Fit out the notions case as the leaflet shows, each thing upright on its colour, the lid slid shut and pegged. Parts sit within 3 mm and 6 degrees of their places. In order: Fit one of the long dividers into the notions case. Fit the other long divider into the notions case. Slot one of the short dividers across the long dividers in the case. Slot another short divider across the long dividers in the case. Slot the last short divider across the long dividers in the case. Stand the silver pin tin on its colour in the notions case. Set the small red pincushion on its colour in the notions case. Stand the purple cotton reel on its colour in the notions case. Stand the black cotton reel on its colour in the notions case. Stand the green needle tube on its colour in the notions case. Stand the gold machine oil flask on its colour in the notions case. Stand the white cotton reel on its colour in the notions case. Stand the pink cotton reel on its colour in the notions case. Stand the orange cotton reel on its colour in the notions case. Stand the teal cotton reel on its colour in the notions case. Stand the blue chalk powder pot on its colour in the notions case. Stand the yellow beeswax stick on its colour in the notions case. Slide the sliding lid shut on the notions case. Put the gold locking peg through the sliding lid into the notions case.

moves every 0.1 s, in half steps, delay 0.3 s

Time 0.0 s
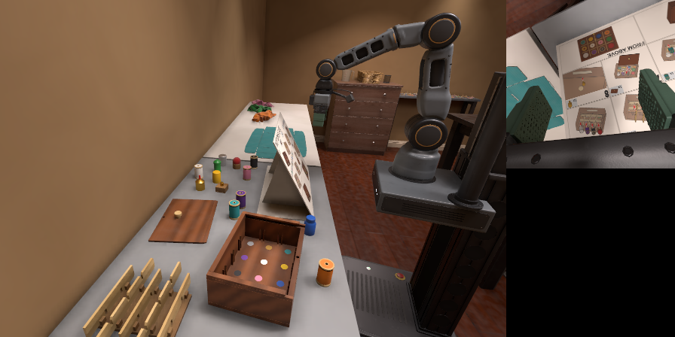C525 R565565503499600500467500405094e641485477

hold
R500494500
R500482500e500482500
R500466500e500464500
R500454500e500456500
R500448500e504456499
R500452500e502458498
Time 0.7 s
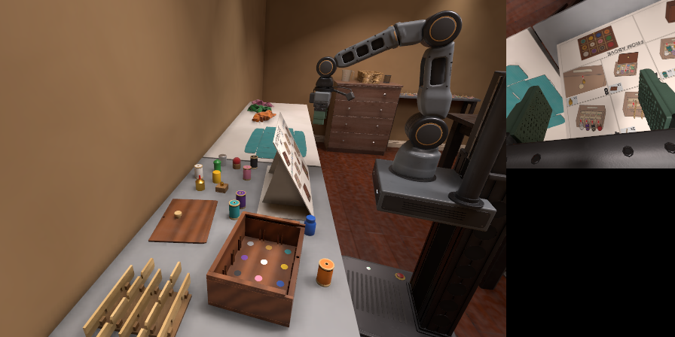C525 R565562503499600500467500405094e641484476

R500458500e500460500
R500462500e500460500
R500468500e498460502
R500482500e496470501
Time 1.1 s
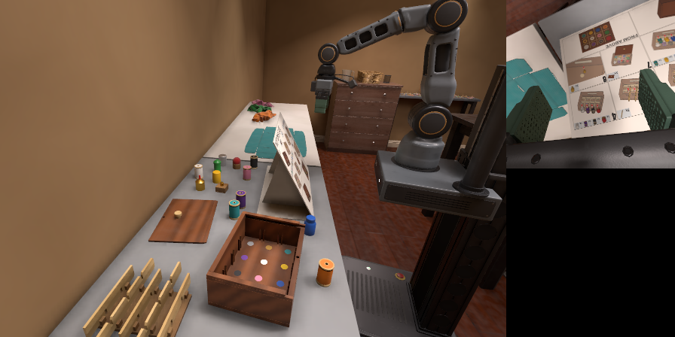C525 R565550503499600500467500405094e641472476

hold
hold
hold
hold
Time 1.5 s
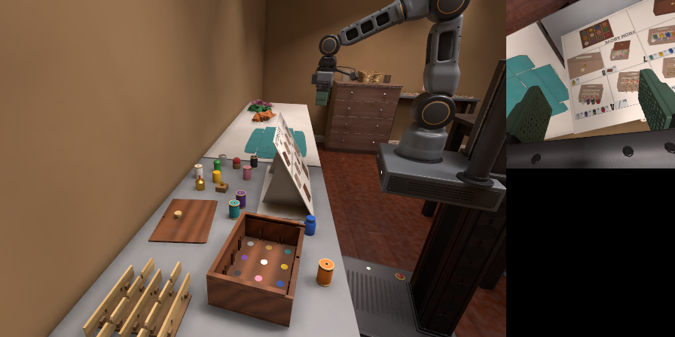C525 R565546503499600500467500405094e641466477

hold
B500500504
B500500514
R500500500 B501500528
B501500542
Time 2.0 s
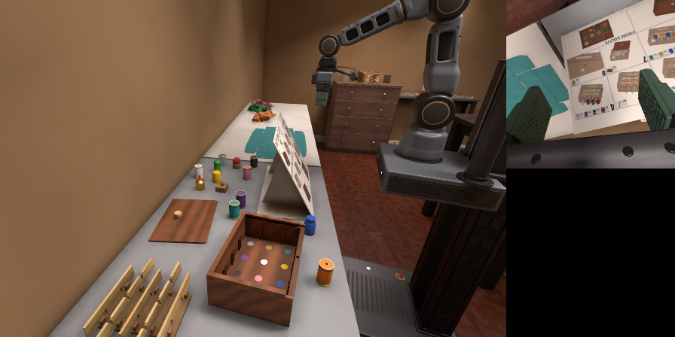C525 R565546503499600500468500405094e641466476

R498500498 B501500552
B501500561
B501500568
B501500572
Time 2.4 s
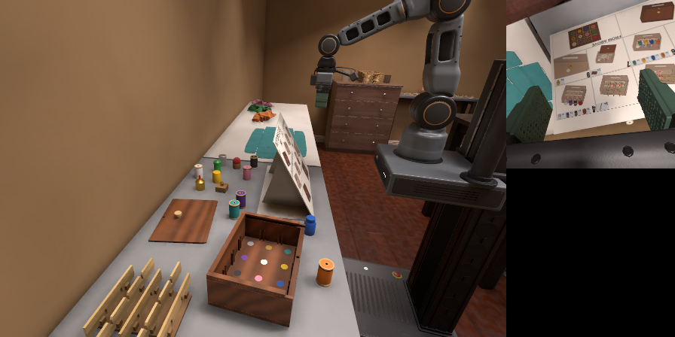C525 R562546493499600500477500403094e640466475

B501500574
B501500575
B501500573
B501500568
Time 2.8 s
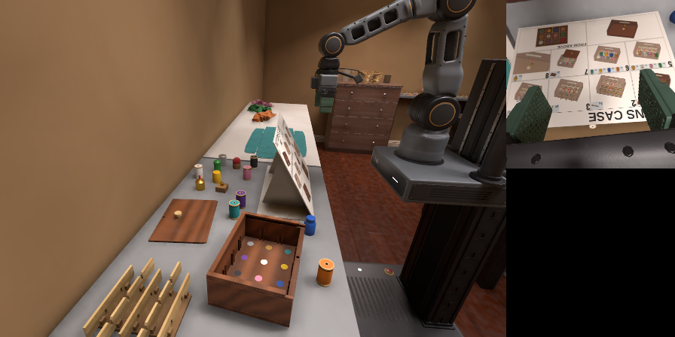C525 R559546468499600500500500400094e638466468

B501500561
B501500552
B501500542
B501500530
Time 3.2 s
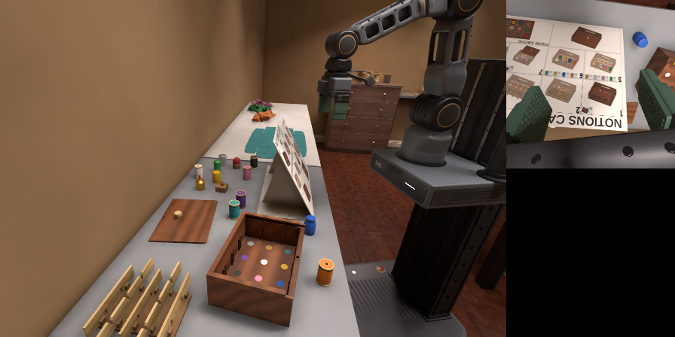C525 R560546445499600500521500402094e638466462

B500500517
R500500503 B502500507
R500500503 B509500507
B521500515
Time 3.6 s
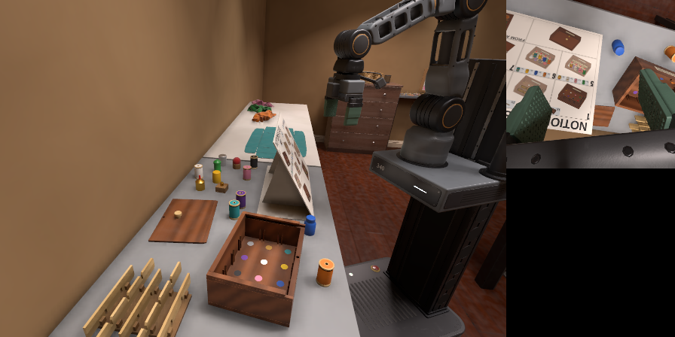C525 R563546435499600500531500405094e639466460

B533501526
B544501536
B552502542
R499500498 B558503546
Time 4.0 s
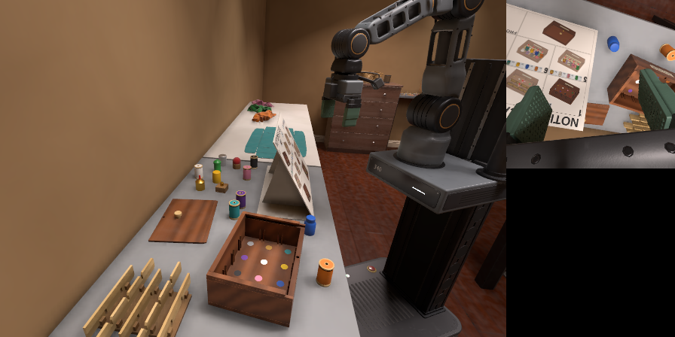C525 R558546431499600500534500406094e635466458

B561503549
B564503548
B562503547
B559503545
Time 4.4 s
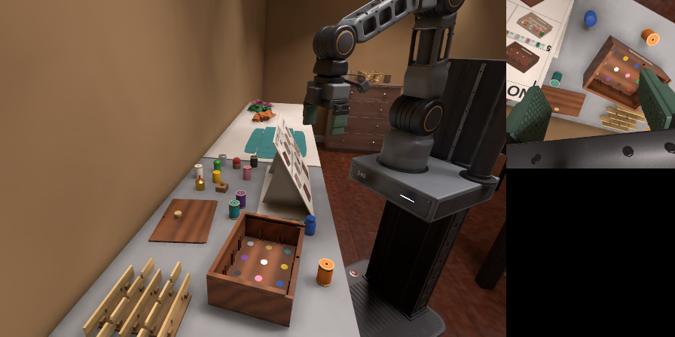C525 R540546404499600500548500412094e610466442

B553502541
B545502533
B535501526
B523501518
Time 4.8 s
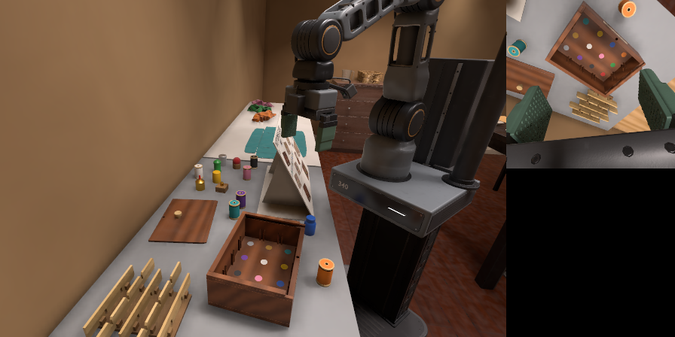C525 R527546381500600500559500419094e594466429

B511500508
hold
hold
hold
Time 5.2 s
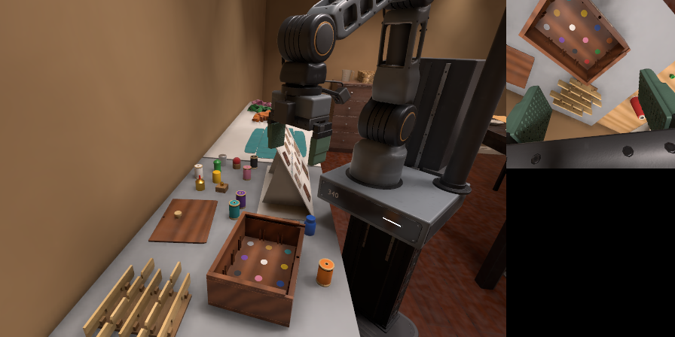C525 R520546366500600500564500423094e582466417

hold
R491500499500498500460 B500500500
R481500497500496500460
R464502496500492500460
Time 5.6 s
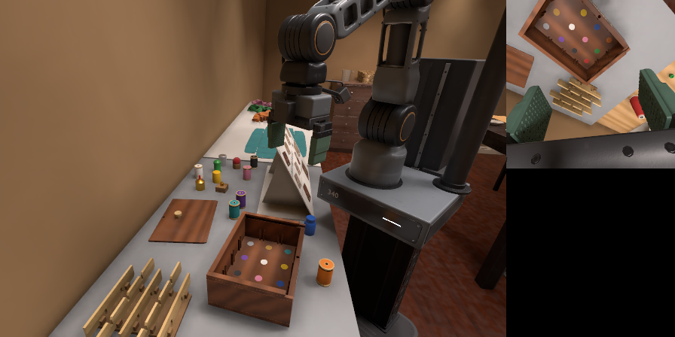C525 R521546366500600500564500423094e582466417

R448506494500488500460
R429514491500484500460
R417524487500478500460
R413538489500474500460
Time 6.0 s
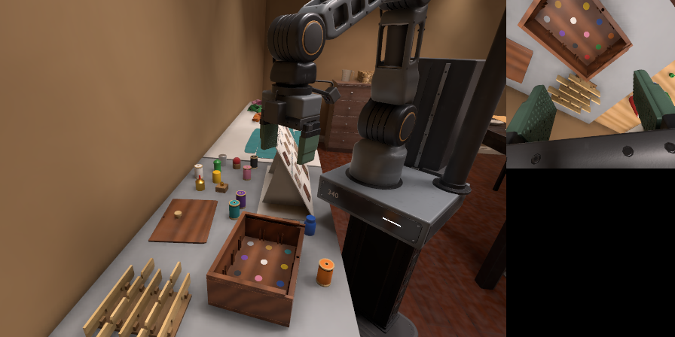C525 R513546366500600500569500427075e577467414

R416550490498474501464
R424564489499472503500
R433576491501470502500
R443584493500470500500
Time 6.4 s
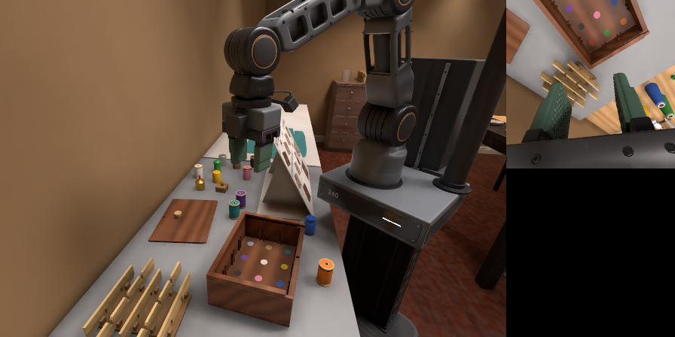C525 R497553363500600500579500439043e565471408

R450590495498472501500
R461594495499472503500
R467596494501472502500
R474594496500474500500
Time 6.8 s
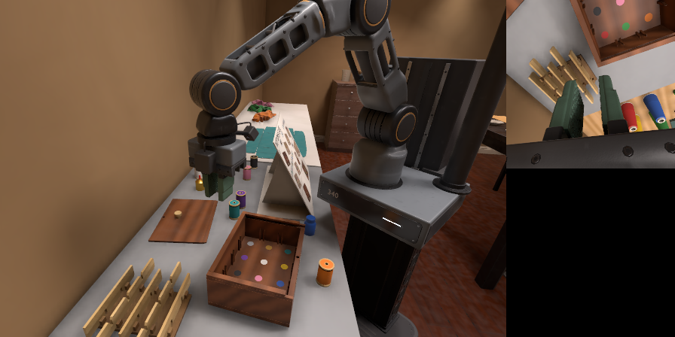C525 R481572362500600499592499460021e547484400

R480590498498476501500
R487576499499480503500
R491560499501486502500
R495540498500492500500
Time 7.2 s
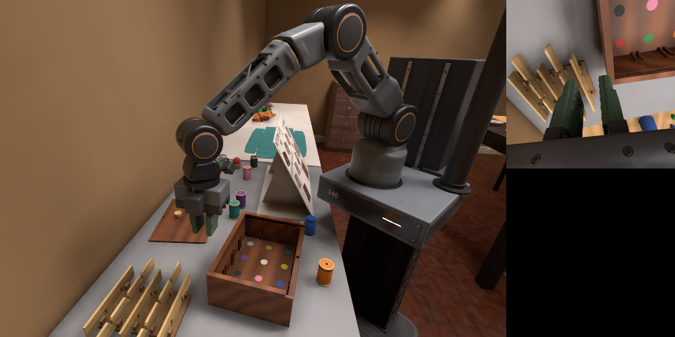C525 R475593361500600499598500479021e537495395

R497524499498494501500
R500510500
R500502500500500500500
hold
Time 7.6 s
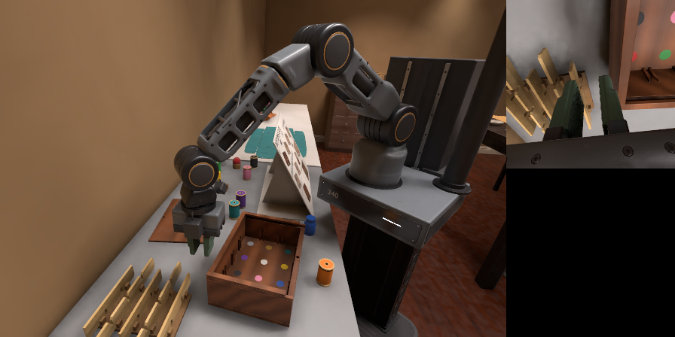C525 R474602360500600499599500487021e533501393

hold
B501500500
B510500500
B525500500
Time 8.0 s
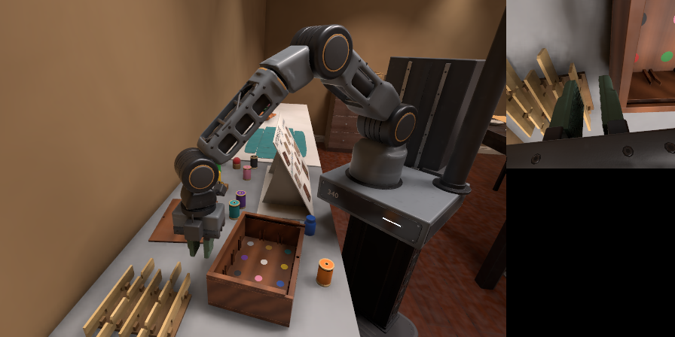C525 R474603360500600499599500487021e533501393

B539500499
B546500499
B545500499
B536500499
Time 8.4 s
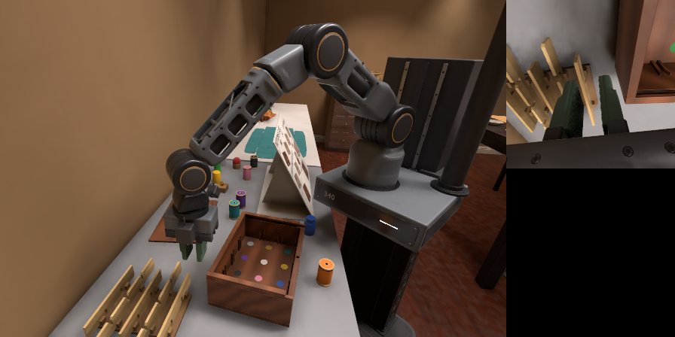C525 R466603354500600499599500487021e525501387

B520500499
hold
hold
hold
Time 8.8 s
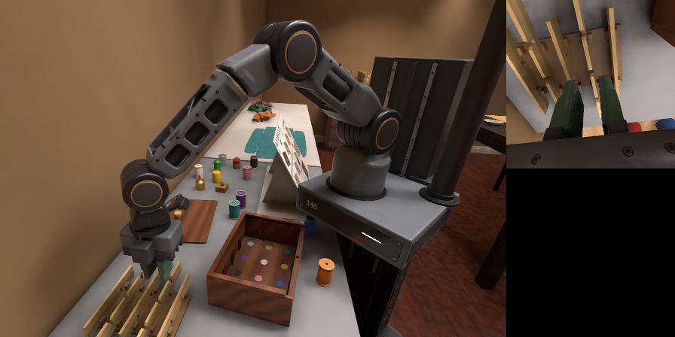C525 R454604344500600499599500487021e513501377

hold
hold
hold
R500504496
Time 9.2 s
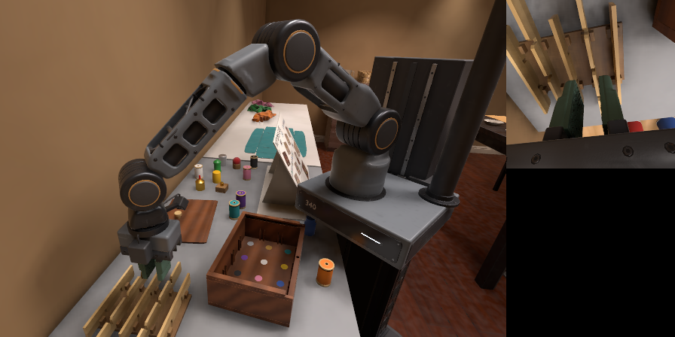C525 R454603345500600499599500487021e513501378

R500510489
R500522485
R500534485501500502500
R500548489
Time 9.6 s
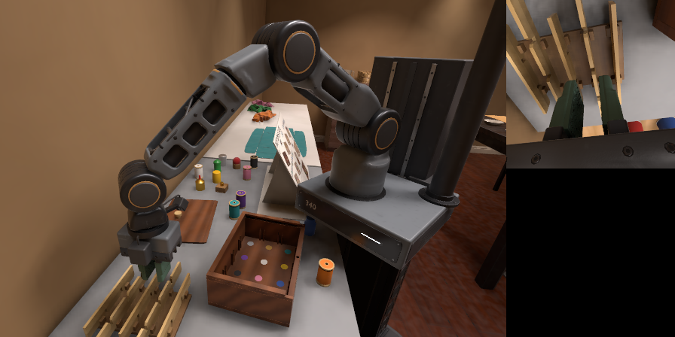C525 R454604344500600499599500487021e513502377

R500556496
R499552498
R500542500
R500530500500500500500
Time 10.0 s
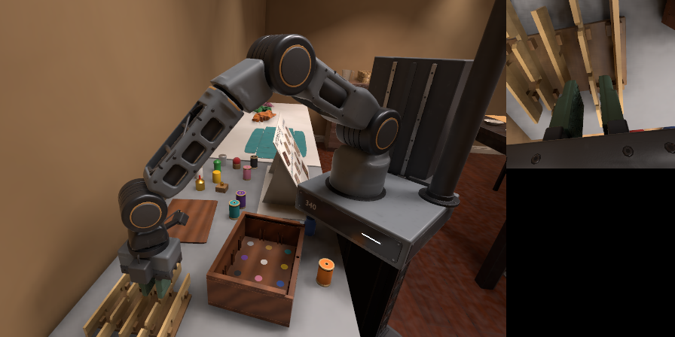C525 R455613341499600500599501487021e511507374

R498518501
hold
hold
R500500500500500500480
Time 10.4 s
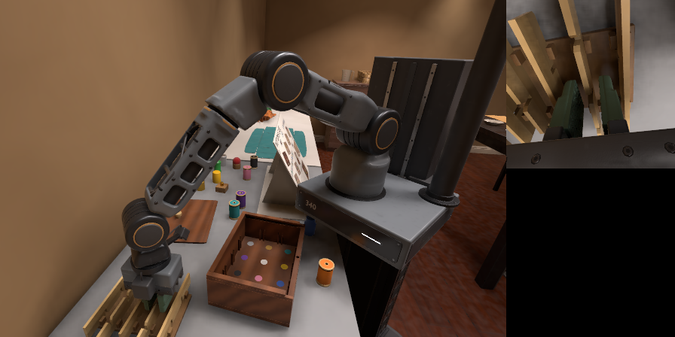C525 R454621341499600500599501487021e509513373

R500500500
hold
hold
R502500499
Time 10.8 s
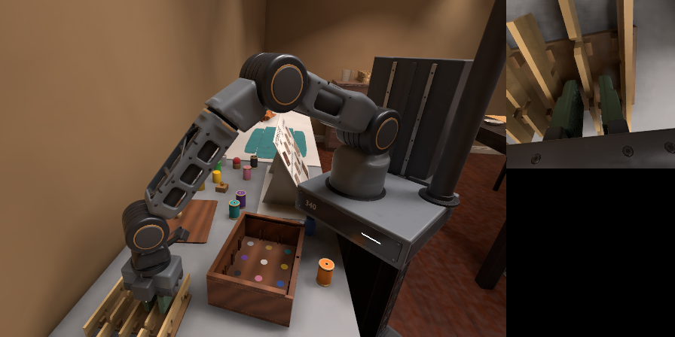C525 R454622341499600500599501487021e509514373

hold
hold
hold
R500492500
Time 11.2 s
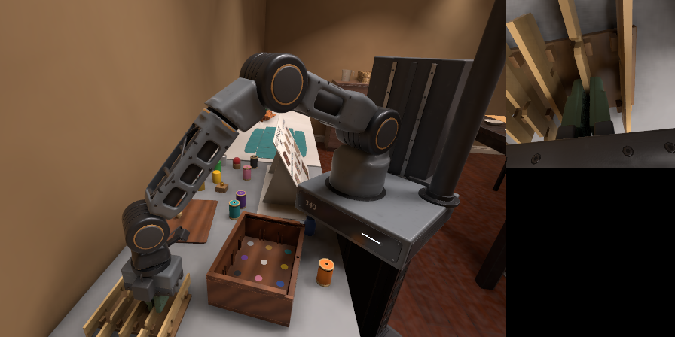C525 R454621341499600500599501487005e509514373

R500480500
R500462500
R503448503500502500500
R515434511500504500500
R533430521500504500500
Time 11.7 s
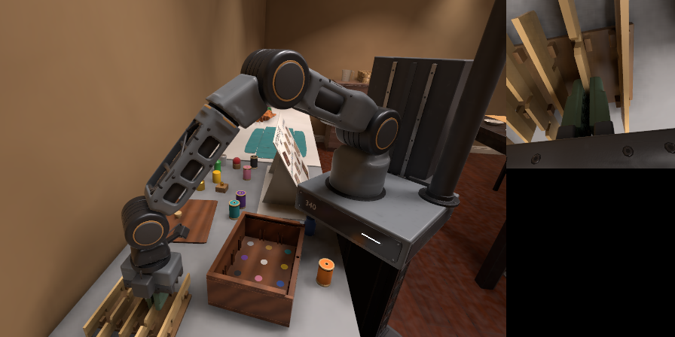C525 R454617341499600500599501487004e510511373

R553436534500504500500
R569450547502506499500
R579466554501506497500
R582480555499506498500
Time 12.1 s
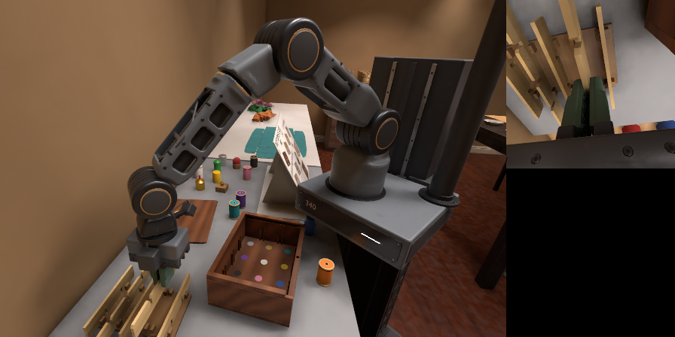C525 R461603346499600499599501484004e517497378

R584488556500508500500
R587494557502508499500
R584498556501506497500
R579500554499504498500
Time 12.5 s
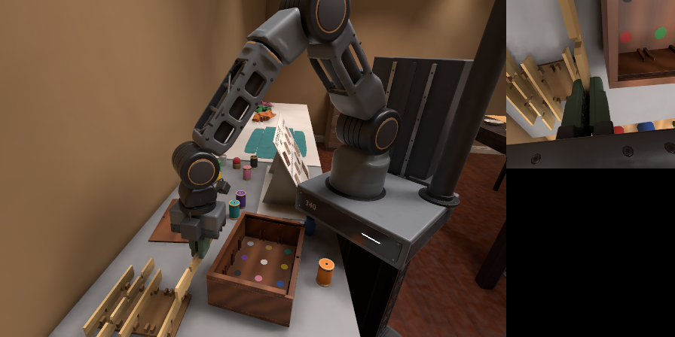C525 R477597356499600499598501480004e525486383

R566500544500504500500
R553500534
R533502523502502499500
R519502514
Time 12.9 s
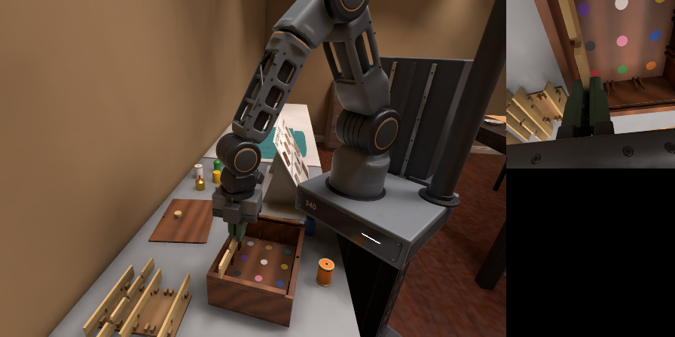C525 R496597369499600499597501475004e537475391

R509500505
hold
hold
hold
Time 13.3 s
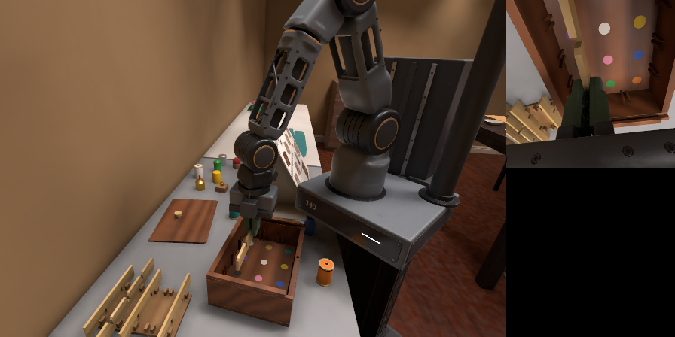C525 R502597372499600500597501474004e540474392

R497508499
R497518499499502498500
R497532499
R500544500
R500548500
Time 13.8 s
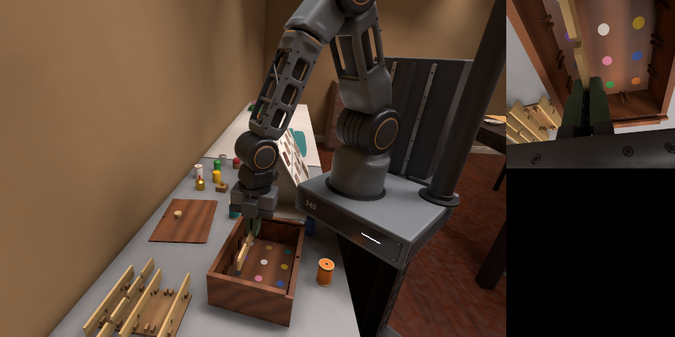C525 R501598372499600500597501474004e538475391

R499544498
R500540500
R500536500
R500538500
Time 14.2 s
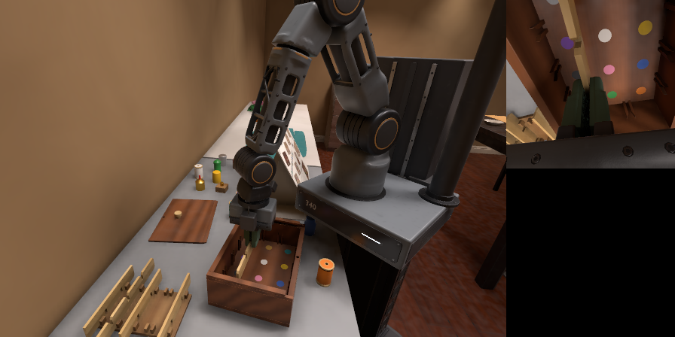C525 R501607372500600500596500473004e532479388

R500540500
R500532500
R500520500
R501510502
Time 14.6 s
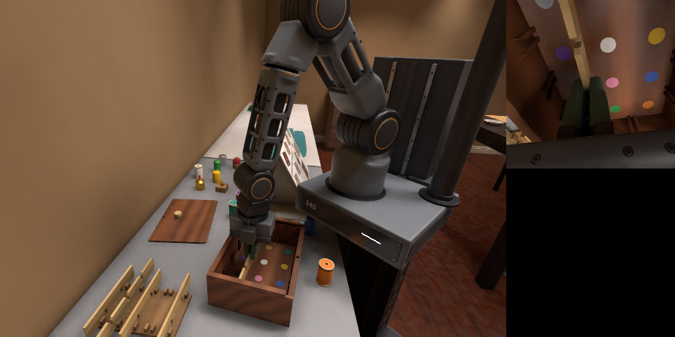C525 R501617372500600500596500473004e523487384

hold
hold
R500500500500500500514
hold
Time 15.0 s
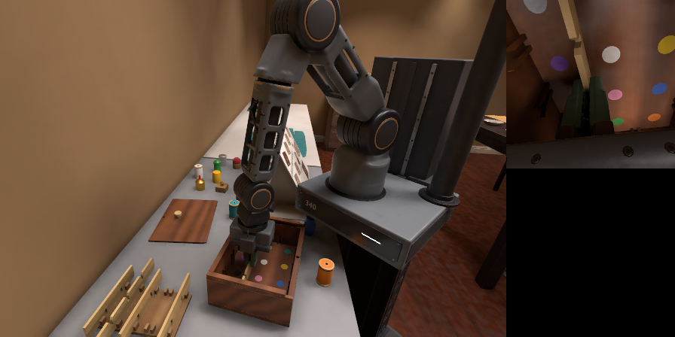C525 R501621372500600500596500473004e522489383

hold
hold
hold
hold
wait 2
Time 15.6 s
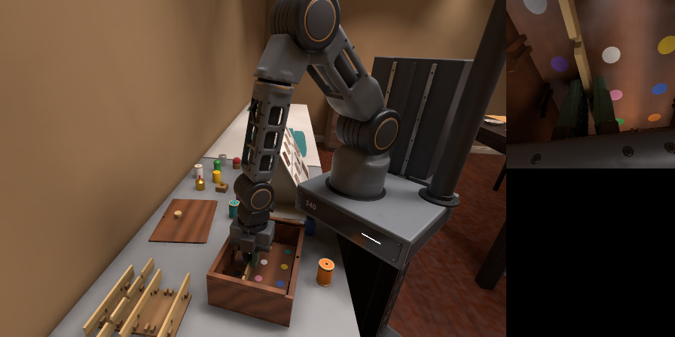C525 R501621372500600500596500473015e522489383

R500492500
R500480500
R497462499
R492446497500498500500
R476436490
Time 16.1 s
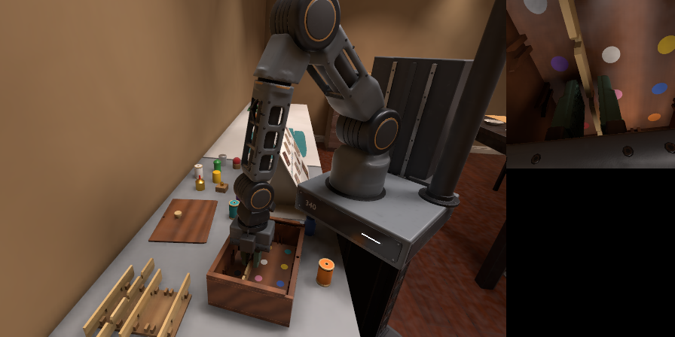C525 R501619372500600500596500473018e523487384

R455434482500496500503
R430446473500494500500
R412462465500494500500
R404478462500496500500
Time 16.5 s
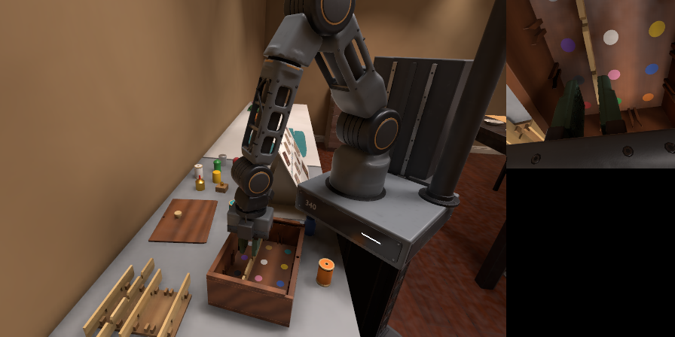C525 R497607370500600499597500474018e531480388

R404488462500496500503
R403496460500494500500
R401502461501494502500
R401510461499494503500
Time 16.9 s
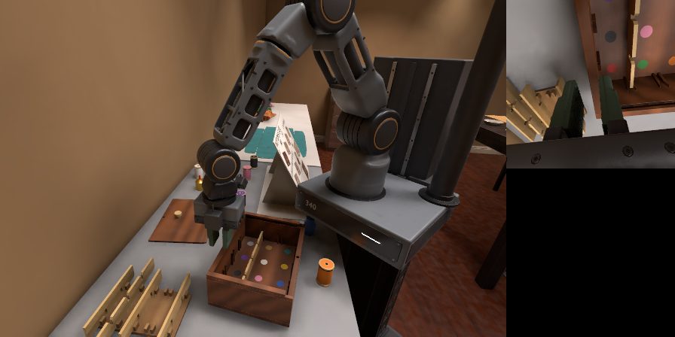C525 R478599363500600500598500478021e525485386

R401516461498494501500
R407526463498496501500
R416534466501496502500
R435540473501496502500
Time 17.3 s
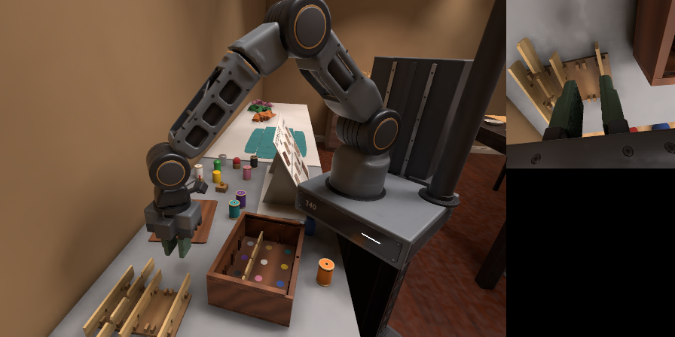C525 R457600354500600500599500483021e514498382

R453542481
R471534488498498501500
R487522495
R497510497
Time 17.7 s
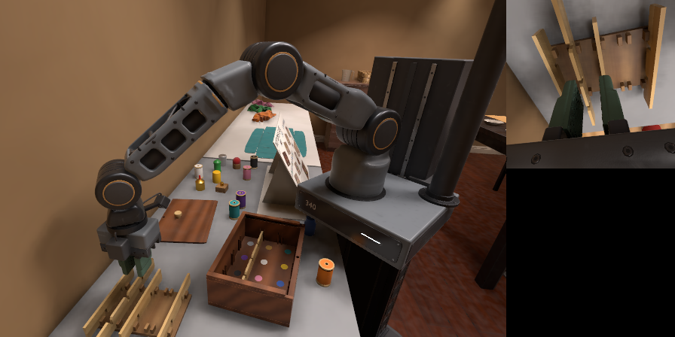C525 R440608348500600500599500486021e505515378

hold
hold
hold
R500506494
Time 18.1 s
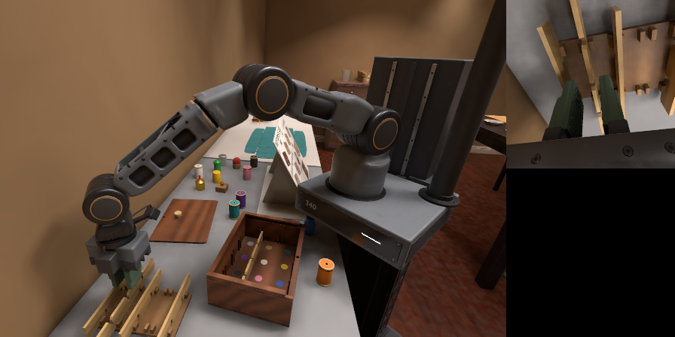C525 R437612347500600499599500487021e504519378

R499516487
R498532486
R499542487
R500538494
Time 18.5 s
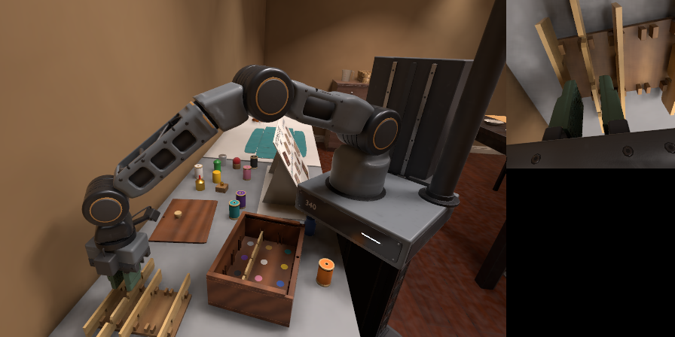C525 R437613345500600499599500487021e504521377

R499524498501500502500
R500512500
hold
R500500500
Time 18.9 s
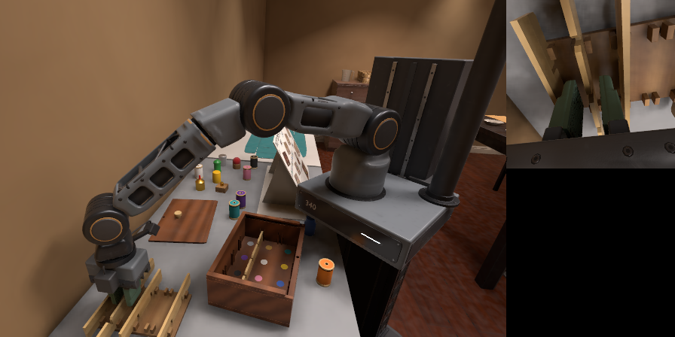C525 R437620344500600499599500487021e503526376

R498498501500500500479
hold
hold
hold
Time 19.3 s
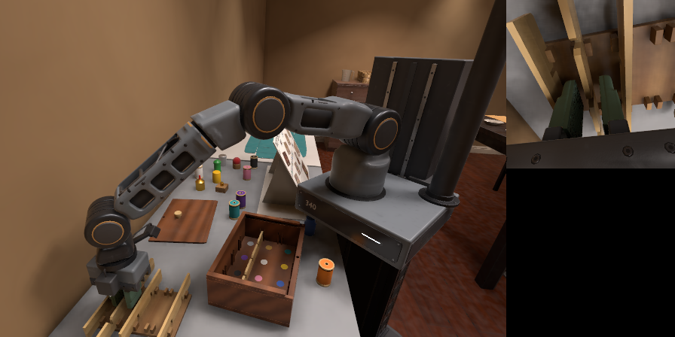C525 R437621344499600500599501487021e502527376

hold
hold
hold
hold
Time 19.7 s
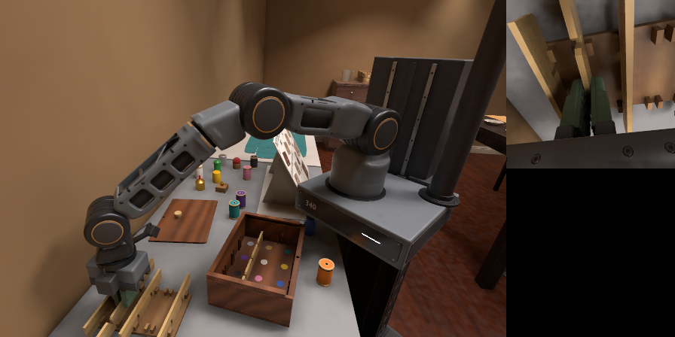C525 R437621344499600500599501487005e502527376

R500492500
R502480499
R503462501
R505446502
R520434507500502500500
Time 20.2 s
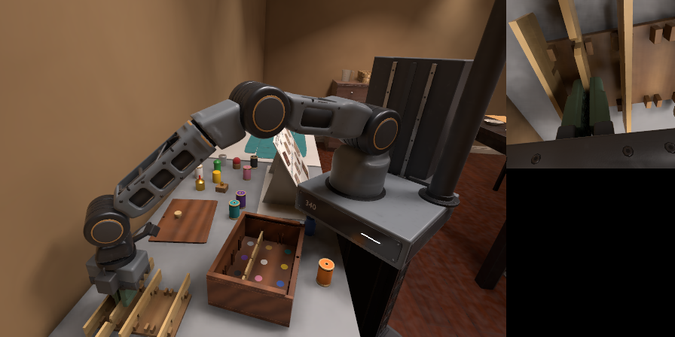C525 R437620344499600500599501487004e503527376

R540428512500504500500
R562436519499504498500
R581450527499504498500
R591466531502504499500
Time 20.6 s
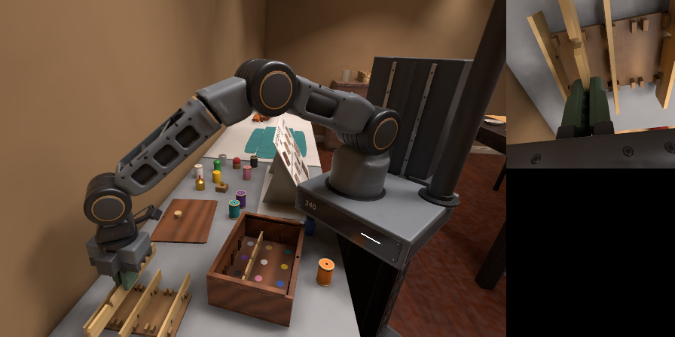C525 R440608345498600500599502486004e505517377

R598480533502504499500
R601490534501504497500
R601496534499506498500
R601500534500506500500
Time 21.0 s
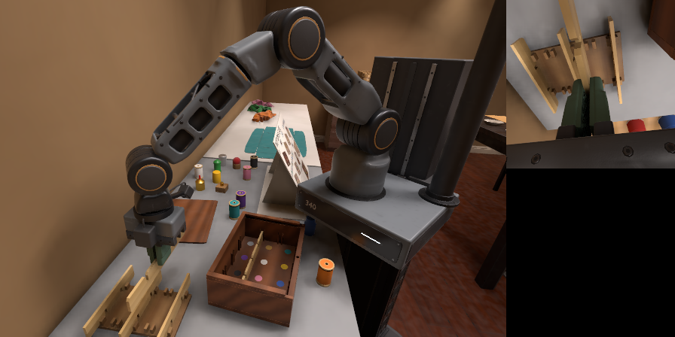C525 R458598351498600500598502483004e516496381

R601500534502504499500
R600500532501504497500
R598500533499504498500
R596500531500504500500
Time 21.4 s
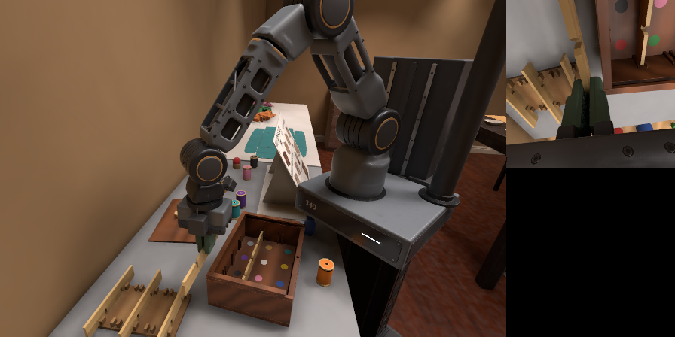C525 R483597359498600500598502478004e530481385

R590500529502504499500
R576500527501504497500
R559500521
R540500513500502500500
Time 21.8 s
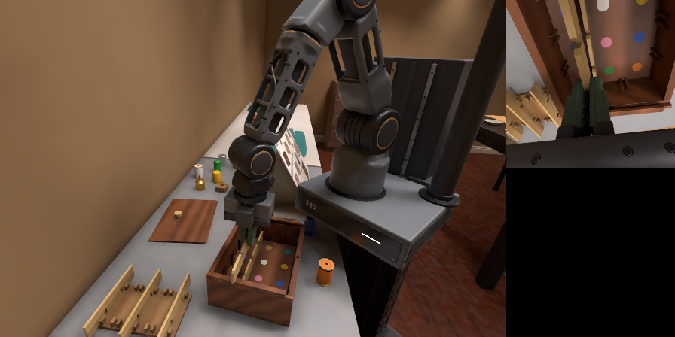C525 R504597365499600500597501475004e541474389

R525500507
R510500504
hold
hold
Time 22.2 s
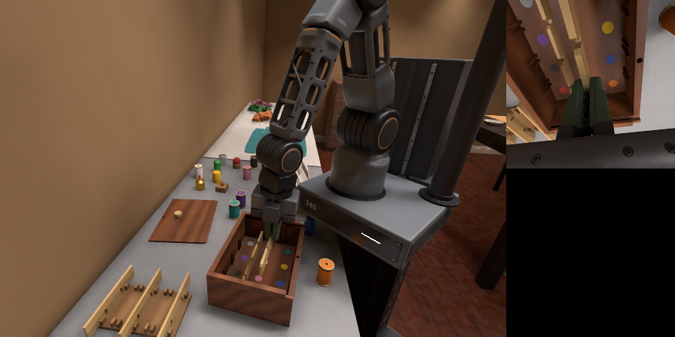C525 R514597369499600500596501474004e546472391

hold
R498508496
R498518494
R498532496
R500544500
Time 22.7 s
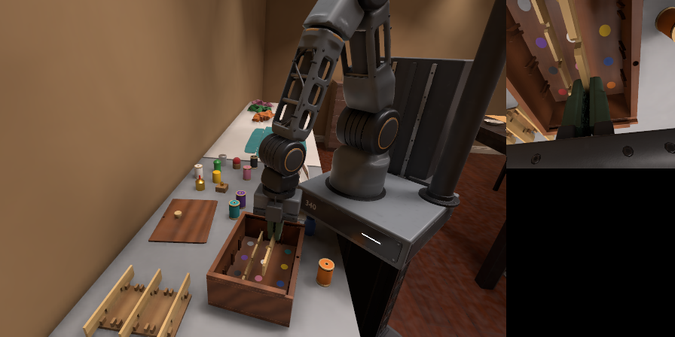C525 R514597369499600500596501474004e546472391

R500548500
R500546500
R500540500
R500536500
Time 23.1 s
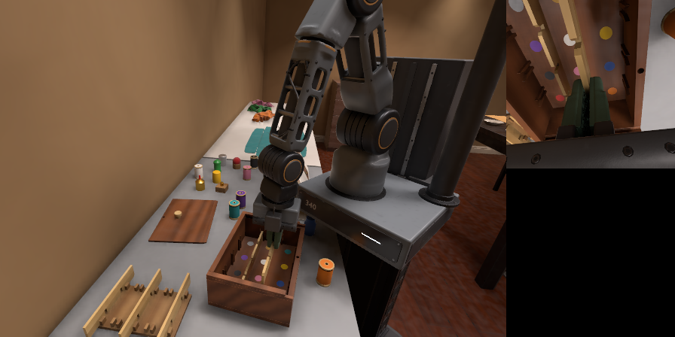C525 R514606368499600500596501474004e538477385

R500538500
R500540500
R500532500
R500520500
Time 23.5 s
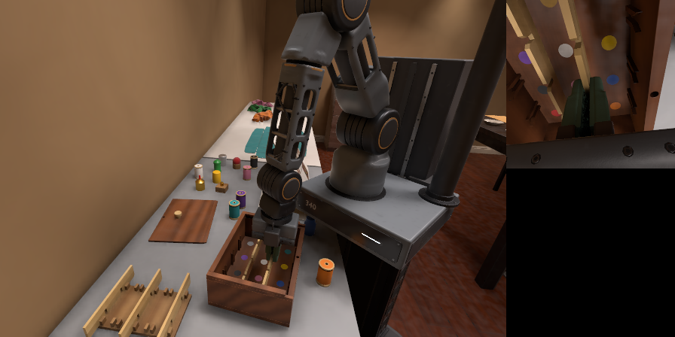C525 R514614368499600500596501474004e532482381

R500510500
hold
hold
R500502500500500500514
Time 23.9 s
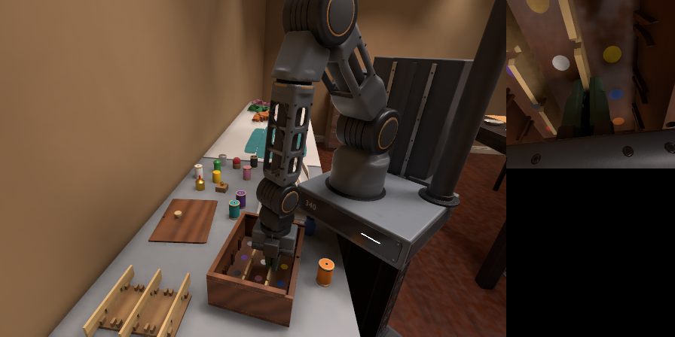C525 R514621368499600500596501474005e527487377

hold
hold
hold
hold
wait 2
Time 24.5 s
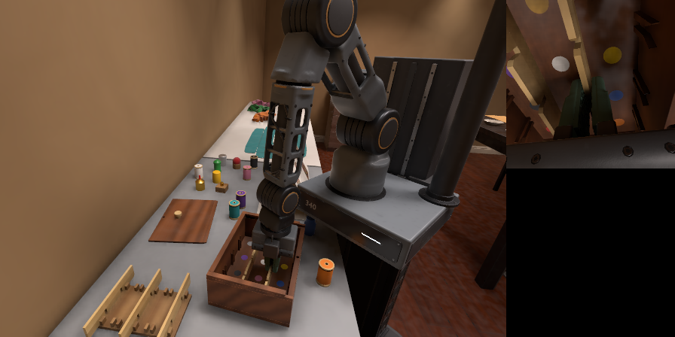C525 R514621368499600500596501474017e527488377

hold
R500492500
R500480500
R497460499
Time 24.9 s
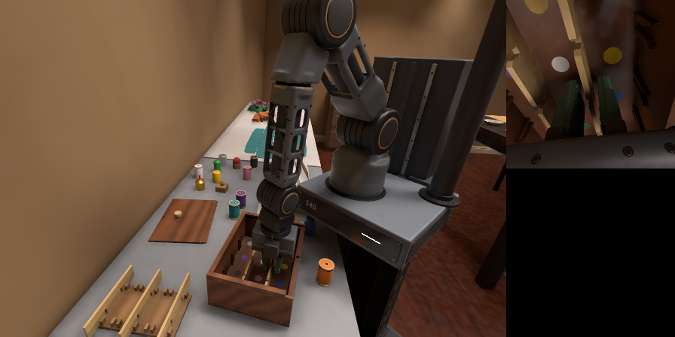C525 R514621368499600500596501474018e527488377

R493444499
R478434490500496500500
R458434478499494498503
R434446467499494498500
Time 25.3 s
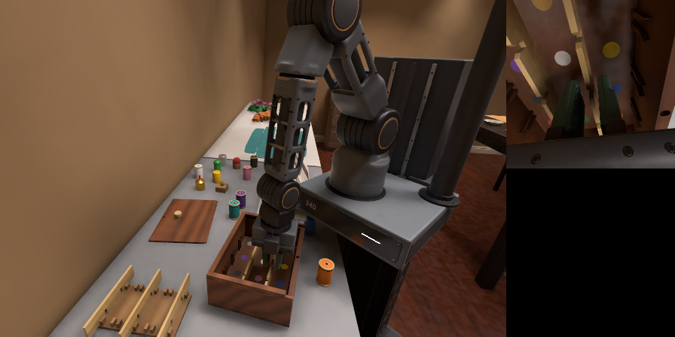C525 R514616368499600500596501474018e530484380

R418462460500494500500
R409478454500494500500
R406492453500494500503
R405504453500494500500
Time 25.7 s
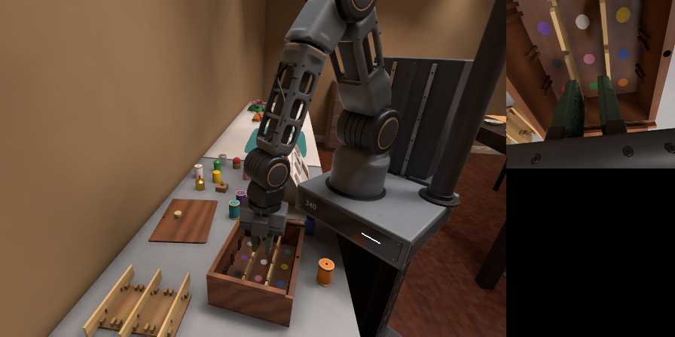C525 R502601363499600499597500478018e536478386

R405512453500494500500
R410524455501494502500
R418536459499494503500
R437544468498496501500
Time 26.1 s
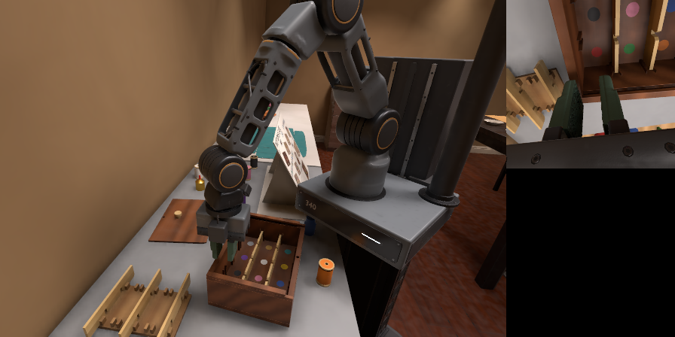C525 R482600353500600500598500482021e526486381

R457544479
R476536489499498503500
R489524494
hold
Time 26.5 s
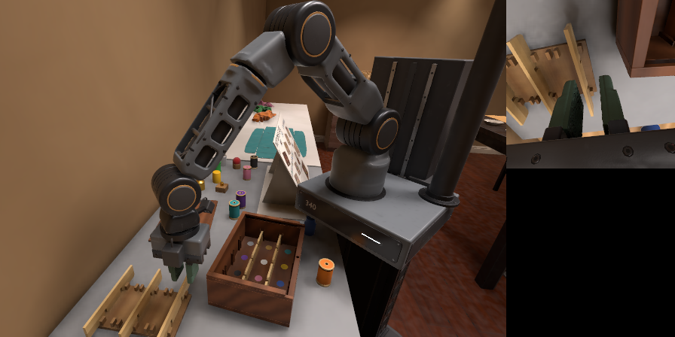C525 R467607345500600500599500486021e518496377

R499502498500500500500
hold
hold
R500506494
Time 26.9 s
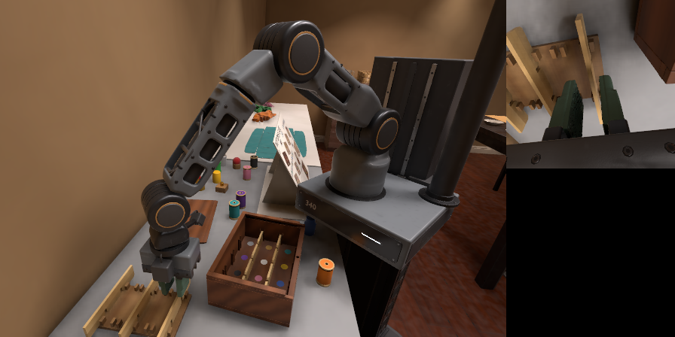C525 R463612343499600499599501487021e515502375

R499514487
R498530486
R499542487
R499538492
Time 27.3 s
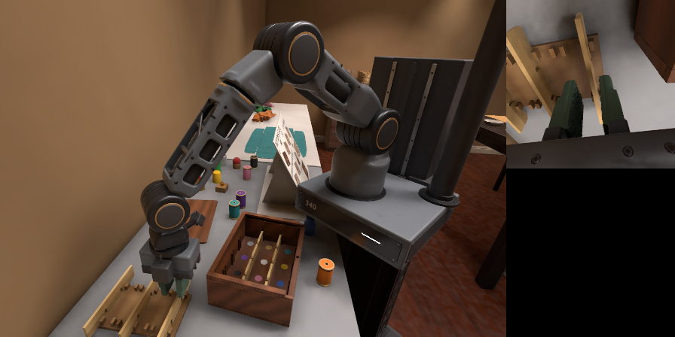C525 R463613342499600499599501487021e514504374

R498524496
R500512500
hold
hold
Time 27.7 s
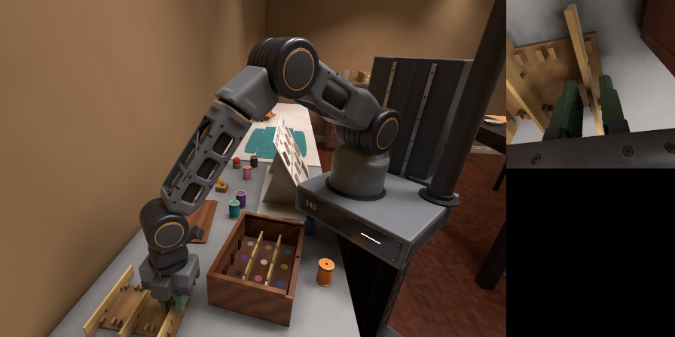C525 R463621340499600499599501487021e512509371

R500498500500500500479
hold
hold
hold
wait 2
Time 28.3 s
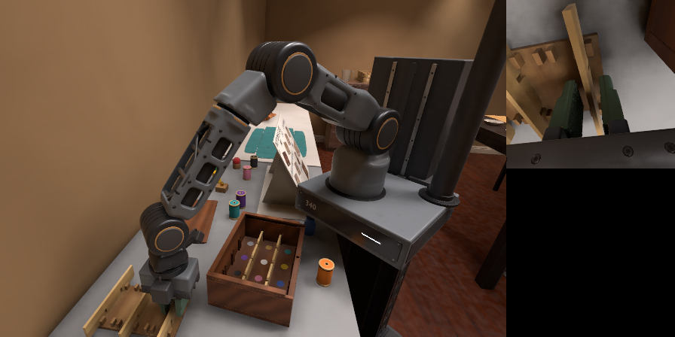C525 R463622340499600499599501487021e512509371

hold
hold
hold
hold
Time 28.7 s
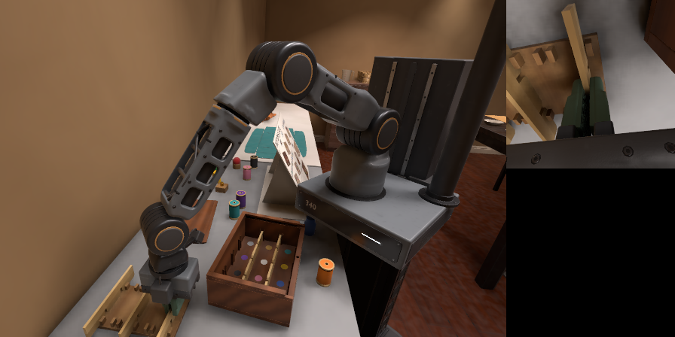C525 R463622340499600499599501487004e512509371

R500492500
R500480500
R500462500
R500446500
R500432500
R500432500502498499500
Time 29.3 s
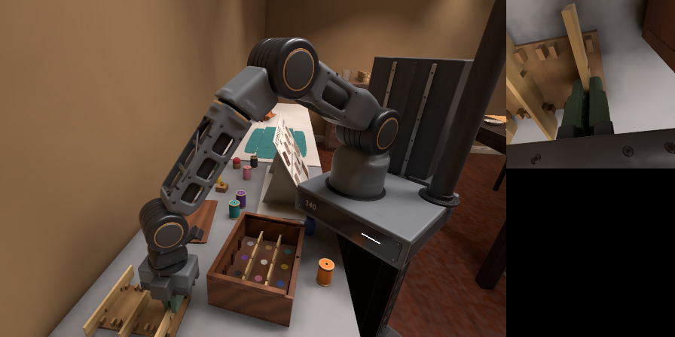C525 R463619340499600499599501487004e512508372

R503446501502494499500
R508462503500486500500
R518472507500478500500
R529478512500470500500
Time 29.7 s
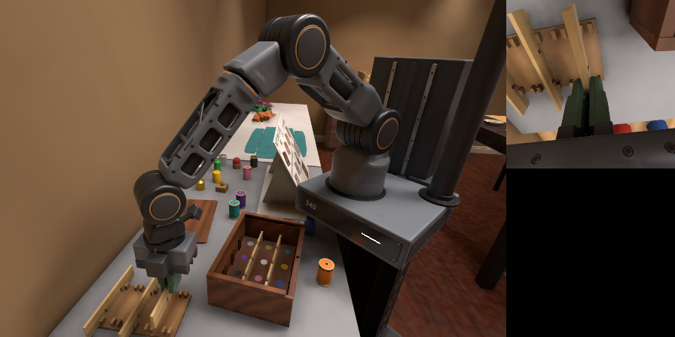C525 R463603340499600500599501489004e517498375

R534486514500466500500
R537490515500464500500
R537494517500462500500
R537496517500462500500
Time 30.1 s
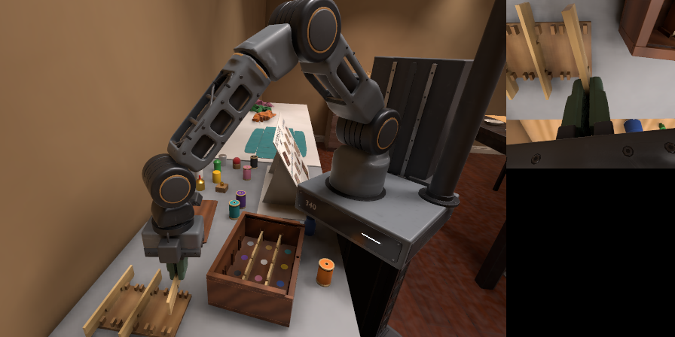C525 R467599342499600500600501507004e521493377

R537498515502464499500
R536500513502464499500
R537500515499464498500
R535500516499462498500
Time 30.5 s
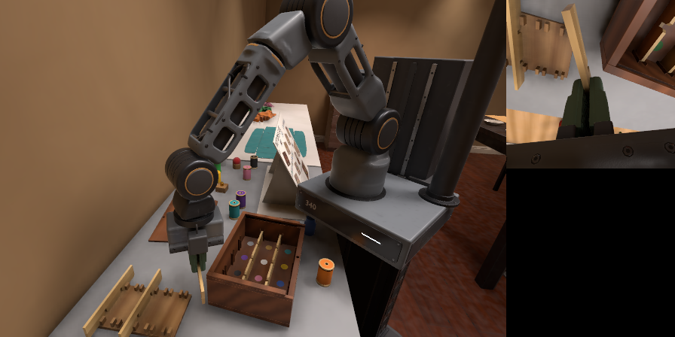C525 R477597346499600500592501538004e527487379

R535500516500464500500
R537500515500464500500
R537500515500462500500
R537500515500462500500
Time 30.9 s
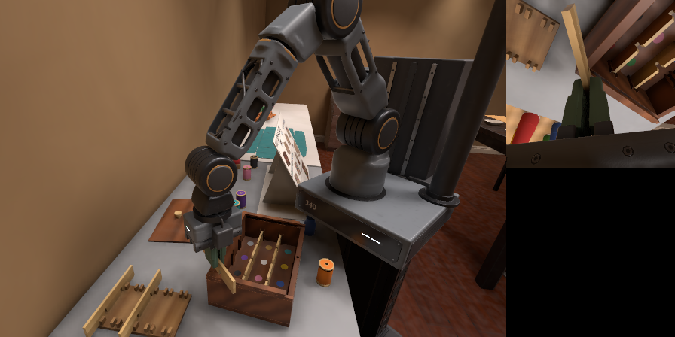C525 R485598349499600499578501562004e530483381

R537500515502464499500
R537498515502464499500
R539500516499464498500
R537500517499466498500
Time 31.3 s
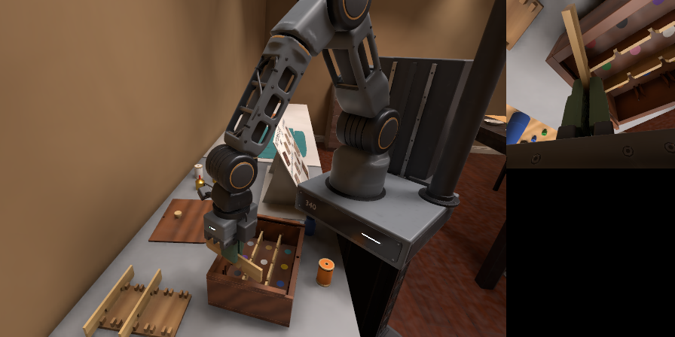C525 R493598352499600500557501582004e534480382

R532500515500472500500
R526500511500478500500
R518500507500484500500
R512500504500490500500
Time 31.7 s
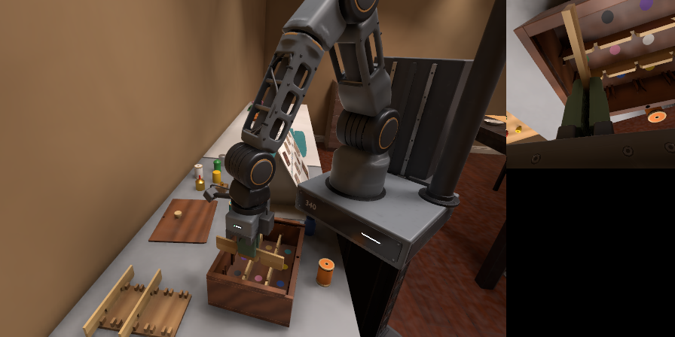C525 R501598356500600500535500594004e538477384

R505500502
hold
hold
R500500500
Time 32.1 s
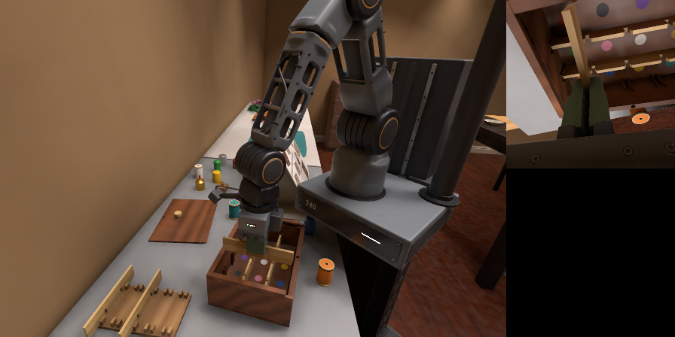C525 R504598357500600500526500596004e540476385

hold
R500508500
R499518498499500498500
R499532498
R500542500
R500546500
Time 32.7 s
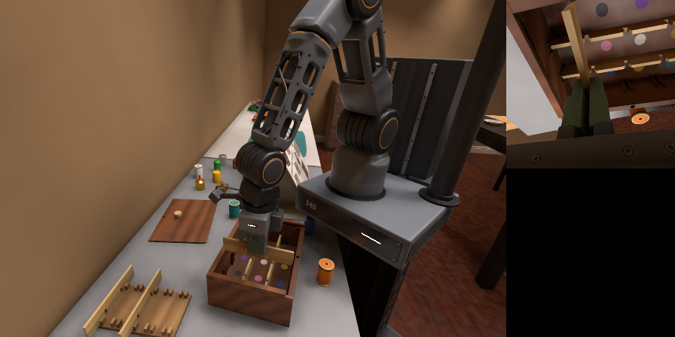C525 R504598357500600500527500596004e539476384

R500544500
R500540500
R500536500
R500538500
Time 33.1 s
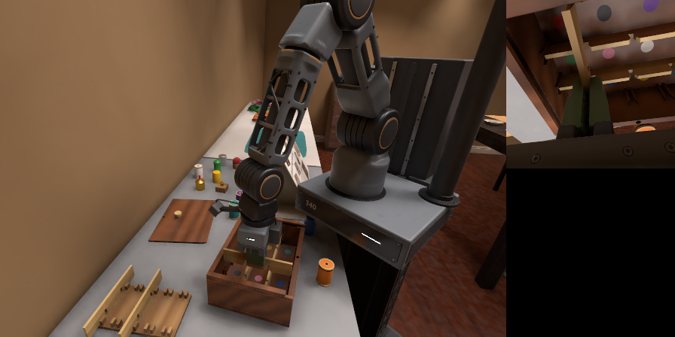C525 R504608357501600499527500596004e532483379

R500540500
R500532500
R500520500
R500510500
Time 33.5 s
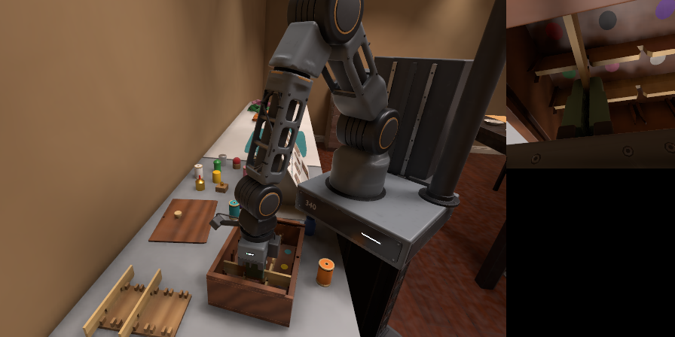C525 R504616357501600499527500596004e528487376

hold
hold
R500502500500500500514
hold
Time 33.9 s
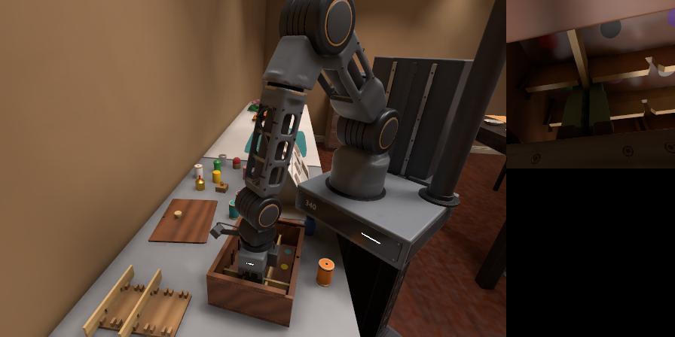C525 R504621357500600499527501596004e525491374

hold
hold
hold
hold
hold
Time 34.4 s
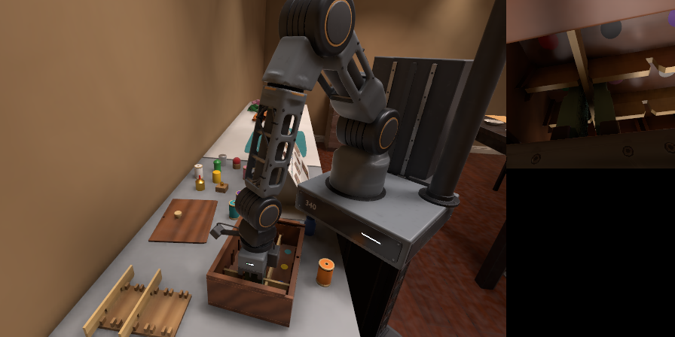C525 R504621357500600499527501596016e525491374

hold
R500490500
R500480500
R498466501500506500500
R496452500500512500500
R487444499500522500500
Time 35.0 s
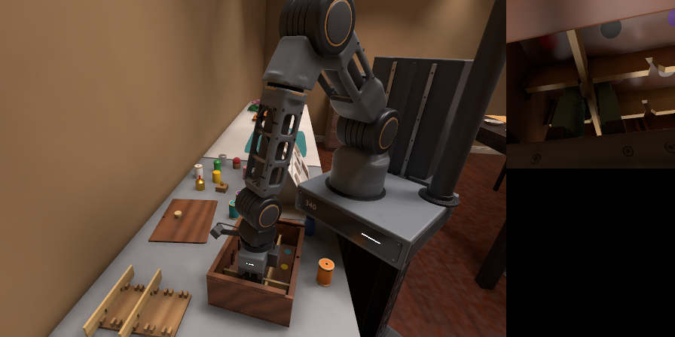C525 R504620357500600499527501596018e526490374

R477442497502530499503
R462450492501534497500
R450460489500536500500
R443472489500538500500
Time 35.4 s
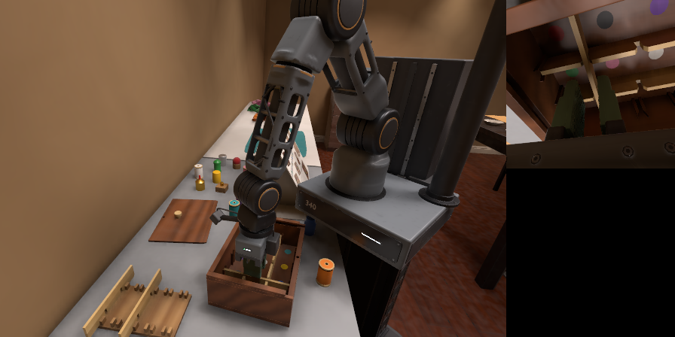C525 R502611356500600499536501593018e531484379

R441480488500538500500
R441488488500538500500
R441494488500536500500
R441496488500536500500
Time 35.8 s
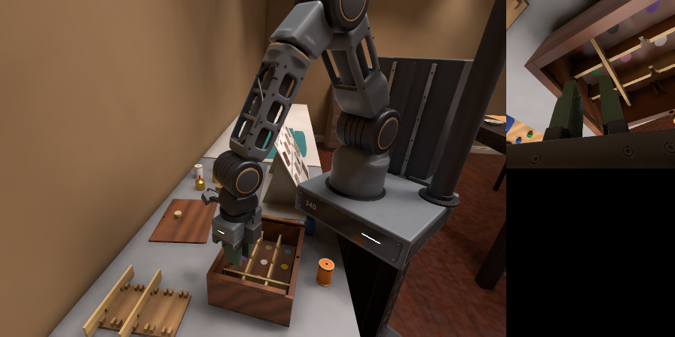C525 R491601354501600499563500578021e531482382

R441498488502538499500
R441502488502538499500
R443504487501536502500
R443506487501536502500
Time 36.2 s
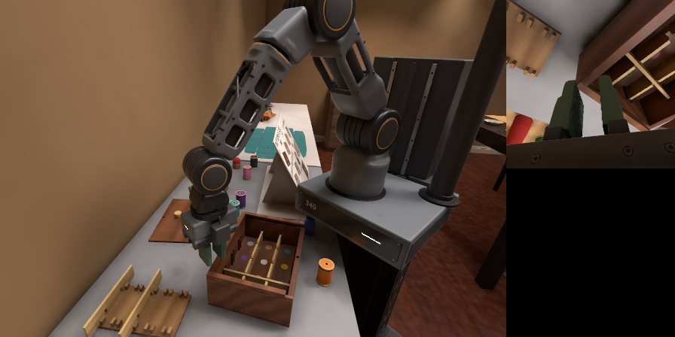C525 R477599352501600499582500557021e525487381

R441510488500536500500
R439516489500538500500
R441520488500536500500
R443526489500536500500
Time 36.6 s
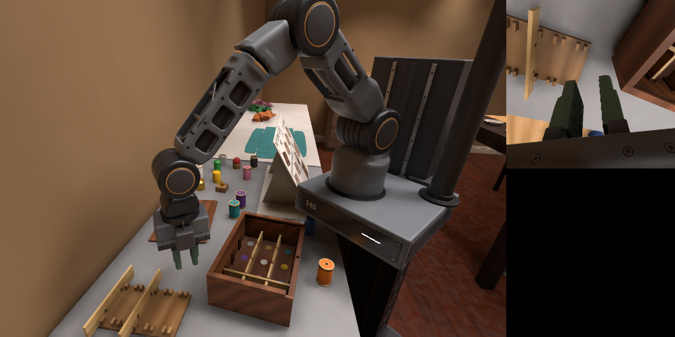C525 R464600349501600500595499531021e518494380

R446532490501534502500
R458534492501528502500
R472532495498522501500
R483526496498516501500
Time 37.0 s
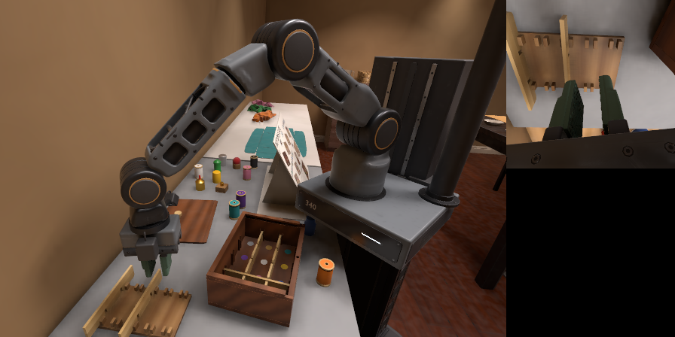C525 R453604347501600500600499507021e512503378

R490518498501510502500
hold
R500502500
hold
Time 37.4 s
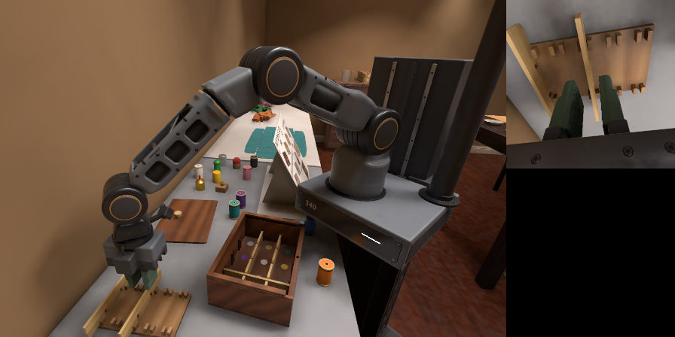C525 R446612346501600499599499488021e507513377

hold
R500506494
R499514487
R500530485499500503500
R501542487
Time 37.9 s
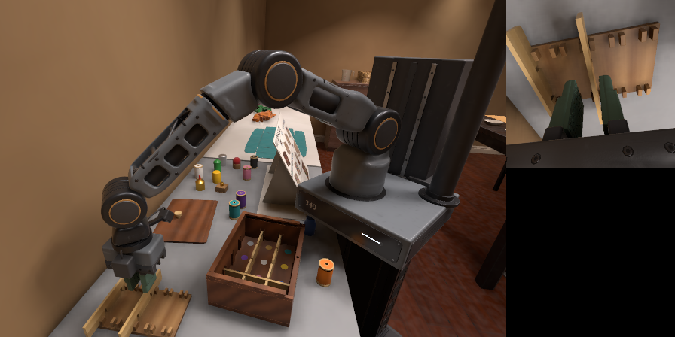C525 R445612345500600500599500487021e507514377

R500536494
R499524498
R500512500
hold
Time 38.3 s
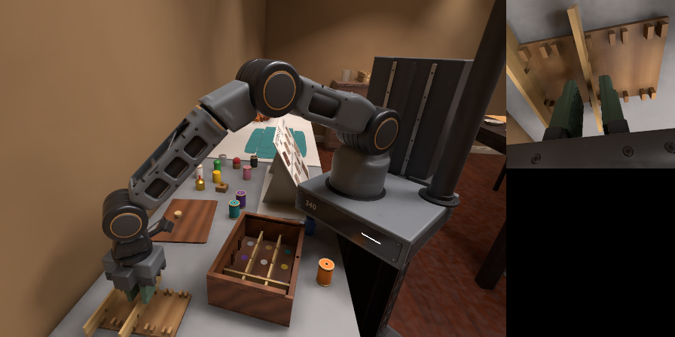C525 R446618343499600499599501487021e506518375

hold
R501500502500500500479
hold
hold
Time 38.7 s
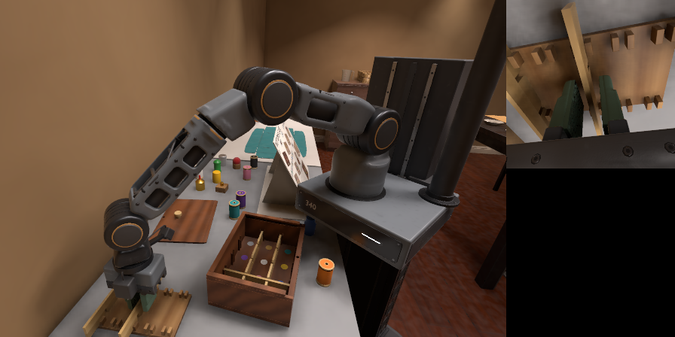C525 R445622342499600499599501487021e505520374

hold
hold
hold
hold
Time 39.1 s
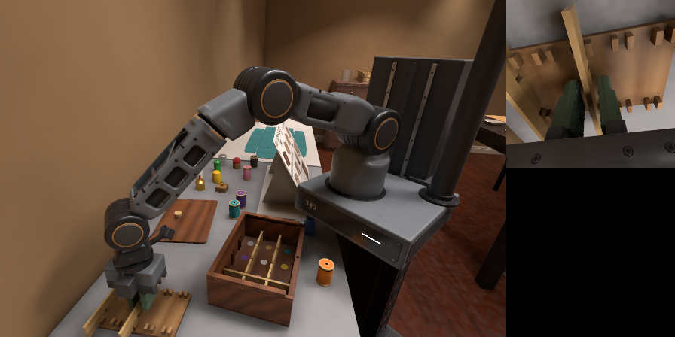C525 R445622343499600499599501487014e505520374

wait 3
R500490500
R500478500
R500460500
R500448500
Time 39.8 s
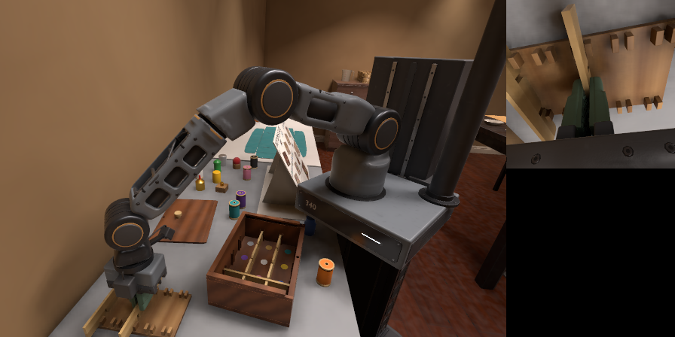C525 R446622343499600499599501487004e505519374

R500444500500504500500
R503446501500510500500
R513450505500520500500
R524454511500530500500
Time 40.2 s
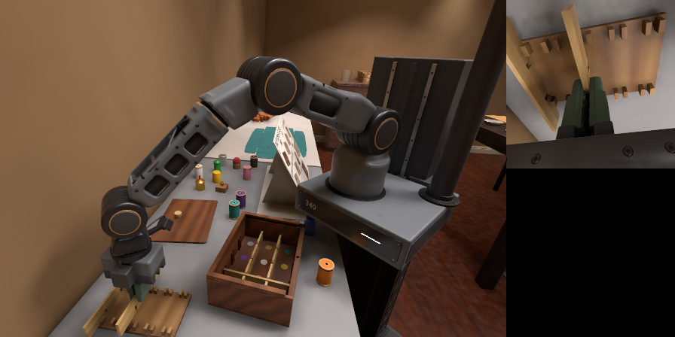C525 R445614342499600499599501487004e507515375

R535462516499534498500
R543472521499536498500
R549482523502538499500
R551488522502536499500
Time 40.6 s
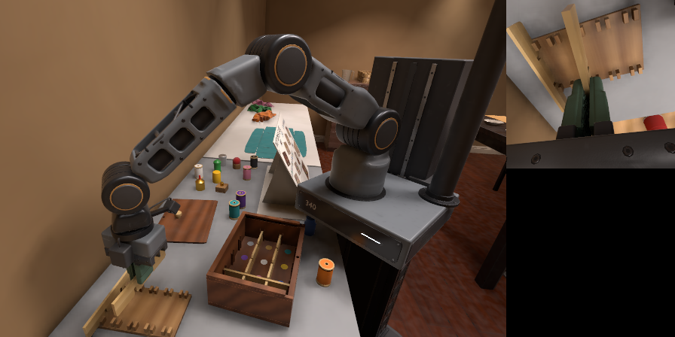C525 R448603344499600499596501473004e511505377

R550494520499536498500
R548496521499538498500
R546498522500538500500
R548498521500536500500
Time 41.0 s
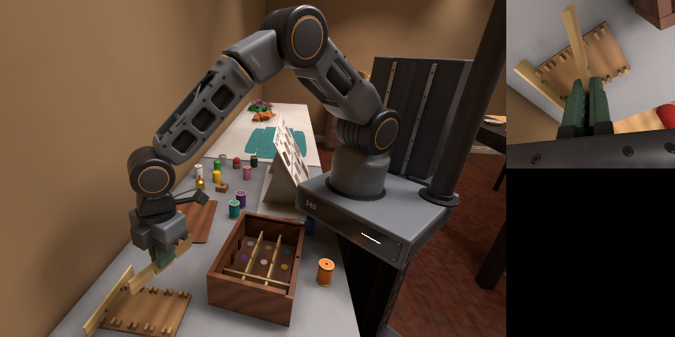C525 R459598348499600500585501447004e517495380

R548500521500536500500
R546500522502538499500
R545500520501538497500
R545498520499536498500
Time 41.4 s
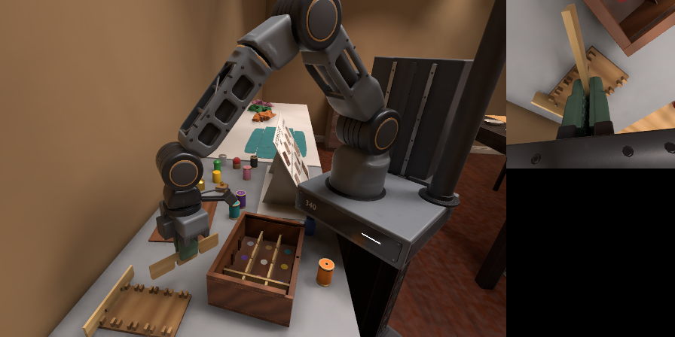C525 R470598354499600499563500423004e524487383

R548500521500536500500
R549500523500536500500
R548500521500536500500
R548500521500538500500
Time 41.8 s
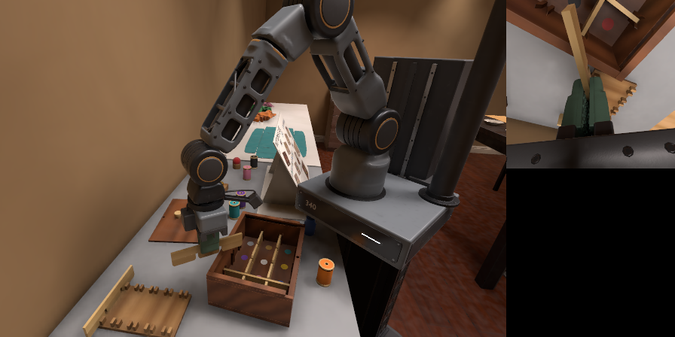C525 R481597358499600499539499408004e529482385

R549500523500538500500
R551498524499538498500
R551498524499536498500
R551500522502534499500
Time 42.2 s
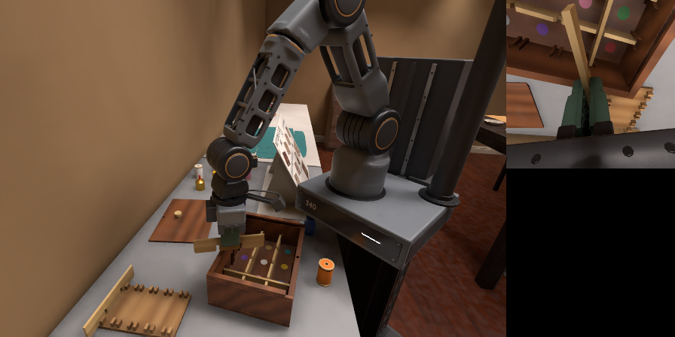C525 R491598363499600499511499401004e535478388

R543500519502528499500
R537500517500522500500
R527500513500516500500
R516500506500510500500
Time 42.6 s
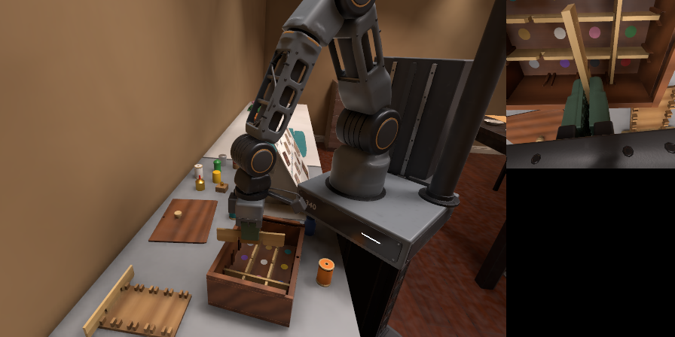C525 R501597367499600499487499401004e539475390

R505500502
hold
hold
hold
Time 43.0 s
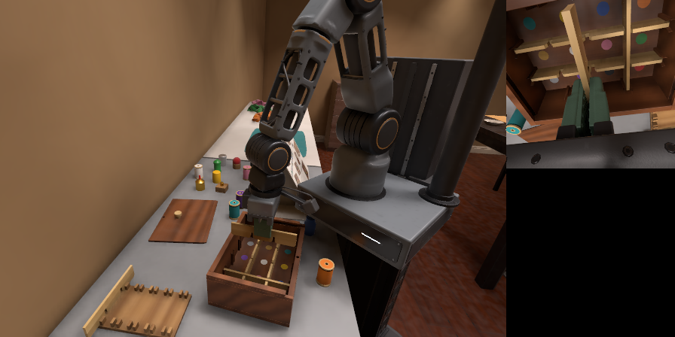C525 R507597370499600499474499403004e542473391

R500508500
R499518498
R499532498
R500544500
R500546500
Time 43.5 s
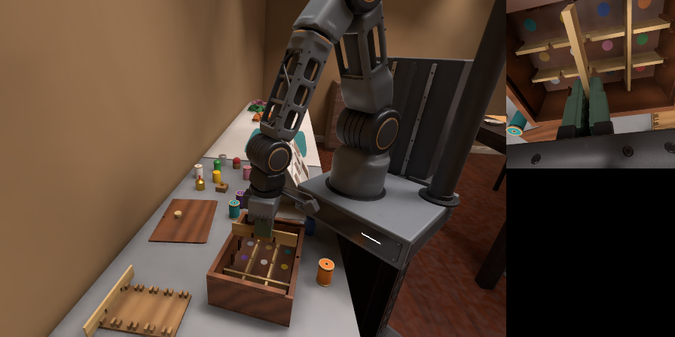C525 R508599370499600500474499403004e541474390

R500544500
R500540500
R500536500
R500538500
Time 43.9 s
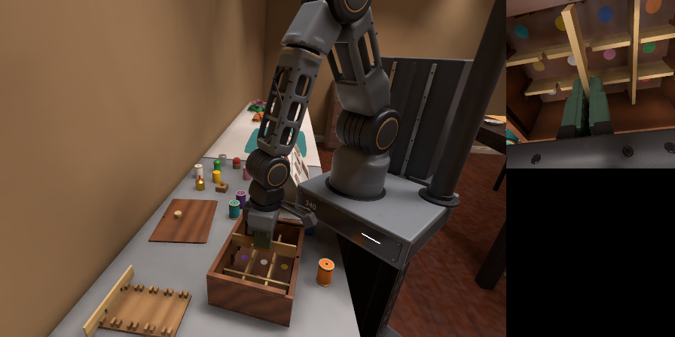C525 R508608370499600500474499403004e533480385

R500540500
R500532500
R500522500
hold
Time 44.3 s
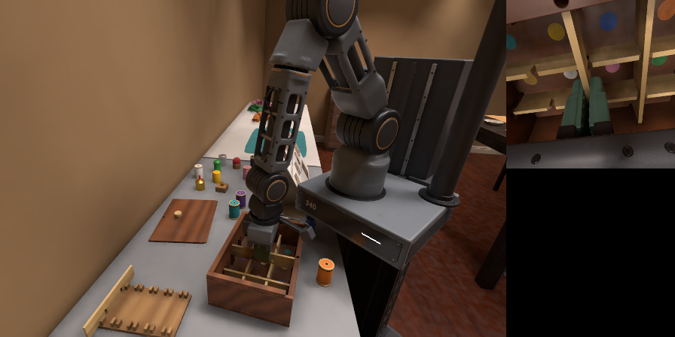C525 R508617370499600500474499403004e526486381

R500502500
hold
hold
R500500500500500500514
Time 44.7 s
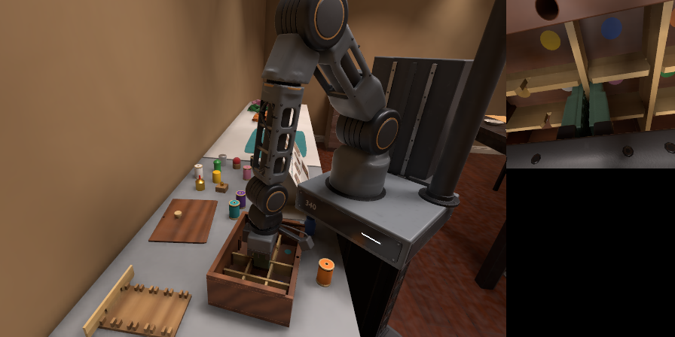C525 R508621370499600499474499403004e524488380

hold
hold
hold
hold
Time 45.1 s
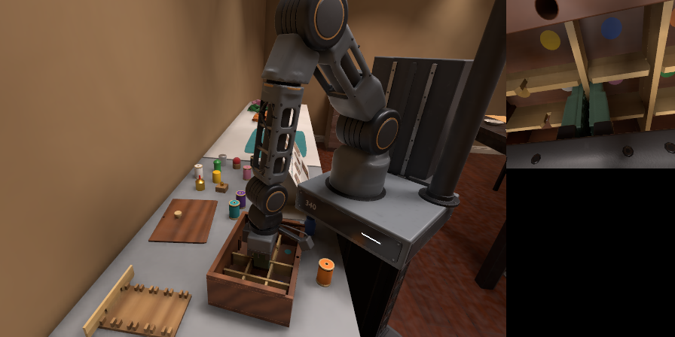C525 R508621370499600500474499403004e524488380

hold
hold
hold
hold
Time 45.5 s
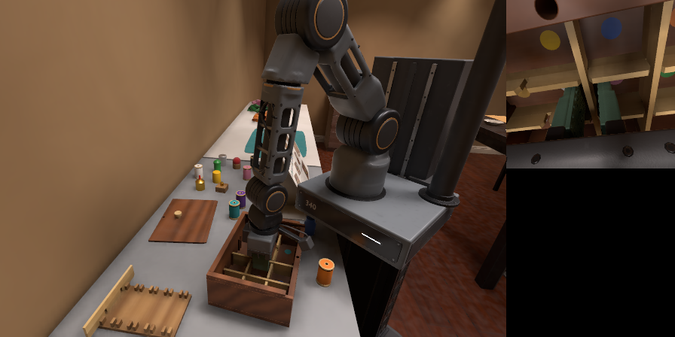C525 R508621370499600500474499403018e524488380

hold
R500492500
R500480500
R498462501500506500500
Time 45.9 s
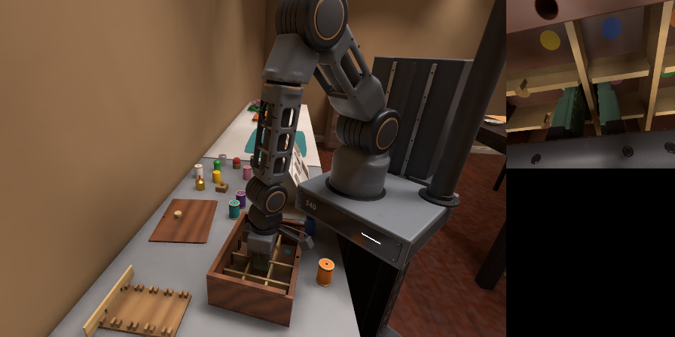C525 R508621370499600500474499403018e524488380

R493446499499512498500
R476436490500522500500
R456434484500530500503
R438446476500534500500
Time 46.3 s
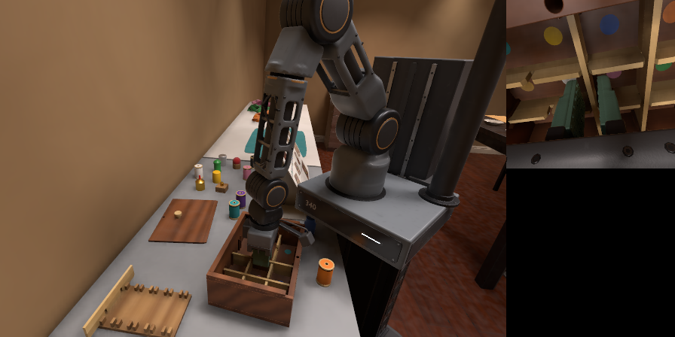C525 R508617370499600500472499404018e527485382

R426464473500536500500
R420478470500538500500
R420486470500538500500
R423492472500538500500
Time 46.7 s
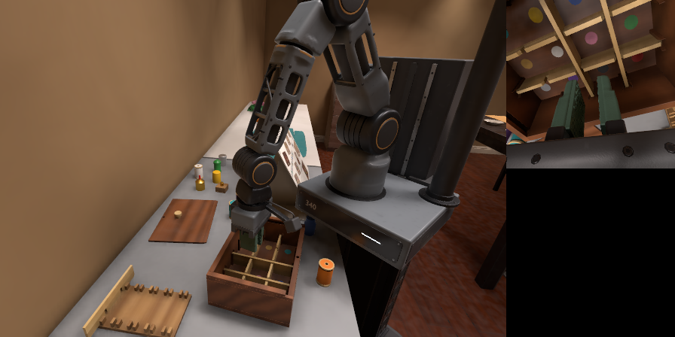C525 R497602366499600499450499413021e533479387

R423498472500538500500
R423500472500536500500
R426500473500536500500
R426502473500538500500
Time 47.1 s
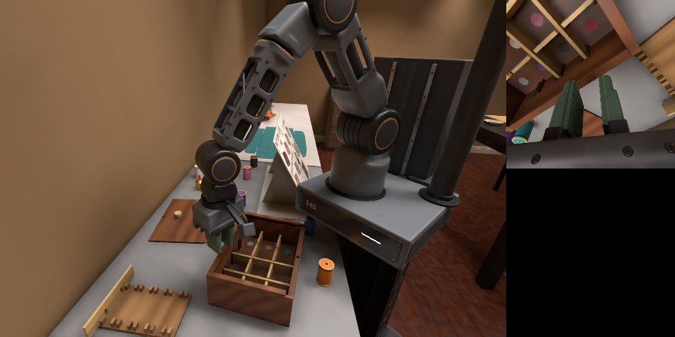C525 R479599360500600499427499432021e526485385

R423502472499538503500
R423504472499536503500
R423506472500536500500
R421512472500538500500
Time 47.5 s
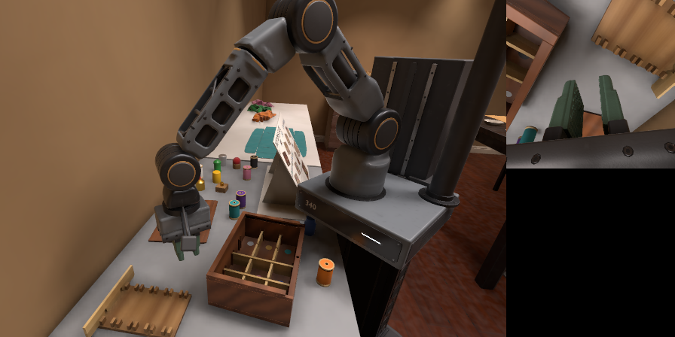C525 R465599354500600500412500452021e520491383

R420516470501538502500
R420524470499536503500
R426532473498534501500
R439538478500528500500
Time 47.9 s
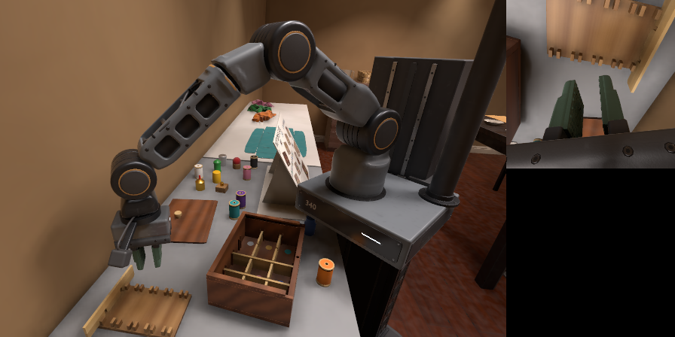C525 R447601348500600500402500479021e511504380

R454540483501522502500
R471532488499516503500
R487522495498510501500
R495510498
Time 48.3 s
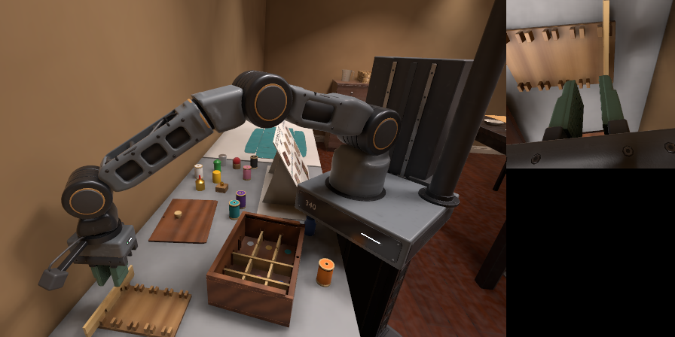C525 R431608342500600500400500507021e502530376

hold
hold
hold
R501504508
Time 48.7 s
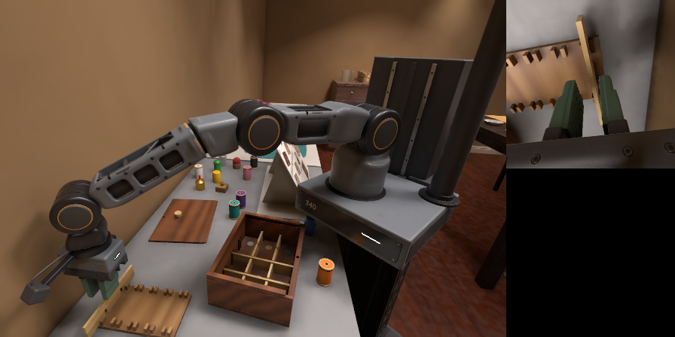C525 R428612341500600499401500513021e501536376

R502512514
R501528517
R502540514
R502538510
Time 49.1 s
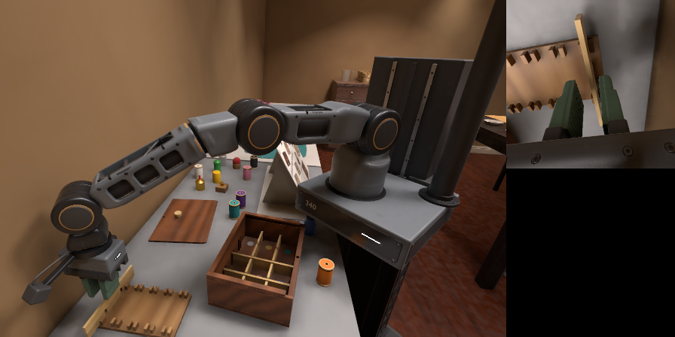C525 R428614343500600499401500513021e501535377

R500526504
hold
R500504500
hold
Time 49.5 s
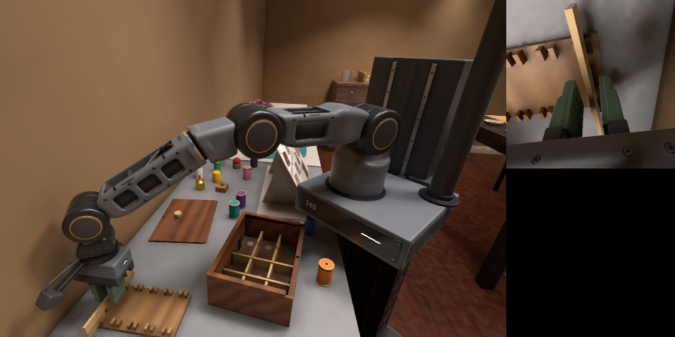C525 R428621345500600499401500513021e500538377

R502500499502500499479
hold
R500500500
hold
hold
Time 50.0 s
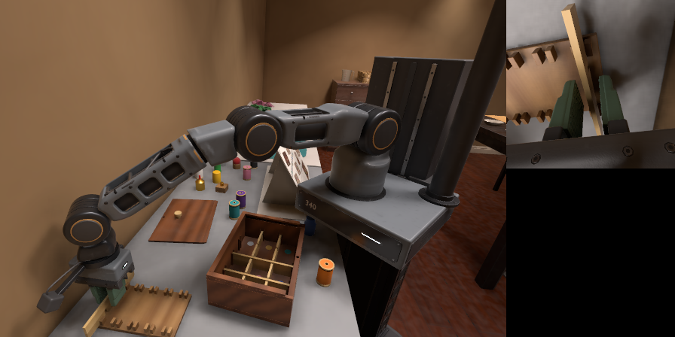C525 R428622345500600500401500513021e500540377

hold
hold
hold
R500490500
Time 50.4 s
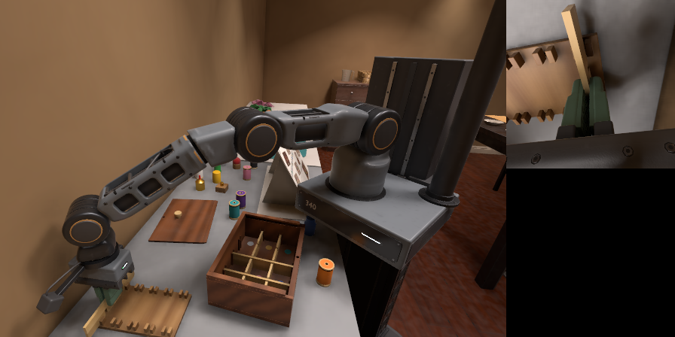C525 R428622345500600500401500513004e500540377

R500478500
R501460502500494500500
R506444504500488500500
R522430510500478500500
R540426518500470500500
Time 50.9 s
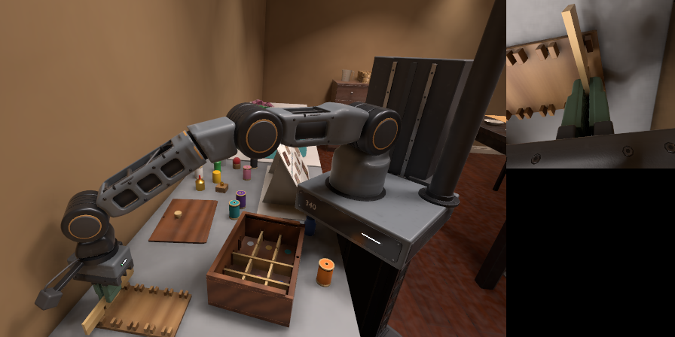C525 R428617345500600500401500511004e500536377

R559440527500466500500
R573456534500462500500
R578470537502462499500
R579480538501462497500
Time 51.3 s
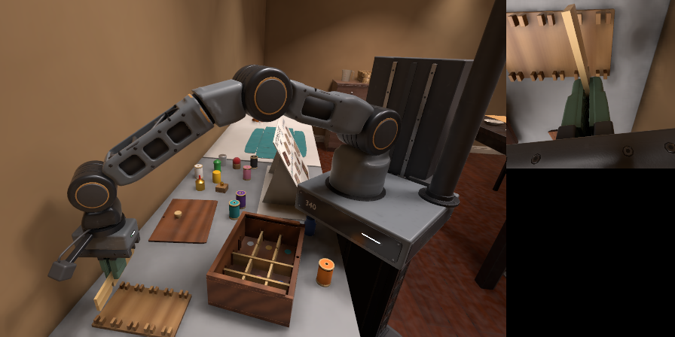C525 R434604348499600500400499494004e503520379

R578490537501462497500
R576496537502462499500
R576498537500462500500
R576500537499462498500
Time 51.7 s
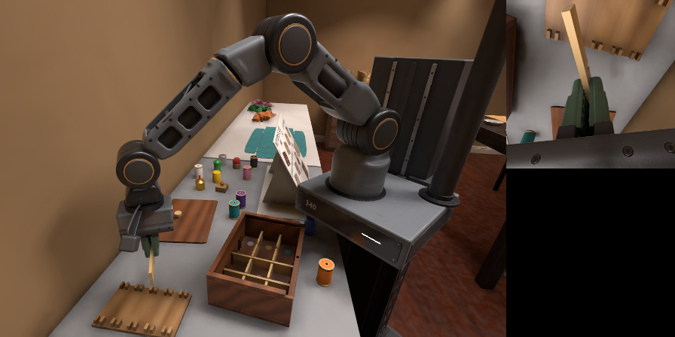C525 R453598357499600500407499462004e515495384

R576500536501464497500
R576500536502464499500
R576500536500462500500
R578500537500462500500
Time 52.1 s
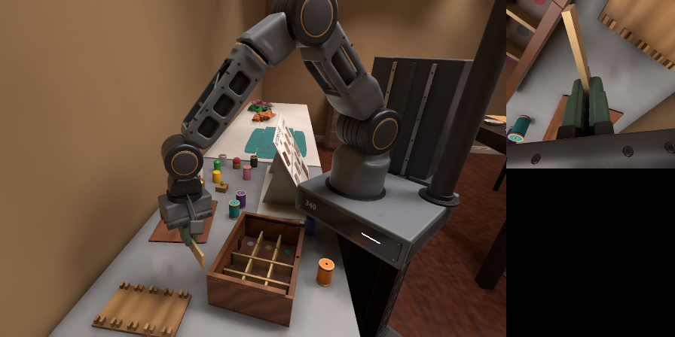C525 R468597364499600500420499440004e522487387

R579500538502464499500
R581500538502464499500
R581500538499464498500
R579500538499464498500
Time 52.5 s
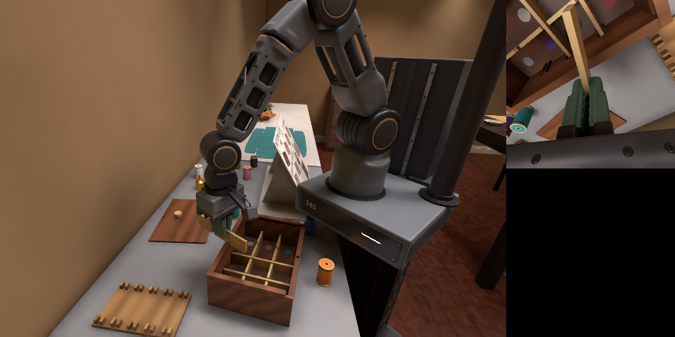C525 R488597373498600500443499418004e533478392

R571500535502470499500
R557500528502478499500
R538500519500484500500
R524500511500490500500
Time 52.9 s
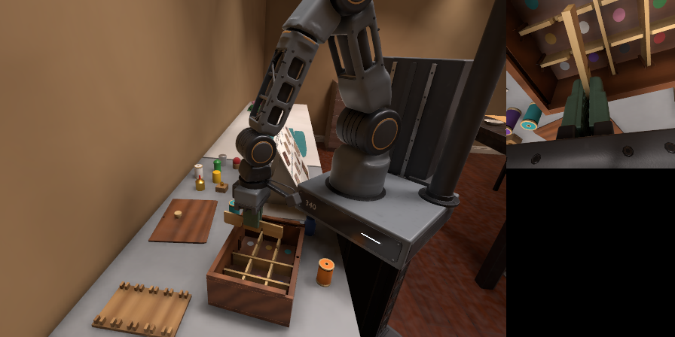C525 R505597381499600500466499406004e541472396

R511500506
R503500501
hold
hold
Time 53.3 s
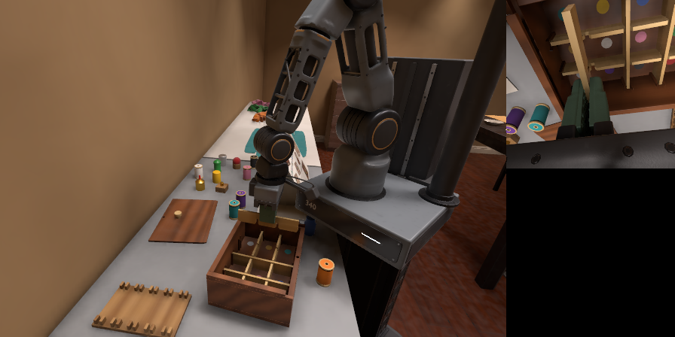C525 R511597384498600500474500403004e545471398

R502508499
R501518497
R499532498
R499544498
R500548500
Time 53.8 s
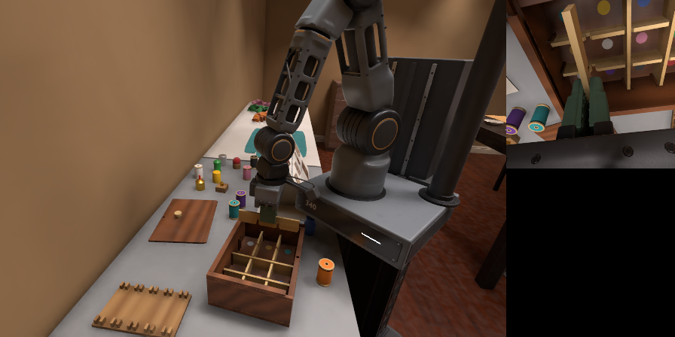C525 R511599384499600500474500403004e543472397

R500546500
R500540500
R500536500
R500538500
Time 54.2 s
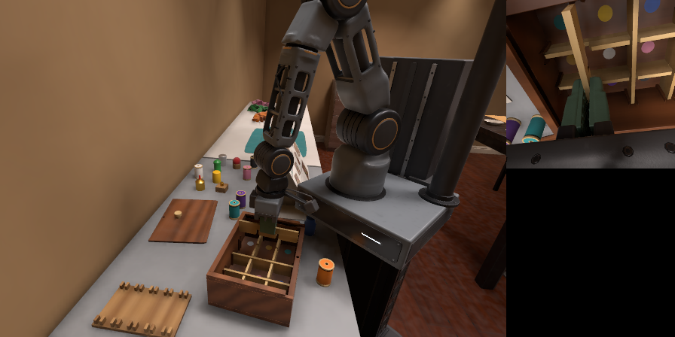C525 R511607383499600500474500403004e535476393

R500540500
R500532500
R500520500
R500510500500500500500
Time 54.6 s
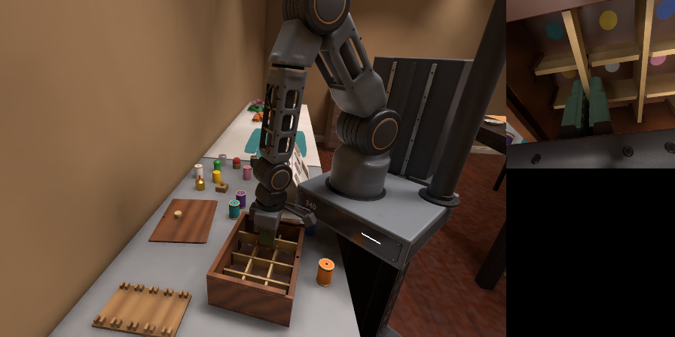C525 R511616383499600500474500403004e526483390

hold
hold
hold
hold
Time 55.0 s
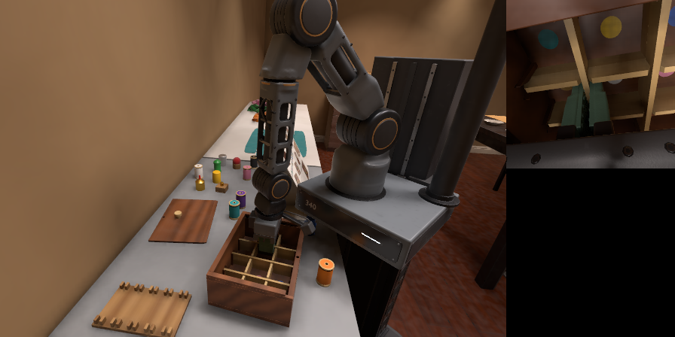C525 R511621383499600500474499403004e522487388

R500502500500500500514
hold
hold
hold
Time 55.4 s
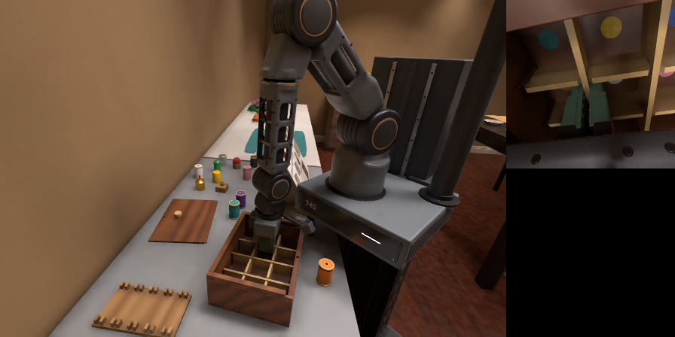C525 R511621383499600500474499403004e522487388

hold
hold
hold
hold
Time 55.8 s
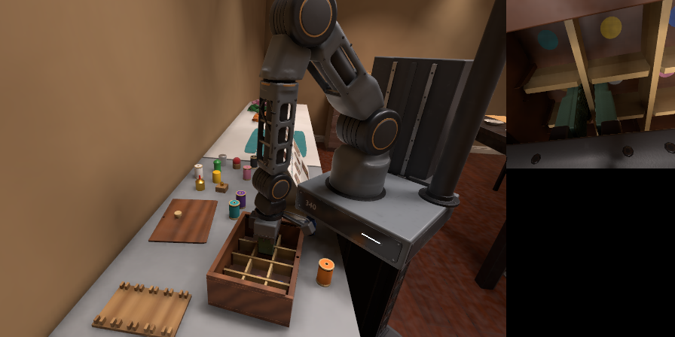C525 R511621383499600500474499403017e521487388

R500490500
R500480500
R501464502
R501448502
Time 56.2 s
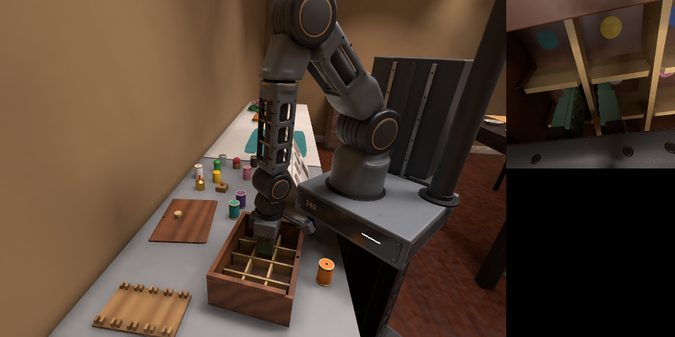C525 R511620383499600500474499403018e522486388

R495438504
R489438509
R472448527501500502500
R454460545502500504532
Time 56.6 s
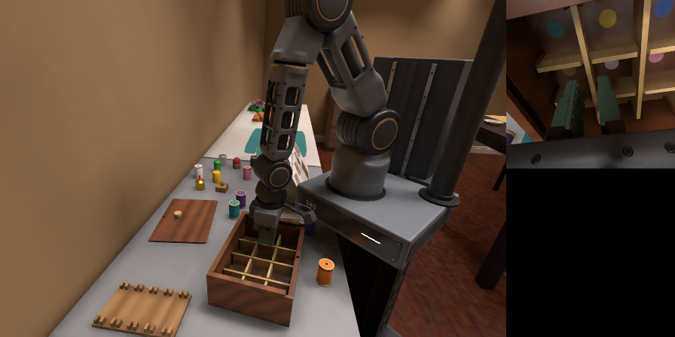C525 R511612384499600500474499403018e528481391

R439476562502500504500
R432490572502500504500
R431496579502500504500
R434500582502498504500
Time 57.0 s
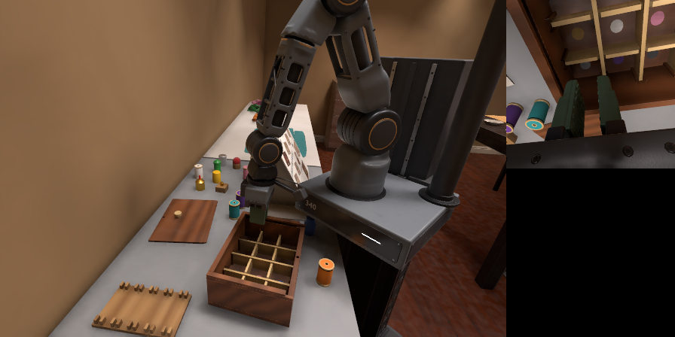C525 R501600393496600500474499403018e537473401

R436502585502498506500
R439502586502500506500
R441502588502500506500
R445502590
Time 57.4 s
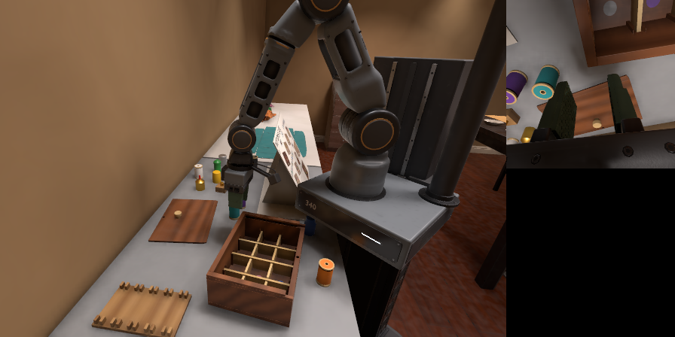C525 R489600409494600500475499403041e533475408

R450502593502500506500
R455502595502498506500
R458500596502498506500
R461500599502500506500
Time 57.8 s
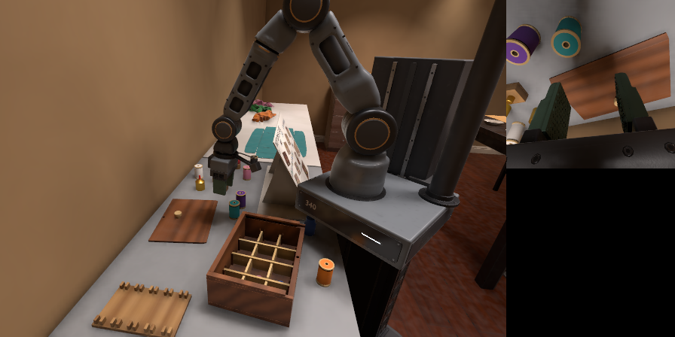C525 R475600431490600501475499403050e527480420

R466502601502500506500
R473502600502500506500
R475502601502500506500
R480500602502498506500
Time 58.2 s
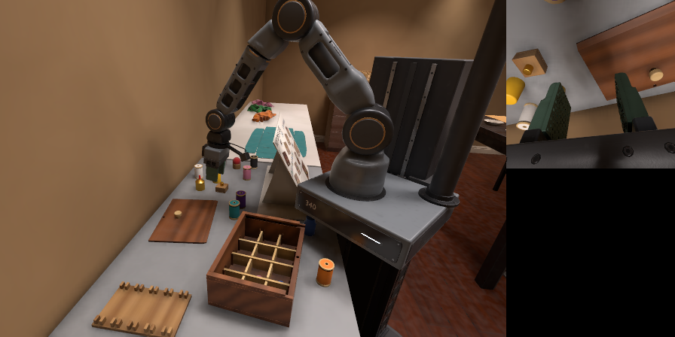C525 R467600453486599502476499403050e524485430

R485500604
R489500604502500504500
R494500604500500506500
R498500605500500506500
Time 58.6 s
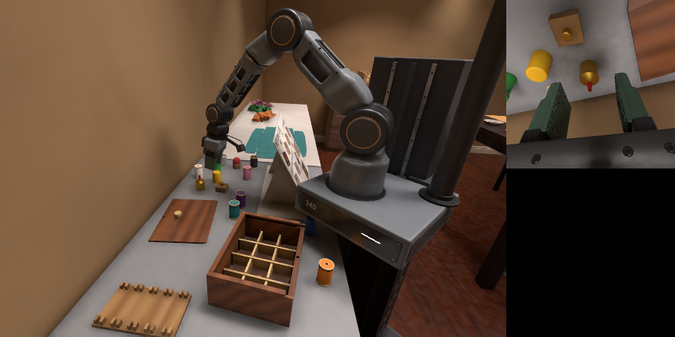C525 R463600476483599503477499403050e522492441

R505500604502500506500
R507500604502500506500
R511502604502500506500
R514506600
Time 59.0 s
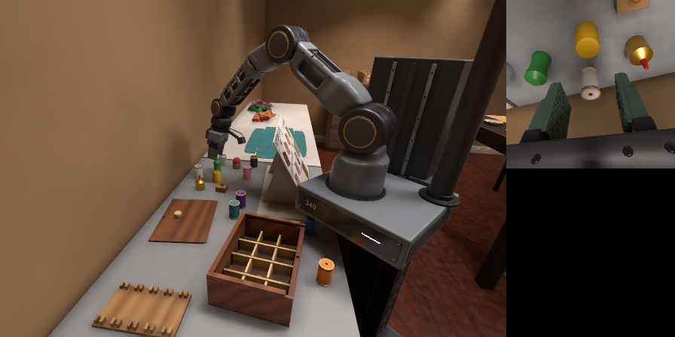C525 R462600496480598503477498403050e523498450

R514514596502498504500
R516522591
R516528574502500504500
R513532551
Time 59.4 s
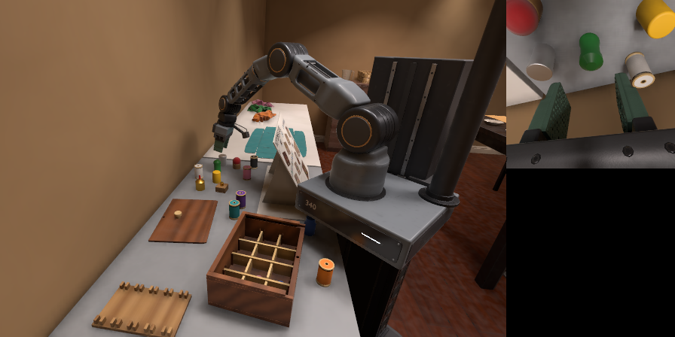C525 R465601521476597504478499402050e526511463

R508526529
R504518516501500502500
R500510506
hold
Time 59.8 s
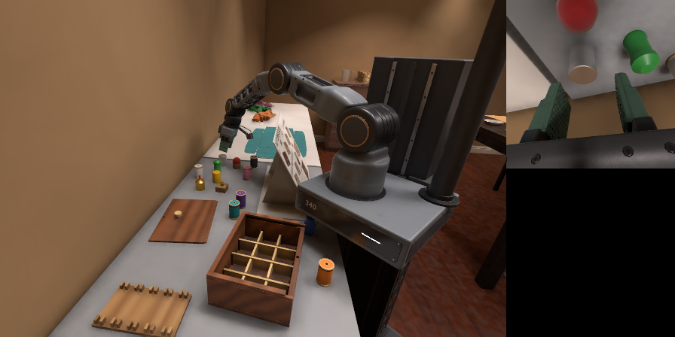C525 R468607533475597504478499402050e527521469

R499500498
hold
hold
hold
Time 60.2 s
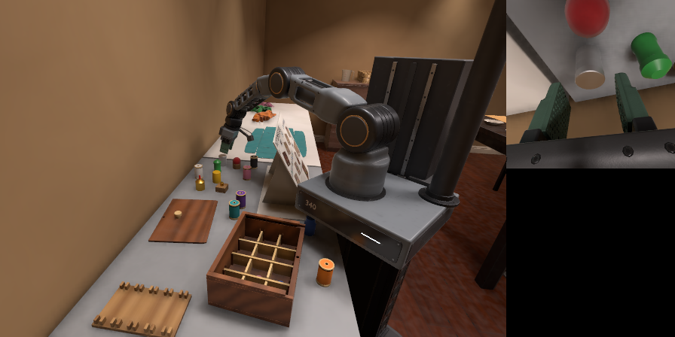C525 R468609534474596504479499402050e527524471

R496502502
R491506504
R483514505502500499500
R479522507
R483530507
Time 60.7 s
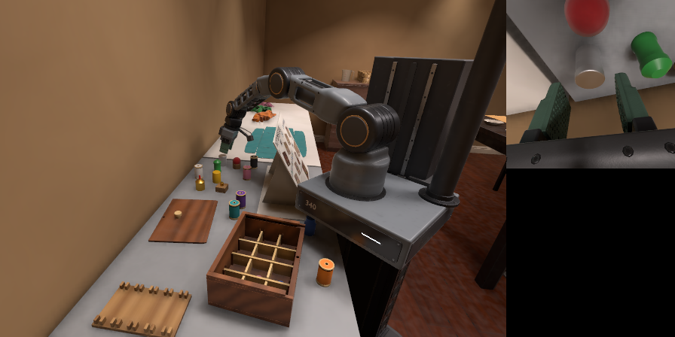C525 R468609535474596504478499402050e527525471

R489534505501502502500
R494526502
R498516501
R500506500
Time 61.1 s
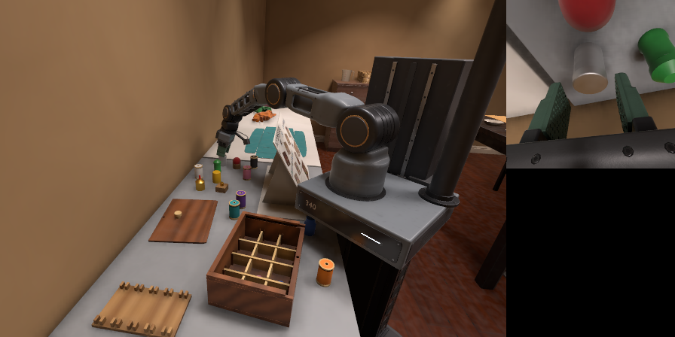C525 R464616536474596505478500402050e525535471

hold
hold
R500500500502500499483
hold
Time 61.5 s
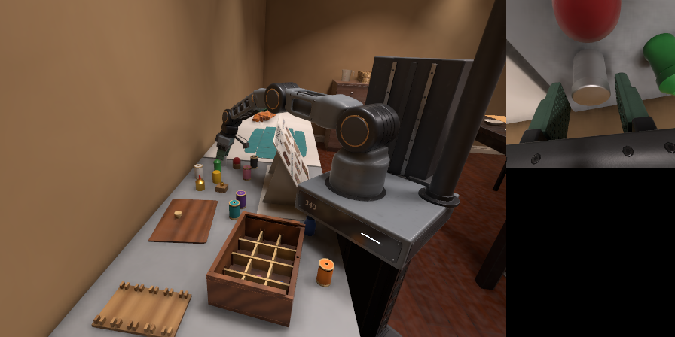C525 R464618536474596506478500403050e525537471

hold
hold
hold
hold
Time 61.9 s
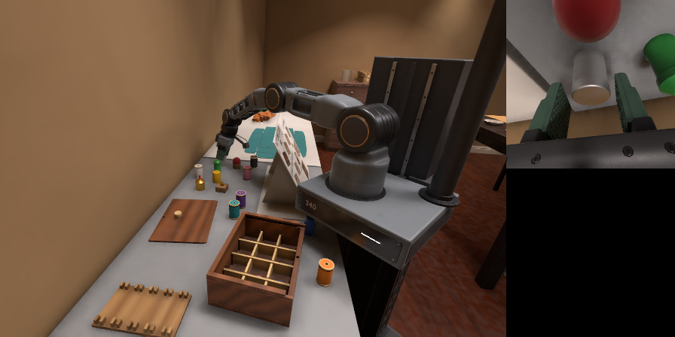C525 R464618536474596507478501403045e525537471

hold
R500500500500500500494
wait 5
R500490500
R499478498
R500460496
R502442490
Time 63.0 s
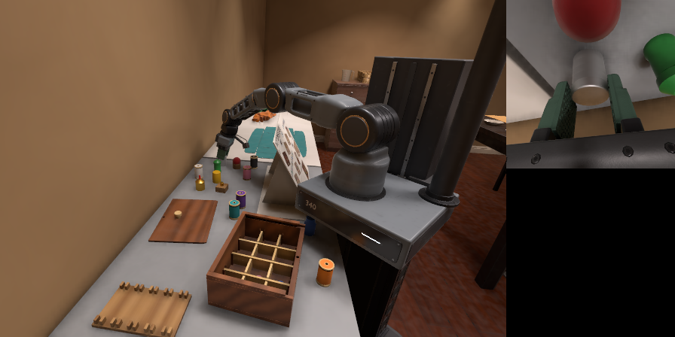C525 R464618536474596506478500403037e525536471

R502426473
R501420452502500499500
R504428431
R506440415502500499500
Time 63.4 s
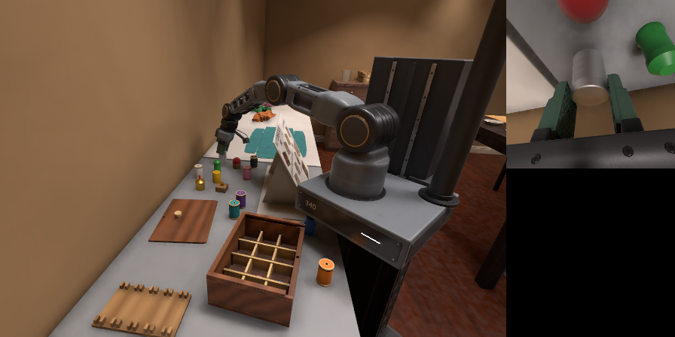C525 R464607535474596507478501403037e525523469

R505458404502500499500
R507470397503502497500
R505480394
R505488394502500499500
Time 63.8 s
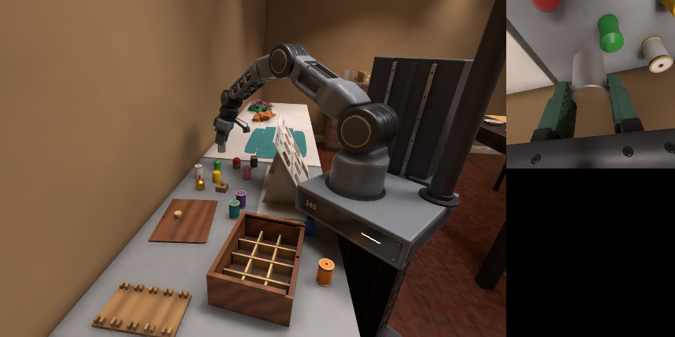C525 R464594521474596508477502403037e527506461

R505494394502500499500
R505498394502500499500
R505500394502500499500
R505500394502500499500
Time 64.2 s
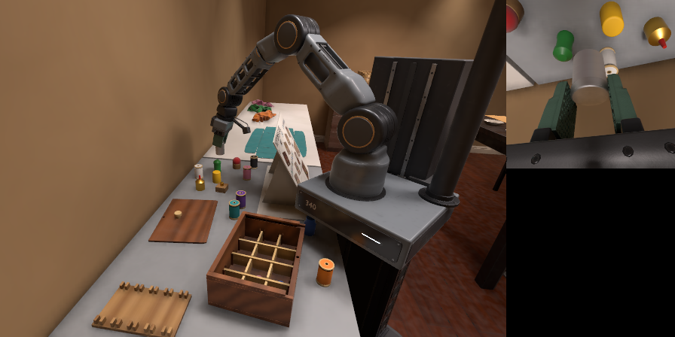C525 R466589495475596511477505403037e529488444

R505498394502502499500
R505500394504502498500
R505500394
R505500394502500499500
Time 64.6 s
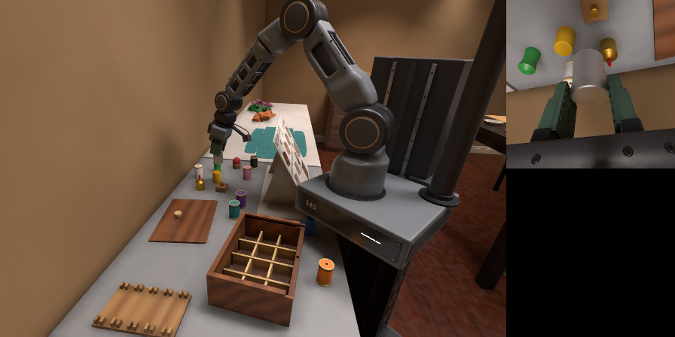C525 R467589472475596513476507403037e531481432

R506500396502500499500
R506500396502500499500
R504500396502502499500
R505500394502502499500
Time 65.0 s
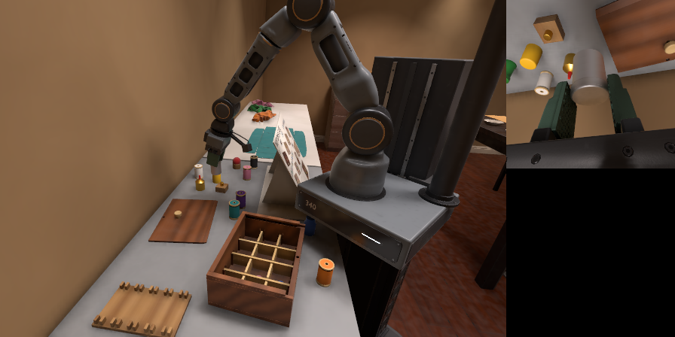C525 R468589448476596516476510404037e533477421

R505500394502502499500
R505500394502502499500
R503500394502500499500
R504500396502500499500
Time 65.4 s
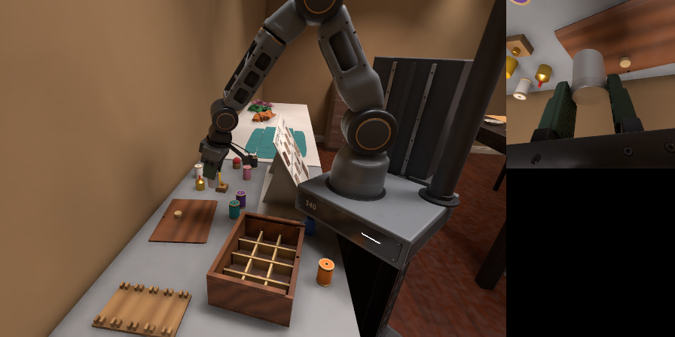C525 R469589424477596518475512404037e534475410

R504500396502502499500
R503500394502502499500
R504502396
R504500401501500497500
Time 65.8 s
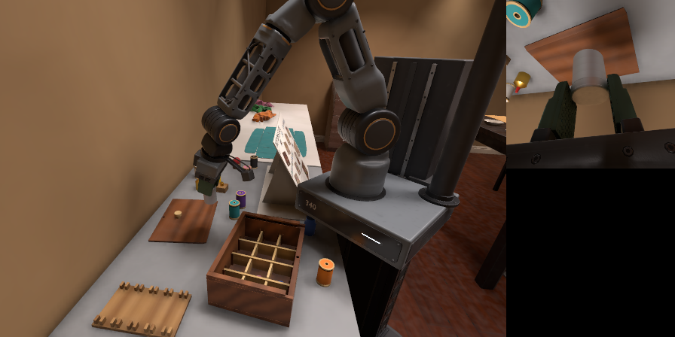C525 R470589401477595520475514404037e534475400

R504500416
R503500434502500499500
R501500456
R500500474
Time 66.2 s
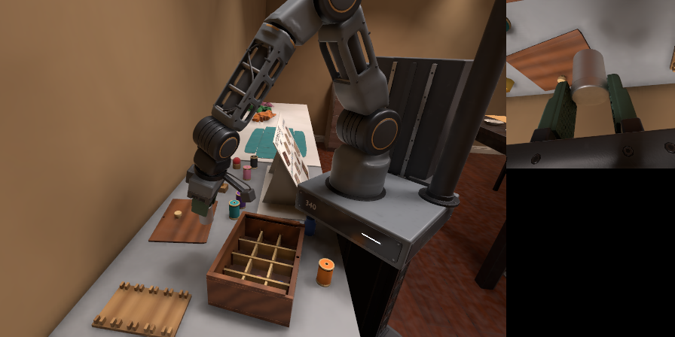C525 R471589381478595522474516405037e533477392

R499500487
hold
hold
R501500502
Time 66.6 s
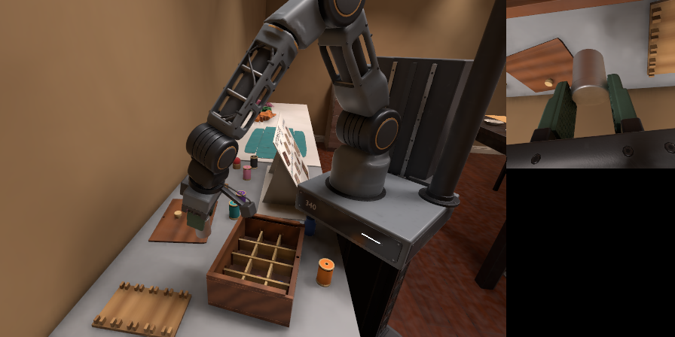C525 R471589370478595523474517405037e532479387

hold
B491500499
B477500499
B462500500
B452500501
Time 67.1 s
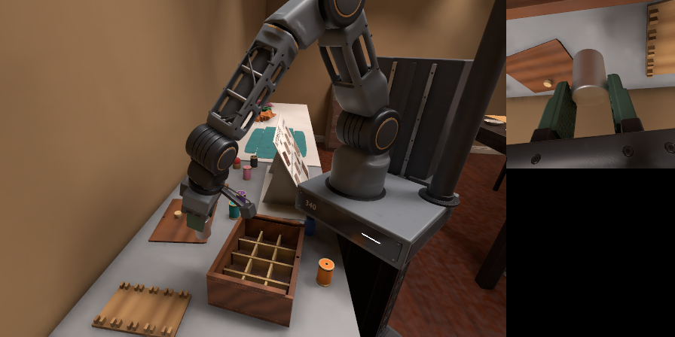C525 R472589370478595523474517405037e533479388

B446500500
B448500500
B455500500
B466500500
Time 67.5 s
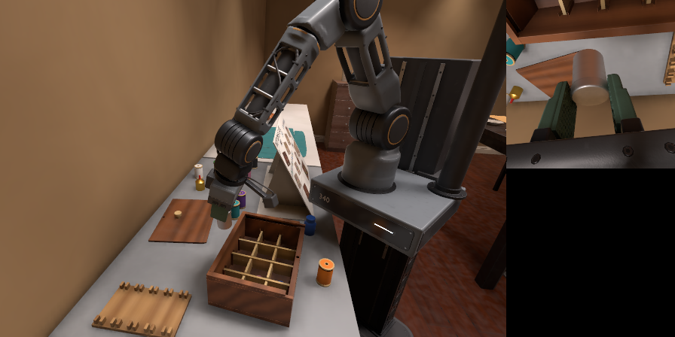C525 R485589381478595523474517405037e544479396

B481500500
hold
hold
hold
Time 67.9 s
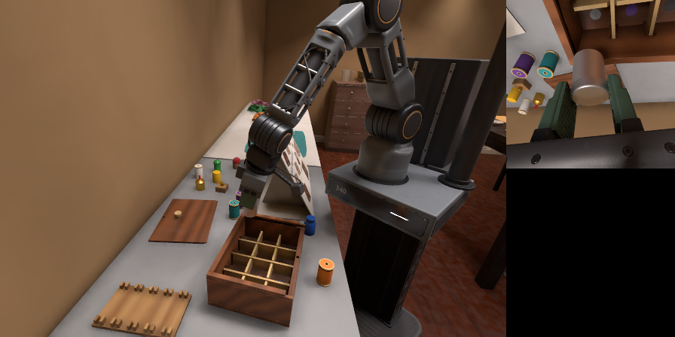C525 R500589393478595522474516405037e561479410

hold
R500508500
R499522498
R499538498498500501500
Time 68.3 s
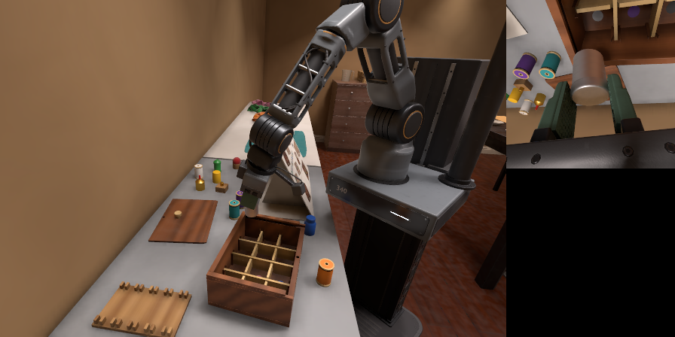C525 R499589393478595522474517405037e560479410

R501554497
R502566499
R500568500
R500562500
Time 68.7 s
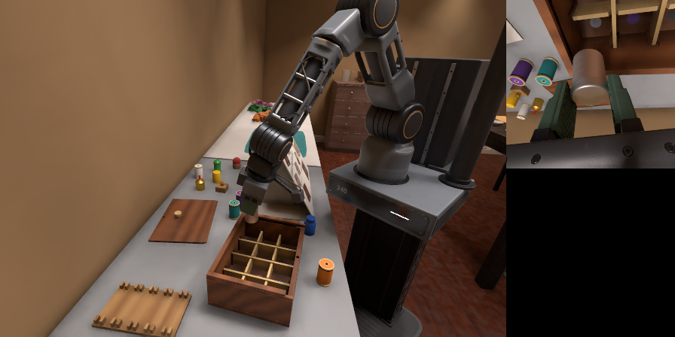C525 R499595392478595522474516405037e558481408

R500554500
R500538500
R500522500
R500510500
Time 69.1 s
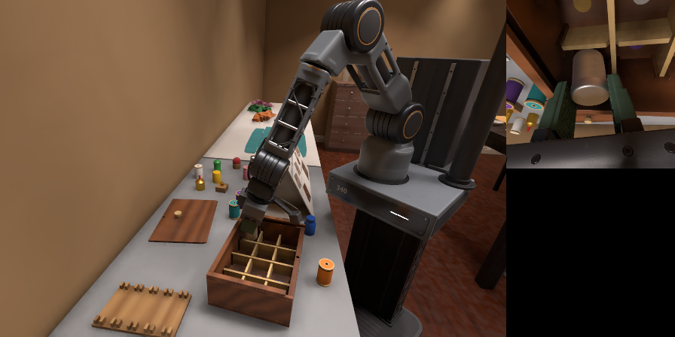C525 R499611392478595522474516405037e549491403

hold
hold
hold
R497500499500500500510
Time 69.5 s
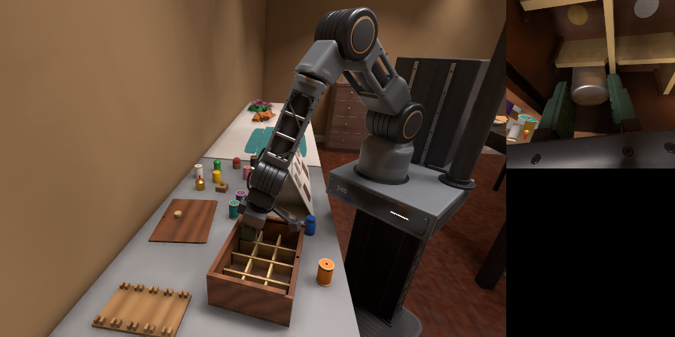C525 R499614392478595522474516405037e547493402

R497500499500500500505
hold
hold
hold
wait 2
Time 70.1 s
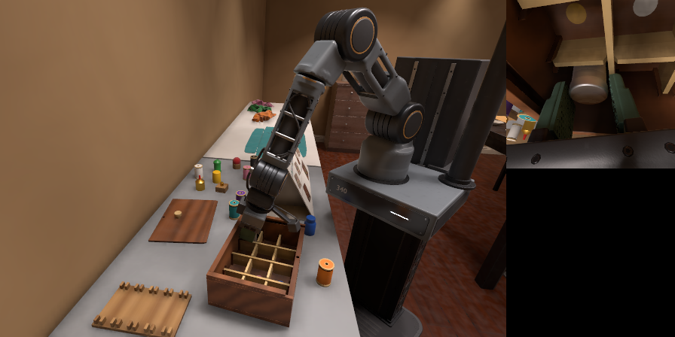C525 R499614392478595522474516405042e547493402

R500500500501500497500
R502500499501500493500
R503500501502502488500
R503498501502502484500
R504498498502502480500
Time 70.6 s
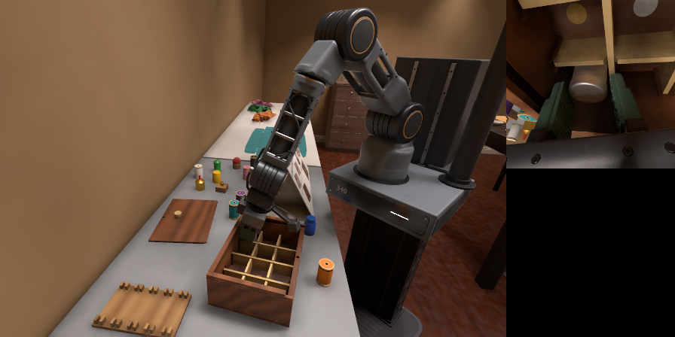C525 R499614392479595522474516405042e547493402

R504498498501502478500
R504496498501504478500
R504496500501504482500
R503498501501502487500
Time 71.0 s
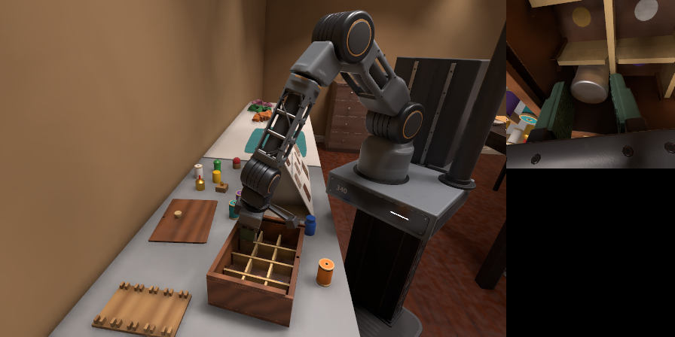C525 R500614392492597524475521405042e545495403

R502498499501500491500
hold
R500500500
R500500500500500500492
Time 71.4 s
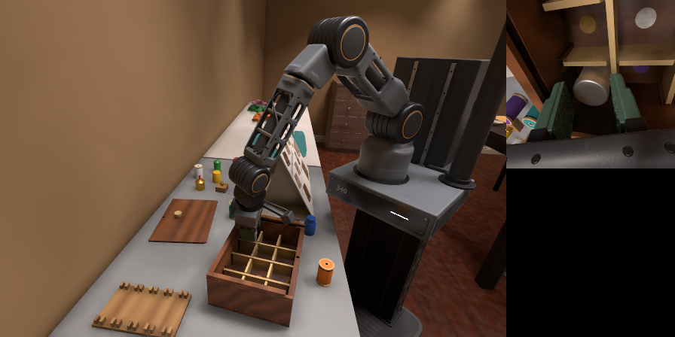C525 R500613392505597524476525406042e543497403

hold
hold
hold
hold
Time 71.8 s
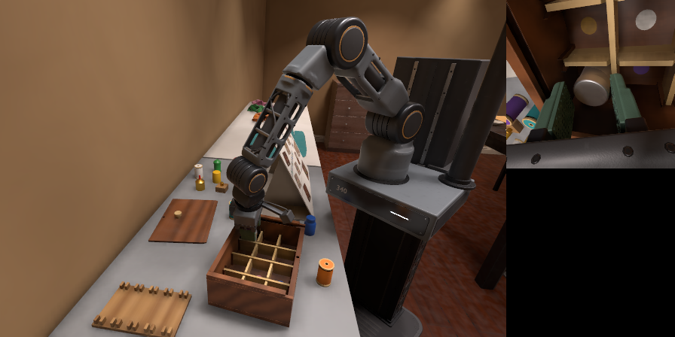C525 R500613392506597525477525406041e543497403

hold
R500502504
R501502508
hold
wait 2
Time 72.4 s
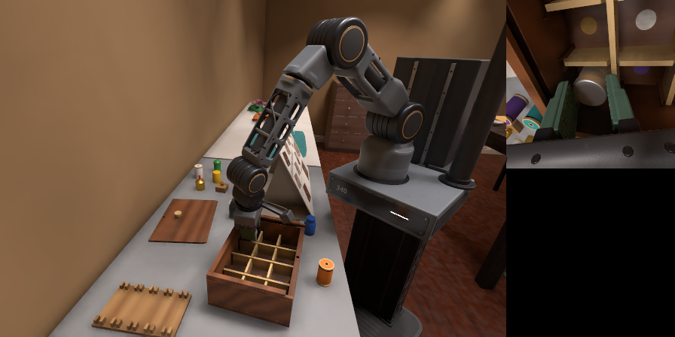C525 R500613392506597524477525406034e543497404

R500492500
R500482500
R500466500
R501456502
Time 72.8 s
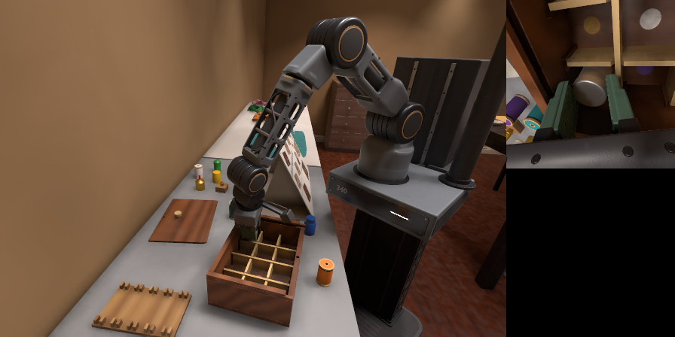C525 R501613393506597525477525406034e543497404

R499456507
R491462515
R482474534498500501500
R471486555496500502517
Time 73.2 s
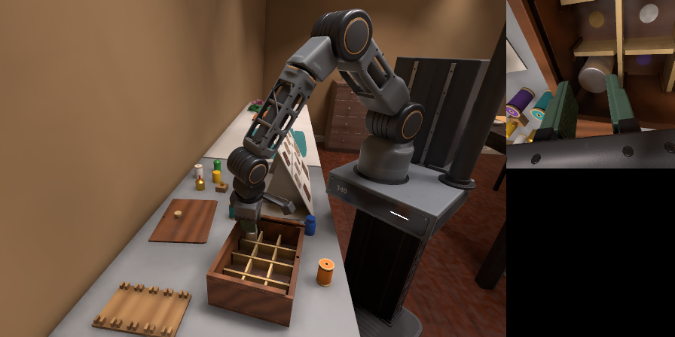C525 R501607393506597525477525406034e546493405

R464494574496500502500
R460498586496500502500
R461500592496498502500
R462500594496498502500
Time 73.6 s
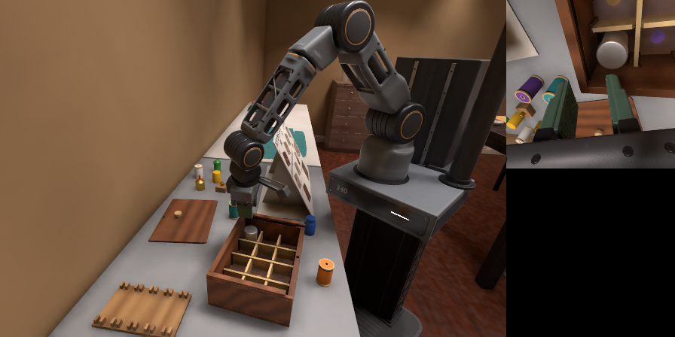C525 R496601403505597523477523406034e546489413

R464500595494500502500
R469500596494500500500
R471500597496500502500
R474500598496500502500
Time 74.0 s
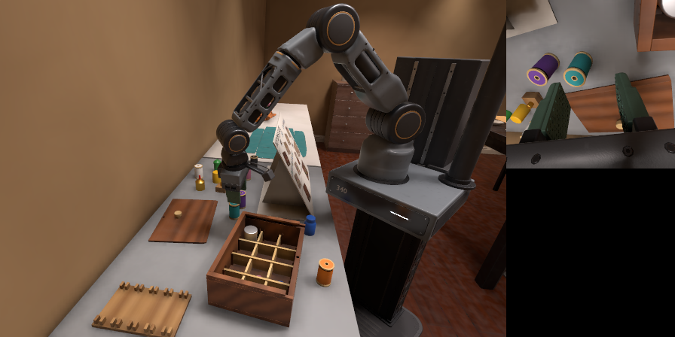C525 R487600423504598519477520405051e543490424

R478498598494500502500
R482498601494500502500
R485500599494500502500
R488500601494498502500
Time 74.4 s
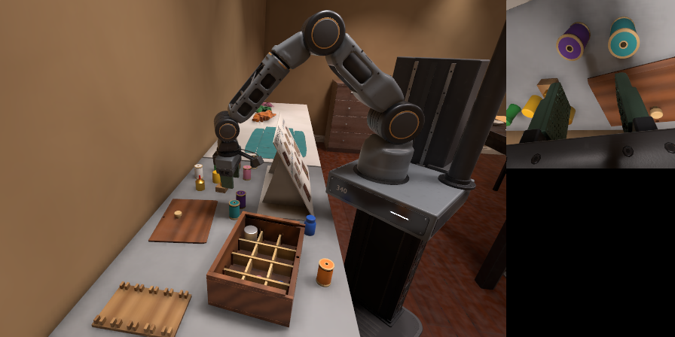C525 R482600442503599516477516404051e541492433

R493500601494500502500
R495500602496500502500
R499500600496500500500
R501500601494500500500
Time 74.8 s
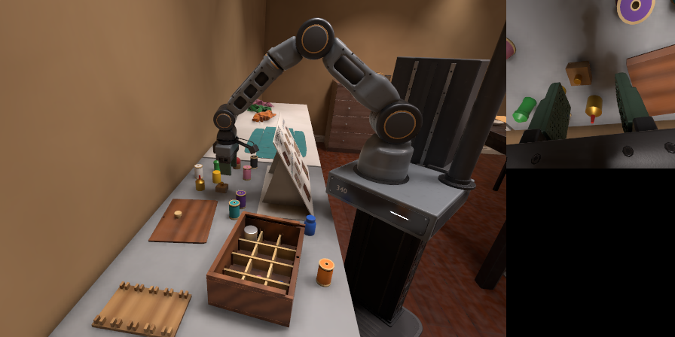C525 R478600467501599510478510403051e540495448

R506500602494500502500
R508500601496500502500
R511502599496500502500
R513506599496498502500
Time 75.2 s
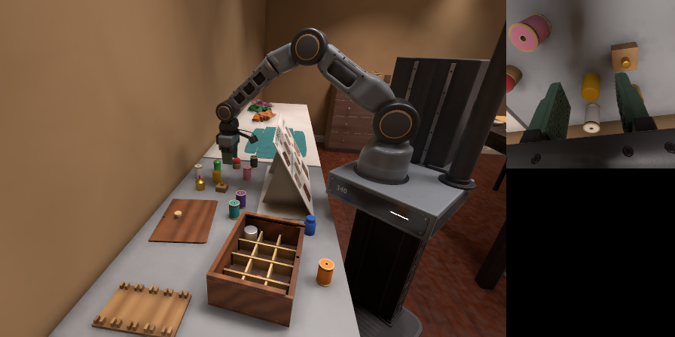C525 R478600490501600506478506403051e541501461

R516512595496498502500
R518520588496500502500
R516526569496500502500
R512530549
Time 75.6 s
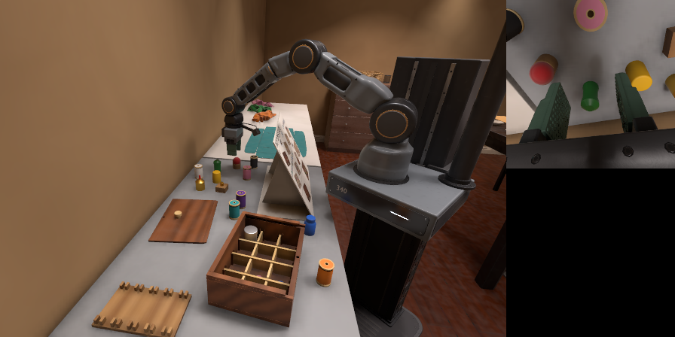C525 R481601512500600502478502402051e542509472

R506526530
R504518516500500500500
R502508506
hold
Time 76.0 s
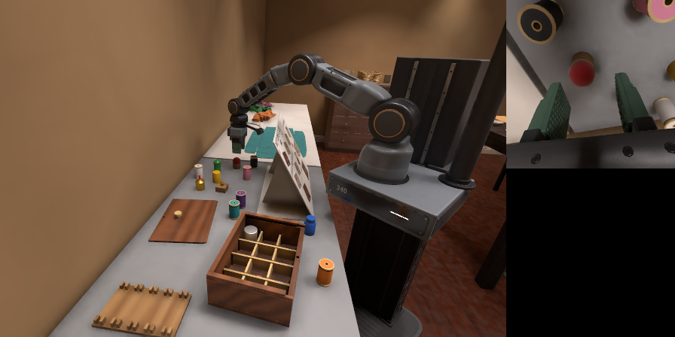C525 R485607526499600500478500402051e543517479

hold
hold
hold
R494508502
R489518505
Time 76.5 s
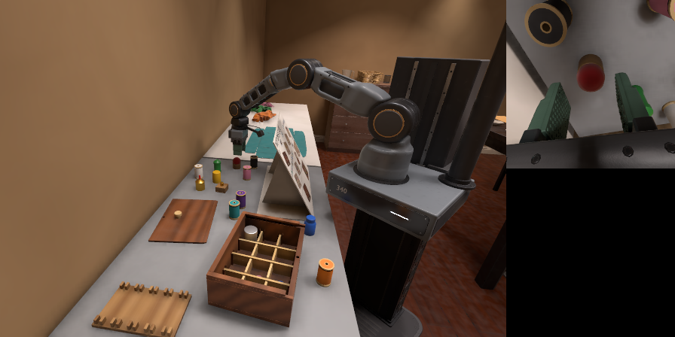C525 R485609527499600500479500402051e543519480

R489532505502502499500
R491542504
R494538500
R496526502
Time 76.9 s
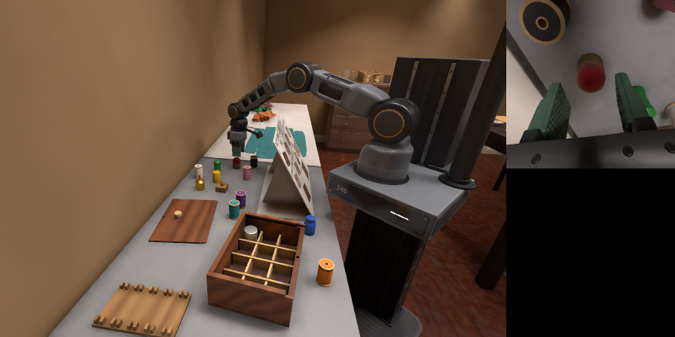C525 R483612528499600500478500402051e542523480

R498512501
hold
hold
R502500499500500500482
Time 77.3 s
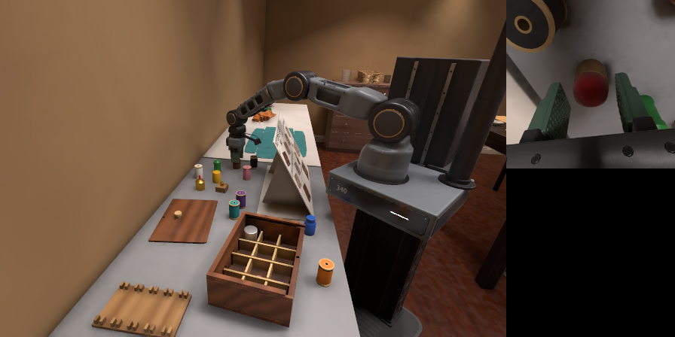C525 R482619529499600501478500403051e540529481

hold
hold
hold
hold
hold
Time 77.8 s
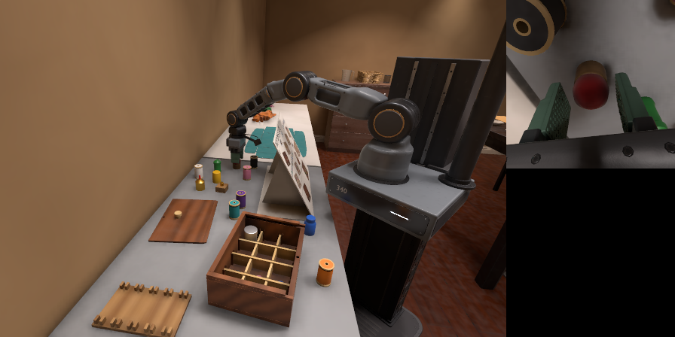C525 R482619528499600501478500403048e541528481

hold
hold
R500500500500500500496
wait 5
R500490500
R499480498
R498462496
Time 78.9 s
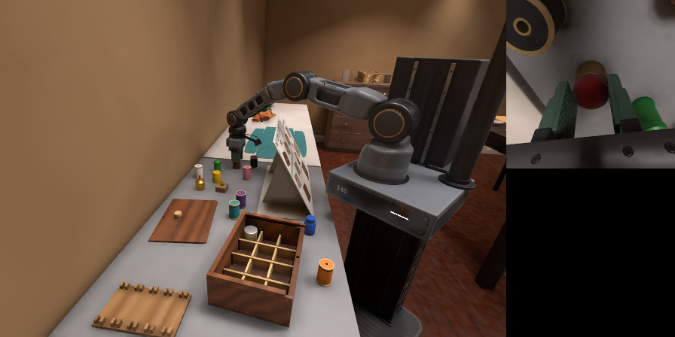C525 R482619528499600501478500403036e541528481

R499446492498500501500
R498430475
R498422455498500501500
R496428434
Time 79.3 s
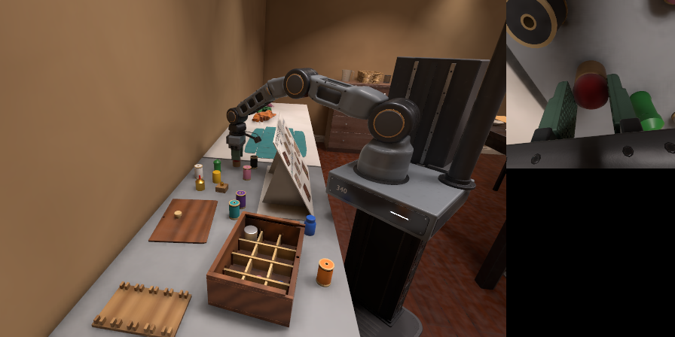C525 R482614528499600501478501403036e541525480

R494442418497502499500
R495458406496502500500
R495470400
R495480396496500500500
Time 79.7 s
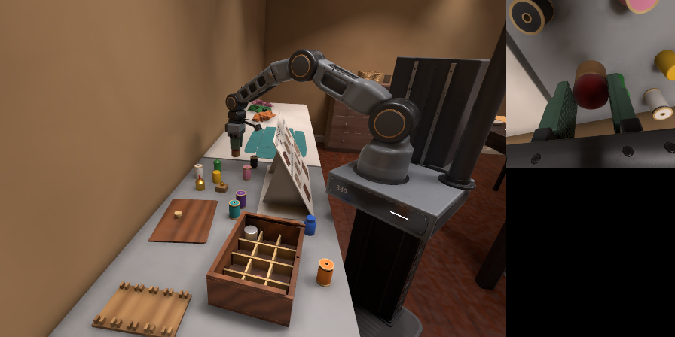C525 R482598519498600500478499403036e543510474

R497488395
R498494397
R498496397496500502500
R500498396
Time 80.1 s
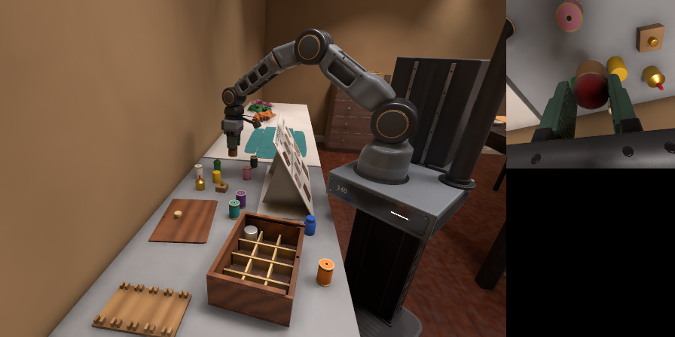C525 R480591494498600497477497403036e545495460

R500500396496502500500
R501500395496502500500
R501500395
R503500394496500502500
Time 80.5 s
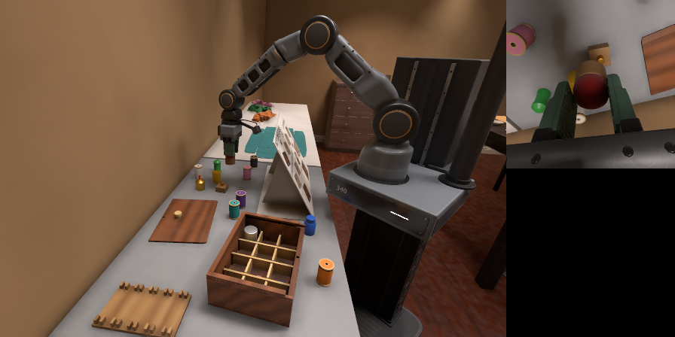C525 R480590471498600495476495403036e546490450

R504500396
R507500397496500502500
R507500397
R507500397496502500500
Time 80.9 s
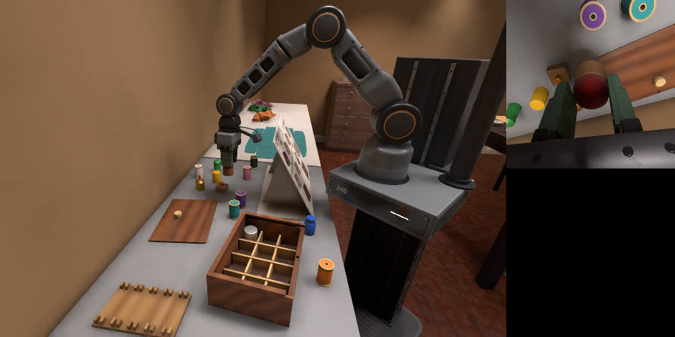C525 R480591448497600493476492403036e547486440

R508500395
R509500397496500502500
R511500398496500502500
R511500398
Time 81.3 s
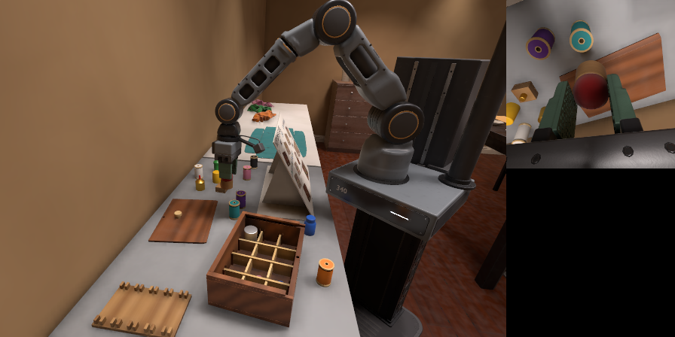C525 R481591428497600491475490404036e547485432

R510500396496502502500
R513500397
R514500399496500500500
R513500397
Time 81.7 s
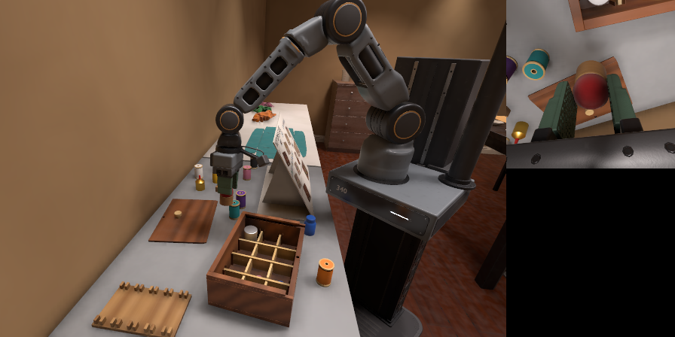C525 R484591401496599489475488404036e549485420

R516500398498500501500
R517500402496500502500
R515500407
R512506421
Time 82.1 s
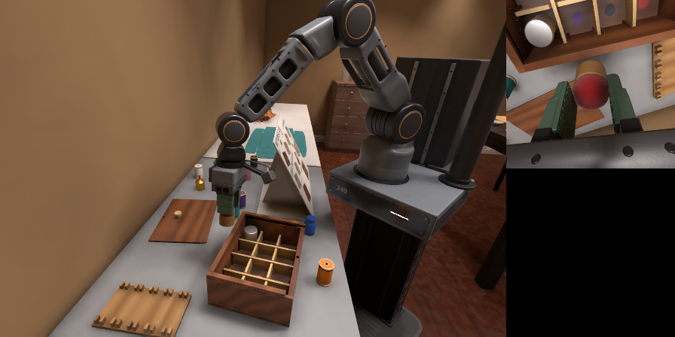C525 R487591378495599487474486404036e550487409

R511510439
R508510462498502501500
R504508479
R502506490
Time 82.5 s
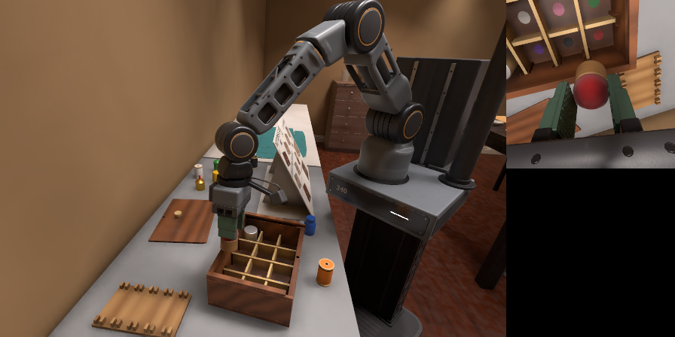C525 R490591361495599486474485405036e550490403

hold
hold
hold
hold
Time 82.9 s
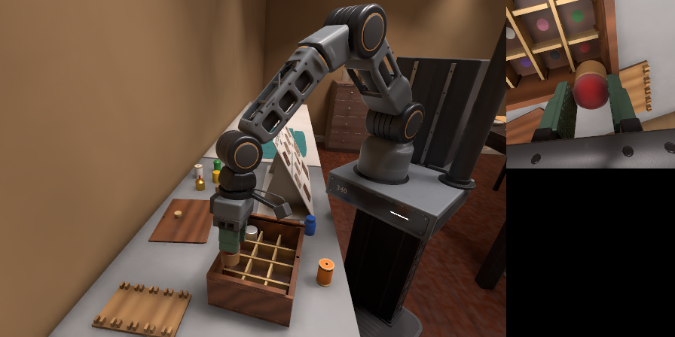C525 R491593355495599485473484405036e550492399

R498506501500498500500
R497516499498498501500
R497534497
R497548497
R497558499
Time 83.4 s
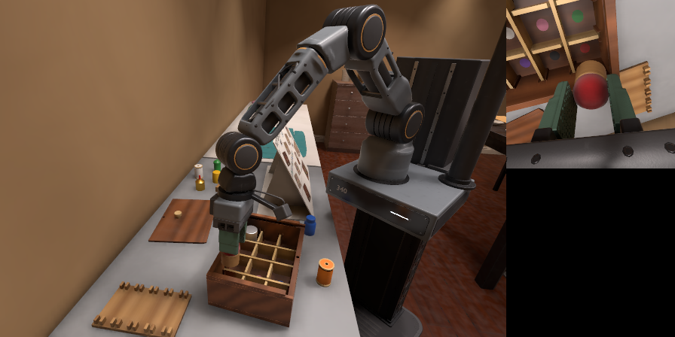C525 R491594355495599485474484405036e550492399

R498560501
R501554502
R500544500
R500532500
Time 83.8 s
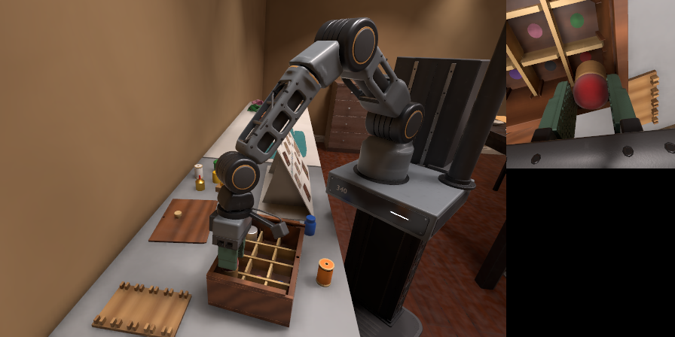C525 R490607354494599484474483405036e545500396

R500520500
R500508500
hold
hold
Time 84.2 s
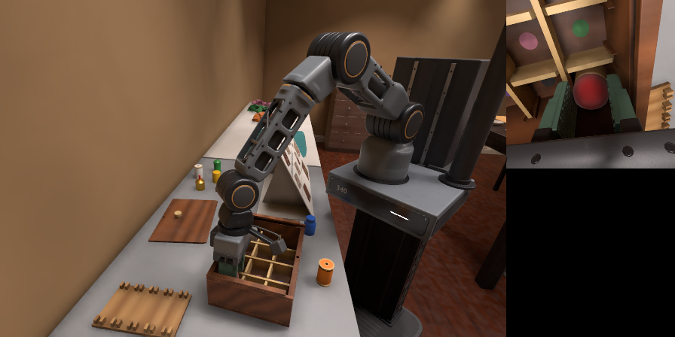C525 R490615354494599484474483405036e542504395

R500500500500500500510
R500500500500500500506
hold
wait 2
R500500500498500501500
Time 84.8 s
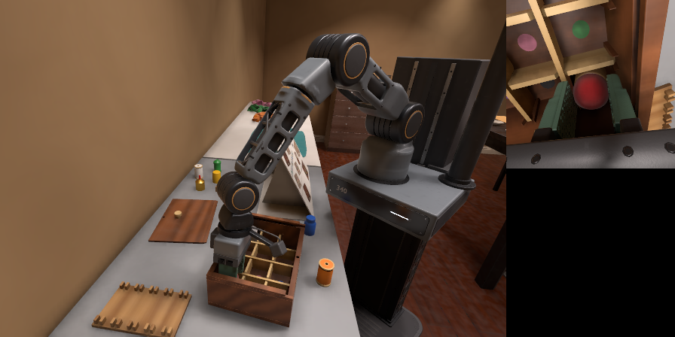C525 R490615354494599484474483405039e542505395

R500498500494500500500
R500496500490500502500
R500496500486500504500
R502496499484498503500
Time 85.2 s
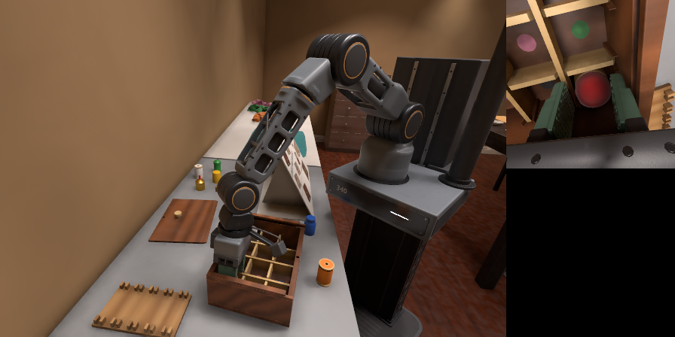C525 R490615354494598482474481405042e542504395

R500496500484498504500
R499496503491500504500
R501498502494502502500
hold
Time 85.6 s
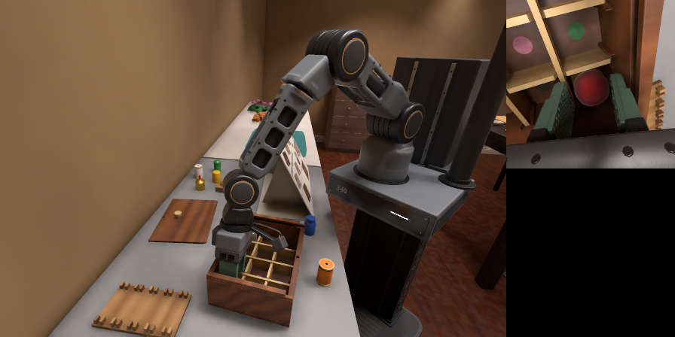C525 R491614354492596472476471407042e542503397

hold
hold
R500500500499498498491
hold
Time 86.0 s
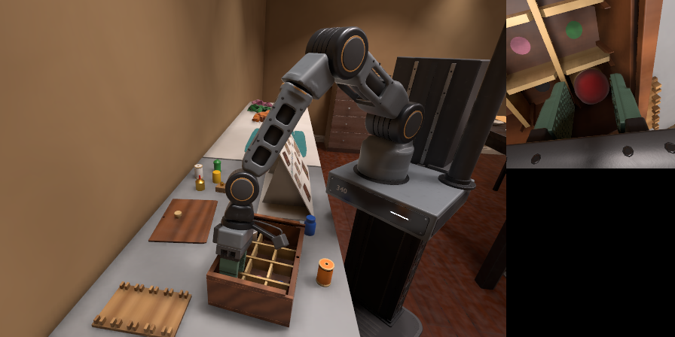C525 R491614355490595469475467409042e542502398

R500500500500500500500
hold
hold
hold
R498498496
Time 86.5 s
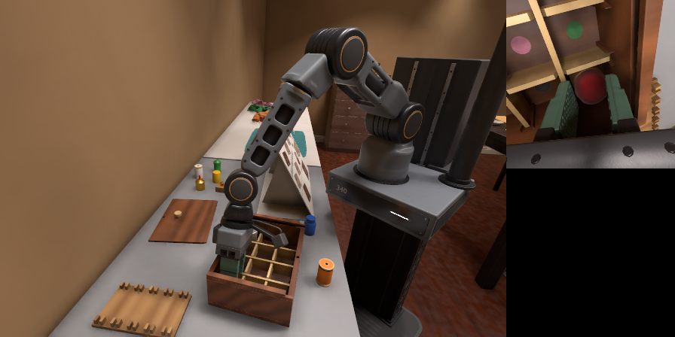C525 R491614355491595469476467409033e542502398

R498498494
R498500494
R498500496
hold
hold
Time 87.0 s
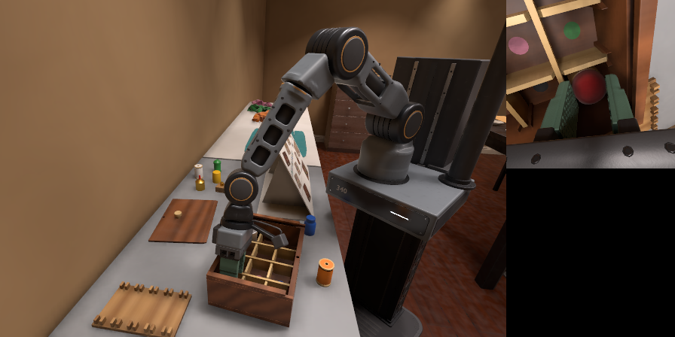C525 R490614354491595469476467409033e542502398

hold
R500492500
R500480500
R500462500
R498448501500502500500
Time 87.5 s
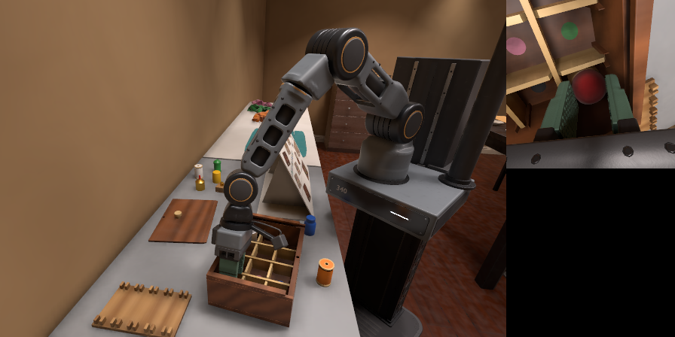C525 R490614353491595469476467409033e542502398

R499446507502506499500
R500454520504508498500
R500466546504514498500
R500478572506522498516
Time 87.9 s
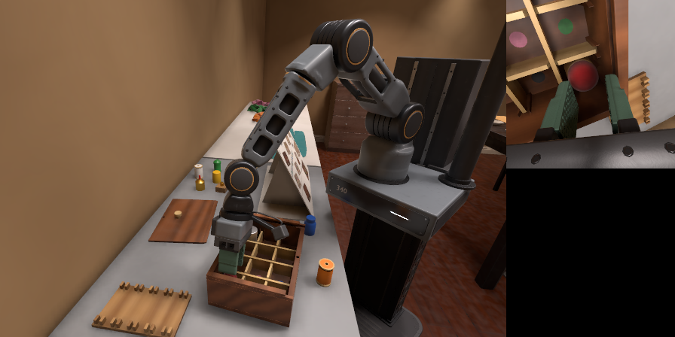C525 R490604354490595469475467409033e546496400

R500490593509528496500
R500498604511532495500
R501500606510534494500
R501500606510534494500
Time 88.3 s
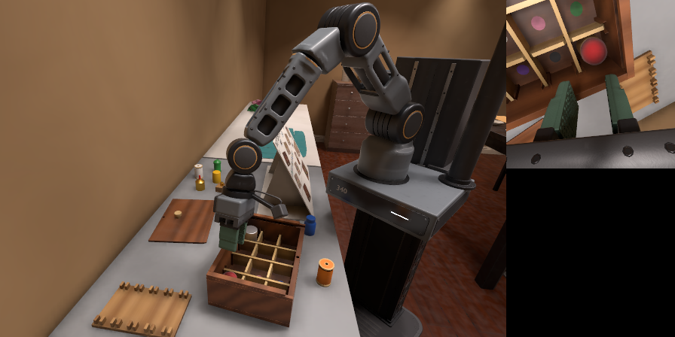C525 R490598363489596473465470411033e549490405

R501502606510536494500
R500502604510536494500
R500502604510536492500
R502502603507536491500
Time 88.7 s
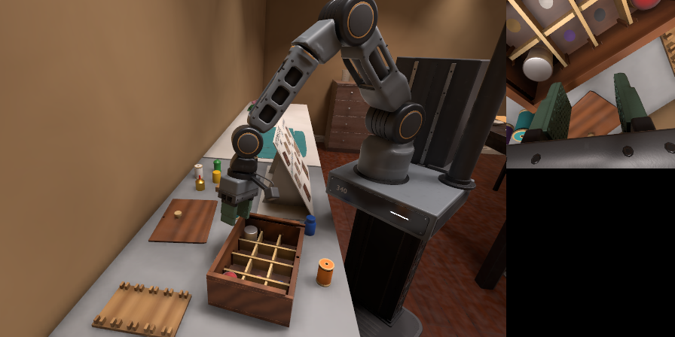C525 R490598389487598484440480423049e550485416

R503504605507536491500
R502508608509536490500
R502518603507534491500
R502526597505530491500
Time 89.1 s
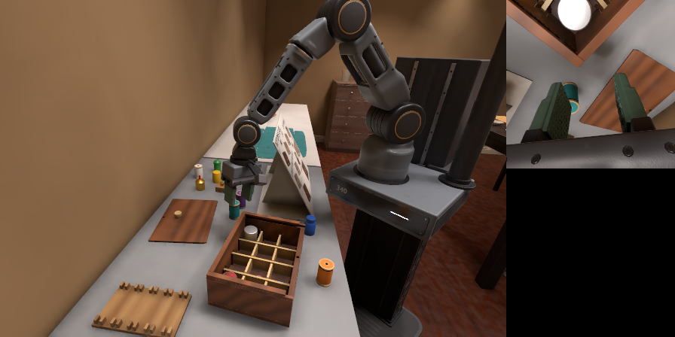C525 R491598409490599492422487439049e550484423

R500532578505524491500
R502536556504520494500
R501532532503514497500
R501522517
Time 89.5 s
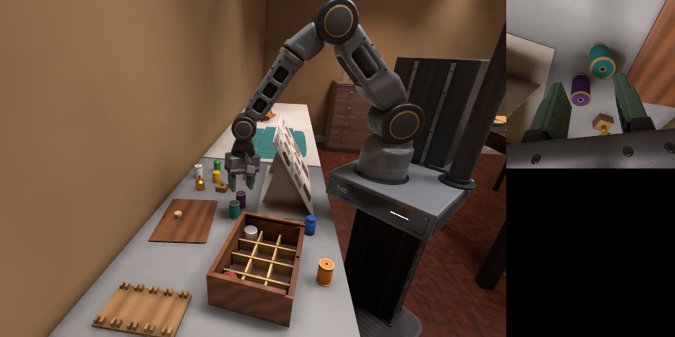C525 R491601432496600498408495460049e547486433

R500510506500502500500
hold
hold
R500502504
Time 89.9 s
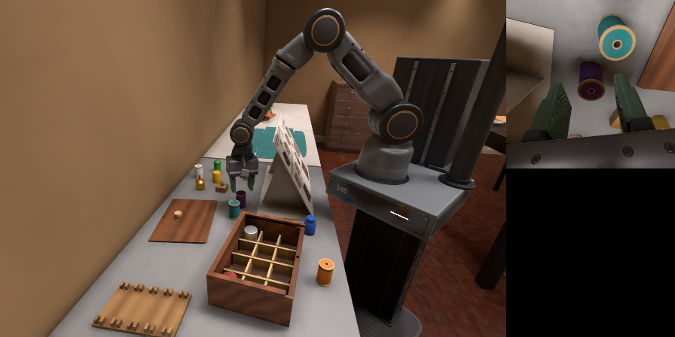C525 R492608440499600500405499470049e543490437

R498506510
R498516516
R499526518
R497532514
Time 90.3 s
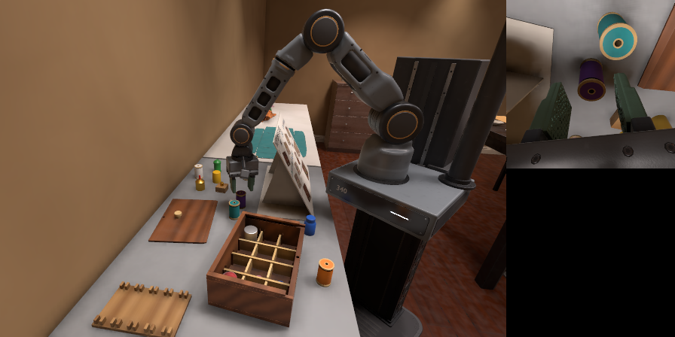C525 R492608441499600500404499470049e542490437

R499534507499500498500
R499526503
R501514502
R501506502
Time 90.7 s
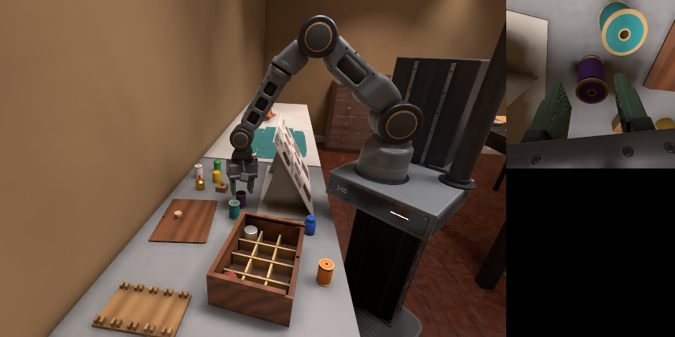C525 R491615445499600500404499470049e538495439

R500502500
hold
R502500499500500500483
hold
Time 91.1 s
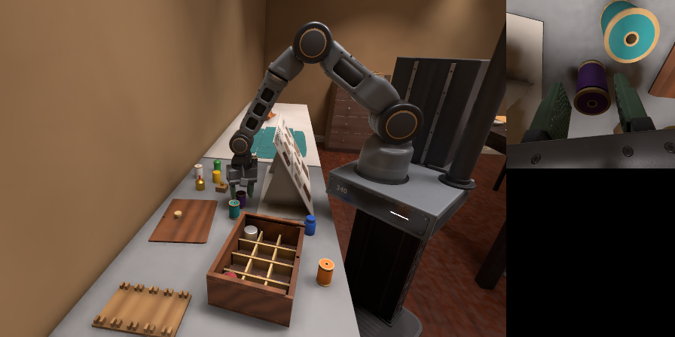C525 R491618445499600500404499471049e537497440

hold
hold
hold
hold
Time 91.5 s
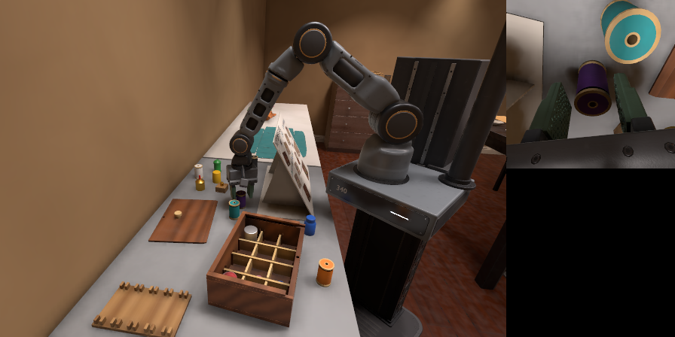C525 R491618445499600500404499471049e537497440

hold
hold
R500490500500500500495
R499478498500498500500
R500462496500492500500
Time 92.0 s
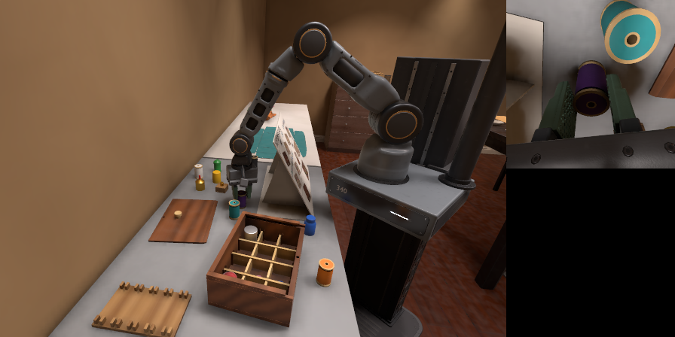C525 R491618445499600500404499471035e537497440

R501446491500484500500
R503432475500474500500
R505426455500468500500
R505434435500466500500
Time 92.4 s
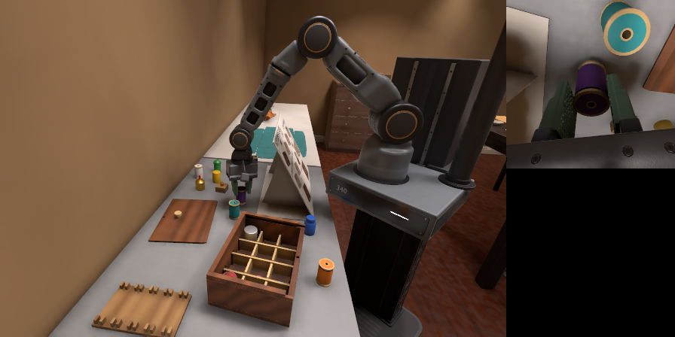C525 R491611444499600500406499466035e540493439

R509448423500464500500
R511464417500464500500
R509474414499464498500
R508484412499462498500
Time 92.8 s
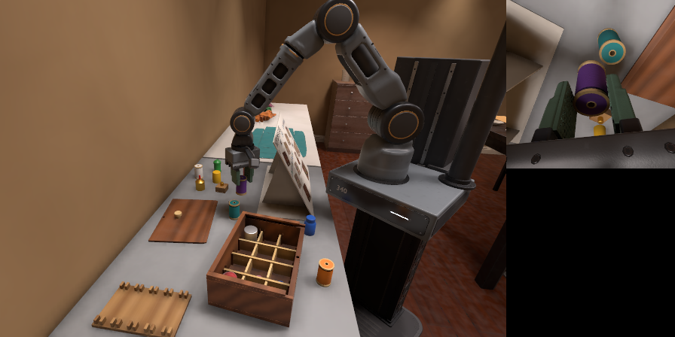C525 R493595431499600500419499442035e550483431

R510488409500462500500
R511494408500464500500
R511496407500464500500
R509500407500464500500
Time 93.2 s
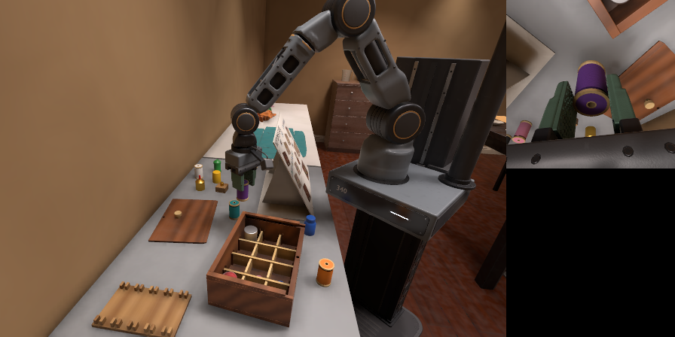C525 R495591411499600500439500421035e554481423

R508502410497466499500
R509506423497472499500
R507510439500480500500
R504510459500486500500
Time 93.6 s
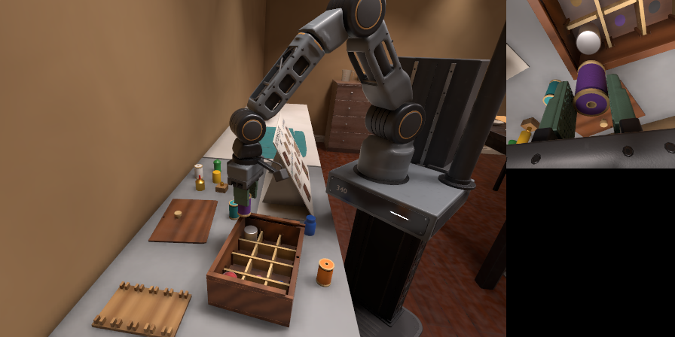C525 R497591390500600500462500407035e554482414

R503510477500492500500
R501506491
hold
hold
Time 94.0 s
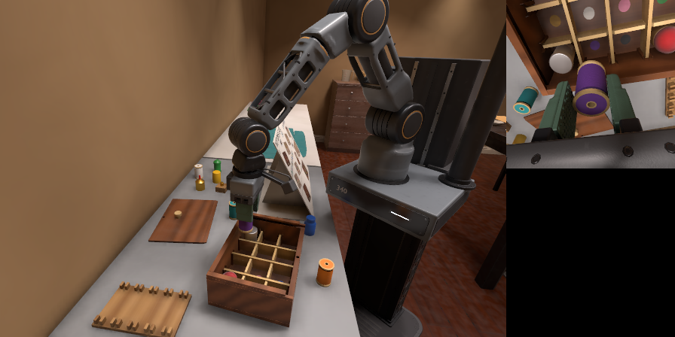C525 R498593380500600500474500404035e553485408

hold
R497506499
R495516498
R496534500
R497548499
R499558498
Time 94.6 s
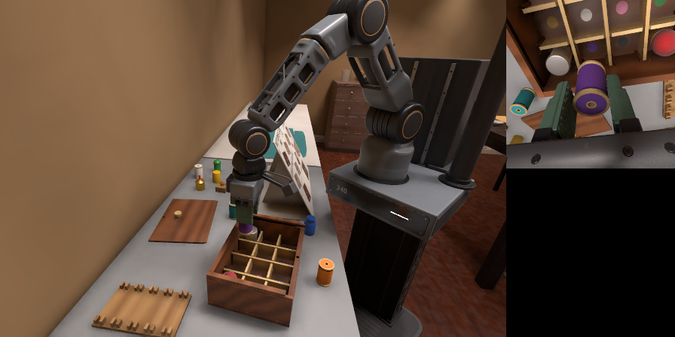C525 R498594380500600500474500404035e553485408

R500560500
R500556500
R500546500
R500532500
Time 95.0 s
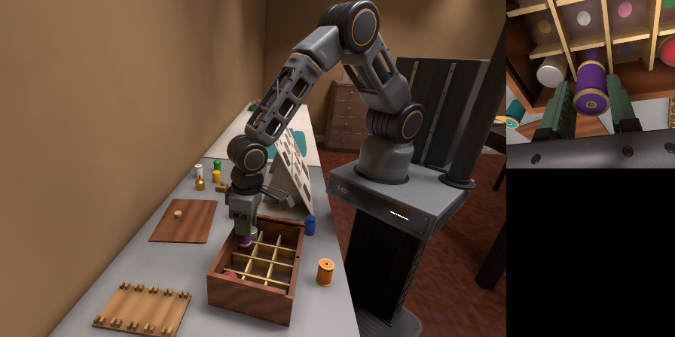C525 R497605380500600500473500404035e546493405

R500520500
hold
R500502500
hold
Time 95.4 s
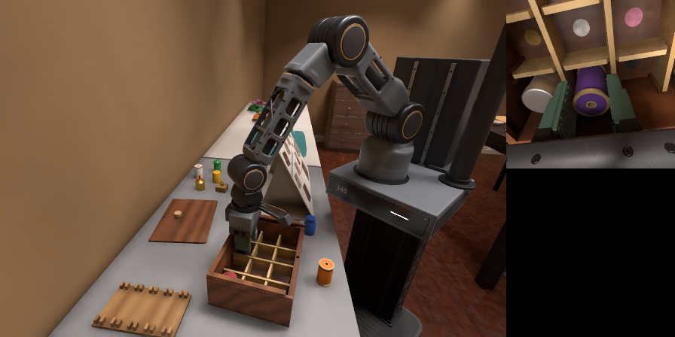C525 R497614380500600500473500404035e543497403

hold
hold
R503502501498498501510
R503502501498498501505
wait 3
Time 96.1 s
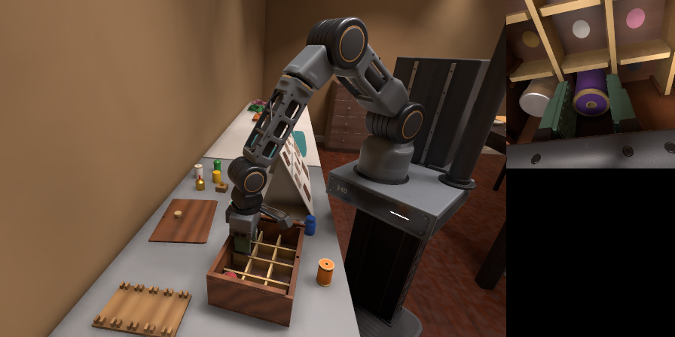C525 R497615380499600500474499403035e543497403

hold
hold
hold
hold
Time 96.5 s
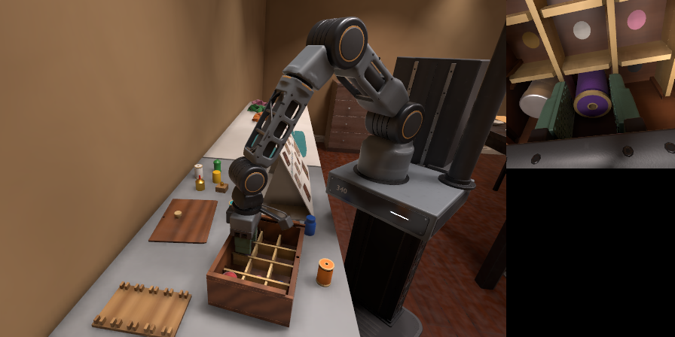C525 R498615380499600500474499403040e543497403

R500492500
R500480500
R500464500
R499454503500502500500
R492452512500504500500
R485460526500506500500
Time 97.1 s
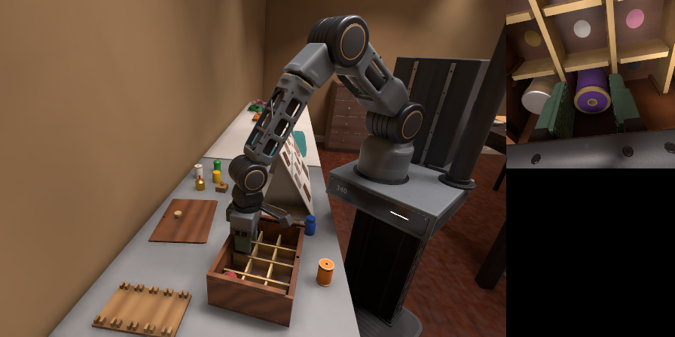C525 R498612380499600500474499403040e545494404

R474474548502508499500
R463486568500510500508
R459494582500512500500
R458498591500512500500
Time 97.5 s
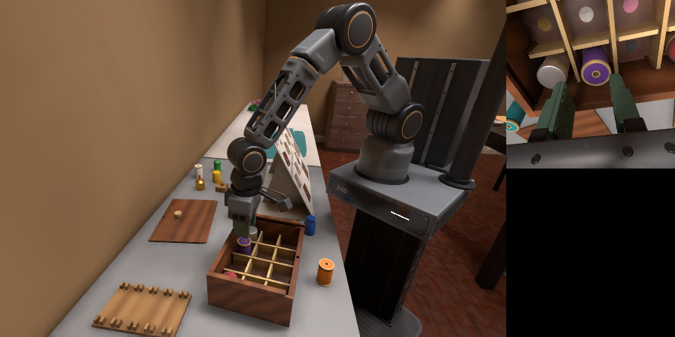C525 R495602384499600500471499404040e547490409

R460500595500514500500
R462500596500514500500
R468500598500514500500
R472500599500516500500
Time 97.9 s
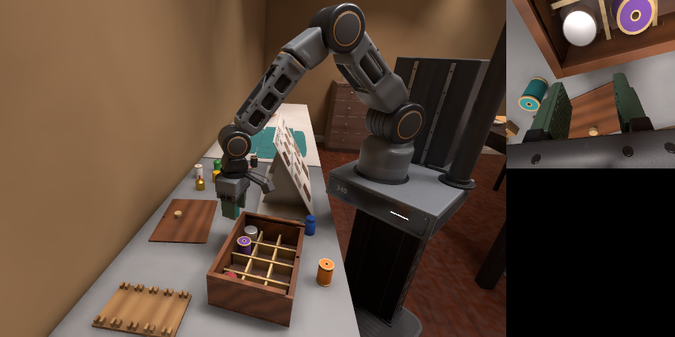C525 R486601403499600499462499407048e543490419

R477500601502516499500
R482502601502516499500
R484500602501516502500
R491500602501516502500
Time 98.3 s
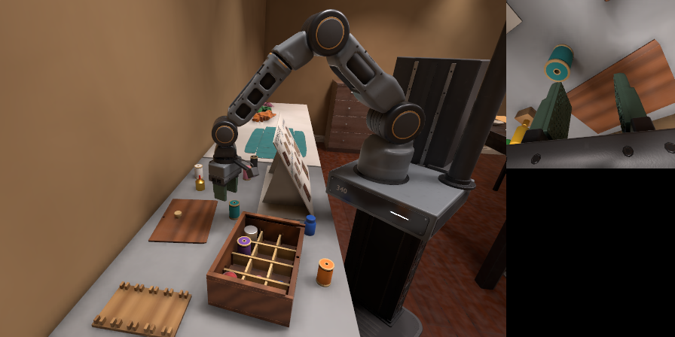C525 R479601425499600499452499412048e540492430

R497500601500516500500
R501500601500516500500
R507500604502516499500
R511500604502516499500
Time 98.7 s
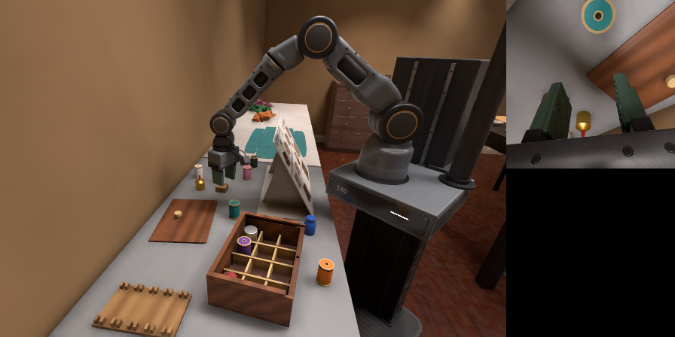C525 R477601448499600499441499419048e539494441

R515500602500516500500
R520500600500516500500
R526500598500516500500
R530500598503516501500
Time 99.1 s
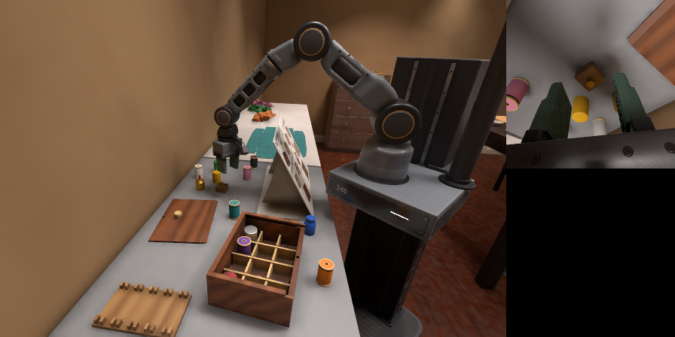C525 R479601471499600499432499427048e541496453

R535500598503516501500
R540500594500514500500
R543500592500514500500
R545502592500514500500
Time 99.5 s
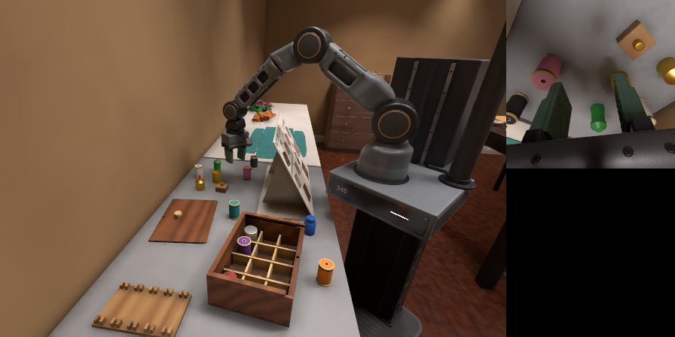C525 R484601490499600500424499435048e543498461

R547508586500514500500
R546514578502512499500
R540522564502510499500
R530526546500508500500
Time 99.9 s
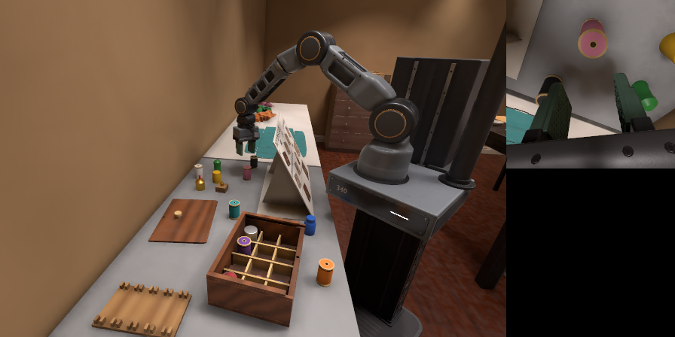C525 R493602511499600499418499443048e548500471

R518522527
R510516513502502499500
R504510505502502499500
hold
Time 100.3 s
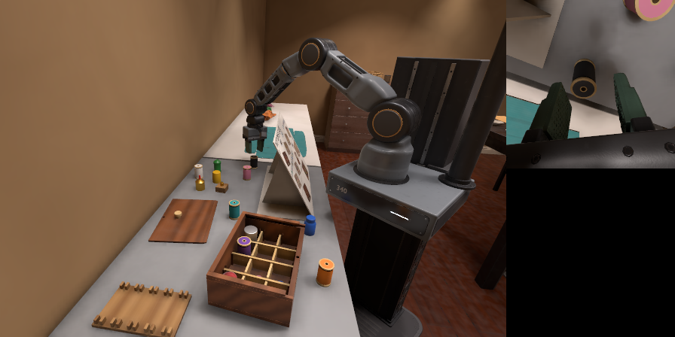C525 R502606525499600499413499450048e551504479

hold
R500498500
hold
hold
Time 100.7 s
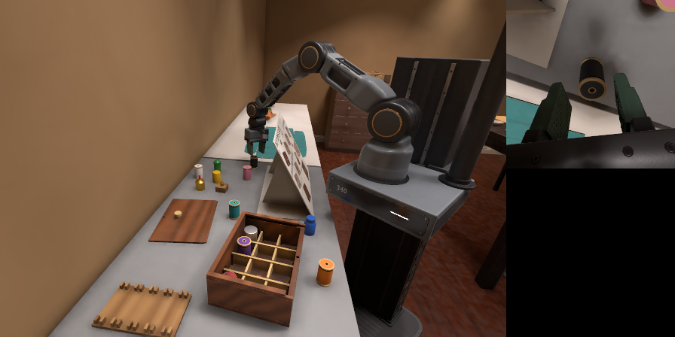C525 R504608527499600500413499451048e551506480

R496506506
R494514511
R495528513
R495540513
R497536508
R499524503
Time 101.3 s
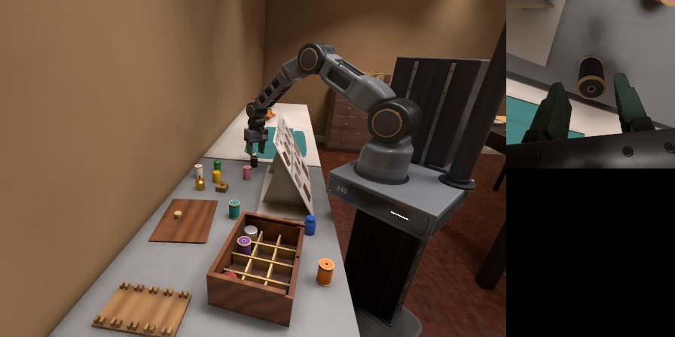C525 R503611529499600500413499451048e550509482

R500512500
hold
hold
R500498500500500500483
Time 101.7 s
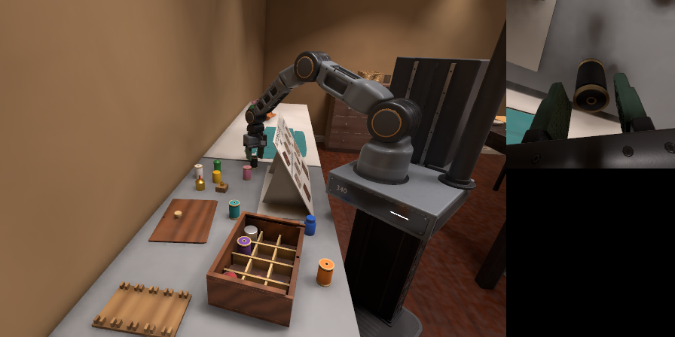C525 R502617530499600500413499451048e549514484

hold
hold
hold
hold
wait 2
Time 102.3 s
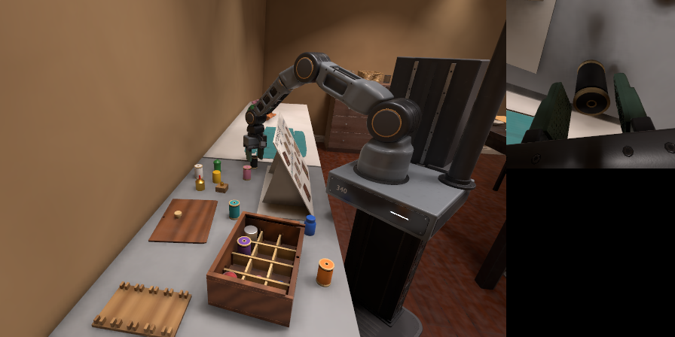C525 R502617530499600500413499451043e549514484

hold
R500500500500500500495
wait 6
R500492500
R499480498
R498460496500496500500
R498444490500494500500
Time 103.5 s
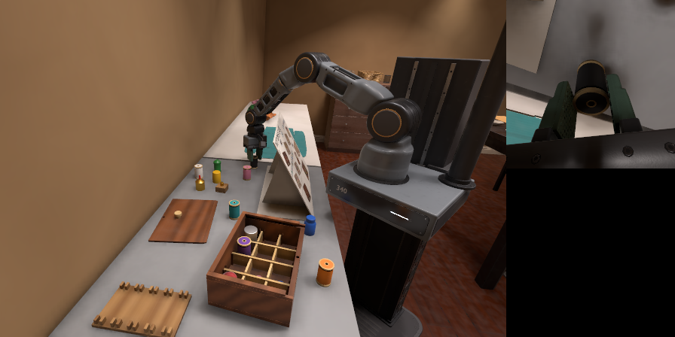C525 R502617530499600500413499451035e549513484

R491430473500492500500
R482424453499490498500
R476430432499488498500
R472446418500488500500
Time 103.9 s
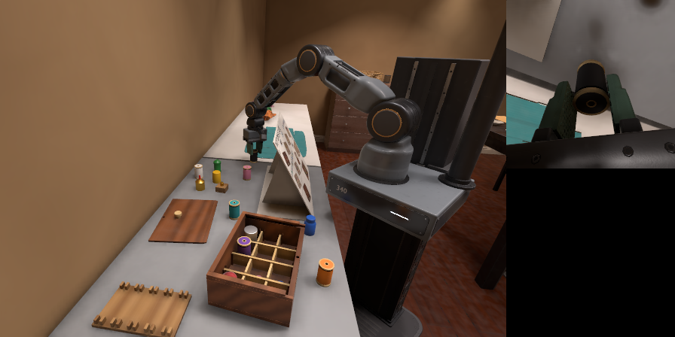C525 R501605527499600500415499448035e551505480

R470462408500486500500
R472472403500486500500
R473482399500486500500
R474490398498486501500
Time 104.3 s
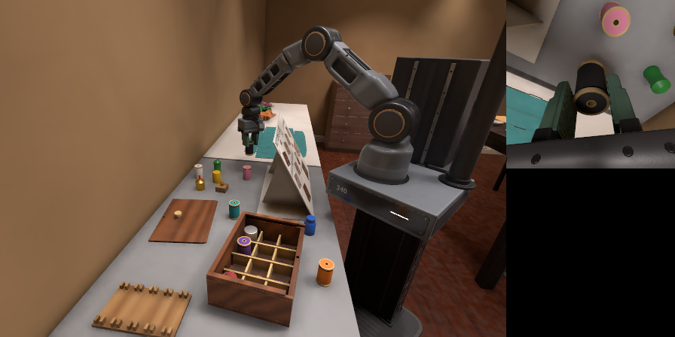C525 R496593513499600501419500441035e551496471

R476496397498486501500
R481498397499486498500
R483500397500486500500
R484500396500486500500
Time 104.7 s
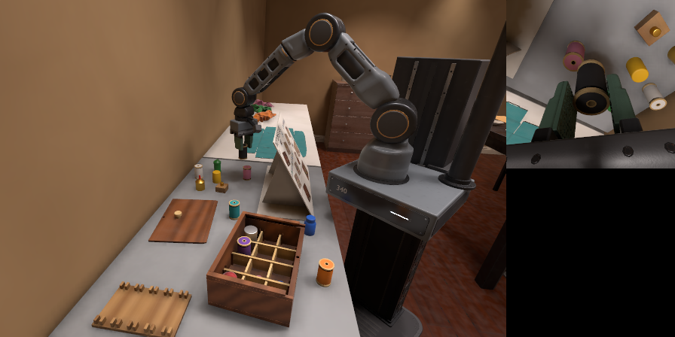C525 R490590487499600500427500432035e550488457

R486500395500486500500
R488500394498484501500
R493498395498484501500
R494500394499486498500
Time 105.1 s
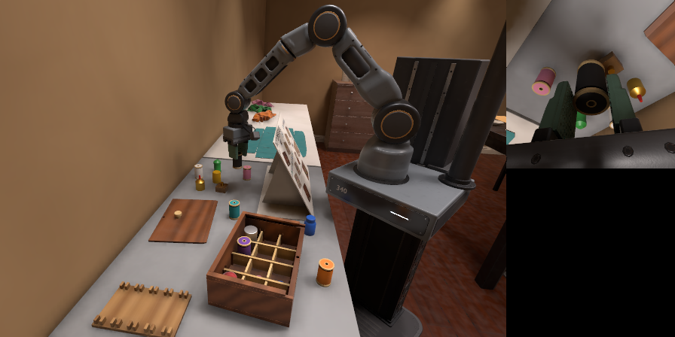C525 R486590464500600501435501424035e549486446

R497500395500486500500
R499500394498486501500
R503498394498486501500
R503500394500484500500
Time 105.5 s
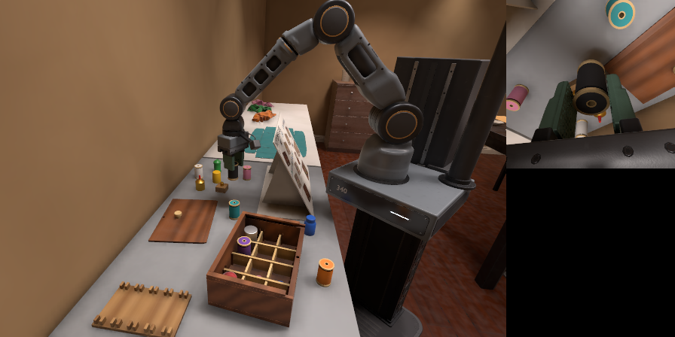C525 R484590443500600501443500418035e548485438

R505500394500484500500
R508500395500486500500
R512500395498486501500
R515500396497486499500
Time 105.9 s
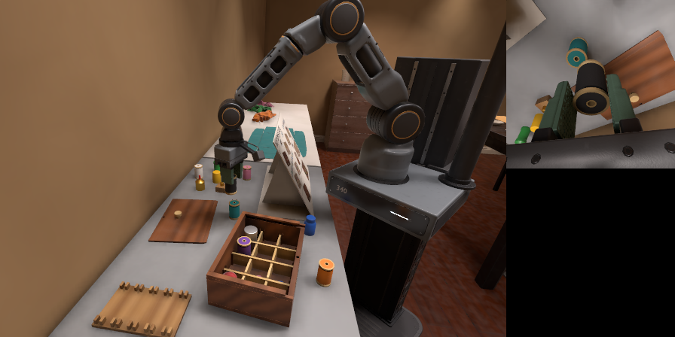C525 R485590417499600501454500411035e549484425

R517500397499488498500
R519500396500488500500
R520500398500488500500
R521500405500488500500
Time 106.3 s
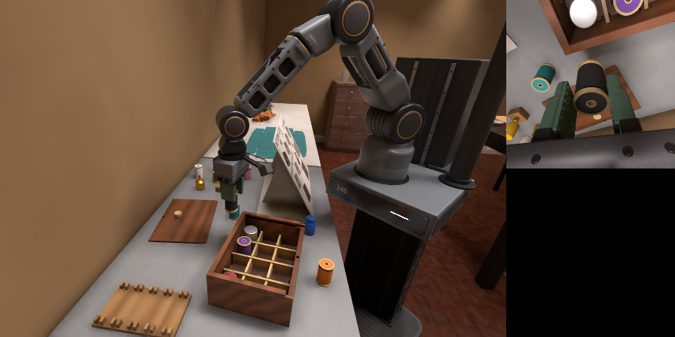C525 R488590397500600500462500407035e550485417

R519504421498490501500
R515508437498494501500
R511510459500496500500
R506512478499496498500
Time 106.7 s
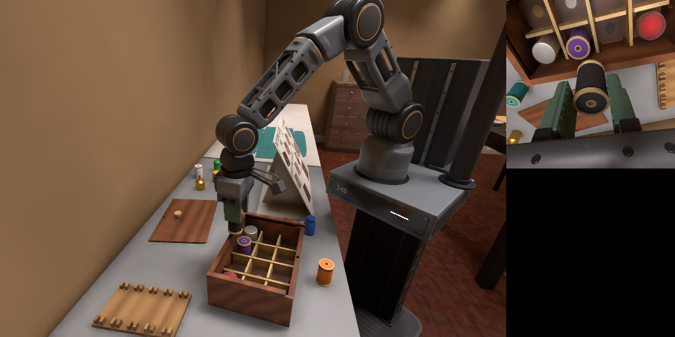C525 R492590375499600501471501404035e551487407

R501506493
hold
R500500500
hold
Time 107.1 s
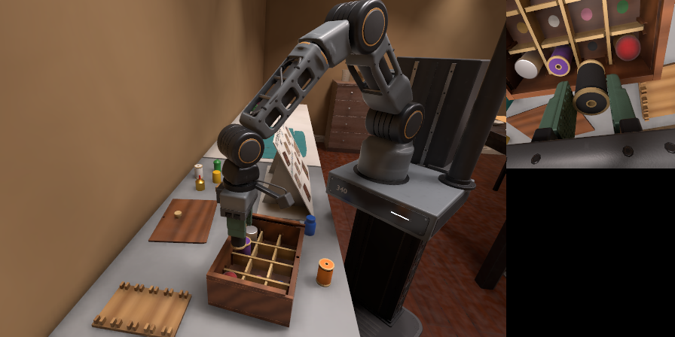C525 R494592367500600500474500403035e551490402

hold
R500506500
R497518499498500501500
R497534499
R498548501
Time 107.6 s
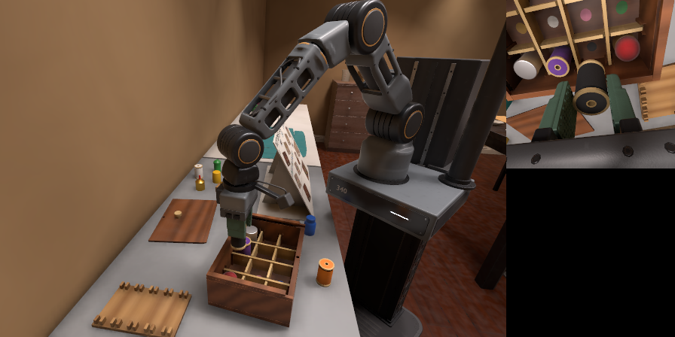C525 R494593367500600500474500403035e551490402

R500558500
R500560500
R500554500
R500546500
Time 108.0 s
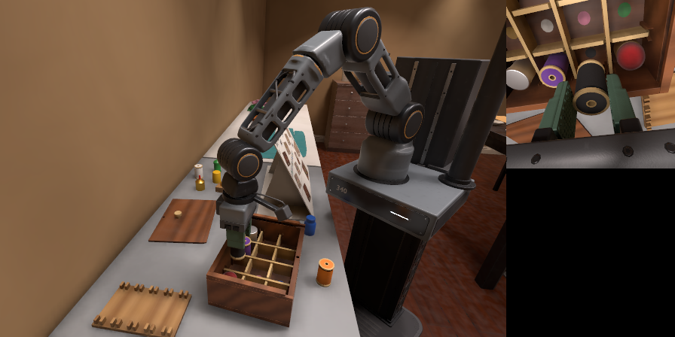C525 R494603366500600499474499403035e547495400

R500532500
R500520500
R500508500
hold
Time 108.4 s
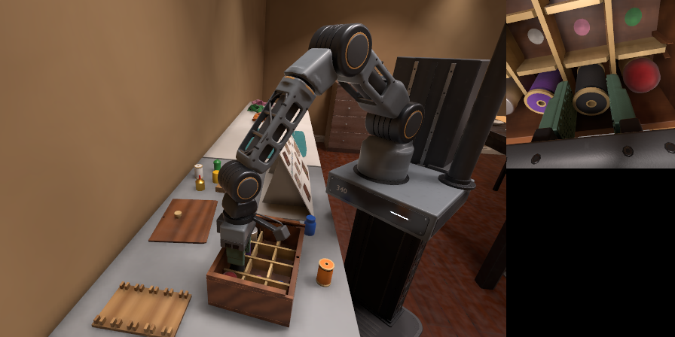C525 R494613366500600499474499403035e543501397

hold
R500500500500500500510
R500500500500500500505
hold
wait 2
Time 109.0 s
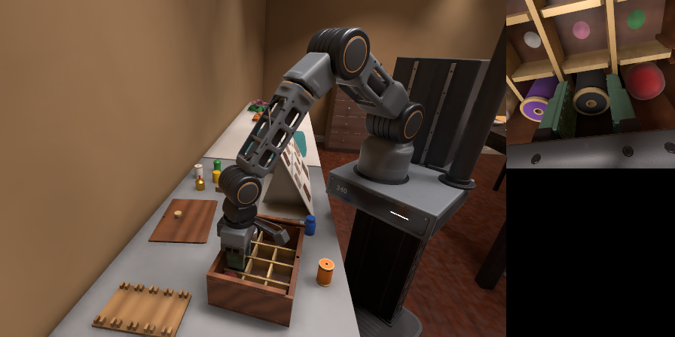C525 R494614366500600499474499403035e543502397

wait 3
R500492500
R500480500
R500462500
R499450503
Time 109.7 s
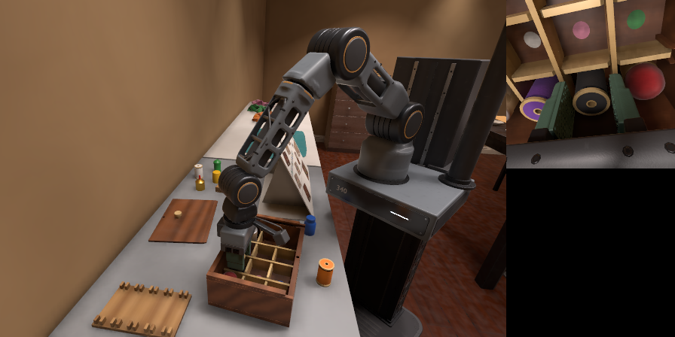C525 R494614366500600499474499403040e543502397

R498454516500494500500
R492462534500486500500
R487474557499480498500
R483486579501474497506
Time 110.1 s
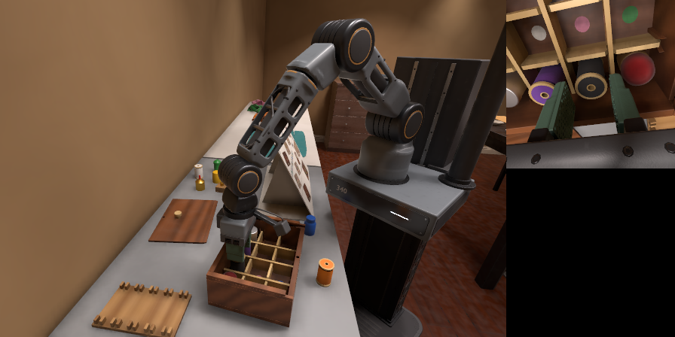C525 R494607367499600499474499403040e545497399

R479494594501470497500
R477498601499466498500
R478500603499464498500
R478500603501464497500
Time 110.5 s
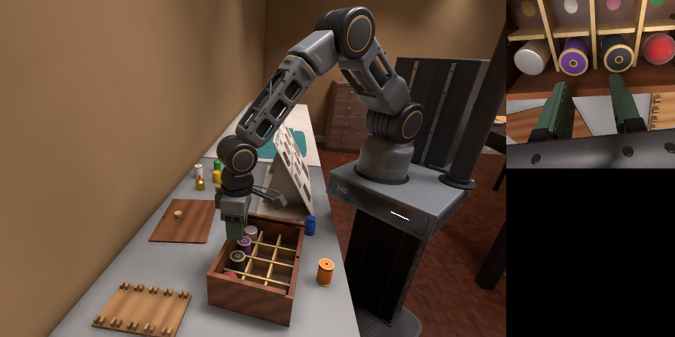C525 R491601381501600499491499400040e546492409

R477500601503464497500
R477500599503462497500
R478500598501462497500
R478500598501462497500
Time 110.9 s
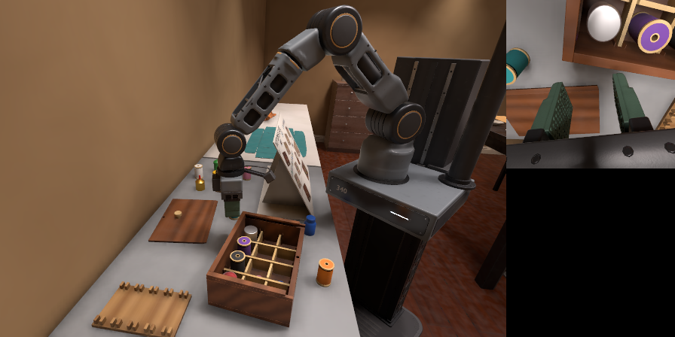C525 R487601401502600499515499401046e543491417

R478500596502462499500
R479500594502464499500
R479500595504464498500
R479500595504462498500
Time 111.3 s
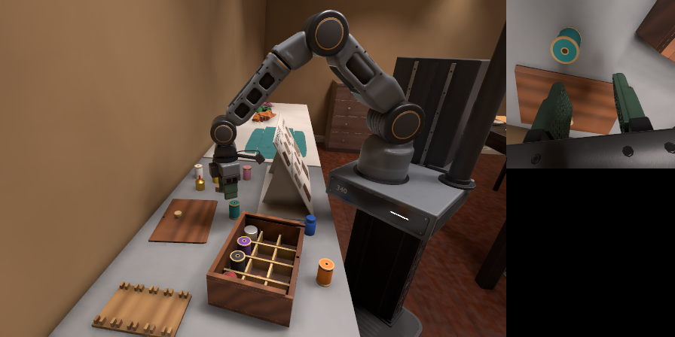C525 R482601423504600501542499409046e541492428

R479500594503462497500
R479500594502464499500
R478500596502464499500
R478500596504462498500
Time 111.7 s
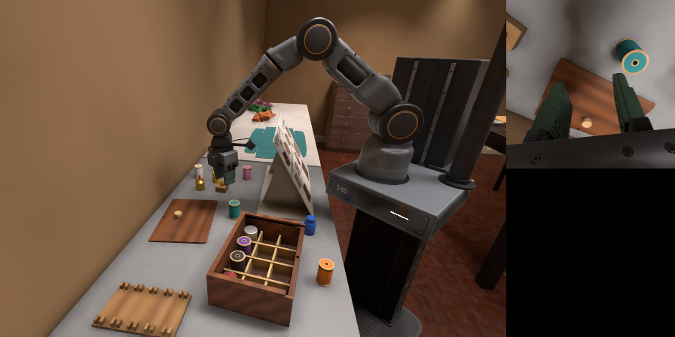C525 R477601447505600504569500427046e538496440

R478500596504462498500
R478500596503464501500
R477500601503464501500
R475500601504462500500
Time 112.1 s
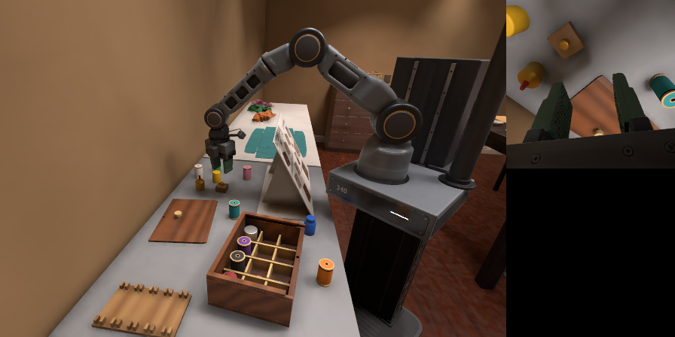C525 R472601466505600507585500447046e536500447

R475500601504464500500
R475502601503464501500
R476508599502466499500
R477514594503470501500
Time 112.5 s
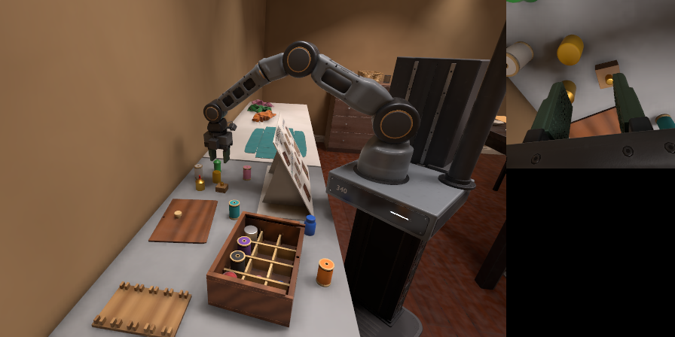C525 R467601491502599511597500476046e534511460

R481522578503474501500
R485526556503480501500
R491524534503488501500
R494518518503492501500
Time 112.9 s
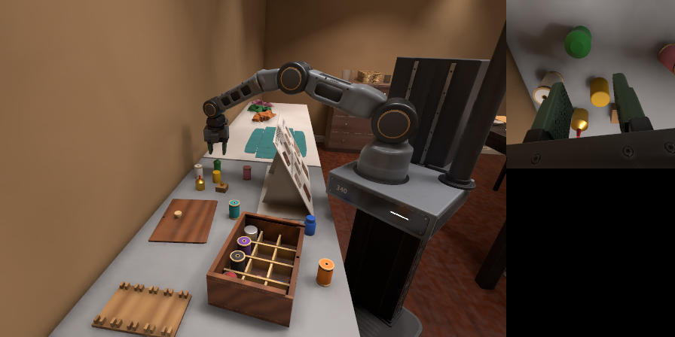C525 R462603512499599512600501500046e533527469

R499510507
R498504501500500500500
hold
hold
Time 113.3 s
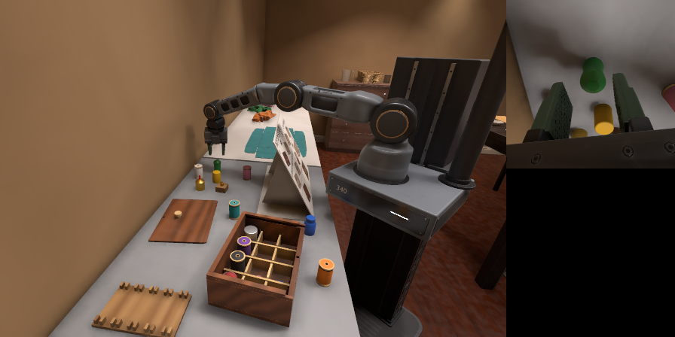C525 R461607519498599514600501509046e532536471

R502508495
R502516490
R502532490
R501544493
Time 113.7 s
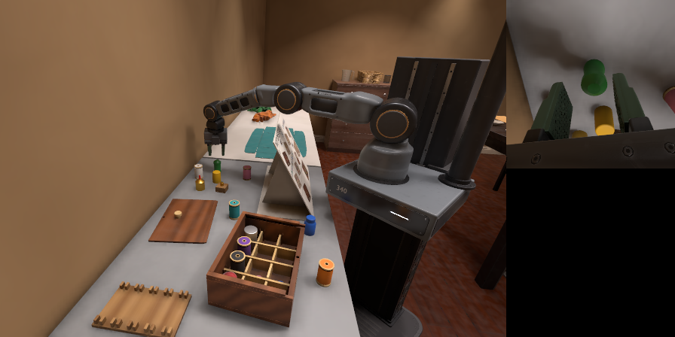C525 R460608519498599514600501509046e532537471

R500540496
R499524498
R500512500
R500502500
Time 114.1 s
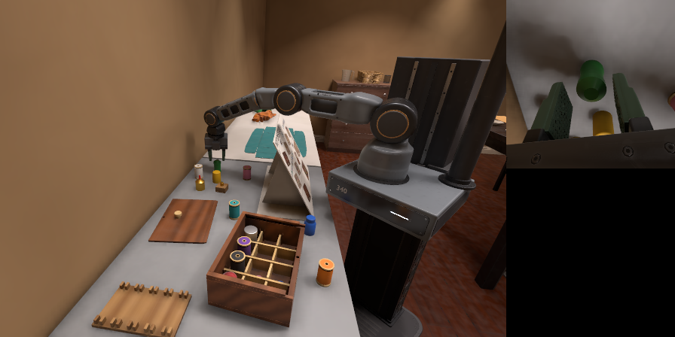C525 R461615517498599514600500509046e532540471

hold
R500500500502500499483
hold
hold
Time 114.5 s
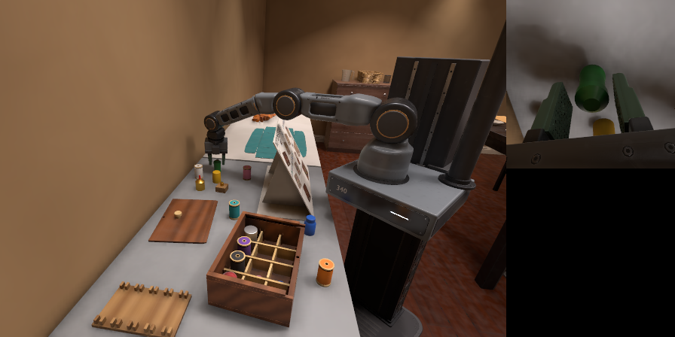C525 R461618517498599514600501509046e532541471

hold
hold
hold
hold
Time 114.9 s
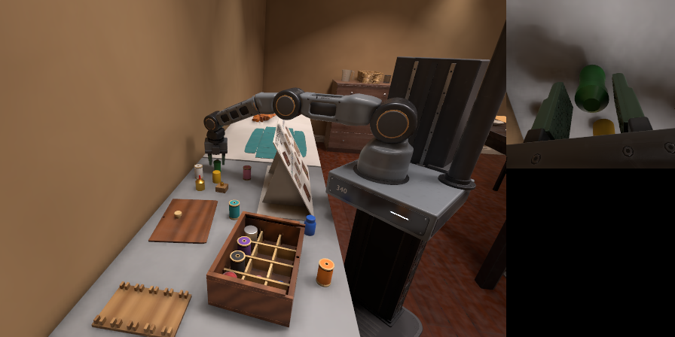C525 R461618517499599514600500509036e532541471

R500500500500500500495
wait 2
R500492500
R502480499
R501462497
R502446490500502500500
R507432475500504500500
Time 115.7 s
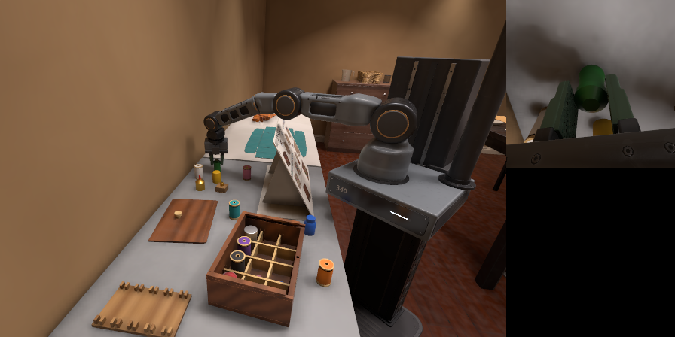C525 R461617517499599514600500509033e532541471

R511424459500504500500
R517430437500504500500
R522444419499506498500
R525458409499506498500
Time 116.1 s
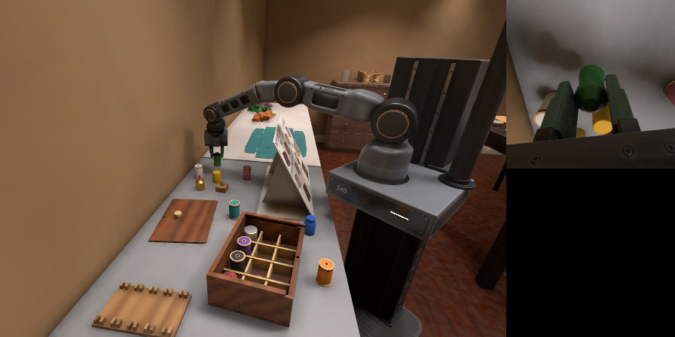C525 R462604513498599515600501507033e533522468

R525470405498506501500
R526482402498506501500
R525490400499506498500
R525494399499506498500
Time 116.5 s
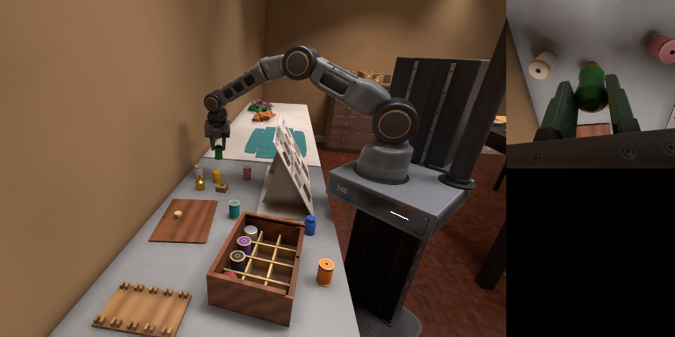C525 R466593495499599515600501503033e537503457

R525498400500506500500
R525500400500506500500
R525500400499506498500
R525500400499506498500
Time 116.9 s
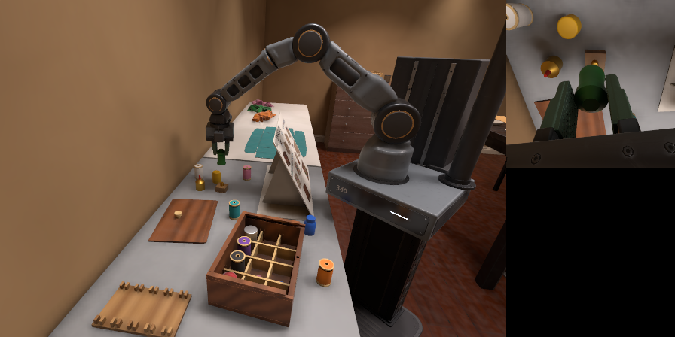C525 R471590476500599514600501499033e540495449

R525498400500506500500
R526500402500506500500
R525500400498506501500
R525500400498506501500
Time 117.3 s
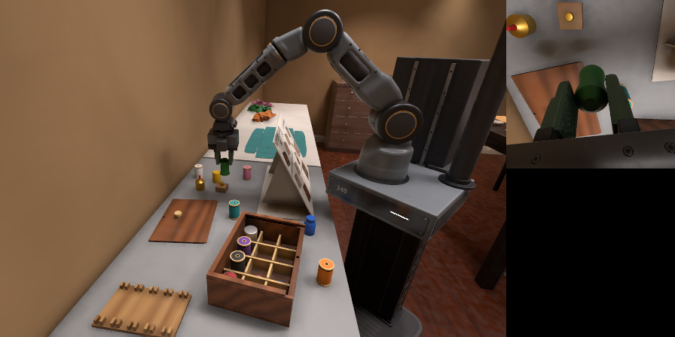C525 R477590454500599515600500494033e543489439

R526500402499506498500
R526500402499506498500
R525500400500506500500
R525500400500506500500
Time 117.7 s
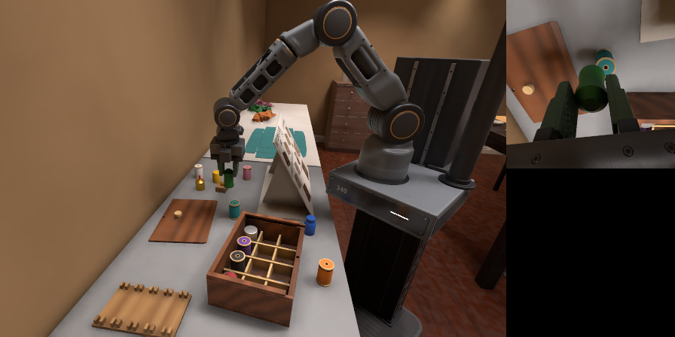C525 R482590432500599514599501489033e547486429

R525500400500506500500
R525500400498506501500
R525500400497506499500
R524500401499506498500
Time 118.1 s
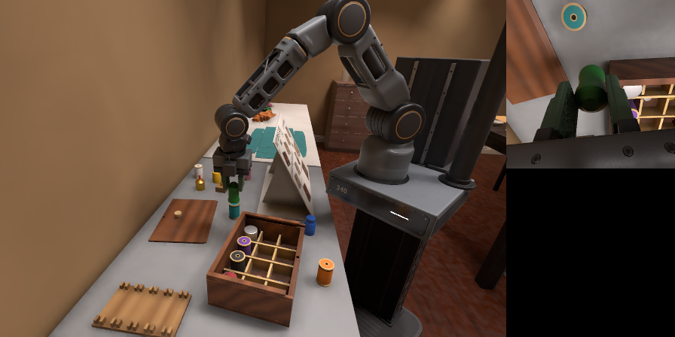C525 R488590410501599515599501485033e549485419

R524500401500506500500
R525500400500506500500
R526500402500506500500
R523500406498504501500
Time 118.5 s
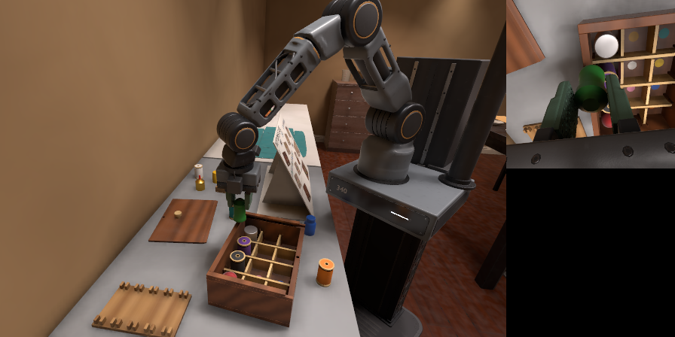C525 R494590387503599514598500480033e551487409

R523502410498504501500
R520506424
R514508440500502500500
R508510462
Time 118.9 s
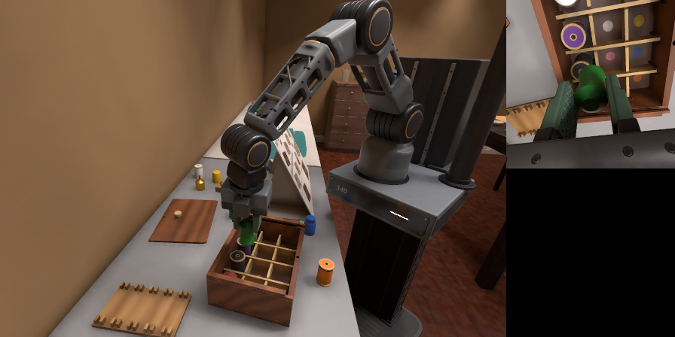C525 R500590363503599514597501476033e553491396

R504510479499502498500
R503506492
hold
R500500500
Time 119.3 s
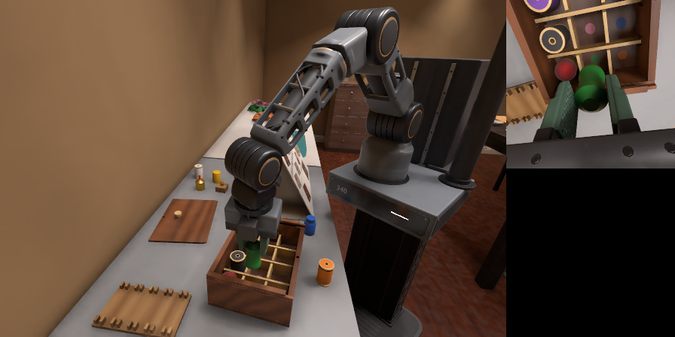C525 R503592352503599514597501474033e553495391

hold
hold
R498508501499500503500
R497518499
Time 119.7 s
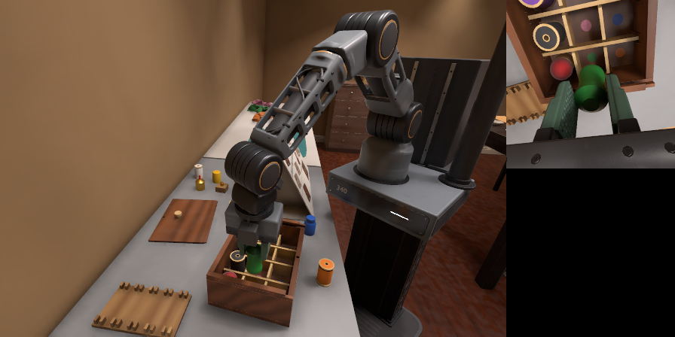C525 R503593351504599514596500474033e553495391

R499532498
R499546498
R497558499
R498562501
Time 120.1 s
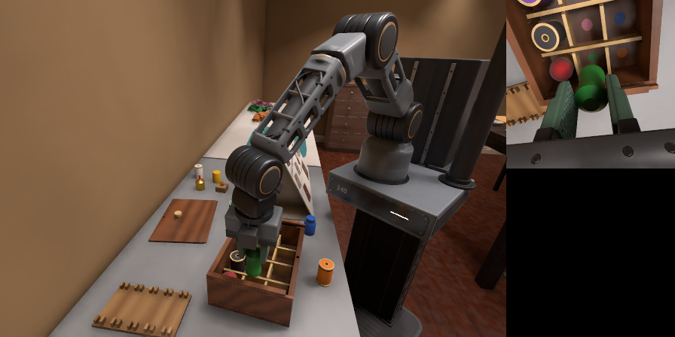C525 R503597351503599514596501474033e552497390

R500556500
R500546500
R500532500
R500518500
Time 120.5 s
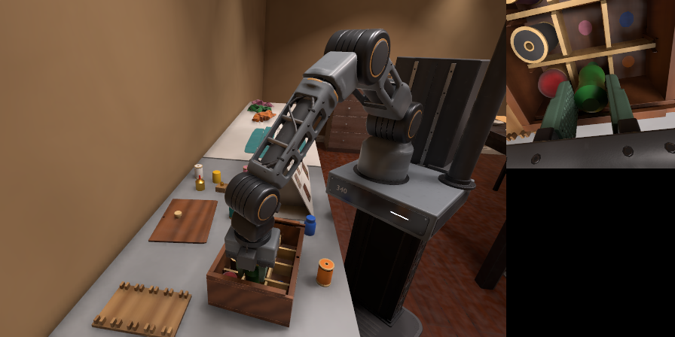C525 R502610350503599514596501474033e549505387

R500508500
hold
hold
R500500500500500500510
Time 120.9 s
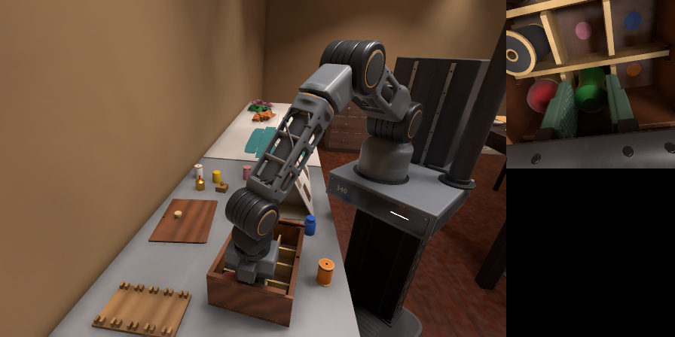C525 R502615350503599514596501474033e547508385

R500500500500500500505
hold
hold
hold
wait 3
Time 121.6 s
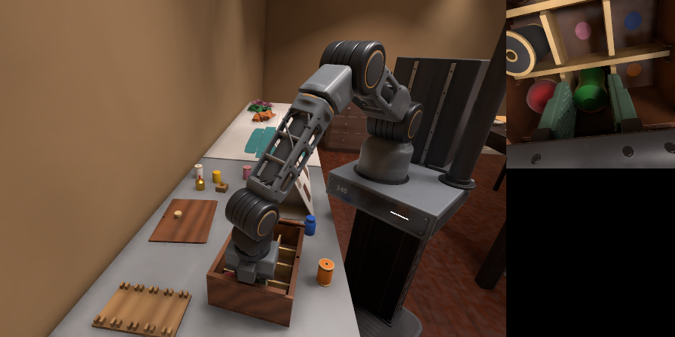C525 R502615350503599514596501474038e547508385

R500490500
R500480500500500500483
R499462503500502500500
R498450510500506500500
R488450529498514501500
R480458552498520501500
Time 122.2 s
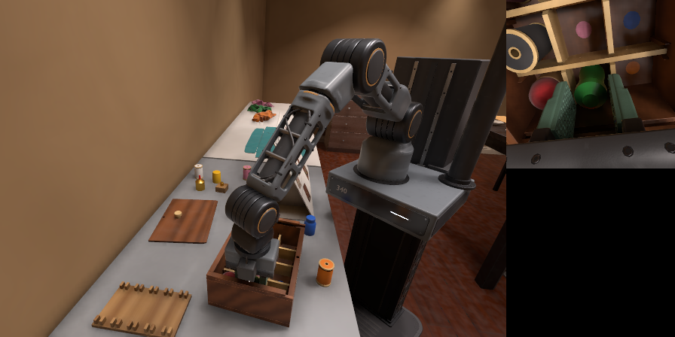C525 R502612350503599514596501474037e548505387

R470472573497526499500
R463484592497530499500
R459494600498532501500
R459498598499532503500
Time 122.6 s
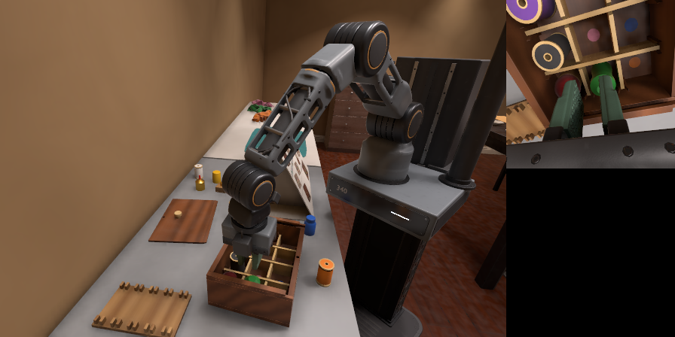C525 R499602359504599512593501462021e548497394

R459500598497534503500
R461500599496536502500
R461500599498536501500
R459502598499536503500
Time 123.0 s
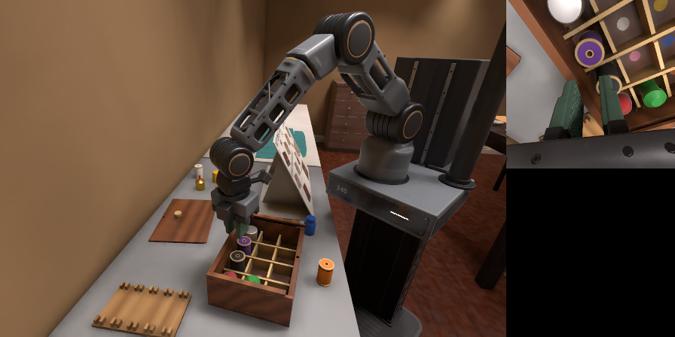C525 R490600380505599509581501441021e544494406

R457502598499536503500
R459500598499536503500
R459500598499536503500
R459500598499538503500
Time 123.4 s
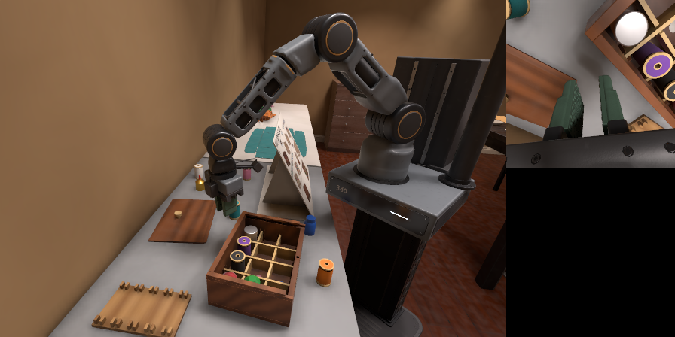C525 R482600400506600505564500423021e541495415

R459500600499538503500
R459500600500536504500
R459500598500534504500
R457500598500534504500
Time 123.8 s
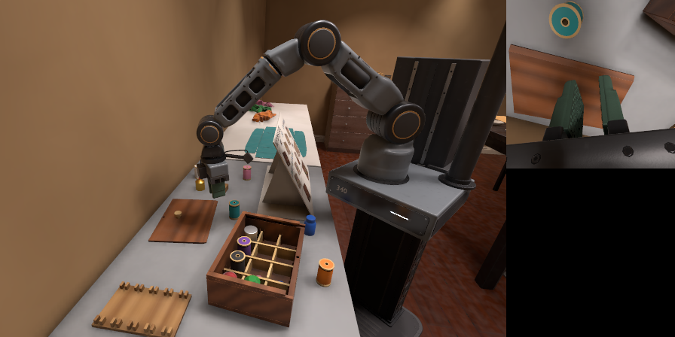C525 R473600422505600502539500408021e536497427

R458500600499534503500
R459502600501534502500
R460508597502532504500
R462514590502528504500
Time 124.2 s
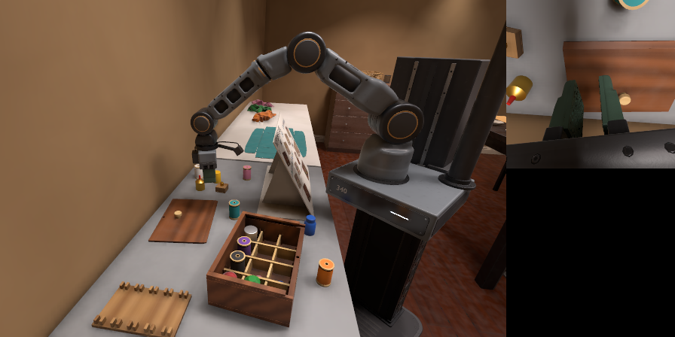C525 R463600447503600499510499400021e532505441

R468522574501524502500
R476526556501518502500
R484524535501512502500
R493518518501508502500
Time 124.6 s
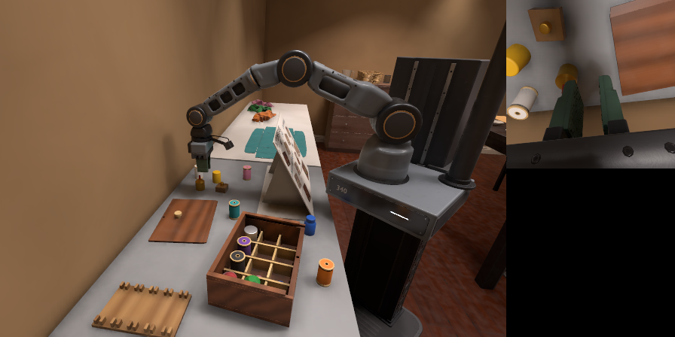C525 R455602468501600499486499401021e528518451

R496510506
hold
hold
hold
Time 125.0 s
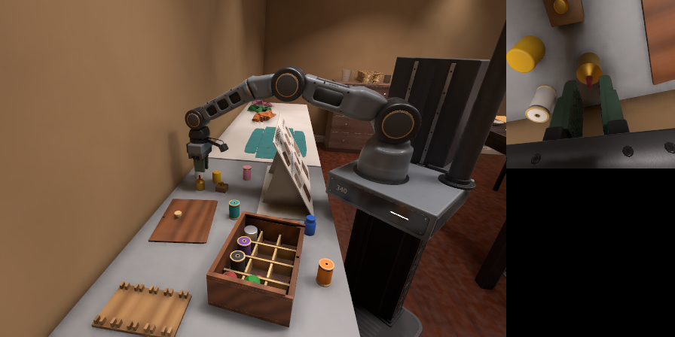C525 R452607475500600499478499403021e527524453

R496508502
R492516506501500502500
R490530506
R491540504
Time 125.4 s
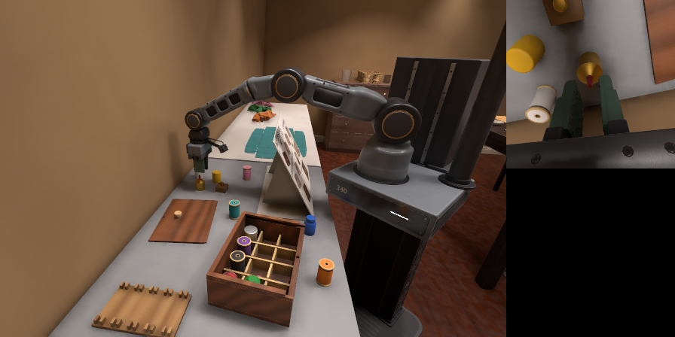C525 R451608475500600499478499402021e527525453

R494538502
R498526501
hold
R500502500
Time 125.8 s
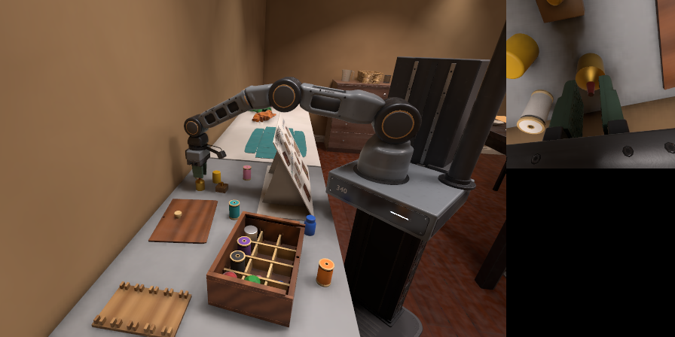C525 R450615476499600500478499402021e525531454

hold
R500500500500500500486
hold
hold
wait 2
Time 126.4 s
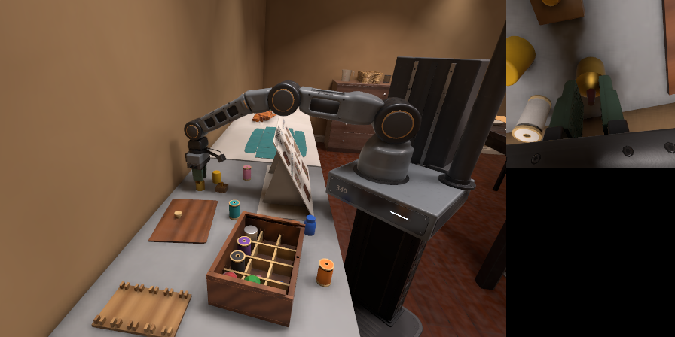C525 R449617476499600500478499402021e525534454

hold
R500500500500500500497
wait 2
R500492500
R500480500
R503460497
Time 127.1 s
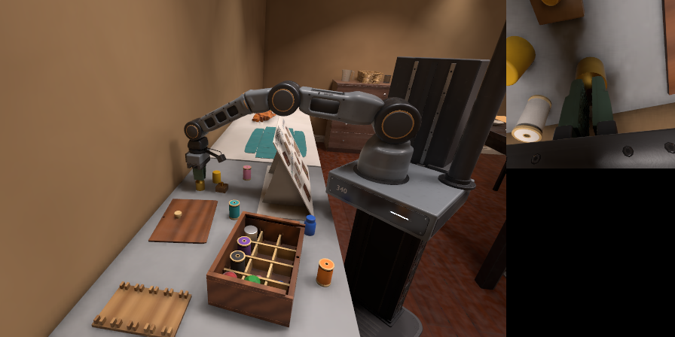C525 R449617476499600500478499402008e525534454

R507442491
R517428478
R529424462
R544432445500502500500
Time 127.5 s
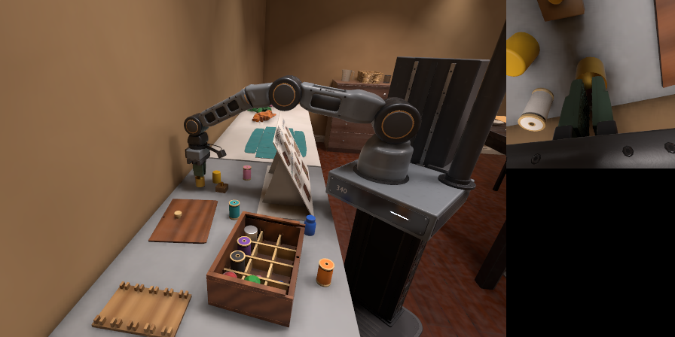C525 R450611475499600500478499403008e526530454

R554444432
R561460422
R564472419
R565484418499502498500
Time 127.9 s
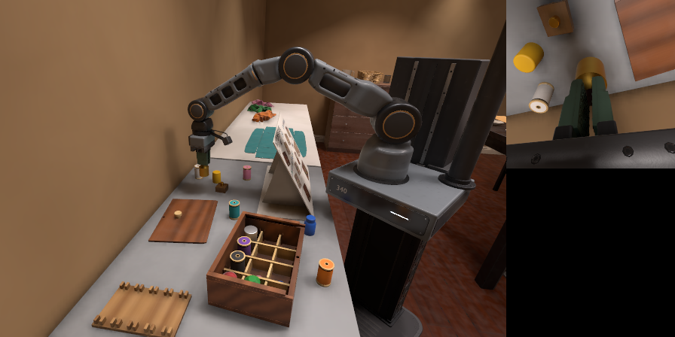C525 R459594464498600500477499403008e533505447

R565490416
R565496416500502500500
R565498416
R565500416
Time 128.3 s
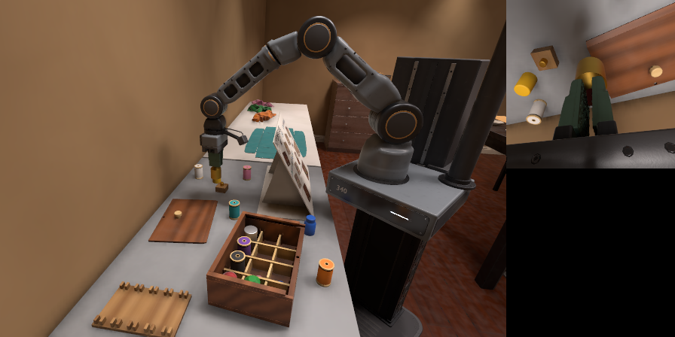C525 R473590445499600500476499403008e542491438

R565500416499502498500
R565500416
R566500416
R565500416
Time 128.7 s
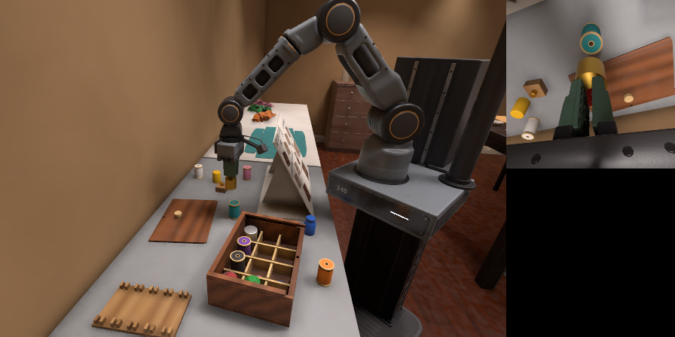C525 R485590429498600500475500403008e548484432

R565500416500502500500
R563502417
R559502423
R549504436
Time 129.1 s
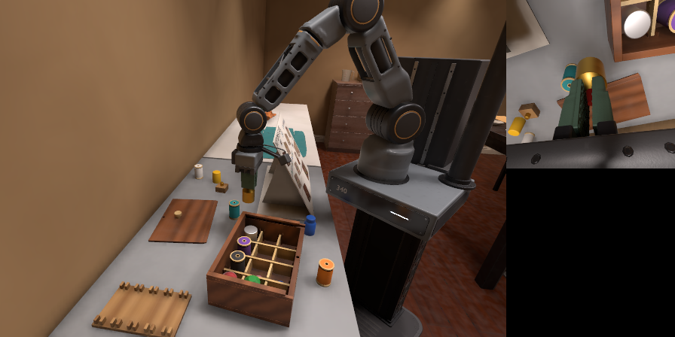C525 R502590408498600500474500403008e558478422

R537508450
R523510467
R514510481
R506506493
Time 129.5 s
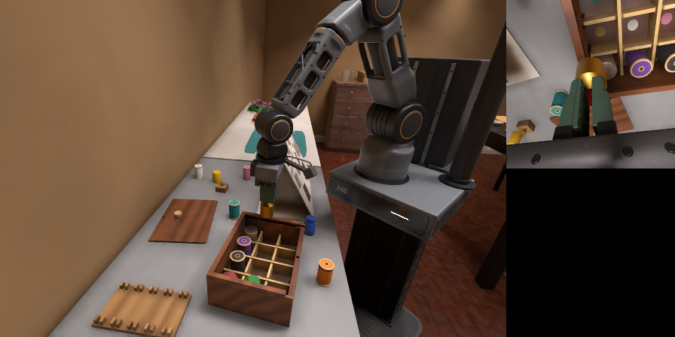C525 R512591395498600500474500403008e563476417

hold
R500500500
hold
R500502500
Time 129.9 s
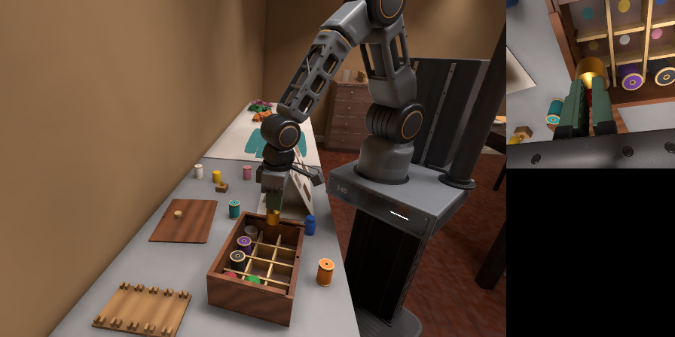C525 R515592391499600500474500403008e563476414

R495508498
R492516497499500498500
R492530497
R495548498
R497558499
R499562498
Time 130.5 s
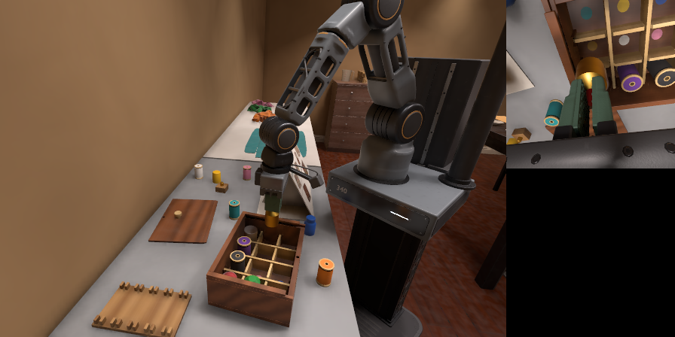C525 R514594390499600500474500403008e561478413

R500556500
R500548500
R500532500
R500520500
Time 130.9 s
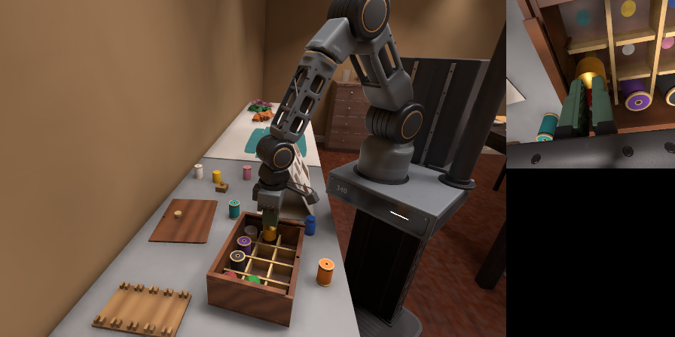C525 R513606390500600500474500403008e553484410

hold
hold
R500504500500500500505
hold
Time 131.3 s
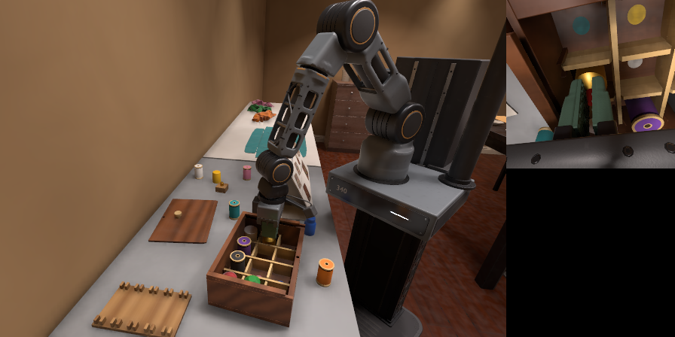C525 R513614390499600500474499403008e549489408

hold
hold
hold
hold
R500502500500500500497
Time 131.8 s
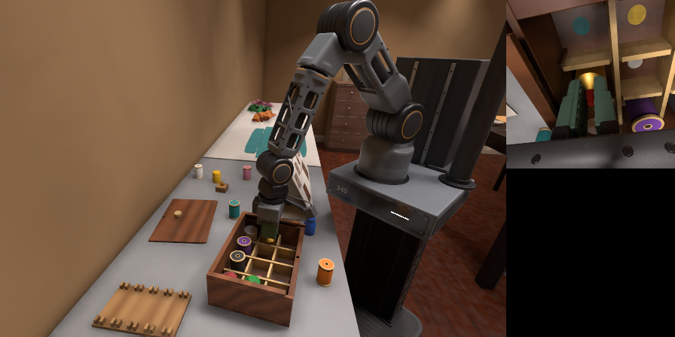C525 R513615390499600500474499403013e548489407

hold
R500502500500500500509
hold
R501502502500500500490
R500502500
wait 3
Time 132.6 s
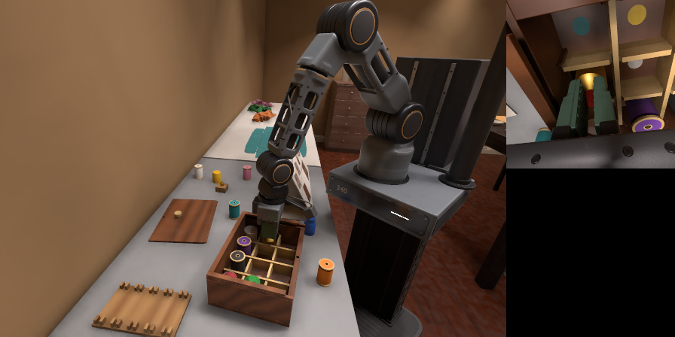C525 R513615390499600500474499403013e549489407

R500502500500500500504
hold
hold
R500492500
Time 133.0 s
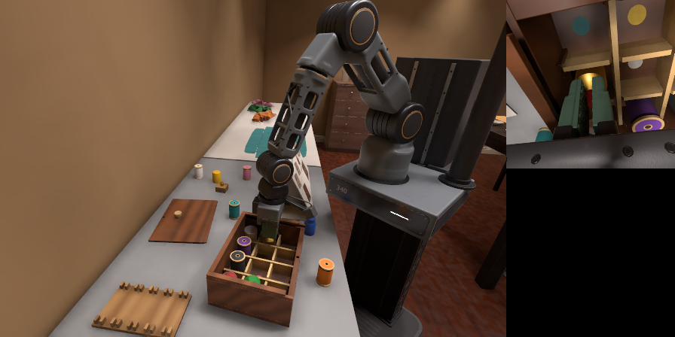C525 R513615390499600500474499403008e549489407

R500482500
R500462500
R501450502
R494452507
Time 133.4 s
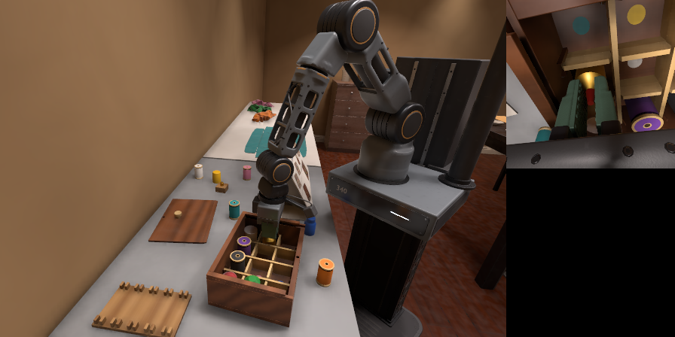C525 R513613390499600499474499403013e550488408

R485464517
R469478535501500502500
R453488552502500504535
R442496568502498506500
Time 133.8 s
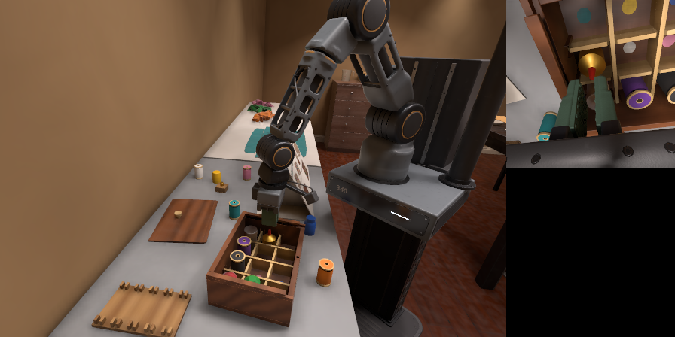C525 R512603392499600499474499403013e555482412

R436500579502498506500
R432500585500500506500
R432500587500500506500
R434500586503498507500
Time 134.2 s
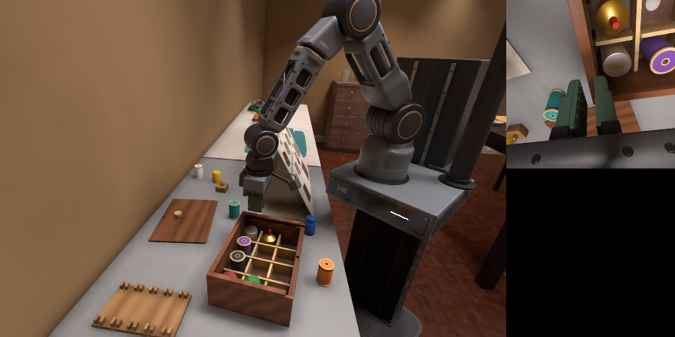C525 R500601406496600501475499403013e551483419

R438500589503498507500
R438500589503500507500
R440500590503500507500
R443500591501498508500
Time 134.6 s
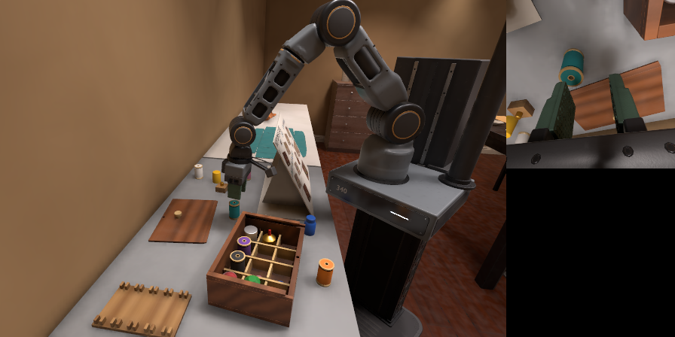C525 R487601423491600501475499403044e546486426

R444500593501498508500
R444502595503500507500
R446500594503500507500
R449500595501498508500
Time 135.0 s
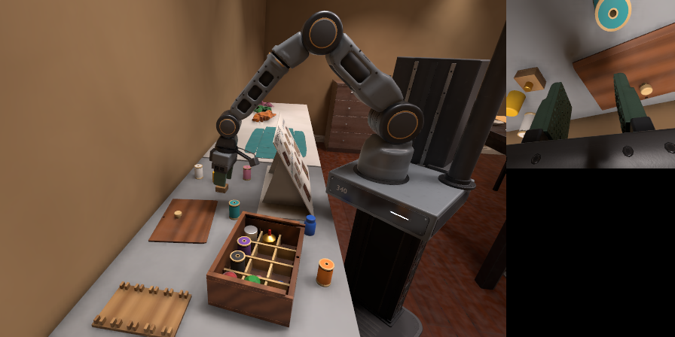C525 R474601444486599502476499403048e542491436

R452500596501498508500
R452502598503500507500
R454504597502500506500
R458510596502498506500
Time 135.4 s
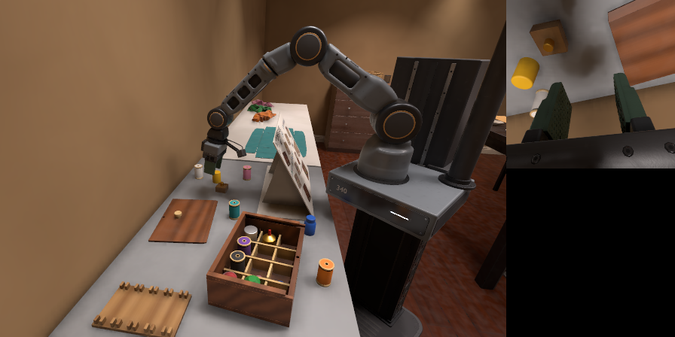C525 R461601468480598503477499403048e536501449

R463516592502498506500
R470524573500500506500
R478530555
R488526533502500504500
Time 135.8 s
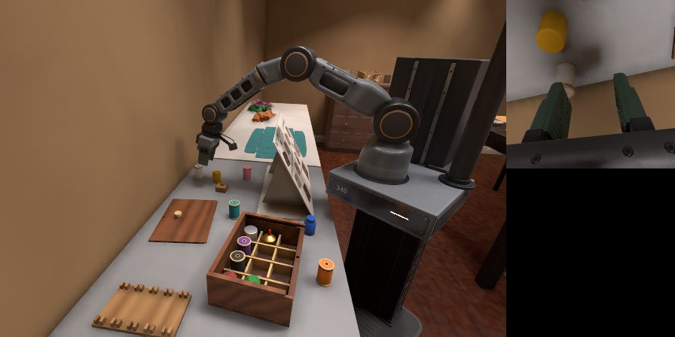C525 R453603487477597504478499402048e534510457

R494518516
R496508506
hold
hold
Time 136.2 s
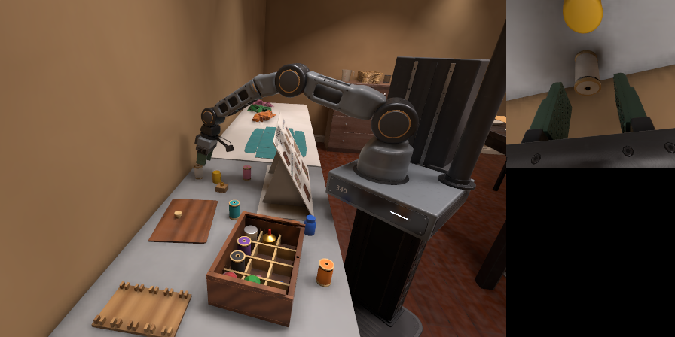C525 R449609498474596505478499402048e531523464

R502500499
hold
R500500500
R494502502
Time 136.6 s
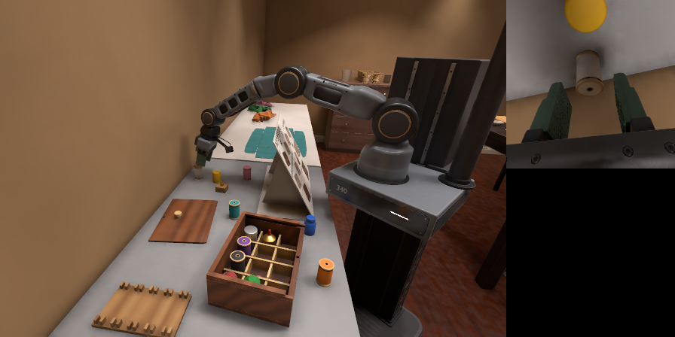C525 R449609498474596505478499402048e531523464

R491506504
R483514507
R480522509502500499500
R483530507
R489532505
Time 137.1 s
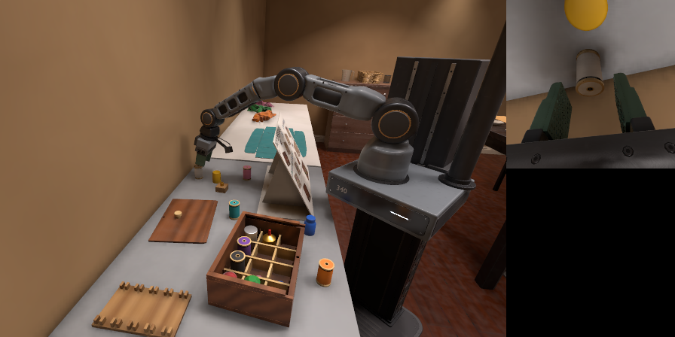C525 R448610499474596505478499402048e531525464

R496524502501500502500
R498516501
hold
hold
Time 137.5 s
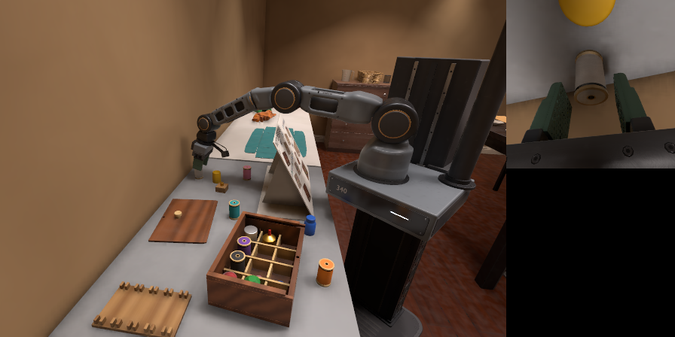C525 R444616500474596506478500402048e529537465

R500500500500500500483
hold
hold
hold
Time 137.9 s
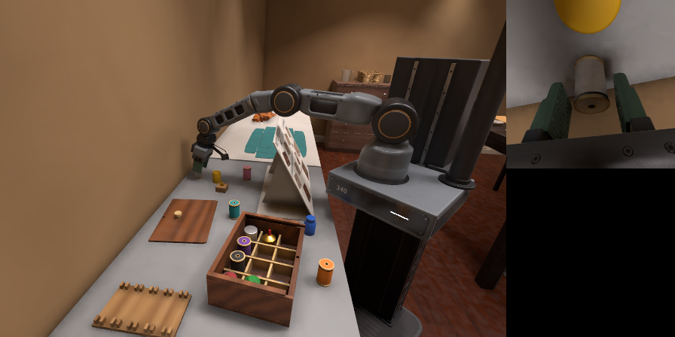C525 R444618500474596506478500402048e529537465

hold
hold
hold
R500498500500500500495
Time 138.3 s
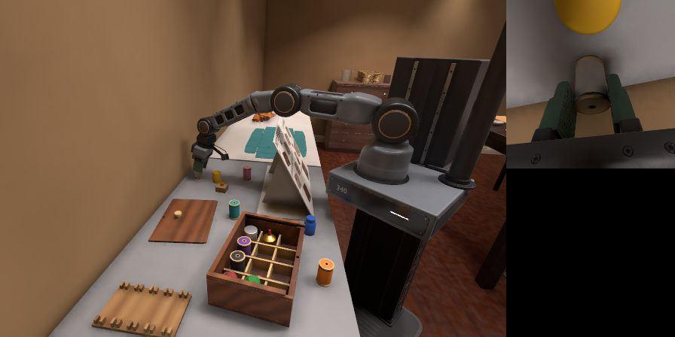C525 R444618500474596506478500402035e529538465

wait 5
R500492500
R502480499
R503462497
R505446491
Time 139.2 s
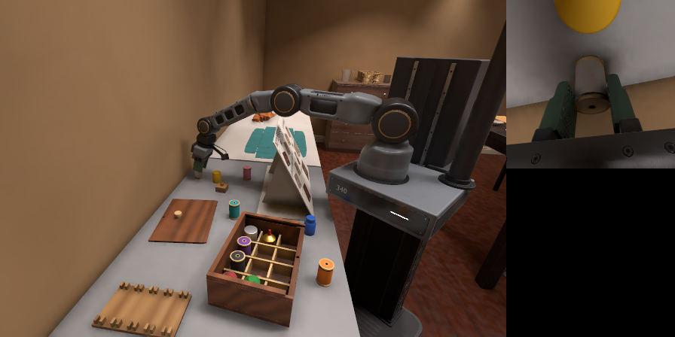C525 R444617500474596506478500402035e529537465

R514430477
R522422460500502500500
R533430440
R542446424
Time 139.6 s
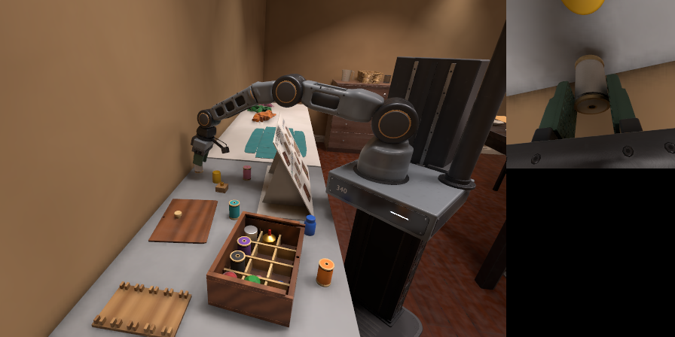C525 R446606498474596506478500402035e530524463

R547460415
R549472410
R551484409
R551490409499502498500
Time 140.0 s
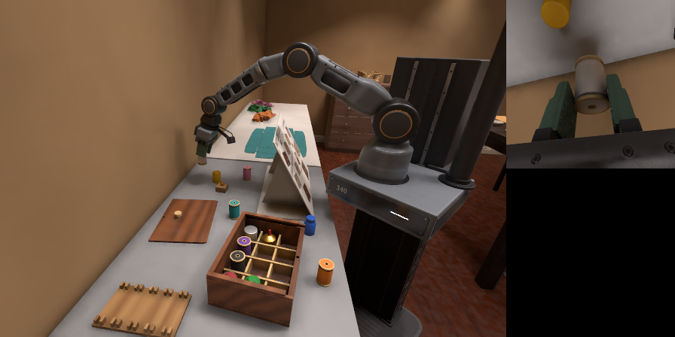C525 R454593482473596506477500403035e537503455

R550496407
R550498407
R550500407
R553500408
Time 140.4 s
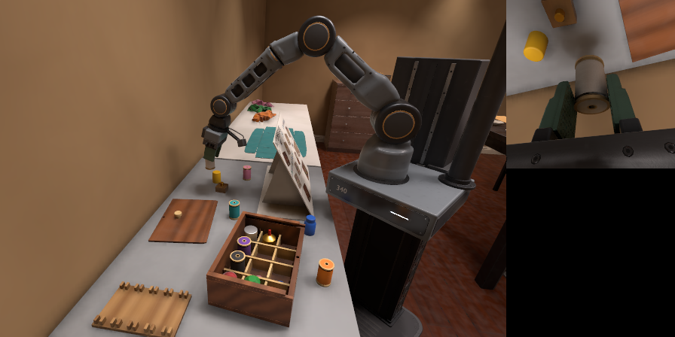C525 R465590462474596507476500403035e544490445

R551500409
R550500407500502500500
R550500407
R551500409
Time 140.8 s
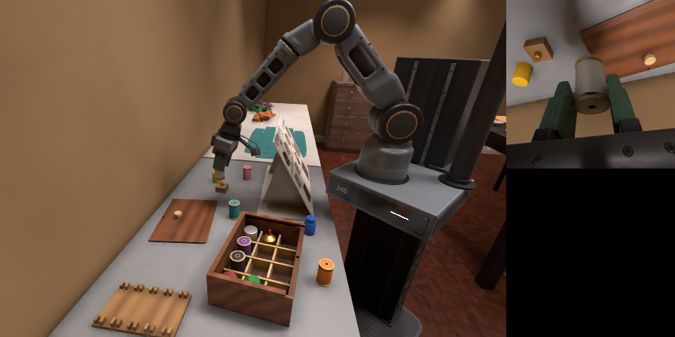C525 R476590442474596507476500403035e550483435

R551500409
R551500409
R551500409
R549500410500502500500
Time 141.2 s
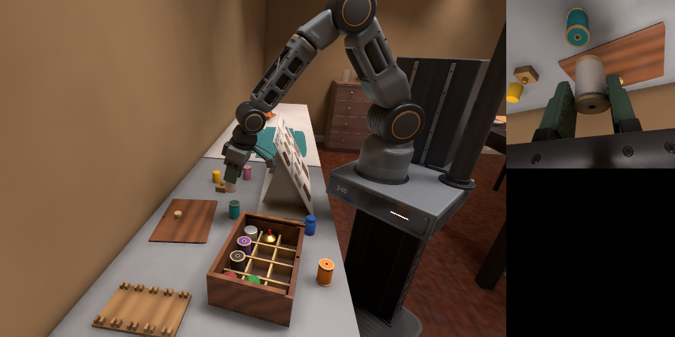C525 R486590424473596507475500403035e555479428

R549502410
R551500409
R549500410
R545502416
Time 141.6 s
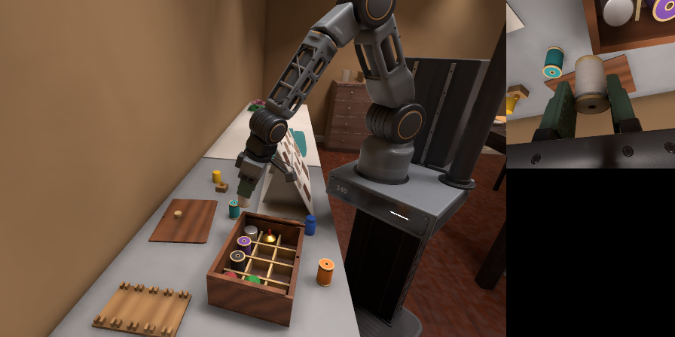C525 R497590403473596507475500403035e560477419

R538506430
R529510445
R519512464
R511510480
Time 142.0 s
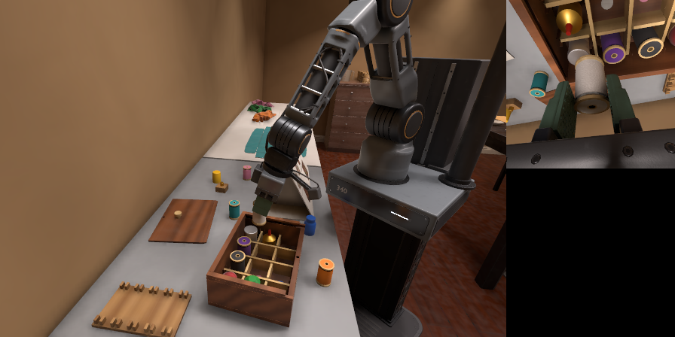C525 R509591383473596507475500403035e566477409

R504506494
hold
R500500500500502500500
hold
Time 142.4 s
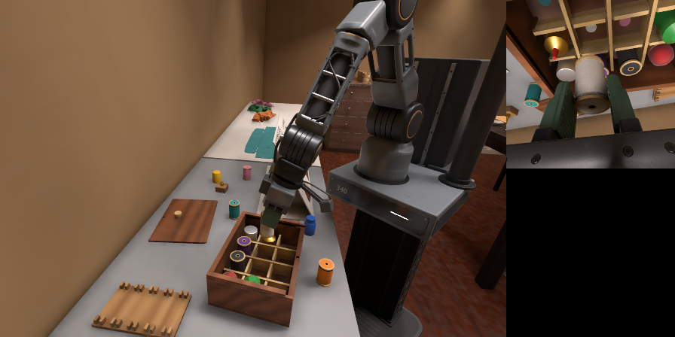C525 R512593377474596507475500403035e566478406

hold
R497506497
R496516495
R496532495498500501500
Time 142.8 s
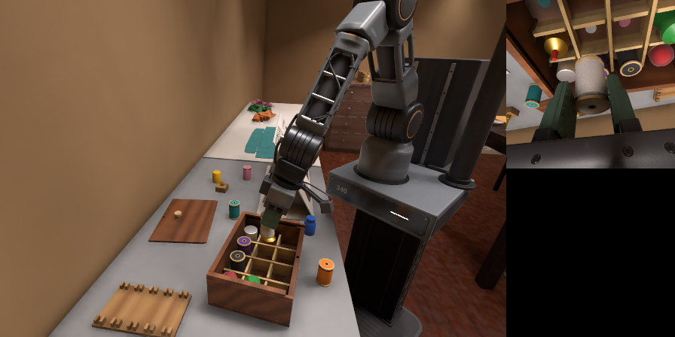C525 R512593377474596507474500404035e566478406

R498548494
R498560496
R499562498
R501556502
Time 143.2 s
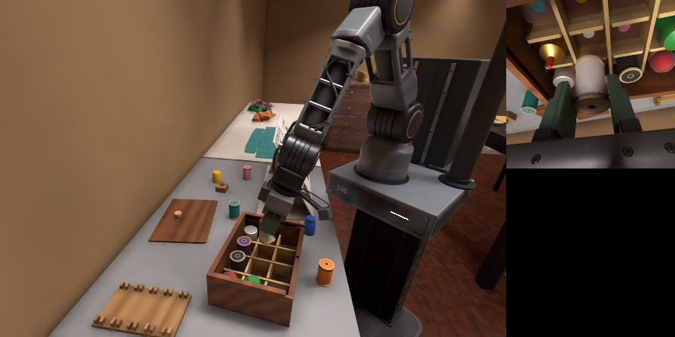C525 R511600376474596507474499404035e561482402

R501546502
R500532500
R500520500
hold
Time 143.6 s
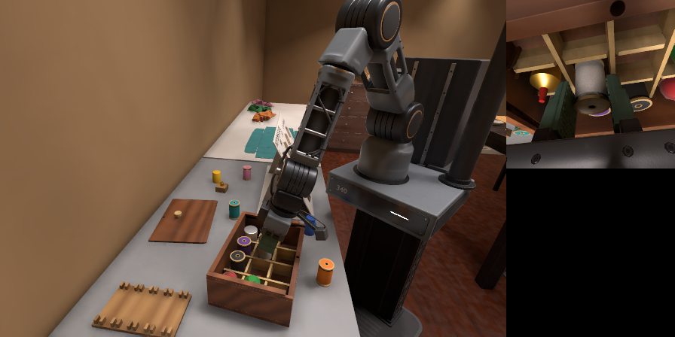C525 R511612376473596507474499404035e555489397

R500502500
hold
hold
R500502500500500500510
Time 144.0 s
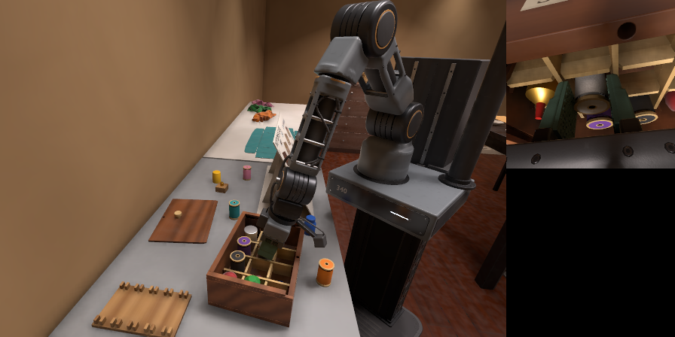C525 R511615376473596507474499404035e554491396

R500502500500500500505
hold
hold
R500500500
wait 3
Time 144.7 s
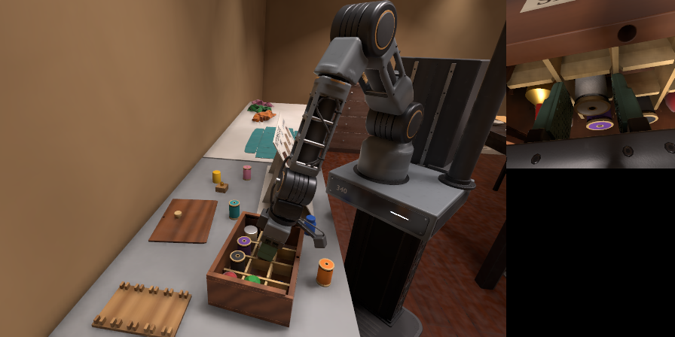C525 R511615376473596507474499404040e553491396

R500492500
R500480500
R499466503
R495454504499502498500
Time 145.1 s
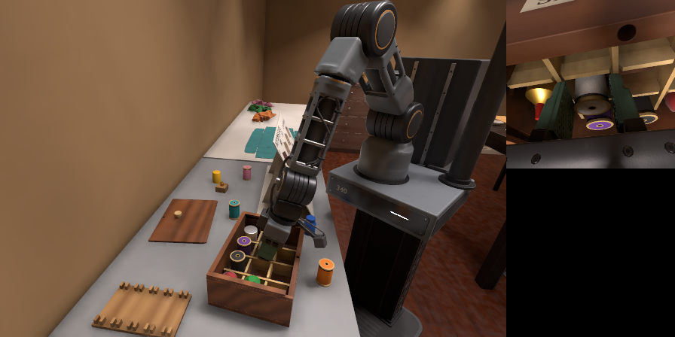C525 R511615376473596507474499404040e554491396

R483452516499504498500
R470458532499506498508
R454470552498510496500
R443480565498512494500
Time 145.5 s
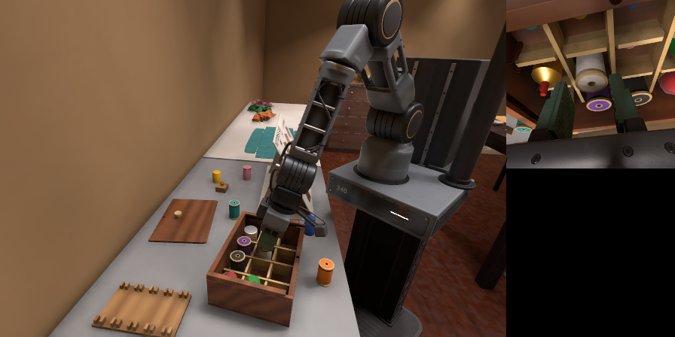C525 R509605378474596507472499404040e558485401

R439492576500514494500
R441498581500514496500
R444500584498514496500
R450500586498514494500
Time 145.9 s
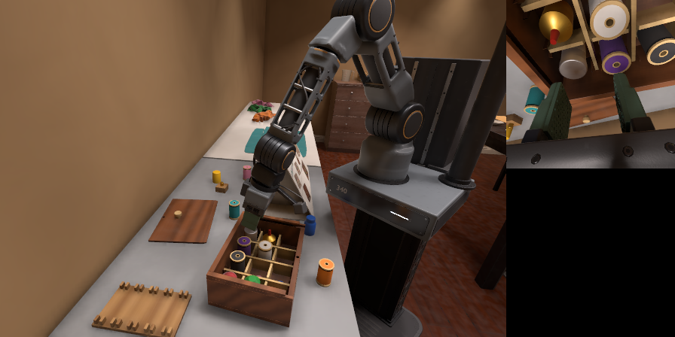C525 R499601389478597507465499406048e556483408

R456500590498516494500
R459500593498516494500
R465500593498516494500
R472500594498516494500
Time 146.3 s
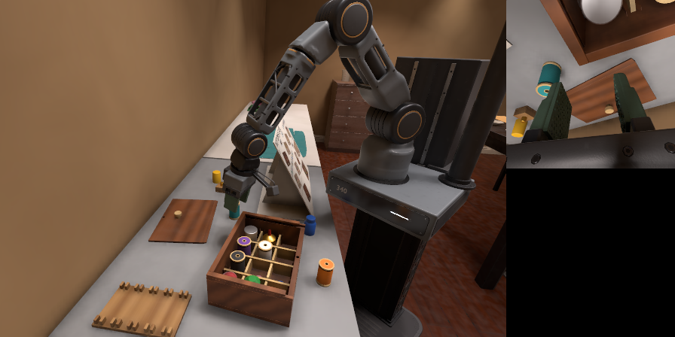C525 R486601411483598508454499411048e547486420

R480500597498514496500
R487500599498514496500
R493500601496516495500
R499500600496516495500
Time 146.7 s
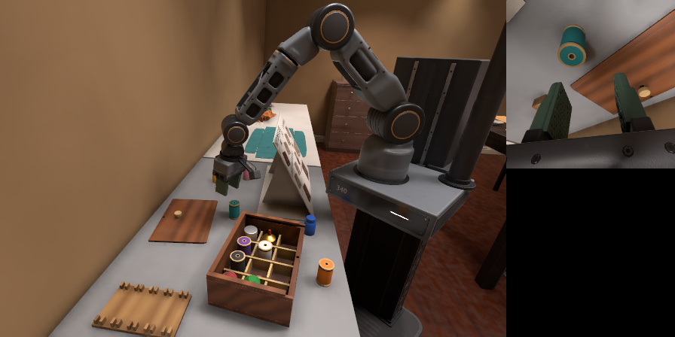C525 R480601432488599507444499417048e543489431

R507500599498516494500
R513500599498516496500
R520500598497514497500
R524500598496514495500
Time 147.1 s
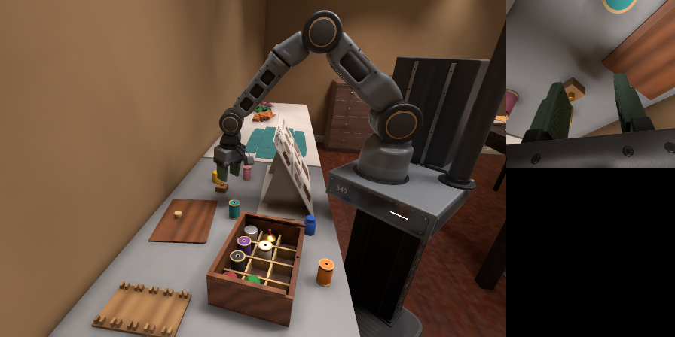C525 R480601452492600505435499424048e542490439

R530502596496514495500
R534504592497514497500
R538510586497514497500
R538516580498512496500
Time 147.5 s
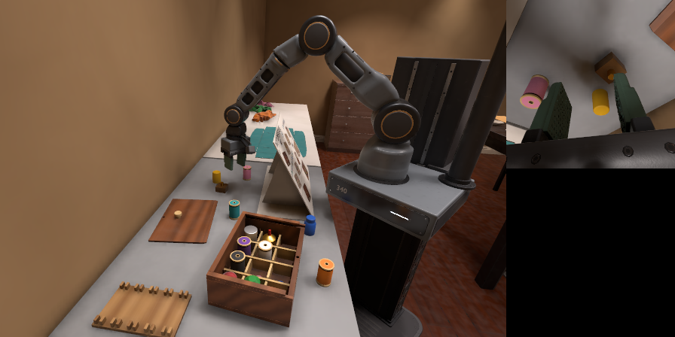C525 R484601474496600503427499432048e544492451

R532522565498510496500
R524526546499508498500
R515524526
R507518512500502500500
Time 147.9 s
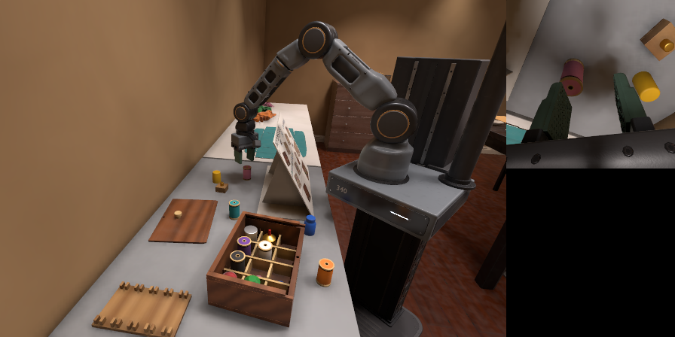C525 R493604494499600500420499440048e547495463

R502508506
hold
hold
hold
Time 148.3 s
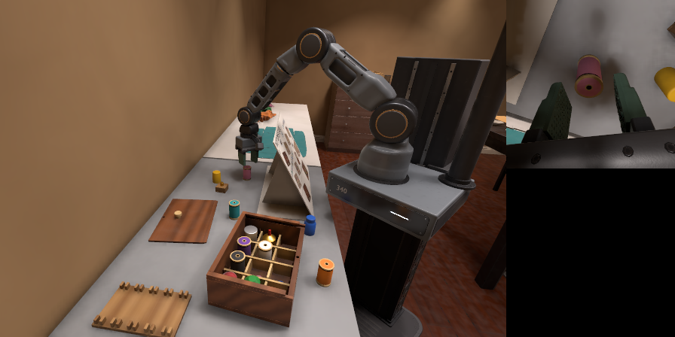C525 R496608498499600500419499442048e546497466

R498506505499500498500
R494514511
R493530514
R495540513
R497536508502500499500
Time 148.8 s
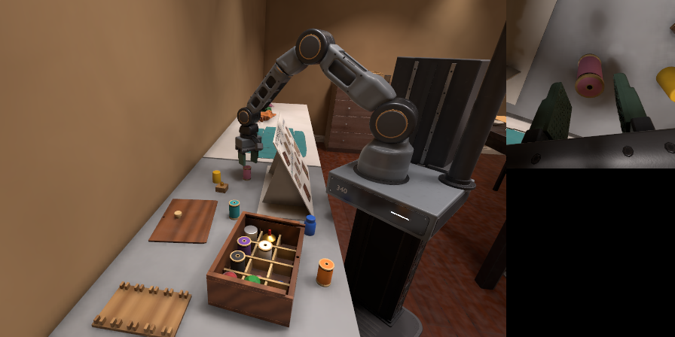C525 R495610499500600500419500442048e545500467

R499524503
hold
R500502500
hold
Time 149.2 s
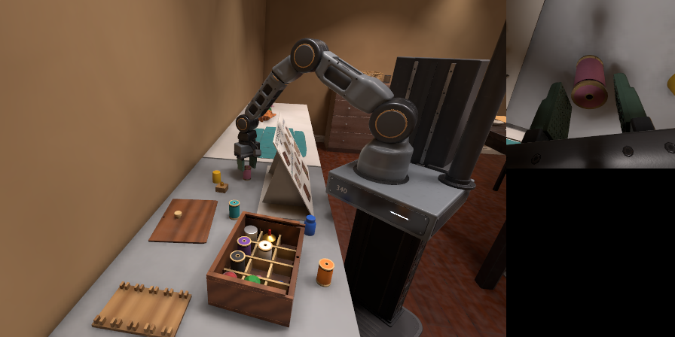C525 R494617501500600500419500442048e543504469

R500500500500500500483
hold
hold
hold
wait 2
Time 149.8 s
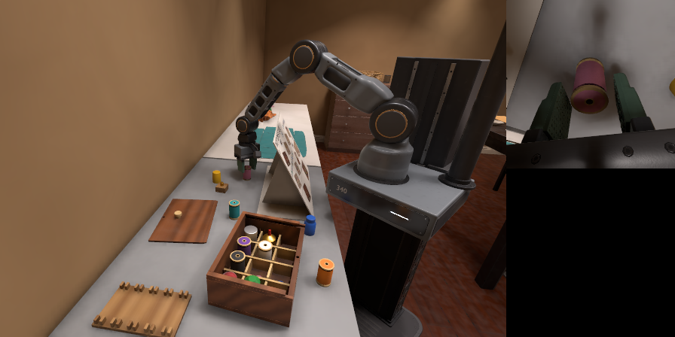C525 R494618501500600500419500442045e543505470

hold
R500500500500500500495
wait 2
R500490500
R499480498
R498462496
R498446490500498500500
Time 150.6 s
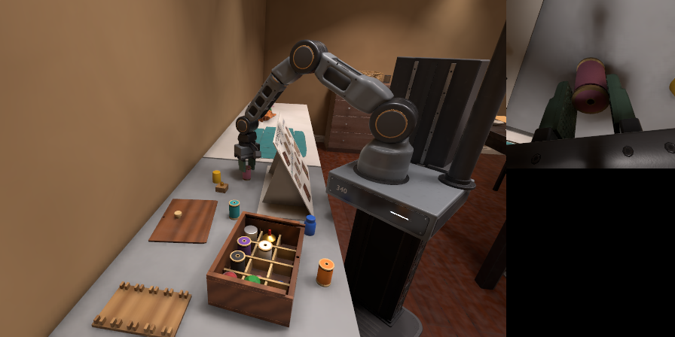C525 R494618501500600500419500442035e543505470

R494430474500494500500
R487424453500492500500
R483432433500492500500
R480446417499492498500
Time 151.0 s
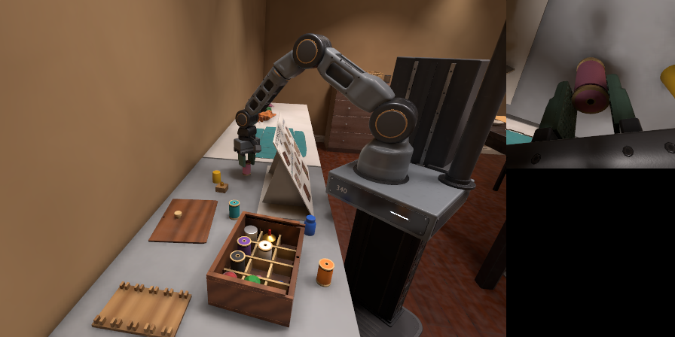C525 R494608499500600500419500441035e546497465

R480460406499492498500
R482474401498492501500
R485484398498492501500
R487490397500492500500
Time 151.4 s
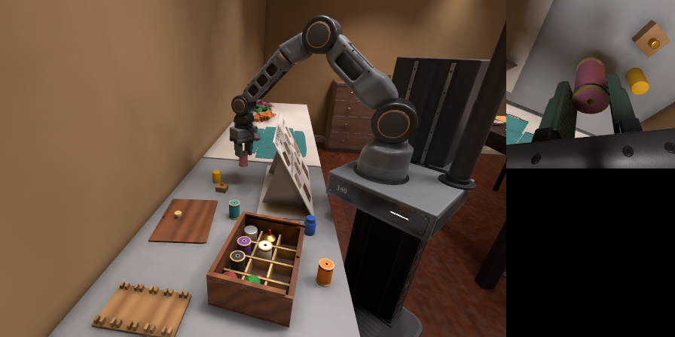C525 R490595486500600501423501436035e548490457

R489494396500490500500
R493498396498490501500
R497500395498492501500
R501500395499492498500
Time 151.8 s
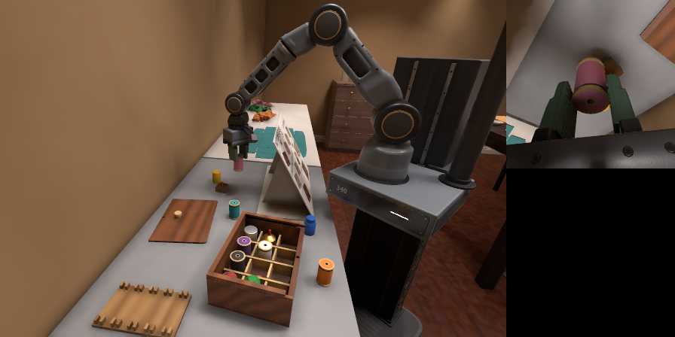C525 R487591464500600501427501432035e549485446

R503500394499490498500
R508500395498490501500
R513500397498492501500
R516500398500492500500
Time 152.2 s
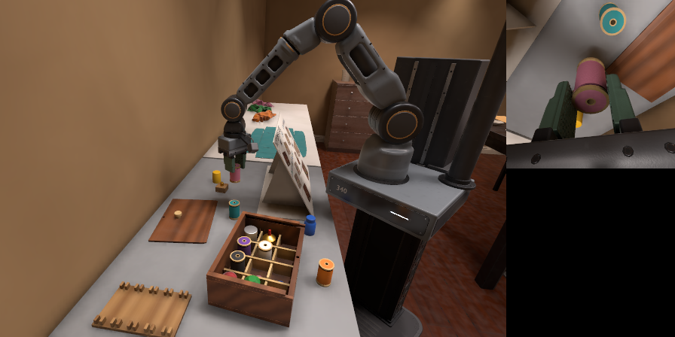C525 R486590440500600501432501427035e549484436

R517500397500490500500
R521498396500490500500
R525498399497492499500
R528500401497492499500
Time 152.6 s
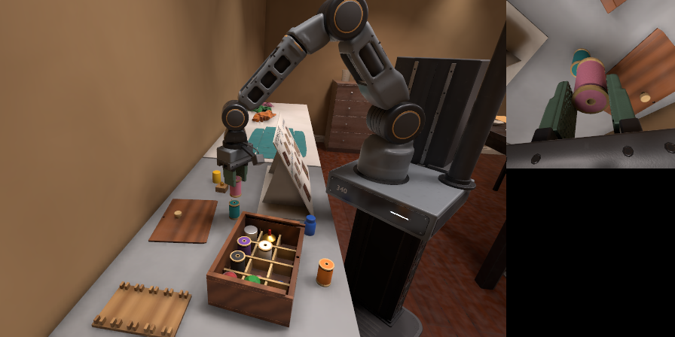C525 R488590417500600500437500422035e550483425

R532500400500492500500
R534500401500492500500
R536500405500492500500
R535502414498492501500
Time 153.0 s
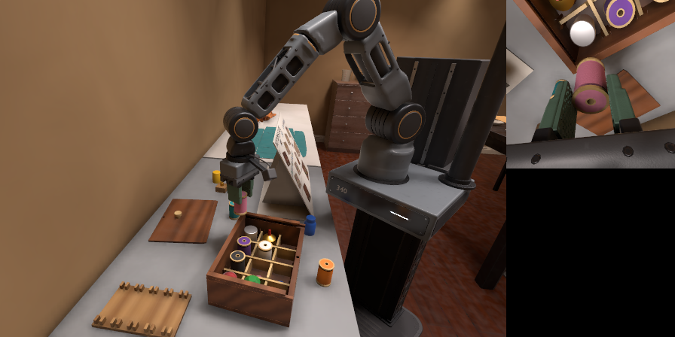C525 R495590391500600500443500418035e553483413

R533506428497494499500
R527508441499496498500
R517510463
R509510481500498500500
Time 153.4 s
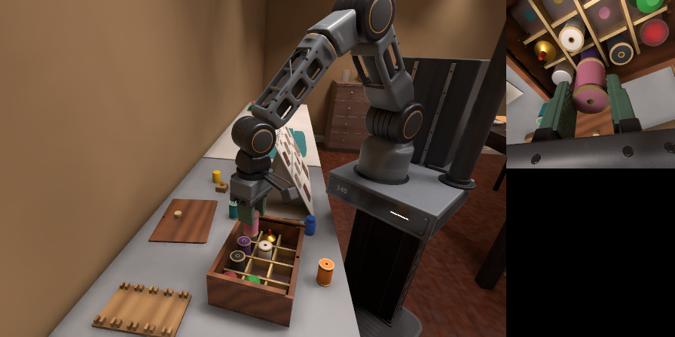C525 R502590373500600500448500415035e556484406

R503506492
hold
hold
hold
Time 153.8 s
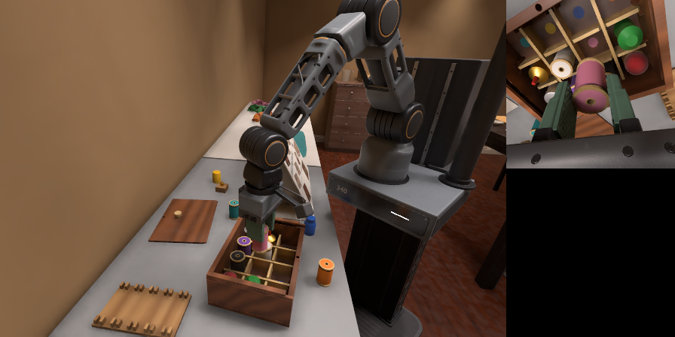C525 R506593364501600500450501413035e557486401

R500506500498500501500
R502516499
R502534499
R499548498
R499558498
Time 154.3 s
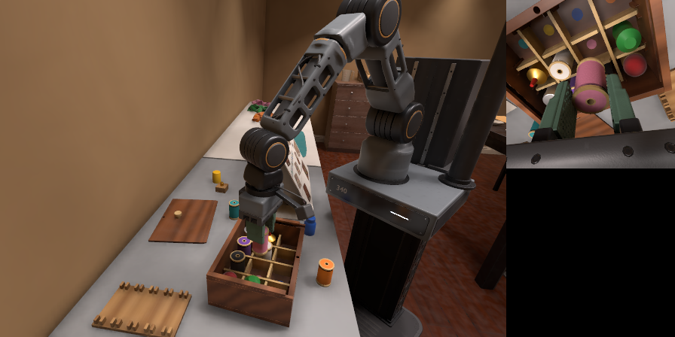C525 R506594363500600499450500413035e556486400

R500562500
R500556500
R500546500
R500532500
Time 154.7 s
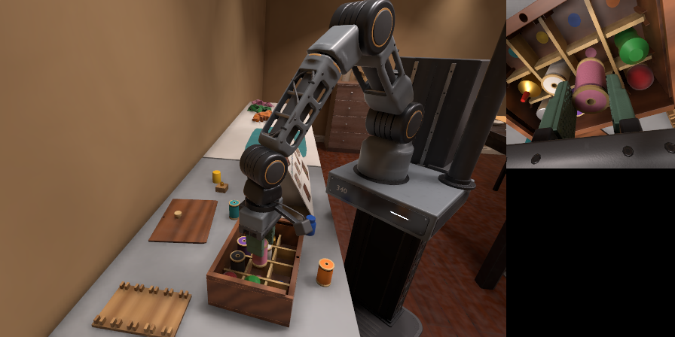C525 R506605363501600500450500413035e551493397

R501518502
R500508500
hold
R500500500
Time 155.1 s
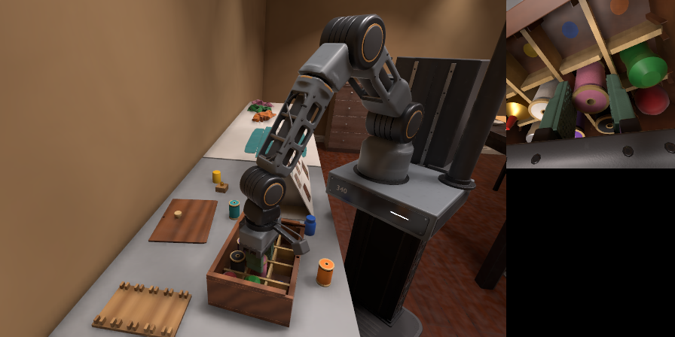C525 R506614363500600500450500413035e548497395

hold
R500500500500500500510
R500500500500500500505
hold
hold
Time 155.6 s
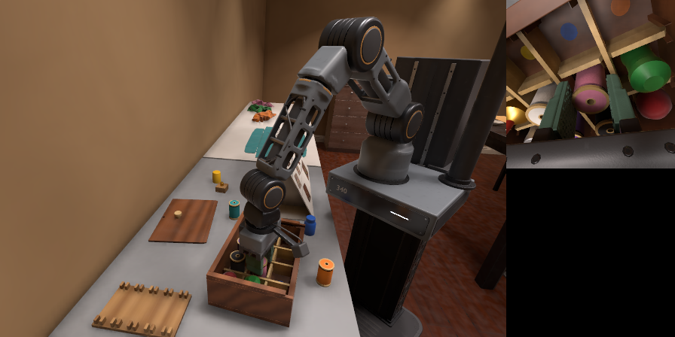C525 R506615363500600499450500413035e548498394

hold
hold
hold
hold
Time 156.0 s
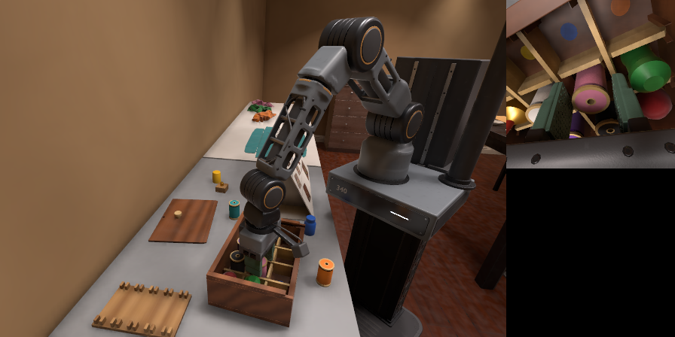C525 R506615363500600499450500413040e548498394

R500492500
R500482500
R503470501
R507462501
R522464501500496500500
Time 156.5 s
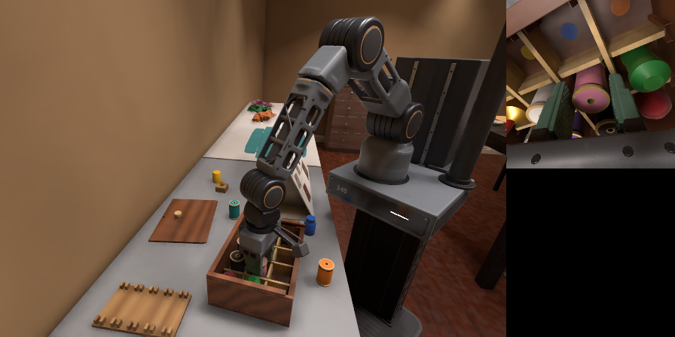C525 R506614363500600499450500413040e548497395

R542470502500494500508
R566480503500492500500
R581490503500488500500
R590496503500488500500
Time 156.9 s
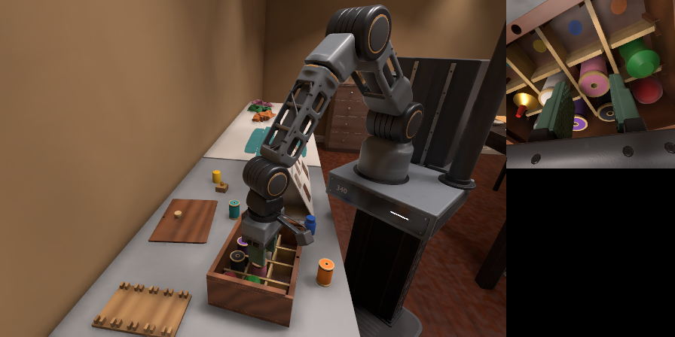C525 R510606363500600499452499413040e554490397

R593500504500488500500
R590504503500488500500
R584506504500488500500
R569512504500490500500
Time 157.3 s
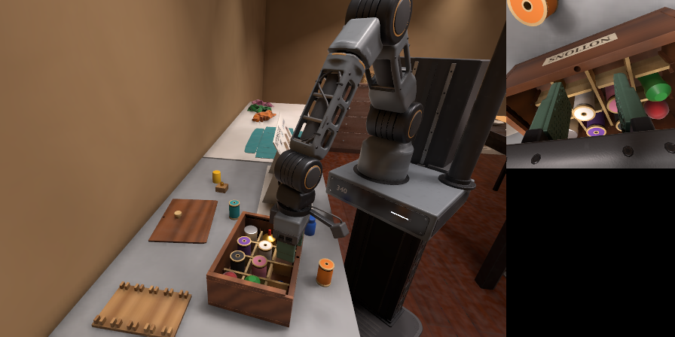C525 R528604364500600499459499409048e564483397

R551516502500494500500
R530516500
R515512500502498499500
R507506501
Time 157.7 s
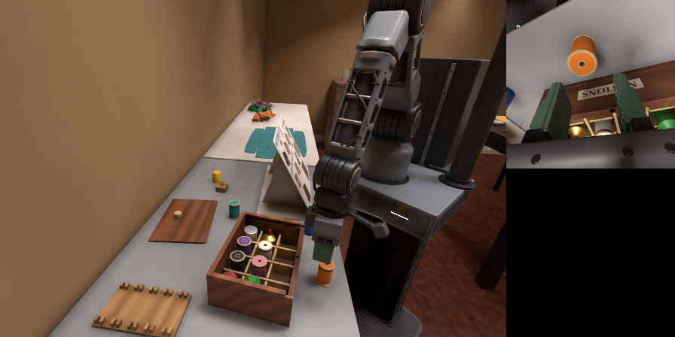C525 R545606364499600499467499406048e570481395

hold
hold
hold
R492506501
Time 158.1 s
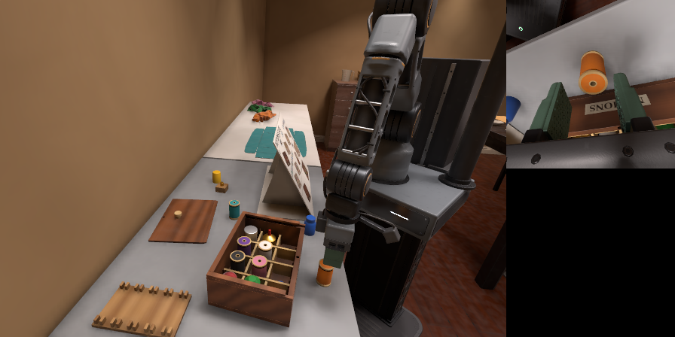C525 R548608364499600500468500405048e571481394

R486516504497500499500
R484530504
R486540502
R492536501
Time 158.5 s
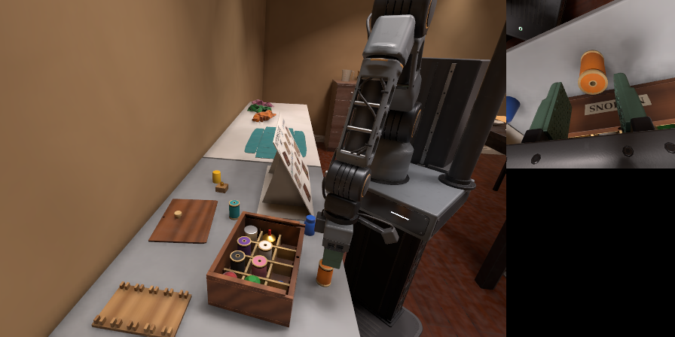C525 R547610365500600499468499405048e569483393

R496526502
R500512500
hold
R500500500
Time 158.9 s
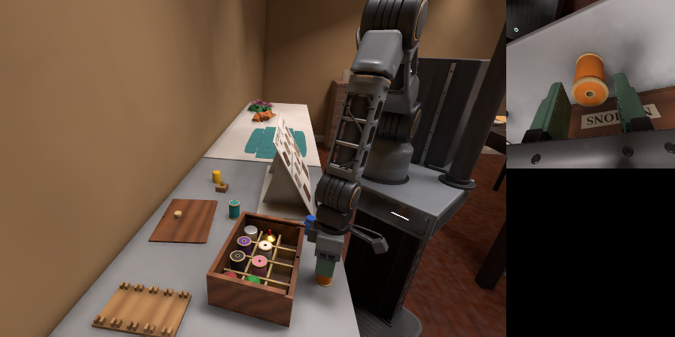C525 R545617365500600499468499405048e565487390

R500500500500500500483
hold
hold
hold
hold
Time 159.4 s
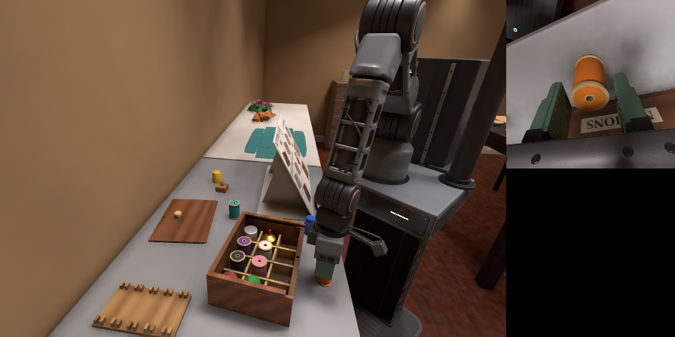C525 R545618365500600499468499405048e564488389

hold
hold
R500500500500500500495
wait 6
R500492500
R500482500
R500468500
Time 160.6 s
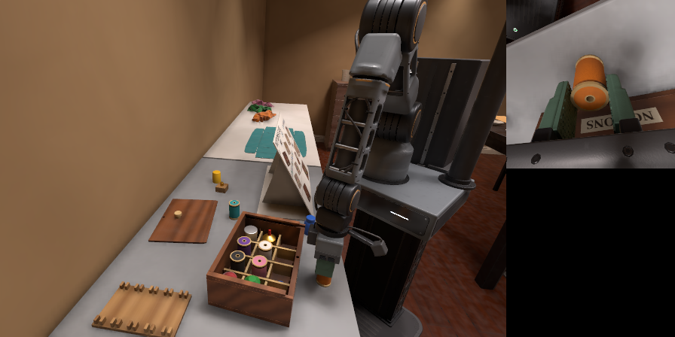C525 R545618365500600499468499405035e564488389

R498454501
R497438499498498501500
R491430495496498502500
R474436485494498502500
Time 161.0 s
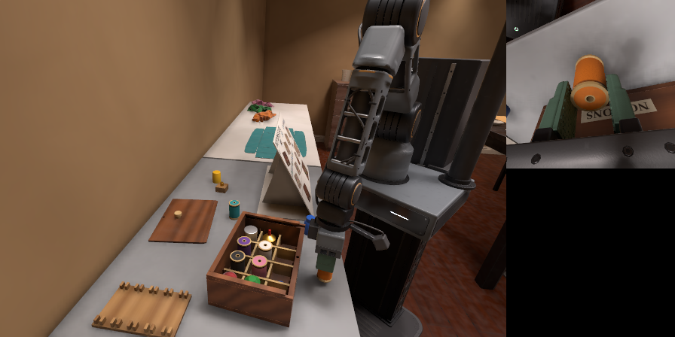C525 R545611365500600499468499405035e567484393

R457446475492498501500
R437458464490498502500
R423472456491496504500
R420484455491496504500
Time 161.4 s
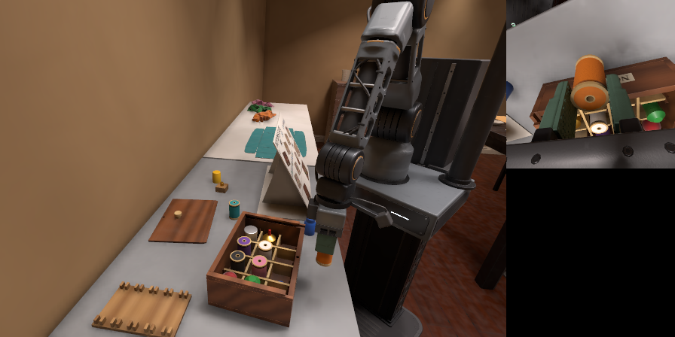C525 R539597362498600494469494405035e572477401

R425492456488496503500
R437498464490496502500
R452500473494498502500
R468500481496500502500
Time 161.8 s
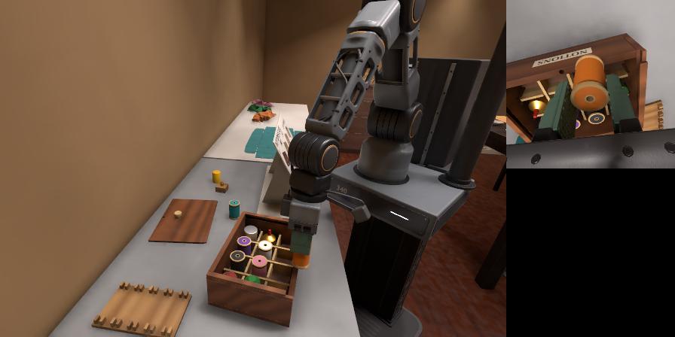C525 R523592353496599487472486405035e566481399

R482498488
R491500495498500501500
hold
hold
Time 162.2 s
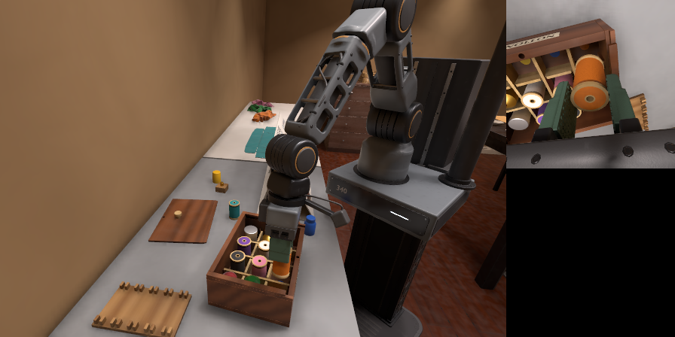C525 R515592348496599484474483405035e562484397

hold
R501506502
R501518502
R501534502
R500548500501498502500
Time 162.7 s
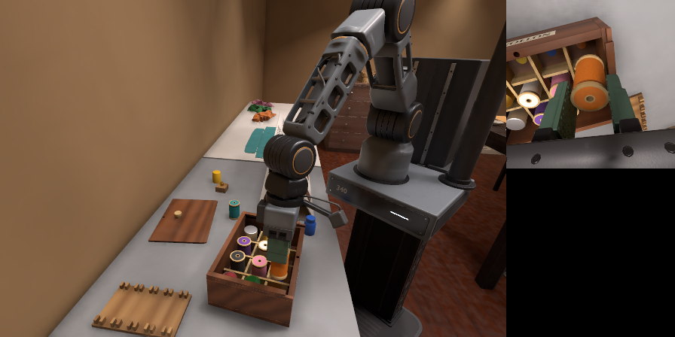C525 R514592348495598483474482405035e561484397

R500558500
R500560500
R501554502
R501546502
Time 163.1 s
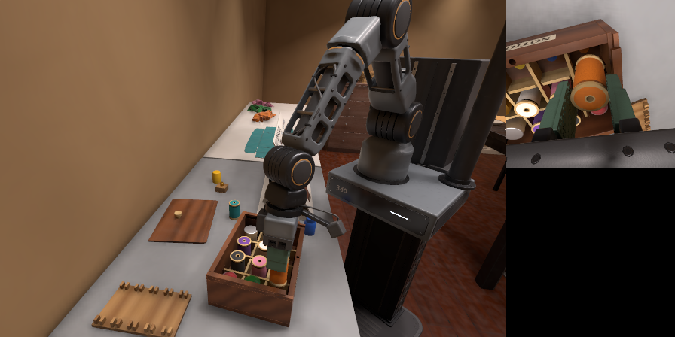C525 R515601348495598483475483405035e558489394

R500532500
R500520500
hold
R500502500
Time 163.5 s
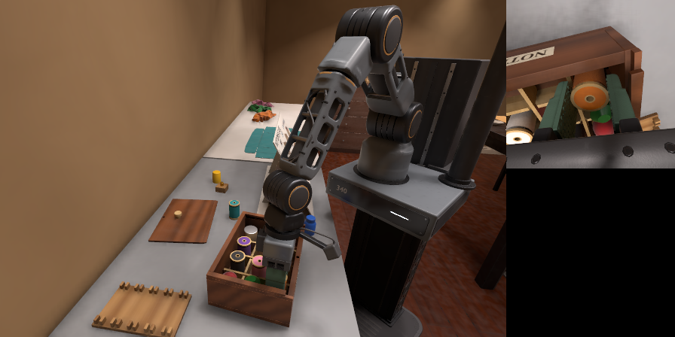C525 R515613348495599483474483405035e554495390

hold
hold
R500502500500500500510
R500502500500500500505
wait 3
R500500500
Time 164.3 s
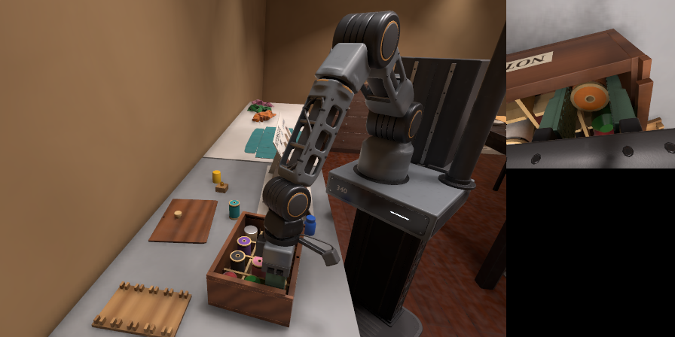C525 R515614348495598483475483405035e553496390

R500498500498500501500
R500496500496500502500
R499494498494500500500
R499490498490500502500
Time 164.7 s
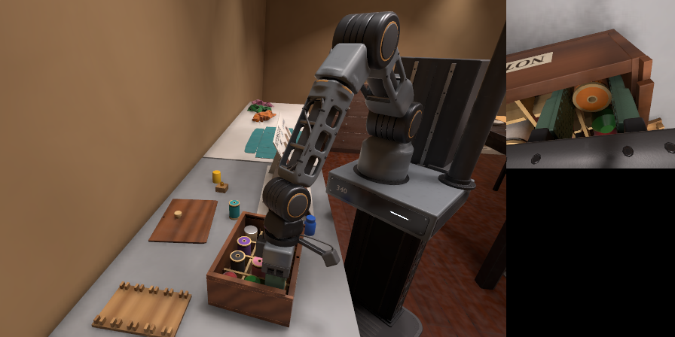C525 R515614348495598483475482405040e553496390

R499490498490500502500
R500492500493500503500
hold
R500500500498500501500
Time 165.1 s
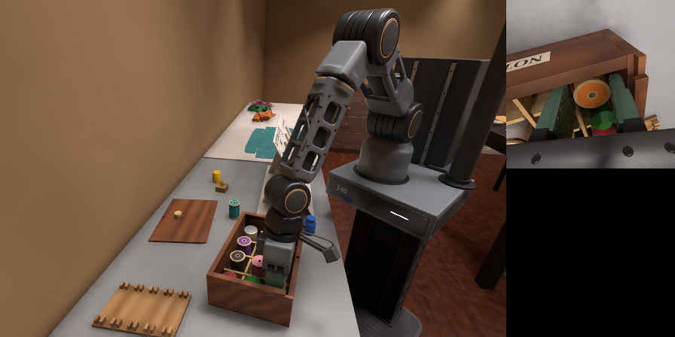C525 R515612348494597477475476406040e554494392

hold
R500500500
R500500500500500500492
hold
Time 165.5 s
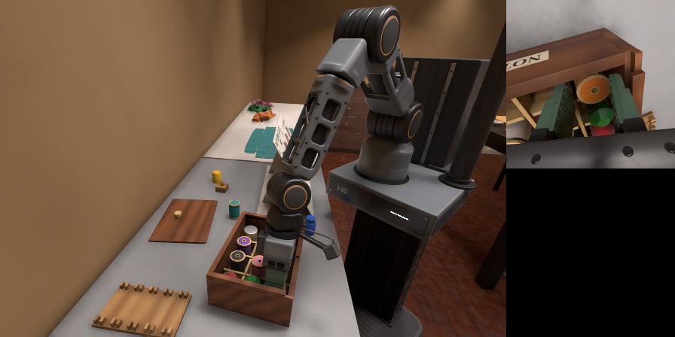C525 R514612348492596475475474407040e554494392

hold
hold
hold
hold
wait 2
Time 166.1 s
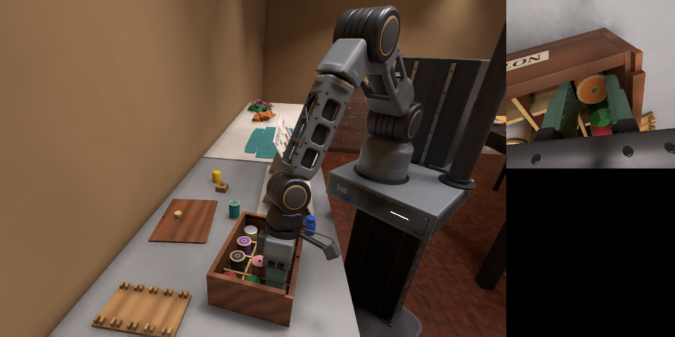C525 R514612348492596475475474407032e554494392

R500500496
R500498494
R500498494
R499500498
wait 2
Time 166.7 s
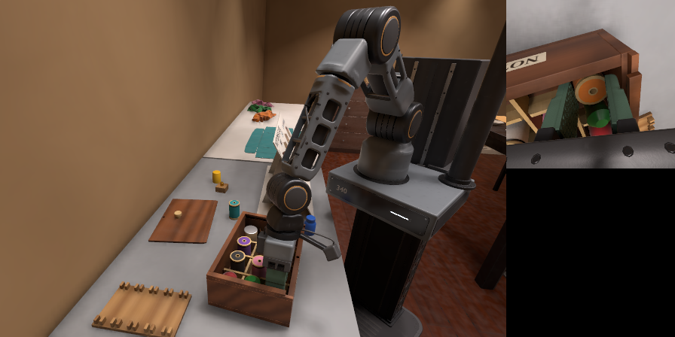C525 R514612347492596475475474407032e554494392

R500492500
R500482500
R500468500
R499458503
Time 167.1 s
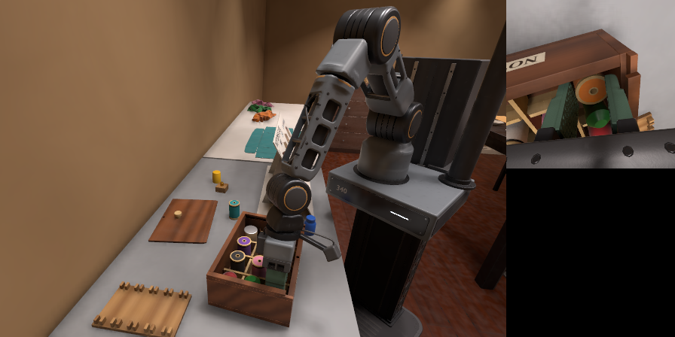C525 R514612347492597475475474407032e554494392

R494458518502500499500
R489466535504500498517
R480476556506500498500
R475486575507500497500
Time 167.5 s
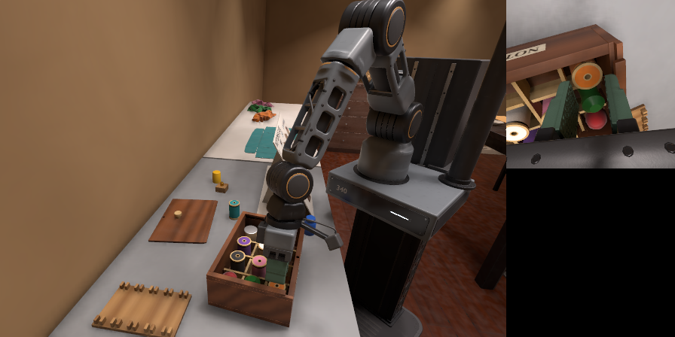C525 R514604347492597475475474407032e557490394

R472494588508498499500
R470498595508498499500
R471502597507498497500
R469502596510498498500
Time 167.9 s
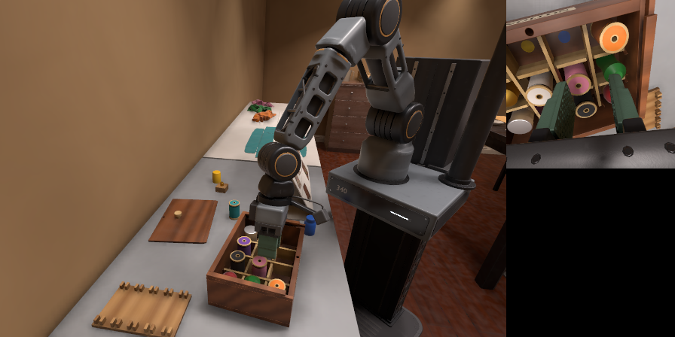C525 R510600361494598479475478406043e557485401

R469500596510498498500
R469500596510500498500
R469500596510500498500
R469502596510498498500
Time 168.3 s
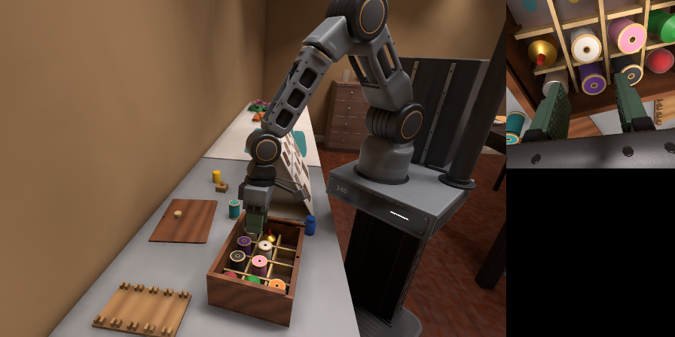C525 R502600385496599486476486404049e553484413

R469504596510498498500
R470506595510498498500
R470514589508500499500
R474522583508500499500
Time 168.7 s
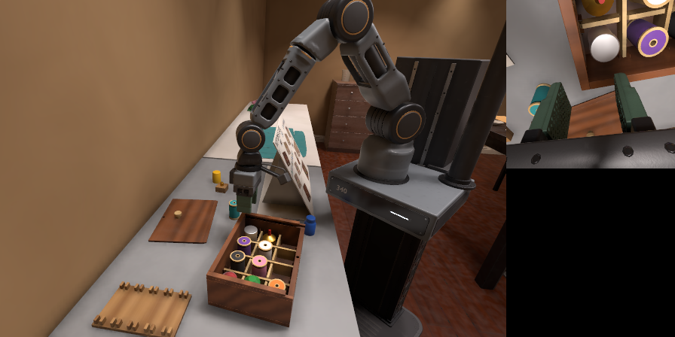C525 R496600404498600492477492403049e550484419

R478526566506498500500
R483528548504498500500
R490524528504500500500
R495518513
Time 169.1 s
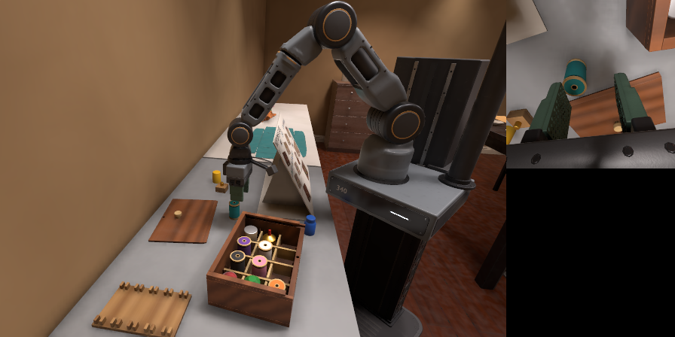C525 R490604425499600498478498403049e544489429

R497510503
hold
hold
R494506502
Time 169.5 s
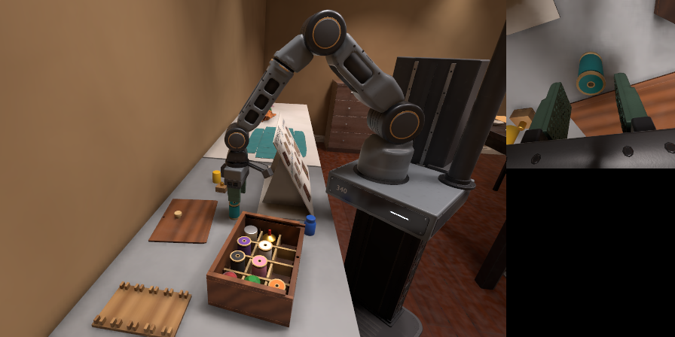C525 R488608429499600500478500402049e541492431

R489514505
R486528504
R486538504
R493536503
R496524502
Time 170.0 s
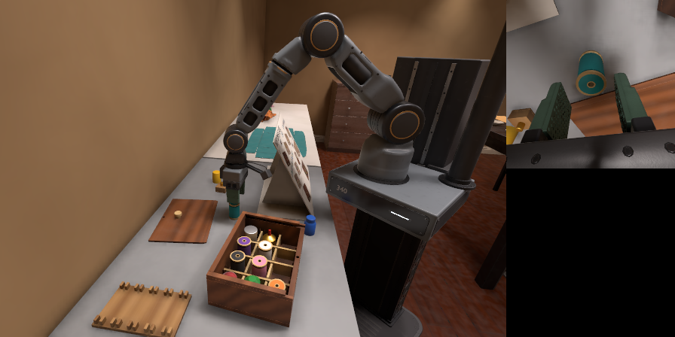C525 R487611429499600500478500402049e538495431

R500512500
hold
hold
R500498500500500500483
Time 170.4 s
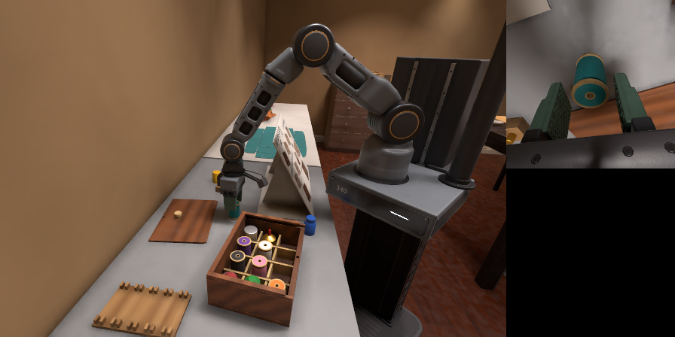C525 R485617430499600500478500402049e535498431

hold
R500500500
hold
hold
hold
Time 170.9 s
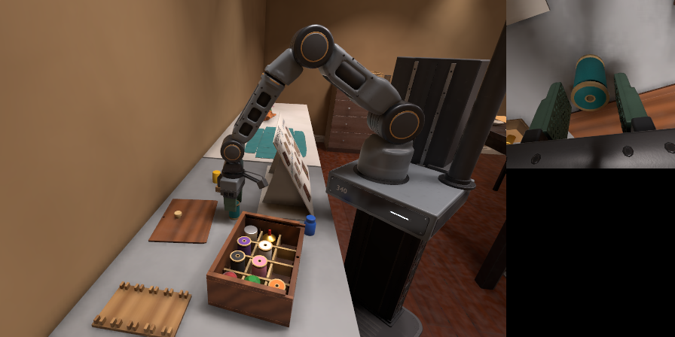C525 R485617430499600500478500402044e535499431

hold
R500500500500500500494
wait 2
R500492500
R500480500
R501460497502500499500
R508444492
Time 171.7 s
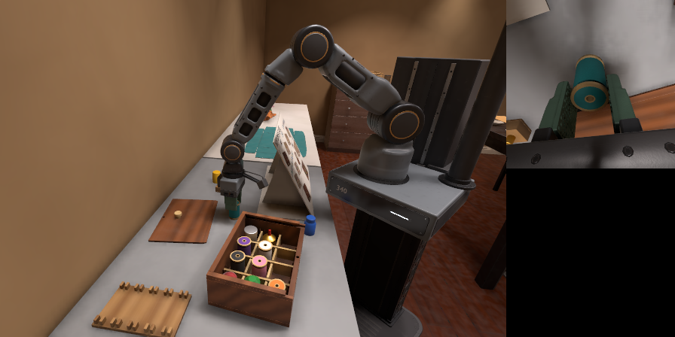C525 R485617430499600500478500402035e536498431

R519430479504500498500
R533422465506502498500
R546430450507502497500
R556446437507502497500
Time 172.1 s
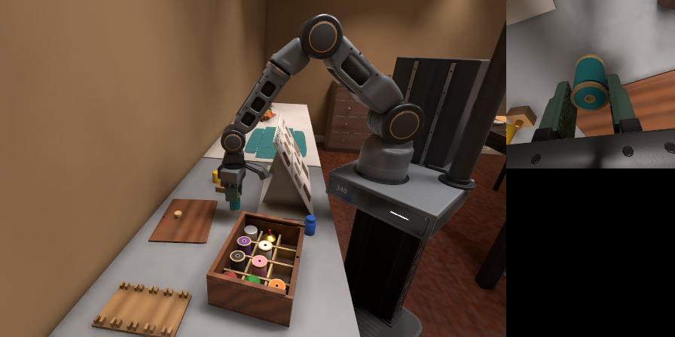C525 R486607429500600501478501403035e539493430

R563462428508502499500
R568472424508502499500
R570482423507502497500
R570490423506502498500
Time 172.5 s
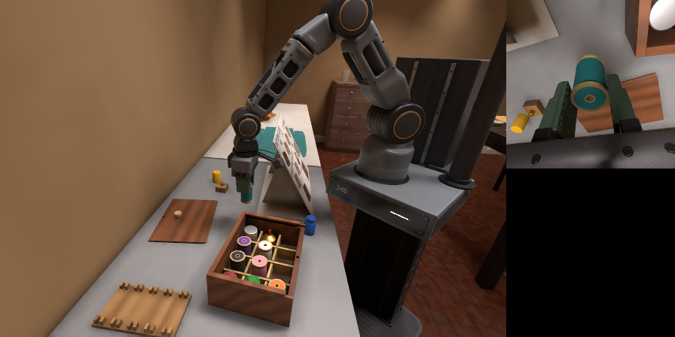C525 R499593414501600508476508403035e555480422

R568496424506502498500
R565500427506502498500
R554506438503502497500
R543510452503502497500
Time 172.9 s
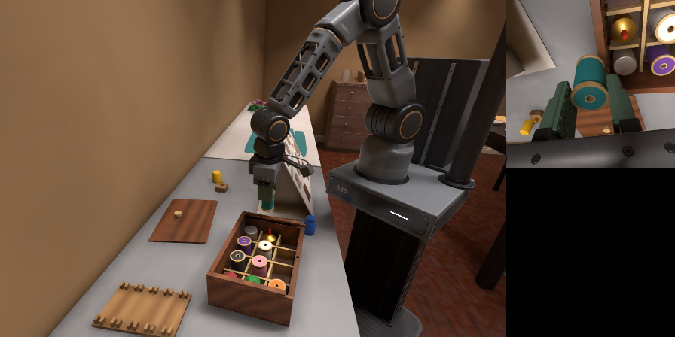C525 R512590399502599512475512404035e562477417

R528512469
R516512482
R508508492500500500500
R501502497
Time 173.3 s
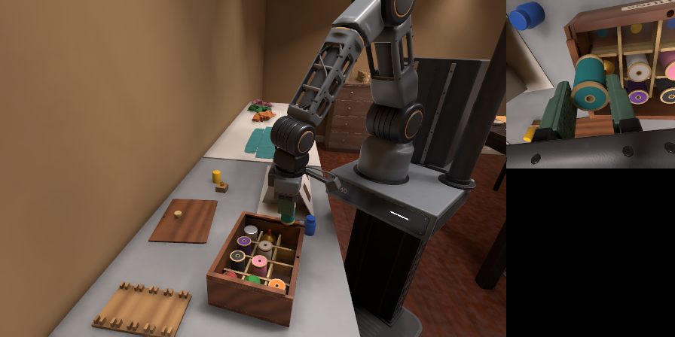C525 R524591386504599516474516405035e566476409

hold
hold
R499508498
R499518498
R499534498
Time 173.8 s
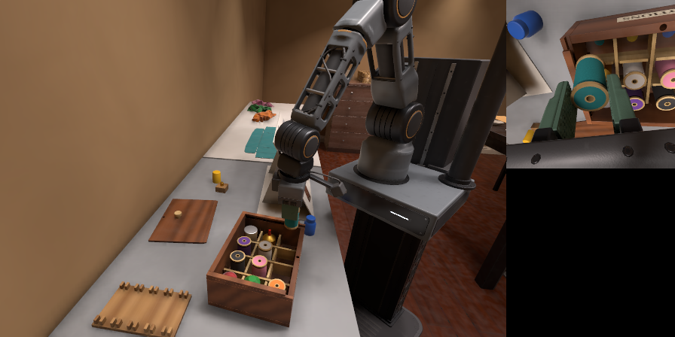C525 R525592385504599516474516405035e566477408

R500548500
R498556501
R498560501
R500556500
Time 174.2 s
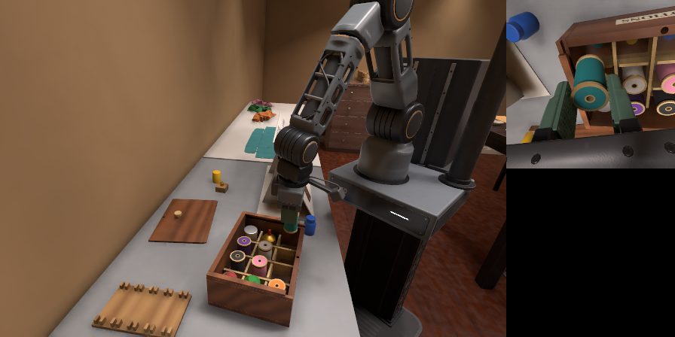C525 R525598385504599516474516405035e562480405

R500546500
R500532500
R500520500
hold
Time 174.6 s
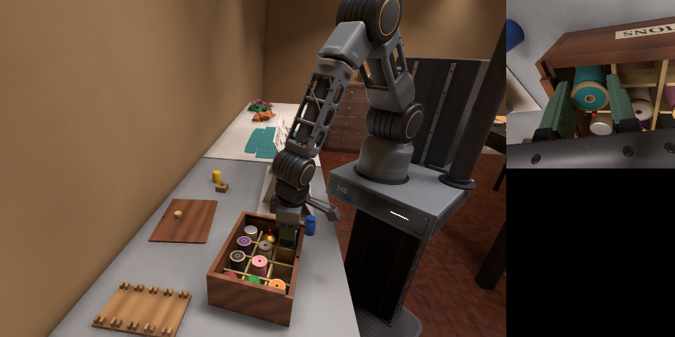C525 R525610385504599516474516405035e555487400

R500502500
hold
hold
R500502500500500500510
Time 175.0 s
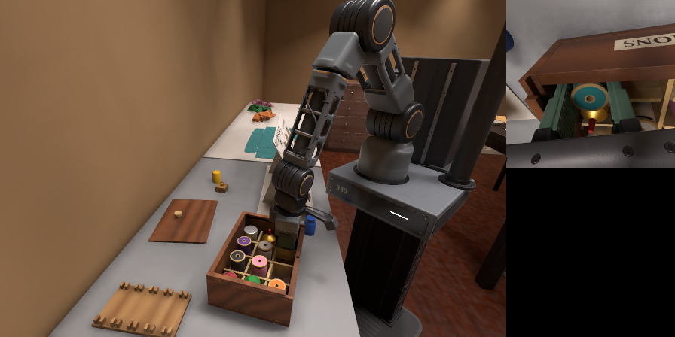C525 R525614385504599516474516405035e554489399

R500502500500500500505
hold
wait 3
R500498500
R500496500502500499500
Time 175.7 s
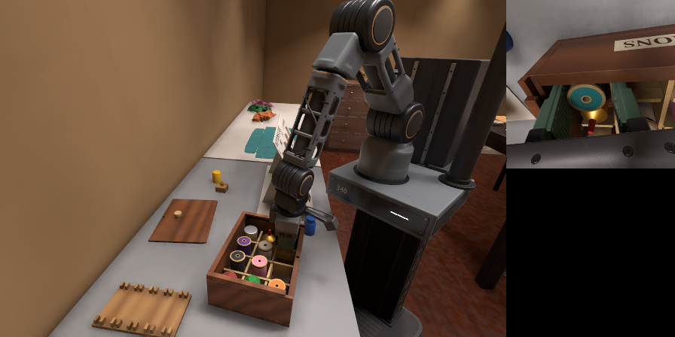C525 R525614385504599516474516405040e553489399

R501494502506500498500
R501490502512500497500
R500490500512500497500
R500494500508500499500
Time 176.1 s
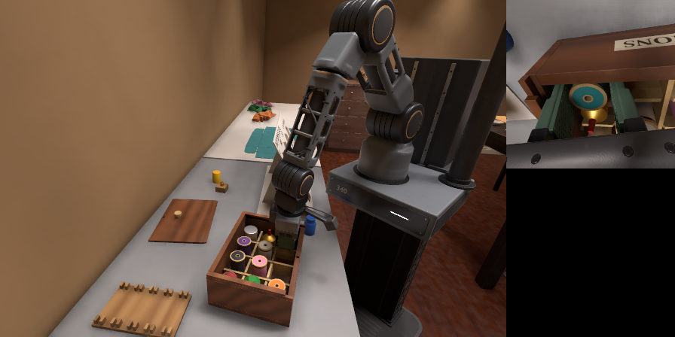C525 R525614385504598517474517405040e554489399

R501498502504500498500
hold
hold
hold
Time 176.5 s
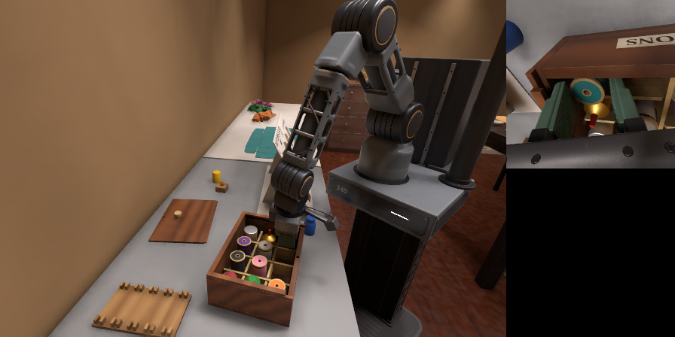C525 R525612385506597524474525407040e554489398

R498498501500500500492
hold
R500500500
hold
hold
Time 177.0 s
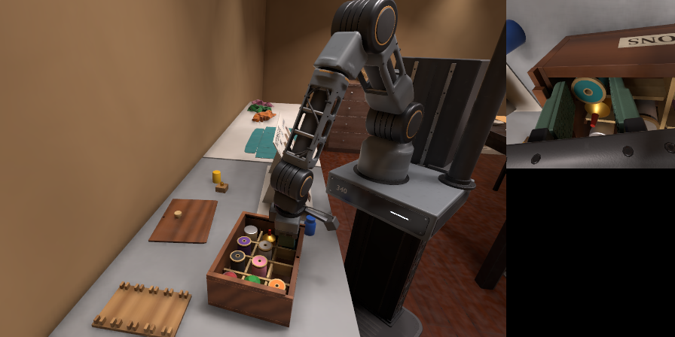C525 R525612385506597524474525407040e554489398

hold
hold
hold
R501500502
R500500506
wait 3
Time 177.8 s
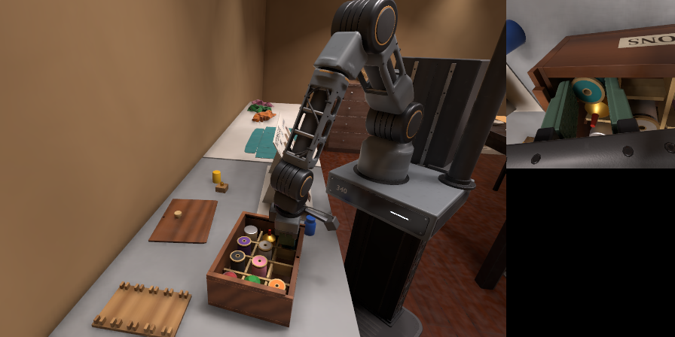C525 R525612386506597524474525407032e554489398

R500490500
R500480500
R503466501500498500500
R504454505
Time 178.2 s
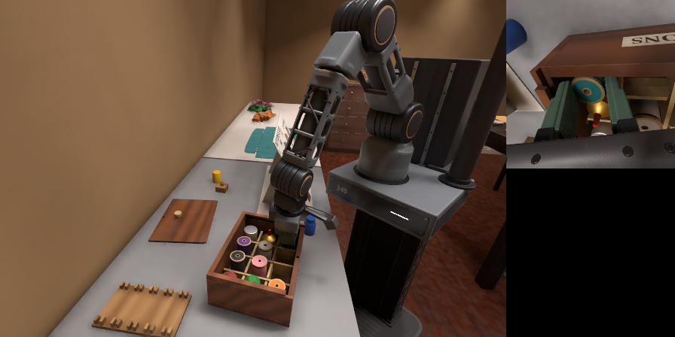C525 R525612386506597524474525407032e555489399

R514456518495496498500
R527466534488496497508
R542482554483494496500
R555494568481490495500
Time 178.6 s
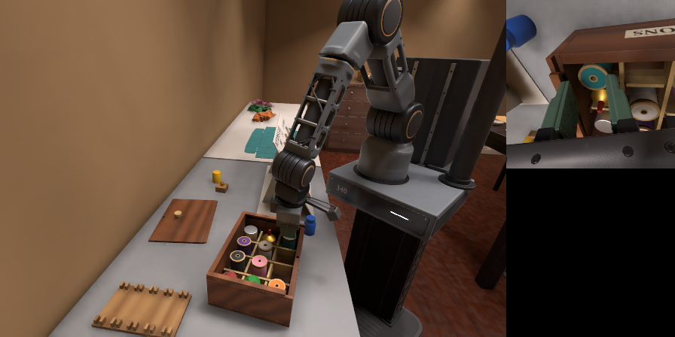C525 R526604387506597523475524406032e560482403

R560506575480488493500
R556518572479490491500
R546528559484492492500
R532532541489494494500
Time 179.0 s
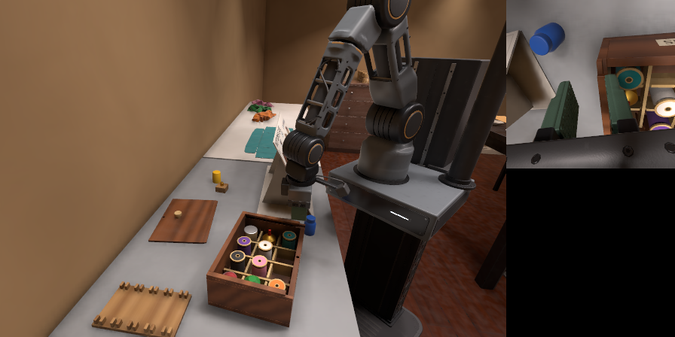C525 R536600400508599511482512402038e566475414

R521528524492494497500
R512520512
R504510505
hold
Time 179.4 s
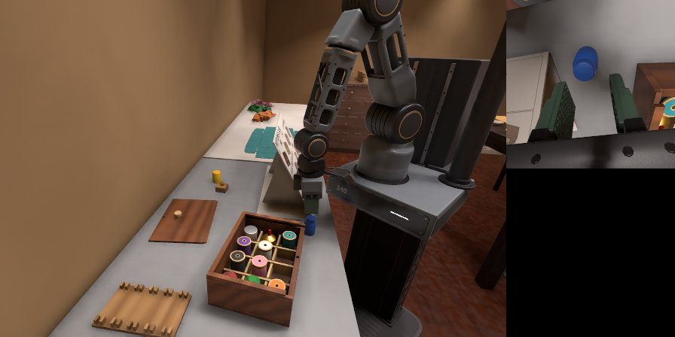C525 R544606410513599500487502401040e563476419

hold
hold
R496506500
R489516500
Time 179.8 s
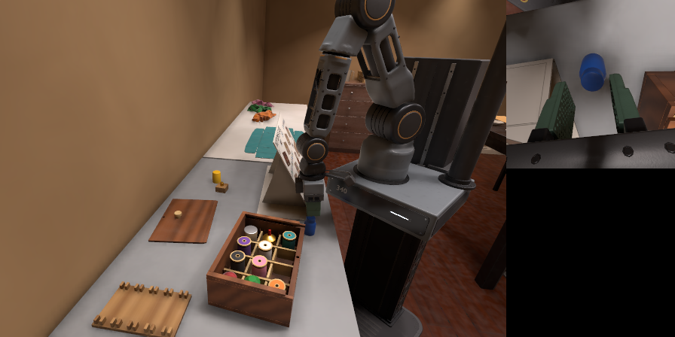C525 R546609412513599499489500401040e560477419

R487530501
R489540500
R496536500
R498524501
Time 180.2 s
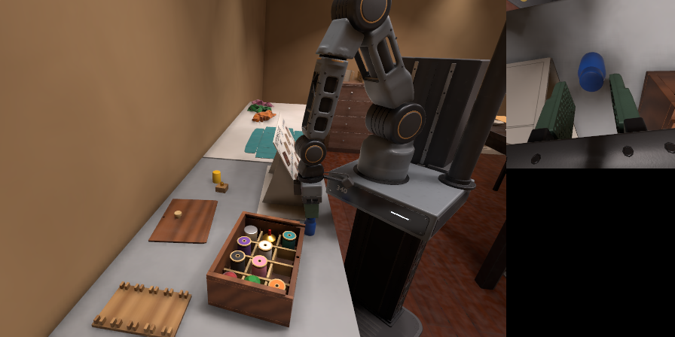C525 R544612412513599499489500401040e556480418

hold
R500502500
hold
R500500500498500501483
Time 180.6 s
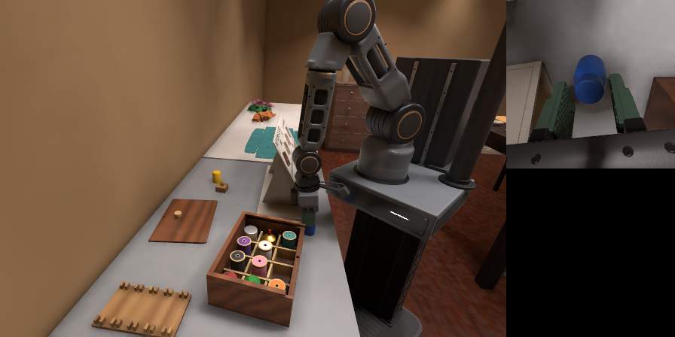C525 R543618412513599499489500401040e550485417

hold
hold
hold
hold
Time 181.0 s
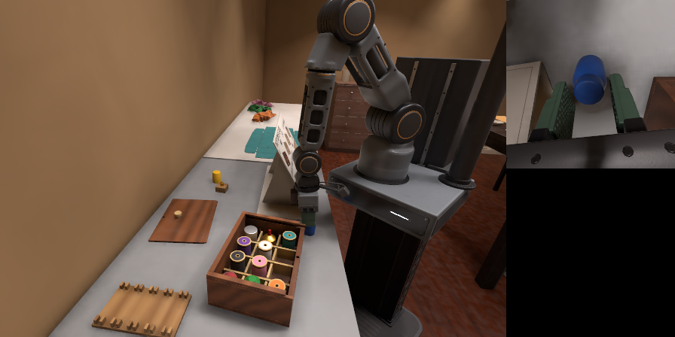C525 R543618412513599498489500401040e550485417

hold
hold
hold
R500500500500500500494
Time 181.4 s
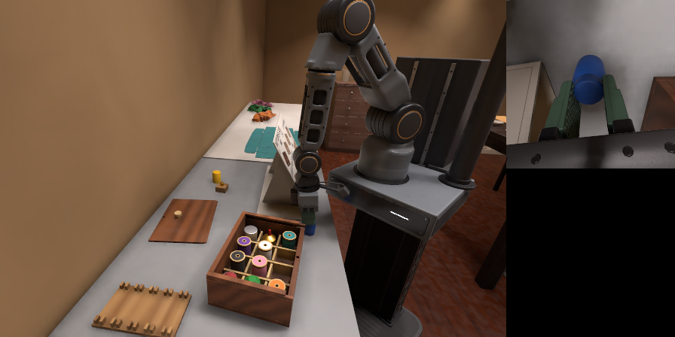C525 R543618412512599498489500401027e550485417

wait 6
R500492500
R500482500
R500466500
R499450498
R500436494502502499500
R499430487502504499500
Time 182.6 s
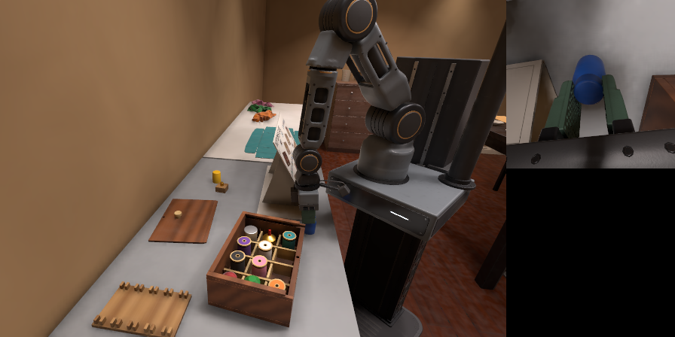C525 R543615412513599498489500401027e554481418

R497436467500504500500
R491448443499504498500
R484462420499506498500
R477476410500508500500
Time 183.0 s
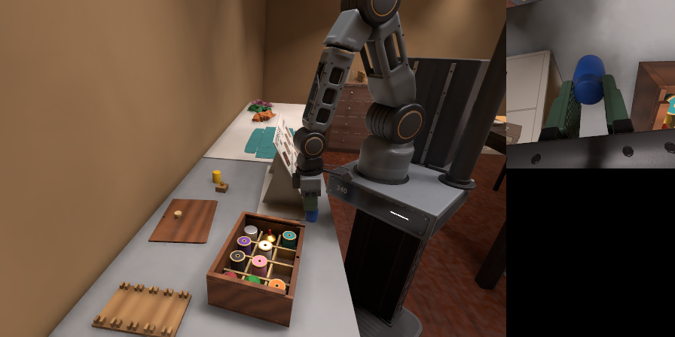C525 R543601410512599499487500401027e569472421

R469488407498506501500
R460496406498506501500
R453500409498508501500
R448502413498508501500
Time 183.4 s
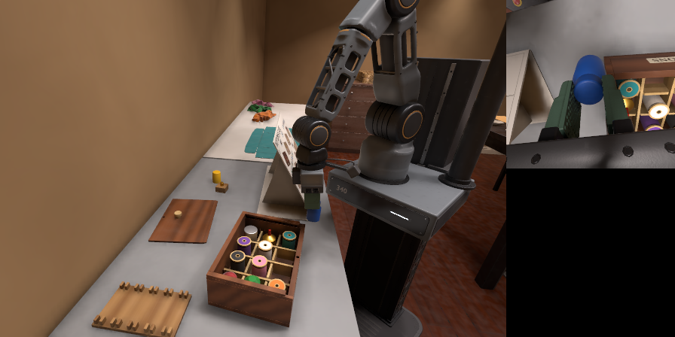C525 R540594395513599499483501401027e572472417

R443502422500506500500
R442502429500506500500
R447502442
R456500458498504501500
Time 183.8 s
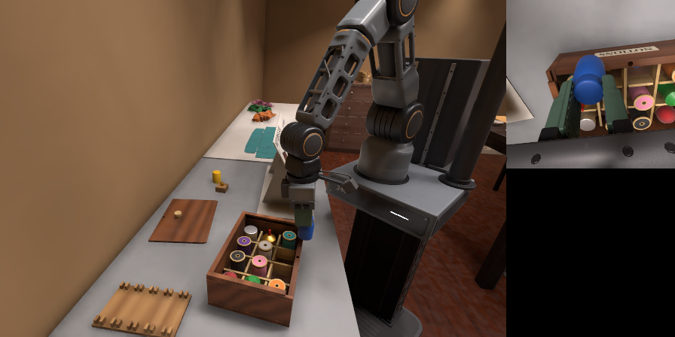C525 R530593375512599497478500402027e567477408

R469500474
R481500486
R491500493
hold
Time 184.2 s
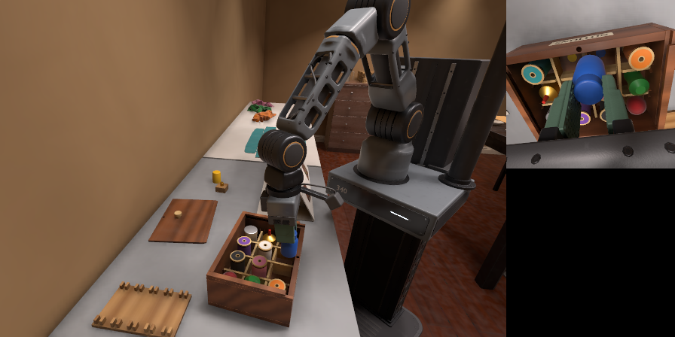C525 R518593361512599497474500403027e559484400

hold
R503508501499500498500
R503518501
R501534502499500498500
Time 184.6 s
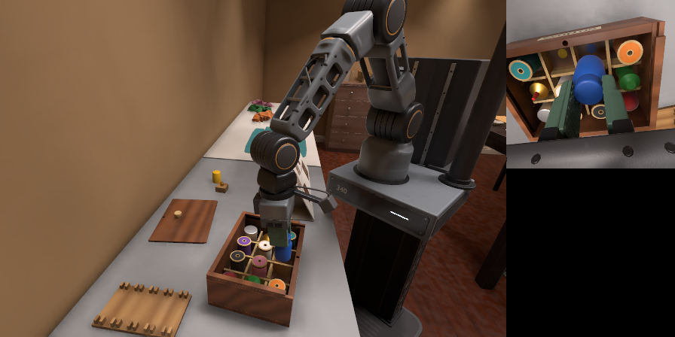C525 R517593360512599497474500403027e559485400

R500548500
R500558500
R500560500
R500554500
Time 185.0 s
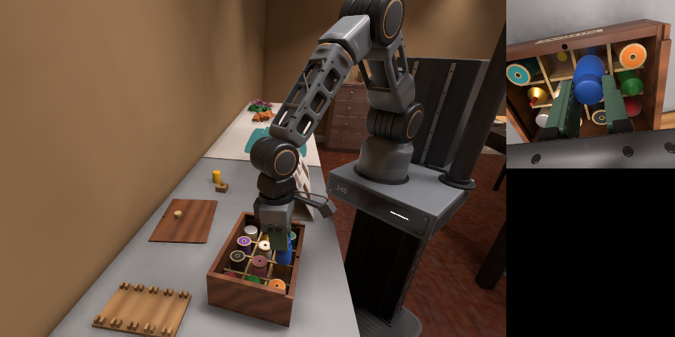C525 R517599360513599496474500403027e555488398

R500546500
R500532500
R500520500
hold
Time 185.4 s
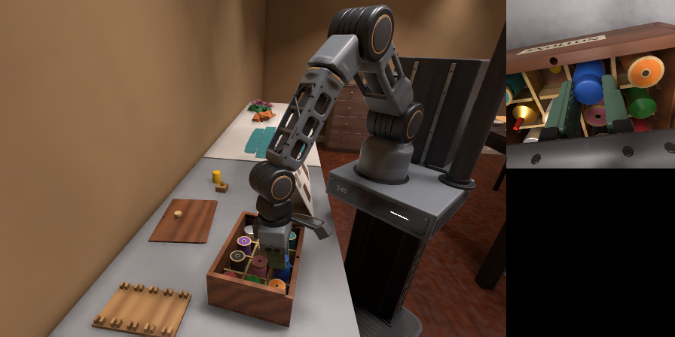C525 R517611360513599496474500403027e551495394

hold
R500504500500500500510
R500504500500500500505
hold
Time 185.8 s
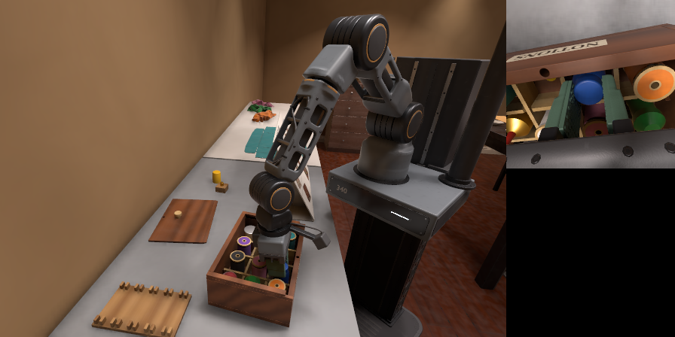C525 R517615360513599496474500403027e550497393

hold
hold
hold
hold
hold
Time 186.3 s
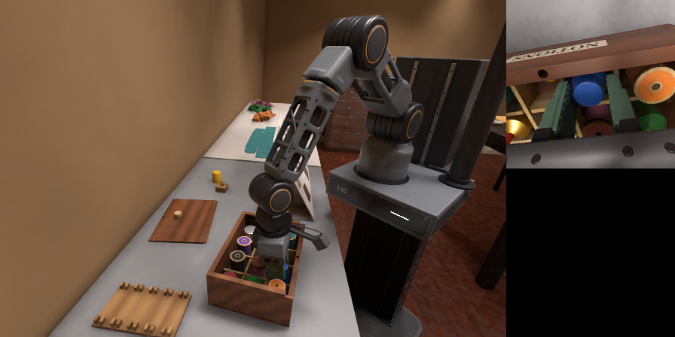C525 R517615360513599496474500403032e549497393

R500490500
R501480502
R499464503
R495452509
R483452527
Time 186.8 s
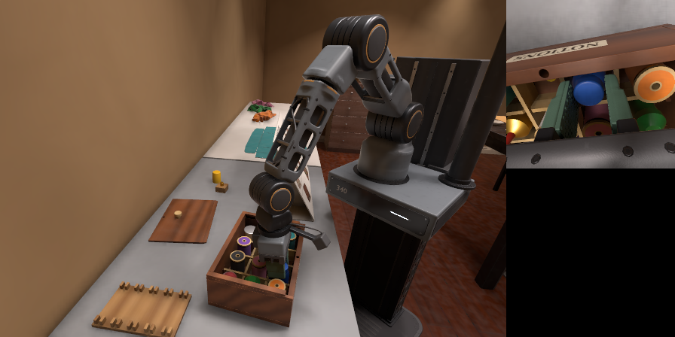C525 R517614360513599496474500403032e550496394

R471460549501500502514
R460474569
R452486583501500502500
R449494591501498502500
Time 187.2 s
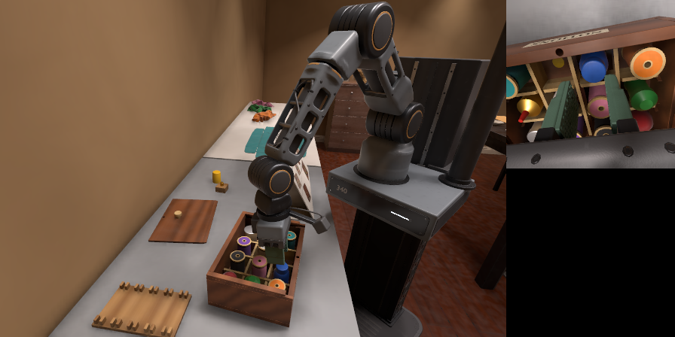C525 R515605363513599496474499403032e553491398

R450500593502498504500
R452502592
R453500594502500504500
R453500596502498504500
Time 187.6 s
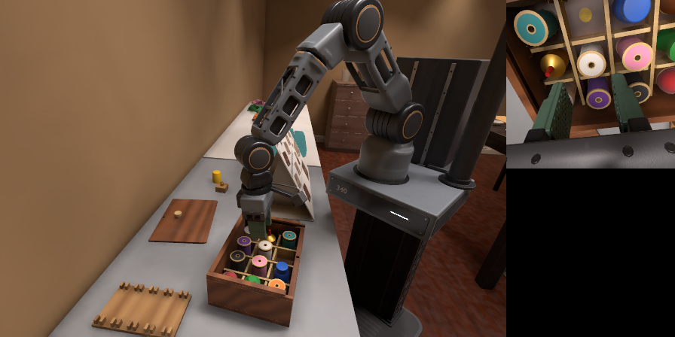C525 R505601381512599496475499403046e550488407

R455500595502498504500
R457502594
R458500596502500504500
R458500596
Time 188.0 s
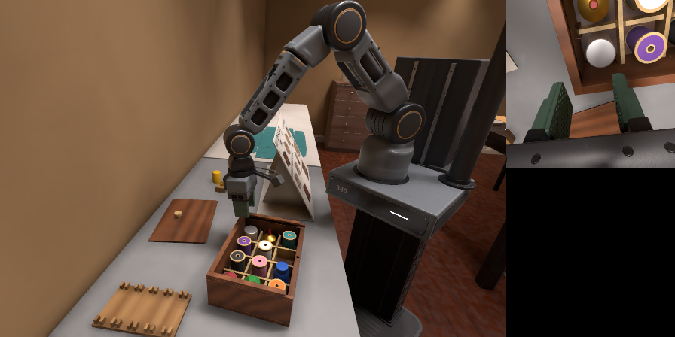C525 R494601404509600497476499403046e544489420

R460500597502498504500
R462500596502498504500
R465500597502500504500
R466500599502500504500
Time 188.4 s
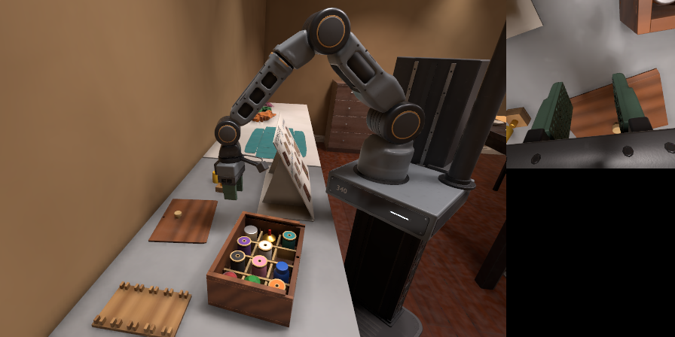C525 R485601423507600497476499403046e541491428

R466502599502500504500
R468500600502498504500
R470500599502498504500
R472504599
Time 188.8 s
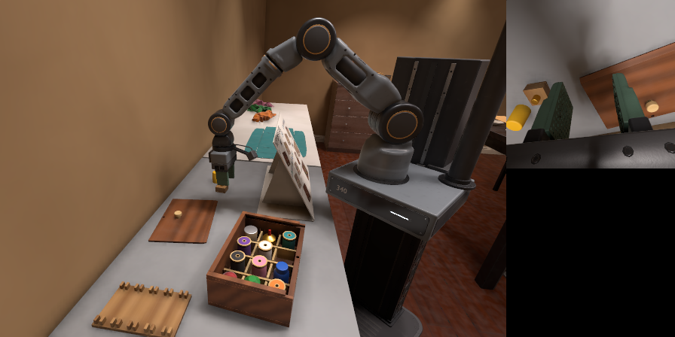C525 R478601445504600498477499403046e538495439

R471508601502500504500
R474514598
R479520589502500504500
R483528572
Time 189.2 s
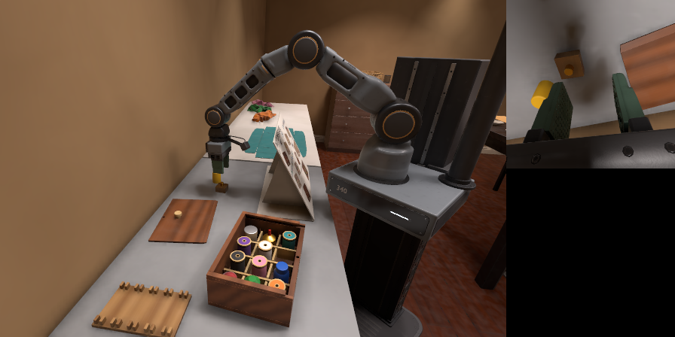C525 R470602470502600499477499403046e535504453

R488534553
R493528529501500502500
R497518514
R498508505
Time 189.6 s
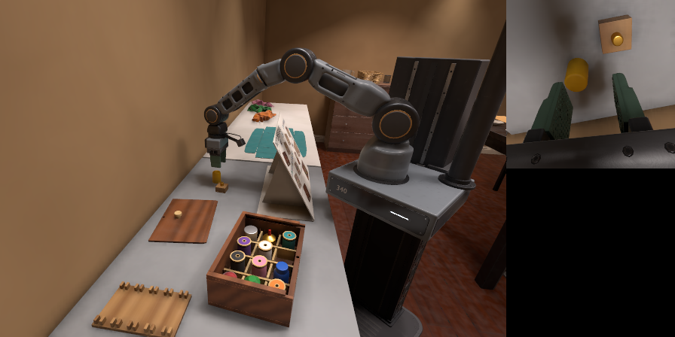C525 R466606487500600499478499403046e533512460

hold
hold
hold
R494506502
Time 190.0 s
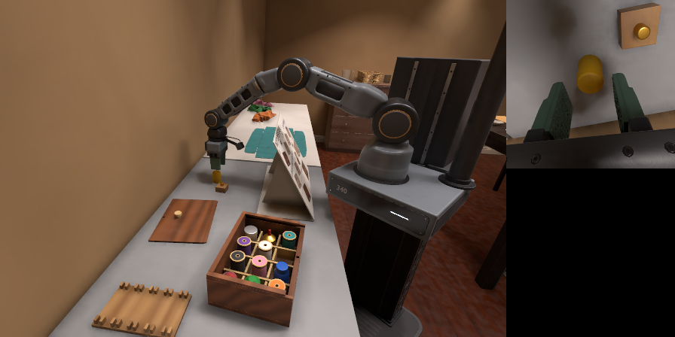C525 R465611491500600499478499403046e532518462

R487512505
R485526506
R487538505
R491536504502498499500
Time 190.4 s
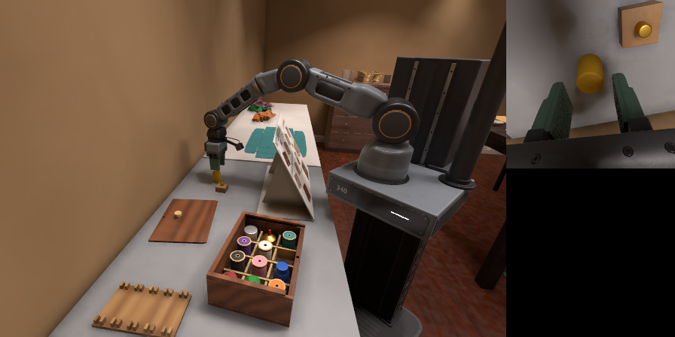C525 R464612492500600499478499403046e531520463

R496524502
R499510498500500500500
hold
hold
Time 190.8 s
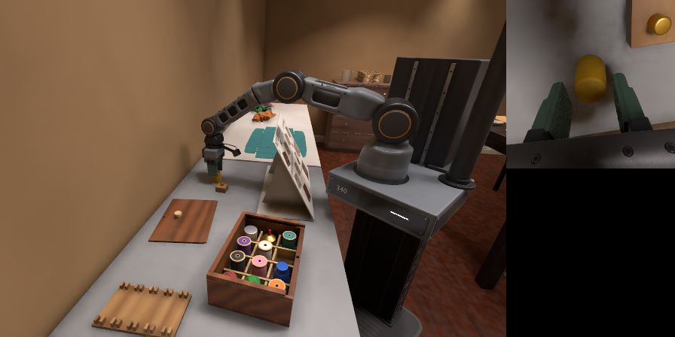C525 R462619493500600500479500402046e530528463

R500500500500500500483
hold
hold
hold
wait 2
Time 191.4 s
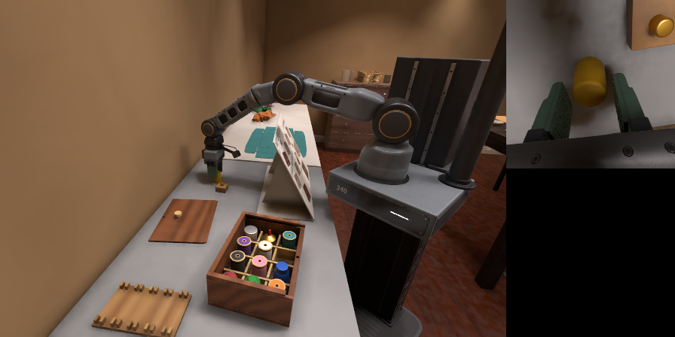C525 R462620493500600500478500402039e530528463

hold
R500500500500500500495
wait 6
R500490500
R500478500
R500458496
R503442488
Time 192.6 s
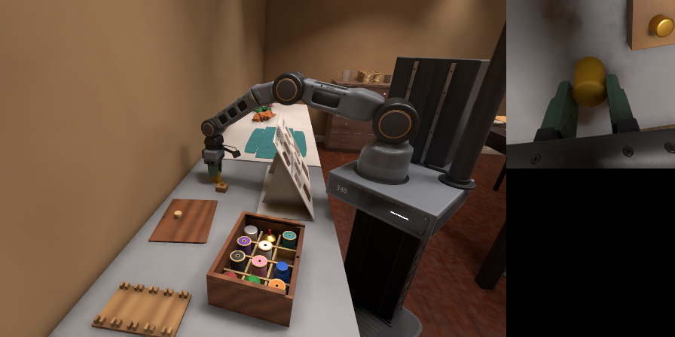C525 R462619493501600500478500402032e530528463

R509428470
R517424452500502500500
R523432432
R529446414
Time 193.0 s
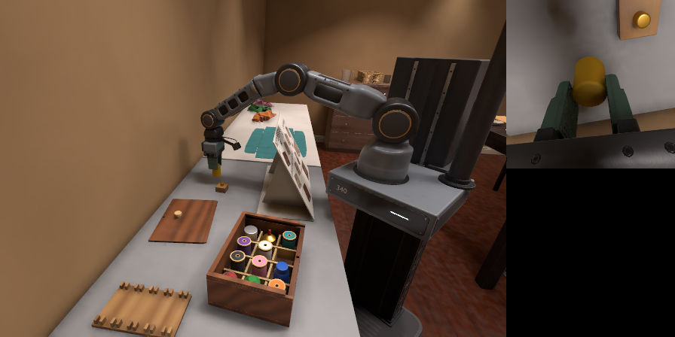C525 R463607489500600500478500402032e532517461

R533462404
R536474400
R539484401499502498500
R541490400
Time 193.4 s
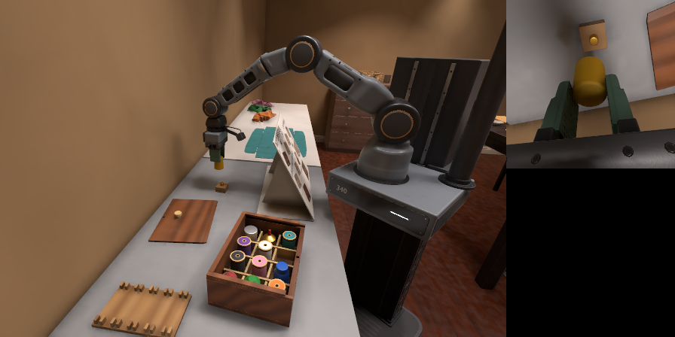C525 R468595474500600500477500403032e536503454

R541496400
R543498402
R546500403
R547500404500502500500
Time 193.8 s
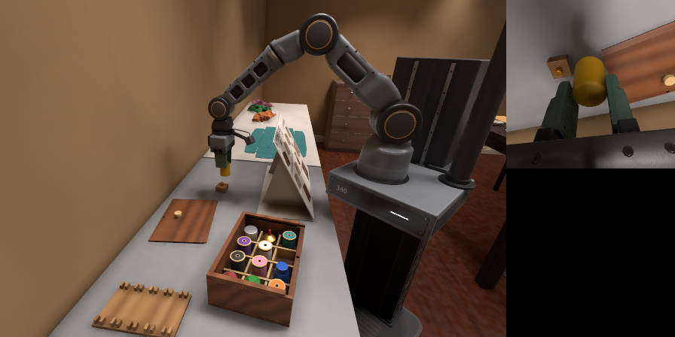C525 R476592452500600500477500403032e542492443

R548500404
R551500405
R552500407
R552500407
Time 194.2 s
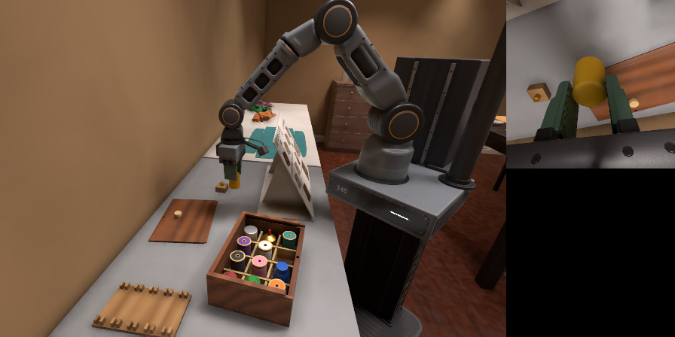C525 R488592428500600500476500403032e549484430

R554500408
R556498407499502498500
R557500409
R558500411
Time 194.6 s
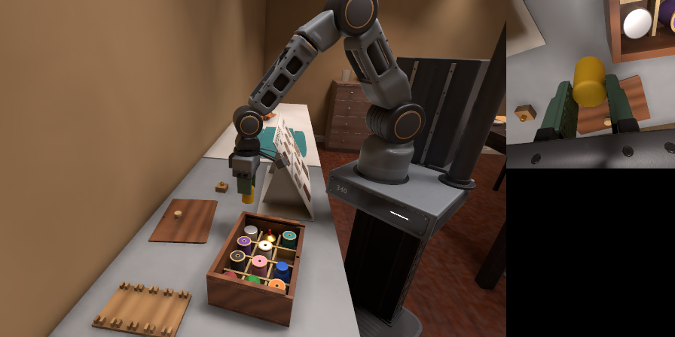C525 R498592410500600500476500403032e553481423

R559500414
R556500418498502501500
R549504430
R538508445
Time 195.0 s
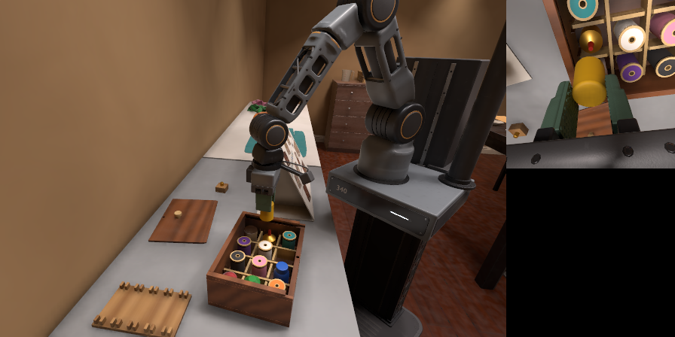C525 R512592387501600500475500403032e561478412

R525512466
R514512481
R505506491
hold
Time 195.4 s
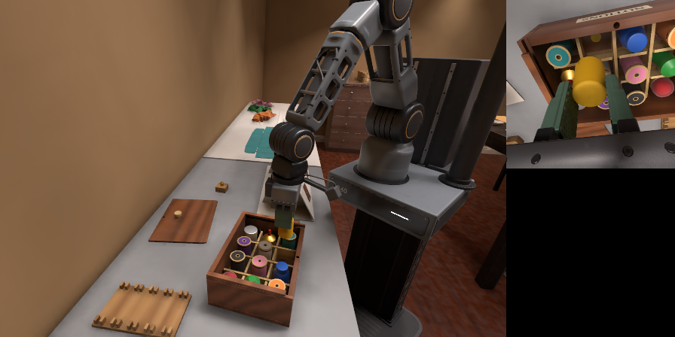C525 R521594375500600500474500403032e564478407

hold
hold
R497508499
R497516497
R497532497
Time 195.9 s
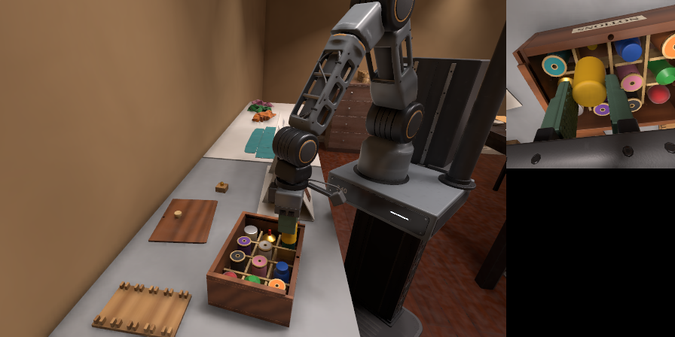C525 R522595374500600499474500403032e564479406

R497546499
R498558501
R500562500
R500556500499500503500
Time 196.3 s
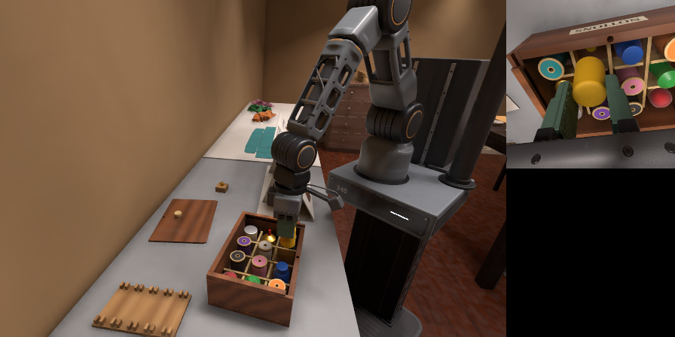C525 R521600373501600500474500403032e560482403

R500546500
R500532500
R500520500
hold
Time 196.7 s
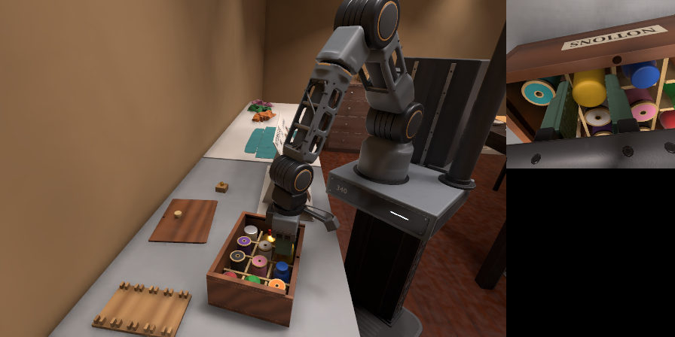C525 R521613373500600499474499403032e554490398

hold
R500500500
hold
R500500500500500500510
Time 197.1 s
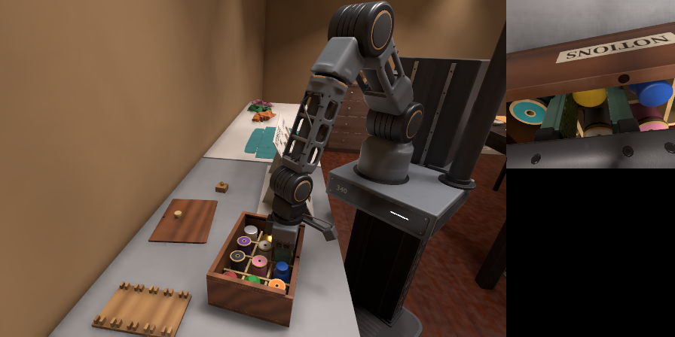C525 R521617373499600499474499403032e553491397

R500500500500500500505
hold
hold
hold
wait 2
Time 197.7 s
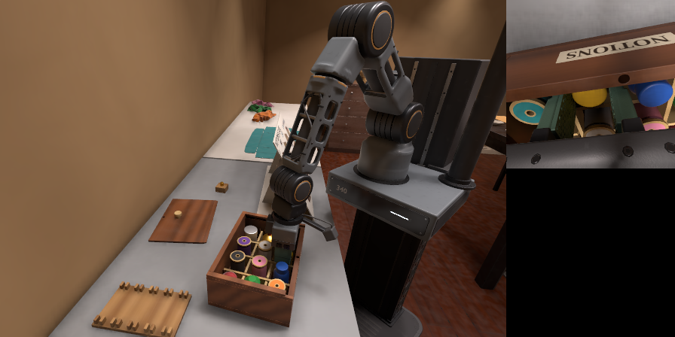C525 R521617373499600499474499403037e553491397

hold
R500492500
R498482501
R496466502500504500500
R493452505502510499500
R478446516500518500500
R458450529500524500500
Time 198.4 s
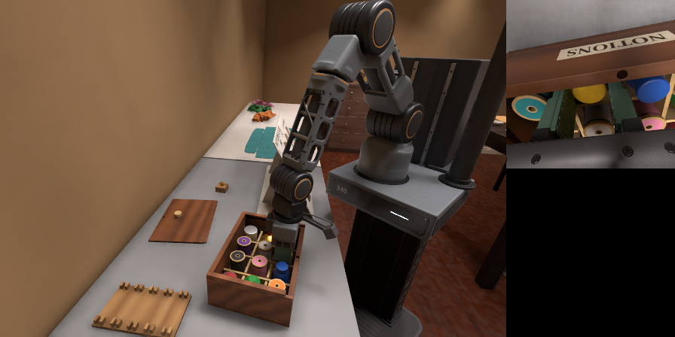C525 R521615373499600499474499403037e553490398

R436462540500530500500
R424476547500534500500
R421488550500536500500
R424496551500536500500
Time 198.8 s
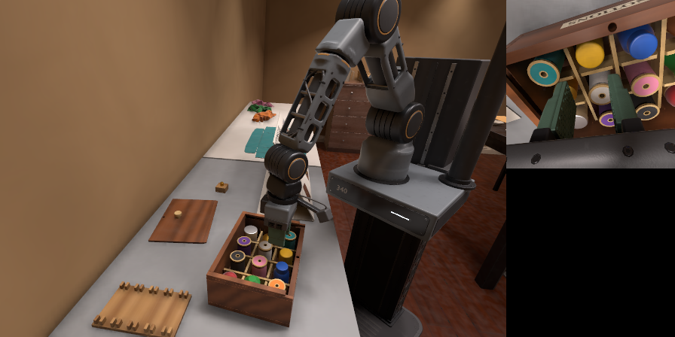C525 R514603378499600499459499409037e556484406

R425500549500534500500
R425500549502534499500
R425500549502536499500
R427500548500536500500
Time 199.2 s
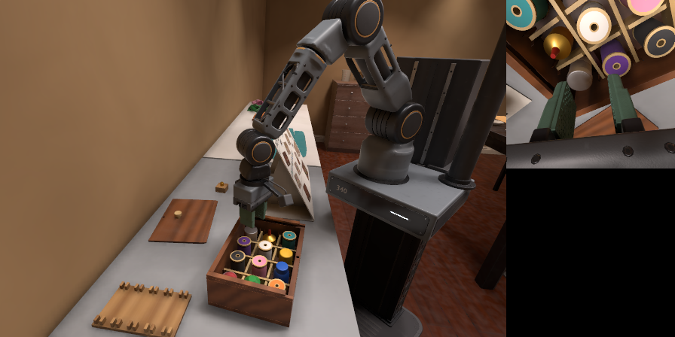C525 R497600389500600499436499423037e548487412

R429502547501536502500
R427504548501536502500
R427506548500534500500
R425510549500536500500
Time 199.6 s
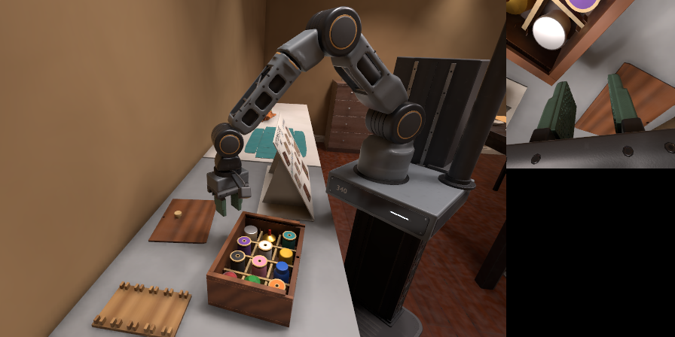C525 R481600400500600499418500443037e540494417

R425516549501536502500
R425524549501534502500
R427532548500534500500
R434540543500532500500
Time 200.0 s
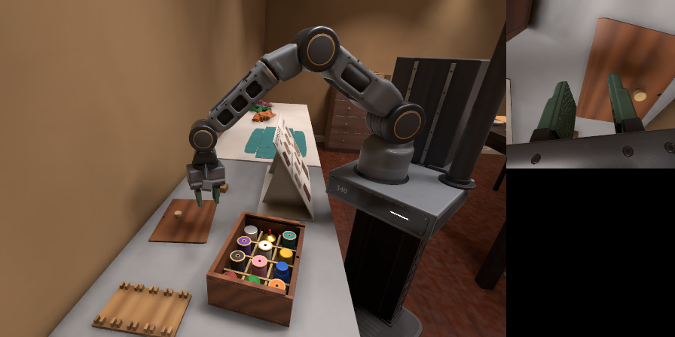C525 R465602411500600499405500468037e532505423

R449544532501526502500
R464542524501518502500
R479532513501512502500
R489522505500508500500
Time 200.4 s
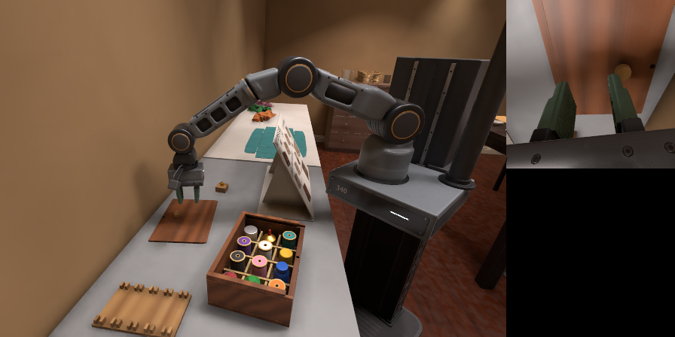C525 R450610421500600499400500493037e524523427

R494510502
hold
hold
hold
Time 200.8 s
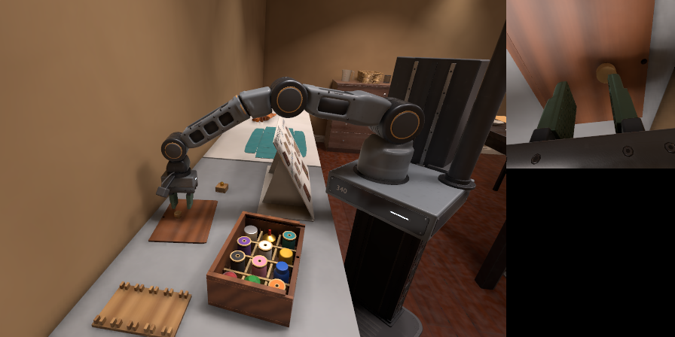C525 R446615424500600500400500501037e522530428

B503500500
B512500500
B519500500
B516500500
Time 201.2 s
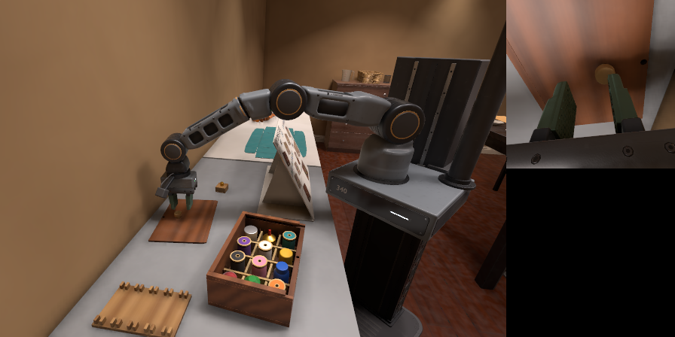C525 R445616424500600499400500501037e522531428

hold
hold
hold
hold
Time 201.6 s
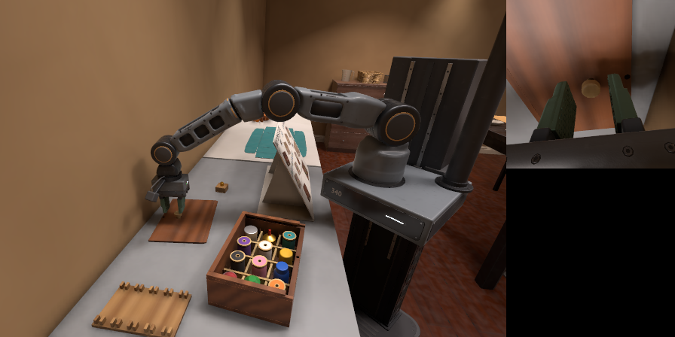C525 R440616420500600500400500501037e517531424

hold
hold
R500502504
R502508510
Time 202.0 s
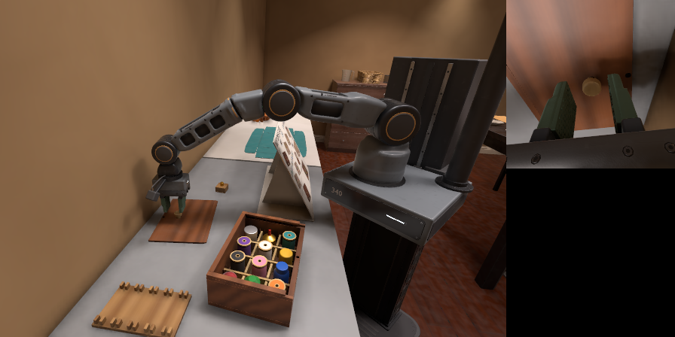C525 R441616420500600500400500501037e518531425

R503518516501500502500
R503528518
R501534513
R501534508
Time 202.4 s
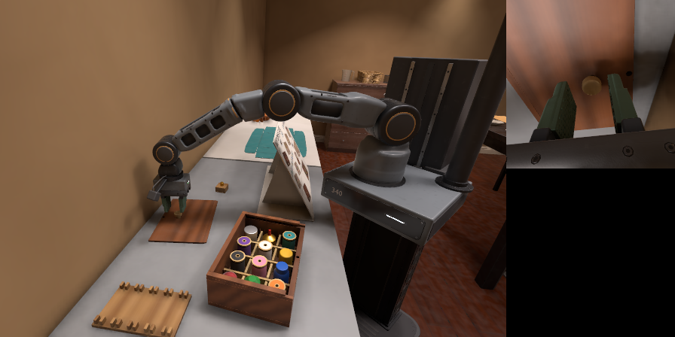C525 R441617422500600500400500501037e518531425

R502526504
R500516500
hold
R500502500
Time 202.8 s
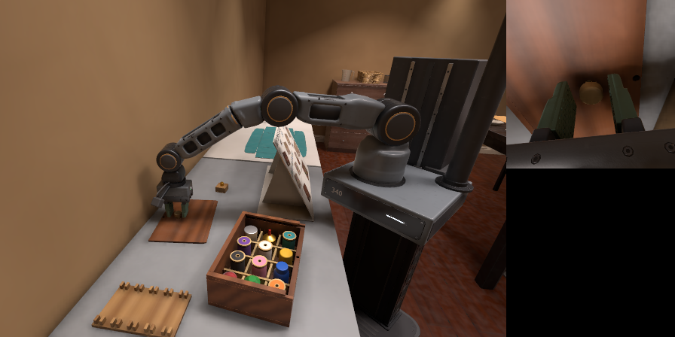C525 R441624425500600500400500501037e517535427

R500500500500500500463
R500500500
hold
hold
hold
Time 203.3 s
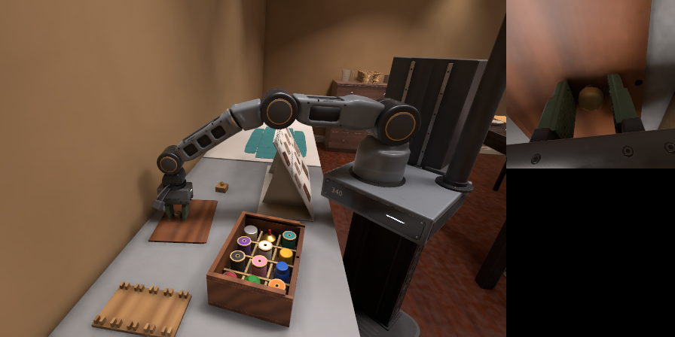C525 R441626425499600500400499501037e517537427

hold
hold
hold
R500490500
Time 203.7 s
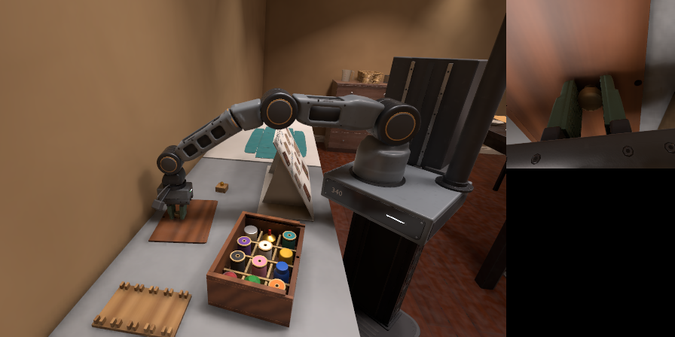C525 R441626424499600500400499501023e517537427

R500480500
R500460500
R500442500
R502434499500494500500
R507436497500486500500
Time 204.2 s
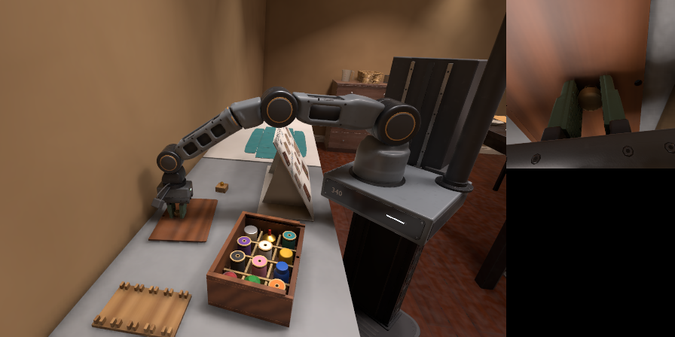C525 R441623425499600500400499501023e517533427

R520438490500476500500
R533442482500468500500
R546454474501464497500
R552466469501462497500
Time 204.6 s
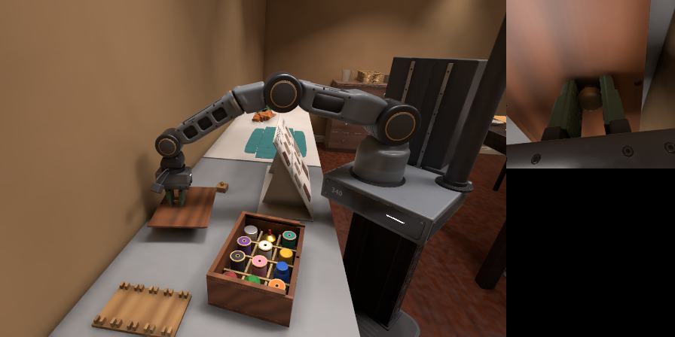C525 R442609424499600500400499494023e520520426

R556476468500462500500
R558484467500464500500
R558490467499464498500
R558494467499462498500
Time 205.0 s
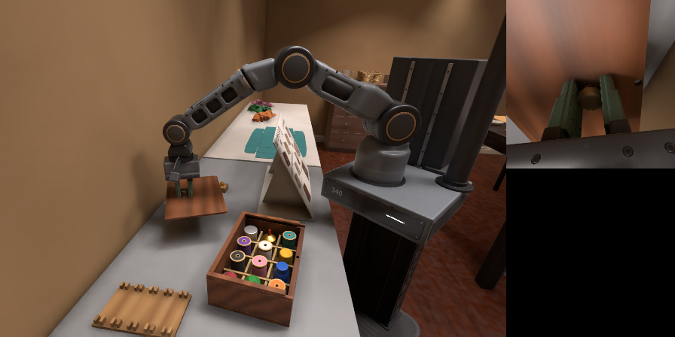C525 R451601419499600500405499470023e525508424

R557496470502464499500
R557498470502464499500
R554498469499464498500
R552498469499462498500
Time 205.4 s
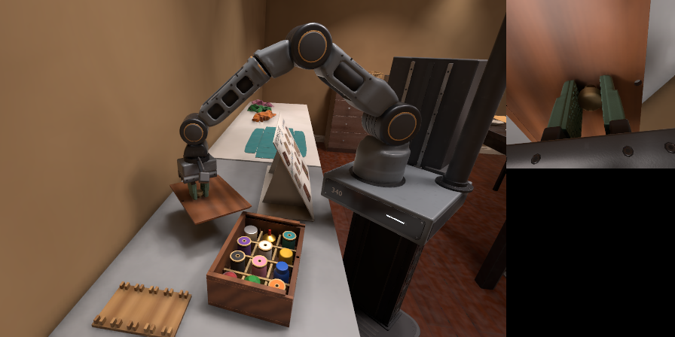C525 R465598411499600500419499441023e533496419

R553498471500462500500
R555500470500464500500
R553500471499464498500
R550498470499462498500
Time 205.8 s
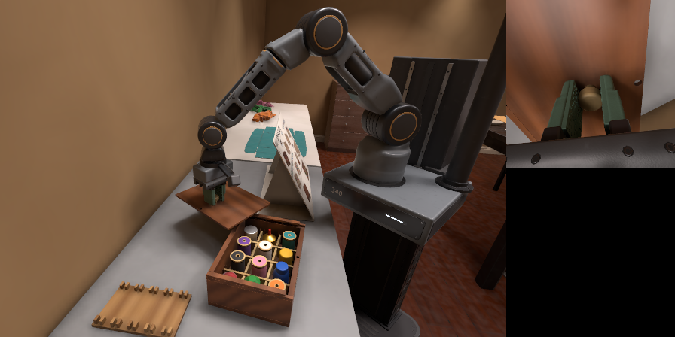C525 R477598404499600500440499420023e539489416

R550498470502464499500
R553498471502464499500
R553498471500462500500
R551500472500464500500
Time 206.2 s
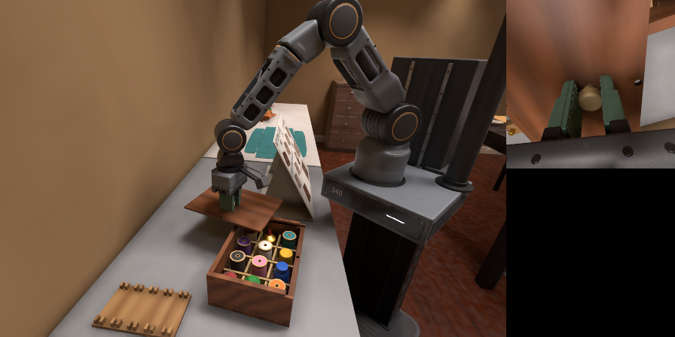C525 R489598397499600500465499406023e545485413

R551500472499464498500
R550498470499462498500
R551498472500462500500
R553498471500464500500
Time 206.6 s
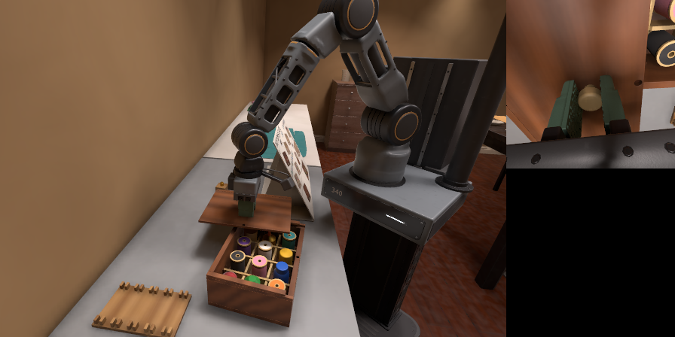C525 R500598391499600500492500400023e551481410

R553500471502464499500
R550500470500464500500
R550498470500464500500
R553498471500464500500
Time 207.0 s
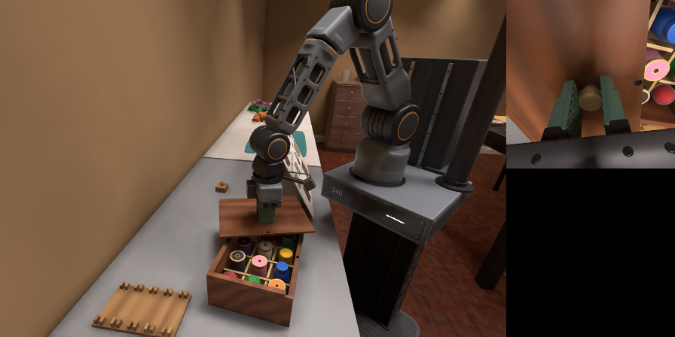C525 R510598385499600500518500402023e555479408

R555500470502462499500
R554500469501462497500
R554498469499464498500
R557498470500464500500
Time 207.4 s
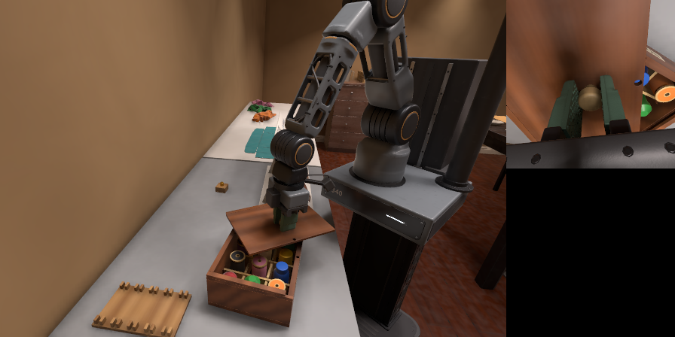C525 R524598377499600500548501412023e562477404

R557498470500462500500
R556500468500462500500
R558500467500464500500
R560502466499464498500
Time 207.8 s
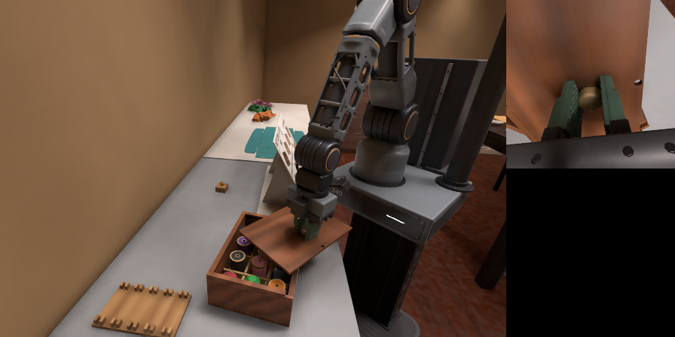C525 R536598370499600500571501430023e568475400

R560506466499464498500
R556510468500466500500
R547516474500472500500
R537518480500478500500
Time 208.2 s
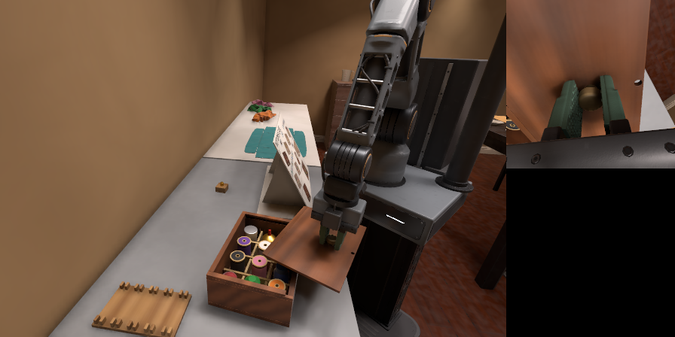C525 R549598362499600500588501452023e574475396

R522516486500484500500
R512512493500490500500
R504506498
hold
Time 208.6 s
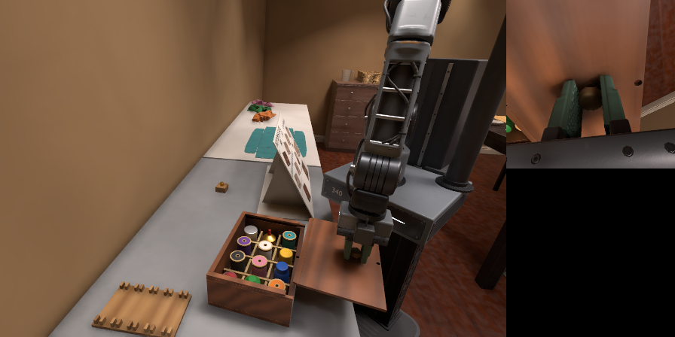C525 R558602357499600500595501470023e576476392

hold
hold
R495504498
R490510498
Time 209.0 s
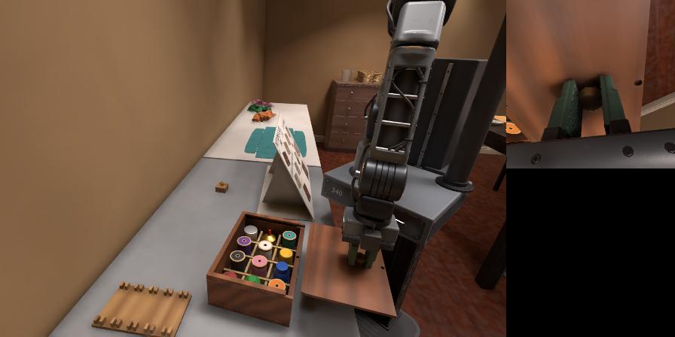C525 R560603357499600500597501474023e576477390

R483512501
R477508503
R476504506
R474502506
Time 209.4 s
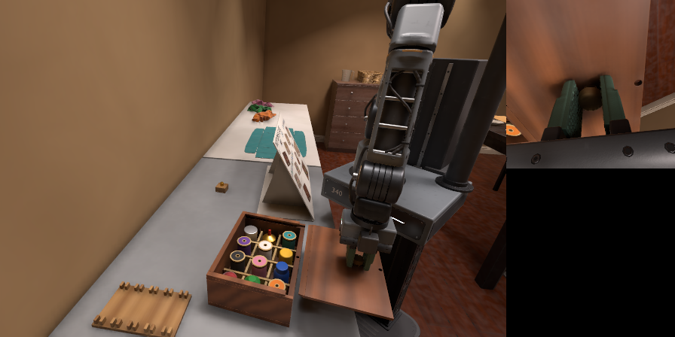C525 R558605356499600500597501474023e575479389

R474500506500500500500
R474500506
R478500505
R483500505
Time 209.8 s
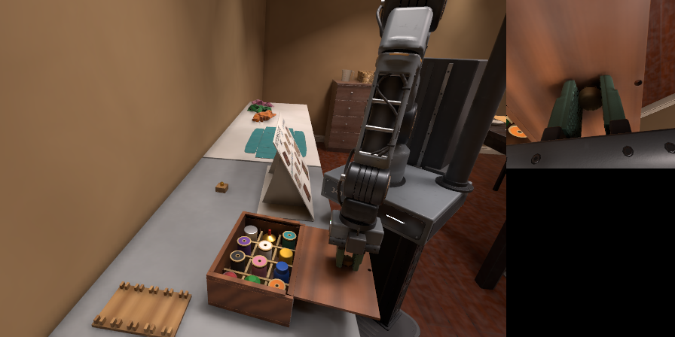C525 R552606358499600500597501474023e571480389

hold
hold
R500498500
hold
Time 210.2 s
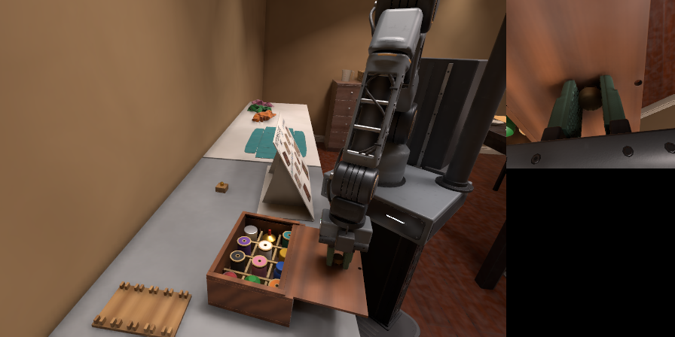C525 R548606359499600500597501474023e569480390

R498498501
R492498501
R483498505
R467500510
R453500513
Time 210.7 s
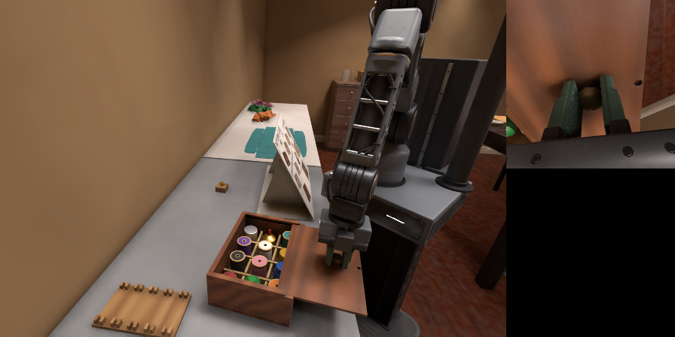C525 R548606359499600500597501474023e569480390

R445500514
R443498515500500500500
R443498515
R443500513498500501500
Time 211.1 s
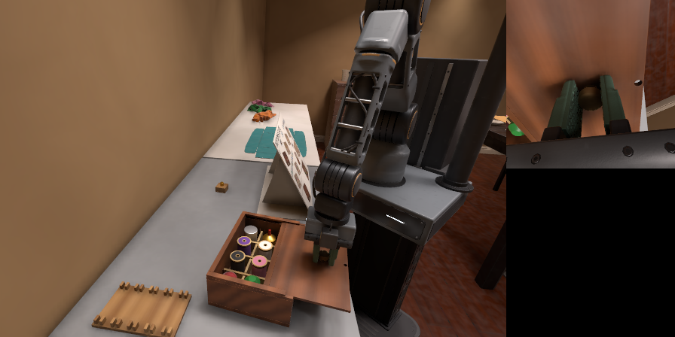C525 R538606361499600500597501474023e564481392

R443500515
R445498514
R451500512
R459500511
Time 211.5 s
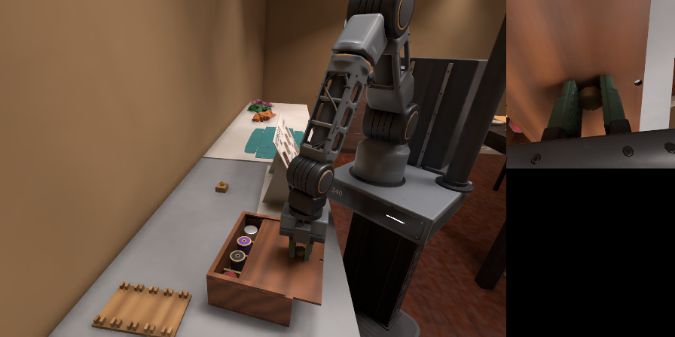C525 R526606365500600499597500474023e558483394

R473498507
R484498504
hold
R498500501
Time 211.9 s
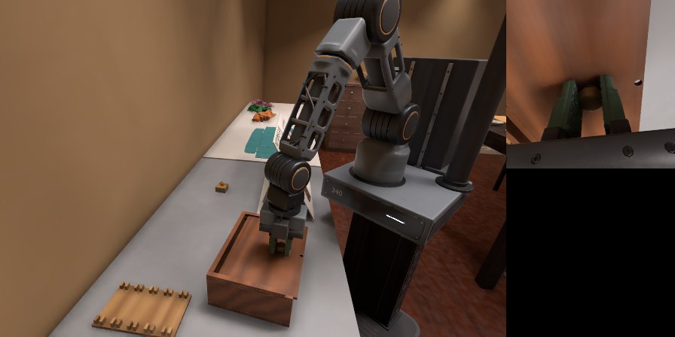C525 R517606367500600499597500474023e554485396

hold
hold
R500500500499500498510
R500500500499500498508
R500500500500500500500
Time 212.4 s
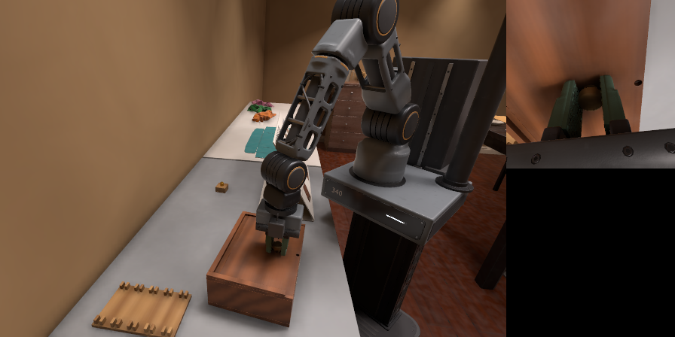C525 R516606368499600499597500474023e553485396

hold
hold
hold
hold
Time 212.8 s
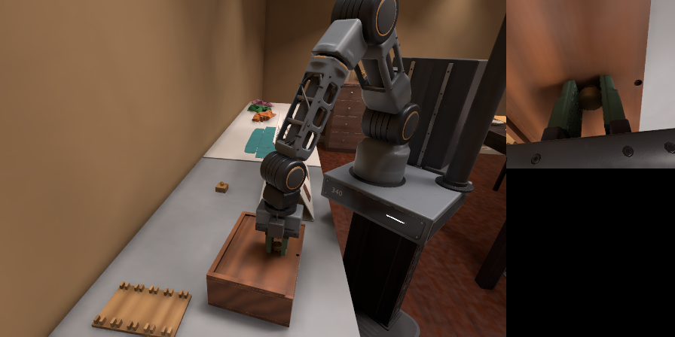C525 R516606367500600499597500474029e553485396

hold
R500492500
R500480500500500500495
R498468501
R495458504
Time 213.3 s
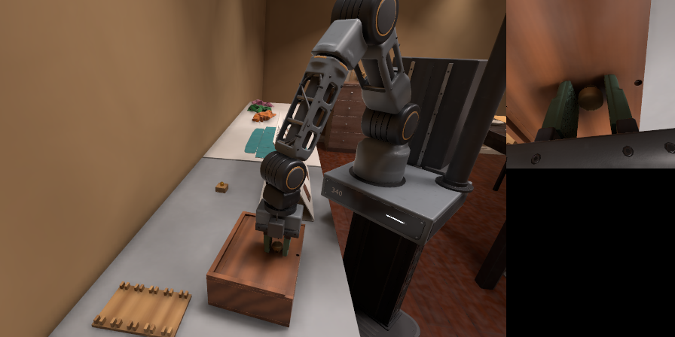C525 R516606367500600499597500474031e553485396

R487460521
R475468539
R461480558
R455492573
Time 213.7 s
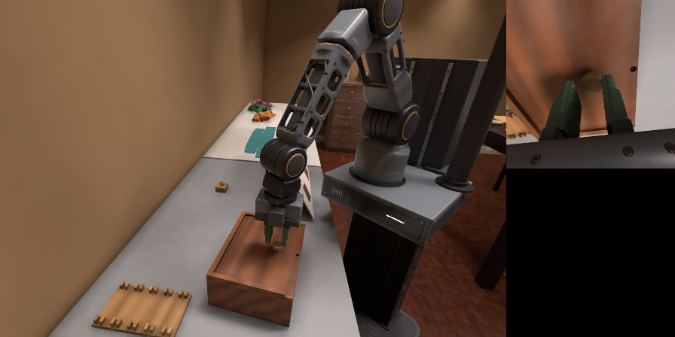C525 R515599368500600499597500474026e556482399

R450496582500498500500
R449498584
R450500588
R451502590
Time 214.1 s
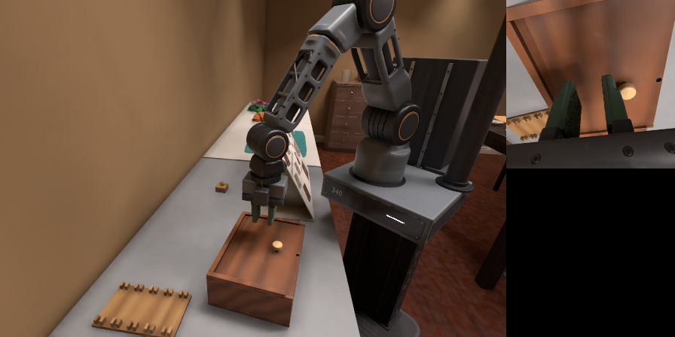C525 R507595382500600499597500474026e555479406

R454502591
R456500590501498502500
R458500591
R459500593
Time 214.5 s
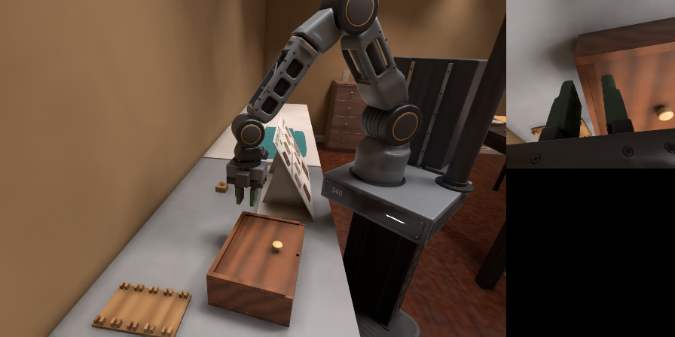C525 R494595405500600499597499475026e549481418

R460502595502500499500
R462502594502498499500
R465504593
R466506595
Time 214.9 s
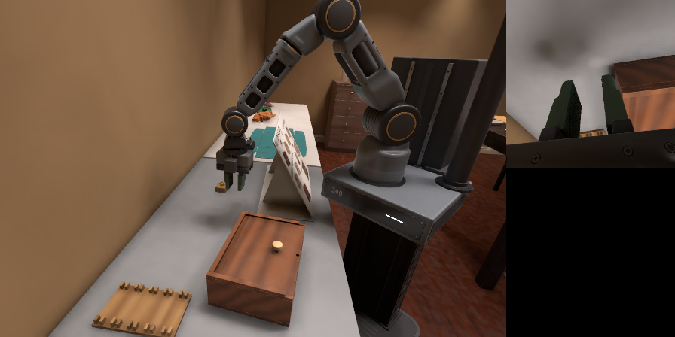C525 R485595425500600499597500476026e544484427

R469512596
R470516595
R474524593500498500500
R475530591
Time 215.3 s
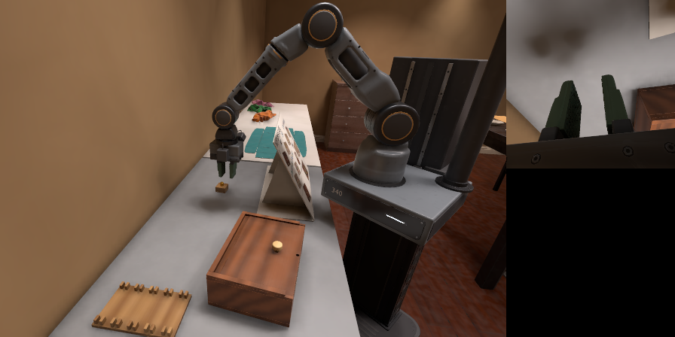C525 R478596446500600499597500477026e540489437

R479540585
R482546575
R487548557
R493544540
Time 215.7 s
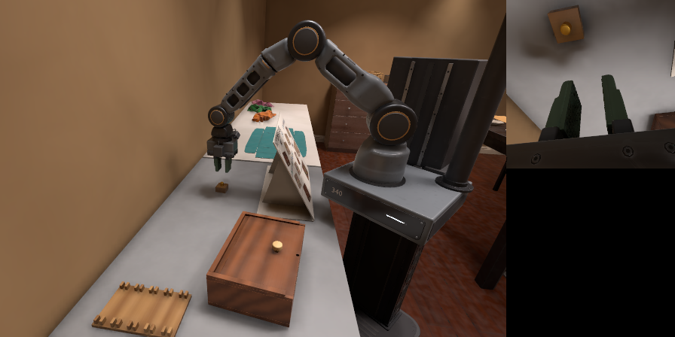C525 R473602465500600499598499478026e536495445

R496532521
R498522512
hold
R498502501
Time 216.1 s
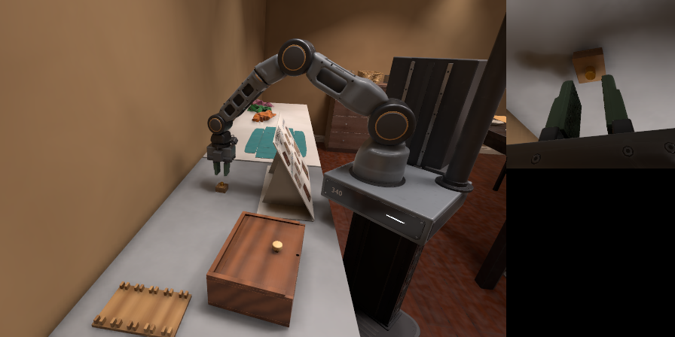C525 R471612476500600499597499478026e531505453

hold
hold
R501506493
R501514487
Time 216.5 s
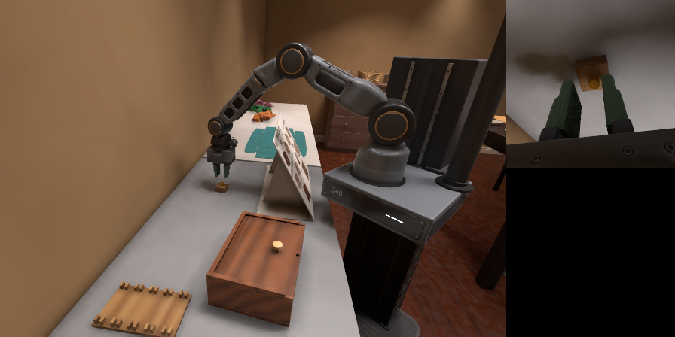C525 R471614477500600499597500478026e530508454

R498528486
R498540490501500502500
R500536494
R501524497
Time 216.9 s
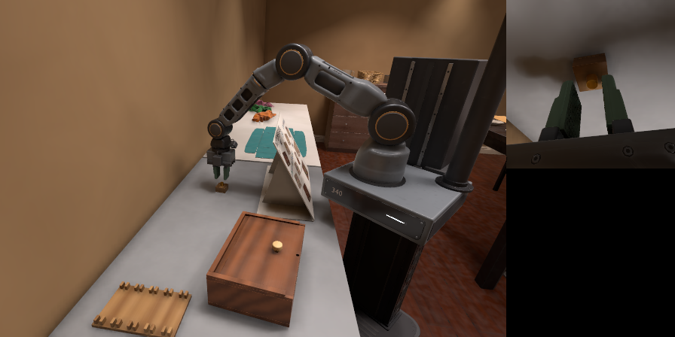C525 R471616475500600499598500478026e530508453

R500510500
hold
hold
R500500500500500500474
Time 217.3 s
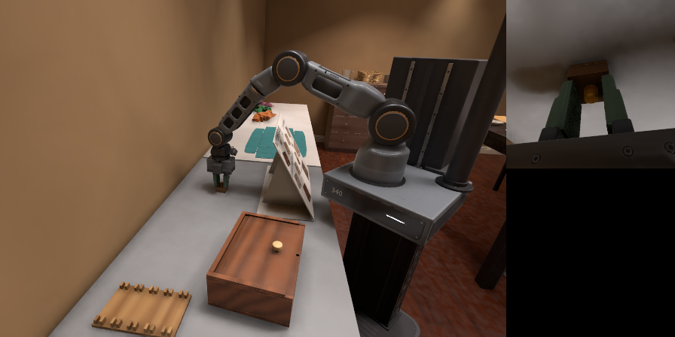C525 R471623474499600500598500478026e527513453

hold
hold
hold
hold
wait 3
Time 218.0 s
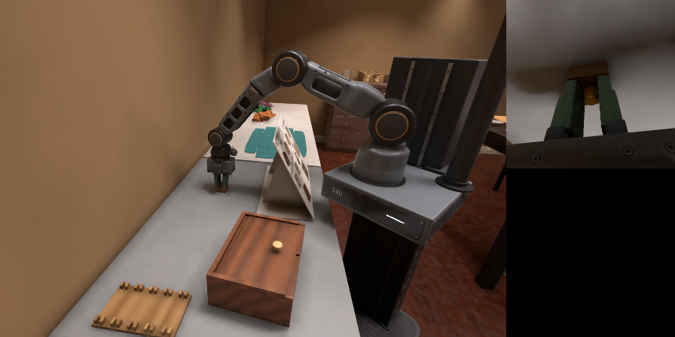C525 R470623474499600500597501478015e527513454

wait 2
R500490500
R500478500
R501460497
R502444495
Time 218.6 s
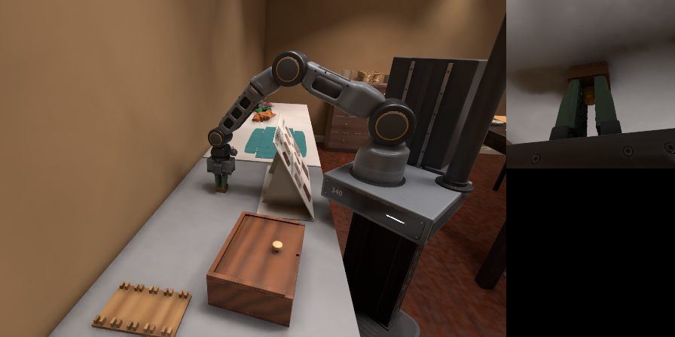C525 R470622474499600500597501478013e528512453

R501428482
R503422462
R506428437
R512442419499502498500
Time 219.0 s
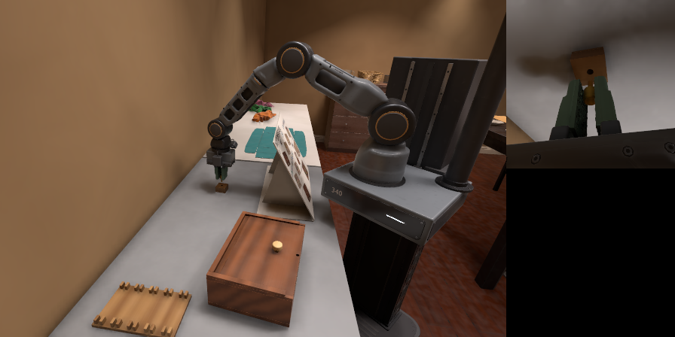C525 R471610472499600500597501478013e531504451

R515458407
R519472401
R523484399
R526492398
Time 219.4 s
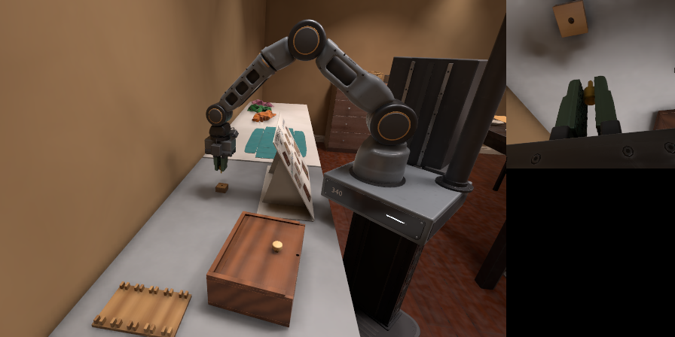C525 R472598458500600500597500477013e536495444

R532498400500502500500
R534500401
R540500403
R544500403
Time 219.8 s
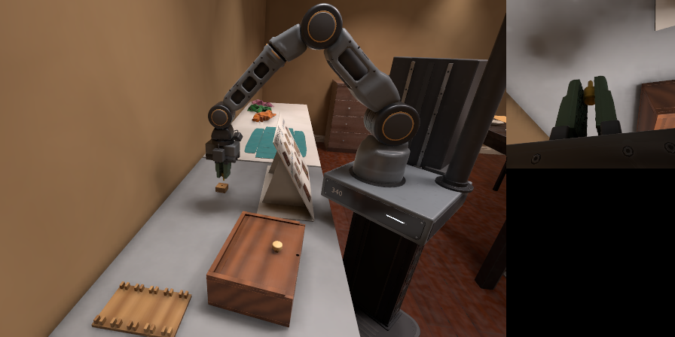C525 R478595436500600500597500477013e540488433

R547500406
R553498408500502500500
R556500411
R559500412
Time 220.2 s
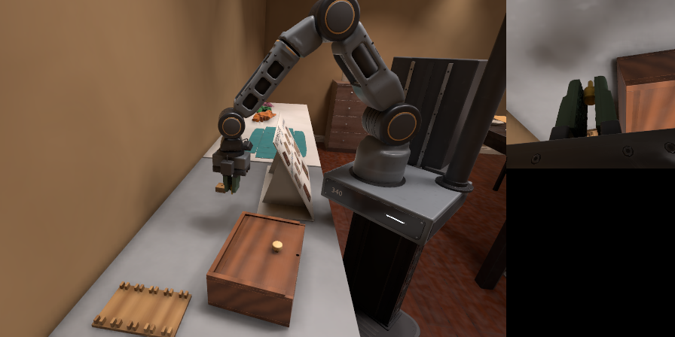C525 R487595414499600500597501476013e544484423

R562500415
R567500417
R571500420499502498500
R570500425
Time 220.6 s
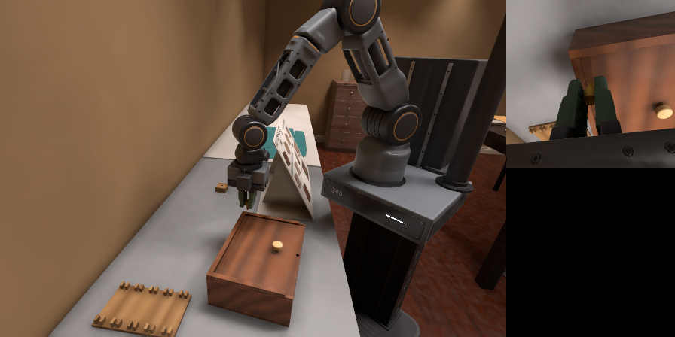C525 R501595392499600500597501475013e552480412

R572504429
R571508436
R560516447
R545520462
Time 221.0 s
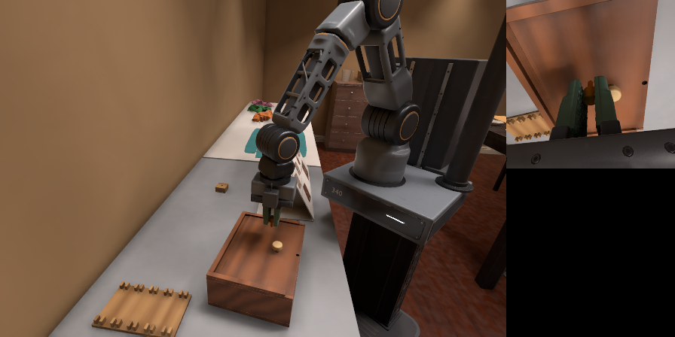C525 R517595375500600500597501474013e560478404

R529522477
R514516487
R507508495
hold
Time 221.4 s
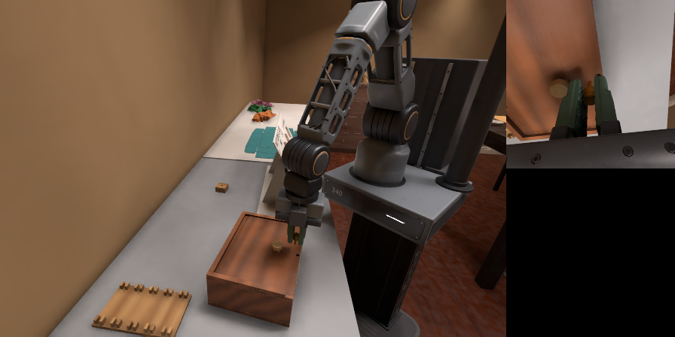C525 R527599366500600500597500474013e562479398

R500500500
hold
R497502499500502500500
R497506497
R497510493
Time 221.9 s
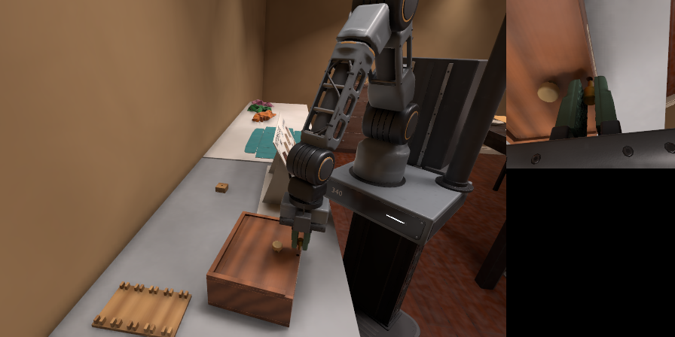C525 R528600365500600500597500474013e562479397

R498514494499500503500
R499516498
R500516500500500500500
R500516500
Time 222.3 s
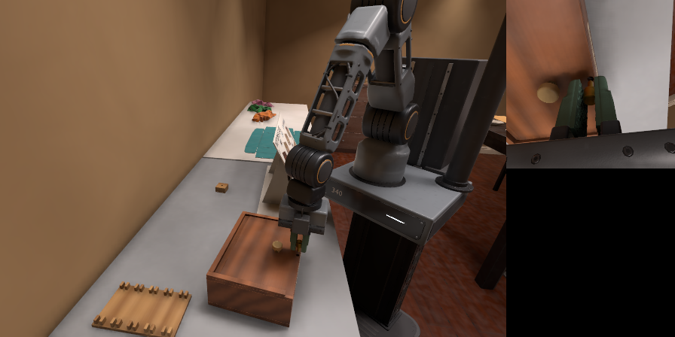C525 R528601364500600500596500473013e561480396

R498518501
R498516501
R500508500
hold
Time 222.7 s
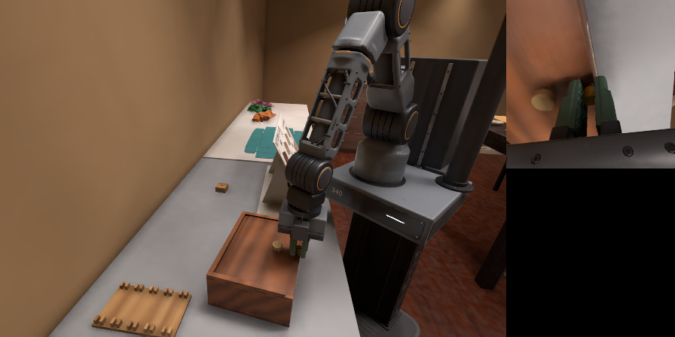C525 R528606364499600500596501473013e559483394

hold
R500500500500500500510
R500500500500500500509
hold
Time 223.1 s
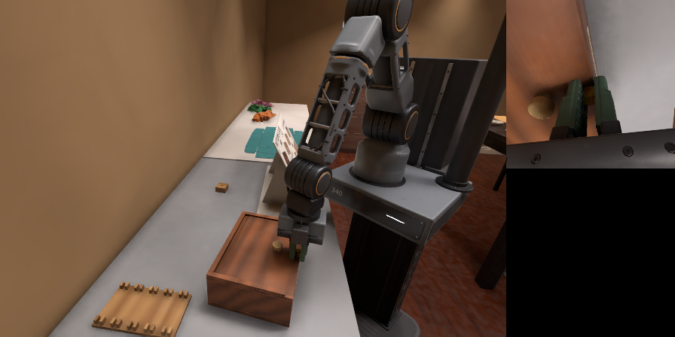C525 R528607364499600500596501473013e558483393

hold
R500496500
R500490500
R501478502
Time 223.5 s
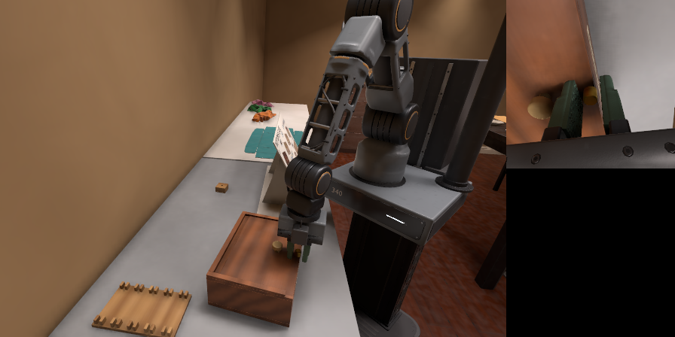C525 R528607364499600500596501473022e558483393

R501464502
R504448505500500500540
R510432509500500500540
R515426515500500500540
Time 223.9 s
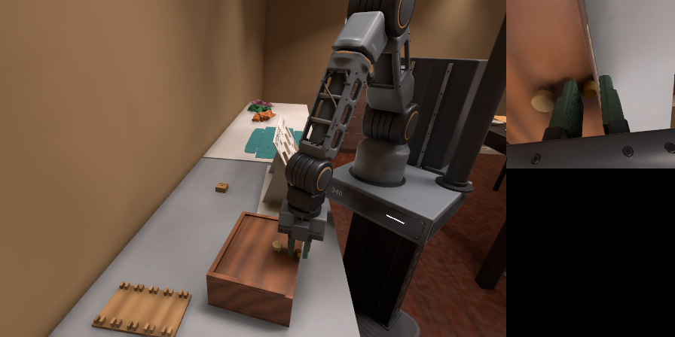C525 R528602364499600499596501473022e561481396

R521428519502500499540
R525438522502500499540
R525454522500500500540
R519468520499500498540
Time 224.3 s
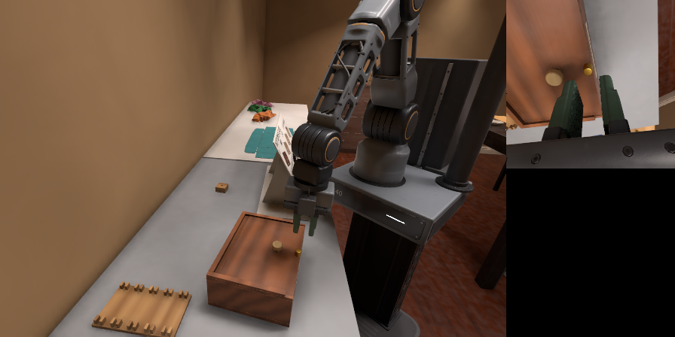C525 R530589367499600499596501473027e568474403

R513482514501500497540
R508492508502500499536
hold
hold
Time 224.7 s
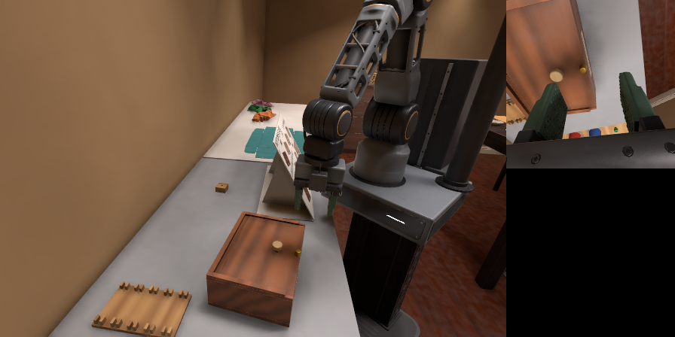C525 R535579371500600500596500473067e579468412

hold
hold
hold
hold
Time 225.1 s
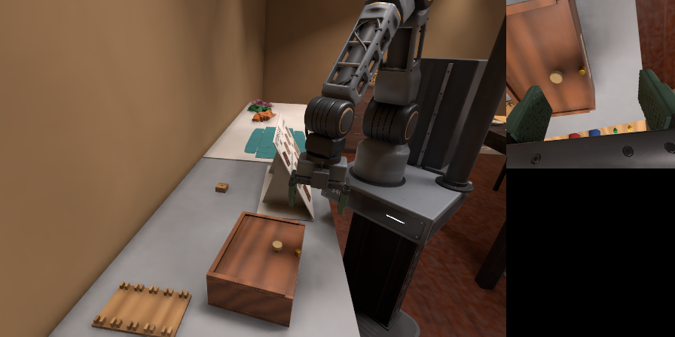C525 R536579372500600500596500473094e579468413

hold
hold
hold
hold
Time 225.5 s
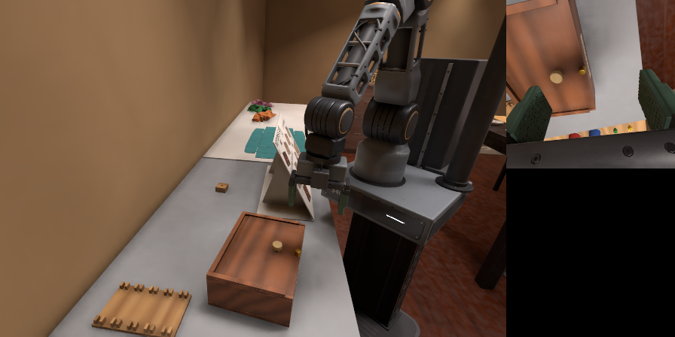C525 R536579372500600500596500473094e579468413

hold
hold
hold
hold
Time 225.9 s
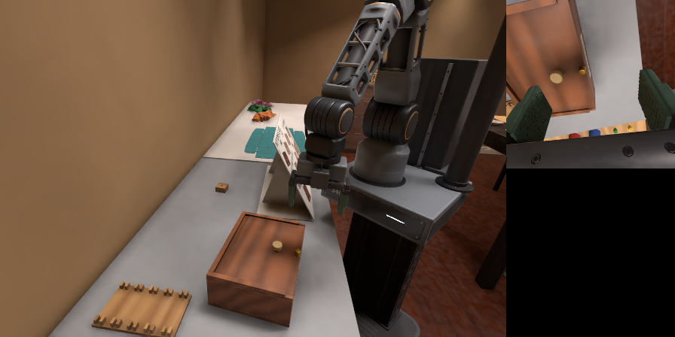C525 R536579372500600500596500473094e579468413

done
